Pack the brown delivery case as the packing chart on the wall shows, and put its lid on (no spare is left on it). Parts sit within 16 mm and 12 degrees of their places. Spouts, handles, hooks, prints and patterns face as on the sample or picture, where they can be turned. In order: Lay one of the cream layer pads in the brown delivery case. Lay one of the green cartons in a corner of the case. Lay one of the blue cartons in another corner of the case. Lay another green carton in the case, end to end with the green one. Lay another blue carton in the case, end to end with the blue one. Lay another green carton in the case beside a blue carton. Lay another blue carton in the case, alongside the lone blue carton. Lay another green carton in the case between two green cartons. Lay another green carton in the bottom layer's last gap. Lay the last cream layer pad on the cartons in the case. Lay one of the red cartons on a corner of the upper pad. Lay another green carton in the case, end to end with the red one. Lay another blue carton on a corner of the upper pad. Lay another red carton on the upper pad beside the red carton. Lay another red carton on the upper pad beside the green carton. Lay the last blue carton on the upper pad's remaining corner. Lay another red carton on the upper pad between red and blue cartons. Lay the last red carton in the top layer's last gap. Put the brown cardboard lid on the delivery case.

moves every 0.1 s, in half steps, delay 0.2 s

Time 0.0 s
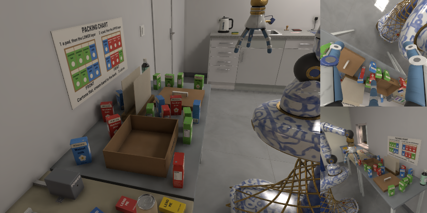C528 R608553497500600500479500402142t500418647i571541647m429541647e649474429

hold
E501510
E505536
E510566
E513588
E513589
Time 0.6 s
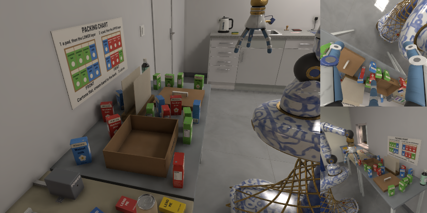C528 R608553497500600500479500402142t500418647i571541647m429541647e649474429

E509568
hold
hold
hold
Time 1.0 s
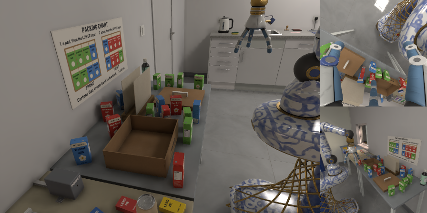C528 R608553497500600500479500402142t500418647i571541647m429541647e649474429

hold
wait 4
R500502500e498492501
Re494482502
Re493472503
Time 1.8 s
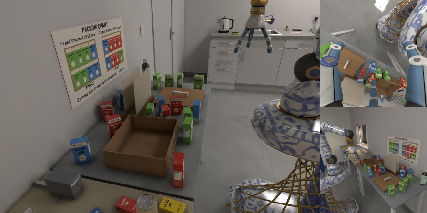C528 R608553497500600500479500402142t500418647i571541647m429541647e648474429

Re492466506
Re490462506
Re488460507
Re488460507
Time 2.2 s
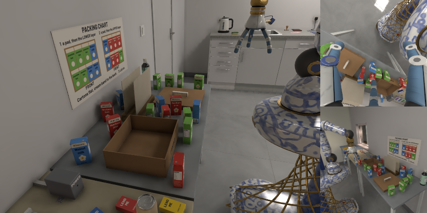C528 R608553497500600500479500402142t500418647i571541647m429541647e646467430

Re486462508
R500498500e485464506
Re489470505
Re492478506
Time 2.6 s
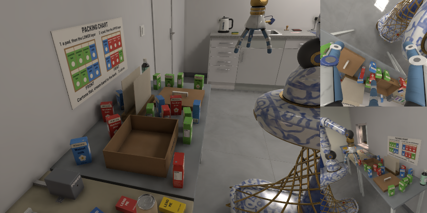C528 R608553497500600500479500402142t500418647i571541647m429541647e643458431

R500498500
hold
hold
B502498500
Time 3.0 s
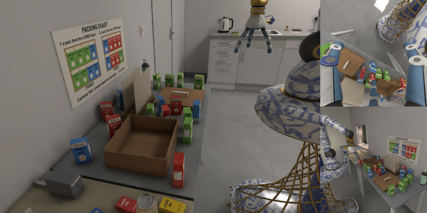C528 R608553497500600500479500402142t500418647i571541647m429541647e642455432

B506493500
B513485500
B520476500
B527469500
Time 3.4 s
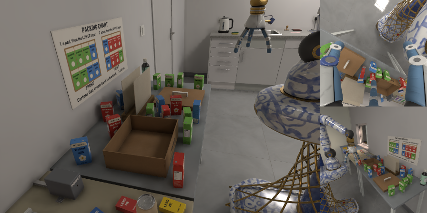C528 R607553499500600500479500402142t500418647i571541647m429541647e641456436

B532463500
B536458500
B540453500
B542450500
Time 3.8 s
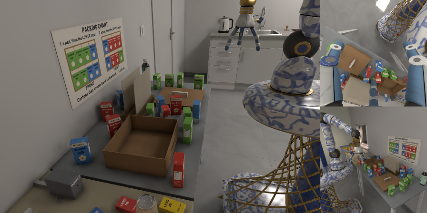C528 R598553516500600500479500402142t500418647i571541647m429541647e631456454

B544449500
B545448500
B543450500
B541452500
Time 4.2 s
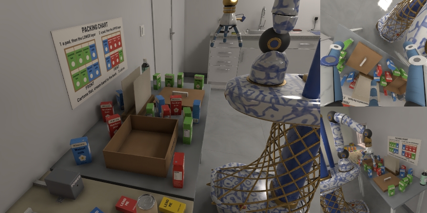C528 R584553541500600500479500402142t500418647i571541647m429541647e617456479

B537457500
B534461500
B528467500
B522474500
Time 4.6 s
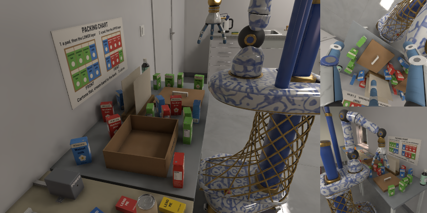C528 R572553564500600500479500402142t500418647i571541647m429541647e605456501

B516482500
B509490500
hold
hold
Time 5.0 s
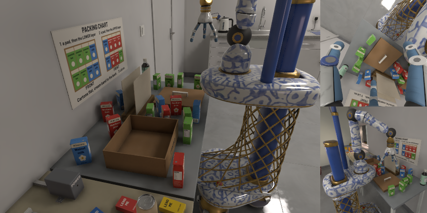C528 R565553576500600500479500402142t500418647i571541647m429541647e600456511

hold
hold
hold
hold
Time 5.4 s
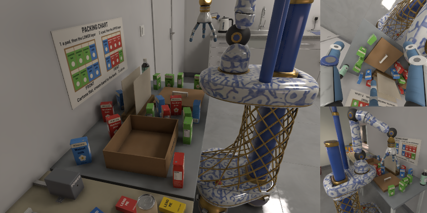C528 R565553576500600500479500402142t500418647i571541647m429541647e600456511

R477504486500518500500t500502500i498499500m502499500
R450510473500536500500t500508500i493496500m507496500
R434512462500548500500t500512500i490494500m510494500
R428514458500554500500t500511500i491495500m509495500
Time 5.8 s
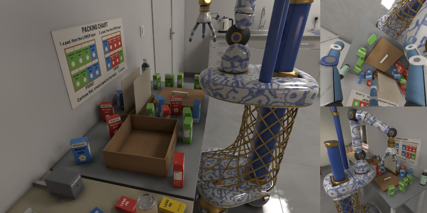C528 R562553574500600500471500404142t500420647i569540647m431540647e599455511

R428514458500556500500t500508500i491495500m509495500
R426514457498558501500t500506500i491495500m509495500
R428514457499558503500t500505500i491495500m509495500
R430514458499556503500t500506500i491495500m509495500
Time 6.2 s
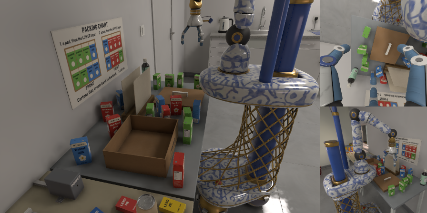C528 R547557566501600501436501423116t500434647i557533647m443533647e594455512

R430514456499556503500t500507500i491495500m509495500
R431516455500558500500t500507500i491494500m509495500
R431516455500558500500t500508500i490494500m510494500
R432514457499556503500t500508500i490494500m510494500
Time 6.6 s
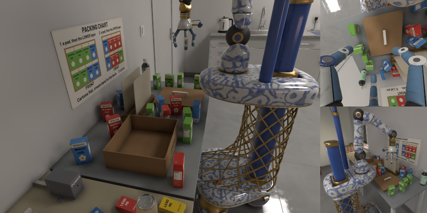C528 R532560556501600500410501456094t500442647i546527647m454527647e586456513

R436514455499556503500t500508500i489494500m510494500
R435514453501558502500t500508500i489494500m511494500
R434514452501558502500t500511499i489494499m511494499
R434514450499558503500t500512499i490494499m510494499
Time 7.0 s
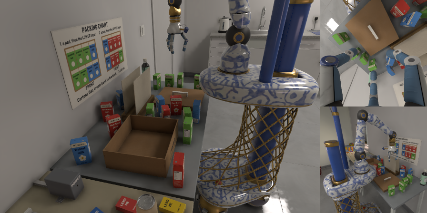C528 R517563546501600500400501497068t500452647i534519647m466520647e577457513

R436514451499556503500t500512500i495497500m505497500
R436514451499556503500t500512500i496498500m504498500
R435514449499556503500t500505500i499499500m501499500
R436514446500556500500t500506498i489493496m512493496
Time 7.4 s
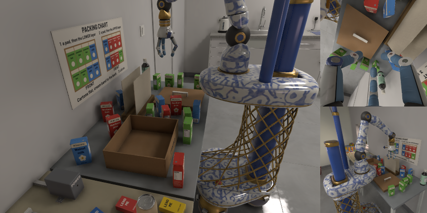C528 R503566535500600500408500539043t500466647i524514647m476514647e566460512

R436514445500558500500t500502500i499500500m501499500
R434514445499558503500t500504499i495497498m505497498
R434514445499558503500t500513496i487492493m513492493
R436514445501556502500t500501501i504502501m496502501
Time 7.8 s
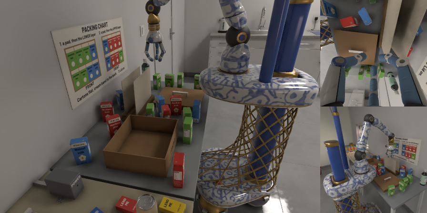C528 R489570523501600500432500573031t500473646i518511645m482511645e555465507

R442514449501550502500
R454512458499540503500
R473506477499524503500
R491500493
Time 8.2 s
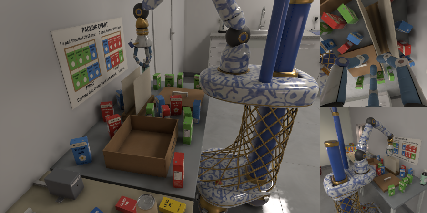C528 R476573512501600500465500594031t500475646i520511646m480511646e546471501

hold
hold
R506518498500498500500t500503500i498499500m502499500
R509536496t500505500i496498500m504498500
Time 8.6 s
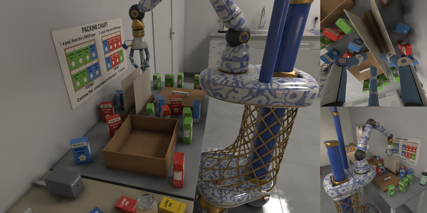C528 R474573510500600500472500596035t500474647i522512646m478512646e545471500

R508542499500498500500t500505500e487510490
R504538500t500501500i499499500m501499500
R502536499t500504498i496498498m504498498
R500530500t500501500i499499500m501499500
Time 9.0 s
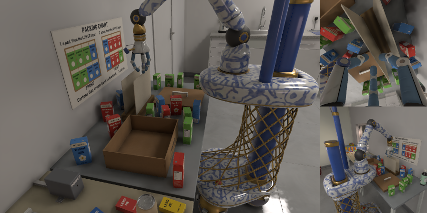C528 R475580509500600500471500596027t500479647i519511646m481511646e543473499

R500518500t500502499i498499499m502499499
Rt500504498i495497498m505497498
Rt500508497i490495496m510495496
Rt500499502i501501502m499501502
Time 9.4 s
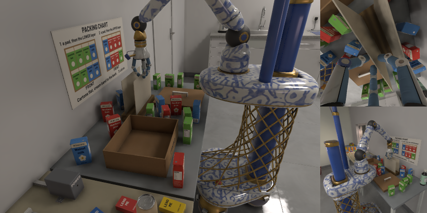C528 R476586509500600500471500596022t500481646i517509645m483509645e541475498

Rt500500503i501501503m499501503
Rt500501502i501500503m499500503
Rt500505500i497498501m503498501
Rt500506500i496497500m504497500
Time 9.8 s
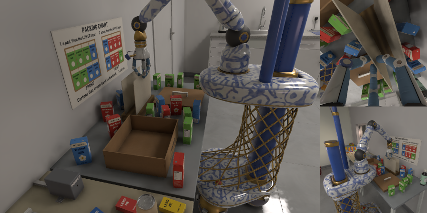C528 R476586509500600500471500596017t500484647i514508646m486508646e541475498

Rt500505500i495497500m505497500
Rt500505500i495497500m505497500
Rt500505500i497499500m505497500
Rt500500499i500500499m506497499
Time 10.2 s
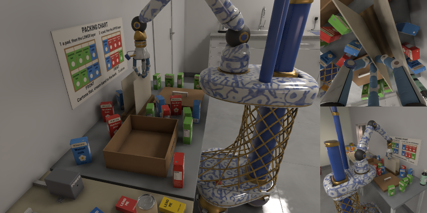C528 R476586509500600500471500596006t500490647i510506647m490505647e541475498

Rt500503498i494496497m505498497
Rt500506496i489493494m508496495
Rt500510495i486492492m511494492
Ri487493493
Rm511495493
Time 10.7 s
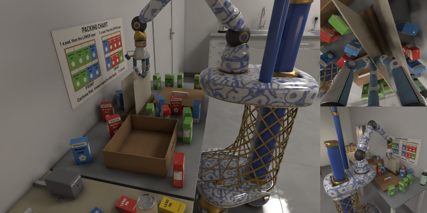C528 R476586509500600500471500596001t500493646i509505647m493503646e541475498

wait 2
R501478502
R500456500
R502442499
R499438498
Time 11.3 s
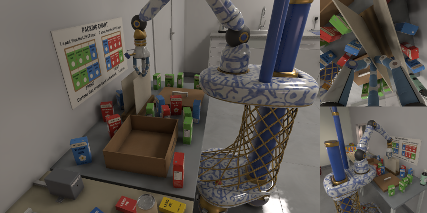C528 R476581509500600500471500596001t500493646i509505647m493503646e543473499

R498424496
R501412491
R498428468501500502500
R496460443502500504500
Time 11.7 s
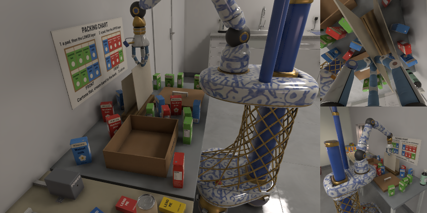C528 R476565508499600500471500596000t500493646i509505647m493503646e550468499

R495482420502500504500
R493494405500500506500i487493492m510496494
R492500397500498506500
R492502393500498506500
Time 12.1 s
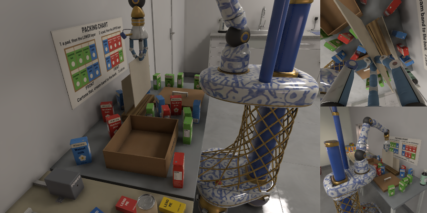C528 R475559493496600501471498596000t500493646i509505647m493503646e553467494

R493502390501500508500
R493500390501500508500
R494502392501498508500
R492502393501498508500
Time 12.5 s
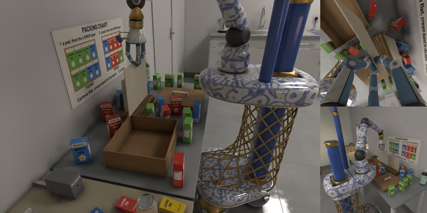C528 R473560469491600503470495595000t500493646i509505647m493503646e553469486

R494504392500498506500
R493504395500498506500
R492506393501500508500
R492506393501500508500
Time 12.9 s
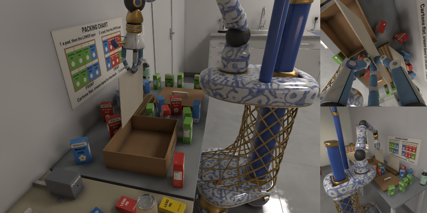C528 R472561446486599504469492595000t500493646i509505647m493503646e551474475

R495506409500498506500
R496504432500498506500
R497502462
hold
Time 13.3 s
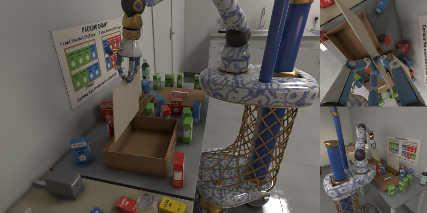C528 R470562427482598505469489595000t500493646i509505647m493503646e550482465

hold
R501498502
hold
hold
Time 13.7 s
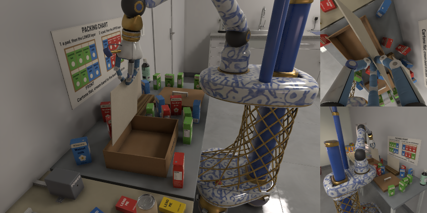C528 R470562425481598505469489595000t500493646i509505647m493503646e549482464

R500510500501498508500
R499524498502498516500
R497536499501498513500t499508496i486493492m510496495
R494546500
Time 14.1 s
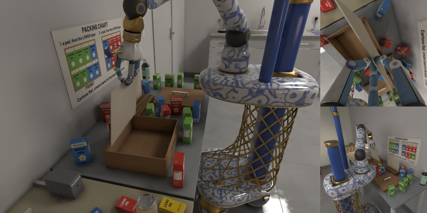C528 R470564425475597505469487594000t500493646i509505647m493503646e552481464

R491558504
R493564503
R493564503
R492560501
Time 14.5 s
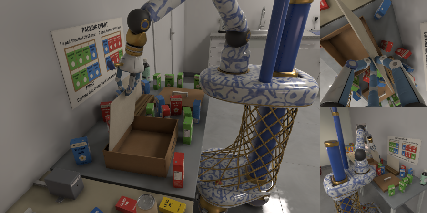C528 R468576425474596505469486594001t500493646i508506647m493504647e549485461

R492548501
R494532502t499506497i490494494m508497496
R497516503t500502499i496498498m503499499
Rt500499500i501500500m499500500
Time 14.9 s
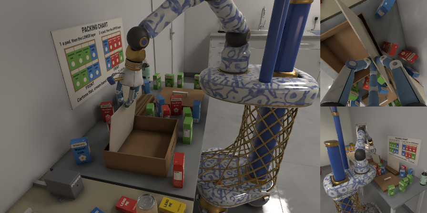C528 R467587425474596505469486594001t500493646i508506647m493504647e546490459

Rt500499500i501501500m499501500
Rt500498500i501501500m498501500
Rt500498500i501501500m498502500
Rt500494500i504502499m495503500
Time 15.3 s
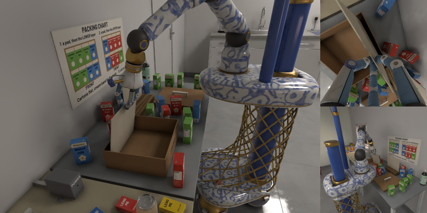C528 R467587426473596505469487594005t500491646i511507648m491504647e546490459

Rt500493500i505502499m494504500
Ri503501499
Rt500497500
R502500499t500497500i501501500m498502500
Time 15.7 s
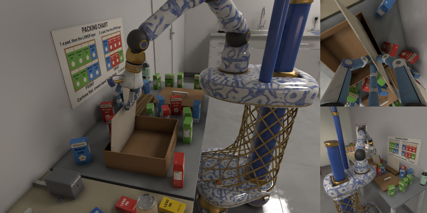C528 R467587426473596505469487594016t500484646i515509647m486508647e546490459

R514502496t500496500i503502500m497502500
R527506493t500497500i502501500
R537510491t500495500i504502500m496502500
R541514489t500497500m498501500
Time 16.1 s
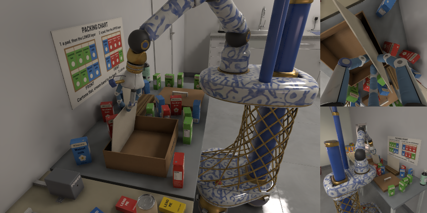C528 R469588425473596505469486594023t500480646i517510646m483510647e548489459

R545518488t500495500i505503500m495503500
R549524488t500498500i503501500m497502500
R549528488t500494500i506503500m494504500
R547532489t500497500i503501500m498502500
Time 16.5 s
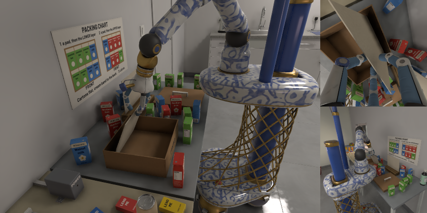C528 R479592422473596505469486594033t500475646i521512646m479512647e553487456

R545536488t500493500i506504500m494504500
R543538489t500498500i502502500m498501500
R541540489t500493500i506504500m494503500
R537544491t500498500i503501500m497501500
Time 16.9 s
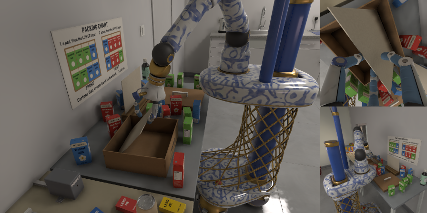C528 R489600420473596505469486594045t500469646i526515646m474515647e557487452

R534546492t500493500i507504500m493504500
R531548491t500494500
R526546494
R524538494i502501500
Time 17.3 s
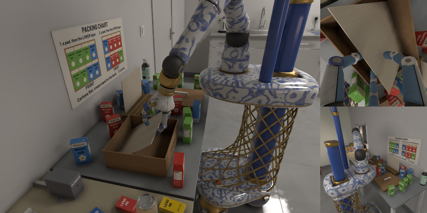C528 R496610418473596505469486594059t500463646i532519647m468518647e560491448

R524520494
R526494494
R522468495
R516450496
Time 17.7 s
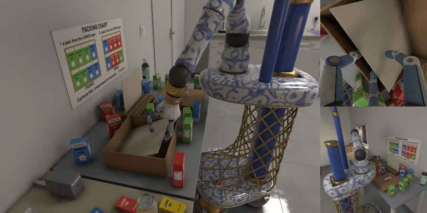C528 R502614417473596505469486594062t500461646i534520647m466519647e562493445

R510442498
R508442499
R504464500
R502486499
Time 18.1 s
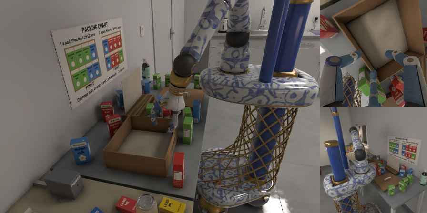C528 R504603416473596505469487594062t500461646i534520647m466519647e567485449

hold
hold
R503502507498478501500t500497500i502501500m497502500
R506504515496454502500t500492500i507504500m493504500
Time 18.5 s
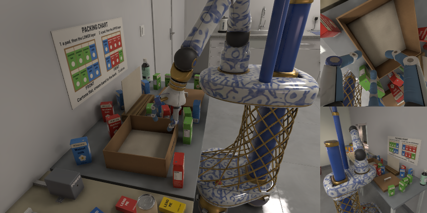C528 R505601416473596505469486594062t500461646i534520647m466519647e567484449

R506504519496438500500t500490500i509505500m491505500
R506504519495428498500
R505504517494424496500
R507504517494424496500
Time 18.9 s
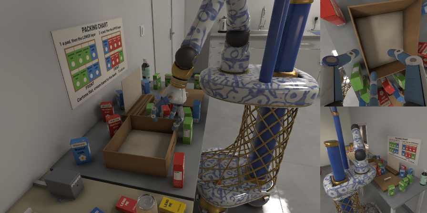C528 R506602419474596491433489573081t500451646i542524647m458524647e561479459

R505504513494424496500
R504504509495422493500
R504506509494422492500
R505506507496424491500
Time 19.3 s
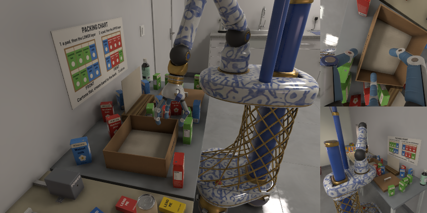C528 R507603421486596476403493525083t500450646i543524647m457525647e546478476

R506506504497424493500
R505506502497424493500
R506504500498422490500
R510504498500424489500e447562533
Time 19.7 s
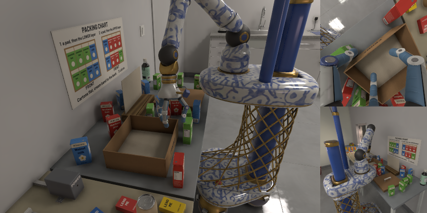C528 R509604422506596472405497469083t500450646i543525647m457525647e531486491

R513506495501424491500
R513506495501424493500
R517506493501422493500
R519504494504424494500
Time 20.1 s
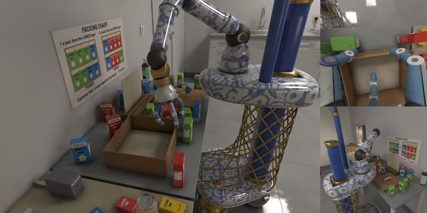C528 R512605422526595481437502423083t500450646i543525647m457525647e522498495

R521504493505424496500
R523504493505424496500
R526504494507424495500
R528504495507424497500
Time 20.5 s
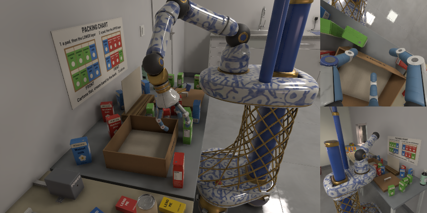C528 R516606421534594502488506401083t500450646i543525647m457525647e519506487

R531504496507424497500
R532504498508424499500e513516453
R535504501506424500500
R536504502507424501500
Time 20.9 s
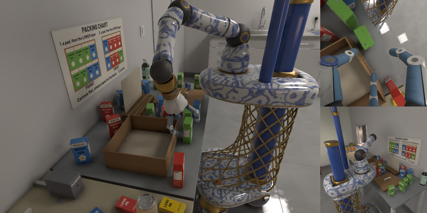C528 R522607421529592525544511411084t500450646i543525647m457525647e521511476

R536504504507424501500
R537504506508424503500
R539504510506424504500
R538502512506426504500e520484481
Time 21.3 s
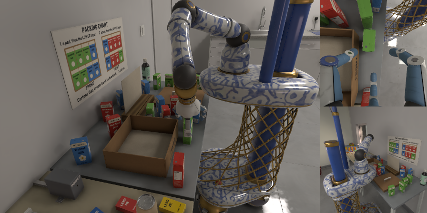C528 R530608422508591541585515450084t500450646i543525647m457525647e526510468

R537502515506424504500
R536504518504424505500
R536504520502424506500
R535504522502424506500
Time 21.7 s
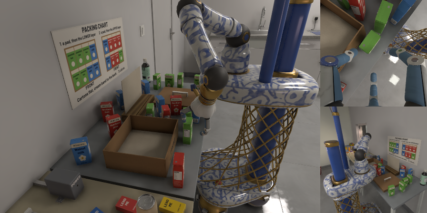C528 R537609425481589541598519504084t500450646i543525647m457525647e531505464

R532504524502424506500e516474498
R530502524502428506500e512476504
R525502524500436504500
R518502518499450503500
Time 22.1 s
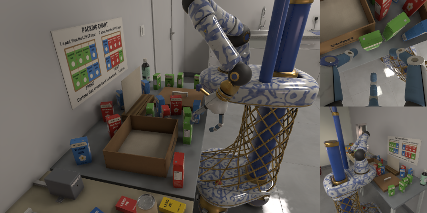C528 R543609430457587524579524556084t500450646i543525647m457525647e535499463

R511502511501472502500
hold
hold
hold
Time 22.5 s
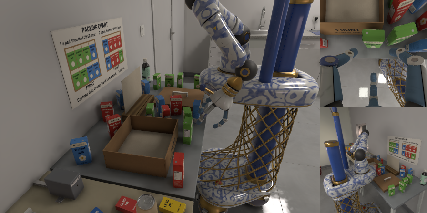C528 R546610432451586512563525574084t500450646i543525647m457525647e537496464

R487516501
R475534502500502500500
R469544504
R473546507t500503500i497499500m502499500
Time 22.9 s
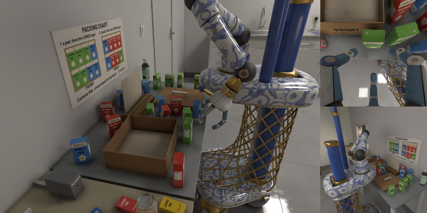C528 R543614432451586513564525573084t500450646i543525647m457525647e535499463

R477540507i497498500m503498500
R481532506t500507500i491495499m509495499
R484528504t500501500i499499500m501499500e487524499
R488524503t500501500m499500500e486522502
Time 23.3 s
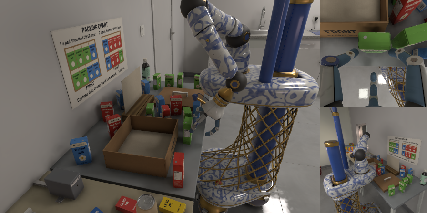C528 R538622433451586513564525573075t500454647i539523646m461523647e532505462

R493514503t500499500
Rm499501500
hold
Rt500503500i497499500m503499500
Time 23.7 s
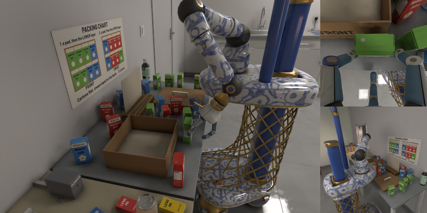C528 R536626434451586513564525573076t500454647i540523647m460523647e530508462

R500500500t500508500i493496500m508496500
Rt500502500i497499500m503498500
Rt500505499i492495498m507496498
Rt500510497i486491496m512493496
Rt500513497i483490496m514492496
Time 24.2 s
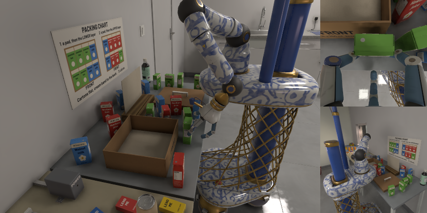C528 R536626434451586513564525573069t500457647i538522647m465520647e530508462

R500496500
R500480500t500516497i484487496m508496498
R500460500i486485496m504497499
R500436500i489482496
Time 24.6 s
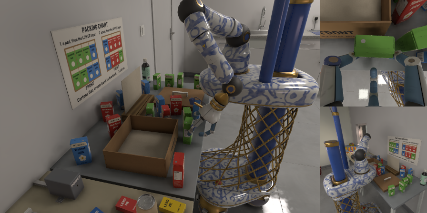C528 R536625434451586513564525573054t500459646i532524646m479512643e530507463

R502416499500502500500i490480495
R502406499e520430544
R501408502i490479495
R500424500
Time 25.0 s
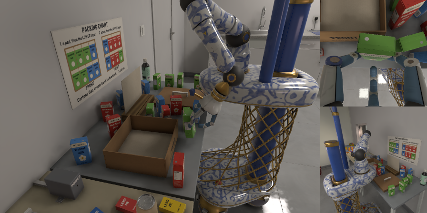C528 R536610433452587513564525572051t500461646i531525646m482510642e534493470

R500444500
R500468500i490479495
hold
hold
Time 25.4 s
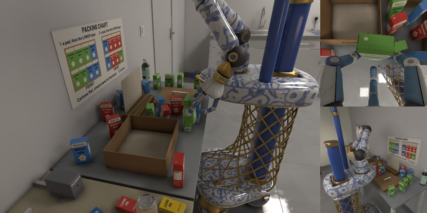C528 R536596434452587513564525572051t500460646i531524646m482510642e538484477

Ri490479494
R500496500
R500482500i491479494
R500468500
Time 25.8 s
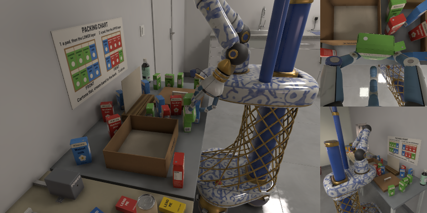C528 R536596434452587513564525572051t500460647i532524646m482510642e538484477

R500464500
R501468502
R500478500
hold
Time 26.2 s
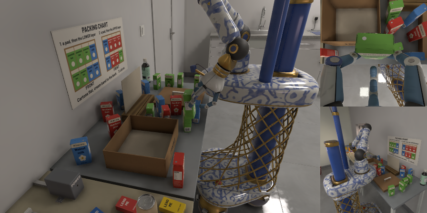C528 R536590434452587513564525572052t500460647i535522646m482510642e541480480

hold
hold
B500501500
B500503500
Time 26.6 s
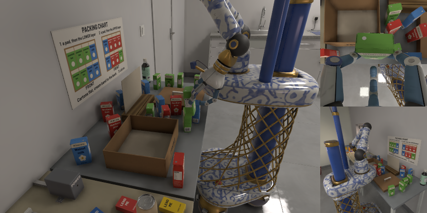C528 R536588434452587513564525572052t500460647i535522646m482510642e542479481

B499506500
B498509500
R502498499 B498513500
B498516500
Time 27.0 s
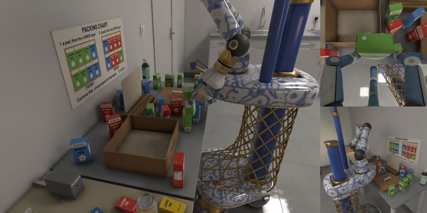C528 R536588432452587513564525572052t500460647i535522646m482510642e541479478

B498519500
B497522500
B496525500
B496527500
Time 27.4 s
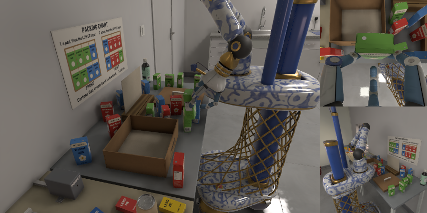C528 R535588425452587513564525572052t500460647i535522646m482510642e541479470

B496530500
B496532500
B495535500
B495537500
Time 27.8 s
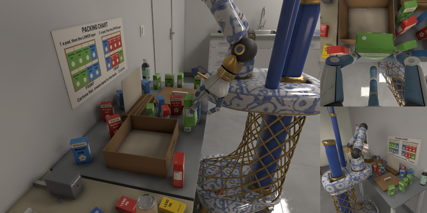C528 R534588412452587513564525572052t500460647i535522646m482510642e540479458

B494539500
B494541500
B494542500
B494544500
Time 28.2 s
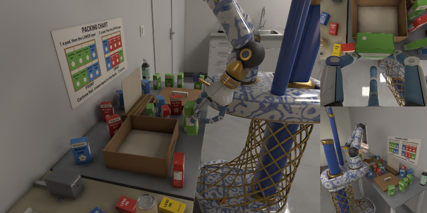C528 R533588396452587513564525572052t500460647i535522646m482510642e538479441

B494545500
B494546500
B494546500
B493547500
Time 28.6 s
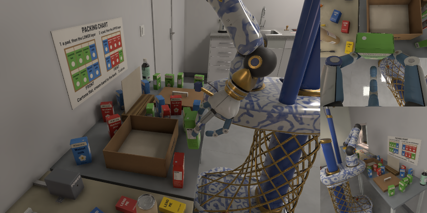C528 R531588377452587513564525572052t500460647i535522646m482510642e537479422

B493546500
B494547500
B494546500
B494546500
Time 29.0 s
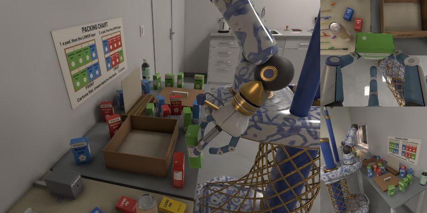C528 R530588357452587513564525572052t500460647i535522646m482510642e535479401

B494545501
B494544501
B494542500
B494541500
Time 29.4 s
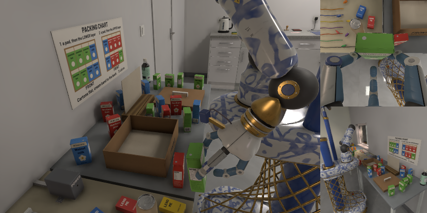C528 R528588337452587513564525573052t500460647i535522646m482510642e533479382

B494539500
B495538500
B495536500
Rt499514496i489480495 B495534500
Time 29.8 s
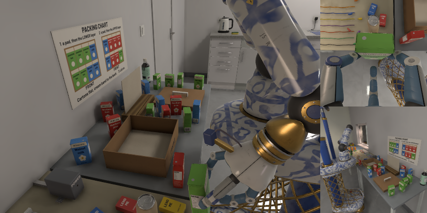C528 R527588319452587513564525572052t500460647i535522646m482510642e532479364

B496532500
B496529500
B496527500
B497523500
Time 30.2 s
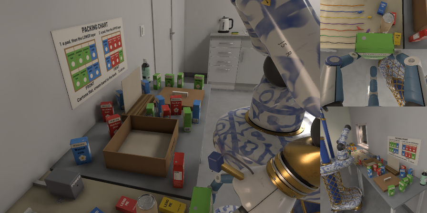C528 R526588305452587513564525572052t500460646i535522646m482510642e531479350

B497520500
B498518500
B498515500
B498511500
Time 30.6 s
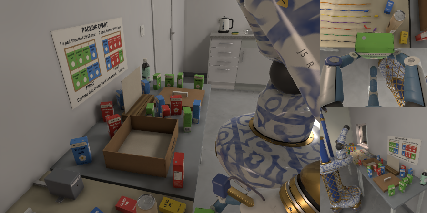C528 R525588295452587513564525572052t500460646i535522647m482510642e530479341

B499507500
B500504500
hold
hold
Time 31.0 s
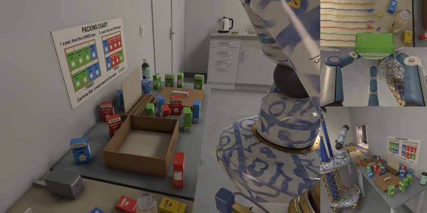C528 R524588291452587513564525572052t500460646i535522647m482510642e530479338

hold
hold
R495496509499524498500
R489496520498548494500
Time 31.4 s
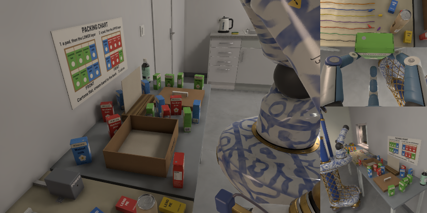C528 R524588291452587513564525572052t500460646i535522647m482510642e530479338

R482496529495564493500
R477496533495574493500
R476494536493578494500
R472494538491578495500e480506534
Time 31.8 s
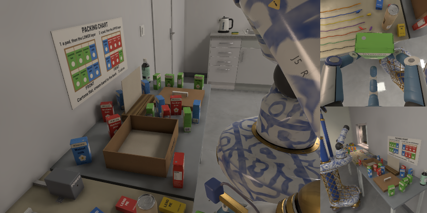C528 R522588296463589527587523544052t500460646i535522647m482510642e528480340

R471494540491578495500
R471496545490578496500
R472496546491578499500
R472496548491578499500
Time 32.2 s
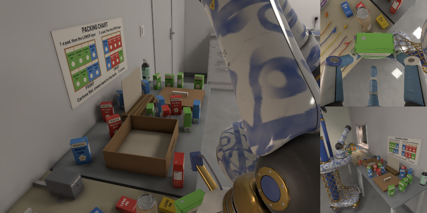C528 R516587304487593536597519487053t500460646i536521647m482510642e524480349

R471494549490578502500
R470494554491578504500
R474494556491578504500
R473496559491576504500
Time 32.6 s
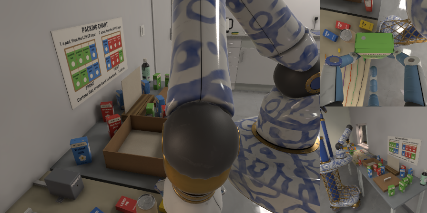C528 R511587315507595530573516433053t500460646i536521647m482510642e525477360

R474496558493576505500e520484554
R478496561494576507500
R479494563495578509500
R481494564498576510500
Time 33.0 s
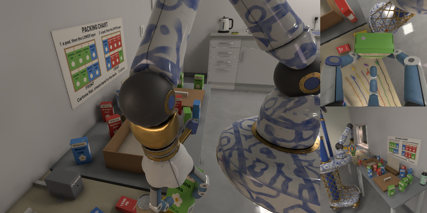C528 R505587327517597516523511403053t500460646i536521647m482510642e530473371

R485496563498576510500
R485496563498576510500
R487494564500578511500
R492494564502578510500
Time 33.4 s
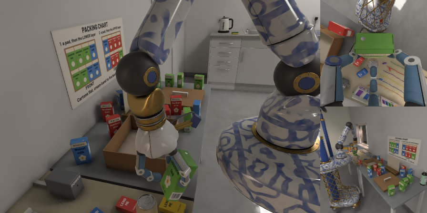C528 R501586340515599502465508406053t500460646i536521647m482510642e539468377

R494494563504578509500
R494496563504576509500
R495498561506576508500
R498498557508576508500
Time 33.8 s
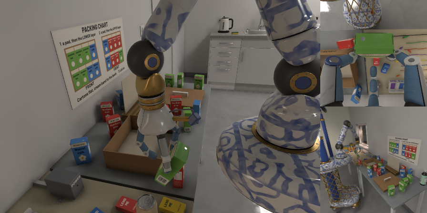C528 R499586354507600497419504442053t500460646i536521647m482510642e547464378

R500498556509578507500
R499500555509578507500
R500502552510576504500
R501502549510578502500i486482494
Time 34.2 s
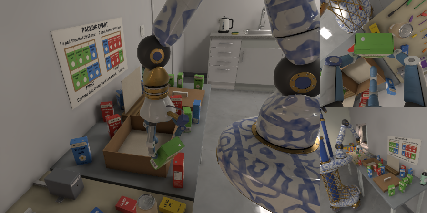C528 R498586366500600500400500496053t500460646i537521647m482510642e551462376

R500502548512578502500
R500504548512578502500
R501504545511578500500
R500506541512578497500
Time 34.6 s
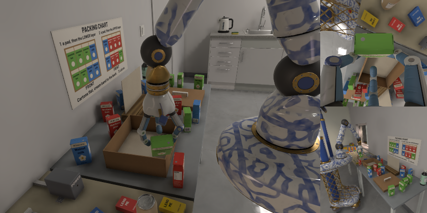C528 R498587377500600508414496551053t500460646i537521647m482510642e549462374

R497506540511578495500
R496508538508578494500e468518511
R495508539508578494500
R495508539508580492500
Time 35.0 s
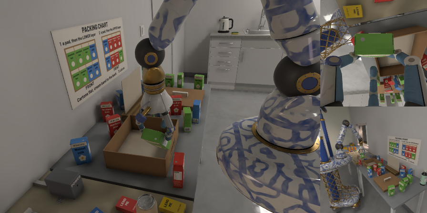C528 R498589387509599513457492590053t500460646i537521647m482510642e543465374

R491508536505578491500
R489508537505578491500
R488508538505576491500
R489508537503576492500i485483494
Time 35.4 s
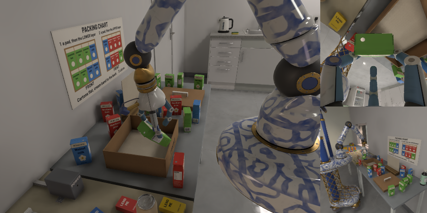C528 R496592395522597508513489598053t500460646i537521647m482510642e535471377

R490506532500566494500
R489504526500552494500
R494502516501530497500
R498500505500510500500
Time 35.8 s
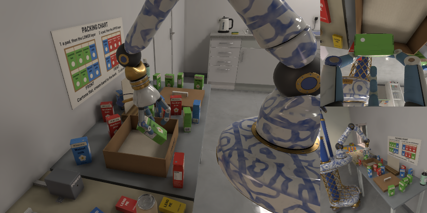C528 R494594402530595495560485579053t500460646i537521647m482510642e528477382

hold
hold
R497524499t499513497i486484495m499501501
R496552500t499511498i489486496m496503502
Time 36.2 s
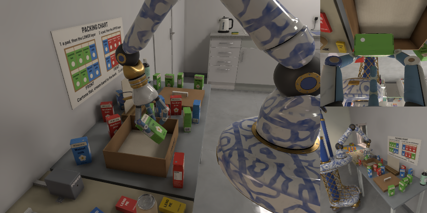C528 R494594403530595493567485573053t500460646i537521647m482510642e528478383

R492572501t499510498i490488497m495504502
R492576501t499509499i491490498m494503502
R496574502t500508498m495503501
R498562501i492491498
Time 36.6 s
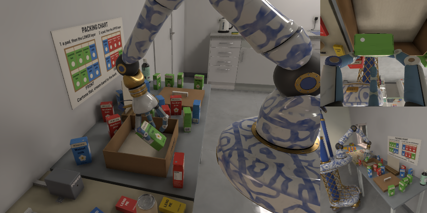C528 R492606403531595492566484573057t500459647i537521647m478513644e520486385

R496546502t500507499e482530514
R492530501i492492498m498501501
R484522504502500504500
R476518506i493492498
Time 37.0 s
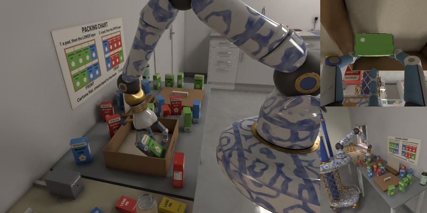C528 R491619403531595492566484573060t500459647i537521647m474515645e515494387

R474518506502500504500
R476520506502500504500
R480522504502500504500t500506499
R483520505502500504500i493493498
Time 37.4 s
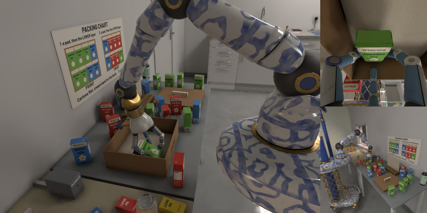C528 R487624404529596493567485573061t500459647i537521647m473516645e512499388

R488512503
R496504502
hold
R500498500501500502500
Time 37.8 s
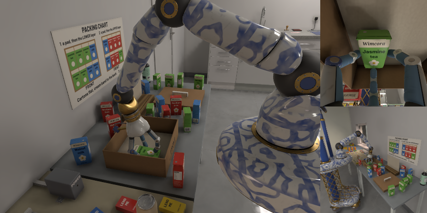C528 R484627405528596493567486573061t500459647i537521647m473516645e511502388

hold
Rt500508498i491491497m501500499
Rt500511497i485488496m506497498
R500494500498500501500t500513497i484487495m507496497
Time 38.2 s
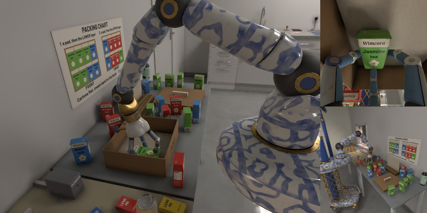C528 R483628405527596494567486573061t500459647i537521647m473516645e511502388

R493480503494500500500m505497498
R483468505487500501500i486485495
R467474509478500500500
R455488512470500500500
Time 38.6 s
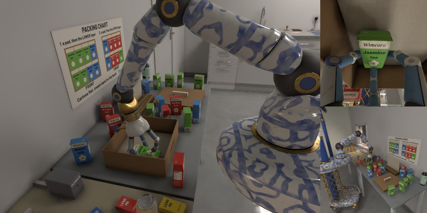C528 R482625405527596491567489573055t500460647i535523647m479512643e512501391

R449494513463498500500
R449492513461498501500
R451492512464498502500
R457494511468498502500i488484495
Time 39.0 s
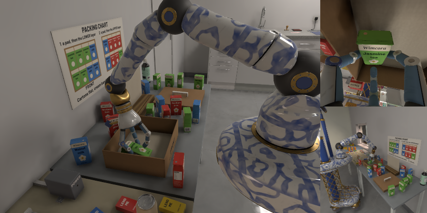C528 R473622407528591469566505575055t500460647i535523647m479512643e511513402

R474496506481500501500
hold
hold
hold
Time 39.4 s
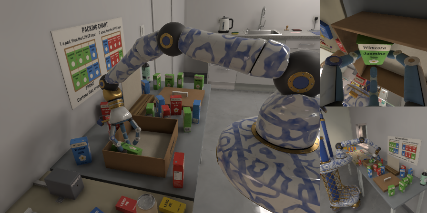C528 R466621408528584453566519573055t500460647i535522647m479512643e511525407

R493506499498498501500
R488512496496498502500
R489516494496498502500
R489514494
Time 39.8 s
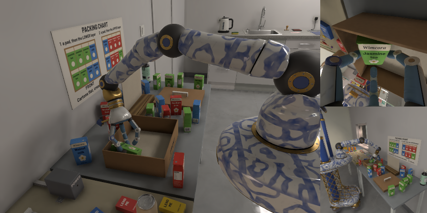C528 R465622408528584453565520573055t500460647i535522647m479512643e510528407

R489514494
R489514494t500509498i491488497
R494510496t500503499i497496499
Rt500499500i501500500
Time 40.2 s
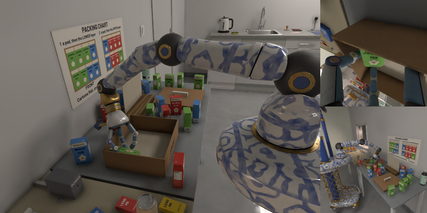C528 R462625407528583452564521573055t500460647i535522647m479512643e509533406

R500502500500500500500t500499500i502500500m499501500
Rt500499500i503500500m498501500
R501500502t500499500i503501501m497502501
Rt500497500i505502501m493504502
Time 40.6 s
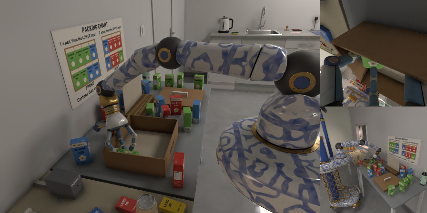C528 R462626406528583452564521574058t500457647i536524646m479513643e509534406

Rt500497500i505501501m487507503
Rt500499500i502499500m487507503
Rt500501500i499498500m490505502
R500498500m495503501
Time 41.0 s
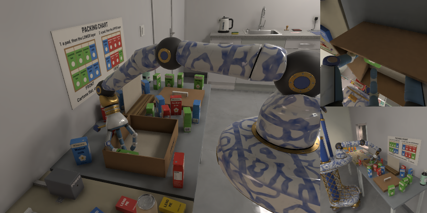C528 R462626407528583452564521574070t500454647i541525647m469518645e509534406

R500492500m497502500
R500486500
hold
R500496500t500503500i497498499m503499500
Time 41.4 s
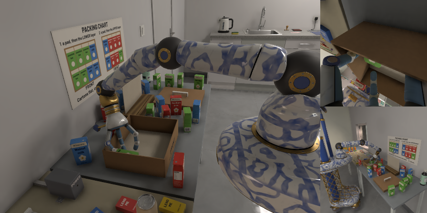C528 R462625407528583452564521574074t500455647i539523647m462522647e509533406

R499500498498500501500t500505500i496497499m504498500
R498500496494500500500t500505500i496497500m504497500
R498500496492500501500t500505500i500499500m504497500
R498502496493500503500t500505500i501500500m504497500
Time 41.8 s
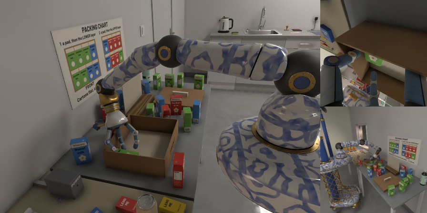C528 R462624406527583451564522573068t500458647i537522646m464521647e509534407

R498504496494500502500t500502499i497498499
R498504496494500500500t500505498i491494498m506497498
R497502497492500501500t500508498i487492497m511494497
R498500496492500501500t500508498i488492497m511494496
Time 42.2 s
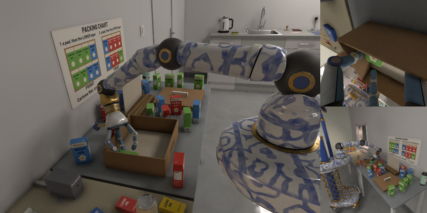C528 R461625406526581447564526572060t500463646i535521646m468518647e510536408

R500488500t500502500i495496499m503498499
R502472506501500502500t500494502i505502503m492504503
R509462505511504506500i508504503
R515458500520508511500i505503502m494504502
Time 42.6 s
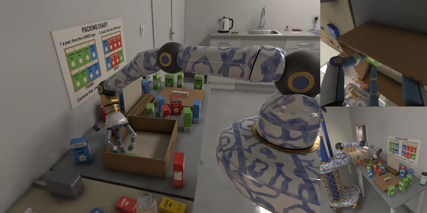C528 R461623405526579444564530571041t500470645i525515644m477513644e510535409

R519454499523510514500
R519456499525510513500
R517460499522508512500e531404481
R516464498520506511500e529422481
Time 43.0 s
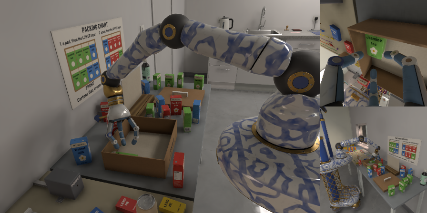C528 R463615406515588454566525571056t500464647i531518647m469518647e515510406

R511478500514504507500
hold
hold
hold
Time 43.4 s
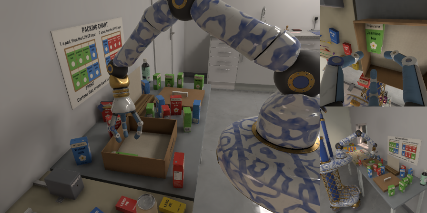C528 R466609406507594465567521571056t500464647i531518647m469518647e519498403

R524494516503502503500t500497500i502501500m497501500
R551488533508504510500t500492500i507504500m493504500
R572480548512506514500t500487500i512507500m488507500
R583478554515506515500t500489500
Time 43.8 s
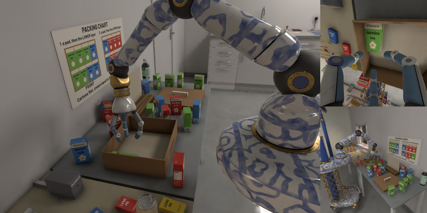C528 R469609408505594467567521571059t500462647i532519647m468518647e523494404

R589478558515506515500
R587478559515506515500
R587482559518506516500
R587488559518506516500
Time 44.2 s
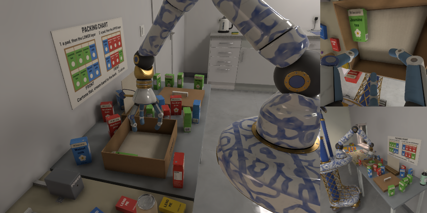C528 R486604420492597477568522570083t500450647i543525647m457525647e539480406

R587492559517506515500
R587496557515504515500
R578498552514502514500
R569502547514502512500
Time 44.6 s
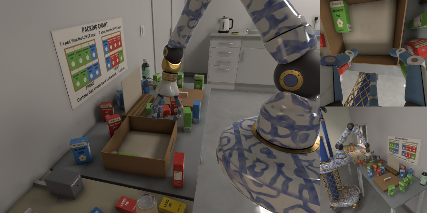C528 R504602434479597491568522570084t500450647i543525647m457525647e555473410

R573506550511502511500
R580508558512504512500
R588510561512502512500
R588512561510502509500e601522534
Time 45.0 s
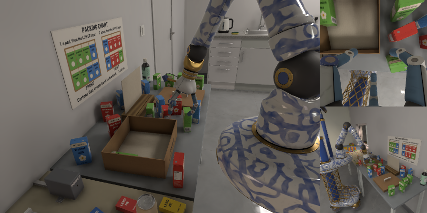C528 R520602445470595500567522571084t500450647i543525647m457525647e572473416

R586514562508502508500e594526528
R587516563507502506500e585530523
R587518563506500504500e578532520
R584518561504500505500e570534517
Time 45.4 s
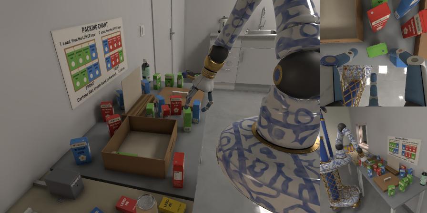C528 R539605459463592507567522571084t500450647i543525647m457525647e592478422

R571516551504500505500
R556512540
R532506524503502501500
hold
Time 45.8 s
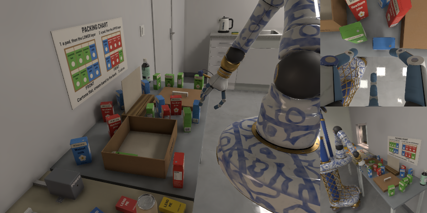C528 R555609472459591510566521572084t500450647i543525647m457525647e605485425

hold
hold
hold
R492516508500498500500
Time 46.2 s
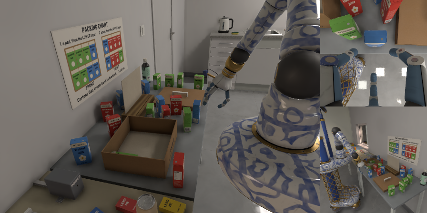C528 R558609474459591511566521572084t500450647i543525647m457525647e606485425

R484534513
R478546514
R478548509t500503500i498499500m502499500
R481542506i497498500m503498500
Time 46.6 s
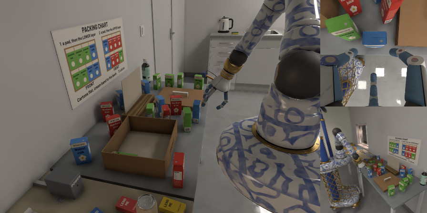C528 R555614476459591511566521572084t500450647i543525647m457525647e604491430

R484534504t500507499i491495499m509495499
R487528501t500501500i499499500m501499500
R489524500t500500501i501500500m499500500
R494514502t500499500i502501500
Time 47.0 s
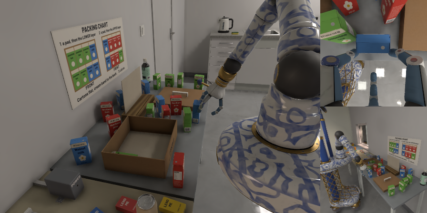C528 R551623477459591511566521572073t500455646i538522646m462522646e603497435

Rm499501500
hold
Rt500503500i498499500m503499500
Rt500508500i493496500m507496500
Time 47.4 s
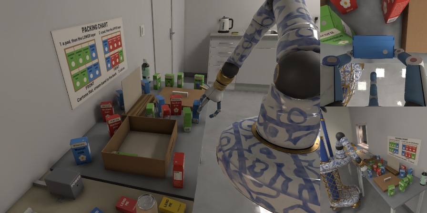C528 R550625477459591511566521572076t500454646i540523647m460523646e602499436

Rt500501500i498499500m502499500
Rt500505499i493496499m507496499
R500500500t500510498i487492497m512493497
Rt500513497i483490495m515491496
R500496500i486490496m510494497
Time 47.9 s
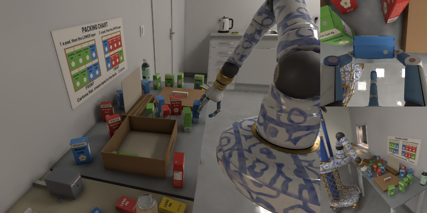C528 R550625477459591511566521572066t500457646i536522646m467519646e602499436

R500474500t500517497i484486496m509495498
R500448500m505497499
R500418500t500515497i488482496
R497398499i490479495
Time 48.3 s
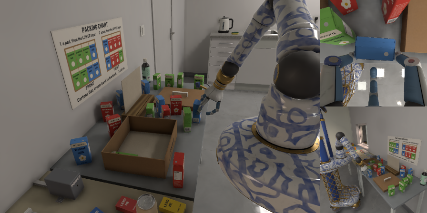C528 R550622477459591511566521572051t500461646i530525646m481511642e601494434

R494390496498500496500t500513497i491479495m499501500
R485392489497500493500t500512497i492480496m498501501
R466400475496500484500t500512497i492481496m497502501
R447414461493498477500m498501501e412438435
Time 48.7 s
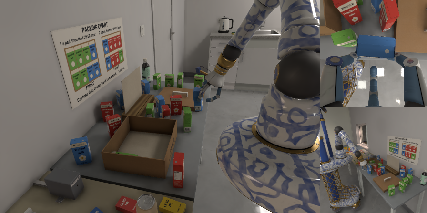C528 R550601476461592510566520572050t500461647i531524646m482511642e594478421

R430438447493498473500i491481495e409456443
R421458440492498471500t500514496i489480494m502499499e410472451
R423476441493498473500e423488465
R431488449494500476500t500515496
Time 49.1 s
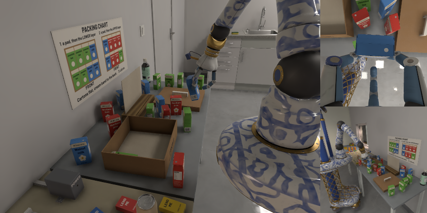C528 R538585467478597506568511572053t500460647i533523647m480512643e575467408

R430496447494500476500
R421502440493498473500
R415510436492498471500
R414518434492500471500
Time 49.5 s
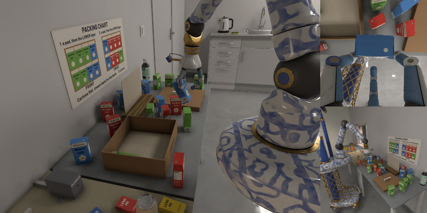C528 R523583454497600501569501572052t500460647i533522647m482511642e561468404

R417528437493500473500
R422536442494498474500
R432536450493498477500
R447528461495498483500
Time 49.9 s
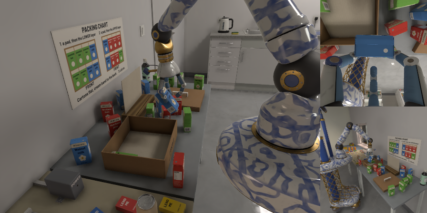C528 R506588440519598496568490573052t500460647i534522647m482511642e542477404

R471514477498500490500
hold
hold
Ri487481494
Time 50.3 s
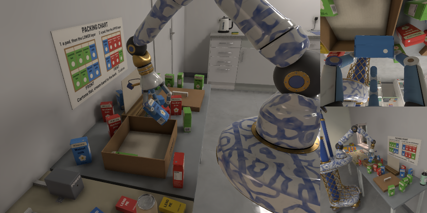C528 R497594433531595493566484574052t500460647i535521647m482511642e533484404

R500502500t499514497i489482495m499500501
R501522497t499511497i491485496m497502501
R501546497t499510498i492487497m495503502e489522515
R501564497t499509498i492489497m495503502
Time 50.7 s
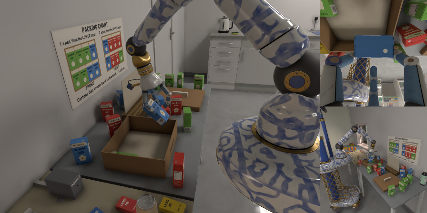C528 R497595433530595493566484574053t500460647i536521647m481511642e532484405

R503574497t500508499i492490498m495503502
R504570498i492491498
R500560500
R498546501t500508498i493492498m498501500
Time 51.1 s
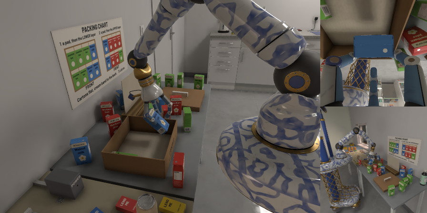C528 R498609432531595493566484574058t500459647i537521647m475514645e528492409

R494532502t500507498
R486522504502500504500
R478516505
R474512506
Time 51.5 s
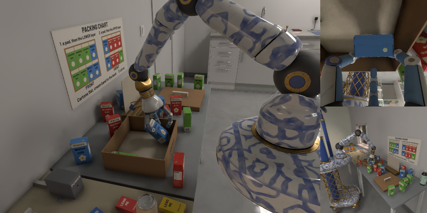C528 R497619433530595493566485574060t500459647i537521647m473515645e524499410

R476514506501500502500m499500500
R476516506502498504500i493492498
R478518505
R480520504502500504500
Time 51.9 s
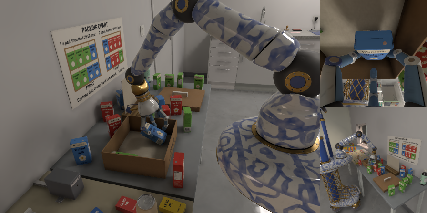C528 R491622434529595493566485574061t500459647i537521647m473515645e521503411

R484522504
R491512504
R496502502
hold
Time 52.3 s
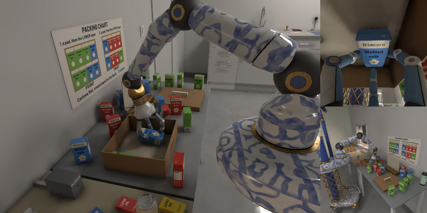C528 R488627435528596494566486574061t500459647i537521647m472516645e519508411

R500498500499500503500
hold
hold
Rt500508499i491491498m501500500
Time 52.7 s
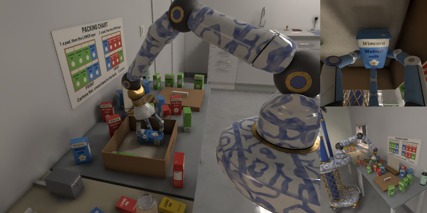C528 R487627435527596493566486574061t500459647i537521647m472516645e520508412

R500496500t500512498i486488496m506497499
R496482500504500500500t500513497i484487495m508496498e501490497
R487468501510500498500i485486495
R474470504520500496500i486485495
R462480507530500494500
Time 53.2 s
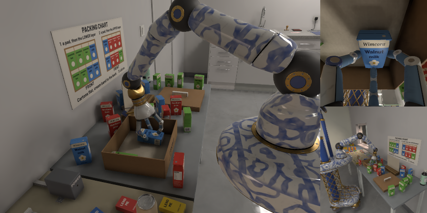C528 R487625435527596495566485573055t500460647i535522647m478513644e520506410

R456486508534500492500
R458486509534500492500
R460488508532498493500
R464490506527498493500
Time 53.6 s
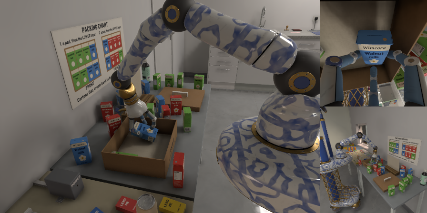C528 R479621437532594515565467568053t500460647i534522647m480512643e512508399

R476494504518500497500i488484495
hold
hold
hold
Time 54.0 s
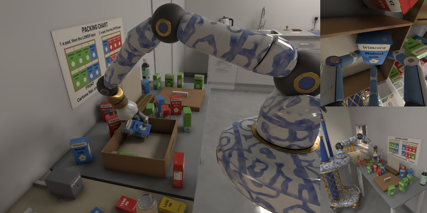C528 R473620439535589530564454562054t500460647i535522647m480512643e507512392

R498506505500498500500
R496516510
R494518511
R490516508
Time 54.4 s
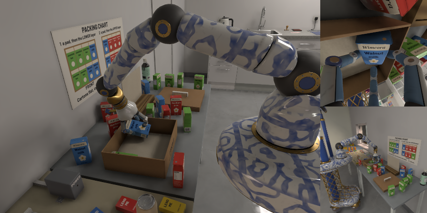C528 R473621440535589530563454562054t500459647i535521647m480512643e507514393

R489514509
R490516508t500510498i490490497
R495510504500500500500t500503499i497496499
R499504503t500499500i501500500m499500500
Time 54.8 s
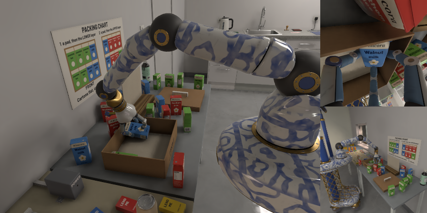C528 R471625442535589530563454562054t500460647i535521647m480512643e506519394

Rt500499500i501500500m499501500
R500498500t500499500i501500500m498501500
Rt500497500i502501500m495503501
Rt500496500i504502500m486508502
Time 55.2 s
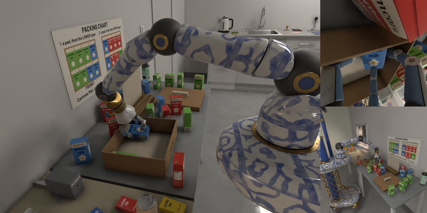C528 R470626442535589530563454562057t500458647i536522647m479512643e506520395

Rt500498500i502500500m485509503
Rm488507502
Rm493504501
R500498500
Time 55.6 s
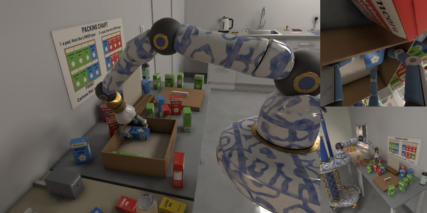C528 R470626442535589530563454562071t500455647i539523647m466520646e506520395

R500492500
R500486500
hold
R500496500502500499500t500503500i498498500m502499500
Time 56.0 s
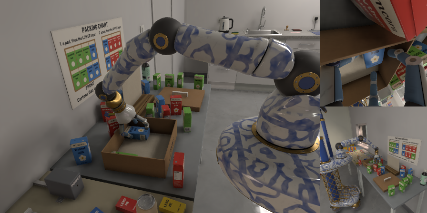C528 R470625442535589530563454562074t500455647i539523647m462522646e506519394

R501502502504500498500t500505500i496497500m504497500
R499504503507500497500t500505500i496497500
R499504503510500498500t500505500i495498500m504498500
R500502504510500498500t500501500i495498500m504498500
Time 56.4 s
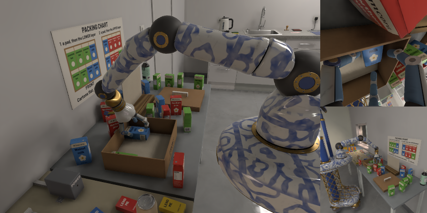C528 R470624442536588532563452561068t500458647i537521647m464521646e505520393

R500502506508500499500t500501500i498499500m502499500
R500504504508500499500t500505499i495497498m505497499
R500506504510500498500t500506499i494496498m506496499
R500502504510500498500t500504499i495497499m504497499
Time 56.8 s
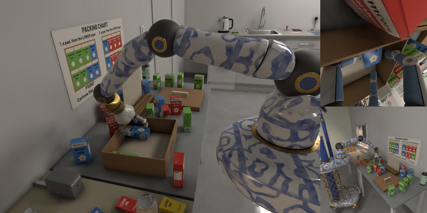C528 R470625443537585538562447558060t500461647i533519647m468519646e504521391

R500484500504498500500t500505499i495497499m505497499
R504464494497498503500t500499501i503502501m497502501
R511450491488496514500e530418514
R518444490481492521500
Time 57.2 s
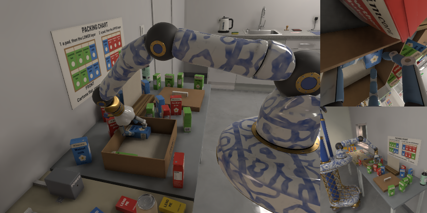C528 R470623444537583542562445556047t500466646i526515645m473515645e504518389

R520442492478492524500i502501501
R518450492481494521500
R511472495488496512500
R504490498
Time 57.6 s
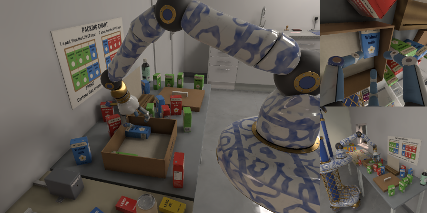C528 R473612441521592532566462565055t500464647i531518646m469518646e515498394

hold
hold
R526492506499500503500t500497500i502501500m497502500
R554482515498498505500t500492500i507504500m493504500
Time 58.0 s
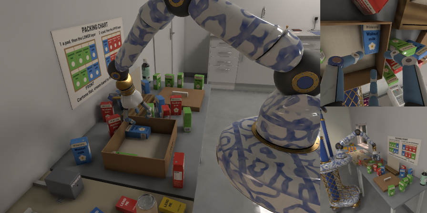C528 R474610441518594529566467568056t500464647i531518647m469518646e516496394

R578472520497494508500t500487500i512507500m488507500
R591468521496492510500t500489500
R598472522494492511500
R601478523493490514500
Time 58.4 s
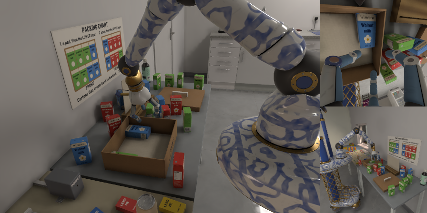C528 R486605444513595528565471570075t500454647i539523647m461523646e526484396

R592486523492490516500
R586494520491488519500
R585502523490486522500
R587510522488486524500
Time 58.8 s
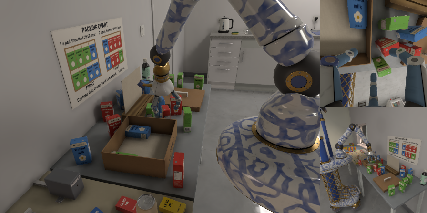C528 R505601449499597524562482576084t500450647i543525647m457525646e544474402

R590514523487486525500
R592520523485486526500
R592526524484486528500
R592528524484486528500e688560562
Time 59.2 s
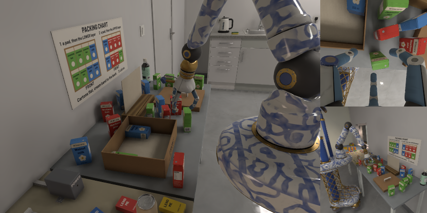C528 R524604454480597514555499583084t500450647i543525647m457525646e572474417

R581524523485488526500
R563518517490492522500
R537512511495496513500
hold
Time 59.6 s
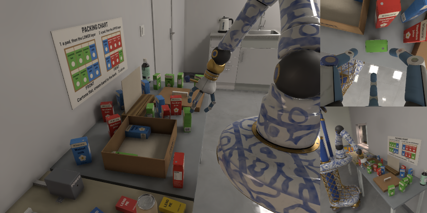C528 R541608458461592502546518587084t500450647i543525647m457525646e606486426

hold
hold
R493516503497500499500
R483534505
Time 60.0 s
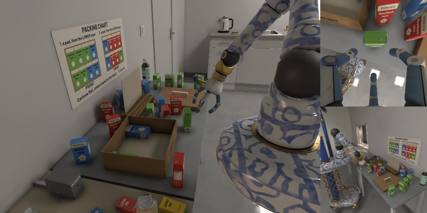C528 R544609459458591500544521587084t500450647i543525647m457525646e609489427

R476546506
R477548501t500503500i498499500m503499500
R480540500502500499500i497498500m503498500
R485532500t500507499i491495499m509495499
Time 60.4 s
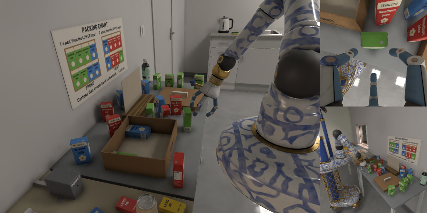C528 R540617460458591499544522587084t500450647i543525647m457525646e605495433

R487526499t500501500i499499500m501499500
R491524499t500501500i501500500
R493514499t500499500
R497504499
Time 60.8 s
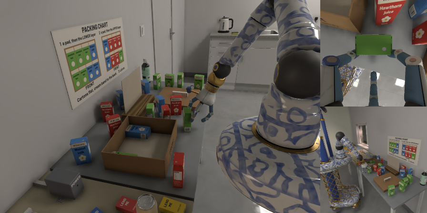C528 R537624460458591499544521587074t500455646i539522646m462522646e601499437

hold
Rt500503500i497499500m502499500
Rt500508500i493496500m507496500
Rt500501500i498499500m502499500
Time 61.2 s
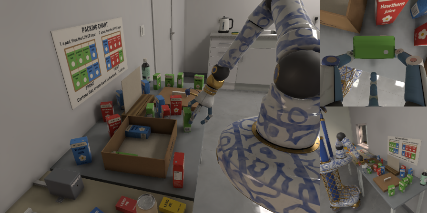C528 R536625460458591499544521587075t500455646i540523647m460523646e601500437

Rt500504499i492496499m507496499
Rt500509498i486492497m512493497
Rt500513497i483490495m515491496
R500496500m510494497
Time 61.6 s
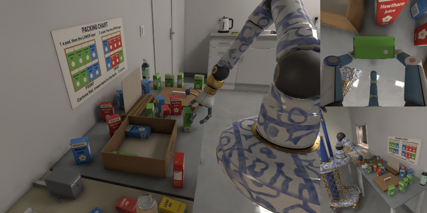C528 R536625460458591499544521587064t500458646i536522646m469518645e601500437

R501476502t500516497i484486495m509495498
R500450500m505497499
R500420500i488482496
R497402499i490480496m501500500
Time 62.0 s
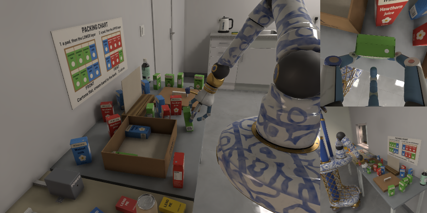C528 R536620460458591499544521587051t500461646i530525646m481511642e601496435

R485398485500502494500
R470404469499506487500i490478495e449416435
R449422450499508477500e409420432
R437444437498510470500
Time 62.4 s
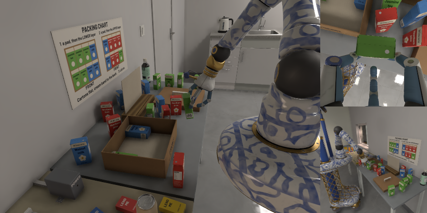C528 R533600457463593500547518586051t500460646i531524646m482511642e596479422

R426456431499510466500
R425466429497510467500
R435476438498510470500i489479494
R439486443498510475500
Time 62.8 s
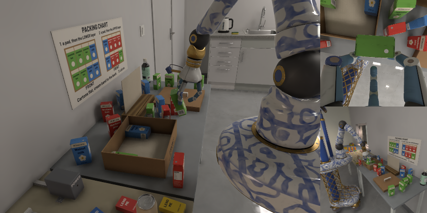C528 R520591442486599501556507583051t500460647i532523647m482511642e571468408

R435496438497508473500
R429504432496510469500e418530500
R423512428493510468500
R423516430493510468500
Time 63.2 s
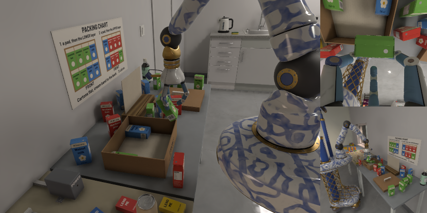C528 R507590429508600499562496578052t500460647i534522647m482511642e554470404

R436516440495510472500
R450514454495508478500
R473508472i488481495
R492500490499502498500
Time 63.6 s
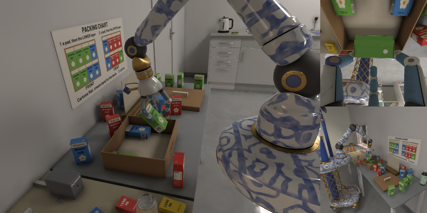C528 R493593415529595494565485574052t500460647i535522647m482511642e536481404

hold
hold
R500524500t499514497i487483495m498501501
R501548497t499512497i489486496m496502501
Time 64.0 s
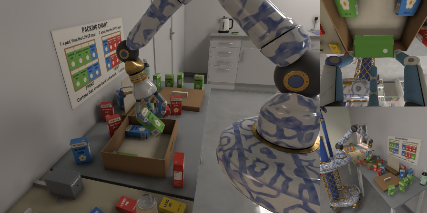C528 R492594414531595493566484574053t500460647i536521647m482511642e535482404

R501566497t499510498i491488497m494503502
R501572497501498502500t499509498i492489497m494503502e473540518
R501572497t500508498i492490497e475542519
R500562500i492490498m497502501
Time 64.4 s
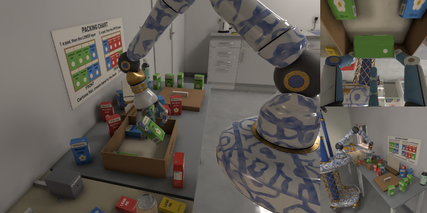C528 R493607414531595493566484574057t500459647i537521647m477513644e529489407

R498544501t500507499i492491498
R494532500m498501501
R486520502i492492498
R478514505501500502500i493492498
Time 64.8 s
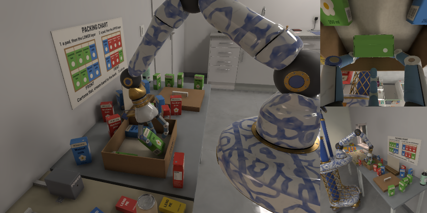C528 R492618414530595493566485574060t500459647i537521647m474515645e525496409

R474512506502500504500m499501500
R476516506
R479516507502500504500t500507499
R479518507
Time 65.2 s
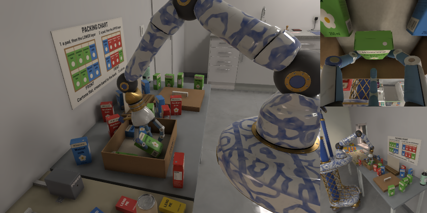C528 R487622415529595493566485574061t500459647i537521647m473516645e522501409

R480520504502500504500
R482520503
R488512503
hold
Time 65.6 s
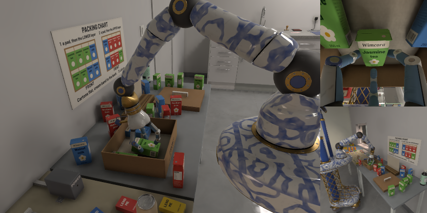C528 R483627416528596494566486574061t500459647i537521647m472516645e519506410

hold
hold
R500498500501500502500
Rt500508498i490491498m501499499
Rt500512497i485488496m506496498
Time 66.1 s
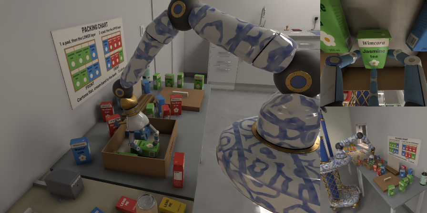C528 R482627416528596494566486574061t500459647i537521647m472516645e519506410

R500492500t500513497i484487495m507496498
R501470497
R502448495498500501500i486485495
R505442487491500499500e525470509
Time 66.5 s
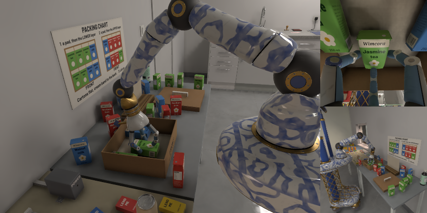C528 R482626416527596494566486574056t500460647i535522647m478513644e520504409

R510450478481500497500
R514466472472498494500
R515482468465498493500
R514492466462498492500
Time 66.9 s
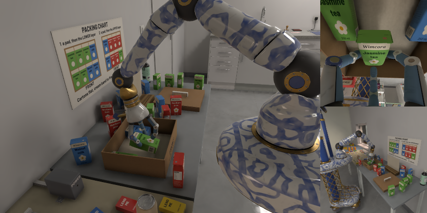C528 R484616412528595486566492575055t500460647i535522647m479512643e525500412

R516496465462496492500
R515496468463494494500
R514494470466496492500i487484496
R508496482479498496500
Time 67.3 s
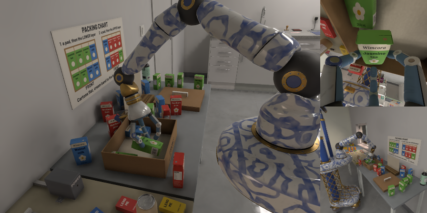C528 R487614404534586462563509577055t500460647i535522647m479512643e527507419

R504498494
hold
hold
R497502499497492488500
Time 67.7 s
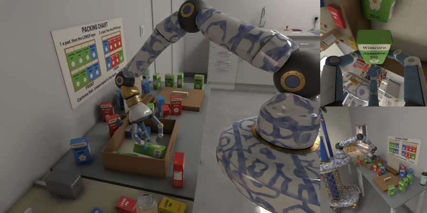C528 R489613401537580452562517576055t500460647i536522647m479512643e527510421

R496508500495484478500
R493522499497486482500
R497532499498492490500
R499536498498496496500
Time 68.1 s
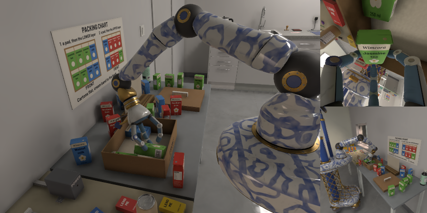C528 R489615401548575453559513580055t500460647i536522647m479512643e521518418

R499534498e493532503
R498528496e493528505
R500524496500500500500t500510498i489490497
R500514496t500503499i496496499
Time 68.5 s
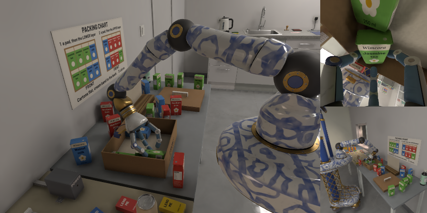C528 R489622400551573454557512582055t500460647i536522647m479512643e518525418

Rt500499500i501500500m499500500
Rt500499500i502500500m499501500
Rt500499500i503500500m498501500
Rt500499500i503501500m497502500
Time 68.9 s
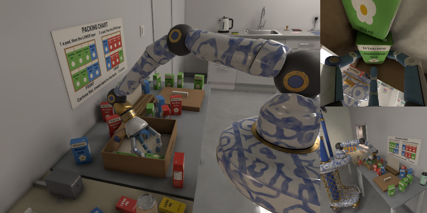C528 R489625400551573454557512582057t500458647i536523647m479512643e518527418

Rt500496500i505502500m493504501
Ri504501500m487508502
Rt500499500i501500500m487507503
Ri498498500m490506502
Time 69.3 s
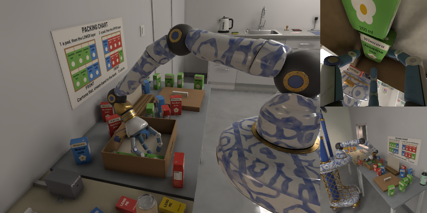C528 R489625400551573454557512582066t500455647i540524647m474515644e518527418

R500498500
R500492500t500501500
R500486500
Rm499500500
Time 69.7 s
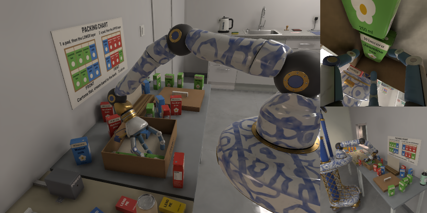C528 R488625400551573454557512581074t500454647i540523647m463522646e518526418

R500496500t500503500i497498500m502498501
R499500498t500509500i493496500m507496501
R498502496t500512500i489494500m510494500
R498504496498500501500t500502499i497498499m503499499
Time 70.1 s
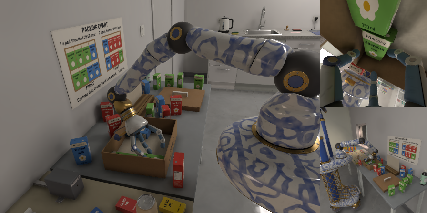C528 R488623400551573454557512582071t500457647i538522647m463521647e518525418

R498506496t500501499i494496498m504498498
R497504497498500501500t500504498i491494497m508496497
R497504497498500501500t500507498i489493497m510494497
R498504496t500511497i487492496m512493496
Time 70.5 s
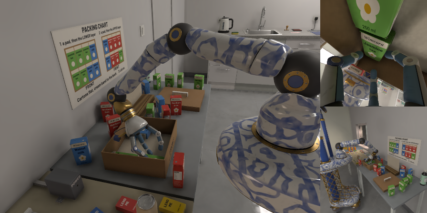C528 R488624399551572453557513581056t500463646i531519646m470517646e518526418

R498504496498500501500t500510499i489493497m509495498
R498504496t500507499m506496499
R498500496498500501500t500494503i506502503m490505504
R500484500i510503504
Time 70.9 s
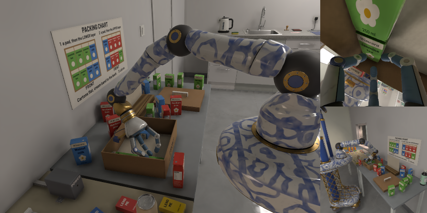C528 R487625399551572452557514581030t500476644i521514644m483510642e518528418

R502464504503502503500i511503503
R501446508515506509500i504501501
R500436506526508515500t500499500i500500499
R502436504528508516500i498500499e535396485
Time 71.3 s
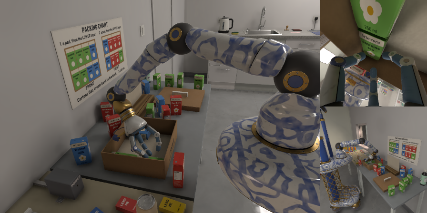C528 R487620399549574453557513581048t500469646i530516647m473515646e520519418

R501444502523508514500
R501466502512504508500i499500500
R501488502505502502500
hold
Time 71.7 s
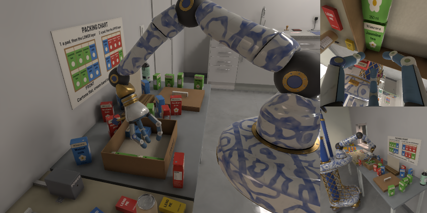C528 R487608400537586466561505579048t500468646i528516646m472516646e526501415

hold
R513474495
R527448491
R540424488
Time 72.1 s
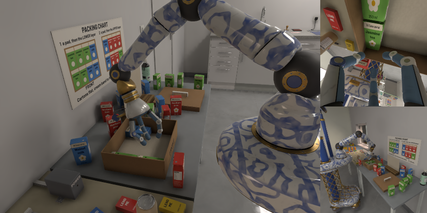C528 R488607400537587466561504579048t500468646i528516647m472516646e527499414

R545416488
R541422489e550438486
R533438491
R517466495
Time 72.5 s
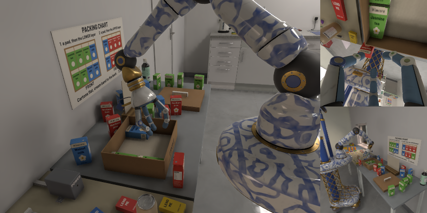C528 R496591398536587467561504579048t500468646i528516647m472516646e537484410

hold
hold
hold
hold
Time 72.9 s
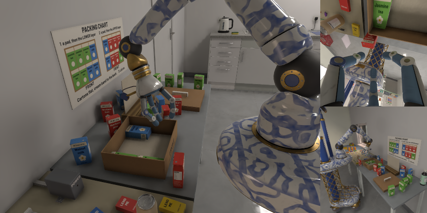C528 R499585397537587467561504579048t500468646i528516647m472516646e540481409

B502496500
B505488500
B508478500
B511470500
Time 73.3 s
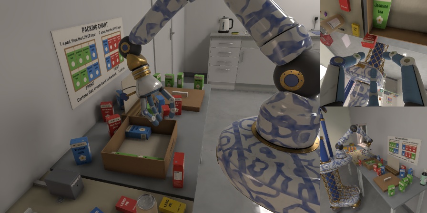C528 R499585399537587467561504579048t500468646i528516647m472516646e540481411

B515462500
B518455500
B520449500
B522445500
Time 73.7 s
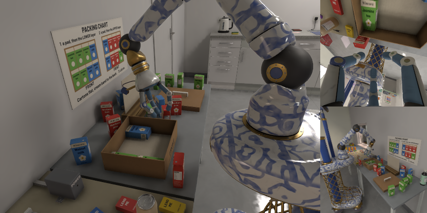C528 R496585415537587467561504579048t500468646i528516647m472516646e537481428

B523441500
R500500500 B525436500
B525435500
B526435500
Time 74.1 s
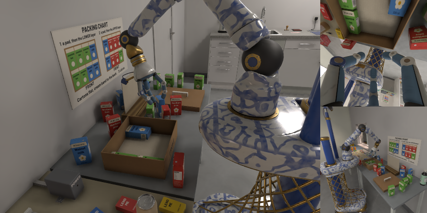C528 R492585443537587467561504579048t500468646i528516647m472516646e533481455

B526435501
B525438500
B523442500
B521446500
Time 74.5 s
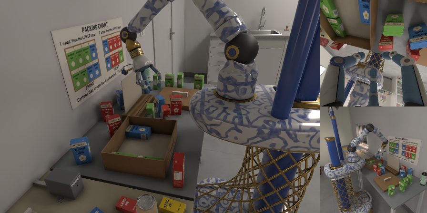C528 R487585472537586466561504579048t500468646i528516647m472516646e528481484

B519451500
B516457500
B514465500
B511472500
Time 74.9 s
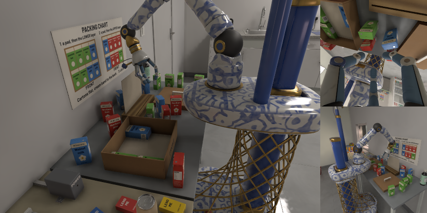C528 R484585495537586466561504579048t500468646i528516647m472516646e525481507

B507482500
B504490500
hold
hold
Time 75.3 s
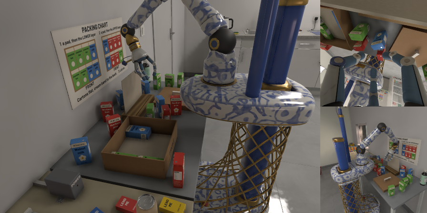C528 R482585504537587466561504579048t500468646i528516647m472516646e523481516

hold
hold
hold
R504500524504496509500t500497500i503501500m497502500
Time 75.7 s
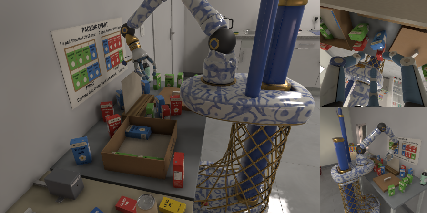C528 R482585504537587467561504579048t500468646i528516647m472516646e523481516

R506500552510490518500t500491500i507504500m492505500
R509502570512486523500t500486500i512507500m488507500
R510502576513484525500t500485500i513508500m487508500
R510502576512484528500
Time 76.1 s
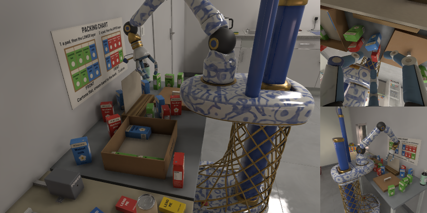C528 R483586514529592473555506583064t500459647i534520647m465520646e528478517

R510502576510482528500i505503500e546486516
R509506574509482527500t500499500e545494520
R508508570506484526500
R507514569507484527500
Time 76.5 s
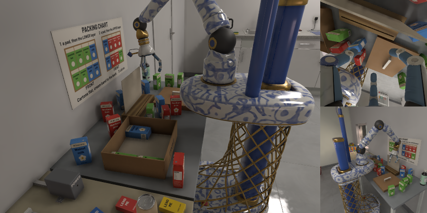C528 R484587530513598483543510590084t500450646i543525647m457525646e537475520

R508520570505482528500
R509526568503482529500
R506532567503482529500
R506540562503480529500
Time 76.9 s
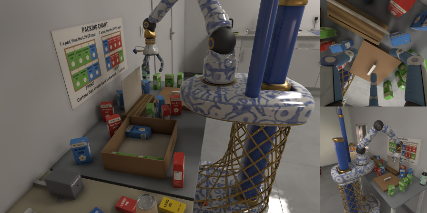C528 R485591545494599486528515595084t500450646i543525647m457525646e546478526

R505548559502480530500e554552562
R507552558499480529500
R504552557497480529500
R504548550497482525500
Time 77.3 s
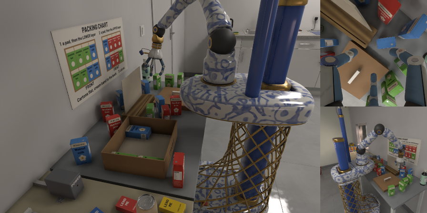C528 R486601559476596484510519598084t500450646i543525647m456525646e556488539

R502542542498486520500
R501524523499492513500
R501508508
hold
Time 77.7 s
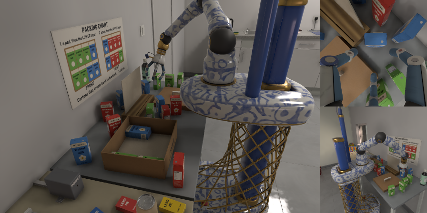C528 R486609567464591479497521598084t500450646i543525647m456525646e565502548

hold
R495518498500502500500
R487536495
R482546492500502500500
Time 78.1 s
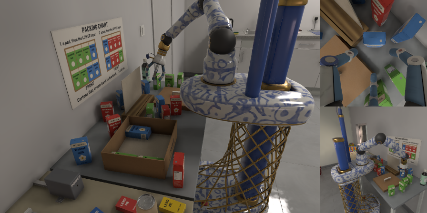C528 R486610567463591479497521598084t500450646i543525647m456525646e564503548

R481548491t500503500i498499500m503498500
R484542492i497498500
R486532493t500507499i491495499m509495499
R489526494t500501500i499499500m501499500
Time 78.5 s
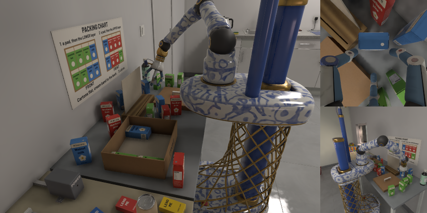C528 R482620566463591479498521598080t500452647i542524647m458524646e560509551

R491522495t500507499i493496499m508496499
R494514496t500499501i502501501m498501501
hold
Rt500497501
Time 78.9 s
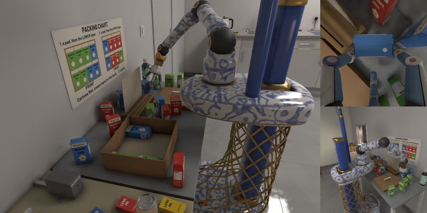C528 R480625565463591480498521598070t500456646i537522646m464521646e557512552

Rt500503500i497498500m503498500
Rt500505500i495497500
Rt500505500m504497500
Rt500500499i500500499m504498500
Rm504498500
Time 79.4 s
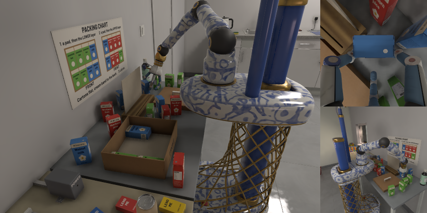C528 R480625565463591480498521598069t500457647i537522647m464521647e557512552

Rt500504499i495497499m504498499
Rt500510499i488493498m509495498
Rt500515497i482489495m514492495
R500496500t500515497i482488495m513493496
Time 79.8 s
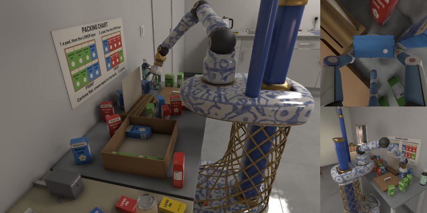C528 R480625565463591480498521598063t500458646i536522647m470517646e557512552

R501474502t500516497i482486495m510494497e509486496
R501446502i485485495m505497499e515468489
R500416500i489481495e518446480
R501394497t500513497i493480496m499501501e521434472
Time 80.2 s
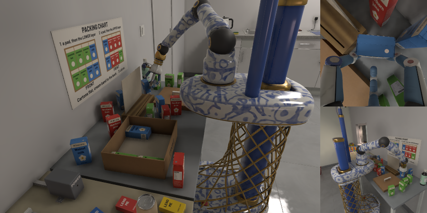C528 R480620565463591480498521598048t500461647i528526646m484510642e558509550

R505388485501504497500t500511497i496481497m496503501e518422460
R510394468502508495500t500509498i498483498m494504502
R519412442504512490500i497485498m494503502
R528430421506518484500t500512497i491483496m499500500
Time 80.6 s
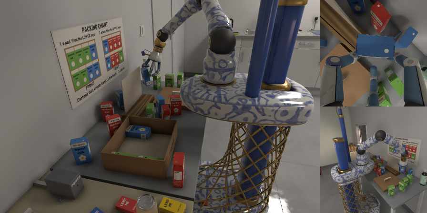C528 R481598561464592482501519598052t500460647i532523647m481512643e562492542

R533446406507520480500t500514496i486482494m505497498
R535458401505520481500t500515496i485481494
R536470399505520481500
R536478394505520481500i486481494e479444403
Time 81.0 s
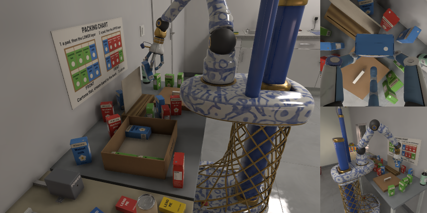C528 R488586543475596492517513598051t500460646i534523647m482510642e558471521

R534486395502520480500
R534490395502520480500
R534492393502520480500
R533494391500522478500
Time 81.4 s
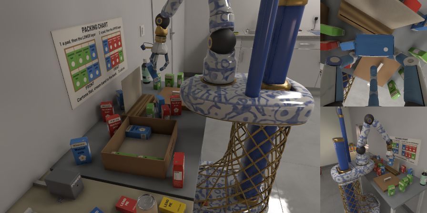C528 R496583521489599499533505594050t500460647i534522647m483510642e554460500

R527494393500520478500t500514496i488481494m499500500
R521494394500520478500
R511494396498520479500
R503496397497520482500
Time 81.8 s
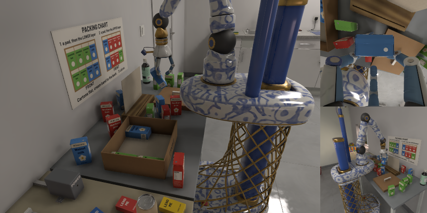C528 R503582497505600501547497588051t500460646i534522647m483510642e552457486

R492498404498516484500t500515496i486481494m501500500
R487500410496514484500e455514523
R482506404496512486500e442520526
R480514396495512489500e433524515
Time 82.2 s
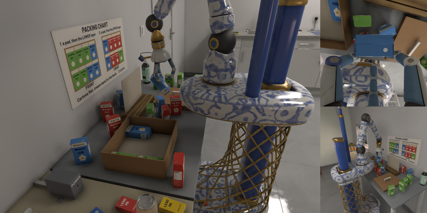C528 R503582477518598499557490581051t500460646i534522647m483510642e545458486

R481518391497510493500e427528502
R481520391497508493500e426530489
R481522391496506495500e430530466
R481524391496506495500e438526444
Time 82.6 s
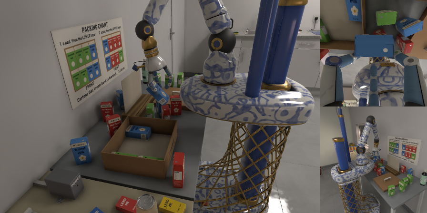C528 R500585454525597497562486577050t500460646i534522647m484510642e529464487

R482524395498506496500e449524428
R483522397498506496500e457524423
R485518411497506497500e468522429
R489514431497504499500e481516443
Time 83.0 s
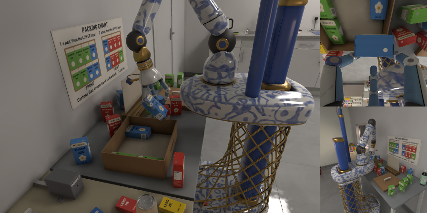C528 R496591431529595495565484574050t500460646i534522647m484510642e517470472

R494506464e493508466
R497500488e500502489
Re503498501
hold
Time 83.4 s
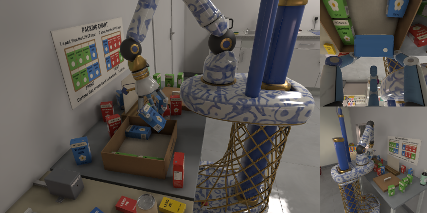C528 R495593421530595493566484573051t500460646i534521647m484510642e514473464

hold
hold
R502522499t500513497i490483495m497501501e493508483
R505548496t500511498i491486497m495503502e483520464
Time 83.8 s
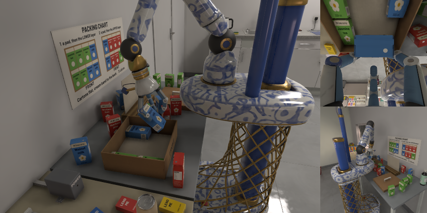C528 R495593421530595493566484573051t500460646i534521647m484510642e514473464

R504564494t500510498i492487497m494503502e477530455
R505570496t500509498i492489497e474534452
R504568498t500508498i492490497m496502501e475536454
R500560500i492491498m497502501e477536464
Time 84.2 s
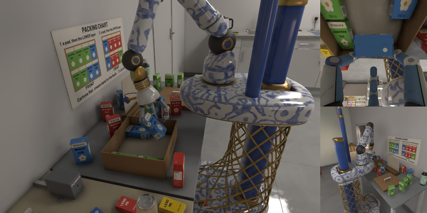C528 R496607420531595493566484573056t500460647i536521647m478512644e509479456

R498546501i492491498m497502501e480530478
R494532502t500507499e488520481
R487520505500500504500i493492498e493514483
R478514505e494512490
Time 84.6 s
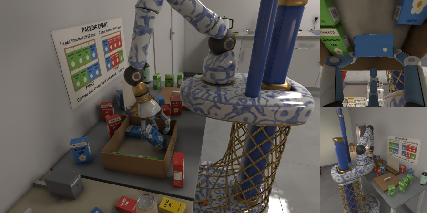C528 R495618420531595493566484573059t500459647i537521647m475514645e504486450

R474512506
R475514508502500504500
R477516507
R478518505502500504500m499501500
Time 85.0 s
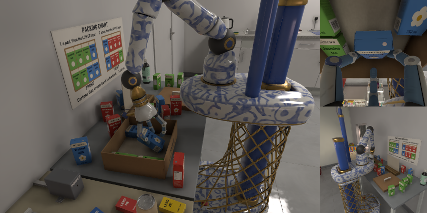C528 R490622421529595493566485573059t500459647i536521647m475515645e502489448

R480520504
R484520504500500504500
R491512504
hold
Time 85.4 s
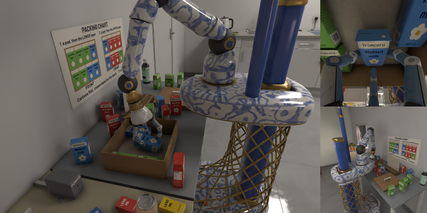C528 R486626422527596494566486573060t500459647i537521647m474515645e499493448

R500498500
hold
Rt500509498i491491498m502499500
Rt500512497i486488496m506496498
R500494500t500513497i484487495m507495498
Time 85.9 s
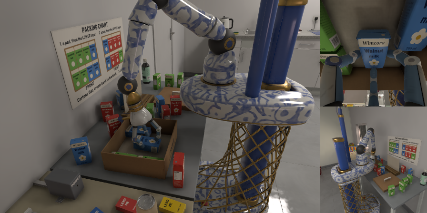C528 R486627422527596493567487573060t500459647i536521647m474515645e499493448

R501472502500500500500i485486495
R504450505502500499500t500513497
R510442509507500495500
R518448512512500488500
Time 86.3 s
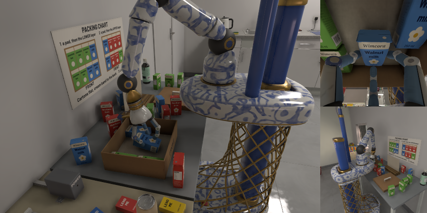C528 R486622423527596494567486573053t500460647i534522647m480511643e501489449

R524466516519502483500
R526482522526502478500
R529490523529502475500
R529492523528504478500i488484495e499528457
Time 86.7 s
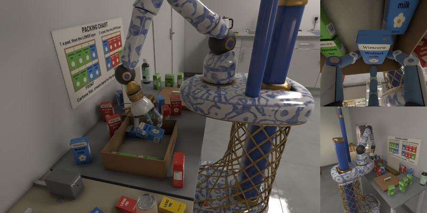C528 R491614427537593506565469570053t500460647i534522647m481511643e505487445

R529494523528504478500e503530449
R525494518525504481500e503530451
R514494512517504489500
hold
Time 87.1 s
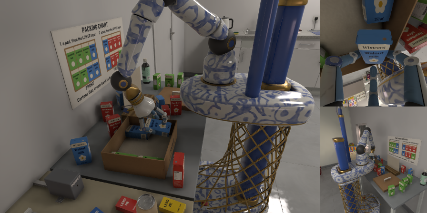C528 R497613432552583522560446559053t500460647i535522647m481510643e505492435

hold
hold
R499506503497506488500
R498512505497510477500
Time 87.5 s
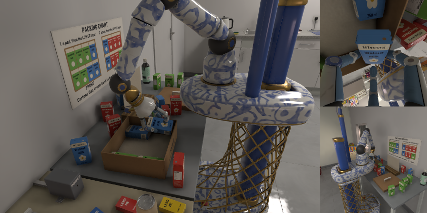C528 R498613433554581524559443557053t500460647i535521647m481510643e505493434

R498526505498510479500
R499534503500506489500
R502536504
R502534504
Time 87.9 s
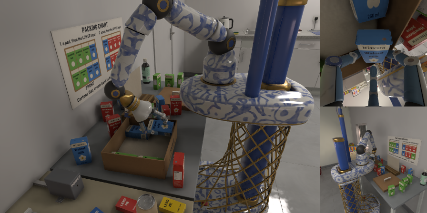C528 R498618433565573519555437554053t500460647i535521647m481510643e498503436

R502528504
R502524504t500510498i489490497
Rt500503499i497496499
R501502502t500499500i501500500
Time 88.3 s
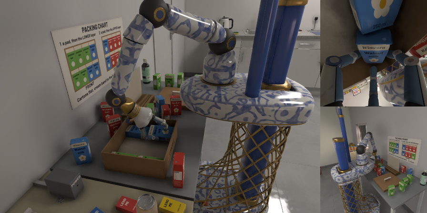C528 R498625434565573519555437554053t500459647i535521647m481510643e496508435

Rt500499500i501500500m499501500
Rt500499500i501500500m498501500
Rt500498500i501501500m497502500
Rt500494500i504502499m492505501
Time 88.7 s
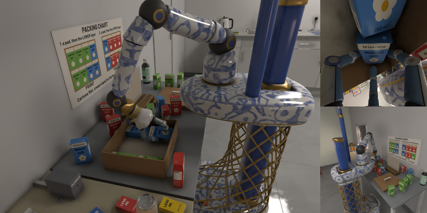C528 R499625434565573519555437554057t500457647i537523647m480511643e496508435

Ri505502499m486508503
Rt500498500i505502499m486509503
Rt500502500i506502500m489506502
R501498502t500503500m494504501
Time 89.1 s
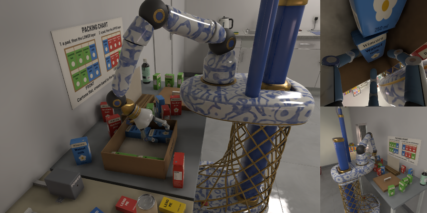C528 R499625434565573519555437554070t500452647i538523646m468518646e496508435

R501492502i506503500
R500486500i506503500
Ri506504500
Rt500503500i499501500m502499500
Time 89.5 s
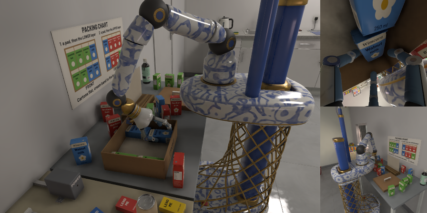C528 R499624434565573519555437554074t500455647i541522647m462522647e496507435

R500498504502500499500t500508500i492497500m504497500
R500500504504500498500t500510500i489496500
R500502504506502498500t500501500i490496500m504497500
R500504504506500498500t500498500i495498500m504498500
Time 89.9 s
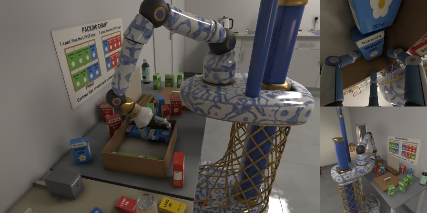C528 R498623435566573520555436554064t500461647i535520647m465520647e496507435

R500504504506500500500i497499500m505498500
R500504504506500500500t500505499i497498499m503499499
R500504504506500498500t500509498i493496498m506497498
R500504504506500498500t500512497i489493496m510494496e504510488
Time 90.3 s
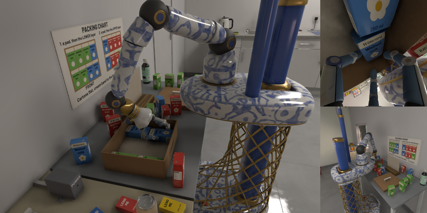C528 R498624435566571523554433551057t500461647i529517646m469518646e496509434

R500502504506500500500t500511497i489494496m510494496e507510480
R501498502t500499501i506503502m496502502e509504481
R499482498501500502500t500497502
R498462496496498506500t500497502m493504503
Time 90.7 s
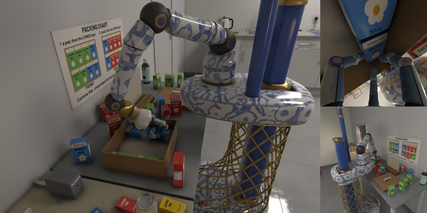C528 R498625436567570526554431548039t500468645i521512644m477513643e497511430

R498446494489494515500
R500440496483490522500
R501440497480490526500
R499448498483492522500t500501499
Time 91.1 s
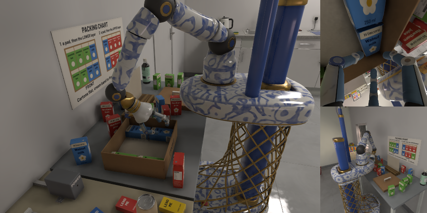C528 R498615435558578523558441555052t500465647i529517647m471517646e504497432

R498468501490496513500
hold
hold
R499500498500500500500
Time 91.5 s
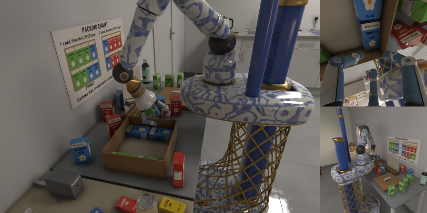C528 R497608435548586518562452562052t500466646i529517647m471517646e510486436

R502498504t500497500i503502500m497502500
R503492529500492504500t500491500i508505500m492504500
R507486560499484509500t500486500i512507500m488507500
R511480584498480512500t500488500i511506500m489506500
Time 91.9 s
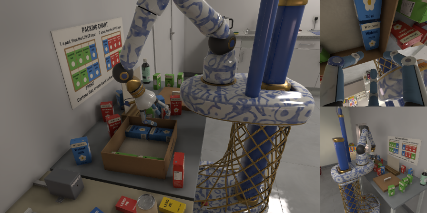C528 R497607437547586519561453563059t500462646i532519647m468519646e511485437

R514478600496476512500i507504500
R513476605496474512500t500497500
R514474607497474514500
R513476605497474514500m499501500
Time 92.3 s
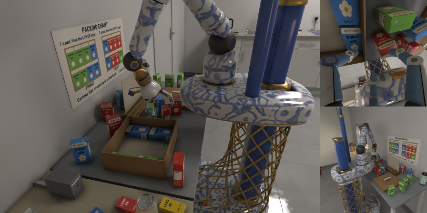C528 R499603458535591523554460574082t500451646i543524647m457524646e517475446

R514476607497474514500
R512476608495474513500
R512478608495474513500
R512480608495474513500
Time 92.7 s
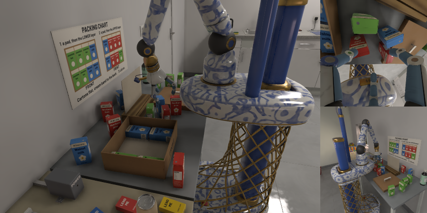C528 R501598480521595524542469585084t500450646i543525647m457525646e525466457

R512482608495476513500
R511486610495476513500
R510492608494476511500
R510496598496478510500
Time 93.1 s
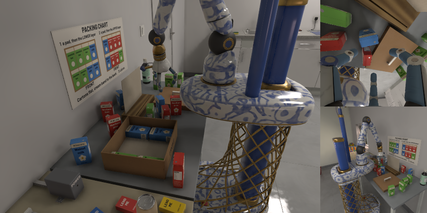C528 R503594503507597522529477593084t500450646i543525647m457525646e533461471

R513500588496480510500
R523500588493478509500
R538502597491476510500
R558502597489476511500e552504583
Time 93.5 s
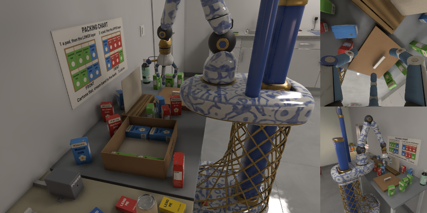C528 R506594523496599516514484598084t500450646i543525647m457525646e537461486

R571502592489476511500e560508577
R578502583489474511500e567510574
R582504578489474509500
R583504576489476509500
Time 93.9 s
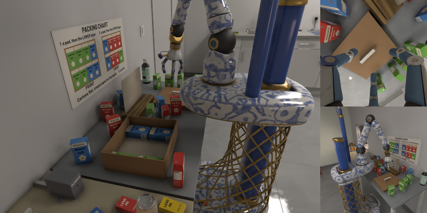C528 R519595543486599506497493600084t500450646i543525647m457525646e549462503

R583502576486476508500
R584502578486476508500
R583506576487476505500
R581510575487478505500
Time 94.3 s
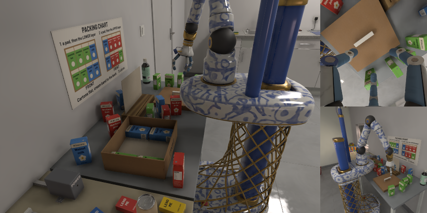C528 R536595559479598493479503598084t500450646i543525647m457525646e562468517

R581516575485478506500
R579524575485476506500
R575532571486476504500
R575540571486478504500
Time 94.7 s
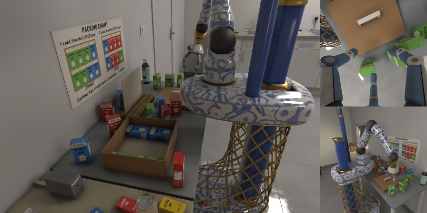C528 R553598575477595479462512592084t500450646i543525647m457525646e572480532

R571544568486478504500
R559540558489482500500
R544530543493486499500
R523516523496492500500
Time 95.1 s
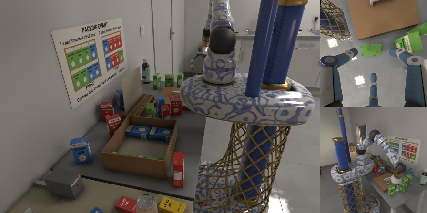C528 R568607588479591465448520583084t500450646i543525647m457525646e578500546

R508506508
R499500503502500499500
hold
hold
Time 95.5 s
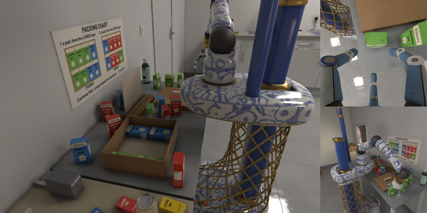C528 R572609591480590462445522581084t500450646i543525647m457525646e579506548

hold
R490516498500496500500
R481534495500494500500
R480546489
R486548482t500503500i498499500m502498500
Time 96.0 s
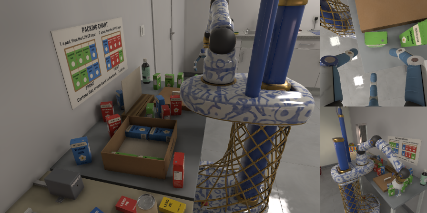C528 R570611591481591462444521580084t500450646i543525647m457525646e578507549

R490544482i497498500m503498500
R492534486t500507500i491495499m509495499
R495526487t500501500i499499500m501499500
R495524489i501500500m500500501
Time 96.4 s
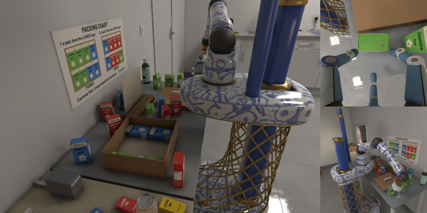C528 R567621588481591462443521579079t500453646i541523647m459524646e577511551

R498514494t500499500i502501500
Rm499501500
hold
Rt500505500i495497500m505497499
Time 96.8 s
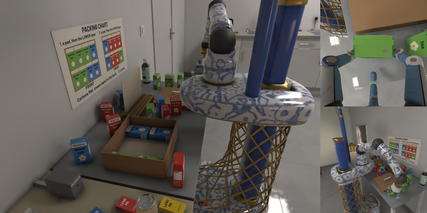C528 R566625586481591462443521579076t500454646i540523646m460523647e577512551

Rt500510500i491495500m509495500
R499500498t500504500i495497500m505497500
Rt500507499i490494498m509495498
Rt500512497i484490495m513493496
Rt500513497i484489495m512493496
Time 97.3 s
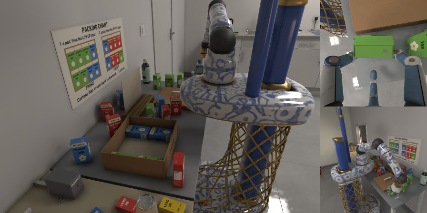C528 R566625586481591462443521579067t500458647i537522647m467519647e577512551

R501486502t500517496i482487495m511494497
R499464503i485486496m506497499
R491440489502504499500i487483496
R478424464507512497500i490480496m501499500e498410458
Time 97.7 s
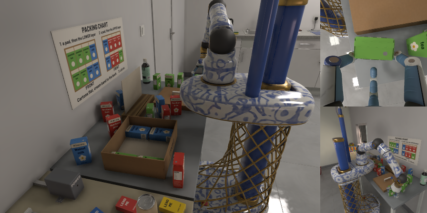C528 R566623586481591462443521579052t500460646i530525646m481511642e577509550

R465420441510522494500i491479496
R455428428510526494500
R451434423510528492500
R450438421511528491500
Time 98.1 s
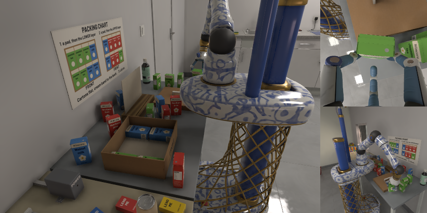C528 R561608578481594470453518587050t500460646i531525647m482510642e574488538

R449440419511528491500t500514497i489479494m499501500
R447440418509530490500
R448440422507528491500
R448440422507528491500
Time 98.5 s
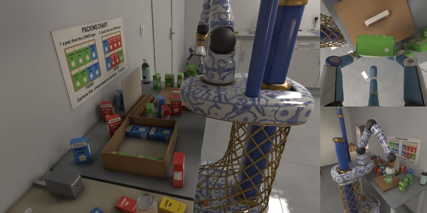C528 R550596561483597484473511596051t500460647i532523647m482510642e566469519

R447442420506528489500
R445444421506528489500i489479494m501499500
R442448418505528487500
R443456415505528487500
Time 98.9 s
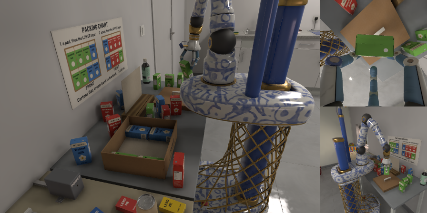C528 R539584544489599493495506600052t500460647i533523647m481511642e560458494

R445468419505528487500
R447478425504526488500
R448488426502524488500
R448494422500524489500
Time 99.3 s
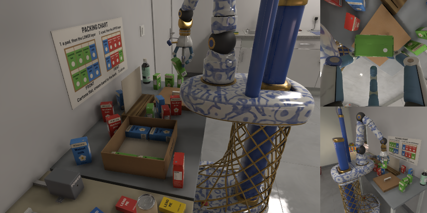C528 R528576526499600501516500599052t500459647i534522647m482510642e561455477

R450494417502526488500
R453494407501528487500
R462496408499526487500
R470498417498524490500
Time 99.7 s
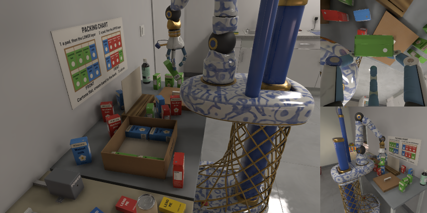C528 R518575509509600503534494594052t500459647i535521647m482510642e560455474

R474500418498522490500
R473504409498520490500
R471510399498518490500
R470516398497516493500
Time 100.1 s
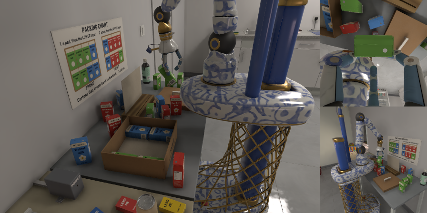C528 R512575490518598501549490587052t500459647i535521647m482510642e555456475

R472522397495514493500
R473526399496512495500e432518528
R471530399497510497500e423524523
R471530399497508497500
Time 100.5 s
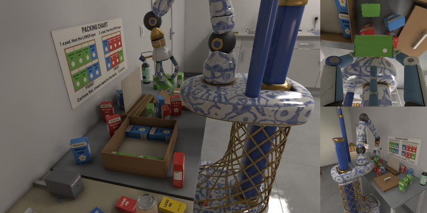C528 R507579468525597499557487581052t500459647i535521647m482510642e543458480

R472532397497508497500
R471532399497508497500
R471530399497510497500e432536461
R471530399497510497500e442534438
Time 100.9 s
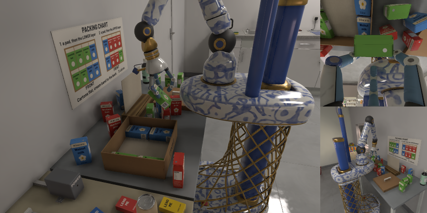C528 R501586446528596497561485578052t500459647i535521647m482510642e525465479

R475526409497508499500e458528431
R479522424497506499500e471524436
R486514450e485516452
R493504477
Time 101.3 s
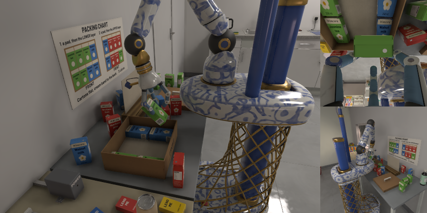C528 R496592425530595494565484574052t500459647i536521647m482510642e515472465

hold
hold
hold
hold
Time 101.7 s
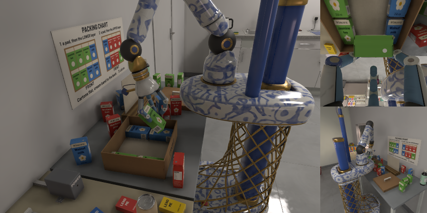C528 R495594420531595493566484574052t500459647i536521647m482510642e514473462

R502522499t499513497i489485496m497502501e491510484
R504548498t499511498i491487497m495503502e482522466
R506566498t499510498i492488497m494504502e475532456
R504572498t499509498i492489497m495503501e471538456
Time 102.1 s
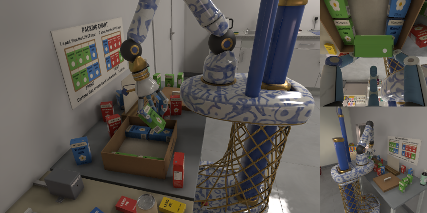C528 R495597420531595493566484574054t500459647i536521647m481511643e512475459

R504568498t500508498i492490498m496502501e471540460
R500558500i492491498m497502501e477536466
R499544503m497501501e482528477
R495530504t500507499i492492498
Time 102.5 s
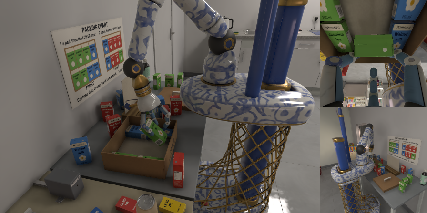C528 R496613420531595493566484574059t500459647i537521647m475514644e506483451

R484520504m498501500
R476514506502500504500
R474512506i493492498
R476514506502500504500
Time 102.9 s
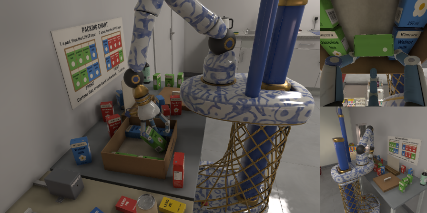C528 R494620420531595493566484573061t500459647i537521647m473515645e503487449

R477516507500500504500
R479520507500500504500
R481520506502500504500
R483520505502500504500
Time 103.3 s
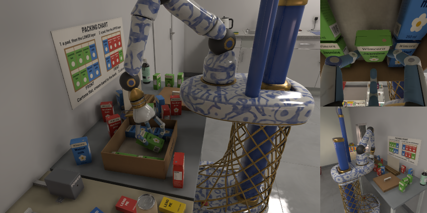C528 R489623422528596493566486573061t500459647i537521647m472516645e500491449

R488512503
hold
hold
hold
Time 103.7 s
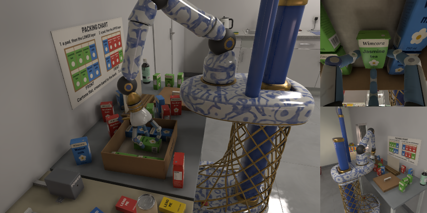C528 R486627422527596494567486573061t500459647i537521647m472516645e498494448

Rt500510498i488489497m504498499
R500496500t500513497i484487495m507496498
R492482501504500498500m507496498
R480468504507500495500i485486495
R458470509511500491500t500513497i487485495
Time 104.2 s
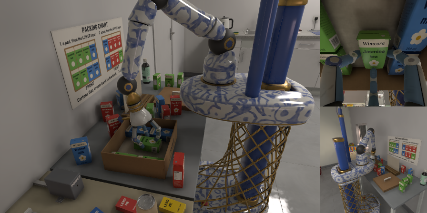C528 R486627423527596494566486573057t500459647i535522647m477513644e499493448

R440482512517502484500
R436488512519502483500
R446490510516502487500
R469494509510500492500
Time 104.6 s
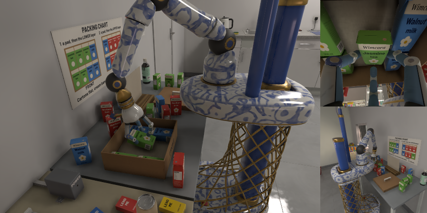C528 R476622425536593503565473571054t500459647i535522647m479512643e496499445

hold
Ri488484495
R502496499
hold
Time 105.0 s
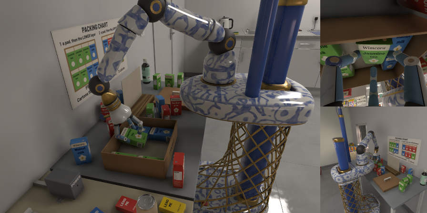C528 R470621426541591509564465569054t500459647i535522647m480512643e494503444

hold
R498506505503500503500
R496514510507500506500
R493516509
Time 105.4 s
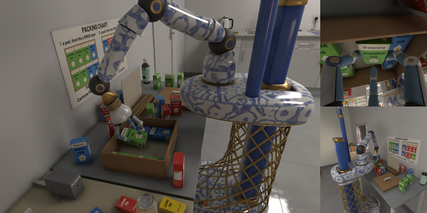C528 R470621426540591509564465569054t500459647i535522647m480512643e495503443

R492514508
R490514508
R490516506t500510498i489490497
R495512504t500503499i497496499
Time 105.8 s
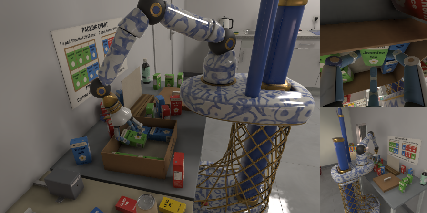C528 R469625428538592511565465568054t500459647i535522647m480512643e493506442

Rt500499500i501500500m499500500
R500498500t500498500m499501500
Rt500498500i501500500m498501500
Rt500497500i501500500m497502500
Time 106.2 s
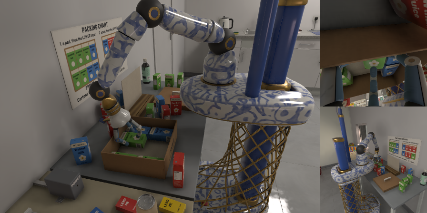C528 R468627429538592511565465568057t500458647i537523647m479512643e493507443

Rt500495500i504501500m493504501
Rt500497500i503500500m486508503
Rt500499500i501499500m487508503
Rt500501500m490506502
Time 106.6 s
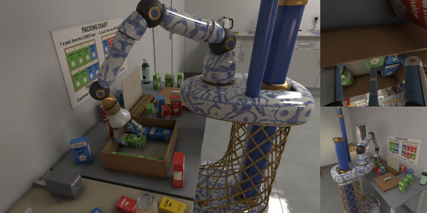C528 R468627429538592511565465568065t500454647i539524647m474515644e493507442

R501500502i500499499
R502500506502500499500t500501500
R506498510
R509496511504500500500
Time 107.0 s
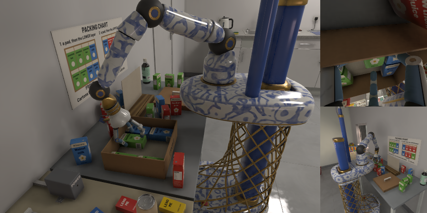C528 R468627429538592511565465568073t500454647i539522647m462522646e493507442

R507494512504500500500i502502501
R505482502i501501501
R504466494500498504500t500502500e513470505
R512446488497496514500i499500500
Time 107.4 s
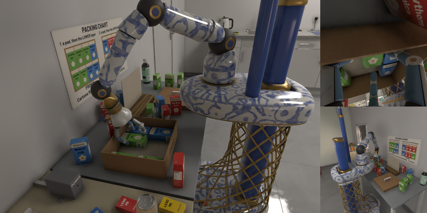C528 R469626431538591514565463567074t500454647i539522646m462522646e494505442

R519434488496496526500
R521436489494496528500e568412487
R518448490495496524500e563430489
R508472494e535464496
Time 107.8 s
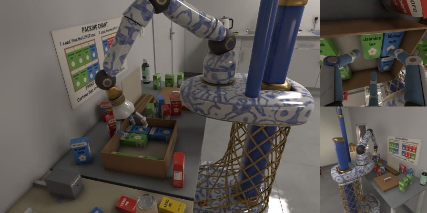C528 R472614429525596512567474569073t500455647i539523647m462522646e505488442

R502490499499500503500
R500498500500500500500
hold
R496498500500498500500t500497500i502501500m497502500
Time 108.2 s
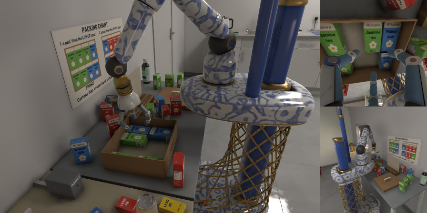C528 R473609428517598510568481571073t500455647i539523647m462522646e509484441

R470496495500486504500t500494500i504502500m495503500
R444492491499472509500t500495500
R424492490499452513500
R419492493496438517500
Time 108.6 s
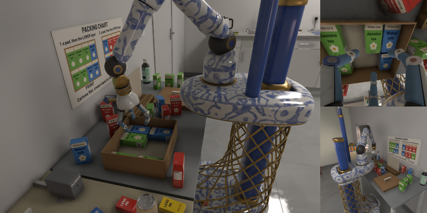C528 R469608427514598511563482575080t500451647i541524647m459524646e508485441

R422496495491428521500
R433498500490426522500
R440500501487426521500
R447502503485428517500
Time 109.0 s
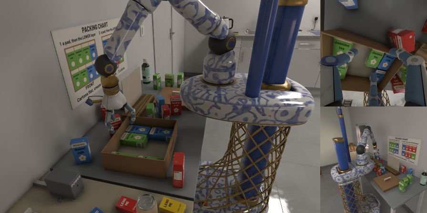C528 R452607425496599510524492597083t500450647i543525647m457525646e506486444

R450504504484432513500
R447506503481432512500
R444508500478428509500e450542614
R438506497476426506500
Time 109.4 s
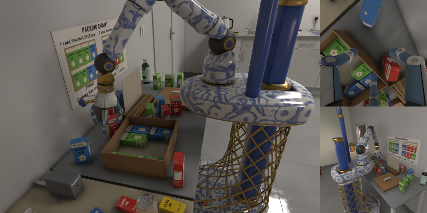C528 R440608425484598493472502596083t500450647i543525647m457525646e499489458

R434504497475424502500
R435504495474426500500
R440504492476434499500
R452504494480448498500
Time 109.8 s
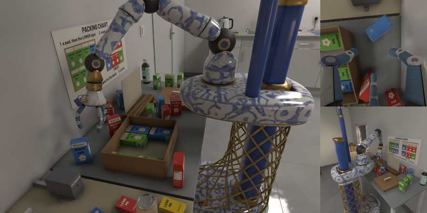C528 R426609424491595470426514566083t500450647i543525647m457525646e488506480

R474504496488470498500
hold
hold
hold
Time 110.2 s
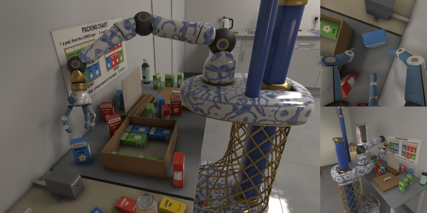C528 R418609423504591458410521538083t500450647i543525647m457525646e483521482

R494502490513486501500
R487508479526474504500
R490528470526476504500
R496546474517482504500t500503500i498499500m503499500
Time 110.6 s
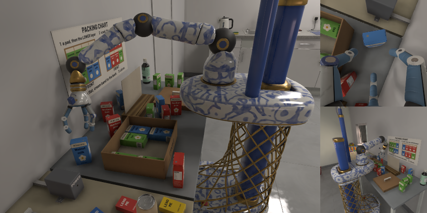C528 R418610422506593464407518533083t500450647i543525647m457525646e482523475

R500550480510490502500i497498500m503498500
R502544484t500507499i491495499m509495499
R504538488t500502500i498499500m502499500
R501530493t500506499i493496499m507496499
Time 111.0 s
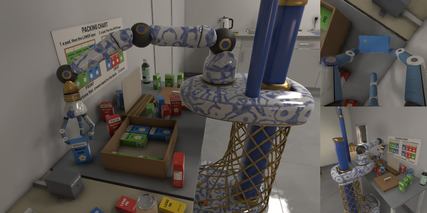C528 R417619417507597475404513524078t500453647i541523647m460523646e481531465

R501518497t500509499i489493498m510494499
Rt500512498i484490497m515491497
R502502499t500511498i486491497
Rt500516497i482488495m511494497
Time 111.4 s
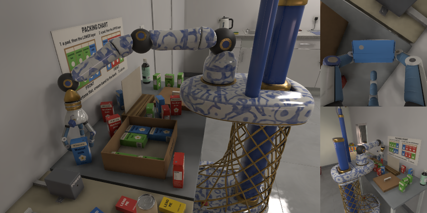C528 R417624416507597475404513524063t500458646i536522646m469518645e481534464

R501502502i482487495m507496498
Ri483486495
Ri485485496
R498498501
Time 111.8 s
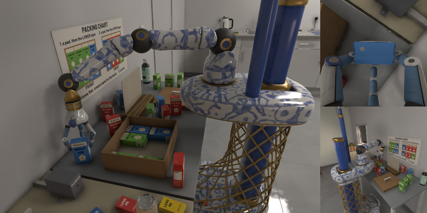C528 R417624415507597475404513524051t500460646i532523646m482511642e481534464

R498478501i487484495
R503450503502506499500
R529424507507522501500i488482495
R556410514514540503500e530360531
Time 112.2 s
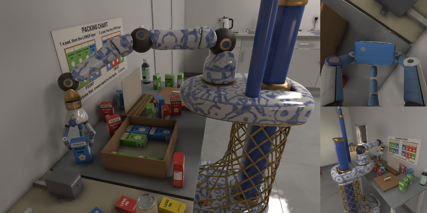C528 R417621416507597475404513524050t500460646i531524646m483510642e482530465

R570410518518554501500i489480495
R577416518519558499500
R578420515520560496500
R580420515519562494500
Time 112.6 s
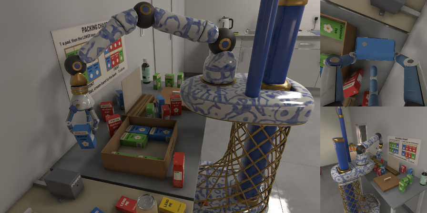C528 R429604418499599485416507554050t500460646i531524646m483510642e491500468

R579426513518562492500
R582436514520560490500
R585448512518560486500t500515496i489480494
R588460513515560485500
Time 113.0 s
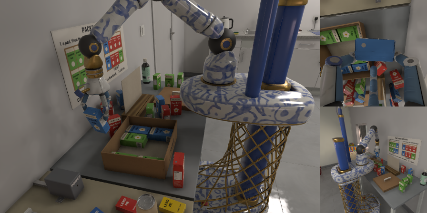C528 R445589422499600500448500585050t500460647i532523646m483510642e504482461

R582476514514554486500
R579490513511548485500
R583502513510552483500e518484501
R590510514509558481500
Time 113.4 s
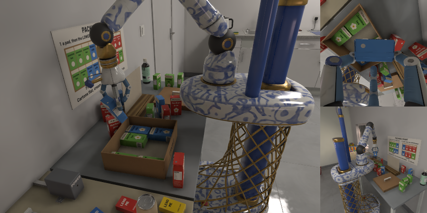C528 R464582426511599509486493599051t500460647i533522646m483510642e513474459

R589516517507558480500
R589522515506560478500
R587530516503560477500
R583532517500558478500
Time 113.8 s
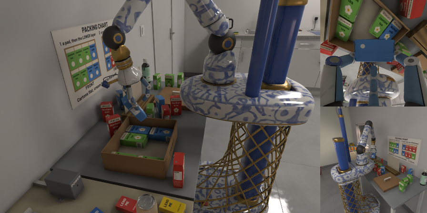C528 R483585429528596507526486595051t500460647i534522646m483510642e516471460

R572528516499552483500
R556522514498542486500
R532512509499524492500
hold
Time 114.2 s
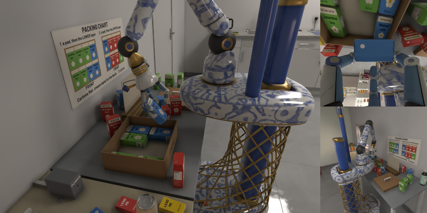C528 R500592432542591493559479578051t500460647i534522646m483510642e516471463

R502498499
hold
R500502500t500514497i488482496m498501501
R504522498503500512500t500512498i490485497m496502502
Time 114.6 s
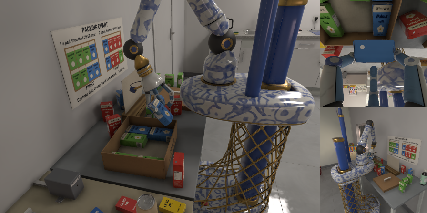C528 R503593433543590490564477574051t500460647i535522646m483510642e516471464

R507542495505500522500t500510498i491487497m494503502
R505554496504498520500t500509498i491489497m495503502
R500558500t500508498i491490497m496503501
R496550502502500504500i492491498m497502501
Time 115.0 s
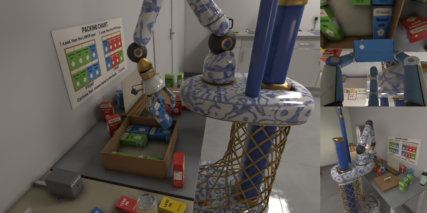C528 R504600432535593492566482573056t500460647i536521647m478512644e515472461

R494534500m497502501e473524498
R486520504500500504500t500508499i493491498
R477516507500500504500i493491498
R475520508502500504500t500507499
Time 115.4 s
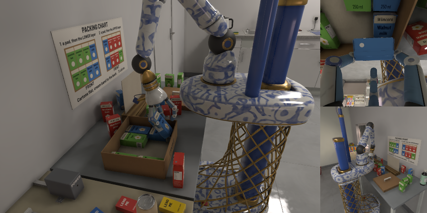C528 R502610432532594493566483573059t500459647i536522647m475515645e509477460

R477522507502500504500i494492499m499500500
R481522506502500504500
R483524507502500504500
R483524505
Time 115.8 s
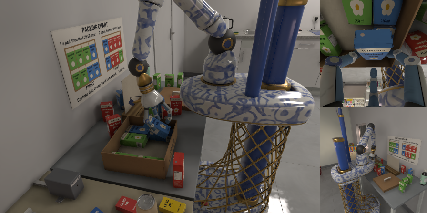C528 R497614433529595493566485573060t500459647i537521647m474515645e506481459

R486522504500500504500
R491514504
hold
hold
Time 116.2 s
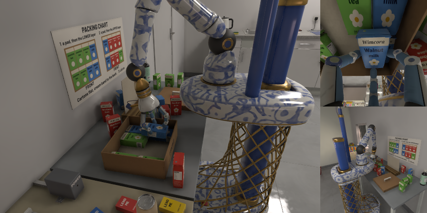C528 R493619434527596494567486573060t500459647i537521647m473515645e503484458

hold
Rt500510498i488489497m503498499
R501496497502500499500t500513497i484487495m507496498
R501482487504500494500m507496498
R503470475506500489500t500513497i486486495
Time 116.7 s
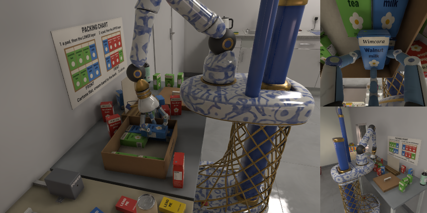C528 R493619434527596494567486573058t500459647i536522647m475514645e503484458

R505476459509502481500
R505488450515502474500
R506494448517502473500e488542436
R505494455516502476500
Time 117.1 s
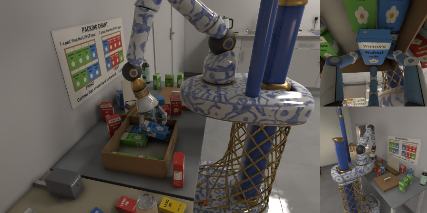C528 R494615428537593499565474571053t500460647i534522647m480511643e503487451

R504496472509502485500
R501498491i487484496
hold
hold
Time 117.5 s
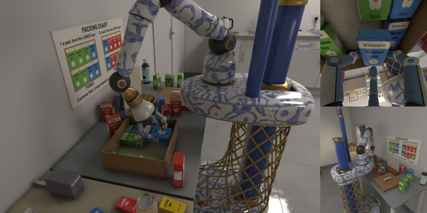C528 R496614421550586507561459567053t500460647i534522647m480511643e501492443

R502508504498502496500
R500520506497504493500
R500530506
R500534504
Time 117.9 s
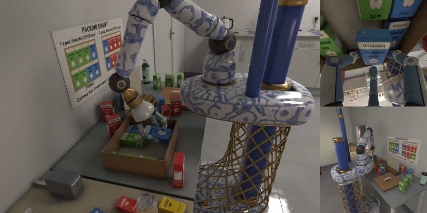C528 R496615421552585506561458567053t500460647i535522647m480511643e499495444

R501530502
R501524502
R502520504
R502518504t500510498i489490497
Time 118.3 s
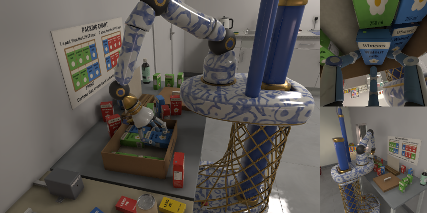C528 R496623422553585505561458567053t500460647i535522647m480511643e496500443

Rt500503499i497496499
R500502500t500499500i501500500m499500500
R500498500t500499500i501500500m499501500
Rt500498500i501500500m498501500
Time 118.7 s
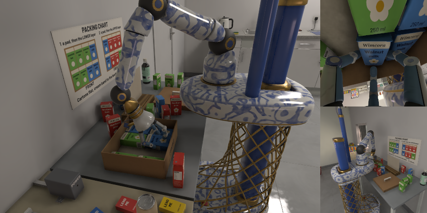C528 R496626422553585505561458567055t500459647i535523647m480511643e496502443

Rt500498500i501500500m497502500
Rt500494500i504502499m492504501
Rt500496500i504501500m486508503
Rt500499500i502500500m486508503
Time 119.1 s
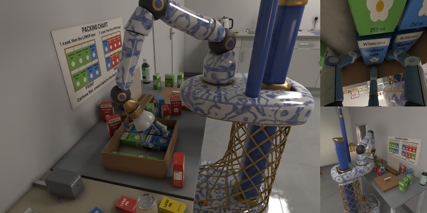C528 R496626422553585505561458567060t500456647i538523647m478513643e496501443

Rt500502500i502499500m490506502
R501500502502500499500
R502498506i502499499m497502500
R504498509504500498500e505498491
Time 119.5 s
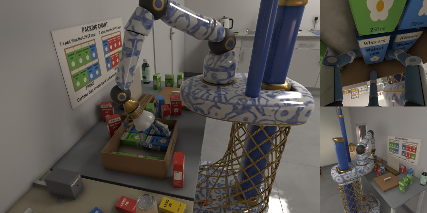C528 R496626422553585505561458567073t500455647i539523647m463521646e496501442

R505498513504500498500e507498486
R505496511504500500500i501501500e509496485
R502482504i499500500
R498466496501498502500
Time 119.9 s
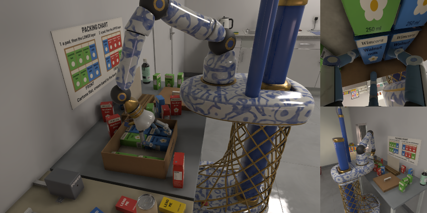C528 R497625424553584507561456566075t500454647i540522646m461522646e497501440

R497446493496496512500
R497434493493496520500
R498434494493496520500
R498446496494498518500
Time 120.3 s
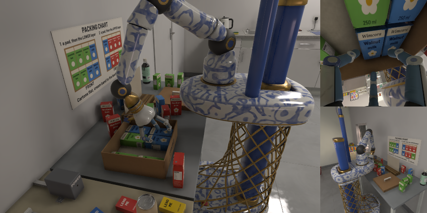C528 R496617423548588507563460567074t500455647i540522646m461522646e504490442

R498470496
R499490498499500503500
hold
hold
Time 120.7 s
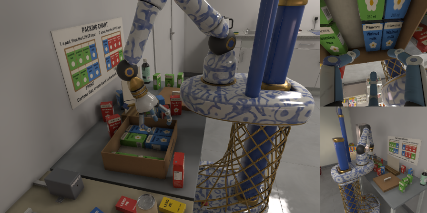C528 R496608423538592505565469569074t500455647i540522646m461522646e510482443

R505494533501500502500t500497500i502501501m497502501
R509490563500500504500t500495500i504503501m495503501
R512486590500498504500m496503500
R512484603500498504500
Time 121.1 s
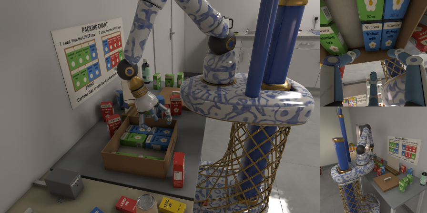C528 R496607427537593505566470569077t500454647i541523647m460523647e512479447

R514484607502500506500
R515484609502500506500
R514484607502498504500
R514484607502498504500e520476554
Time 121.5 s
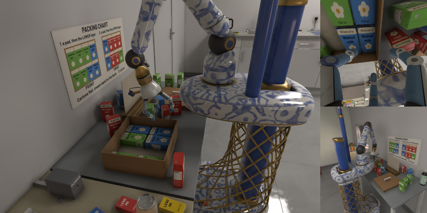C528 R499604449533594505567473569084t500450647i543525647m457525647e516472457

R513484609502498506500
R513486609501500508500
R515488609502500510500
R516492606502498510500
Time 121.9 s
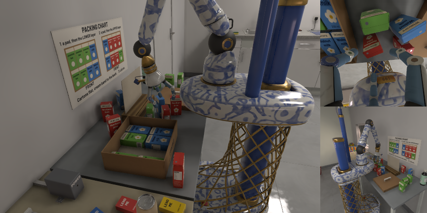C528 R501601472529595505567476570084t500450647i543525647m457525647e521468469

R514496596503498512500
R513498588504498514500
R518500590504498516500
R525502596502498516500
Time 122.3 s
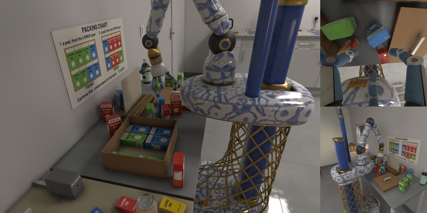C528 R504600494521598505569482570084t500450647i543525647m457525647e525465478

R534502598503498518500
R539502594503498518500
R544502586502500516500
R546504579502500516500
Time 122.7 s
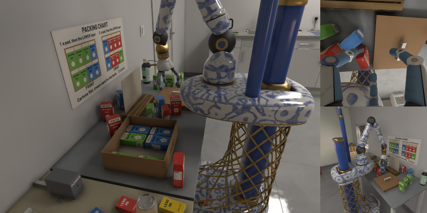C528 R509600515508599507570490571084t500450647i543525647m457525647e532464489

R549506581502500516500
R555508590503500518500
R559512595503500518500
R560514597503500518500
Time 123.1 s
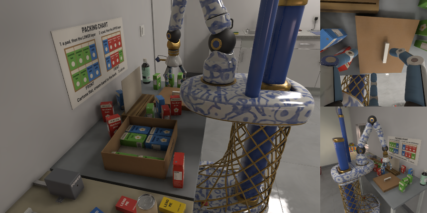C528 R519601533495600508570498571084t500450647i543525647m457525647e543464504

R559514595502500521500
R560514597502500521500e625536572
R560514597502500521500e625544561
R557516595504500520500e618550549
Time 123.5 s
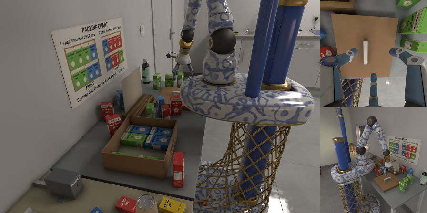C528 R530604554481598509570507571084t500450647i543525647m457525647e566470521

R557516595504500520500e612558540
R555516592501500519500e602562531
R550514579502502516500
R539512562504502514500
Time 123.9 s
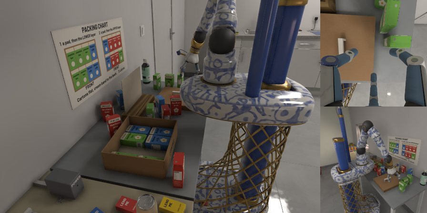C528 R542607575467594510568516572084t500450647i543525647m457525647e589482530

R520506533
R506502510501500502500
R500500500
hold
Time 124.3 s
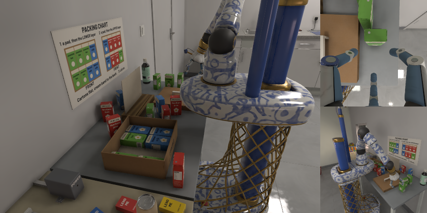C528 R548609586459591511566521572084t500450647i543525647m457525647e597489532

hold
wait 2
R497500499
hold
hold
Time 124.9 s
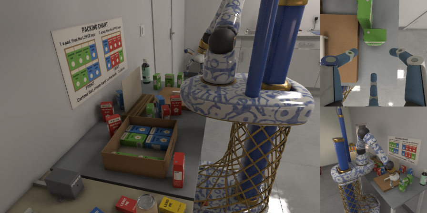C528 R548609586460591511567521572084t500450647i543525647m457525647e597489532

hold
R490516506
R479532513
R475544513
R475550508t500503500i498499500m502498500
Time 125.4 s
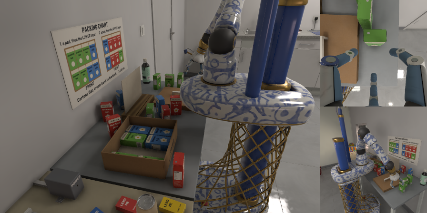C528 R547611586460591511567521572084t500450647i543525647m457525647e595492535

R480544504t500502500m503498500
R484534504t500507499i492495499m509495499
R488528503t500502500i498498500m502499500
R488524503t500506499i494496499m506496499
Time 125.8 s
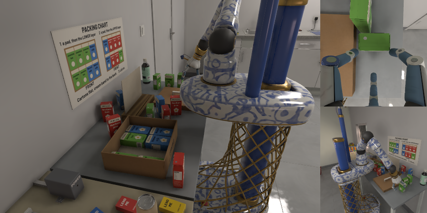C528 R542621588459591511567521572080t500452647i542524647m459524647e593499541

R493516503t500499500i501501500m498501500
Rt500498500i502501500
hold
Rt500503500i498498500m502499500
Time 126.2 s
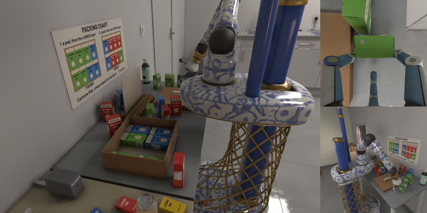C528 R540625589459591511567521572072t500456646i538522647m463522646e592501543

Rt500507500i493496500m504498500
Rt500505500i495497500
Rt500499500i501500500m504498500
Ri501500500m504498501
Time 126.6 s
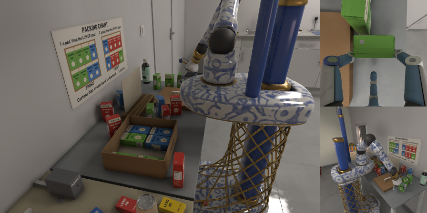C528 R540625589459591511567521572069t500457647i537522647m463521646e592501543

hold
Rt500503500i496498500m502499500
Rt500509499i489494498m508495498
Rt500514497i483490495m514492495
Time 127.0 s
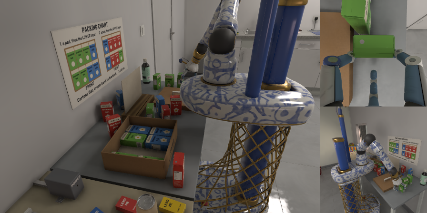C528 R540625589460591511567521572068t500456647i538522647m467519647e592501543

Rt500514497i482489495m514492495
R500496500t500516497i482487495m511493496
R500474500t500516496i485485495m506497498
R500446500
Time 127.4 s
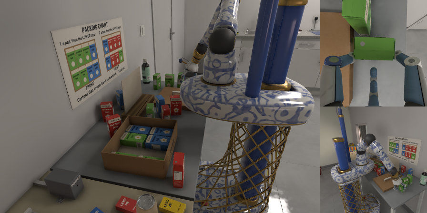C528 R540625589459591511566521572053t500459646i533523646m481511642e592501543

R500416500i489481495
R498394496t500514497i490480496m500500501
R492396480499502498500i491479496m499500501
R479408461498500496500
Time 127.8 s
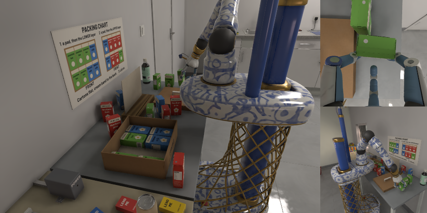C528 R540612589460591511567520572048t500461646i530525646m485509641e590489535

R466438434497500493500
R457468412495500489500t500513497i491481496m498501501
R453482403495500489500t500512497e447452455
R453484403495498489500i491482496e446458453
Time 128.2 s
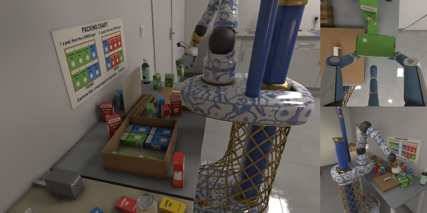C528 R535596578464593510568518571050t500460647i532524647m484509642e580474523

R454484400495498489500e439460447
R452484401495498487500t500513497i490481495e435464443
R450484400495500487500t500514497i489481495m501499499e438468439
R450484401495500489500
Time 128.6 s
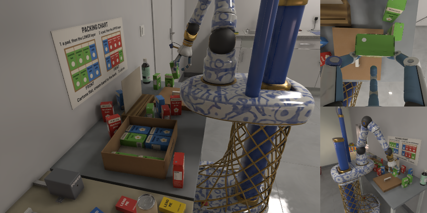C528 R525593556473596508569514571051t500460647i533523647m482510643e567465512

R451484403495498489500
R451486403495498489500
R455490408495500489500t500515496i488480494
R458494414495500489500m501500500
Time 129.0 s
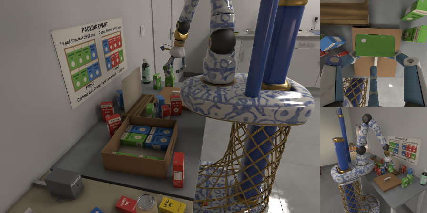C528 R515590535483598505570509571051t500460647i534523647m483509642e556460498

R461496417496500491500
R464496413496498491500
R472496406495498489500
R477496397495500487500
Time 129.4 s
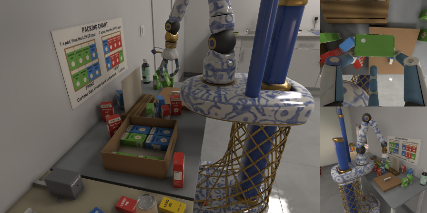C528 R507589516491600503570504571051t500460647i534522647m484509642e550458490

R483496392495500487500
R488496388495500489500
R491496389495500489500
R492496393495500487500
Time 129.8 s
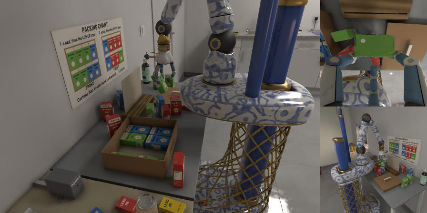C528 R503589493501600501570499572051t500460647i534522647m484509642e546458483

R493496390495500487500
R493496388495500487500e464510491
R491498389495500487500
R492502391493500488500
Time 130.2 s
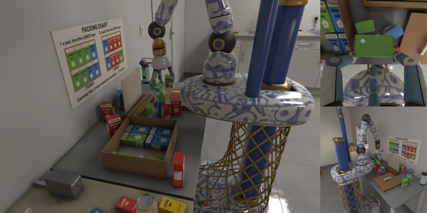C528 R502588470511599499569493572051t500460647i535522647m484509642e540459479

R491506389493500488500
R491508389495500487500
R492514391495500487500e442530455
R493518395494500490500e449530439
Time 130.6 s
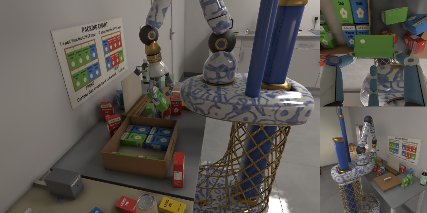C528 R501589446521598496568489572051t500459647i535521647m484509642e527464475

R493516410494500492500e461526438
R493512431497500493500e474522448
R495506461e487514469
Re498504490
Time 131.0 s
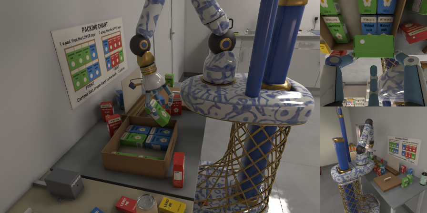C528 R500593425529595494566484573051t500459647i535521647m484509642e518470462

R500498500
hold
R500500500498500501500t499514496i488483495m499500500
R503520497497500499500t499512497i490485496m497502501e488510488
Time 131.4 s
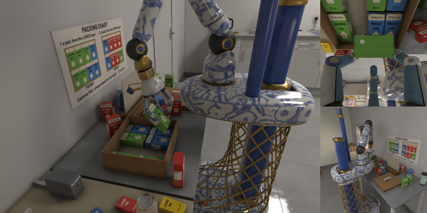C528 R500594422530595493566484573051t500459647i535521647m484509642e518470461

R508542494499500498500t499511498i492487497m495503502e478522472
R505554496t499510498i492489497m494503502e475528465
R502556499t500509499i492490498e472532468
R499546503t500508498i492491498m496502501e474528480
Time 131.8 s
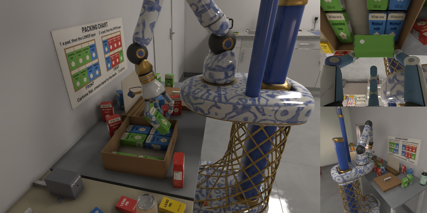C528 R501600421532595493566484573054t500459647i537521647m481511643e514474456

R494534502i493491498
R486520504
R479512507502500504500t500507499i493492498
R477514507502500504500m499501501
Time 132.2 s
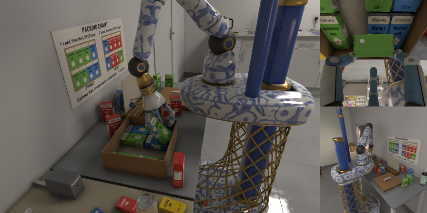C528 R500610421532595493566484573058t500459647i537521647m476513644e509480453

R476516506500500504500
R479518507500500504500
R479518507502500504500
R481520506502500504500
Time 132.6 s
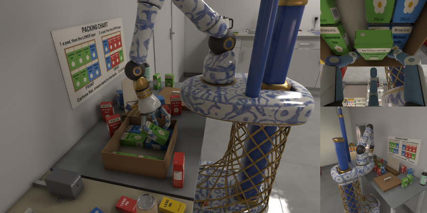C528 R495613422529595493566485573059t500459647i537521647m475514645e506482453

R484520504502500504500
R490512502
hold
hold
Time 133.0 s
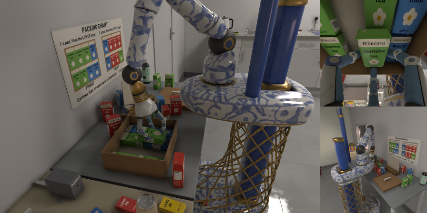C528 R491618423528596494567486573059t500459647i537521647m475514645e503486452

hold
hold
hold
R501498502
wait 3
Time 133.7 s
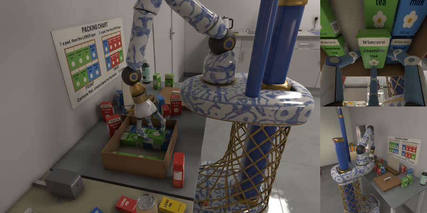C528 R491618423527596494567486573059t500459647i537521647m475514645e503486452

Rt500510498i488490497m503498499
R499494498t500513497i484488495m507496497
R489482494501500502500i484487495
R474470489
R456474483501500502500i487485496
R442486476500500504500
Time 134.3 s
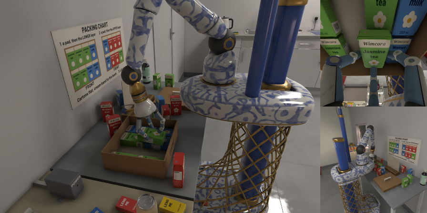C528 R489616422527596494567486573053t500460647i534523647m481511643e504484452

R436492472
R436494472502500504500
R442494476
R453494481t500513497i488484496
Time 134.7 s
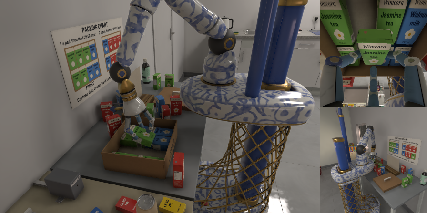C528 R477613417525597494567487573052t500460647i534523647m482511642e502488449

R474496489499500503500
hold
hold
hold
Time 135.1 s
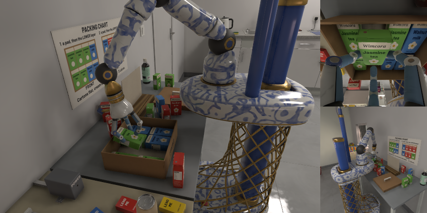C528 R469613414524597494567488573053t500460647i535522647m482511642e500491447

R496508502498498496500
R493520503500498494500
R494530502500498496500
R498534501
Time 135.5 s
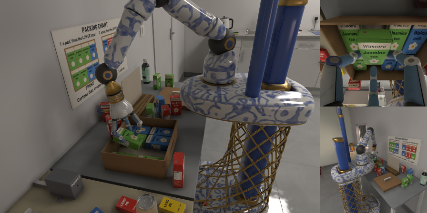C528 R469614414526596494566487574053t500460647i535522647m482511642e498494447

R498530501e484524504
R496524502e487520505
R496520502e489516500
R496518500t500510498i489490497e492514497
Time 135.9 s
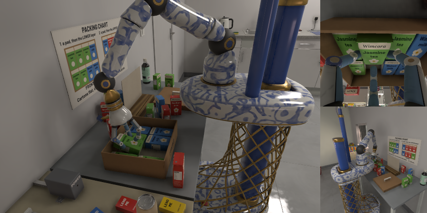C528 R468621414527596495566486574053t500460647i535522647m482511642e495500447

R498510501t500503499i497496499e496508500
Rt500499500i501500500m499500500e500502500
R501500502500500500500t500498500i501500500m499501500
Rt500498500i501500500m498501500
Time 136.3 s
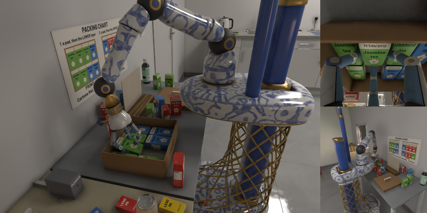C528 R467625414527596494566486574054t500460646i536524647m482511642e494502447

Rt500497500i502500500m497502500
Rt500493500i504502499m492504501
Rt500493500i504501500m485508503
Rt500493501i503500500m485509504
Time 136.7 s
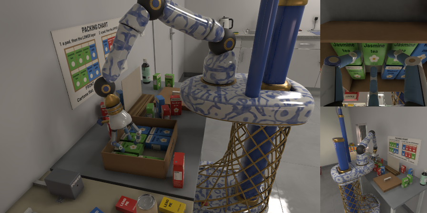C528 R467625414527596494566486574058t500458646i538524647m479512642e494502447

Ri503499500m489507503
R500498500m494504501
R499486498t500497500i501500500
R504470498501500502500i499499500m498501500
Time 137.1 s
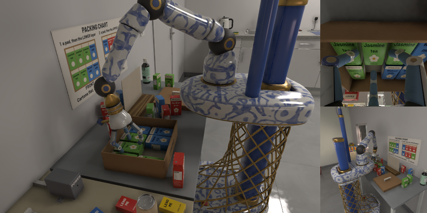C528 R467624415527596494566486574076t500452647i541524647m464521647e494501447

R512452497503500512500t500503500i497499500
R520440496504500520500t500505500e557426481
R522442495504500520500e564430471
R517454495504500516500e558446474
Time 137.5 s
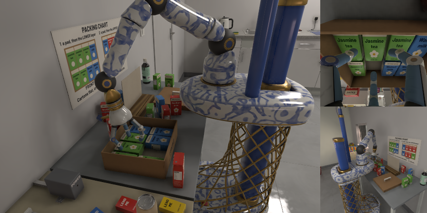C528 R468617414521598495566489574077t500452647i540523647m462522647e501491446

R509474496504500509500
hold
R500498500
R501500502500500500500
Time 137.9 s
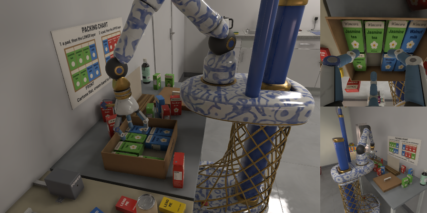C528 R471609413511599498567494574074t500455647i539523647m461522647e509484442

hold
hold
R505496528501502502500t500498500i502501500m497502500
R512490560502502504500t500495500i504502500m495503500
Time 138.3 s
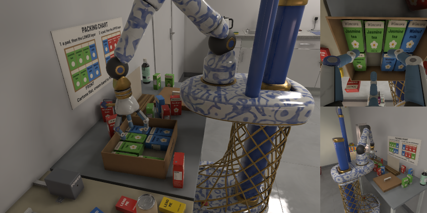C528 R471609413511599498567494574074t500455647i539523647m461522647e509484442

R518486586500502506500
R521486597501504508500
R523486603503504507500
R522484606503504507500
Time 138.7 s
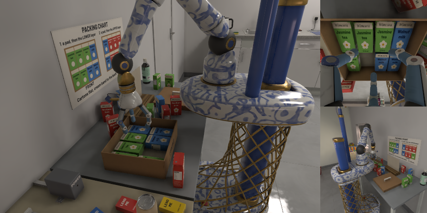C528 R474607427507600498569497573083t500450647i542524647m457525647e513477450

R521484602502504506500
R521486604502504506500
R522486601505504507500
R522486601505504507500
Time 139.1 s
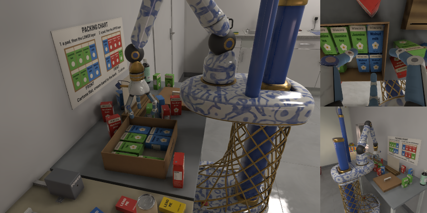C528 R478604449501600499571500570084t500450647i543525647m457525647e518470461

R521490604503504507500
R522492606503504507500e519486557
R522494606503504507500e519488557
R522496606505504507500e519492555
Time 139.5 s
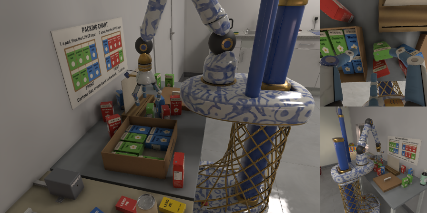C528 R482601472495600501573503568084t500450647i543525647m457525646e523466472

R522500606505504507500e516496554
R521500602503504507500
R523500603503504507500
R523502603505504507500
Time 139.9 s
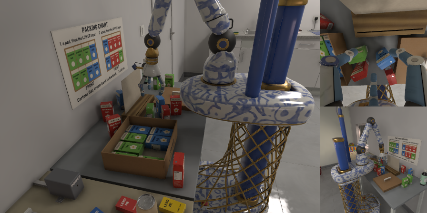C528 R487601495490599503575506566084t500450647i543525647m457525646e527465485

R521504604505504507500
R521504604505504507500
R522504606503504507500
R522506606503504507500
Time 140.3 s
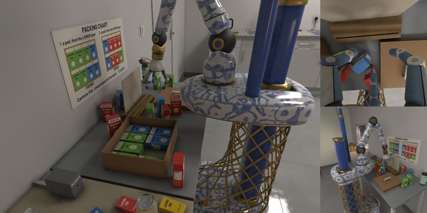C528 R491601517485599505576508564084t500450647i543525647m457525646e532466498

R521510604505504507500
R521512604505504507500
R522512606504504509500
R521512604504504509500
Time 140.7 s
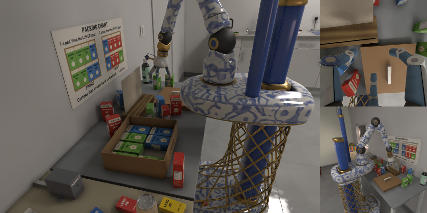C528 R495603539480598508577511562084t500450647i543525647m457525646e539470513

R521512604505504507500
R521512602505504507500e543536558
R521512604505506507500e548540558
R521510602504504509500e543540551
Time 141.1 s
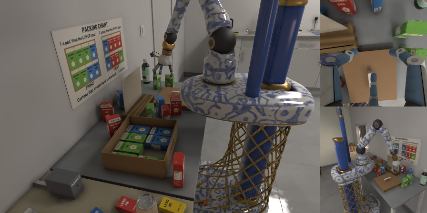C528 R499606562475596511578514560084t500450647i543525647m457525646e548478527

R516510586503504507500e535536542
R512508566504502505500
R506504536503502503500
hold
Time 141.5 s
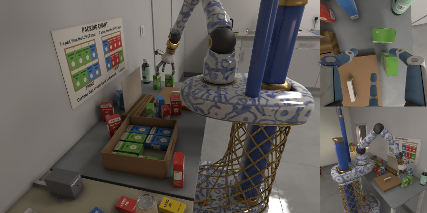C528 R503608582470594513579517558084t500450647i543525647m457525646e556485537

hold
hold
R489502505495500489500
R479508511490502480500
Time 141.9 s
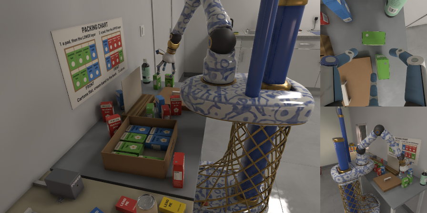C528 R504608585469594515580517558084t500450647i543525647m457525646e557486537

R472520512491504478500
R478532509492502482500t500503500i498499500m502498500
R485534506495500489500t500502500i497498500m503498500
R492532506t500507499i491495499m509495499
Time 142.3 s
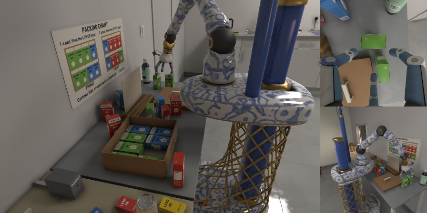C528 R500612587482598509582510556084t500450647i543525647m457525646e543491538

R494530502t500501500i499499500m501499500
R496528502t500507499i493496499m507496499
R498516501t500499500i503501500m498501500
Ri503502500
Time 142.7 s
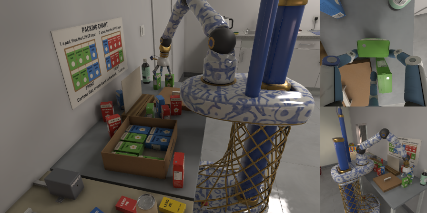C528 R498619588485599507583509556073t500454647i538522646m462522646e540496540

Ri504502501
Rt500503500i498499500m503499500
Rt500509500i492495500
Rt500506500i491495500m504498500
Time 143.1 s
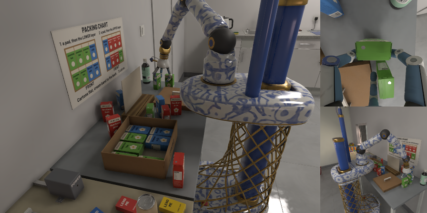C528 R498620588485599507583509556076t500454646i540523647m461522646e540497540

R500500500t500499500i501500500m504498500
Ri501500500m504498501
Rm504498501
Rt500504499i496497499m502498499
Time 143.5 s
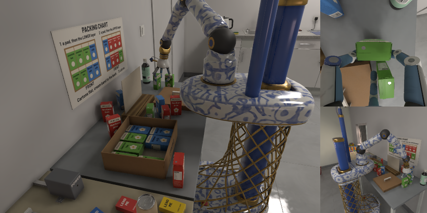C528 R498620588485599508583509556069t500456647i537522647m466520646e540497540

Rt500509499i489493498m508495498
Rt500514497i483490495m513492495
Rt500514497i483489495m513493496
R500496500t500516497i483487495m511494497
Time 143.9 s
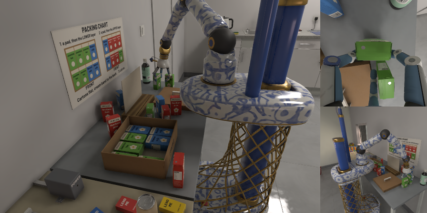C528 R498620588485599508583509556061t500458646i535522646m472516645e540497540

R500472500t500516497i486485496m505497499
R500444500i488483496m502499500
R500416500i489480495m499501501
R498394496t500513497i491480495m500501500e523442462
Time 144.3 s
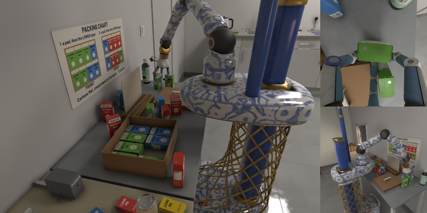C528 R498617588485599507583508556049t500460646i530525646m483509642e540493538

R500394478499500498500e522438454
R501408454498500496500t500513497i491481496
R499440425495498493500
R500468400494496490500t500514497i489480495m500499500
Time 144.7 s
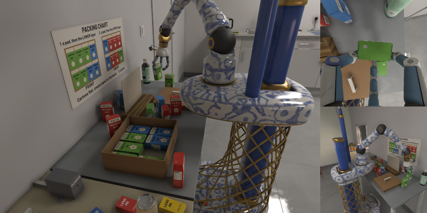C528 R498596585486599508583507556050t500460647i532524646m483510642e544480528

R498482390494494490500
R500484390494496490500i488480494
R500484392494496490500
R500484390493496488500
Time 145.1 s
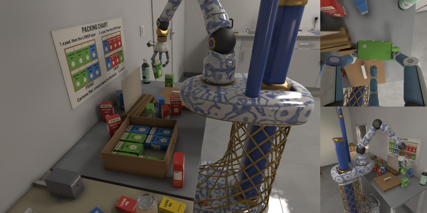C528 R498589564492600504581504558051t500459647i533523647m483509642e542471515

R499486388493496488500t500515496
R497486389494496490500e502478452
R498488390495496489500
R500490392495496487500
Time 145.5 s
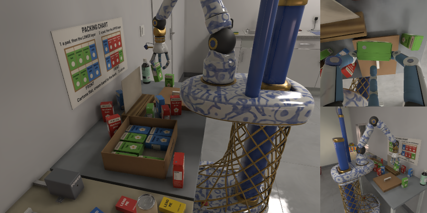C528 R498587540501600500580499560051t500459647i533522647m483509642e542464503

R499492388493494488500
R498494390494494490500
R498496390494496490500
R497496389493496488500
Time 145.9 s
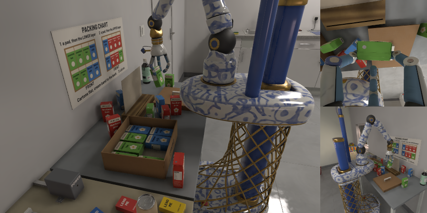C528 R499585517510599497577494563051t500459647i533522647m483509642e541461493

R497496389495496487500i488480494m501500499
R498496390495496489500
R500496390494496490500e484502483
R498496390494496490500e479506485
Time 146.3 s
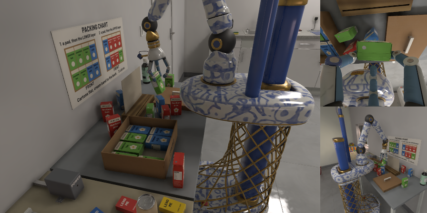C528 R499584493519598495574489566051t500459647i534521647m484509642e538461486

R496498391495496489500e472508484
R497498389495496489500e468512481
R498498390493496488500
R496500391493496488500
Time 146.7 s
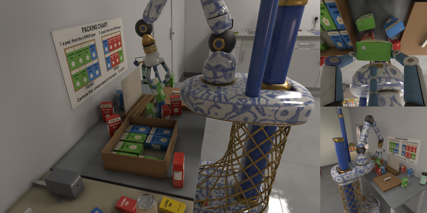C528 R499584469527596493571485569051t500459647i535521647m484509641e533462482

R497506389495496489500
R497510389495496489500
R498516390495498489500
R496520396495498489500
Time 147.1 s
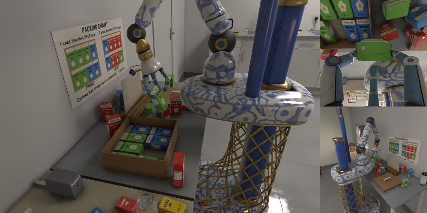C528 R499585446536593492567480572051t500459647i535521647m484509641e522467477

R497520410496496491500
R497516430495498493500e465528463
R498508460
hold
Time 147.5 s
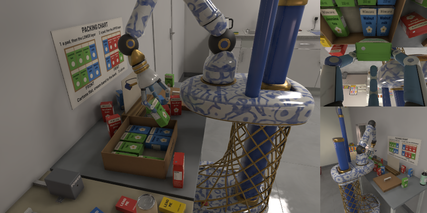C528 R499589425544589491563476574051t500459647i535520647m484509641e512474468

R500498500498500501500
hold
R498502501t500515497i487483495m498501501
R500520500498500496500t500512497i489486496m496503502e486514486
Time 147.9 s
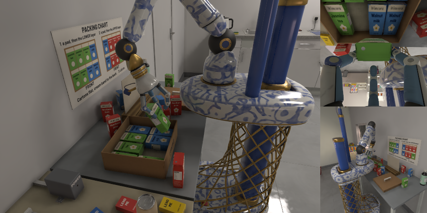C528 R499590422545589489563477574051t500458647i535520647m484509641e511475467

R502544499499500492500t500511498i491488497m494503503e470530480
R500556500t500510498i492489497m495503502
R499556503t500509498i492490497m496502501
R499544503i492491498m497502501
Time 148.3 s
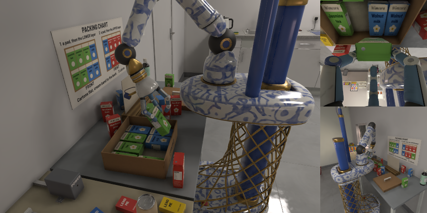C528 R499597421548587489562475574055t500458647i536521647m480512644e506480464

R494532502500500504500t500508499i492492498m497502501
R484520504501500508500
R479514507503500512500i493492498
R479516507503500512500t500507498e505498476
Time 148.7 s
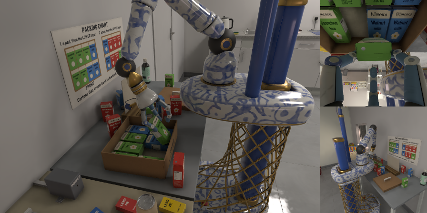C528 R498606422547587489562476574058t500458647i536521647m476514645e502484463

R478518505503500512500
R478520505503500512500
R481522506504500514500t500507499m499501500
R483524505504500514500e502504478
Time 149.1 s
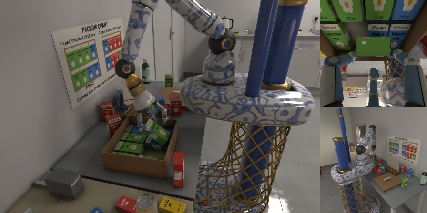C528 R493609423540591490564480574059t500458646i536521647m475514645e502485459

R484524504503500512500e504506472
R484524504503500512500
R489524505503500512500
R494514502504500509500
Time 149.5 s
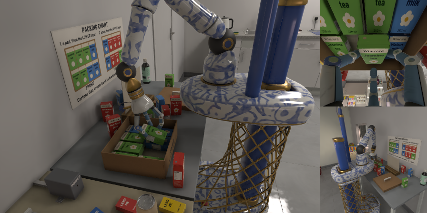C528 R489615424532595492566484573060t500458646i537521647m474515645e502486455

R498504501
R500498500
hold
Rt500509499i491491498m501499500
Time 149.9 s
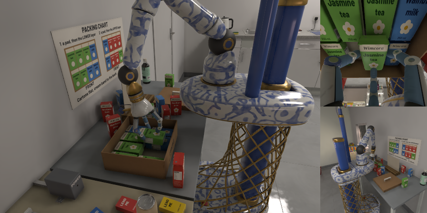C528 R487618424527596494567486573060t500458646i536521647m474515645e502486453

Rt500512498i486488496m506496498
R501496497t500513497i484487495m507495497
R502482488499500498500
R505470476498500494500
R508472456496500486500i486485495m501500500
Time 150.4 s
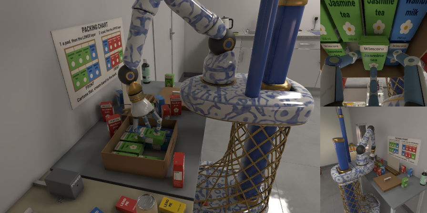C528 R488616423527596494567486573054t500460646i535522647m480511642e503486453

R510484442494500481500
R509492442494500481500
R508492451495500483500
R506494472
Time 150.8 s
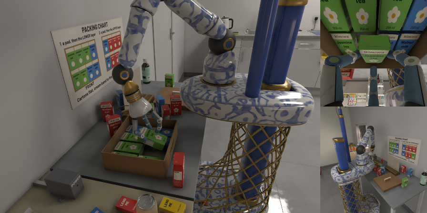C528 R490612412539592491564480574053t500459646i535522647m481511642e501489451

R502496490
hold
hold
R496508500499500492500
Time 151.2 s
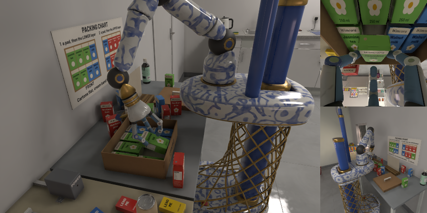C528 R491612409542590490563478574053t500459646i535522647m481511642e500490449

R491518499496498484500
R495528498497498488500
R502532499
R506532500
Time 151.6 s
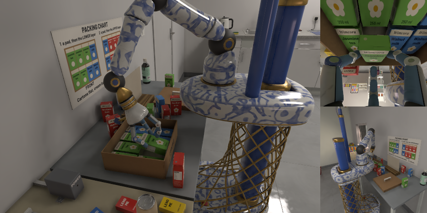C528 R490615409549586489561475575053t500459646i535522647m481511642e496496450

R503528501
R501522502
R500518500t500509498i489490497e490516502
R500510500t500503499i497496499
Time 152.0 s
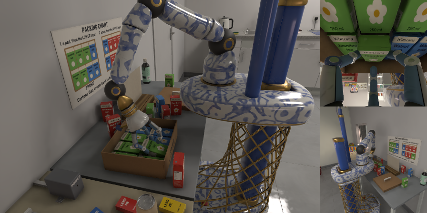C528 R490622408549587489561475575053t500459646i535522647m481511642e494501448

R500502500t500499500i501500500
Ri501500500m499501500
Rt500498500i501500500m498501500
Rt500497500i501500500m497502500
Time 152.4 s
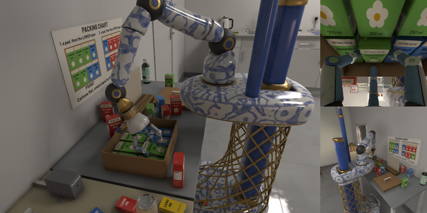C528 R491623408549587489561475575056t500458646i537524647m481511642e493502449

Rt500494500i503502500m493504501
Rt500494500i502500500m486508503
Rt500494501i501499500m485508504
Rt500495501m488507503
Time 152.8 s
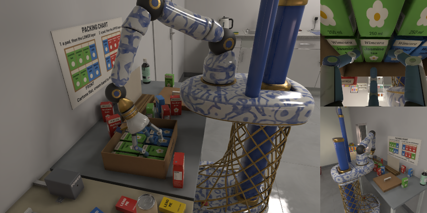C528 R491623408549587489561475575065t500455646i539524647m474515644e493502449

R500498500t500495501
R500486500
R500472500501500502500t500496500
R500452500502500510500t500502500
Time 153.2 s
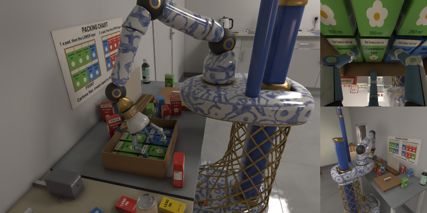C528 R490622408549587489561475575077t500450647i539523647m462522647e494501449

R498438501505500517500t500505500
R498440501506500519500t500505500
R498454501504500516500
R498474501502500510500m499500500
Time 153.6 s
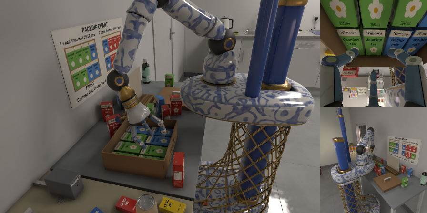C528 R490611409539592491564480574075t500454647i539523647m462522647e502489448

hold
Rt500501500
hold
hold
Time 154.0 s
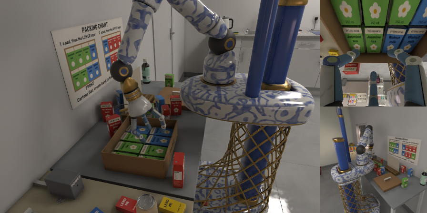C528 R490608409535593492565482574074t500455647i539523647m461522647e505485448

hold
R493478520501500502500t500506500i495497500m505497500
R488456544502500504500t500511500i490494500m510495500
R484438565501500508500t500513500i489494500m511494500
R481430573501500508500t500513500i489493500m511494500
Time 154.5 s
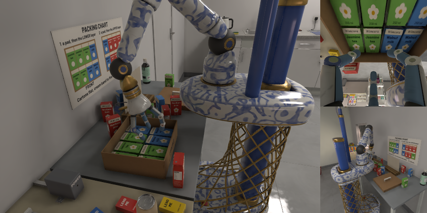C528 R488603413533594493565483574064t500461647i535520647m466520647e508481451

R479426576503502507500t500503499i497498499m502499499
R479426576503502507500t500506498i492495498m507496498
R480428578503500507500t500504500i496498500m504498500
R479432580504500509500m503498501
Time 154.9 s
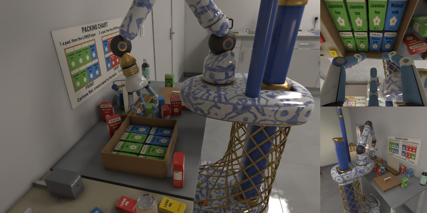C528 R483588429527596493567487573043t500471646i526515646m474515646e518470460

R475442586504502509500t500501500i499499500m501499500
R474452593504502509500t500506498i492495497m508496497
R473468598503500507500t500499500i499499500m501500500
R473480602503500507500t500498501i501501501
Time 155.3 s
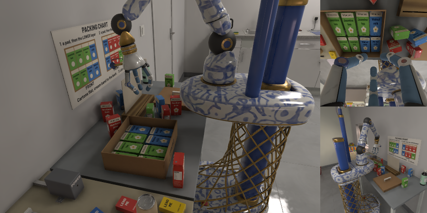C528 R478575448519598495568490572032t500476646i521512646m479512646e528464468

R470492606504500509500t500497501
R470498606504500509500
R471502603504502509500
R472502605504502509500
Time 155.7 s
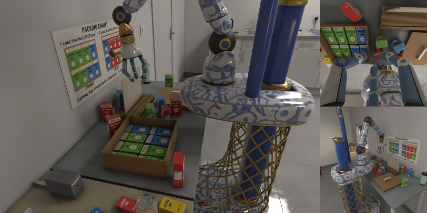C528 R471572470513599496569494572034t500475647i522513647m479513646e530463474

R470500606504502509500
R470500605504500509500
R472502605504500509500
R471502603504500509500
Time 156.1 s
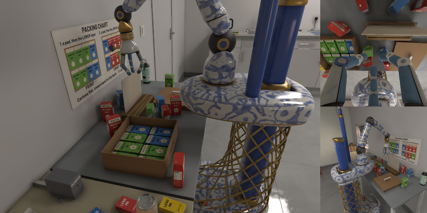C528 R465573493507600498570497571035t500474647i522513647m478513646e527465480

R475502591504502509500
R479500569503502507500
R489500537
R498500512
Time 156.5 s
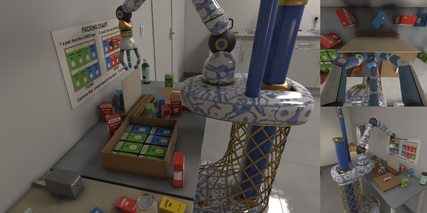C528 R459573512501600499571500571035t500474647i522513647m478513646e523468487

hold
hold
R498520501t500503500i498498500m502499500
R497538499t500505500i496497500m504498500e486510512
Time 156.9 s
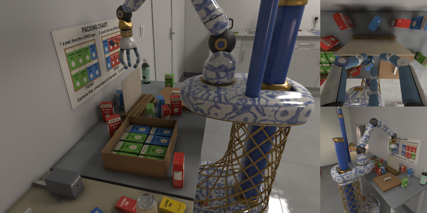C528 R459573514500600500571500571035t500474647i522513647m478513646e523468487

R499542498t500505500i496497500m504497500
R502538499t500501499i498499499m501499499
R500536500t500504498i494497497m505496497
R500530500t500501500i498499500m501499500
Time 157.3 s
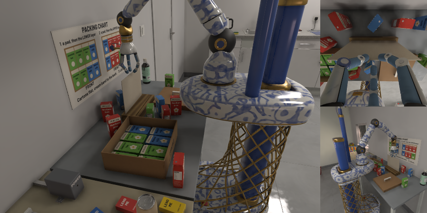C528 R459582514501600500571500571026t500479646i518510647m482511646e519471489

R500518500t500504499i495498498m504498499
Rt500506498i493496497m507496497
Rt500507497i491495496m509495496
Rt500498502i503502503m497502503
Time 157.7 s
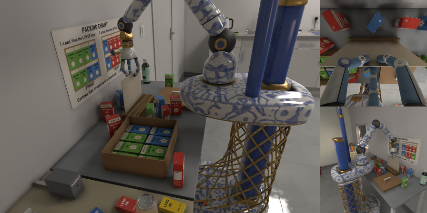C528 R458586514500600500571500571015t500484645i512507644m486508644e517472490

Rt500499503i505503504m498502504
Ri506504503m494504503
Rt500503501
Rt500505500
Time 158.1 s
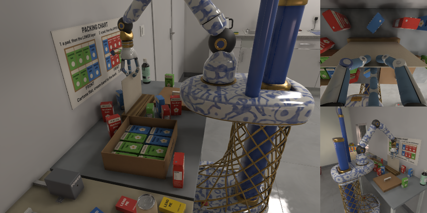C528 R458586514500600500571500571016t500485646i514508646m486508646e517472490

Rt500505500
Rt500505500
Rt500505500
Rt500505500
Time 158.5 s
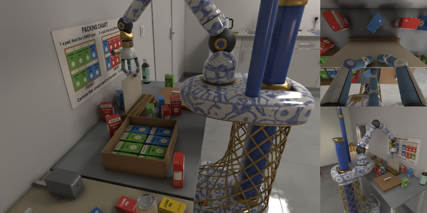C528 R458586514500600500571500571016t500490647i516509647m483510647e517472490

Rt500502499i497498499m503498499
Rt500505497i492495497m508495497
Rt500507495i488493494m512493494
Rm510494495
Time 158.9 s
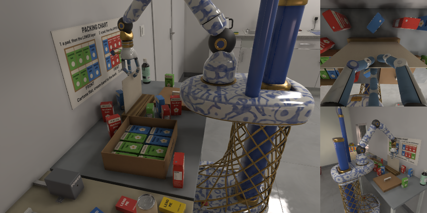C528 R458586514500600500571500571008t500495646i513508646m486508646e517472490

Rt500503499i497498499m504497498
hold
Ri497498499
Rt500504498m505497498
Ri496497498
hold
R500496500t500505498i495497498m506496497
R500480500
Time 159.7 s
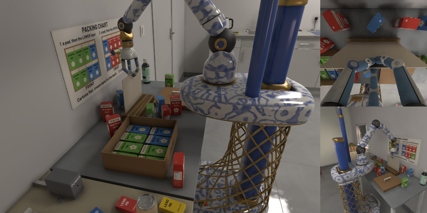C528 R458586514500600500571500571002t500496645i509506644m489507645e517472490

R500460500t500505497i495496497m507496497
R500446500t500506497i494496497
R502442499m507495496
R501428497i494496496
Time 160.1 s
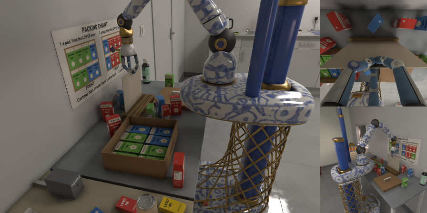C528 R458579514500600500571500571002t500497645i508506645m489507645e521470489

R501416493m508495496
R510422468499500498500t500507496i493495496m508494496
R520438440498500496500
R526458418498500494500
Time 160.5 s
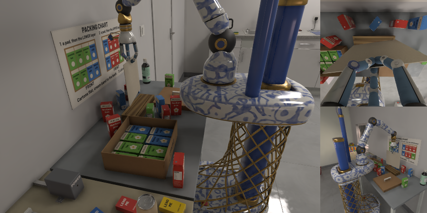C528 R459562511500600500571500571001t500497646i508505645m490507645e528464485

R529474408497500493500m508494495
R531482403497500493500
R531484403497498493500
R531486403497498493500
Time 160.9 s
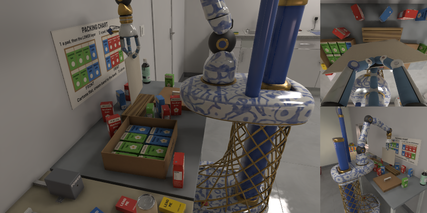C528 R466556492504600499571498571001t500497646i508505645m490507645e536460478

R531490403497500493500
R531494403497500493500
R532496405497500493500
R531498403497498493500
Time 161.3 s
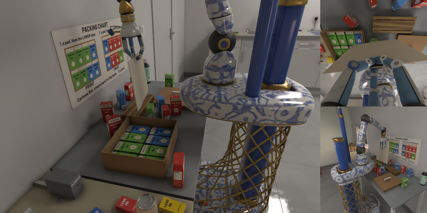C528 R473553471509600498570495571001t500497646i508505645m490507645e542458473

R531498403497498493500
R532498405497500493500
R531500403498500494500
R530506401498498494500
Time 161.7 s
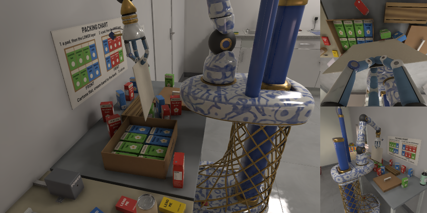C528 R480553450514599497569492572001t500497646i508505645m490507645e544458469

R530512405497498493500
R529524408497500493500
R529536412497500493500m507493495
R523536430
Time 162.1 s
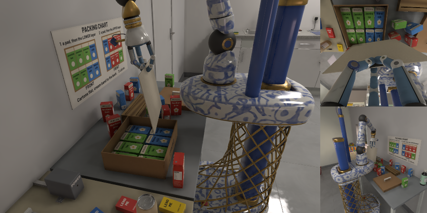C528 R487556429519598496568490573001t500497646i508505645m490507645e541459465

R515530448497500497500
R510518472
hold
R500500500
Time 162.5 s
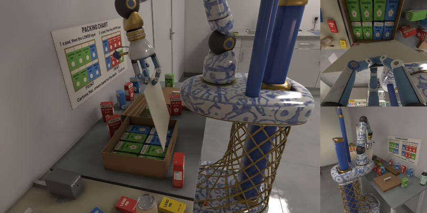C528 R491562417522597495567489573001t500497646i508505645m490506645e536461461

hold
hold
hold
R502506499504512500500
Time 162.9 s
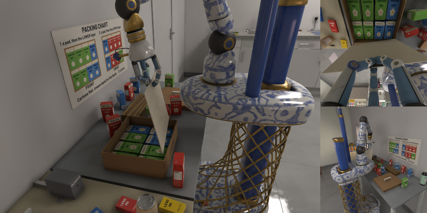C528 R491562417522597495568489573001t500497646i508505645m490506645e536461461

R503514497510524502500
R507526495508520503500
R509538496
R512548497502502499500
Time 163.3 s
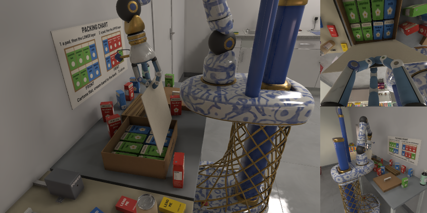C528 R492565416520598497576487564001t500497646i508505645m490506645e536461459

R514554496
R514546496
R511532500t500505497i495497497m505495497
R504516500t500502499i498499499m502498499
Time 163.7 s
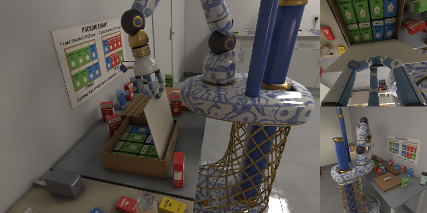C528 R494576416520598497576486563001t500497646i508505645m490506645e531463457

Rt500499500i501500500m499500500
Rt500499500i501501500m499501500
Rt500498500i502501500m499501500
Rt500498500i502501500m498501500
Rt500492500i505503500m495503500
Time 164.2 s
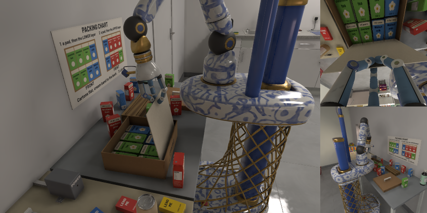C528 R495578416520598497576486563005t500495646i510506645m488508646e531464457

Rt500489501i504502501m494503501
Rm496502501
Rm500500501
R498500501t500496500i503502501m499500500
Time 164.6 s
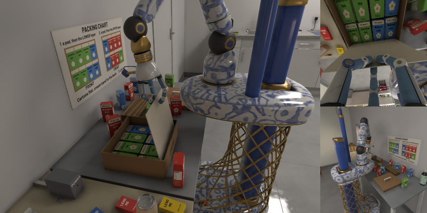C528 R495578416520598497576486563019t500484647i514508646m483510646e531464457

R486504504t500496500i503502501
R473508507m499500500e487510490
R463512509t500495500i505503500m497502500e483512485
R461514510t500497500i503501500m498501500e479514485
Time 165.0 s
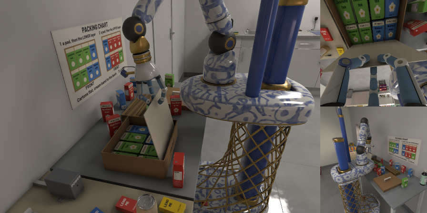C528 R492579416520598497576486563024t500480647i517510647m482510646e529465456

R455520512t500494500i506503500m495503500e471518488
R451526512t500498500i502501500m498501500
R449530513t500493500i506504500m494504500
R451532512t500493500i506504500m494504500
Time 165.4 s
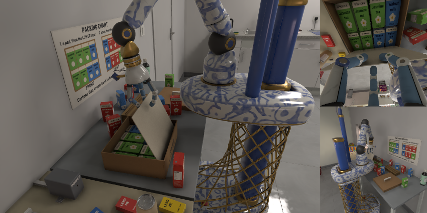C528 R483583419521598497576486563034t500475647i522512647m478512646e523469453

R454536510
R457540511t500499500i502501500m498501500
R461542510t500495500i505503500m495503500
R463544509t500498500i502501500m497501500
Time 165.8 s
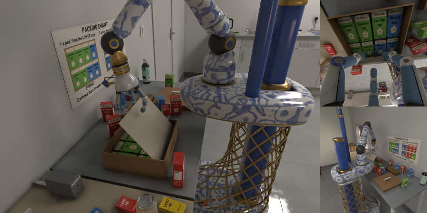C528 R472591421521598497576486563047t500468647i527516647m473516646e514476451

R466548507t500493500i506504500m494503500
R471550508
R474550506499500498500
R476552506498500494500m498501500
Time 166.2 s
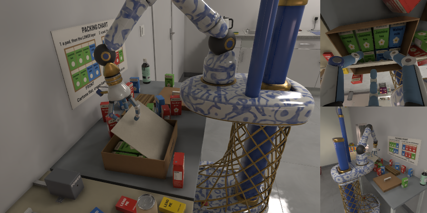C528 R465602422521598497576486563060t500462647i533519647m468519647e505484450

R478550505498500490500
R481542506497500488500
R479522507497500493500
R476498506
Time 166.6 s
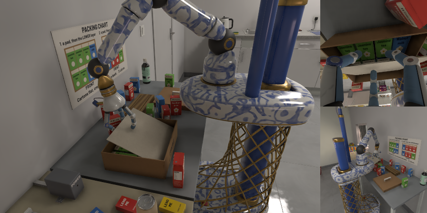C528 R460612424528596496575481564063t500461647i534520647m466520647e497495450

R480472504
R484452504500500500500
R488440503e512474514
R492442501
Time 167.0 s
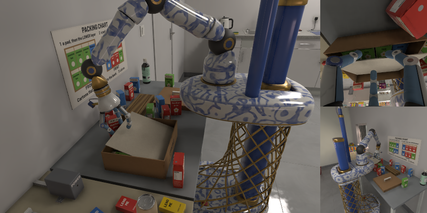C528 R456607425529596495575481564063t500460647i534520647m466520647e496495451

R496464502
R498486501
hold
hold
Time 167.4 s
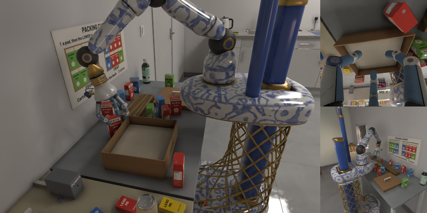C528 R455599425529596495575481564063t500460647i534520647m466520647e498492453

hold
hold
R510500498501476502500t500495500i505502500m495503500
R521500493502452504500t500489500i509505500m491505500
R528500488500436504500m492505500
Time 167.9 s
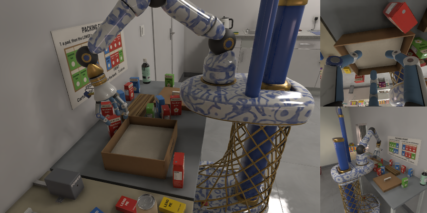C528 R455599425529596497571481568065t500459647i535520647m465520647e498491452

R530500488500428504500
R528500490500424504500
R528500490498422505500
R526500489497422503500
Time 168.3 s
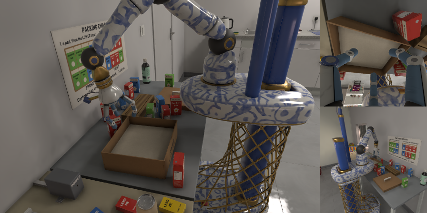C528 R461600423523597510528483594083t500450647i543525647m457525647e502488449

R526500489497422503500e517482499
R523500488497422503500
R521500489494424502500
R520500485494424502500
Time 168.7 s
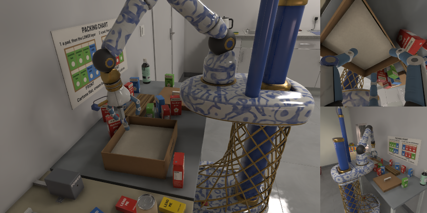C528 R466600421511598518471486595084t500450647i543525647m457525647e506484448

R520500485494424502500
R519500483496422500500
R519500483496422500500
R516500482493424499500
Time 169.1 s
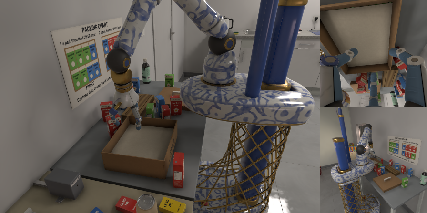C528 R470600418499599517424488564084t500450647i543525647m457525647e510480449

R518500480495424498500e500492520
R517502478495424498500
R516502476494424496500
R517500473496424495500
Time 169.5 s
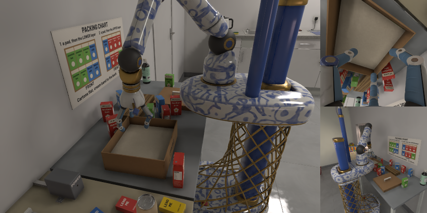C528 R474600413492599510401490512084t500450647i543525647m457525647e510478452

R519500473496422495500
R520502470496422495500
R522502469497422493500
R522502469499422492500e475520519
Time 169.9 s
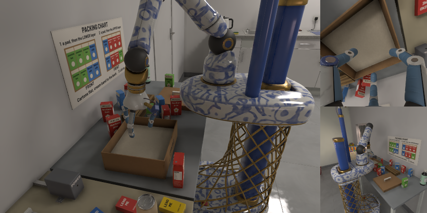C528 R478600407491600502410493457084t500450647i543525647m457525647e509479456

R523500467500422494500e475522517
R525502466500422494500
R527502467500424494500
R529500466500424494500
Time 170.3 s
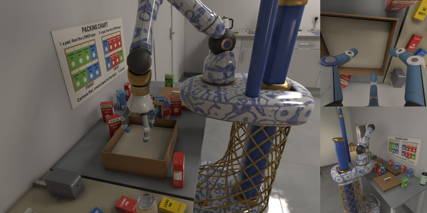C528 R483601399496600498449496414084t500450647i543525647m457525647e504483459

R531500465502422495500
R536502466502422495500
R536502466504424494500
R536500468505424496500e480532482
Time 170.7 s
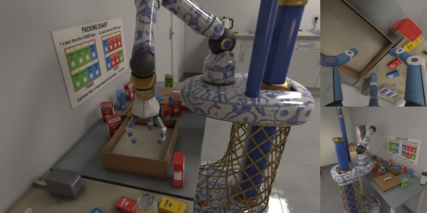C528 R490601392501600498504498400084t500450647i543525647m457525647e499489457

R539502469505422496500
R540502471505422496500
R542502472506422498500
R542504476504424500500
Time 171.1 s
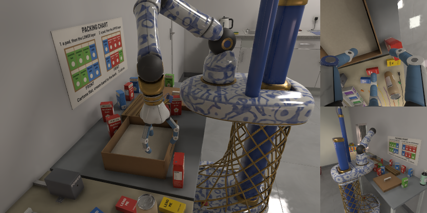C528 R498601386504600504558501419084t500450647i543525647m457525647e496495453

R543504478504422500500
R544504480506422500500e500520470
R542504481506422500500e500520470
R541506483505424502500e505514470
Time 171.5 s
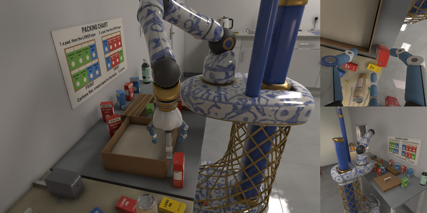C528 R507602381500600509593503464084t500450647i543525647m457525647e496499445

R542508487503424503500
R541510489503422503500
R539512490503422503500
R538514493504422505500
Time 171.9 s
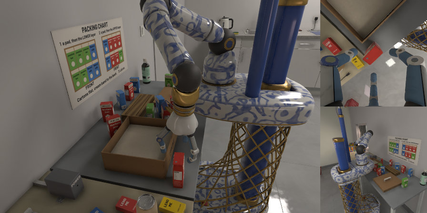C528 R516604378492599510598506521084t500450647i543525647m457525647e498501439

R534514494502424506500e503510481
R527512497502436504500
R521510498501448502500
R513506499499470503500
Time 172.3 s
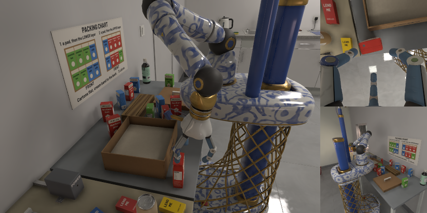C528 R523607376484599505572508569084t500450647i543525647m457525647e499503434

R504500500498490501500
R500498500
hold
R500504500
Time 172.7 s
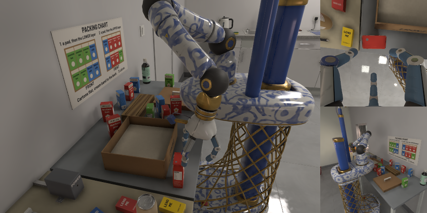C528 R524607376483598502562509578084t500450647i543525647m457525647e499503434

R494524500
R490544502t500503500i498499500m502498500
R488548503t500502500i497498500m503498500
R490542502500502500500t500507499i491495499m509495499
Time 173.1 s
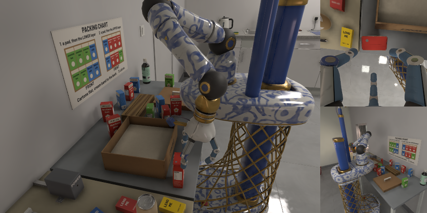C528 R523612376483599503562509578083t500450647i543525647m457525647e498506433

R494538500t500501500i499499500m501499500
R494532502t500506499i493496499m507496499e493526494
R496518502t500499500i502501500m498501500
Rt500499500
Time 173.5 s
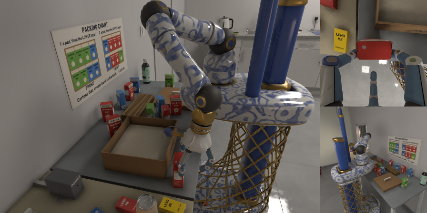C528 R521621376483599503563508578072t500455646i538523646m463521646e497511431

Ri504501501
Rt500503500i498498500m503499500
R500500500t500509500i492495500m504498500
Rt500505500i491495499
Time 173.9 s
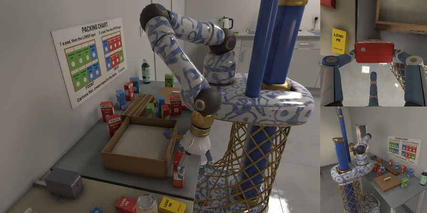C528 R521622376483599503563509577074t500455646i540523647m462522646e497512431

Rt500499500i501500500m504498500
Rm504498501
hold
Rt500506499i493495499m504497499
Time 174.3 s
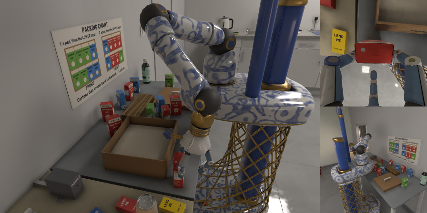C528 R521622376483599503563509577068t500457647i538523647m467519646e497512431

Rt500511498i486492497m510494497
Rt500515497i481489495m515491495
Rm511493496
Rt500516497i484485495m508495497
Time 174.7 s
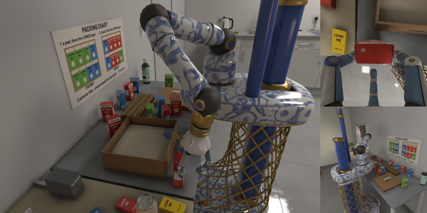C528 R521622376483599503563509578056t500459646i534523646m477514644e497512431

hold
Ri487483496
R501496502
R500474500
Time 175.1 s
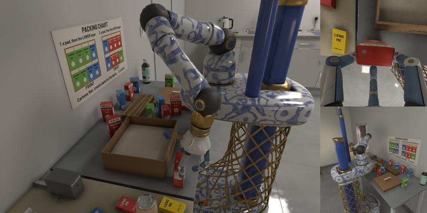C528 R521622376483598503563509578049t500461646i532524646m484509641e497512431

R500448500t500513497i488482495m499501501
R500418500t500512497i490482495m497502501
R500402500500504500500t500510497i492483496m496503502e509444533
R496408502499528498500t500510498i493484497m496503502e507454534
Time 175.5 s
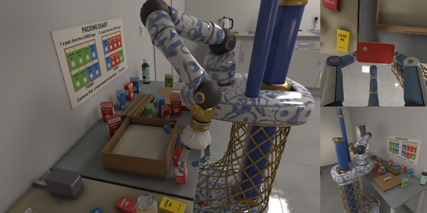C528 R521612376483599503563509578050t500461647i532524647m483510642e498505434

R490428506500556496500t500511497i492483496m498501501
R487452510498570494500t500515497i488482495m503498499
R487468510495576493500t500516496i487482494m504497498
R483478511495578493500i486481494
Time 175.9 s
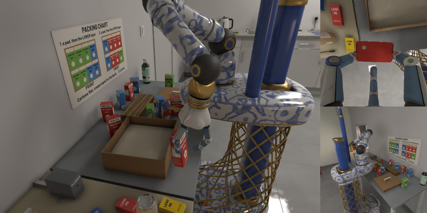C528 R520596378488599506585507552053t500460647i534522647m481511643e499496441

R481484512495576493500t500515496i487481494e497488525
R481486517494576496500t500514496m500501500e499486529
R482486518495576498500i489482495m499501501
R480486519493576499500
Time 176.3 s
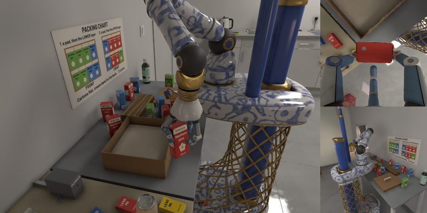C528 R516593380497600506600503497050t500460647i534522647m484509642e499493447

R481486521493576499500
R480488526491574499500
R480488526492574501500
R479486528493576503500i488481494m501499499e525464529
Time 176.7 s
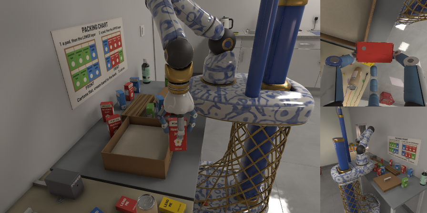C528 R512591385500600501583500444051t500460646i534522647m483510643e502486454

R482488529494576502500e528464525
R483488531495576504500e536460520
R485488532496576506500e542458513
R486490534496574506500
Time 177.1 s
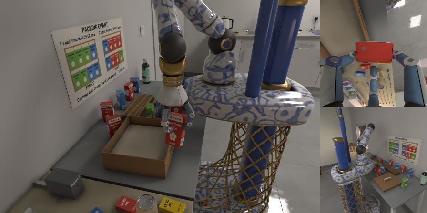C528 R508588391497600496539497408051t500460646i535521647m484509642e509478459

R487492536496576506500
R489492535497576508500
R491490536498576510500
R494492537499576509500
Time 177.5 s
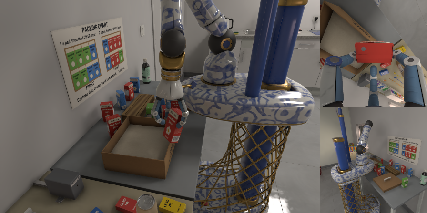C528 R505587398490599496484495401051t500460646i535521647m484509642e519469460

R495494535501572508500
R496496521502544504500
R499496507501516502500
hold
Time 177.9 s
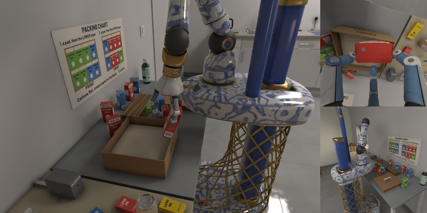C528 R503586405484599502441492419051t500460646i535521647m484509642e527465458

hold
R500498511501524502500
R499496524502550504500
R500496530502564506500
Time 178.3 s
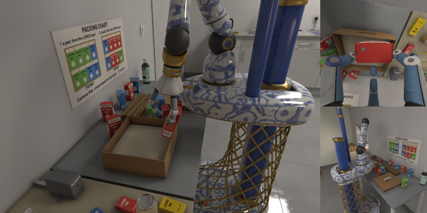C528 R503586406483599504435492425051t500460646i535521647m484509642e528465457

R500496532503572507500e510498492
R500498532505576507500
R500498530505576507500
R501500528507576506500
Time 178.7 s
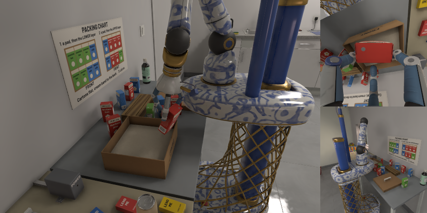C528 R503586413483597515406489466051t500460646i536521647m484509642e531464455

R503500527509576505500
R504500524508574503500
R504500524507574501500
R503502523507576501500
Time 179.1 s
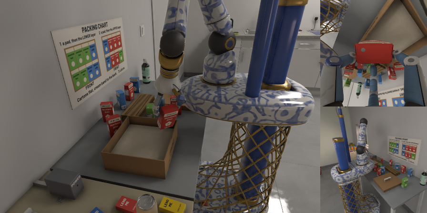C528 R503587419492596528403486521051t500460646i536521647m484509642e529465452

R502502521509578501500
R502502521508576499500
R501502519507574497500
R500504520507574497500e474512511
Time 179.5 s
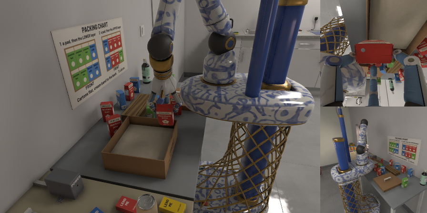C528 R505588424510594533430483570051t500460646i536521647m484509642e525468451

R497504519507576497500
R496504517507576495500
R498504516504574494500
R496504517504574494500
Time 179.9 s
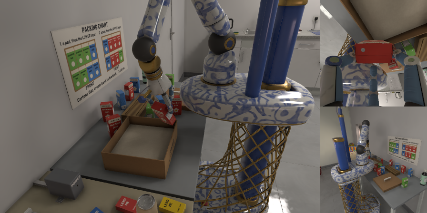C528 R505589428531591527478480595051t500460646i536520647m484509642e520470453

R494504518502576495500t500515496i485482494
R492504516501574493500
R492504516501574493500
R494504516500566494500
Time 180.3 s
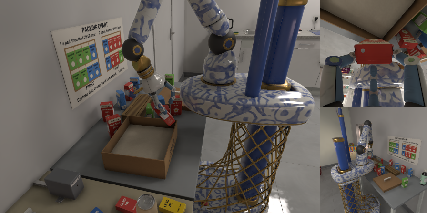C528 R504590431545589507531477592051t500460646i536520647m484509642e517471458

R495502513498550496500
R497500508499528498500e497500523
R499498503499510498500
hold
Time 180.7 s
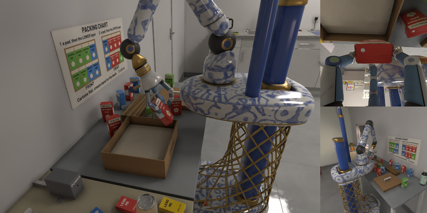C528 R503591433548587489562476575051t500460646i536520647m484509642e516471464

hold
R496514500504500514500t500514497i486484495m499501501
R491534499506500526500t500512497i488486496m497502501
R491552499507500523500t500510498i490488497m495503502
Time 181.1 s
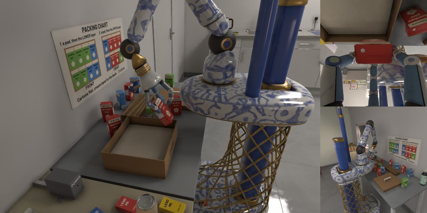C528 R502592433545588489563477574051t500460647i536520647m484509642e516471464

R494560500504500514500t500509498i491489497m495503502
R496552500i491490498m495503502
R498538501502500504500t500508499i492491498
R491522504502500504500m497502501
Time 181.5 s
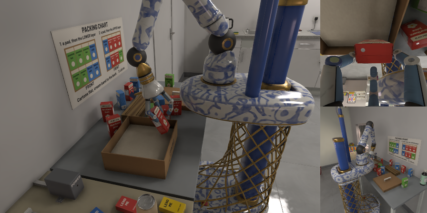C528 R501605433535593491566482573056t500459647i537521647m478513644e512475461

R481516506500500504500i492492498
R477518507500500504500t500507499
R477520507502500504500
R478520505502500506500i494491498
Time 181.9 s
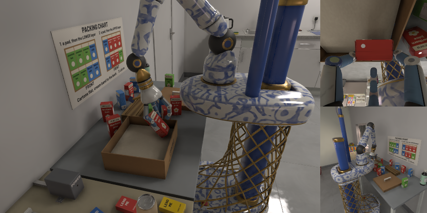C528 R497609434533594492566484573058t500459647i536521647m476514645e509478460

R478518505
R481522506502500506500m499500500
R481524506502500506500i493492498
R482524503500500506500
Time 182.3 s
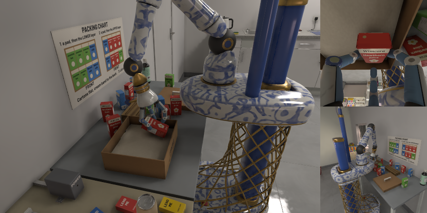C528 R492614435530595493567484573059t500459647i537521647m475514645e505481459

R484520504
R493512503502500504500
hold
R500498500
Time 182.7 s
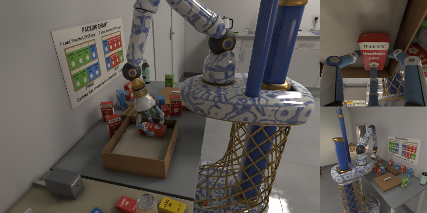C528 R489619435527596493567486573059t500459647i537522647m475514645e502485458

hold
Rt500508498i491490497m501499499
Rt500512497i486487496m506497498
R498496501t500513497i484486495m507496497
R493482503503500497500m506497498
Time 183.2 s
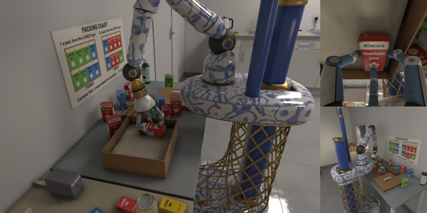C528 R489619435527596494567486573057t500460647i537522647m476513644e503485458

R483468505505500491500
R464472508511500485500m501500500
R449484513516502476500
R443492513518502471500e457562485
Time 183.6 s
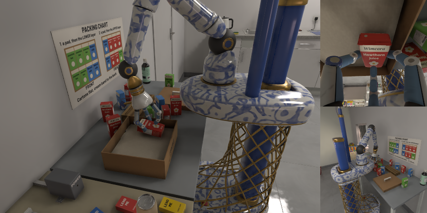C528 R485614437533594497566479572052t500460647i535522647m482511642e502485457

R442490516520504470500e453572487
R445490514519504473500i487485495
R453494511517504478500
R473498507510502487500
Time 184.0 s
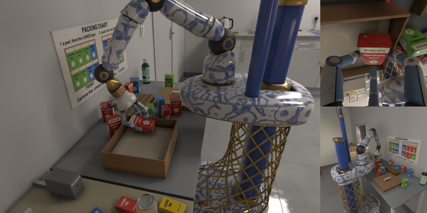C528 R474612440552585509561455566052t500460647i535522647m482511642e493499453

R491498504
hold
hold
hold
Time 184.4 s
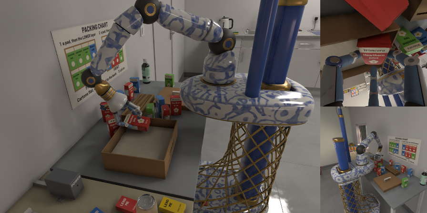C528 R470612441557581512559449563052t500460647i535522647m482511642e491505452

hold
R499506503503498503500
R497514508505494507500
R495518509i487484495
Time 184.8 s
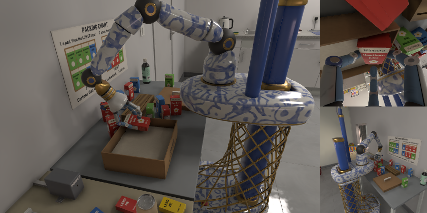C528 R470612441556582513559449563052t500460647i535522647m482511642e491505452

R495518509t500510498i489490497
R496512506t500503499i497496499
Rt500499500i501500500
Rt500498500i501500500m499501500
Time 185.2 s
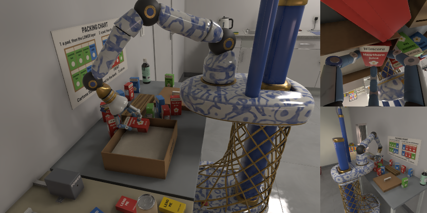C528 R469616443555582515558450564053t500460647i535523647m482511642e490507451

Rt500498500i501500500m498501500
Rt500497500i501500500m497502500
Rt500494500i504501499m492504501
Rt500496500m485508503
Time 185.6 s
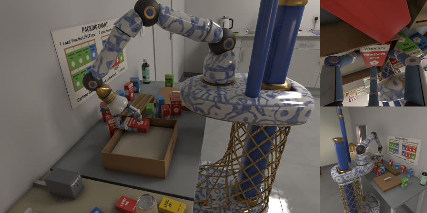C528 R469616443554582515559450564058t500457647i538524647m480512642e490507451

Rt500499500i501500500m485508503
Rt500502500i498498500m489507502
R501498502m494504501
R505494507
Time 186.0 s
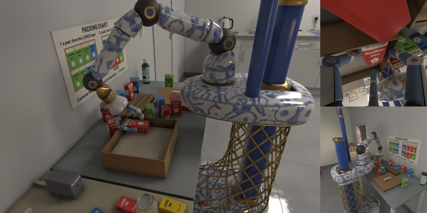C528 R469616443554583515559450564073t500454647i540524647m465520646e490507451

R509490511m498501501
R512494514
R512496514
R509484505
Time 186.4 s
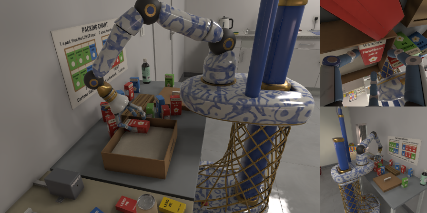C528 R471615445554583515559450564074t500454647i539523646m462522647e491505452

R505474496500498504500
R510472492497496514500
R514476492497494523500
R517478493496494528500
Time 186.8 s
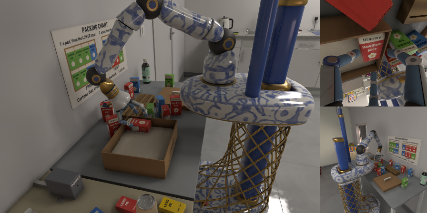C528 R472611445550585515560453565074t500455647i539523646m461523647e494498452

R517480493494494528500
R517482493494494526500
R515484494495494524500
R509490496498496516500
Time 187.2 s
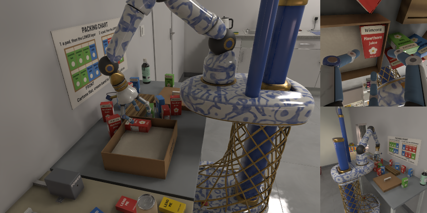C528 R475607443531594514565469569074t500455647i539523646m461523647e504485452

hold
hold
hold
R510494528501492502500t500497500i502501500m497501500
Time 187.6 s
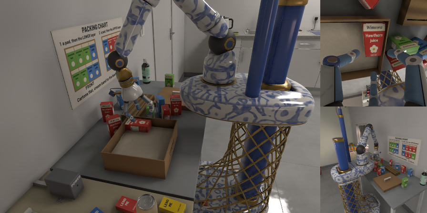C528 R476606443524596513566474571074t500455647i539523646m461523647e508481452

R520488559500484504500t500495500i505503500m495503500e520470533
R528480584499478507500
R531478595498474510500
R533478601498472510500
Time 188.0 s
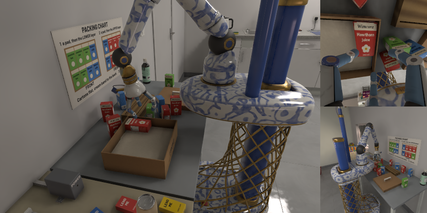C528 R479604454519597515559476577082t500451647i542525647m458525647e512476458

R534476603498472510500
R531476602498472510500
R531478602498472510500
R531480602497474508500
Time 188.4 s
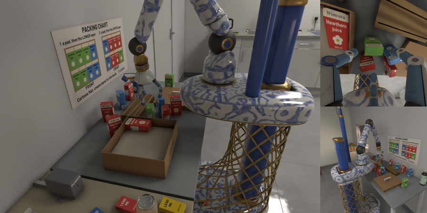C528 R486599476508599515543483589084t500450647i544525646m457525647e522467468

R531482602495474509500
R531486602495472509500
R531490606495472509500
R530494604495472509500
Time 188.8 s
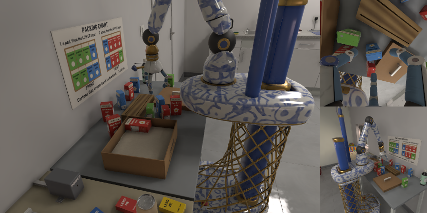C528 R492595498498599512525489596084t500450647i544525646m457525647e532462480

R532496608495472509500
R531498606494472507500
R530502609494472507500e545514587
R530502609492472508500
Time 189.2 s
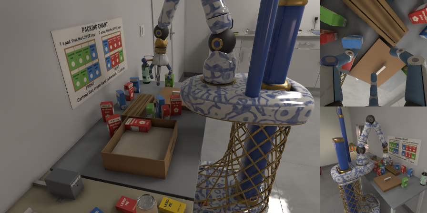C528 R498594521490599506506495600084t500450647i544525646m457525647e540462496

R532502608492474506500
R532502608492474506500
R529504607492472506500
R529502607492472506500
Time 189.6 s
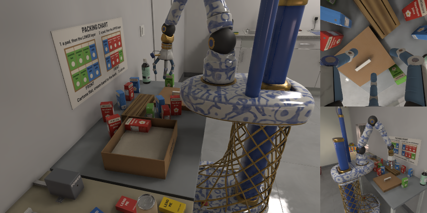C528 R504595544485599496486501599084t500450647i544525646m457525647e551468514

R529504607492472506500
R527508608491472504500
R527512606491472504500e531570574
R524520605491474504500
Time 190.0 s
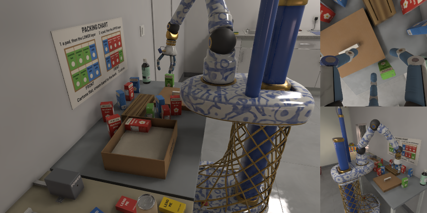C528 R510596566483598486465508593084t500450647i544525646m457525647e559478530

R524528605491474504500
R522538601490472502500
R521544597492472501500
R517542582494478500500
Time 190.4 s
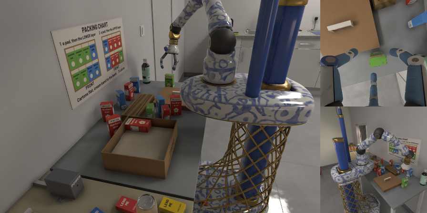C528 R515601588485595474447514583084t500450647i544525646m457525647e562498546

R510534561496484500500
R506520534498490501500
hold
R500498500502500499500
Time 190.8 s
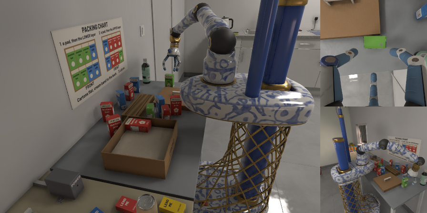C528 R518608601487594467436517575084t500450647i544525646m457525647e558518553

hold
R498504501
R496518495
R494534490
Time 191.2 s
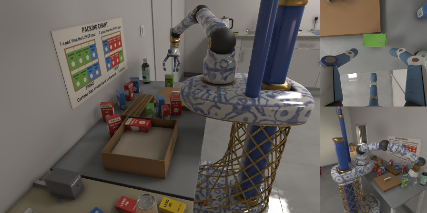C528 R518609602488594468436517575084t500450647i544525646m457525647e557518553

R492546486
R492548486t500503500i498498500m502498500
R494542485t500502500i497498500m503498500
R495532489t500507499i491495499m509495499
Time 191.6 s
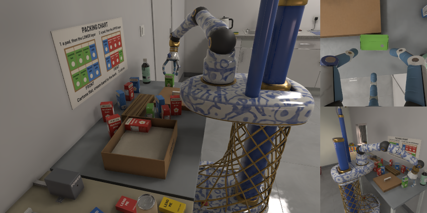C528 R517618599488594468436517575083t500451647i543525646m457525647e556521554

R496526491t500501500i499500500m501500500
R497522493t500506499i493496499m507496499
R498514494t500499500i502501500m498501500
hold
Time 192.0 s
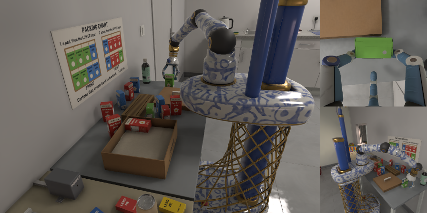C528 R516624597488594468436517575073t500456646i538522646m462522646e556523555

Rt500497501i503501501
R500500500t500502501i498498501m503498501
Rt500508500i492495500
Rt500505500i491495500m504497500
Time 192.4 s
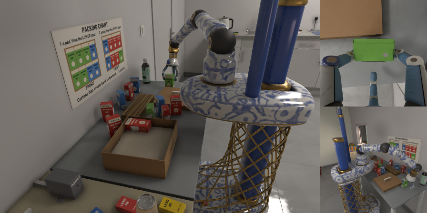C528 R516625597488594468436517575075t500455647i540523647m461522647e556524555

Rt500500499i501500500m505497500
Rt500501500i499499500m502499500
Rt500507499i492495498m506497498
Rt500513498i485491496m512493496
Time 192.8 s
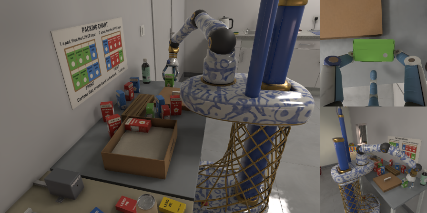C528 R516625597488594468436517575068t500457647i538522647m467519647e556524555

Rt500516497i481489495m516491495
R500496500i483488495m511494496
R500474500t500516496i484485495m507496498
R500450496502504499500i485483495e513460495
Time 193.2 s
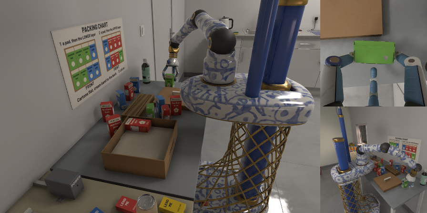C528 R516624596488594468436517575052t500460647i533524646m481511642e556523554

R500434468506512498500i488481495
R497430436507520497500t500514496i490480495m500500501
R496436413510528494500t500513497i491480496m498501501
R495448400512532493500t500512497i492481496m497502501
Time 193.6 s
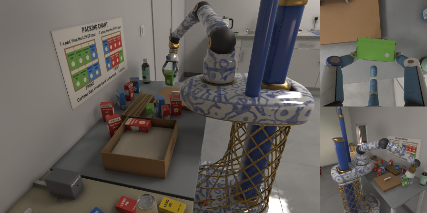C528 R515613590487595473443515581049t500461647i531525646m484510642e560507550

R497454393511534491500t500511497i493482496m497502501
R496454396511534491500
R494454396511532489500t500514496i489481495m501499499
R492456397511532489500t500515496i487481494m503498498
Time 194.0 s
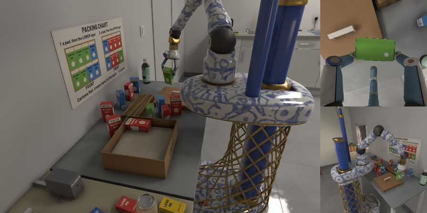C528 R514603569488598487465508593053t500460647i533523647m481511643e558482534

R491456395508532488500m503498499
R491458395508532488500t500515496
R490464398508532488500e478456410
R489470396505530487500
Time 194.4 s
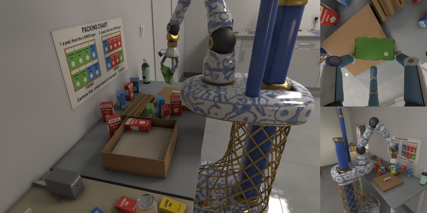C528 R513594546495600497489502599051t500460647i534523647m483510642e550466512

R488476392505530487500
R487482391504528488500
R488488392504528488500i487480494
R488492392501528487500
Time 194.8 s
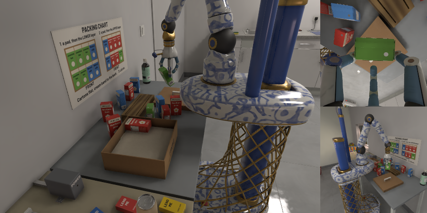C528 R511589523504600503511497599050t500460647i534523647m484509642e547460494

R485496391501526487500
R485496391501526487500
R485496391502526488500
R485496391500528489500
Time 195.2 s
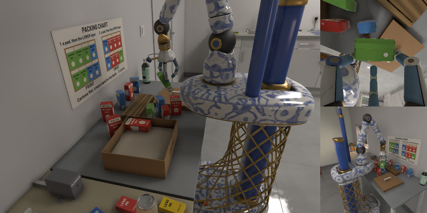C528 R509588500515599504529492595051t500460647i534522647m484509642e544459485

R483498392499528487500i488480494
R483498392498526486500
R483498392496526486500e461514490
R483498392497528488500e459516491
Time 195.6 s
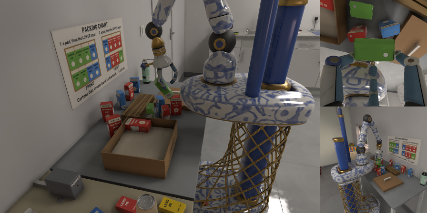C528 R507588477525597502546486588051t500460647i535522647m484509642e537460480

R482498393495526489500
R481500391496524491500
R483506390496520491500
R483510390495514493500
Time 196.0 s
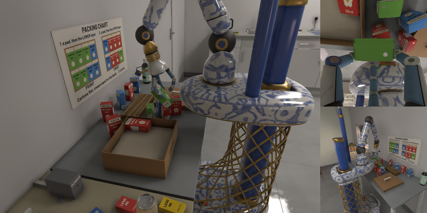C528 R504588454533594496560482578051t500460647i536521647m484509642e528463476

R483516392497508497500
R484520394497506499500
R487518410
R491514430e479520455
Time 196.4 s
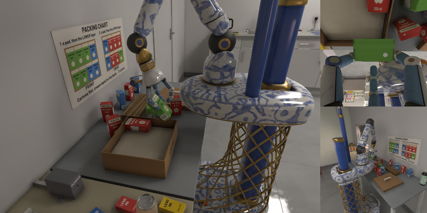C528 R501591431536593493565480574051t500460647i536521647m484509642e518469468

R495508461e493508468
hold
hold
hold
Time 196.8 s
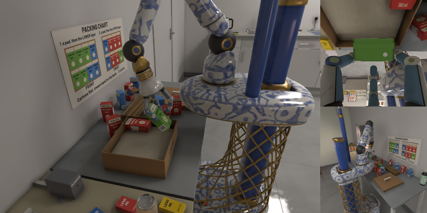C528 R501594421536593492565481573051t500460647i536521647m484509642e515472462

R499520498t500514497i487483495m498501501e492510486
R501544497t500512497i489486496m496502501e480520474
R502556499501500502500t500511498i490487497m494503502
R501554502t500510498i491489498m495503502
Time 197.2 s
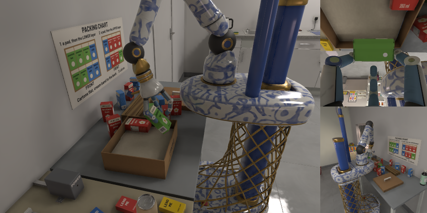C528 R501599421536593491565481573053t500460647i536521647m482510642e513474459

R496542502t500509499i492490498m495503502e480524478
R493530503499500503500t500508498e489518479
R486520504500500506500i492491498e493512488
R481514506t500508498m498501500
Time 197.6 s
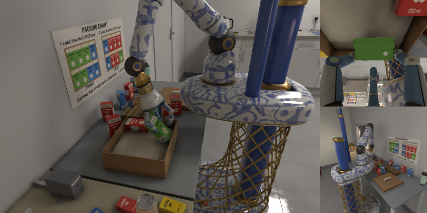C528 R500609421536593491566482573058t500459647i537521647m476514645e508480455

R476514506502500506500
R476516506503500507500t500507499
R479520507501500508500i493492498
R481520506500500506500
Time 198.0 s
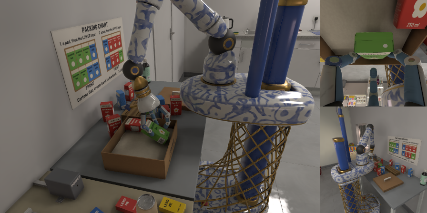C528 R495612422532595493566483573059t500459647i537522647m475514645e506482454

R483522505500500506500
R484520504502500506500
R490510502502500506500
R496502502
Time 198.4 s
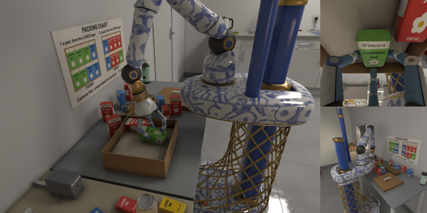C528 R491617423528596493567486573060t500459647i537522647m474515645e503485452

hold
hold
Rt500509498i491491497m501500500
R500494500t500512498i485487496m505497499
R500478500t500513497i484486495m507496498
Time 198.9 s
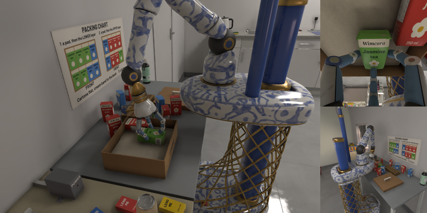C528 R490618423527596494567486573060t500459647i537522647m474515645e503485452

R501458502
R504446505503500497500
R508446510508500492500i486485495
R514460518514500486500
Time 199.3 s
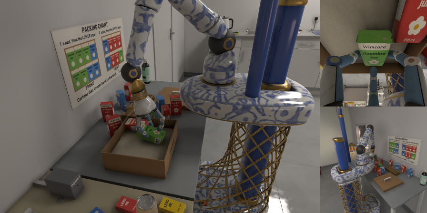C528 R491612424527596494567486573054t500460647i535522647m481511643e507481453

R517478525519500479500
R520490528520502476500
R521492530520504476500
R520492528519504479500e490520476
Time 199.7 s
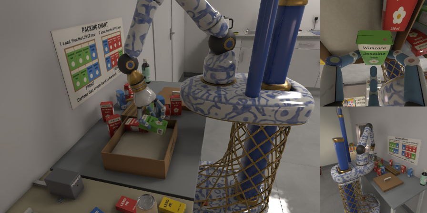C528 R494605428538592504565470570053t500460647i535522647m481511643e508480451

R517494525518504482500e491520473
R510496513512502488500
hold
Rt500513497i487484495
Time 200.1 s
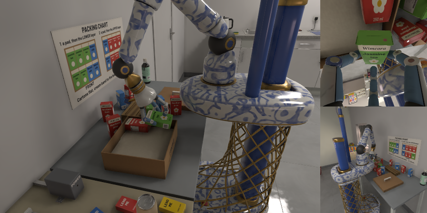C528 R498604434551585515561452563053t500460647i535522647m481511643e507484447

hold
R500498500
hold
hold
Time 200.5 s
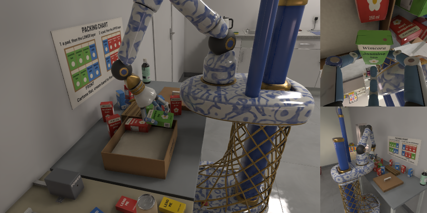C528 R499604434552584516561451563053t500460647i535522647m481511643e507484447

R500500500
hold
hold
hold
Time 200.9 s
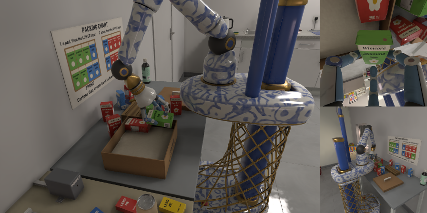C528 R499604434552584516561451563053t500460647i535522647m481511643e506484447

R502508504499502492500
R502520506496506486500
R500530506
R500536504
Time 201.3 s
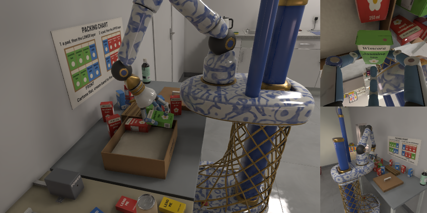C528 R499606435555582514559449562053t500460647i535522647m481511643e503487447

R499532503500500500500
R501526502
R502522504
R504520505t500510498i489490497
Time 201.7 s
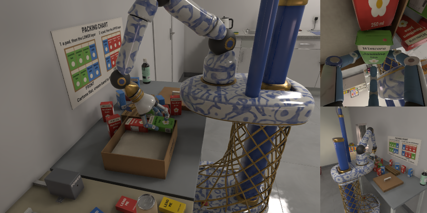C528 R499613435558581513559448562053t500460647i535522647m481511643e500493447

R502512504t500503499i497496499
Rt500499500i501500500
Rt500498500m499501500
Rt500497500i501500500m498501500
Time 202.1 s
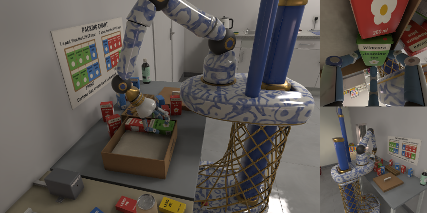C528 R499617436558581513559448562054t500460646i536523647m481511643e498494446

Rt500497500i501500500m497502500
Rt500494500i504501499m492504501
Rm486508503
Rt500499500i503500500m485508503
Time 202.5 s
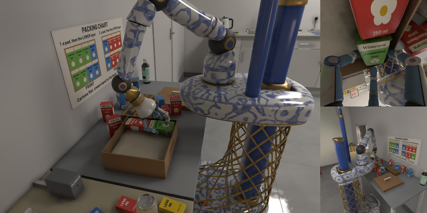C528 R499617436558581513559448562060t500456646i538524647m479512643e498494446

Rt500502500m489507502
R501498502m494504501
R502494506i503500500
R504490509
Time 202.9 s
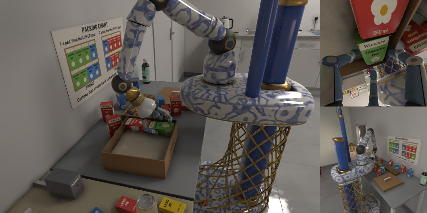C528 R499617436558581513559448562073t500454647i540524647m464521646e499494446

R506492515m499501500
R505494517
R503486512
R500474500499500503500t500502500
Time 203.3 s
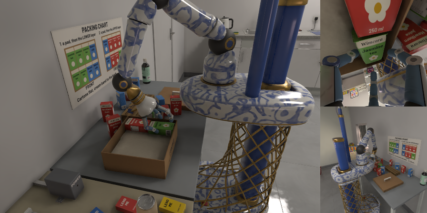C528 R500615438557581513559448562073t500454647i539520646m462522646e499492448

R500468494496498510500i498500500
R497468493491494519500i497499500
R498468494490494524500
R498472496490496522500
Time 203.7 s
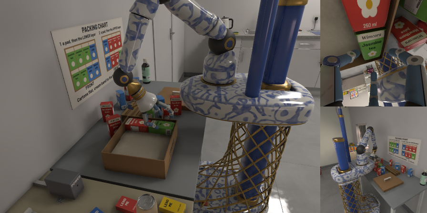C528 R500610438553584511561453564075t500455647i541523646m462523646e505485449

R499484498495498513500
Rt500499500
hold
hold
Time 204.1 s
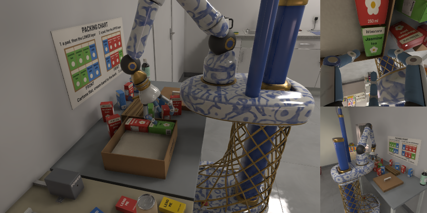C528 R499606437541591508564465568074t500456647i540523646m462523646e511478451

R487494525498492505500t500497500i502501500m497501500
R473488550498484510500t500495500i504503500m495502500
R465484571499480513500
R457484583498476516500e513480542
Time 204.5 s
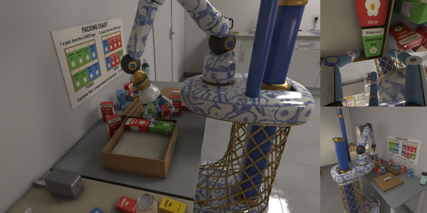C528 R497605441539592509563467571077t500453647i540523646m460523646e512477453

R453484589496474517500
R453484591496474517500
R453488591496474517500
R453490589496476517500
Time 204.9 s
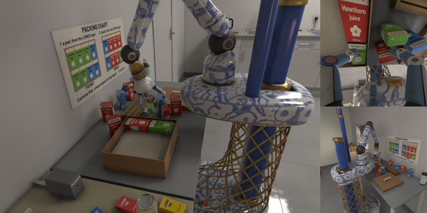C528 R487602459526596512552476582084t500450647i543525646m457524646e514473463

R451494592495476515500
R453496591494476516500
R453500589494476516500
R451502592494476516500
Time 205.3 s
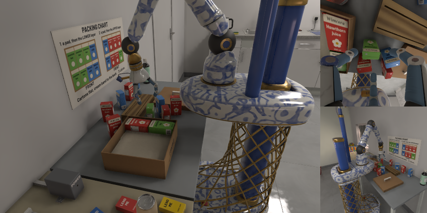C528 R476600478513599511539485591084t500450647i543525646m457525646e515471473

R450504592492476516500
R450504592491476515500
R451506592491476515500
R451510590491476515500e502530592
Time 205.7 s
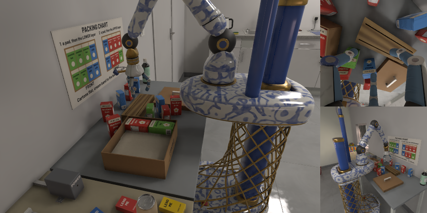C528 R465601498500600506523494597084t500450647i543525646m457525646e514474488

R450518588488476514500e499540598
R452526587488476514500e499550596
R458528571490480513500e499552581
R470524553493486509500
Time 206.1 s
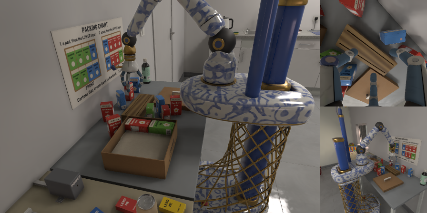C528 R454604517490599497506504600084t500450647i543525646m457525646e514483508

R484516530496492506500
hold
hold
R499498498500500500500
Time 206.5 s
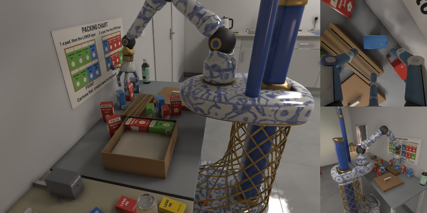C528 R448608526485599491496509600084t500450647i543525646m457525646e514489516

hold
hold
hold
hold
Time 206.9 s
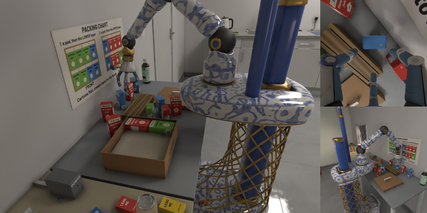C528 R448608526485598491496509600084t500450647i543525646m457525646e514489516

R499500498
hold
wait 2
R496522500
R490546498500498500500t500503500i498498500m503499500
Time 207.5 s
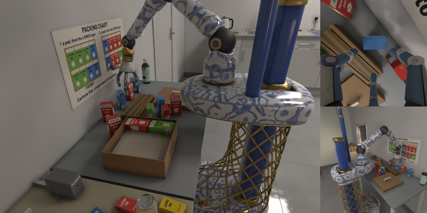C528 R448608526485599491496509600084t500450647i543525646m457525646e513489516

R490552498i497498500m504498500
R492546497500498500500t500507499i491495499m509495499
R494538496t500501500i499499500m501499500
R495532498i500500501
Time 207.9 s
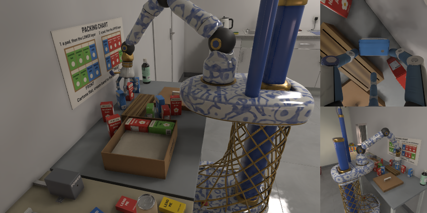C528 R446618525486599491495509599075t500454646i540523646m461522646e509496517

R497518499
hold
hold
Rt500503500i497498499m502499500
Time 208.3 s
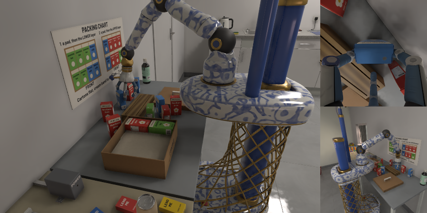C528 R445622525486598491495509599076t500454647i540523647m460523646e507499518

R500500500t500508500i495497499m507496500
Rt500510500m509495501
Rt500501500i501500500m504498500
Rt500501500i500499500
Rt500506499i492495499m505497499
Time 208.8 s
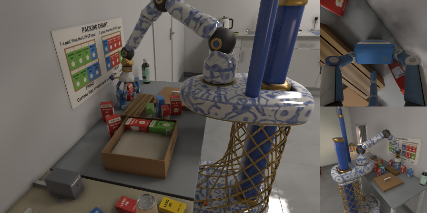C528 R445622525485598491495509599066t500459647i538523647m467519647e507499518

Rt500512498i485491497m512493497
Rt500515496i481489495m516491495
R500496500i483488495
R500476500t500516496i483485495m508495497
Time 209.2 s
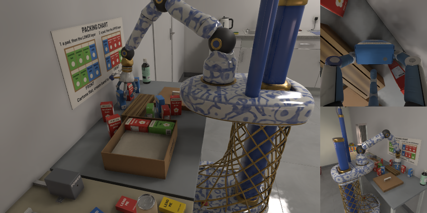C528 R445622525485598491495509599058t500460647i535523646m475515645e507499518

R500450500i486483495m504498499
R500420500i488481495
R501400497t500513497i491481496m499501501
R507394486501504497500t500512497i494482497m496502502e539438473
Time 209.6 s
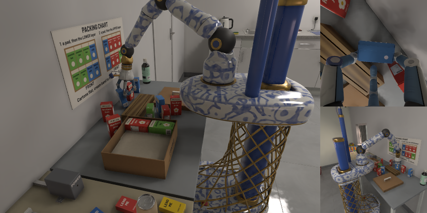C528 R445615525486599491495509600048t500462646i531526646m485509641e510493516

R513404469502506495500t500510498i495483498m495503502
R522434439503510492500t500510498i495485498m495503502
R529462414504516490500
R536476403505518487500t500512497i489484496m501500500
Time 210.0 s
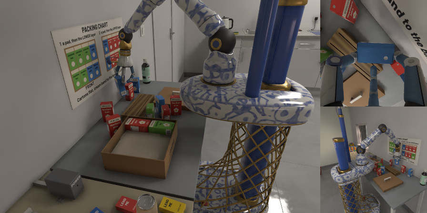C528 R447595521488599493498507600052t500461647i534523647m481511643e517480507

R537478400507518486500t500514496i486483494m504498498
R536482403505518487500t500515496i485482494m505497498
R537484400505518485500
R537484400505518485500i486483495m501499500
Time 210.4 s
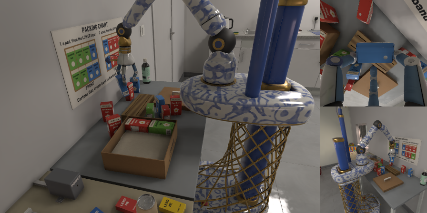C528 R455590500496600499512501599052t500461647i535523647m482511643e518472491

R537486400505518485500t500513497i488484495m499500500
R535488401503518486500t500512497i489484496m497501501
R535490401502516484500i490485496m497502501
R535492401502516484500t500511497e494500466
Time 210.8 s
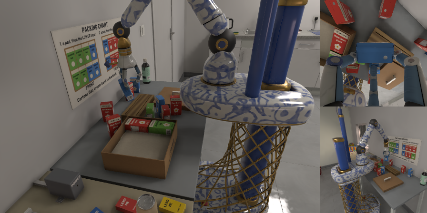C528 R464588479507600503525496597051t500461647i535523647m483510642e519469478

R535494401502518484500t500512497
R535498401500518485500t500514497i487483495m502499499
R535500401500518485500t500515496i485482494m504498498
R535500401500518485500t500516496i484482494
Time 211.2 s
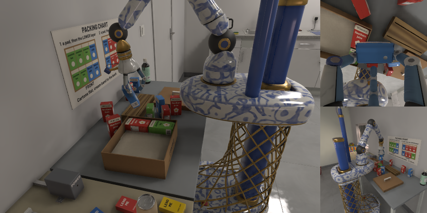C528 R472586457519598503536490593053t500461647i536522647m481511643e517470470

R534502404500518485500t500515496i485482494
R535506401498518486500m500500501
R534506399498518486500t500514497i487483495m498501501
R535508401498518486500t500513497
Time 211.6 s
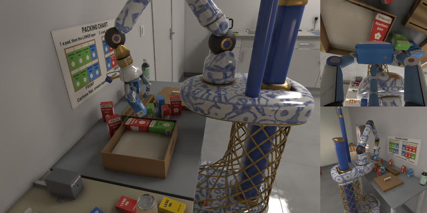C528 R480587436531595501547484587050t500461647i536522647m484509641e514473462

R534510404498518486500i488484496m498501501
R533510402496520484500t500512497i489485496m498501501e476530469
R533510406496518484500i488485496e478530472
R529510419497516488500e482526473
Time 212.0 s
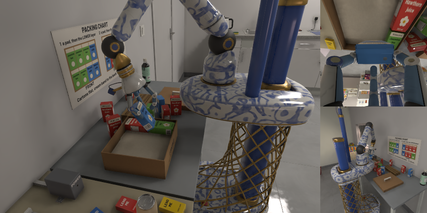C528 R488589414541591496556479580052t500461647i536522647m482510643e510478453

R521506437497512493500t500513497i487484495m500500499
R511502465496508495500
Rt500514496i486484494m502499499
Rt500515496i484483494m503498499
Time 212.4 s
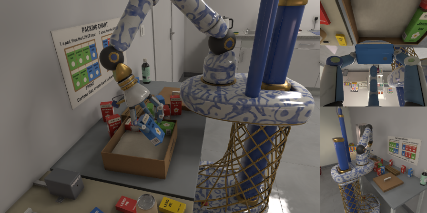C528 R494591398548587489562475574053t500461647i536522647m482511643e507483449

Rt500516496i484482494
hold
Rt500515496i485483494
Rt500514497m499501501
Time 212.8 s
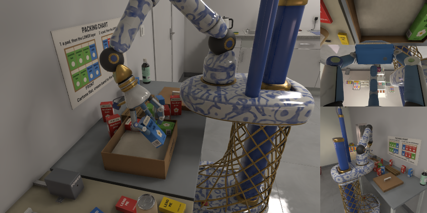C528 R494591398548587488563475574050t500461647i536522647m484509642e507483449

R501498502t500513497i486484495m498501501
Ri487484495
Ri487485496m498501501
Rt500513497
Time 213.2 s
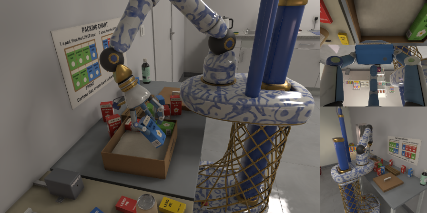C528 R494591398548587488563475574051t500461647i536522647m483510642e507483449

hold
R500512500501498502500t500511497i489486496m497501500
R504538498502498506500t500510498i490488497m496502501e499512477
R504556498502500506500t500509498i491489497m496502501e498518468
R502556499i492490497m497502501
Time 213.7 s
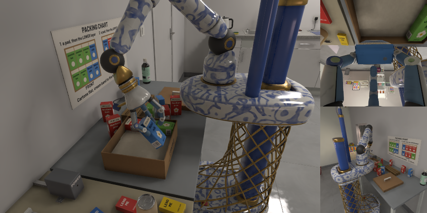C528 R494595398547588489562476574054t500461647i537522647m480511643e506484447

R497550503502500504500t500508498m497502501
R491536504500500506500i492491498
R484522504501500508500
R478516505502500510500
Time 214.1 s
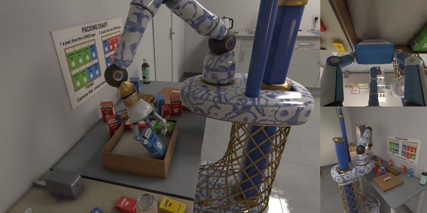C528 R493607398545589490563477574057t500460647i538522647m477513644e504490443

R476518506503500512500
R479520507503500512500e507504480
R479522507504500514500t500507499m499501500e508504477
R480524504504500514500e505506481
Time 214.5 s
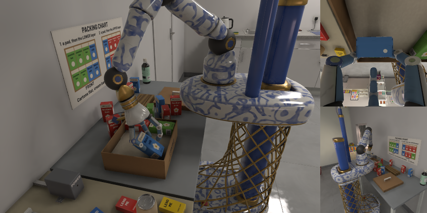C528 R488611399538592491565480574057t500461647i537522647m476514644e504491441

R481526506504500514500
R483526505504500514500
R488520503502500510500e506506482
hold
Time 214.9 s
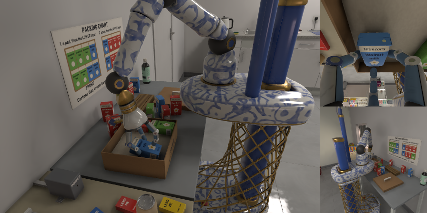C528 R484617400529595494566485573058t500460647i537522647m475514645e504492437

R498500501
hold
R500498500501500502500
hold
hold
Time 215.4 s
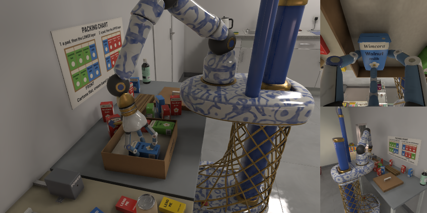C528 R483618400527596494566486573059t500460647i537522647m475514645e505493436

hold
Rt500509498i491490497m501499500
R498496501t500512497i486487496m506496498
R490482502496500500500t500513497i484486495m507496498
R481468506490500496500t500513497
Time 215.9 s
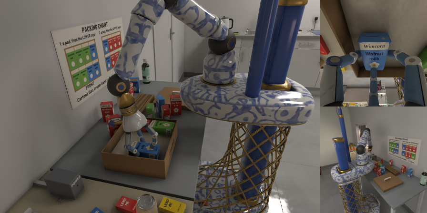C528 R483618400527596494567486573057t500461647i537522647m477513644e505493436

R463474511481500491500
R445488514474498485500i487484496
R435494516469496483500
R433492517467496483500
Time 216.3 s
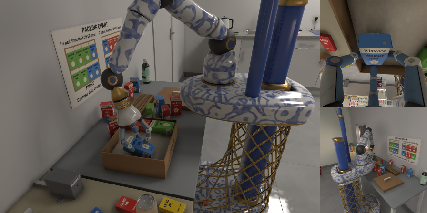C528 R476613402533593482565491575052t500461647i535523647m482511643e499494445

R442494516470496484500
R449496513475496487500
R468498507484498494500
hold
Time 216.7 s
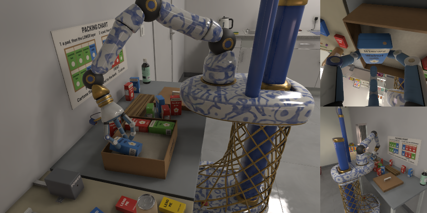C528 R463612404545582465562500578052t500461647i536522647m482510643e489507456

hold
hold
R497506499500504506500
R494512496499506513500
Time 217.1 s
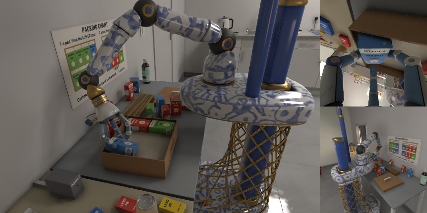C528 R462612404545581463562502579052t500461647i536522647m482510643e488508457

R492516497
R490516498500502504500t500510498i488490497
R493512499t500503499i496496499
R497504499t500499500i501500500m499500500
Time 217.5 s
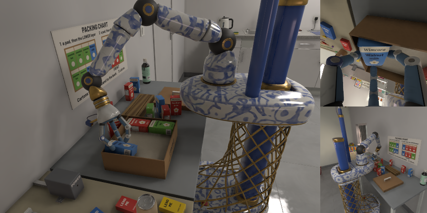C528 R460615404539583461564506577052t500461647i536523647m482510643e488508457

Rt500498500i502499500m499501500
Rt500498500i503500500m498501500
Rt500498500i503500500m497502500
Rt500495500i506502500m492504501
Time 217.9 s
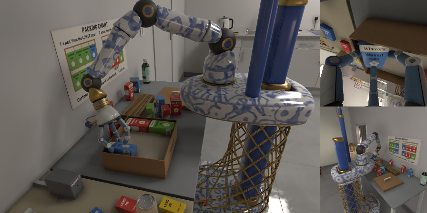C528 R460616403539584461564506577056t500458647i537524647m481511643e488508457

Rt500495500i505501500m485509503
Rt500497500i502500500m485509503
Ri499498500m489507502
Rt500498500i497498500m494504501
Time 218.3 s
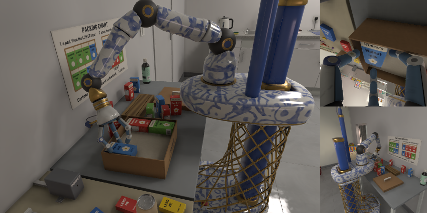C528 R460616404539584461564506577071t500455647i542525647m468519645e488508457

R502494495t500497500i497498500m497502501
R504490488
R506494482m499500500
R508496482t500501500
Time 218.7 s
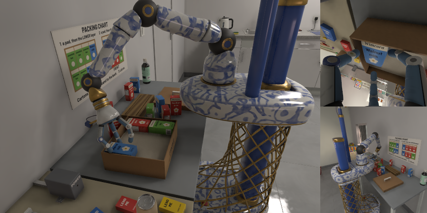C528 R460615402539584461564506577075t500454647i540524647m462522647e489508456

R510482492503502503500i498498500
R512468502508504508500t500502500
R517464504514506518500
R520470502519508525500
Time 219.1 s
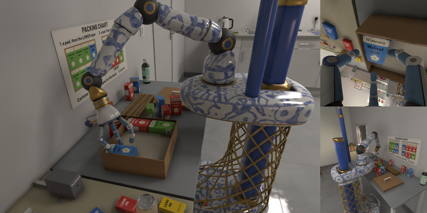C528 R462612401536586463565506576074t500454647i539523647m462522646e491503455

R523474499522508528500
R521478498522506526500i500501500
R513486499513504516500
hold
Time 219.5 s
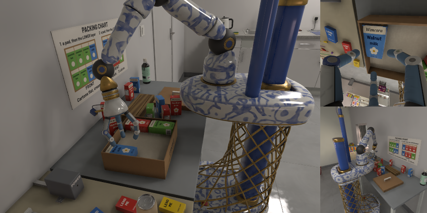C528 R466606401517595474568508573073t500455647i538522647m462522646e503488448

Ri501500500
hold
hold
hold
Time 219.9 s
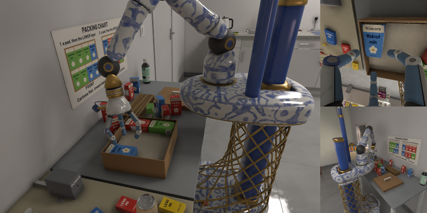C528 R466606401514596476568508573074t500455647i539522647m462522646e504486447

R498496527503500501500t500495500i505503500m495503500
R498492557503502503500
R498490583504504505500
R496488595507504506500e511472547
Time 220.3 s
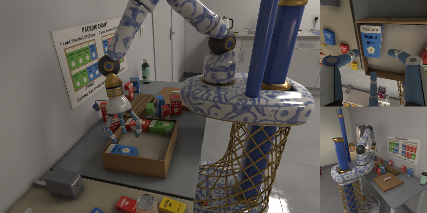C528 R466605407513597477569508572081t500451647i542524647m458524646e505484449

R496488601507504506500e512474549
R495488602506504504500
R495488602506504504500
R495488602507504506500
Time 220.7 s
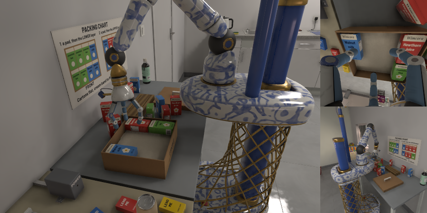C528 R464603428508598481571508570084t500450647i543525647m457525646e508479459

R496490599507504506500
R496490599507502506500
R496494601507502506500
R495496604507504506500
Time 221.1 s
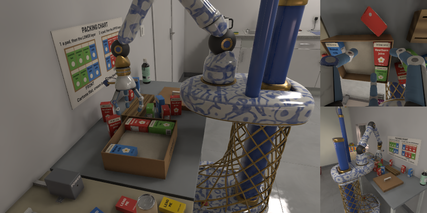C528 R463601450503599485572508569084t500450647i544525647m457525646e511475468

R495498602509504505500
R494500600509504505500
R495500602507502506500
R495500602507502506500e502502547
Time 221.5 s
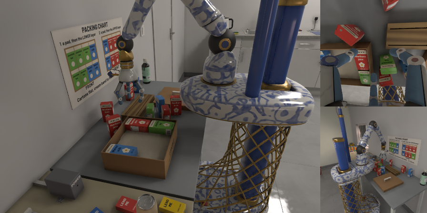C528 R461600472498599490573508567084t500450647i544525647m457525646e513473476

R496502601507504506500
R496506599507504506500
R496508599507504506500
R495508602509504505500
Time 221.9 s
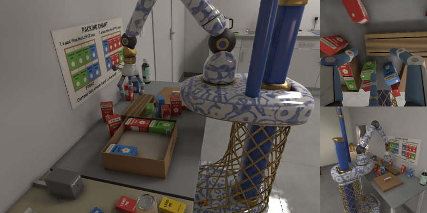C528 R460601494494600494575509566084t500450647i544525647m457525646e513474486

R495510602509502505500
R496512599507502506500
R496514599507502506500
R495514602507504506500
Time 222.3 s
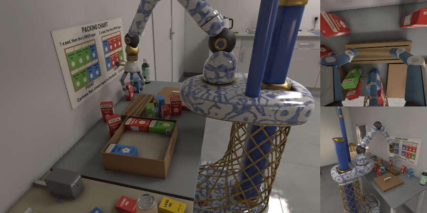C528 R459603516490599499576508565084t500450647i544525647m457525646e512478495

R495512602507504506500
R496512599507502506500
R496512584507502506500
R496508562506502504500
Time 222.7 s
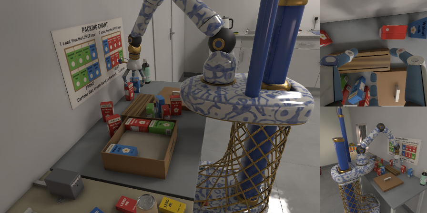C528 R457606538486599503577509564084t500450647i544525647m457525646e511483505

R499504533
R500502511
hold
hold
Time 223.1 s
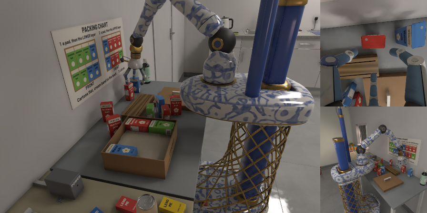C528 R457608547484599506577509563084t500450647i544525647m457525646e511486509

hold
hold
hold
R501498497
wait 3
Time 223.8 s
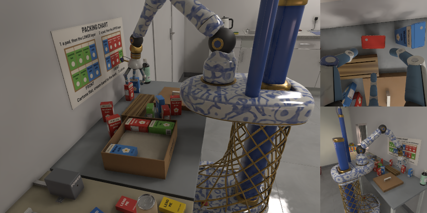C528 R457607546484599506577508563084t500450647i544525647m457525646e511486509

R496518502e496512512
R493538503500498500500
R491550504500496500500
R492550501t500503500i498499500m502499500
R494542502t500502500i497498500m503498500
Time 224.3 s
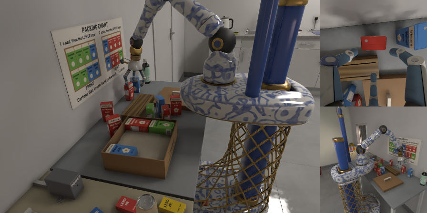C528 R456613547484599506576508564084t500450647i544525647m457525646e509491512

R494534502t500507499i491495499m509495499
R496528502t500501500i499500500m501500500
R496524502t500506499i493496499m507496499
R498516501t500499500i502500500m498501500
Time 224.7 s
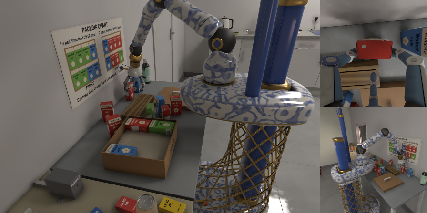C528 R454621547484599506576509564073t500455646i539523646m462522646e506497514

hold
Rm496502501
Rt500503500i498498500m502499500
Rt500509500i492496500m504498500
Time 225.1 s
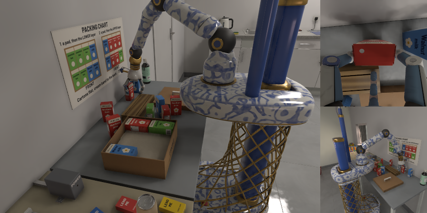C528 R454624547484599506576509564074t500455646i539523646m461522646e505498515

Rt500505500i491495500
Rt500499500i501501500m504498500
Rm504498501
Rm504498500
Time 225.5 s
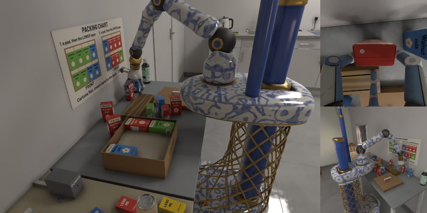C528 R454624547484599506576509564068t500458647i537522647m464521646e505498515

Rt500503500i496497500m502499500
Rt500508499i489493498m508495498
Rt500513498i483490496m513492496
Rt500514497i483489495m514492495
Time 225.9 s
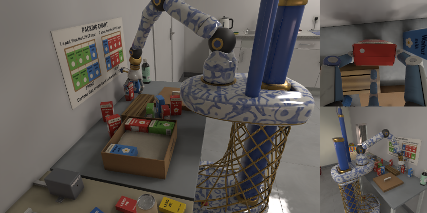C528 R454624547484599506576509564066t500458647i538522647m468519646e505498515

R502496499t500516496i483487495m511493496
R500474500t500516496i485485495
R501448497i486483495
R506426478499498498500i488481495m501500500
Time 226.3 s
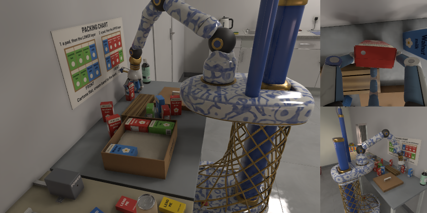C528 R454624547484599506576509564050t500461646i531524646m483510642e506497514

R514416455498498494500t500514497i490481496m500501501
R522426432495498489500
R528442417496498484500t500513497i491481496m498501501
R529450408496498484500t500512497i491482496m498501501
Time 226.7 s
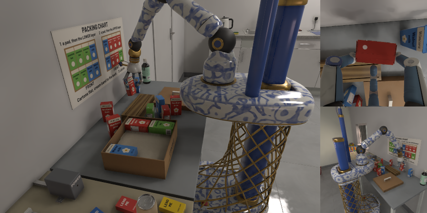C528 R456609541487599504576507565049t500461646i531524646m485509642e510485505

R528452406494498485500i492483496m497501501e522458448
R530454405494498485500t500511498
R532454405493498483500t500512497
R531460403493498483500t500514496i488482495m501499499
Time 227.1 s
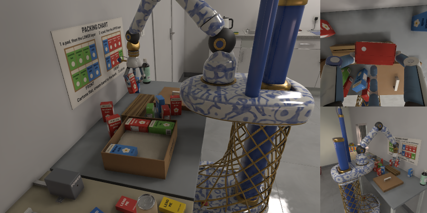C528 R463598522498600501575501566051t500461647i534523647m482510643e514475493

R531466403493498483500t500515496i486482495m503498499
R532474400495496483500i486481494
R532480400496496484500t500515496m502499499
R531486398494498485500
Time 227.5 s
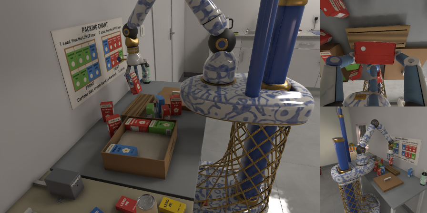C528 R470590501509600497573495568050t500460647i534522647m483509642e519469482

R531492398493498483500i487482495m500501500
R531496398495498483500
R531496398496498484500
R532496400494498485500
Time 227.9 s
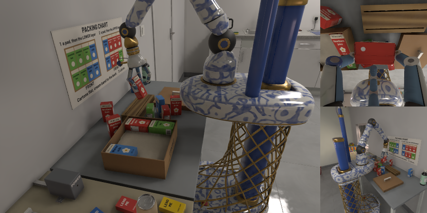C528 R477588479521598494571489570050t500460647i534522647m485509641e520468474

R532496400494498485500
R531498398496498484500e492508475
R532498400496498484500
R531502403494498485500
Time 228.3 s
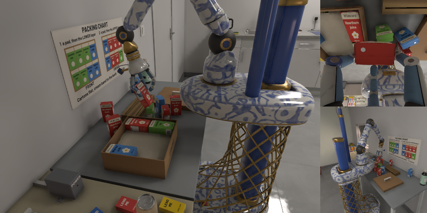C528 R485588457532594492568483571050t500460647i535522647m485510642e519469468

R530506401494498485500
R530514399494498485500
R529520403496498484500
R525520418495498487500
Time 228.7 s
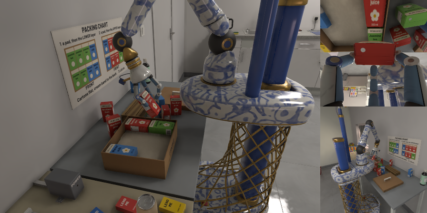C528 R492589436543590490564477573050t500460647i535522647m485510642e515472461

R518516438496498491500
R510508468
R504502488i487481494
hold
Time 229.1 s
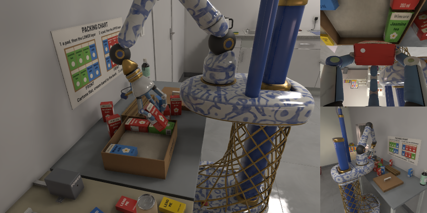C528 R498593420551585489561473575050t500460647i535522647m485510642e511477454

hold
hold
Ri484482494m500499500
R499498503
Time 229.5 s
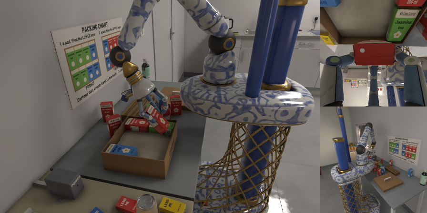C528 R498593419551585488561474575051t500460647i537521647m485510642e511477454

hold
hold
R501496502
hold
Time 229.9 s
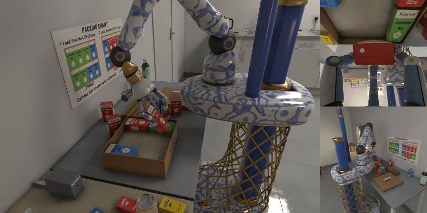C528 R498593419551585488561474575050t500460647i536521647m484509642e511477454

hold
R507520497500500504500t500513497i487485495m498502501
R513544495502500510500t500511498i489487497m496503502
R511554495t500510498i490488497m494503502
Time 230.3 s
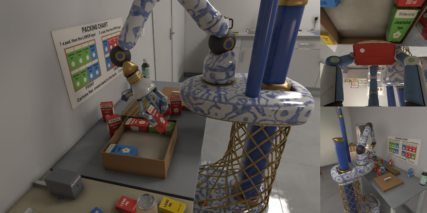C528 R498595419550586488561474575051t500460647i536521647m484509642e510478454

R504554498t500509498i491489497m495503502
R496544502502500504500i491490497m496502501
R493530503500500506500t500508498i492491498m497502501
R486520504502500510500
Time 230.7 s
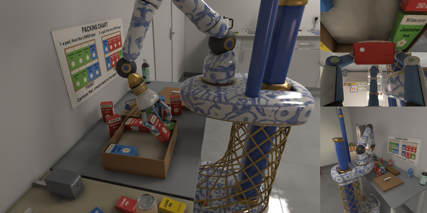C528 R499607419547588489562476574056t500460647i537521647m478512644e506483451

R479514507503500512500
R476516506504500514500t500507499i492492498m499501500
R481520506504500514500i493492498
R483522505504500514500
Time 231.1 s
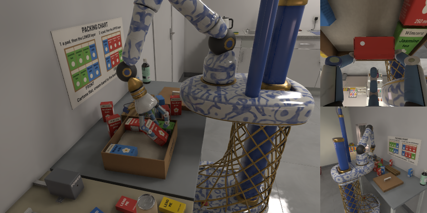C528 R495611420540591491564480574058t500460647i537521647m477514645e506484450

R483522505504500514500
R483522505504500514500m499500500
R486520504504500514500
R492512501502500510500
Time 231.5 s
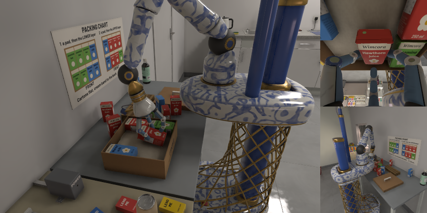C528 R491616421531595493566484574058t500459647i537522647m476514645e505486447

hold
hold
hold
Rt500510498i488489497m504498499
R498496501t500513497i484486495m507496498
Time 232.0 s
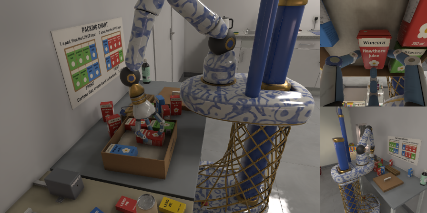C528 R490618421527596494566486574059t500460647i537522647m475514645e505486446

R493482503502500499500m507496498
R483470505505500496500t500513497
R465476510508500488500e486514504
R445488514511502480500
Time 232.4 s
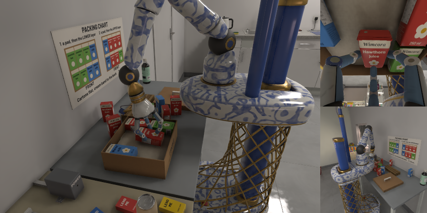C528 R488615421529596495566484573052t500460647i535522647m482510643e506485446

R433494517512502478500
R433494517513502479500
R441496514514502481500
R451498512511502485500
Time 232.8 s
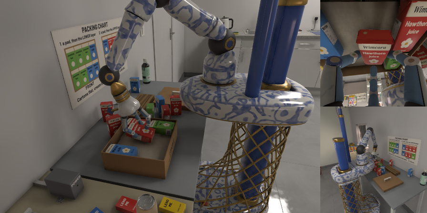C528 R475613425543590503563468570052t500460647i535522647m483510643e498495446

R470498506507502491500i487484495
hold
hold
hold
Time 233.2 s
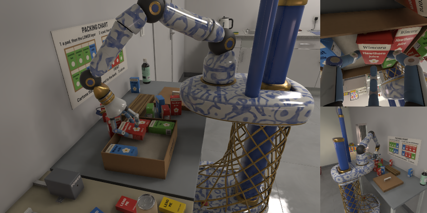C528 R469613426550586507561459567052t500460647i535522647m483510643e494504444

R496504506500500496500
R493512509501500491500
R491516510501500491500
R494516507499500492500t500510498i489490497
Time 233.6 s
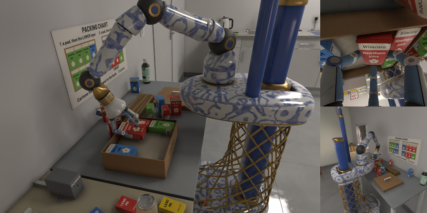C528 R468614427553585508560457567052t500460647i536522647m483510643e492507445

R497510503t500503499i496496499
R499502503t500499500i501500500m499500500
Ri501500500m499501500
Rt500498500i501500500m498501500
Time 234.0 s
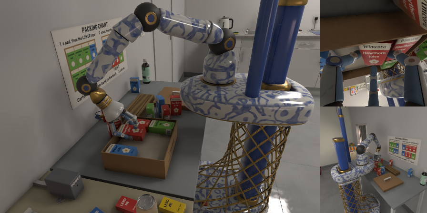C528 R467616428556583507558455568053t500459647i537523647m483510643e490511446

Rt500497500i501500500m497502500
Rt500494500i504501500m492504502
Ri505502499m485509503
Rt500499500i506502499m484509503
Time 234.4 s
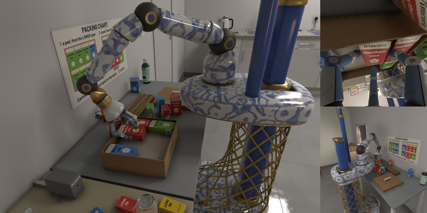C528 R467616429556583507558455568060t500456647i539524647m479512643e490511446

R500500500m488507502
Ri505501500m493504501
R500498506t500501500
R504498514
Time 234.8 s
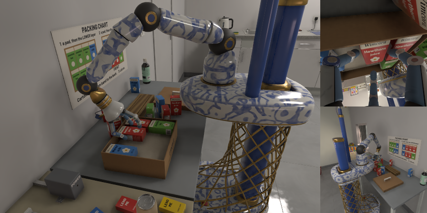C528 R467616428556583507558455568075t500454647i541525646m463521646e490511445

R505496517i505501500
R504494516
R501484508i507505501
R503474497500498504500i501501500
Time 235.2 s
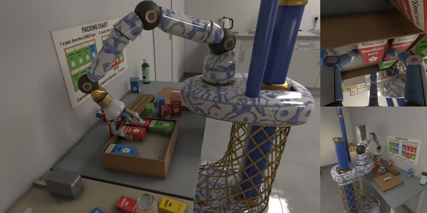C528 R468616431556583507558455568077t500454647i544524646m462522646e491509447

R510472492500496515500t500502499i496499500
R514476492499496524500t500501500i494498500
R517478493499494529500i494498500
R517480493500494530500
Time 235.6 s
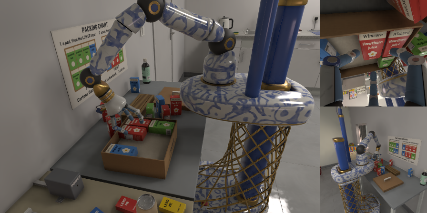C528 R469611430547588508561461569076t500456646i542524646m462522646e496499446

R516482491499496529500i498499500
R514486492497496525500
R509492496498498516500
hold
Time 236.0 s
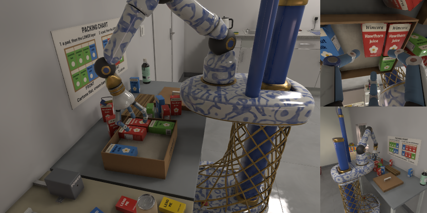C528 R472607428527596508565476572073t500455647i539523646m462522646e505486444

hold
hold
hold
R500474500
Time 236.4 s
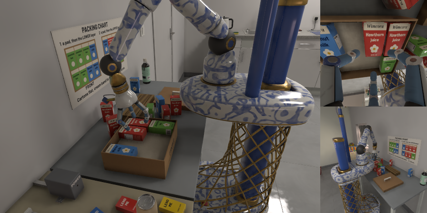C528 R472607428524597508566478572073t500455647i539523646m462522646e507485444

R500448500
R500424500
R500414500e533460523
R500422500
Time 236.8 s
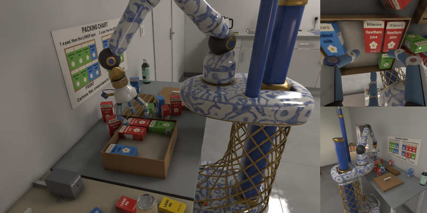C528 R472597428524597508566478572073t500455647i539523646m462522646e511480446

R501440502
R500468500
hold
hold
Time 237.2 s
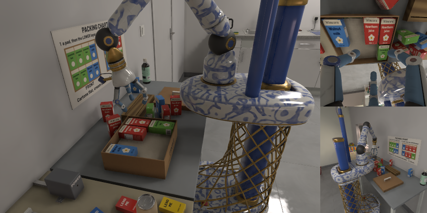C528 R472584428524597508566478572073t500455647i539523646m462522646e517474449

hold
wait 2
B500501500
B498504500
B496509500
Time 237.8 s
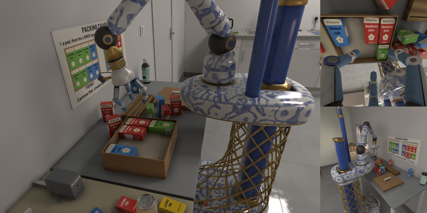C528 R472584428525597508566477572073t500455647i539523646m462522646e516474449

B493514500
B491519500
B489522500
B488526500
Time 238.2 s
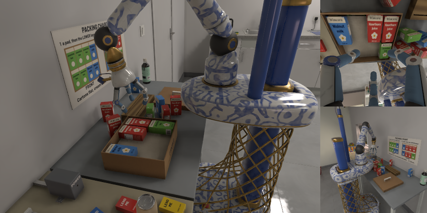C528 R474584422525597508566477572073t500455647i539523646m462522646e518474443

B486529500
B485533500
B484535500
B483537500
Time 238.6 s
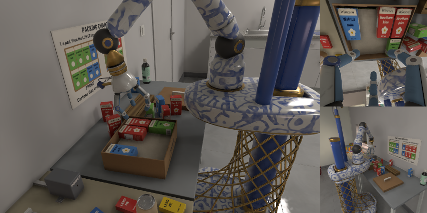C528 R477584409525597508566477572073t500455647i539523646m462522646e521474430

B481539500
B481539501
B482539501
B483538500
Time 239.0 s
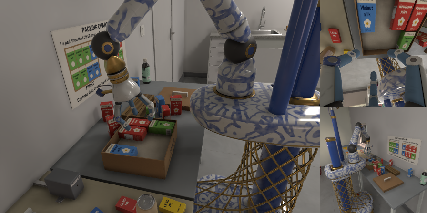C528 R481584391525597508566477572073t500455647i539523646m462522646e525474412

B483537500
B483536500
B484534500
B485530500
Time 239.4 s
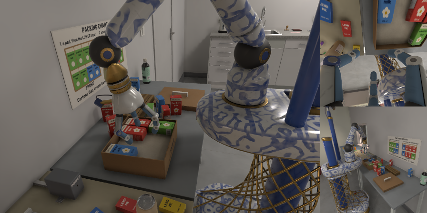C528 R485584373524597508566477572073t500455647i539523646m462522646e529474395

B487527500
B489523500
B491520500
B493516500
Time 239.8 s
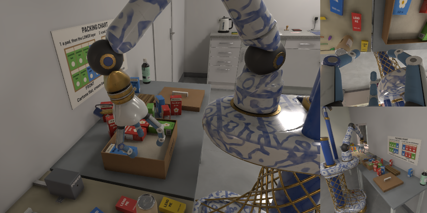C528 R488584360524597508566477572073t500455647i539523646m462522646e532474382

B495511500
B497506500
hold
hold
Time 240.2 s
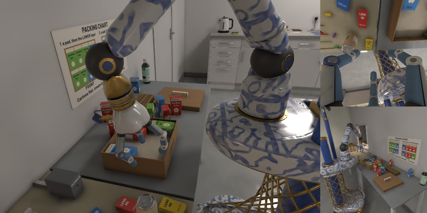C528 R489584355524597508566477572073t500455647i539523646m462522646e533474376

hold
R508500529500490504500t500495500i504502500m495503500
R517500562500480506500
R523500588499472509500i504502500
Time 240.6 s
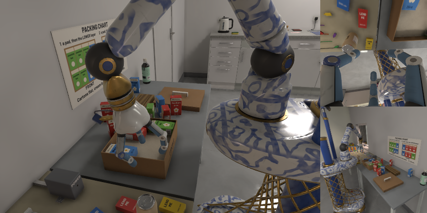C528 R489585357523597509564478574075t500454647i539523646m461522646e534473377

R526500600498466512500t500498500
R527500601498464512500
R525500602498466512500
R526502604496466512500
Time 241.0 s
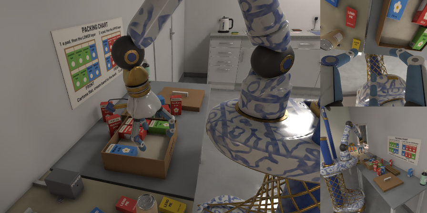C528 R494585377513599511547484587083t500450647i543525646m457525646e542466386

R526502606496466512500
R525500607496464510500
R524500605496464510500
R525502607496464510500
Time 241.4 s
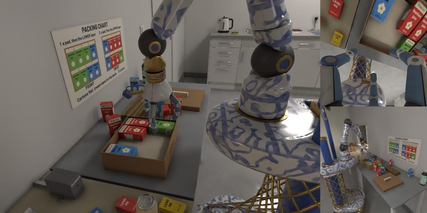C528 R499585400501600510524490597084t500450647i543525646m457525646e551461396

R522502606496466510500
R520502606493466509500
R521502608493464509500
R523502607492464508500
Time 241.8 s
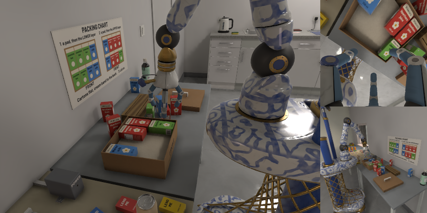C528 R503586423492600504499496600084t500450647i543525646m457525646e556459406

R522502606492464508500
R520506606492464508500
R520510606492464506500
R518516605490464506500
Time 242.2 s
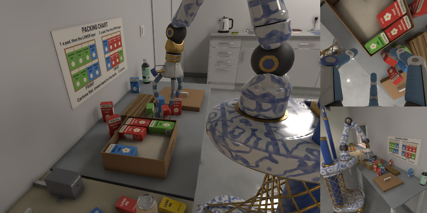C528 R507587445486599494473502596084t500450647i543525646m457525646e557461419

R517520603489464505500e498538594
R519528603489466505500
R518532601489466505500
R515538600488464503500
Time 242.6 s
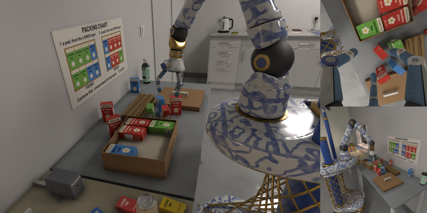C528 R511591467485597481449509586084t500450647i543525646m457525646e557469439

R514540598490464502500
R514542598490466502500
R514540596489466500500
R512542597489466500500
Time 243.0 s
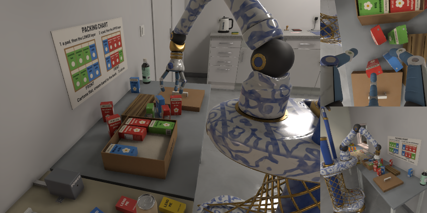C528 R514599488490594469428515568084t500450647i543525646m457525646e555485458

R511540595489466500500
R509534580491472499500
R507528564493478499500
R504516535497486499500
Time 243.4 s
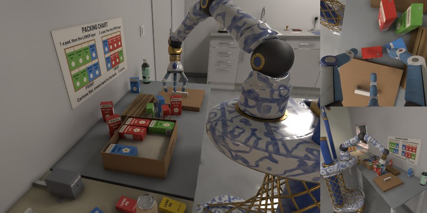C528 R517607508498591459414520548084t500450647i543525646m457525646e553509472

hold
hold
hold
R495522493
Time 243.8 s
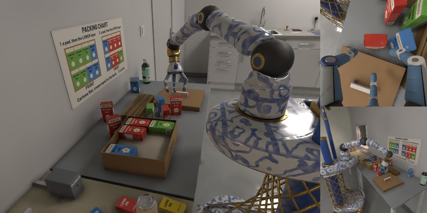C528 R518609512501590457412521542084t500450647i543525646m457525646e551516474

R493542483t500503500i498498500m503499500
R496548480i497498500m503498500
R499540481t500507499i491495499m509495499
R499536483t500501500i498499500m501499500
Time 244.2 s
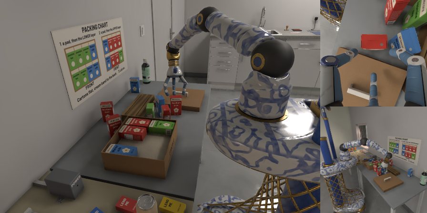C528 R517616509501590457412521542080t500452647i542524646m459524646e551518475

R499530487t500506499i493496499m507496499
R501518491t500510498i489493498m511494498
Rt500515497i483490496m517490496
hold
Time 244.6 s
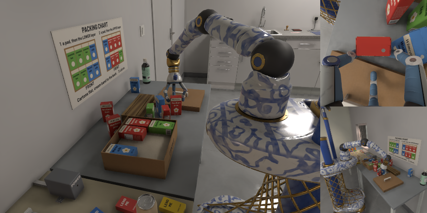C528 R517622507501590457412521542066t500457646i536521646m467519645e550520475

Rt500516497i483488496m510494497
Ri485488496m505497499
R498498501i487487496m502499500
R498478501t500515497
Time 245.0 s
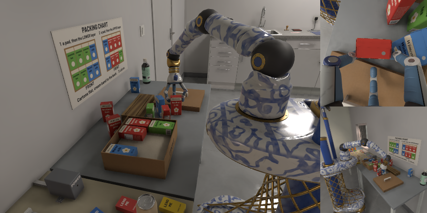C528 R517622506501590457412521542052t500459646i532522645m481511642e550520475

R498450501
R500418500i488483496
R501394497500504500500i490481496
R500390489504514498500
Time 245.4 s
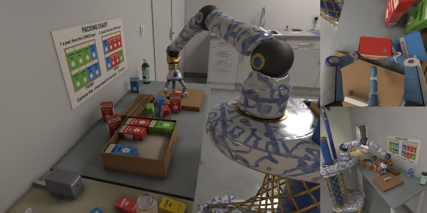C528 R517613507501591458412521542051t500461646i530525646m481511642e551512473

R498400479508524499500i491480495
R498422464514538498500
R499450455518548497500
R497468445521556493500
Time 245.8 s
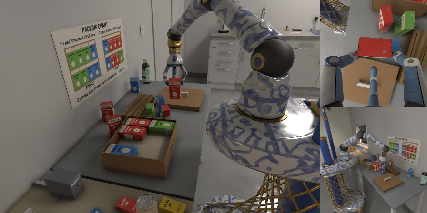C528 R517593502495594465421518558051t500460646i531523646m481511642e555492464

R494476440522560491500
R492482434521560489500
R490486433519560488500
R488488434517560484500i490480495
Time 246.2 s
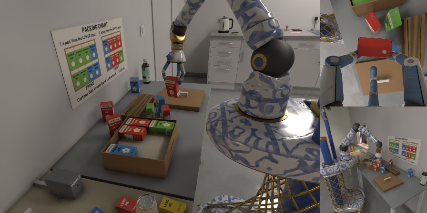C528 R515588490490598485454509588051t500460646i532523646m481511642e555475446

R485490433517560482500
R484492431514558481500
R483492431509558481500
R478494427508560477500
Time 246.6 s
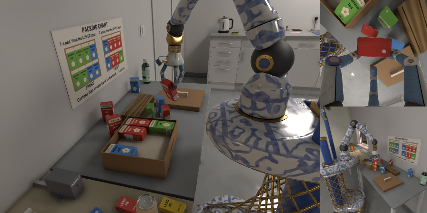C528 R513587476499600500496500600052t500460646i533522646m481511642e549468429

R474498422505560476500
R470502413505560476500
R468506407502556478500
R465512400501548480500e458520467
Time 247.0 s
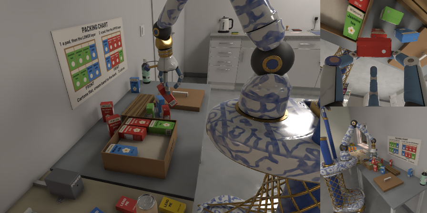C528 R508587459517599502539492592052t500460646i534521646m481511642e540468417

R467518403498538484500e463520472
R472518416497530488500e468518474
R476514436498522494500
R487508462498512496500
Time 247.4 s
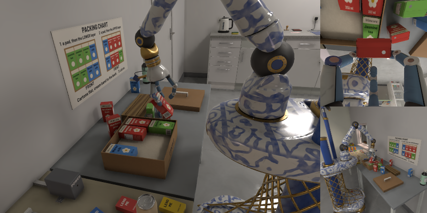C528 R502590439529596495562485577052t500459646i535521647m481511642e531472410

hold
hold
hold
R504514498t500512498i490485496m497501501
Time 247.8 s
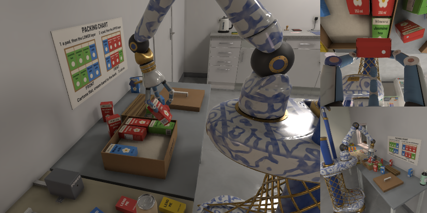C528 R500591434531595493566484573053t500459646i535521647m481511642e530474408

R507530495t500510498i492487497m495503502
R499534498501500502500t500509498i493489497m494503502
R488526503t500508499i493490498m495503502
R479520507i493491498m496502501
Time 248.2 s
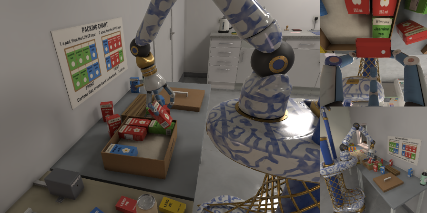C528 R501597433530595493566484573057t500459647i536521647m477513644e527476409

R476518505499500503500t500507499i493492498m497502501
R476522505i494492498
R477522507501500502500t500506499
R479526507501500502500i494493499m499501500
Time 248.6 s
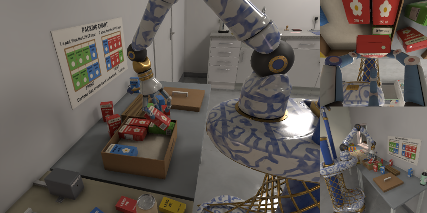C528 R495601435529595493566486573060t500459647i537521646m473515645e523480410

R481526506502500504500
R483526505
R484524502
R490514502501500502500m499500500
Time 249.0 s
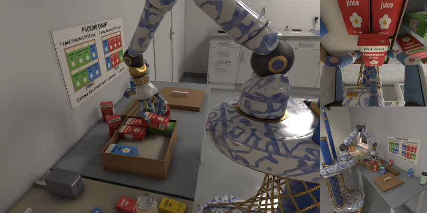C528 R491607436528596493567486573061t500458647i537521647m472516645e519485412

R496504502
hold
hold
Rt500509498i488490497m504498499
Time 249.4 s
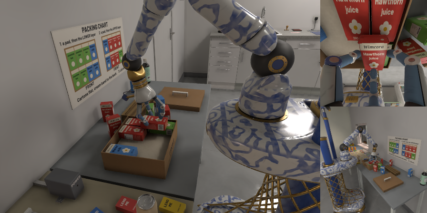C528 R489609436527596493567486573062t500458647i537521647m472516645e517486412

R501494497t500512498i484488496m507496498
R501482491503500497500m507496498
R501472482504500490500i486487495
R500476470505500481500t500511497
R502488462506502474500
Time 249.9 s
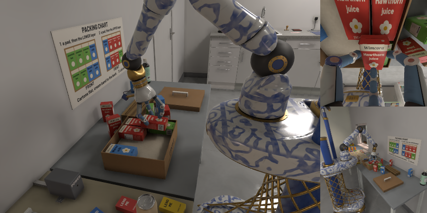C528 R490606435529596495566484573055t500460647i534522647m478513643e518485409

R501494461509504468500
R501496461509504468500
R501498461507504469500i489486496
R501498465506504474500
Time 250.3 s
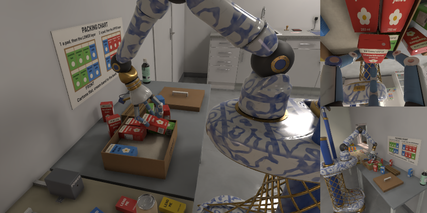C528 R491604427547588499563467571054t500459647i534522646m479512643e512492402

R501498480504502483500
R501498493
hold
hold
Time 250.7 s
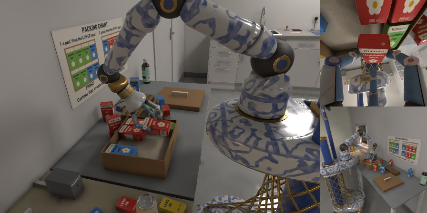C528 R491604421561580501558455568055t500459647i534521646m479512643e508498398

hold
hold
hold
R502500499
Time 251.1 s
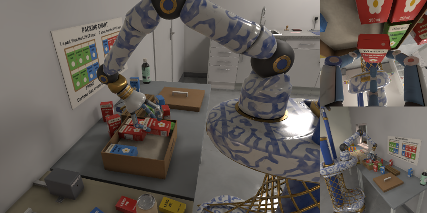C528 R491604421560580501558455568055t500459647i534521646m479512643e508498398

hold
hold
Ri489486496
hold
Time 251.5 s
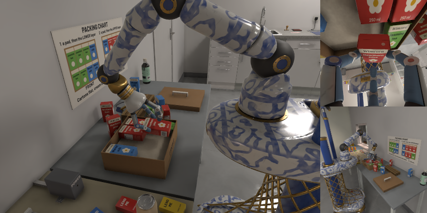C528 R492604421561580501558455568055t500459647i534521646m479512643e508498398

R501504502501500497500
R503514503501500493500
R503526503503500492500
R502534504
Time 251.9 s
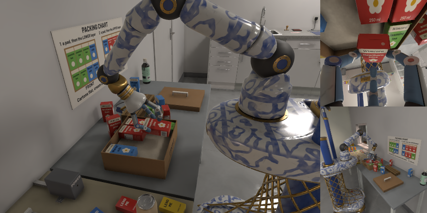C528 R492605422561579501557454568055t500458647i535521647m479512643e507500398

R501534502
R501530502
R502524504
R502520504
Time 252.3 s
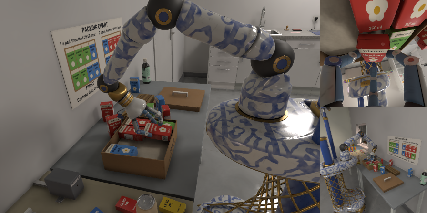C528 R492612422564577502556452567055t500458647i535520647m479512643e504506399

R501514502t500506499i494493498
R503506501t500499500i499500500
Ri501500500m499501500
Rt500498500i501500500m498501500
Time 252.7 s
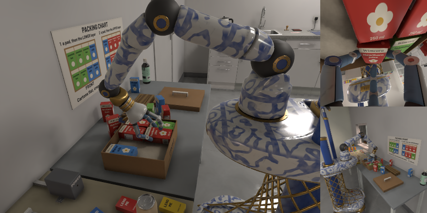C528 R492616423564577502556452567055t500459646i536521647m479512643e503508399

Rt500498500i501500500m497502500
Rt500497500i502501500m497502500
R500500500t500495500i504501500m490506502
Rt500497500m487508503
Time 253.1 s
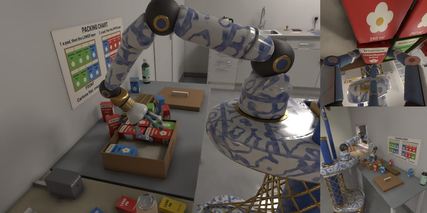C528 R493616423564577502556452567060t500456647i537522647m477513643e503508399

Rt500501500i504501500m488507503
Ri504501500
R503500501
R506500504i505501500m498501500
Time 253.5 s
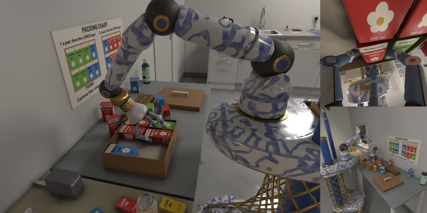C528 R493616423564577502556452567072t500454647i538523647m464521646e503508399

R509500507502500499500
R512498508504500498500i505503500
R514498507
R514500507502500499500t500501500i505505501
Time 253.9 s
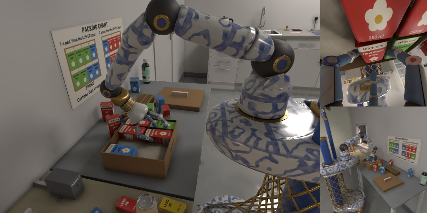C528 R494616423564577503556451567073t500454647i539521646m462522647e504507398

R510492504502500499500
R504478498t500502500
R500470494499498507500i498498500
R499468492495496519500t500502500i496497500
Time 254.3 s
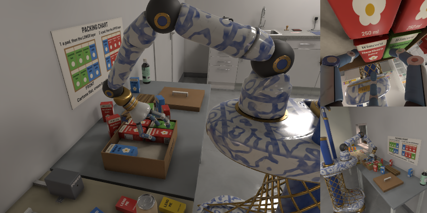C528 R496615424564577505556450566078t500454647i543525647m462522647e505505398

R499468492494496526500
R498470494494496526500t500499500
R498478496495496519500t500499500
R499490498498498510500
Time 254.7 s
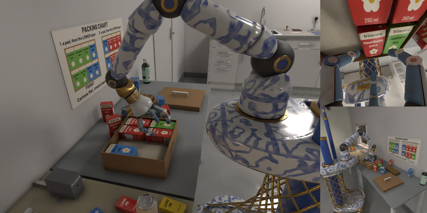C528 R495608423552585503560460569074t500456647i540523647m462522647e512492398

hold
hold
hold
R508494525501494508500t500495500i504502500m495503500
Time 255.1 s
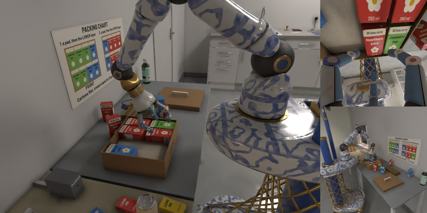C528 R495606422546589503562466571074t500455647i540523647m462522647e514489398

R516486554501486517500e530462526
R523480573499482524500i503502500e544452538
R525482581501480528500e549452540
R524482585499478529500
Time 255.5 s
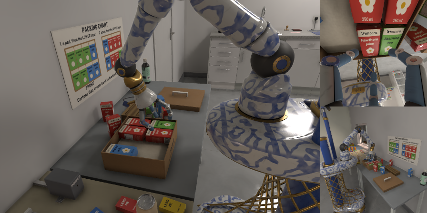C528 R497605430538592505560471575082t500451647i542524647m458525647e519482403

R525484587499478529500
R524490590499478529500
R523494588497480529500
R521498582495482526500
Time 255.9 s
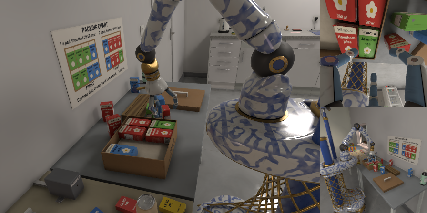C528 R501601449517598509552484584083t500450647i543525647m457525647e530474414

R521502578495482524500
R521508582495482526500
R523512588494480528500
R523516592490480528500
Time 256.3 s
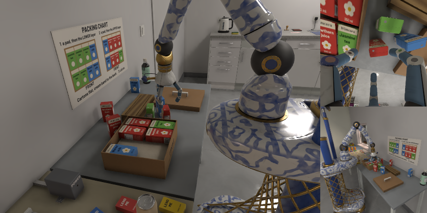C528 R505602466496600506542496591083t500450647i543525647m457525646e541473431

R523520592488480529500
R521526593488480529500
R520526591488480529500
R518524579489484526500
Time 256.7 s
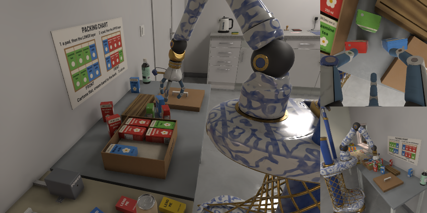C528 R509605486476597497528510596083t500450647i543525647m457525647e559480455

R514520561491488521500e566562566
R508512536495492513500e542540539
R504504514
hold
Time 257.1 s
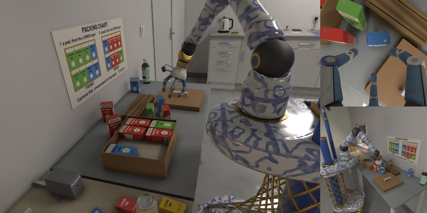C528 R512609501461591486515521597083t500450647i543525647m457525647e572492468

hold
R499500498
hold
R497500497
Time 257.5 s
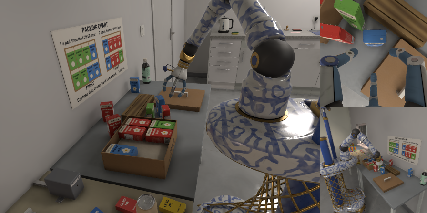C528 R512610502460591486514521597083t500450647i543525647m457525646e572492469

hold
hold
hold
R489516500
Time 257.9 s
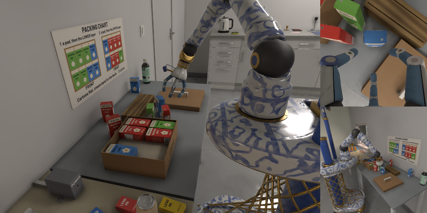C528 R511610501460591486514521597083t500450647i543525647m457525647e572492469

R480534499
R476548495
R478548494t500503500i498499500m502498500
R482542492i497498500m503498500
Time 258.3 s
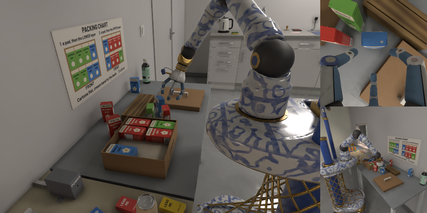C528 R508616501460591486514521597083t500450647i543525647m457525646e569497471

R485532495t500507499i491495499m509495499
R488528496t500501500i499499500m501499500
R490524496i501500500m500501500
R494514496i502501500m498501500
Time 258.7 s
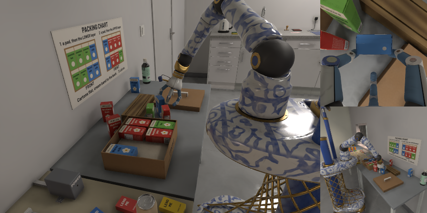C528 R504624500460591486514521597072t500455646i538522647m462522646e566503474

hold
hold
Rt500506500i495497500m505497500
R500500500t500511500i491495500m509495500
Rt500503500i495497500m504498500
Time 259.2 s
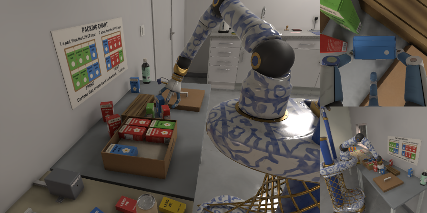C528 R504626500460591486514521597076t500454647i540523647m461523646e565504474

Rt500505499i490494498m508496499
Rt500510497i484490495m512493496
Rt500511497i483490495m512493496
R502486499t500516496i481487494m512493496
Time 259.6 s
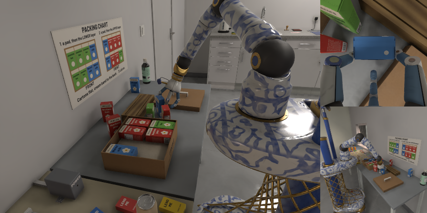C528 R504626500460591486514521597064t500459647i537522647m469518646e565504474

R500460500i482486495m507496498
R500430500i486483496
R500404500t500514497i490480496m501499500
R500390494499502498500i491479496
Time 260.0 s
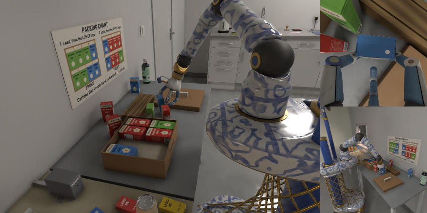C528 R504620500460591486514521597050t500461646i529526646m482510642e566498471

R498392479500504496500i491478495
R497408460502508490500
R497436441504512483500i491479495m499501501
R495460424504516479500
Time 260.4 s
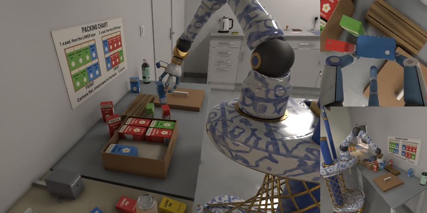C528 R504598497463592488517519597050t500460647i531524646m483510642e565481458

R491472406505520474500
R492480393506524472500
R491486385505524470500
R488492388503522471500t500514497i490480495
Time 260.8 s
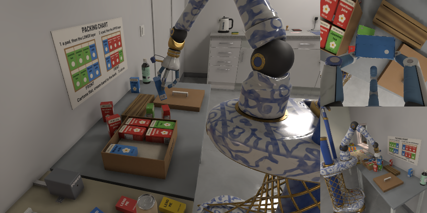C528 R503591479478597495532512594051t500460647i532523647m482511642e555470439

R488494388500522470500e459488426
R488498388500524470500e461498438
R490504392500524470500
R489508390498522468500t499516496i488481494m501499500
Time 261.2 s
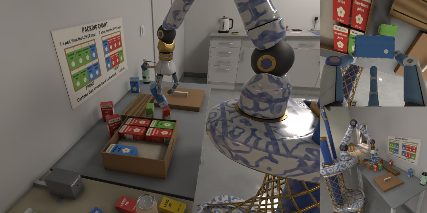C528 R502590455499600500549501587052t500459647i534521647m482511642e546466422

R488512392494522470500
R488514403494522474500
R490514418495518478500
R494510444496512484500
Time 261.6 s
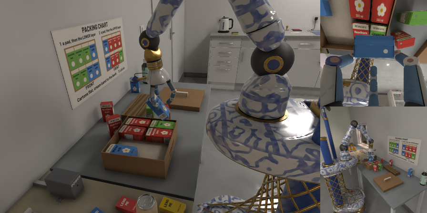C528 R500592432522598497562489578052t500459647i535521647m482510642e536470413

R496504476
R498498496t499515496i487483494m499501500
hold
hold
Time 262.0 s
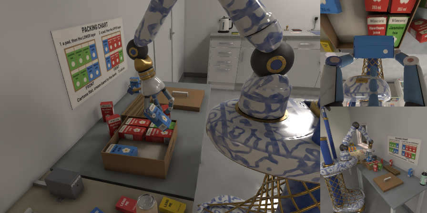C528 R499594422530595493566484574052t500459647i535520647m483510642e532473411

Ri486482494m500500499
hold
R502498504
hold
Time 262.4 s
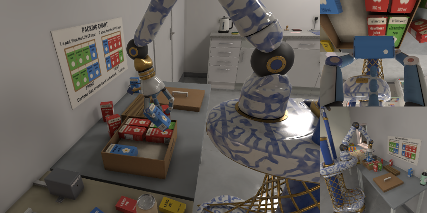C528 R499594422530595493566485574052t500460647i536521647m482510642e532473411

hold
hold
R503512497t499514497i487483495m499501501
R505526496500502500500t499512497i489486496m497502502
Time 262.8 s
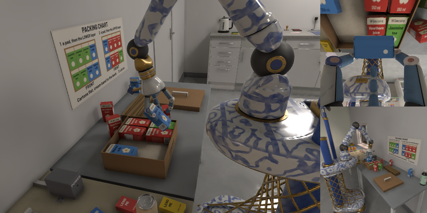C528 R500594422530595493566485574052t500460647i536521647m482510641e532473411

R501530497t499510498i491488497m495503503
R494524500t499509498i492489497m495503502
R484518504501500502500i492490497m495502501
R476514505t500508499m496502501
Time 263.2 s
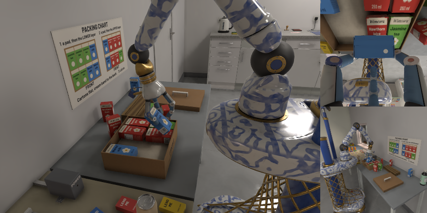C528 R500600422531595492566485573055t500460647i536521647m479513644e528476412

R476512505502500504500i492491498
R476514505t500507498
R481516506502500504500i493491498m499501500
R481520506
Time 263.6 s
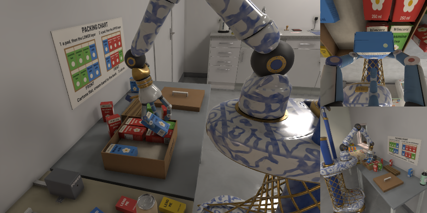C528 R495603423529595493567485573059t500459647i537521647m474515645e524479413

R483520505502500504500t500507499m499501500
R484520502
R490512502i493492498
hold
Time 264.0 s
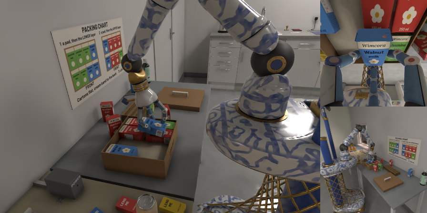C528 R491608424528596493567486573060t500459647i537521647m474515645e521483413

hold
hold
R502498499501498502500
Rt500509499i491491498m501499500
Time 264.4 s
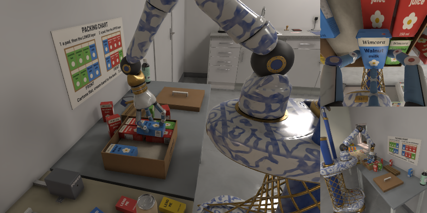C528 R490609424527596493567486573060t500459647i537521647m473516645e520484414

Rt500512497i486487495m506496498
R499494498t500513497i484486495m507496498
R500482485496500500500
R500470468490500498500
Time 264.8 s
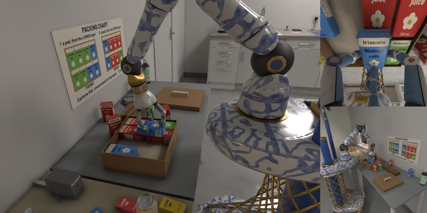C528 R490609424527596494566486573056t500460647i536522647m478513644e520483413

R498476449481500495500e508494514
R497488434474500494500
R499496429471500493500
R499498429471498493500
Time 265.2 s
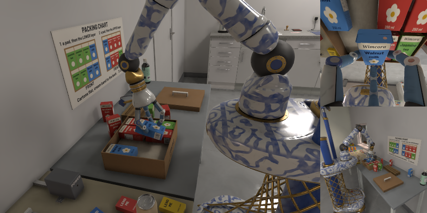C528 R490605413530594482566493575054t500460647i535522647m480512643e522482415

R499498435471498493500i487484495
R498498447476498495500
R500498470486498497500
hold
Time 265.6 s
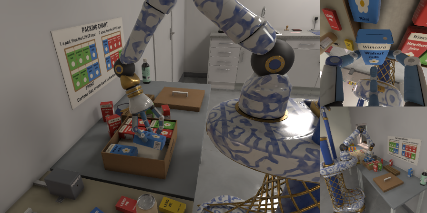C528 R490604399536587465564504576054t500460647i535522647m480512643e519486418

R500498500
hold
R500500500497500499500
R499508498495498493500
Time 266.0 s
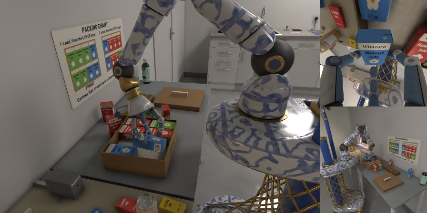C528 R490604398536586463564506577054t500460647i535522647m480512643e518487418

R497520499494496490500
R497530499496496491500
R499534498
R501532497
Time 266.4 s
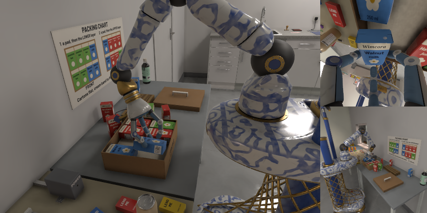C528 R490608397542582461563505578054t500460647i535522647m480512643e514493419

R499526498
R499520498
R500518496t500509498i489490497
R501510497t500503499i497496499
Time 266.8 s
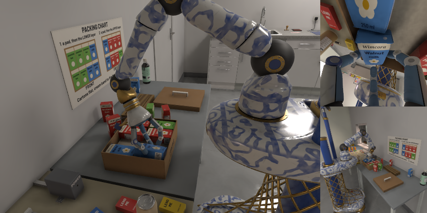C528 R490615397542582461563504578054t500460647i535522647m480512643e511497419

Rt500499500i501500500m499500500
Rt500499500i502500500m499501500
Rt500499500i502500500m498501500
Rt500499500i503501500m497502500
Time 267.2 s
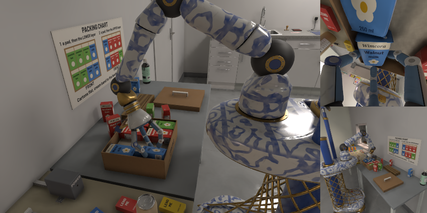C528 R490616396542582461563504578057t500457647i536523647m480512643e511498419

Rt500496500i505502500m492504501
R500500500t500496499i505501500m486508502
Rt500497500i502500500m487508503
Ri499499500m490506502
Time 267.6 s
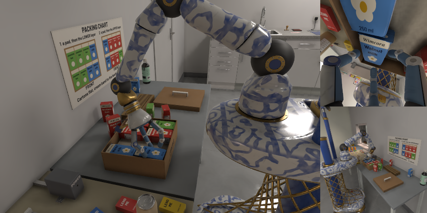C528 R490616396542582461563505578067t500455647i540524647m472516644e511498419

Ri498498500
R500494494t500497500
R498490490
R496494484t500496500
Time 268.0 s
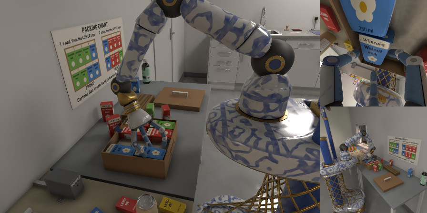C528 R490616396542582461563505578073t500455646i540523647m462522646e511498419

R495496483t500497501
R499486492t500502500i498499500m499500500
R502474504503502501500i498498500
R501466508509504507500i497498500
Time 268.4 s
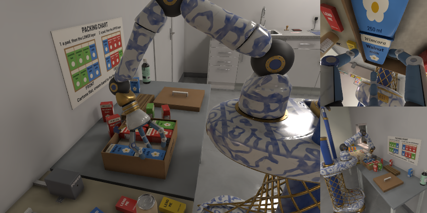C528 R489614393542582461563505578076t500453647i540524647m462522646e511497418

R500466506516504513500i499499500
R500468504521504515500
R498474505521504513500e531456476
R498484505512504508500
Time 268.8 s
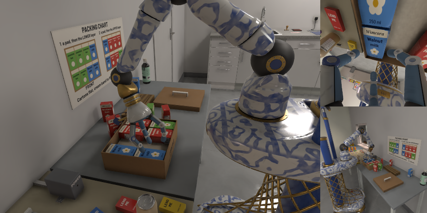C528 R489607395534589469565501576073t500455646i538522647m462522646e517487413

hold
hold
hold
R487494521503476503500t500495500i505503500m495503500
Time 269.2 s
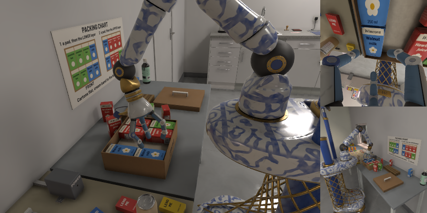C528 R489606396530591473566500575073t500455646i538522647m462522646e520484412

R470488543505452507500
R459482558506438508500
R452480567505428511500
R451482570504424514500
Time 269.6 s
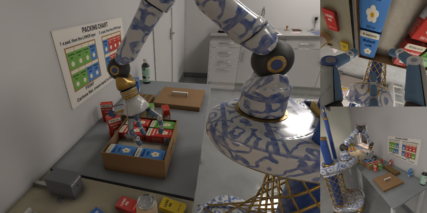C528 R483603404532593485541500591083t500450646i543524647m457524646e519485412

R447484572504424514500
R445488572502424514500
R447492570499424513500
R451496564496430512500
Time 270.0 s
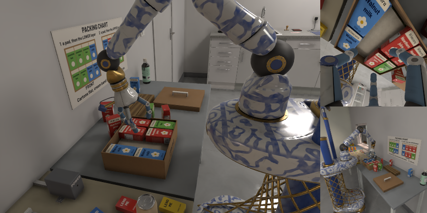C528 R472600420526597503486500599084t500450646i543525647m457525646e518486414

R454500560496438510500
R450506562494434511500
R444510564494428511500e498528553
R441514566491424510500
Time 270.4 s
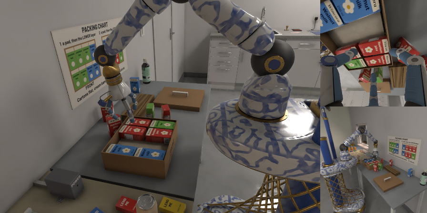C528 R461600433514599510440501580084t500450646i543525647m457525646e517490421

R441516566489424509500
R441520561488424507500
R442522559487426505500
R447520550488434503500
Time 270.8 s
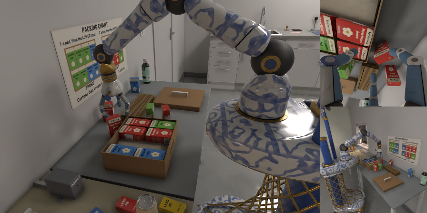C528 R447604447503600506406501535084t500450646i543525647m457525646e516500434

R458516541490446502500
R477508523494470502500
R492502506499490503500
R499500498
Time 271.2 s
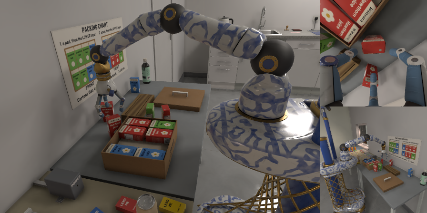C528 R439607456501600499400501498084t500450646i543525647m457525646e513514441

hold
hold
hold
hold
R501498497
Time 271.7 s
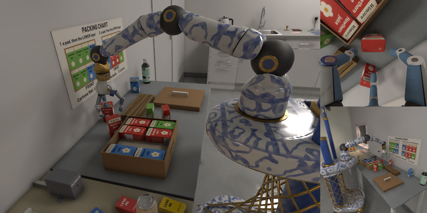C528 R439607456500600500400500498084t500450646i543525647m457525646e513514441

hold
hold
hold
R498518501
R499538503
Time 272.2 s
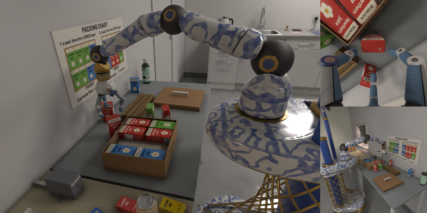C528 R439607455500600500400500498084t500450646i543525647m457525646e513514441

R499548503500498500500
R501548502t500503500i498499500m503499500
R501542502i497498500m503498500
R499534503t500507500i491495499m509495500
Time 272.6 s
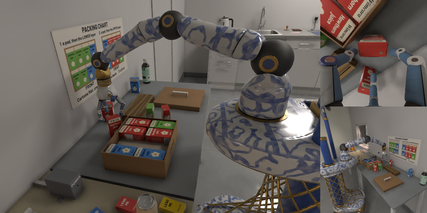C528 R439616456500600500400500497083t500450646i543525647m457525646e511520441

R501528502t500501500i499499500m501499500
R502524499t500506499i493496499m507496499
R500516500t500511499i488493498m512493498
Rt500515498i482490496m517490496
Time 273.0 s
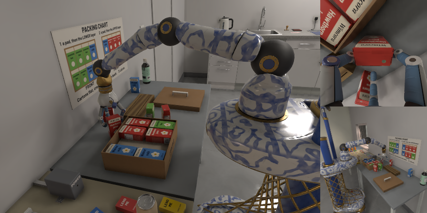C528 R439623456500600500400500497072t500455646i538522646m463521646e510524441

hold
Rt500516497i484486495m510494497
Ri486484495
Rm503498500
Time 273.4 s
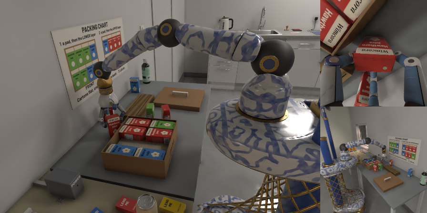C528 R438623456500600500400500497053t500460646i531524646m479512642e510524441

Ri488482495
R501496502
R501476502
R501450502i488481495
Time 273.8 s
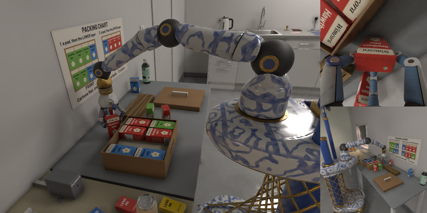C528 R438623456500600500400500497050t500461646i531524646m482510642e510524441

R500420500
R504398498500504500500
R515394494505518502500i488480495e529418497
R528402490508534503500
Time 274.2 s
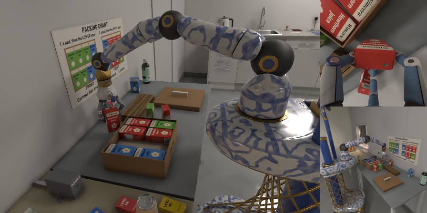C528 R438608456499600500400499498050t500460647i532524646m482510642e513514441

R540424486512546504500
R546448481515554505500
R556466473517562504500
R565472469520570501500
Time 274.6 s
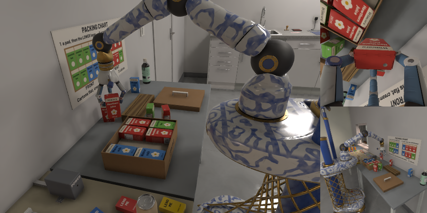C528 R446592454497599510404495528051t500460647i533523646m482510642e520494436

R568480465521572498500
R567486464522572495500
R561492464518566492500
R557494466516560491500
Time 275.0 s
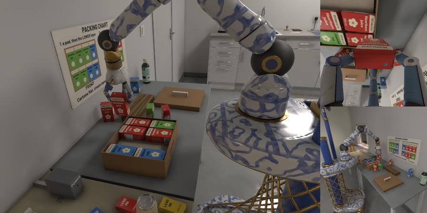C528 R461588447507597525431487571051t500460647i533522646m482510642e524482421

R558496463517564489500i488481495
R561498460515570485500
R561502460515572483500e482514482
R561504460512572482500
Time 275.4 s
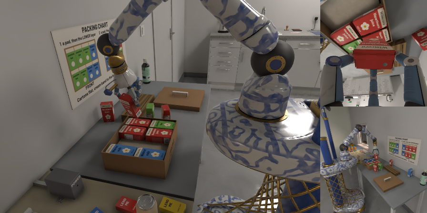C528 R474588439527592528470480593051t500460647i535522647m482510642e522481412

R559508460509572479500
R557510459506572478500
R556514462503574477500
R553516465502570478500
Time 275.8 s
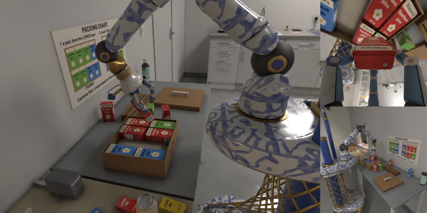C528 R488589430552584514518473595052t500460647i535521647m482510642e518485411

R546516470501562480500
R536512477498548484500
R521506487496528491500
hold
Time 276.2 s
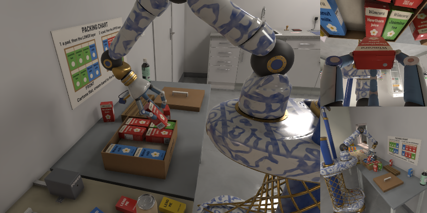C528 R498592423564576488553467578052t500460647i536521647m482510642e515489414

R499498498500502500500
hold
hold
R502514499500500504500t500514497i486484495m499501501
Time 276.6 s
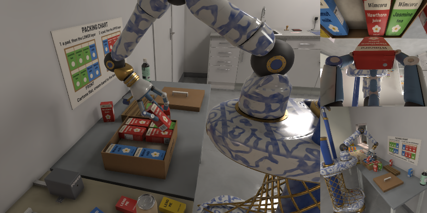C528 R499593422565575485556467576052t500460647i536521647m482510642e515490415

R500530496501500508500t500511497i489486496m496503501
R497530497502500510500t500510498i490487497m495503502
R492524501503500512500t500509498i492489497m494503502
R486518504505500517500t500508498i492490497m495503501
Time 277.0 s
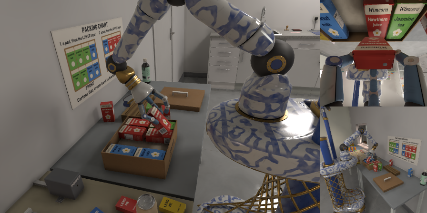C528 R499598422561577485558469575055t500459647i536521647m479512643e515491415

R483516505505500522500i493490498
R483518505505500524500i493491498m498502500
R484522504506500526500t500507499m498501501e514482503
R486524504506500526500i494491499e514484503
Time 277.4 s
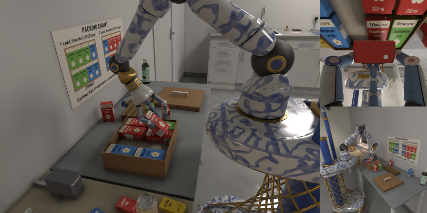C528 R494602423549586488562475574059t500459646i536521647m474515644e517488415

R489524505505500524500t500507499e513486501
R489524505507500523500e513488499
R491522504507500523500e510488498
R494514502504500516500t500507499i493493498
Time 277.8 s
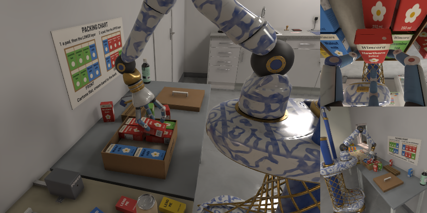C528 R491607423534594492566483573061t500459647i537521647m473515645e519485415

R498504501501500508500
hold
Rm499501500
Rt500508498i491491497m501500499
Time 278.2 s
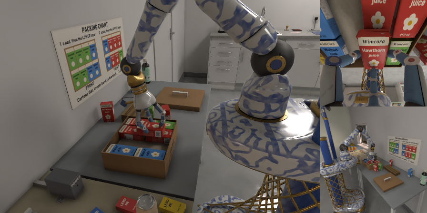C528 R490609424527596493567486573060t500459647i537521647m473515645e520484415

Rt500512498i486488496m506497498
R497496499t500513497i485487495m507496497
R489484494
R476470488m503498499
R457474481501500502500i487485496
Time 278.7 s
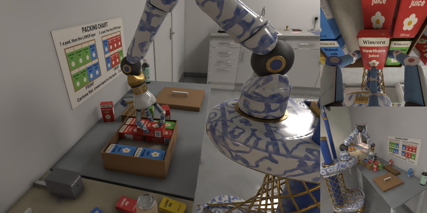C528 R489609424527596493567486573055t500460647i535522647m478513643e520483414

R442484474
R437490472502500504500
R437492472
R444494474500500504500
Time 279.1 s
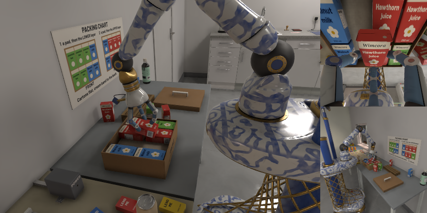C528 R480605419526596494567487573053t500460647i534522647m480512642e518485411

R454494478
R475496487
R492496497501500502500
hold
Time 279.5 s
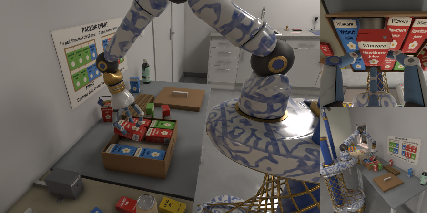C528 R468604414524597494567488573053t500460647i534522647m480511642e514489408

hold
R496510502500498504500
R492522501501498508500
R496532500502498506500
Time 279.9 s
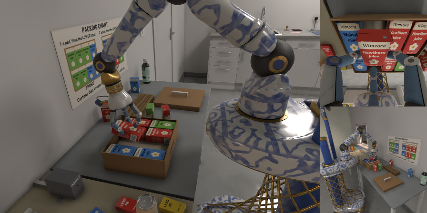C528 R468604414523597494567488573053t500460647i534522647m480511642e514490408

R502534499
R502530499
R500524500i488484495
R496518502
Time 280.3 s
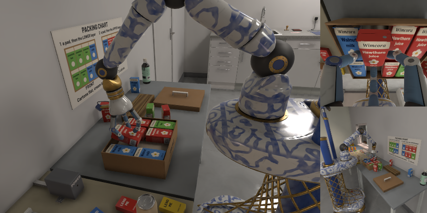C528 R467611414521598495567489574053t500460647i534522647m480511642e512493408

R494518502t500509498i490490497
R496510502t500503499i497496499
Rt500499500i501500500
Rt500498500i501500500m499501500
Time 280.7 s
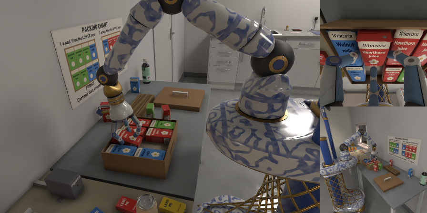C528 R466616414520598495567490574053t500460646i535523647m480511642e510496409

Rt500497500i501500500m498501500
Rt500497500i502500500m497502500
Rt500494500i505501500m492504501
Rt500493501i506501500m486508503
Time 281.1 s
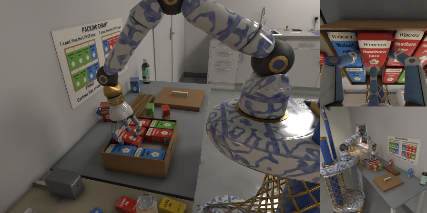C528 R467615414520598495567490574057t500458646i536524647m479512642e510496409

Rt500493501i506501500m486508503
Ri506501500
R500500500t500495500m495503501
R504486498501500502500i505501500m497502501
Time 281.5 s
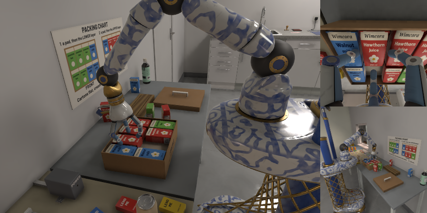C528 R467615414520598495567490574072t500454646i540524646m465520645e510495409

R508468499502500506500t500498500i503500500
R520454496504500514500t500503500i498499500
R527456493504500520500t500505500i495498500
R520472496504500514500
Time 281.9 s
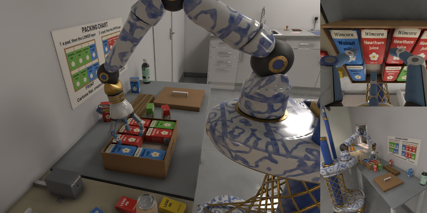C528 R468611414517599496567491574080t500450646i544524646m462522646e515488407

R508490499
R500500500500500500500t500501500
hold
hold
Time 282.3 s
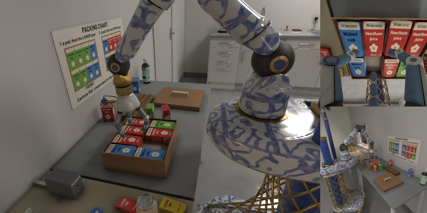C528 R471606413508600498568496574074t500454647i539522647m462522647e519483406

R519494525501496502500t500497500i502502500m497502500e517486519
R540486550500490506500t500495500i504503500m495503500
R559478569500486511500
R567478578502484510500
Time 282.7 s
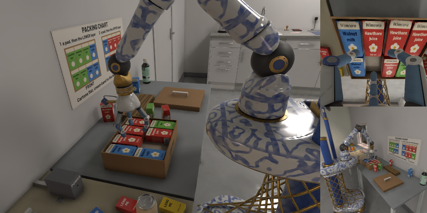C528 R473605417507600499566496575077t500453647i540523647m460523647e523480410

R570482586502484510500
R570488586502484510500
R569494582502484510500
R564498577501484508500
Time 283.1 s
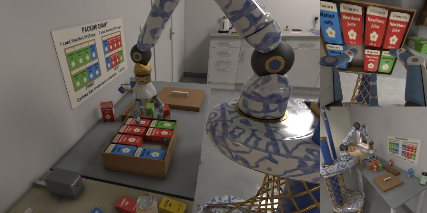C528 R487601434498600500557501582084t500450646i543525646m457525647e535472419

R561502574499486509500
R560506572499486509500
R562512576499484509500
R565520579499484509500
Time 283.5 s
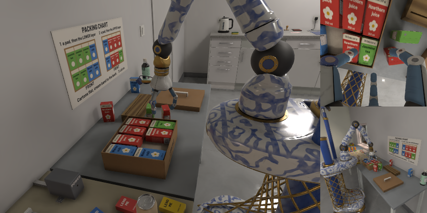C528 R500601451491600499547505588084t500450646i543525646m457525647e546470431

R557530570499486509500e554522577
R543534552499490507500
R522522528500494504500
hold
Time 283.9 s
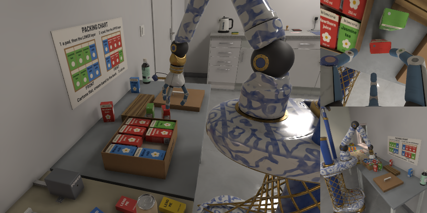C528 R512606466484599497537509593084t500450646i543525646m457525647e557474446

hold
hold
R494522502
R490542502500498500500t500503500i498498500m502498500
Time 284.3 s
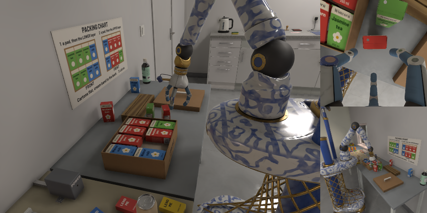C528 R514608468483598497535509593084t500450646i543525646m457525647e558475448

R490548502i497498500m503498500
R492540501500498500500t500507499i491495499m509495499
R494534500t500501500i499499500m501499500
R496530500t500500501i501500500m500501500
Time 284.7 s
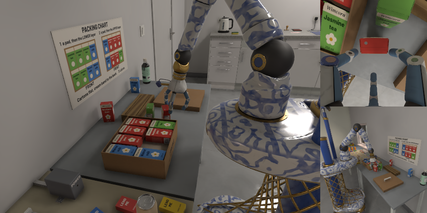C528 R512616469483598496534509594079t500453646i541524646m459523647e553481453

R497518499t500499501
Rm499501500
hold
Rt500503499i497499500m502498500
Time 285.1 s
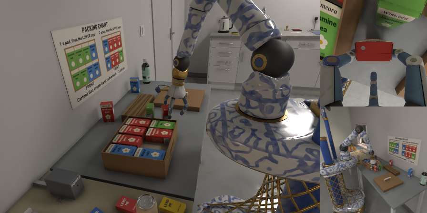C528 R511621469483598496534509594076t500454647i540523646m461523646e550485455

Rt500509499i493496500m507495500
Rt500502500i498499500m502499500
Rt500505499i493496499m506496499
Rt500510498i486492497m511494497
Rt500513497i483490496m515492496
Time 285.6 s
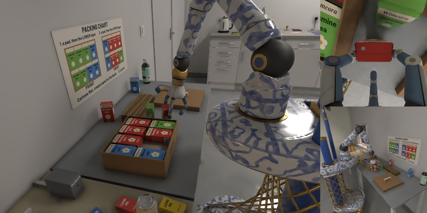C528 R511621469483598497534509594069t500457647i538522647m464521646e550484455

R500496500m510494497
R500476500t500517497i485486496m509495498
R500452500i487484496m505497499
R500424500i488482495
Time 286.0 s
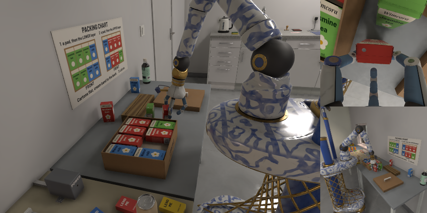C528 R511621469483598497533509594054t500460646i531524646m478513643e551483454

R500402500t500514497i489480495
R498396490501502497500t500512497i490480495m499500501
R493402477501506491500i491481496m498501501
R486424456501512482500t500511497i492482496m497502501e492460423
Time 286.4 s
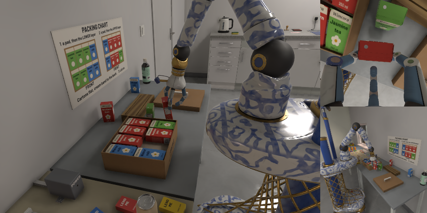C528 R511603469483599497534508594050t500461647i531525646m482510642e558471442

R478442437503516475500e477474427
R477460427503518471500t500513497i490482495m499500500
R477472427500518470500t500515496i488481494m502499499
R477480429499518472500i487481494m503498499
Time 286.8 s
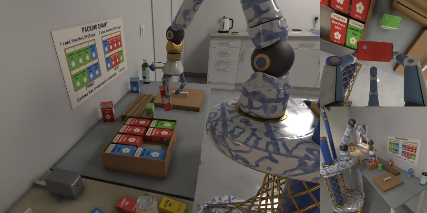C528 R509589458498600500543501590054t500460647i533522647m479512643e554464427

R478488431500518474500
R478498431499518472500
R475506428497518471500
R475514428495518472500
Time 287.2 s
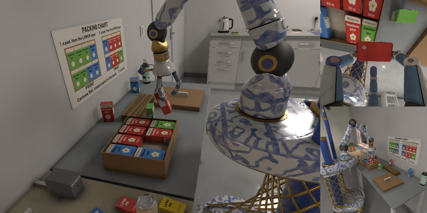C528 R505585443519598499554490584052t500460647i534522647m482510642e545467421

R477518429495518472500
R478520436496516474500
R481518449495512478500
R490510470495508489500
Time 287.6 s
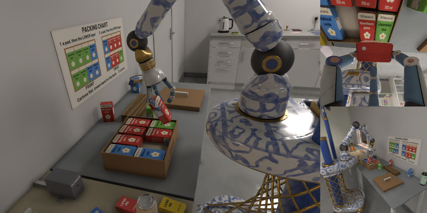C528 R501589427539592493561480577051t500460647i534522647m482510642e531475419

Ri487481494
hold
hold
hold
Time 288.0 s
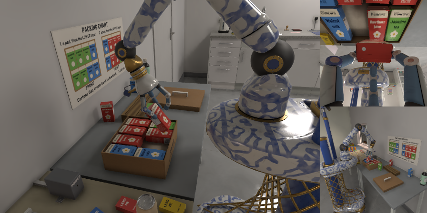C528 R499591421546588489563477574052t500460647i535521647m482510642e527478419

hold
R502514499501500502500t500513497i489484496m497502501
R502528499502500506500t500511498i491487497m495503502
R497532499t500510498i492488497m494504502
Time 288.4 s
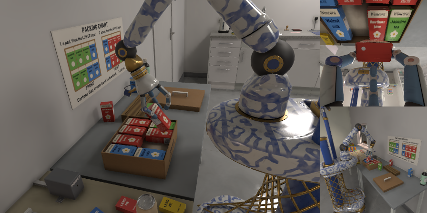C528 R499591422545589489563477574052t500460647i535521647m482510642e527478419

R492524501502500506500t500509498i492490497m495503502
R484518504501500508500t500508498i492491498m496502501
R481516506501500508500i492491498m497502501e496510510
R479518507501500508500i493491498
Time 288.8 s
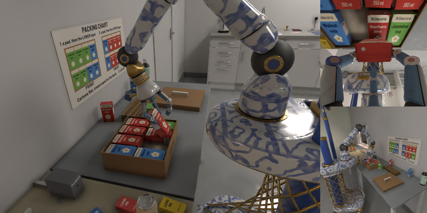C528 R497597421542590490564478574058t500460647i537521647m476514644e525480419

R479520507501500508500t500507499m498501500
R483522505504500509500i493492498
R483522505504500509500t500506499
R484524504502498510500
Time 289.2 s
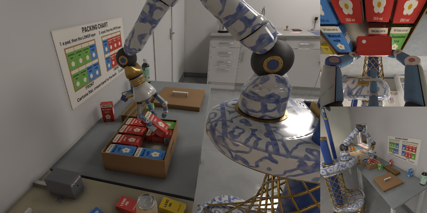C528 R492601423536593491565482574060t500460646i537521647m473515645e524482421

R486526503501498508500
R488524503503500507500i493492499
R488522503504500509500
R492514501
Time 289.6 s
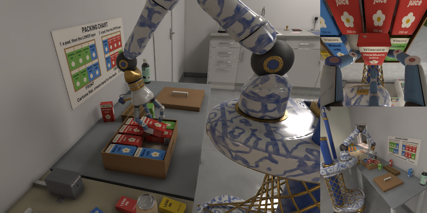C528 R489606424530595493566485574061t500459646i537521647m473516645e522484421

R498504501
R500500500
hold
Rt500508499i490491498m501500500
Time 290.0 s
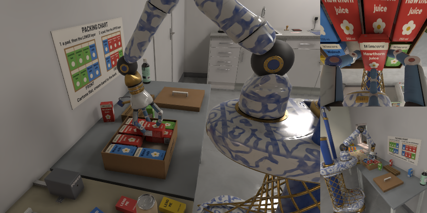C528 R487609424527596494567486573061t500459646i537521647m473516645e521485421

Rt500511498i485488496m506497499
R502496499t500513497i484487495m507496498
R504482490499500498500
R506468474498500496500
R507470454498500490500
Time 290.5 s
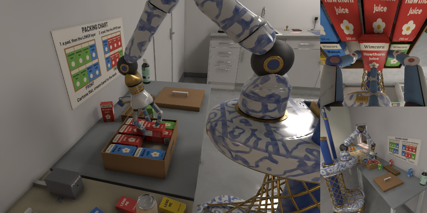C528 R488608423528596494566486573055t500461646i536522647m479512643e521484420

R510480440496500484500
R509488442496500484500
R509490453497500486500
R506492472
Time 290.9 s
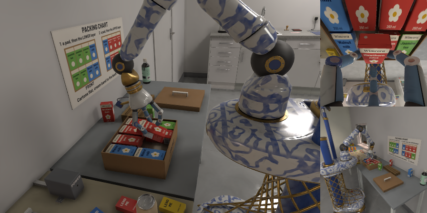C528 R490603412536593492565481574054t500460646i535522647m479512643e521483415

hold
Ri486485495
hold
hold
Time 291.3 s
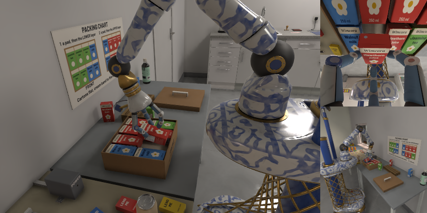C528 R491602408539591491564480574054t500460646i535522647m480512643e520484414

hold
R504510500502500504500
R506524500500500506500
R502532499e489514509
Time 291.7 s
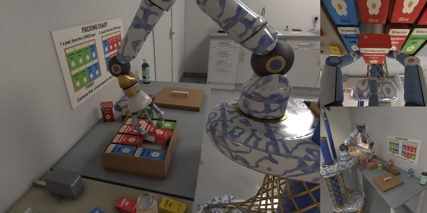C528 R491603409538592491564480574054t500460646i535522647m480512643e520484414

R498534501501500502500e484520509
R498530501
R502524499
R502520499
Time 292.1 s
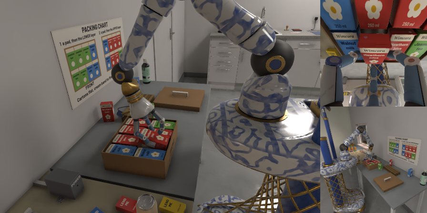C528 R491611408537593491565481574054t500460646i535522647m480512643e517488415

R500516500t500509498i489490497
R500508500t500503499i497496499
Rt500499500i501500500
Rt500498500i501500500m499501500
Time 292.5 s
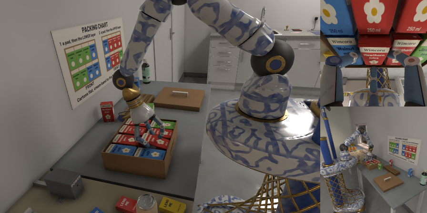C528 R491615408536593491565482574055t500460646i536523647m480512643e515490415

Rt500498500i501500500m498501500
R500502500t500497500i502500500m497502500
Rt500494500i504502500m493504501
Rt500493501i505501500m486508503
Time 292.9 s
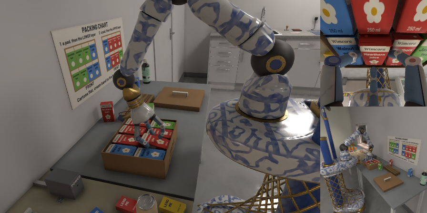C528 R491614408536593491565482574058t500459646i538524647m478513643e515490415

Rt500492501i506501500m487507503
Rt500492501i506501500m490505502
R500500500i506501500m495503501
R500486500501500502500t500493501i506501500
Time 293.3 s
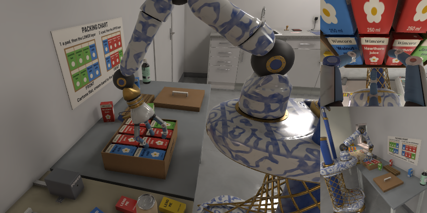C528 R491614408536593491565482574072t500455646i540524647m464520646e516490415

R498468501502500504500m498501500
R498456501503500512500t500502500i499500500
R496456502506500519500t500506500i496499500
R496470502503500514500i494498500
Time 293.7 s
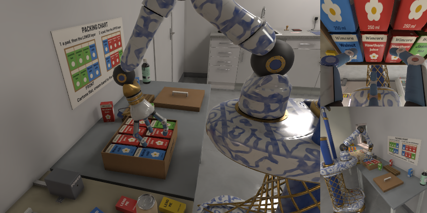C528 R491609409532594492566484574081t500450647i544524647m461522646e520484414

hold
R498500501500500500500
R500500500
R503500503500496500500t500503499i498499500m502499500
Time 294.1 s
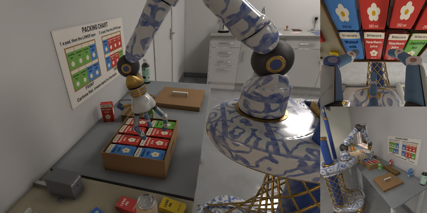C528 R490605409526596494566487574074t500455647i539523647m461522646e523480413

R511502528501484502500t500509499i493496500m507496500
R520504559502470504500t500502500i498499500m502499500
R529504581500458506500t500505499i493496499m507496499e521490535
R533504590500450506500t500504500i497498500m503498500e523490540
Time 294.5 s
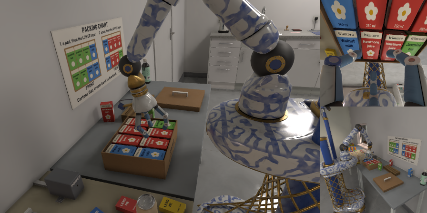C528 R492606415525597497558487581064t500460646i535520647m465520646e525479415

R533504595502448506500i496497500m504498500e525492539
R533506595502448504500t500500501i499500500m500500501
R533506595500448504500t500504499i493496498m506496499
R531506595499448507500t500502500i498499500m502499500
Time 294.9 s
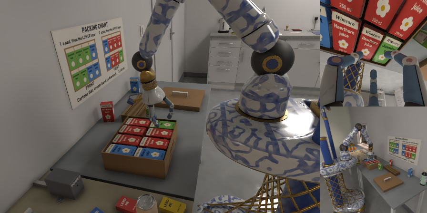C528 R499607435520598506525489596057t500464647i531518647m468518646e530477424

R531506595499448507500t500504499i497498499m504498499
R530506594500448504500t500500501i502501501m499501501
R528506594500448504500
R527506593498450505500
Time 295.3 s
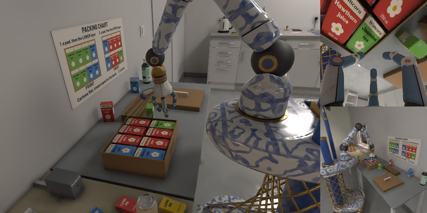C528 R505608456512599511486491599050t500467646i528516646m472516646e537477434

R527506593496450506500
R527506593495448504500e558518571
R526506593497448503500e562524572
R525506591497448503500
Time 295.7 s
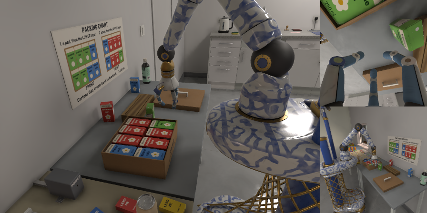C528 R510610476504599511451492587052t500466647i530517647m470517647e547480448

R524506590495448504500
R524506590494448502500
R524508590494450502500
R521508589494448502500
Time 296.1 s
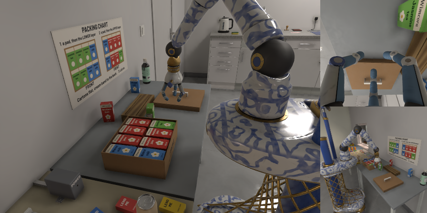C528 R515611496498600508422494562052t500466647i530517647m470517647e561487462

R523508588494448502500
R523506588496448500500
R521506587496448500500
R521508587496446500500
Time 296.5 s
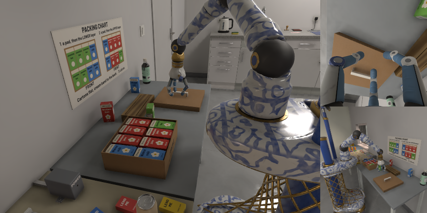C528 R520612515495600502405495529052t500466647i530517647m470517647e573500473

R521508587496448500500
R521506582495450498500
R519504572497454497500
R514504561499462498500
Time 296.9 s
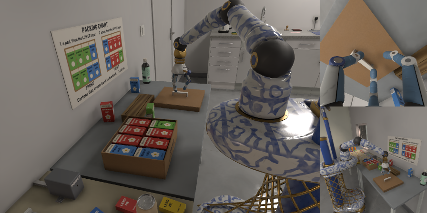C528 R525614533496600495400496492052t500466647i530517647m470517647e575516480

R508502536499478498500
R503500512502492499500
hold
hold
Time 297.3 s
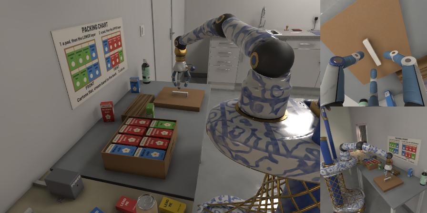C528 R527615542498600493404496474052t500466647i530517647m470517647e571525482

R501520502
R502538504501500502500t500504500i498499500m503498500
R502542504t500506500i496498500m505497500e502532506
R501536502t500506500m505497500e504532505
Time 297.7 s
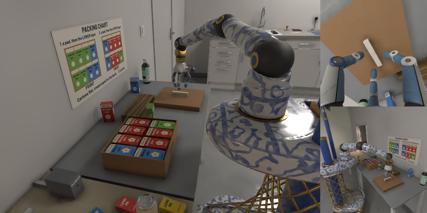C528 R527619542498600494404496474051t500467647i529517647m471517647e571527482

R500532500i496498500m504498500e499524503
R500530500t500503499i497498499m503498499
R500520500t500506498i493496498m508496497
Rt500500499i498499500m501500500
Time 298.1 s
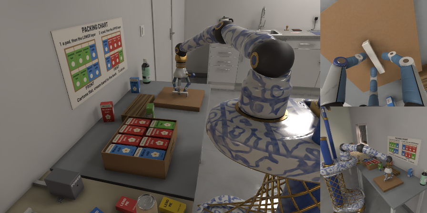C528 R528626542497600494404496474039t500473647i525514646m476514647e571533483

Rt500498501i500500501
Rt500501501i500500501m500500501
Rt500504501i497498501m503498501
Rt500505500i496498500m504497500
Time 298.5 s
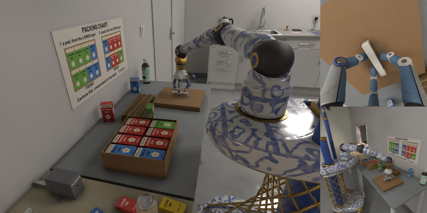C528 R528627542497600494404496474036t500474647i523513646m478513647e571533483

Rt500505500i496497500m504497500
Rt500506500i495497500m505497500
Rt500505500m505497500
Rt500505500i500500499m506497500
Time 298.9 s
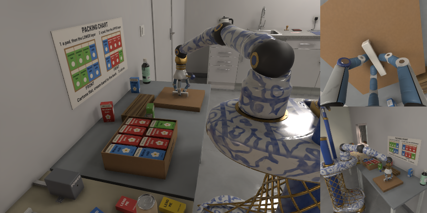C528 R528627542497600494404496474024t500481647i519510647m482510647e571533483

Rt500501499i500500499m506497499
Rm507496499
Rm507497499
Rm507497499
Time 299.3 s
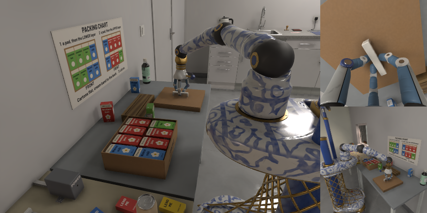C528 R528627542497600494404496474020t500484646i520510647m486507648e571533483

Rm508496499
Rt500499500m508496498
Rt500501500i495499499m506497497
Rt500505498i490496496m510495493
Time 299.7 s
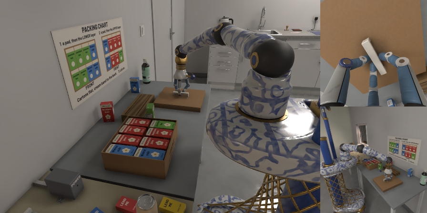C528 R528627542497600494404496474018t500483646i521510647m490505649e571533483

Rt500509496i484494493m515493490
Rt500509496i484493493m516493490
Ri484494493
hold
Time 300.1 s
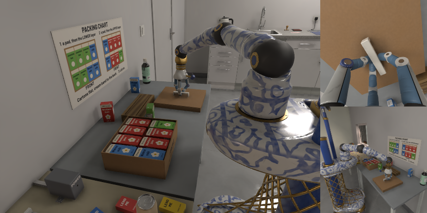C528 R528627542497600494404496474012t500488644i520508646m492501646e571533483

Ri484494493
Rm515496492
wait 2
R500478500t500505498
R499454498
R499428498500502500500
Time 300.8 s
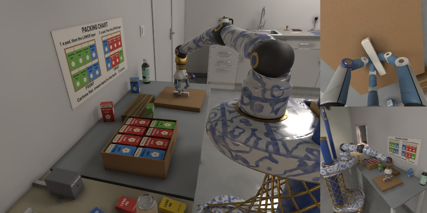C528 R528626542497600494404496474012t500488644i520509646m492501646e571532483

R497412493498504501500t500505497m514497492
R490412470500512500500i484493492m513498493
R480422446500520500500i484492492
R473434429500528500500m512498494
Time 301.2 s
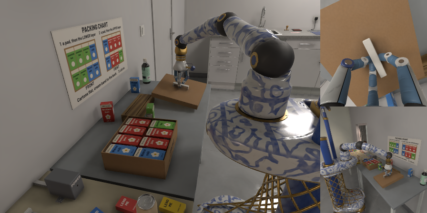C528 R526609539497600495403496478010t500489644i519509646m494501645e574519481

R468444422500532500500t500505498i485493493m512495493e513420469
R466446419500532500500
R466446417500532500500
R465448415500532500500m512496493
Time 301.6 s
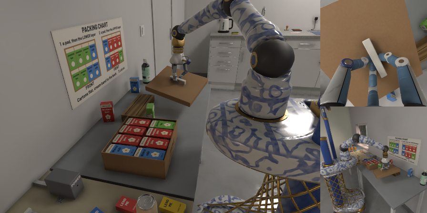C528 R520596524496600497400496499010t500489644i519509646m494500645e576500474

R464450413500534500500
R463456411500534500500
R463462409500534500500e486446452
R462472408500532500500
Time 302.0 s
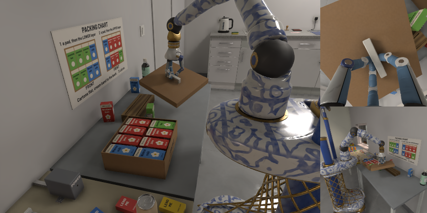C528 R513586505496600499403496524009t500489644i519509646m494500645e573485463

R461480406500532500500
R460490404500532500500
R460496402500532500500
R462500403500532500500
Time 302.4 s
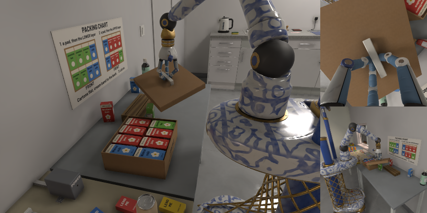C528 R504581485496600502411496546009t500489644i519509646m494500645e568475452

R462502403500532500500
R460506404500532500500e464486465
R460512404500532500500
R460518404499532498500
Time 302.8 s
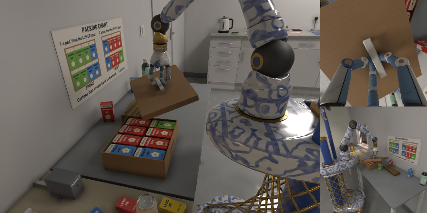C528 R496582464497600503425496566009t500489644i519509646m494500645e560470442

R460520402499532498500
R462522403500532500500
R462524403500532500500
R460526404500532500500
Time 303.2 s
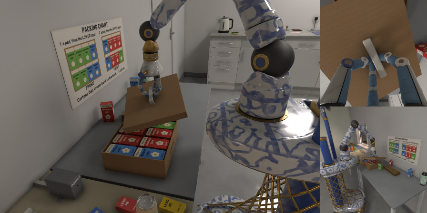C528 R488587443499600504442496582009t500489644i519509646m494500645e549470434

R462524408500532500500e448516469
R468520418500528500500
R477516438500520500500
R486508467500510500500
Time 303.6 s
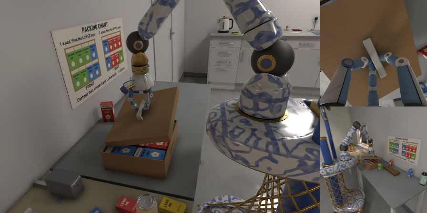C528 R480592423501600505462496593009t500489644i519509646m494500645e538473427

R495502487498504501500
hold
hold
R496490500
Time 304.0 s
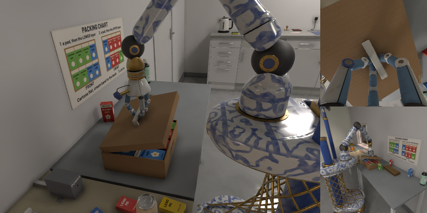C528 R479593419501600504467496594007t500490644i517510646m495501645e536473425

R496482500500498504500
R498494501496498512500
R503514501494498518500
R503524501493498520500
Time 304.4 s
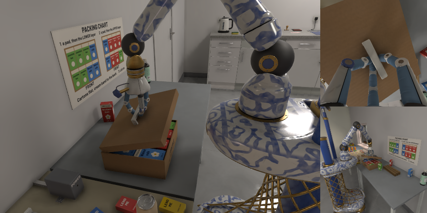C528 R478591418497600503466496594007t500490644i517510646m496501644e538471425

R498526501491496521500
R497528499492496523500
R497528499493496520500
R494518496496498512500
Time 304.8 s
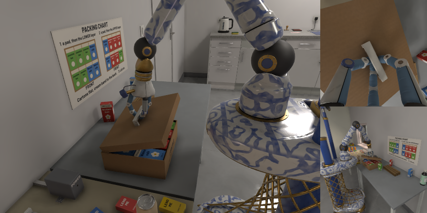C528 R479596419481598497465496594004t500491643i513511645m496502644e541471427

hold
hold
R490492491
R490484491501498502500
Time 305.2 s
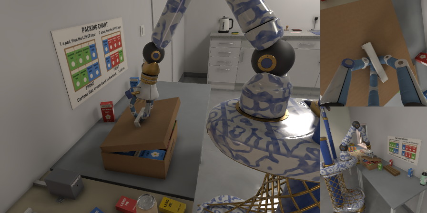C528 R479598420476597495465496593004t500491643i513512644m497502644e541471428

R491490495500498506500
R492502497499498513500
R493512499499498518500
R494516496499498520500
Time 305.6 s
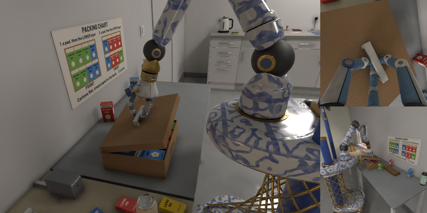C528 R479596419471596495464494593004t500491643i513511644m497502644e544469427

R491518495499496520500
R490518496501496517500
R490514496500498511500
hold
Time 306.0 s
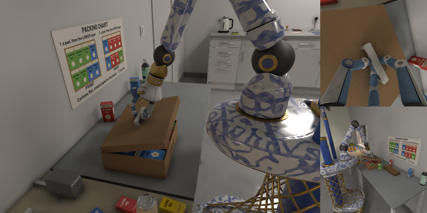C528 R479598420459591493463490592003t500492642i511512644m498503644e542469424

hold
R488496492502498504500
R489488489503498507500
R489496489501500513500
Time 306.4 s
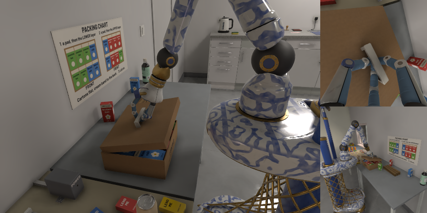C528 R478598419456589493463488592002t500492642i511512644m498503644e542469423

R490508491501500519500e474506463
R490516491503498523500
R489516489505498522500
hold
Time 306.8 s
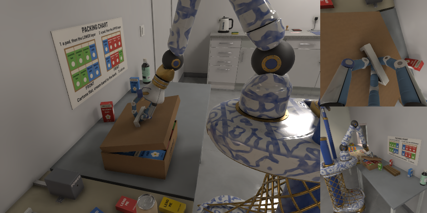C528 R478598418445583494464483592001t500492642i509511643m499503644e539469417

R489508494502500504500
hold
hold
R488492492500500494500
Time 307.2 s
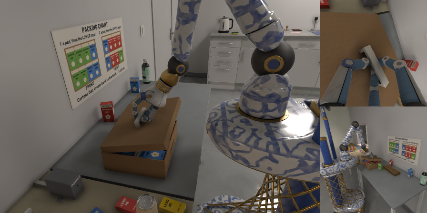C528 R478599418441580495465480591000t500492642i508510643m499504643e537470416

R488480492498502486500
R488482492498506479500
R491488495496506476500
R492492497496504474500
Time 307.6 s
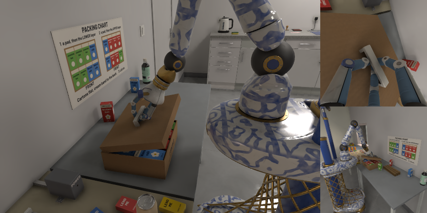C528 R477596417448585495465484592000t500492642i508510643m499503643e541467416

R494496500498504475500
R494496500498504475500
R495498498497504473500
R497500499497502473500
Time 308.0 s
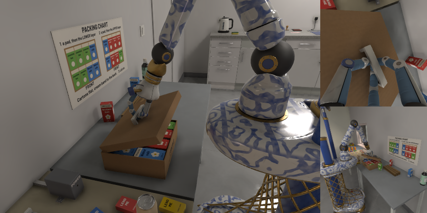C528 R476594417463593495466491594000t500492642i507510643m497502644e544468424

R497504499499500472500
R499504498500500470500
R500506496499500470500
R501506497500498478500
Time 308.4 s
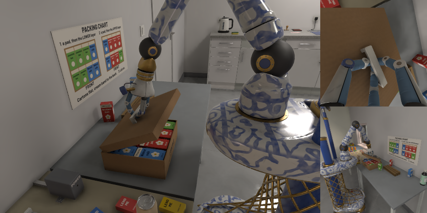C528 R475593417478597494468499595000t500494641i508510643m498504643e543471430

hold
hold
R503506497
hold
R506504498504496490500
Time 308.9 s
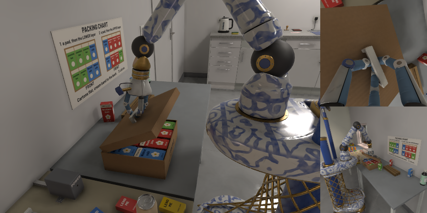C528 R475593417483598492469502595000t500495640i510509643m498505642e541473432

R508500499506496489500
R511498500508496488500
R513496501508496488500
R512496502506496489500
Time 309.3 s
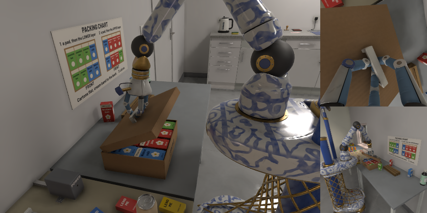C528 R476593416485599495468500595000t500495640i510509643m498505642e541472430

R512496502506496489500
hold
hold
R505502502
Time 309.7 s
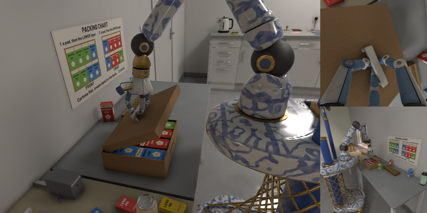C528 R477591416487599497468499595000t500495640i510508643m499504642e542471428

R505502502503498492500
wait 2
Rt500498503i494495497m506493497
Rt500494505i499497500m498497501
Rt500489506i503500502m489503504
Rt500487507i505501503m486505505
Rt500485508m484505506
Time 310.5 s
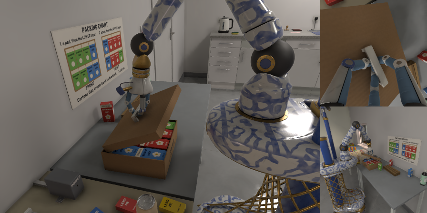C528 R478591416488599497468499595000t500495640i511508644m499505642e542471428

Rt500482509m481506506
Rt500479510m479506507
Rt500476510m477508508
Rt500474511m475509509
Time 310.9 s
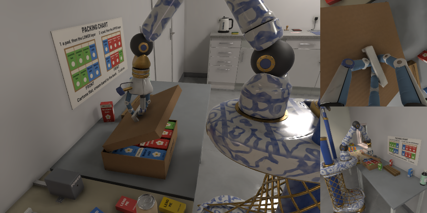C528 R478592417488599497467499594004t500494640i515509647m496505641e542471428

Rt500473510m474512509
R506508500502500495500t500472510m474514509
R513514499t500472509m474516509
R517518499502500495500m475517509
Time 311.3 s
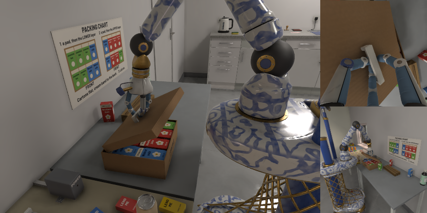C528 R478592417489599498467498595012t500488644i515509647m488500642e541471428

R517520499502500495500t500473508m476519509
R517522499501500493500t500474507m475521509
R515522500501502493500m476522508
R513524501501502493500t500475506m475524508
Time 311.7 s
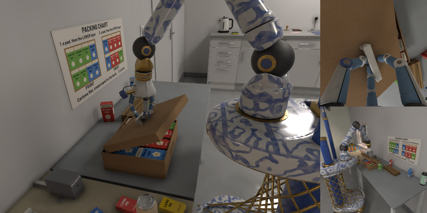C528 R482595417490600499468498595017t500485646i515509647m484500644e540471427

R513524501501502493500m475525507
R512524502501502493500m476526507e484514509
R511522500t500479505m477526506
R512520502500500496500t500505499m502506500
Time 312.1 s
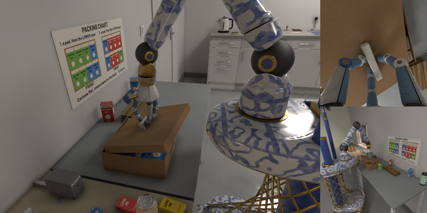C528 R485600417493600500470498595027t500476648i515509647m478505648e538473428

R512518502500502496500t500518496m517490497
R507512501t500518496m520486496
R503506501t500510497m514488496
Rm511492496
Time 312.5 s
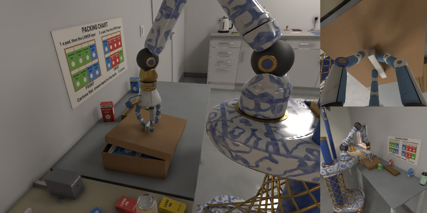C528 R487604417496600501471498596035t500475649i516509647m473518650e536475428

Rt500502499m509494496
Rt500502499i498499499m508495496
Rt500498500i501501499m504498497
Rt500491500i506505499m498503498
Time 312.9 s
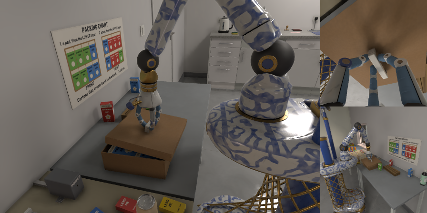C528 R487604417496600501471498596024t500481647i518509647m482509647e535475428

Ri507506499m496504498
Rm495505499
Ri502501500m495504501
hold
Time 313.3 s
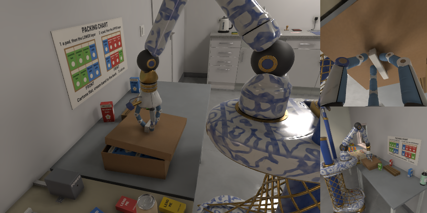C528 R487605417496600501471498596035t500473647i523514646m480511645e535475428

Rm498501502
R504500509497500503500
R505502517495502509500
R507502521494502511500
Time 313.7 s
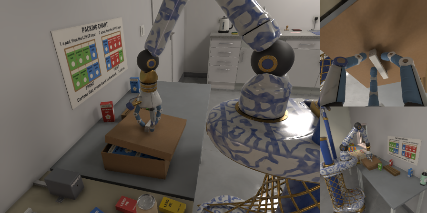C528 R487605417496600500471499596040t500472647i524514646m476514646e536475429

R507502521493502509500
R508504520491502510500
R508504518493502509500
R503500512496502506500
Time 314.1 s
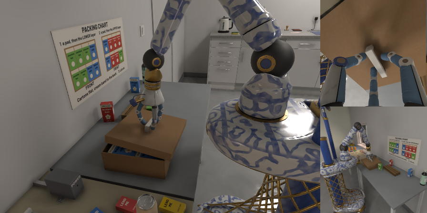C528 R488605422489599495473501596040t500472647i524514646m476514647e540475434

hold
R500500500
Rt500504500i498499501m503498500
Rt500505500i497498501m505497500
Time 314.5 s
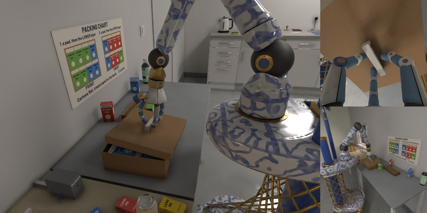C528 R489605424485599493474503596040t500472647i524514646m476514647e542475436

Rt500505500i496498500
Rt500505500i495497500m505497500
Rt500505500i495497500m505497500
Rt500505500i495497500m505497500
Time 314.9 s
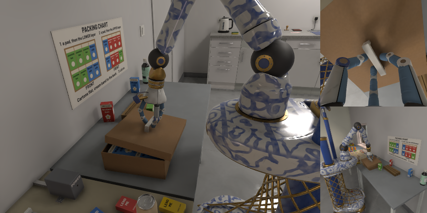C528 R489605424485599493474503596029t500478647i520512647m481511647e542475436

Rt500505500i495497500m506497500
Rt500505500i499500499m506497499
Rt500500499m507496499
Rt500499499m508496498
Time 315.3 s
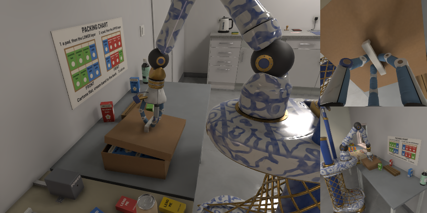C528 R489605424485599493474503596022t500483647i518510648m484509648e542475436

hold
Rm508496498
Ri498500499
Rm507496498
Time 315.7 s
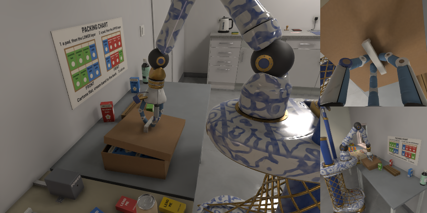C528 R489605424485599493474503596020t500482646i521510647m488506648e542475436

Rm506497498
Rt500504498i492498497m508496495
Rt500507497i487495495m512494493
Rt500509496i484493493m515493491
hold
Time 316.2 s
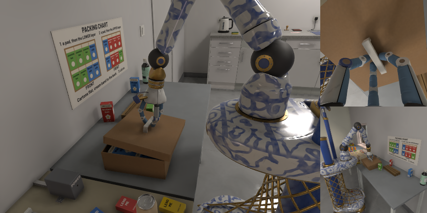C528 R489605424485599493474503596017t500484645i521510647m491504647e542475436

hold
hold
hold
R497488499501498497500
R492476497503496492500
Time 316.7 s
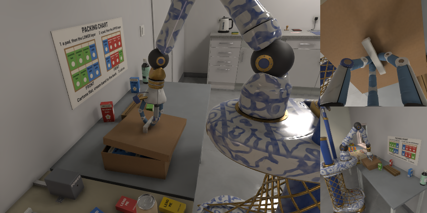C528 R489605424485599493474503596013t500488644i520508646m492501646e541475436

R485470495505494487500m514497492
R477472492508492484500
R469478489508492484500
R464484487507492486500i484495493m514498493
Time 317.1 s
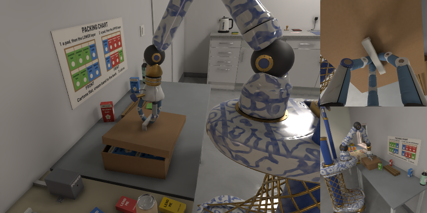C528 R487601423492600496470502596012t500488644i520508647m492501646e541474434

R464488487506494489500
R466492486505494491500
R479496491t500503499
R494498496
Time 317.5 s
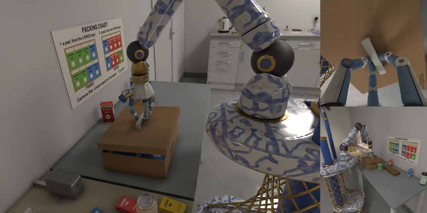C528 R480598420502600501466500594012t500488644i520508646m492501646e534477431

hold
R500498500
R501502502t500504498i483495493
R503514503498502501500i483494492m515498492
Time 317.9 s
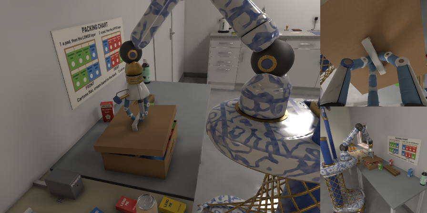C528 R478597419503600501464500593012t500488644i520508646m492501646e533478431

R506528504497502503500t500505498e493514516
R506530504
R506524504t500504498i483495493
R509514505
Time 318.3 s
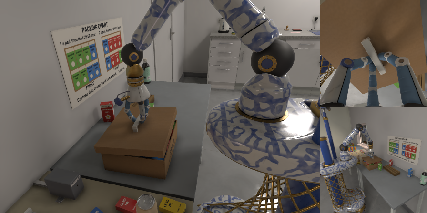C528 R479602420502600500465501594012t500488644i520508646m492502646e532480433

R511506506
R511506506499502503500
R509512505496502506500
R505516502495500509500i483494492
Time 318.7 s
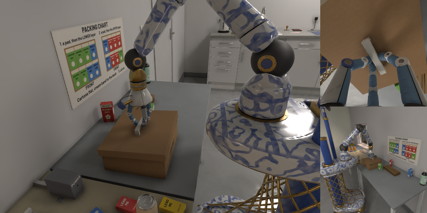C528 R481604421502600500465501594012t500489644i520509647m492502646e532480434

R503516501496500510500
R502508499
Ri482495492m515498492
hold
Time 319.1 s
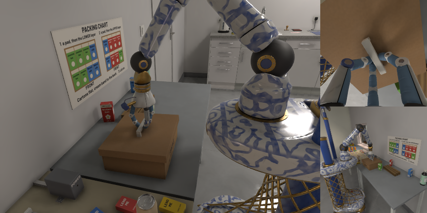C528 R481608422496600497466501594012t500489644i520509647m492502646e533481435

hold
R500510500m516499492
R500520500
R500520500
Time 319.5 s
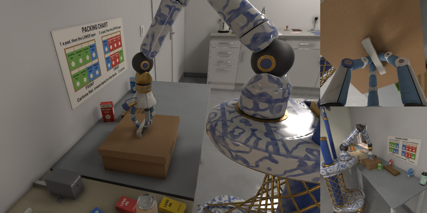C528 R481608421495600497466501594012t500489644i520509647m492502646e532481435

R500512500i482494492
hold
hold
R500502500t500502499i486496495m511497495
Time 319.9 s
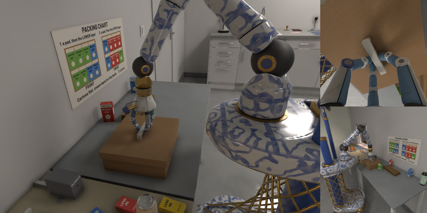C528 R481612421495600497466501594012t500489644i520509647m492502646e530483435

Rt500501499i495498498m504500498
Rt500499500i501500500m500501500
Rt500499500i501501500m499501500
Rt500498500i501501500m499501500
Rt500497500i501501500m498502500
Rt500494501i504503500m494505500
Rt500491502i505505500m486510500
Rt500492502i503504500m489508501
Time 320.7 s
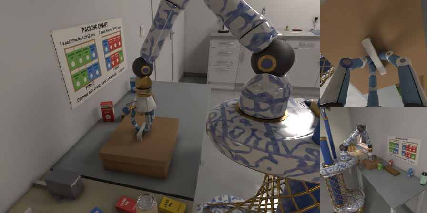C528 R481612421495600497466501594018t500485644i523510647m490503646e530483435

Rt500494501i500502499m493505500
R500496500t500495501i499501500m496503500
R500474500t500494501i501502500m496503500
R502450499i500501500m496503500
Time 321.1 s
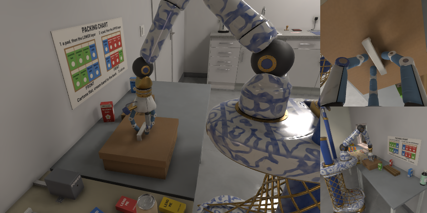C528 R481612421495600497466501594036t500476646i526514646m478512646e530483435

R516430496t500497500
R529418492i499499500e565448490
R540410488e577444483
R545408488
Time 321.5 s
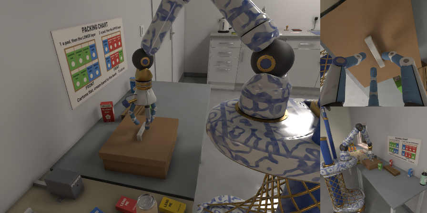C528 R484600421495600497466501594044t500471647i526515647m474515646e541474433

R538420488
R531438491
R517466495
hold
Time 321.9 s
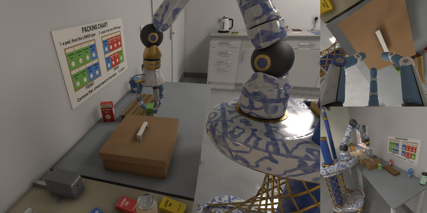C528 R492582418495600497466501594044t500470647i526515647m474515646e556463425

hold
hold
hold
hold
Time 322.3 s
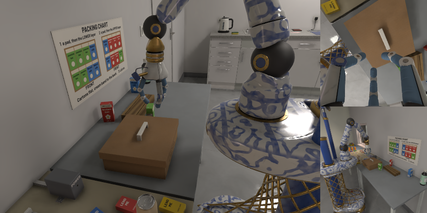C528 R493579418495600497466501594044t500470647i526515647m474515646e557463425

hold
hold
hold
hold
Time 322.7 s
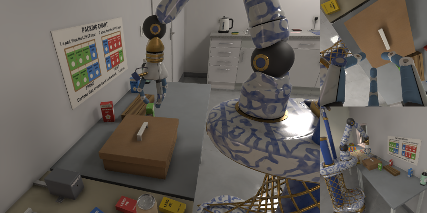C528 R493579418496600497466501594044t500470647i526515647m474515646e557463425

hold
hold
hold
hold
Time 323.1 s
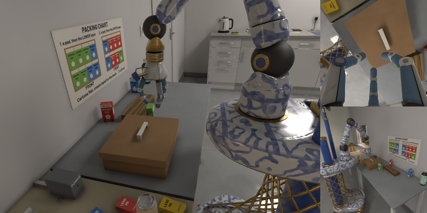C528 R493579418496600497466501594044t500470647i526515647m474515646e557463425

done
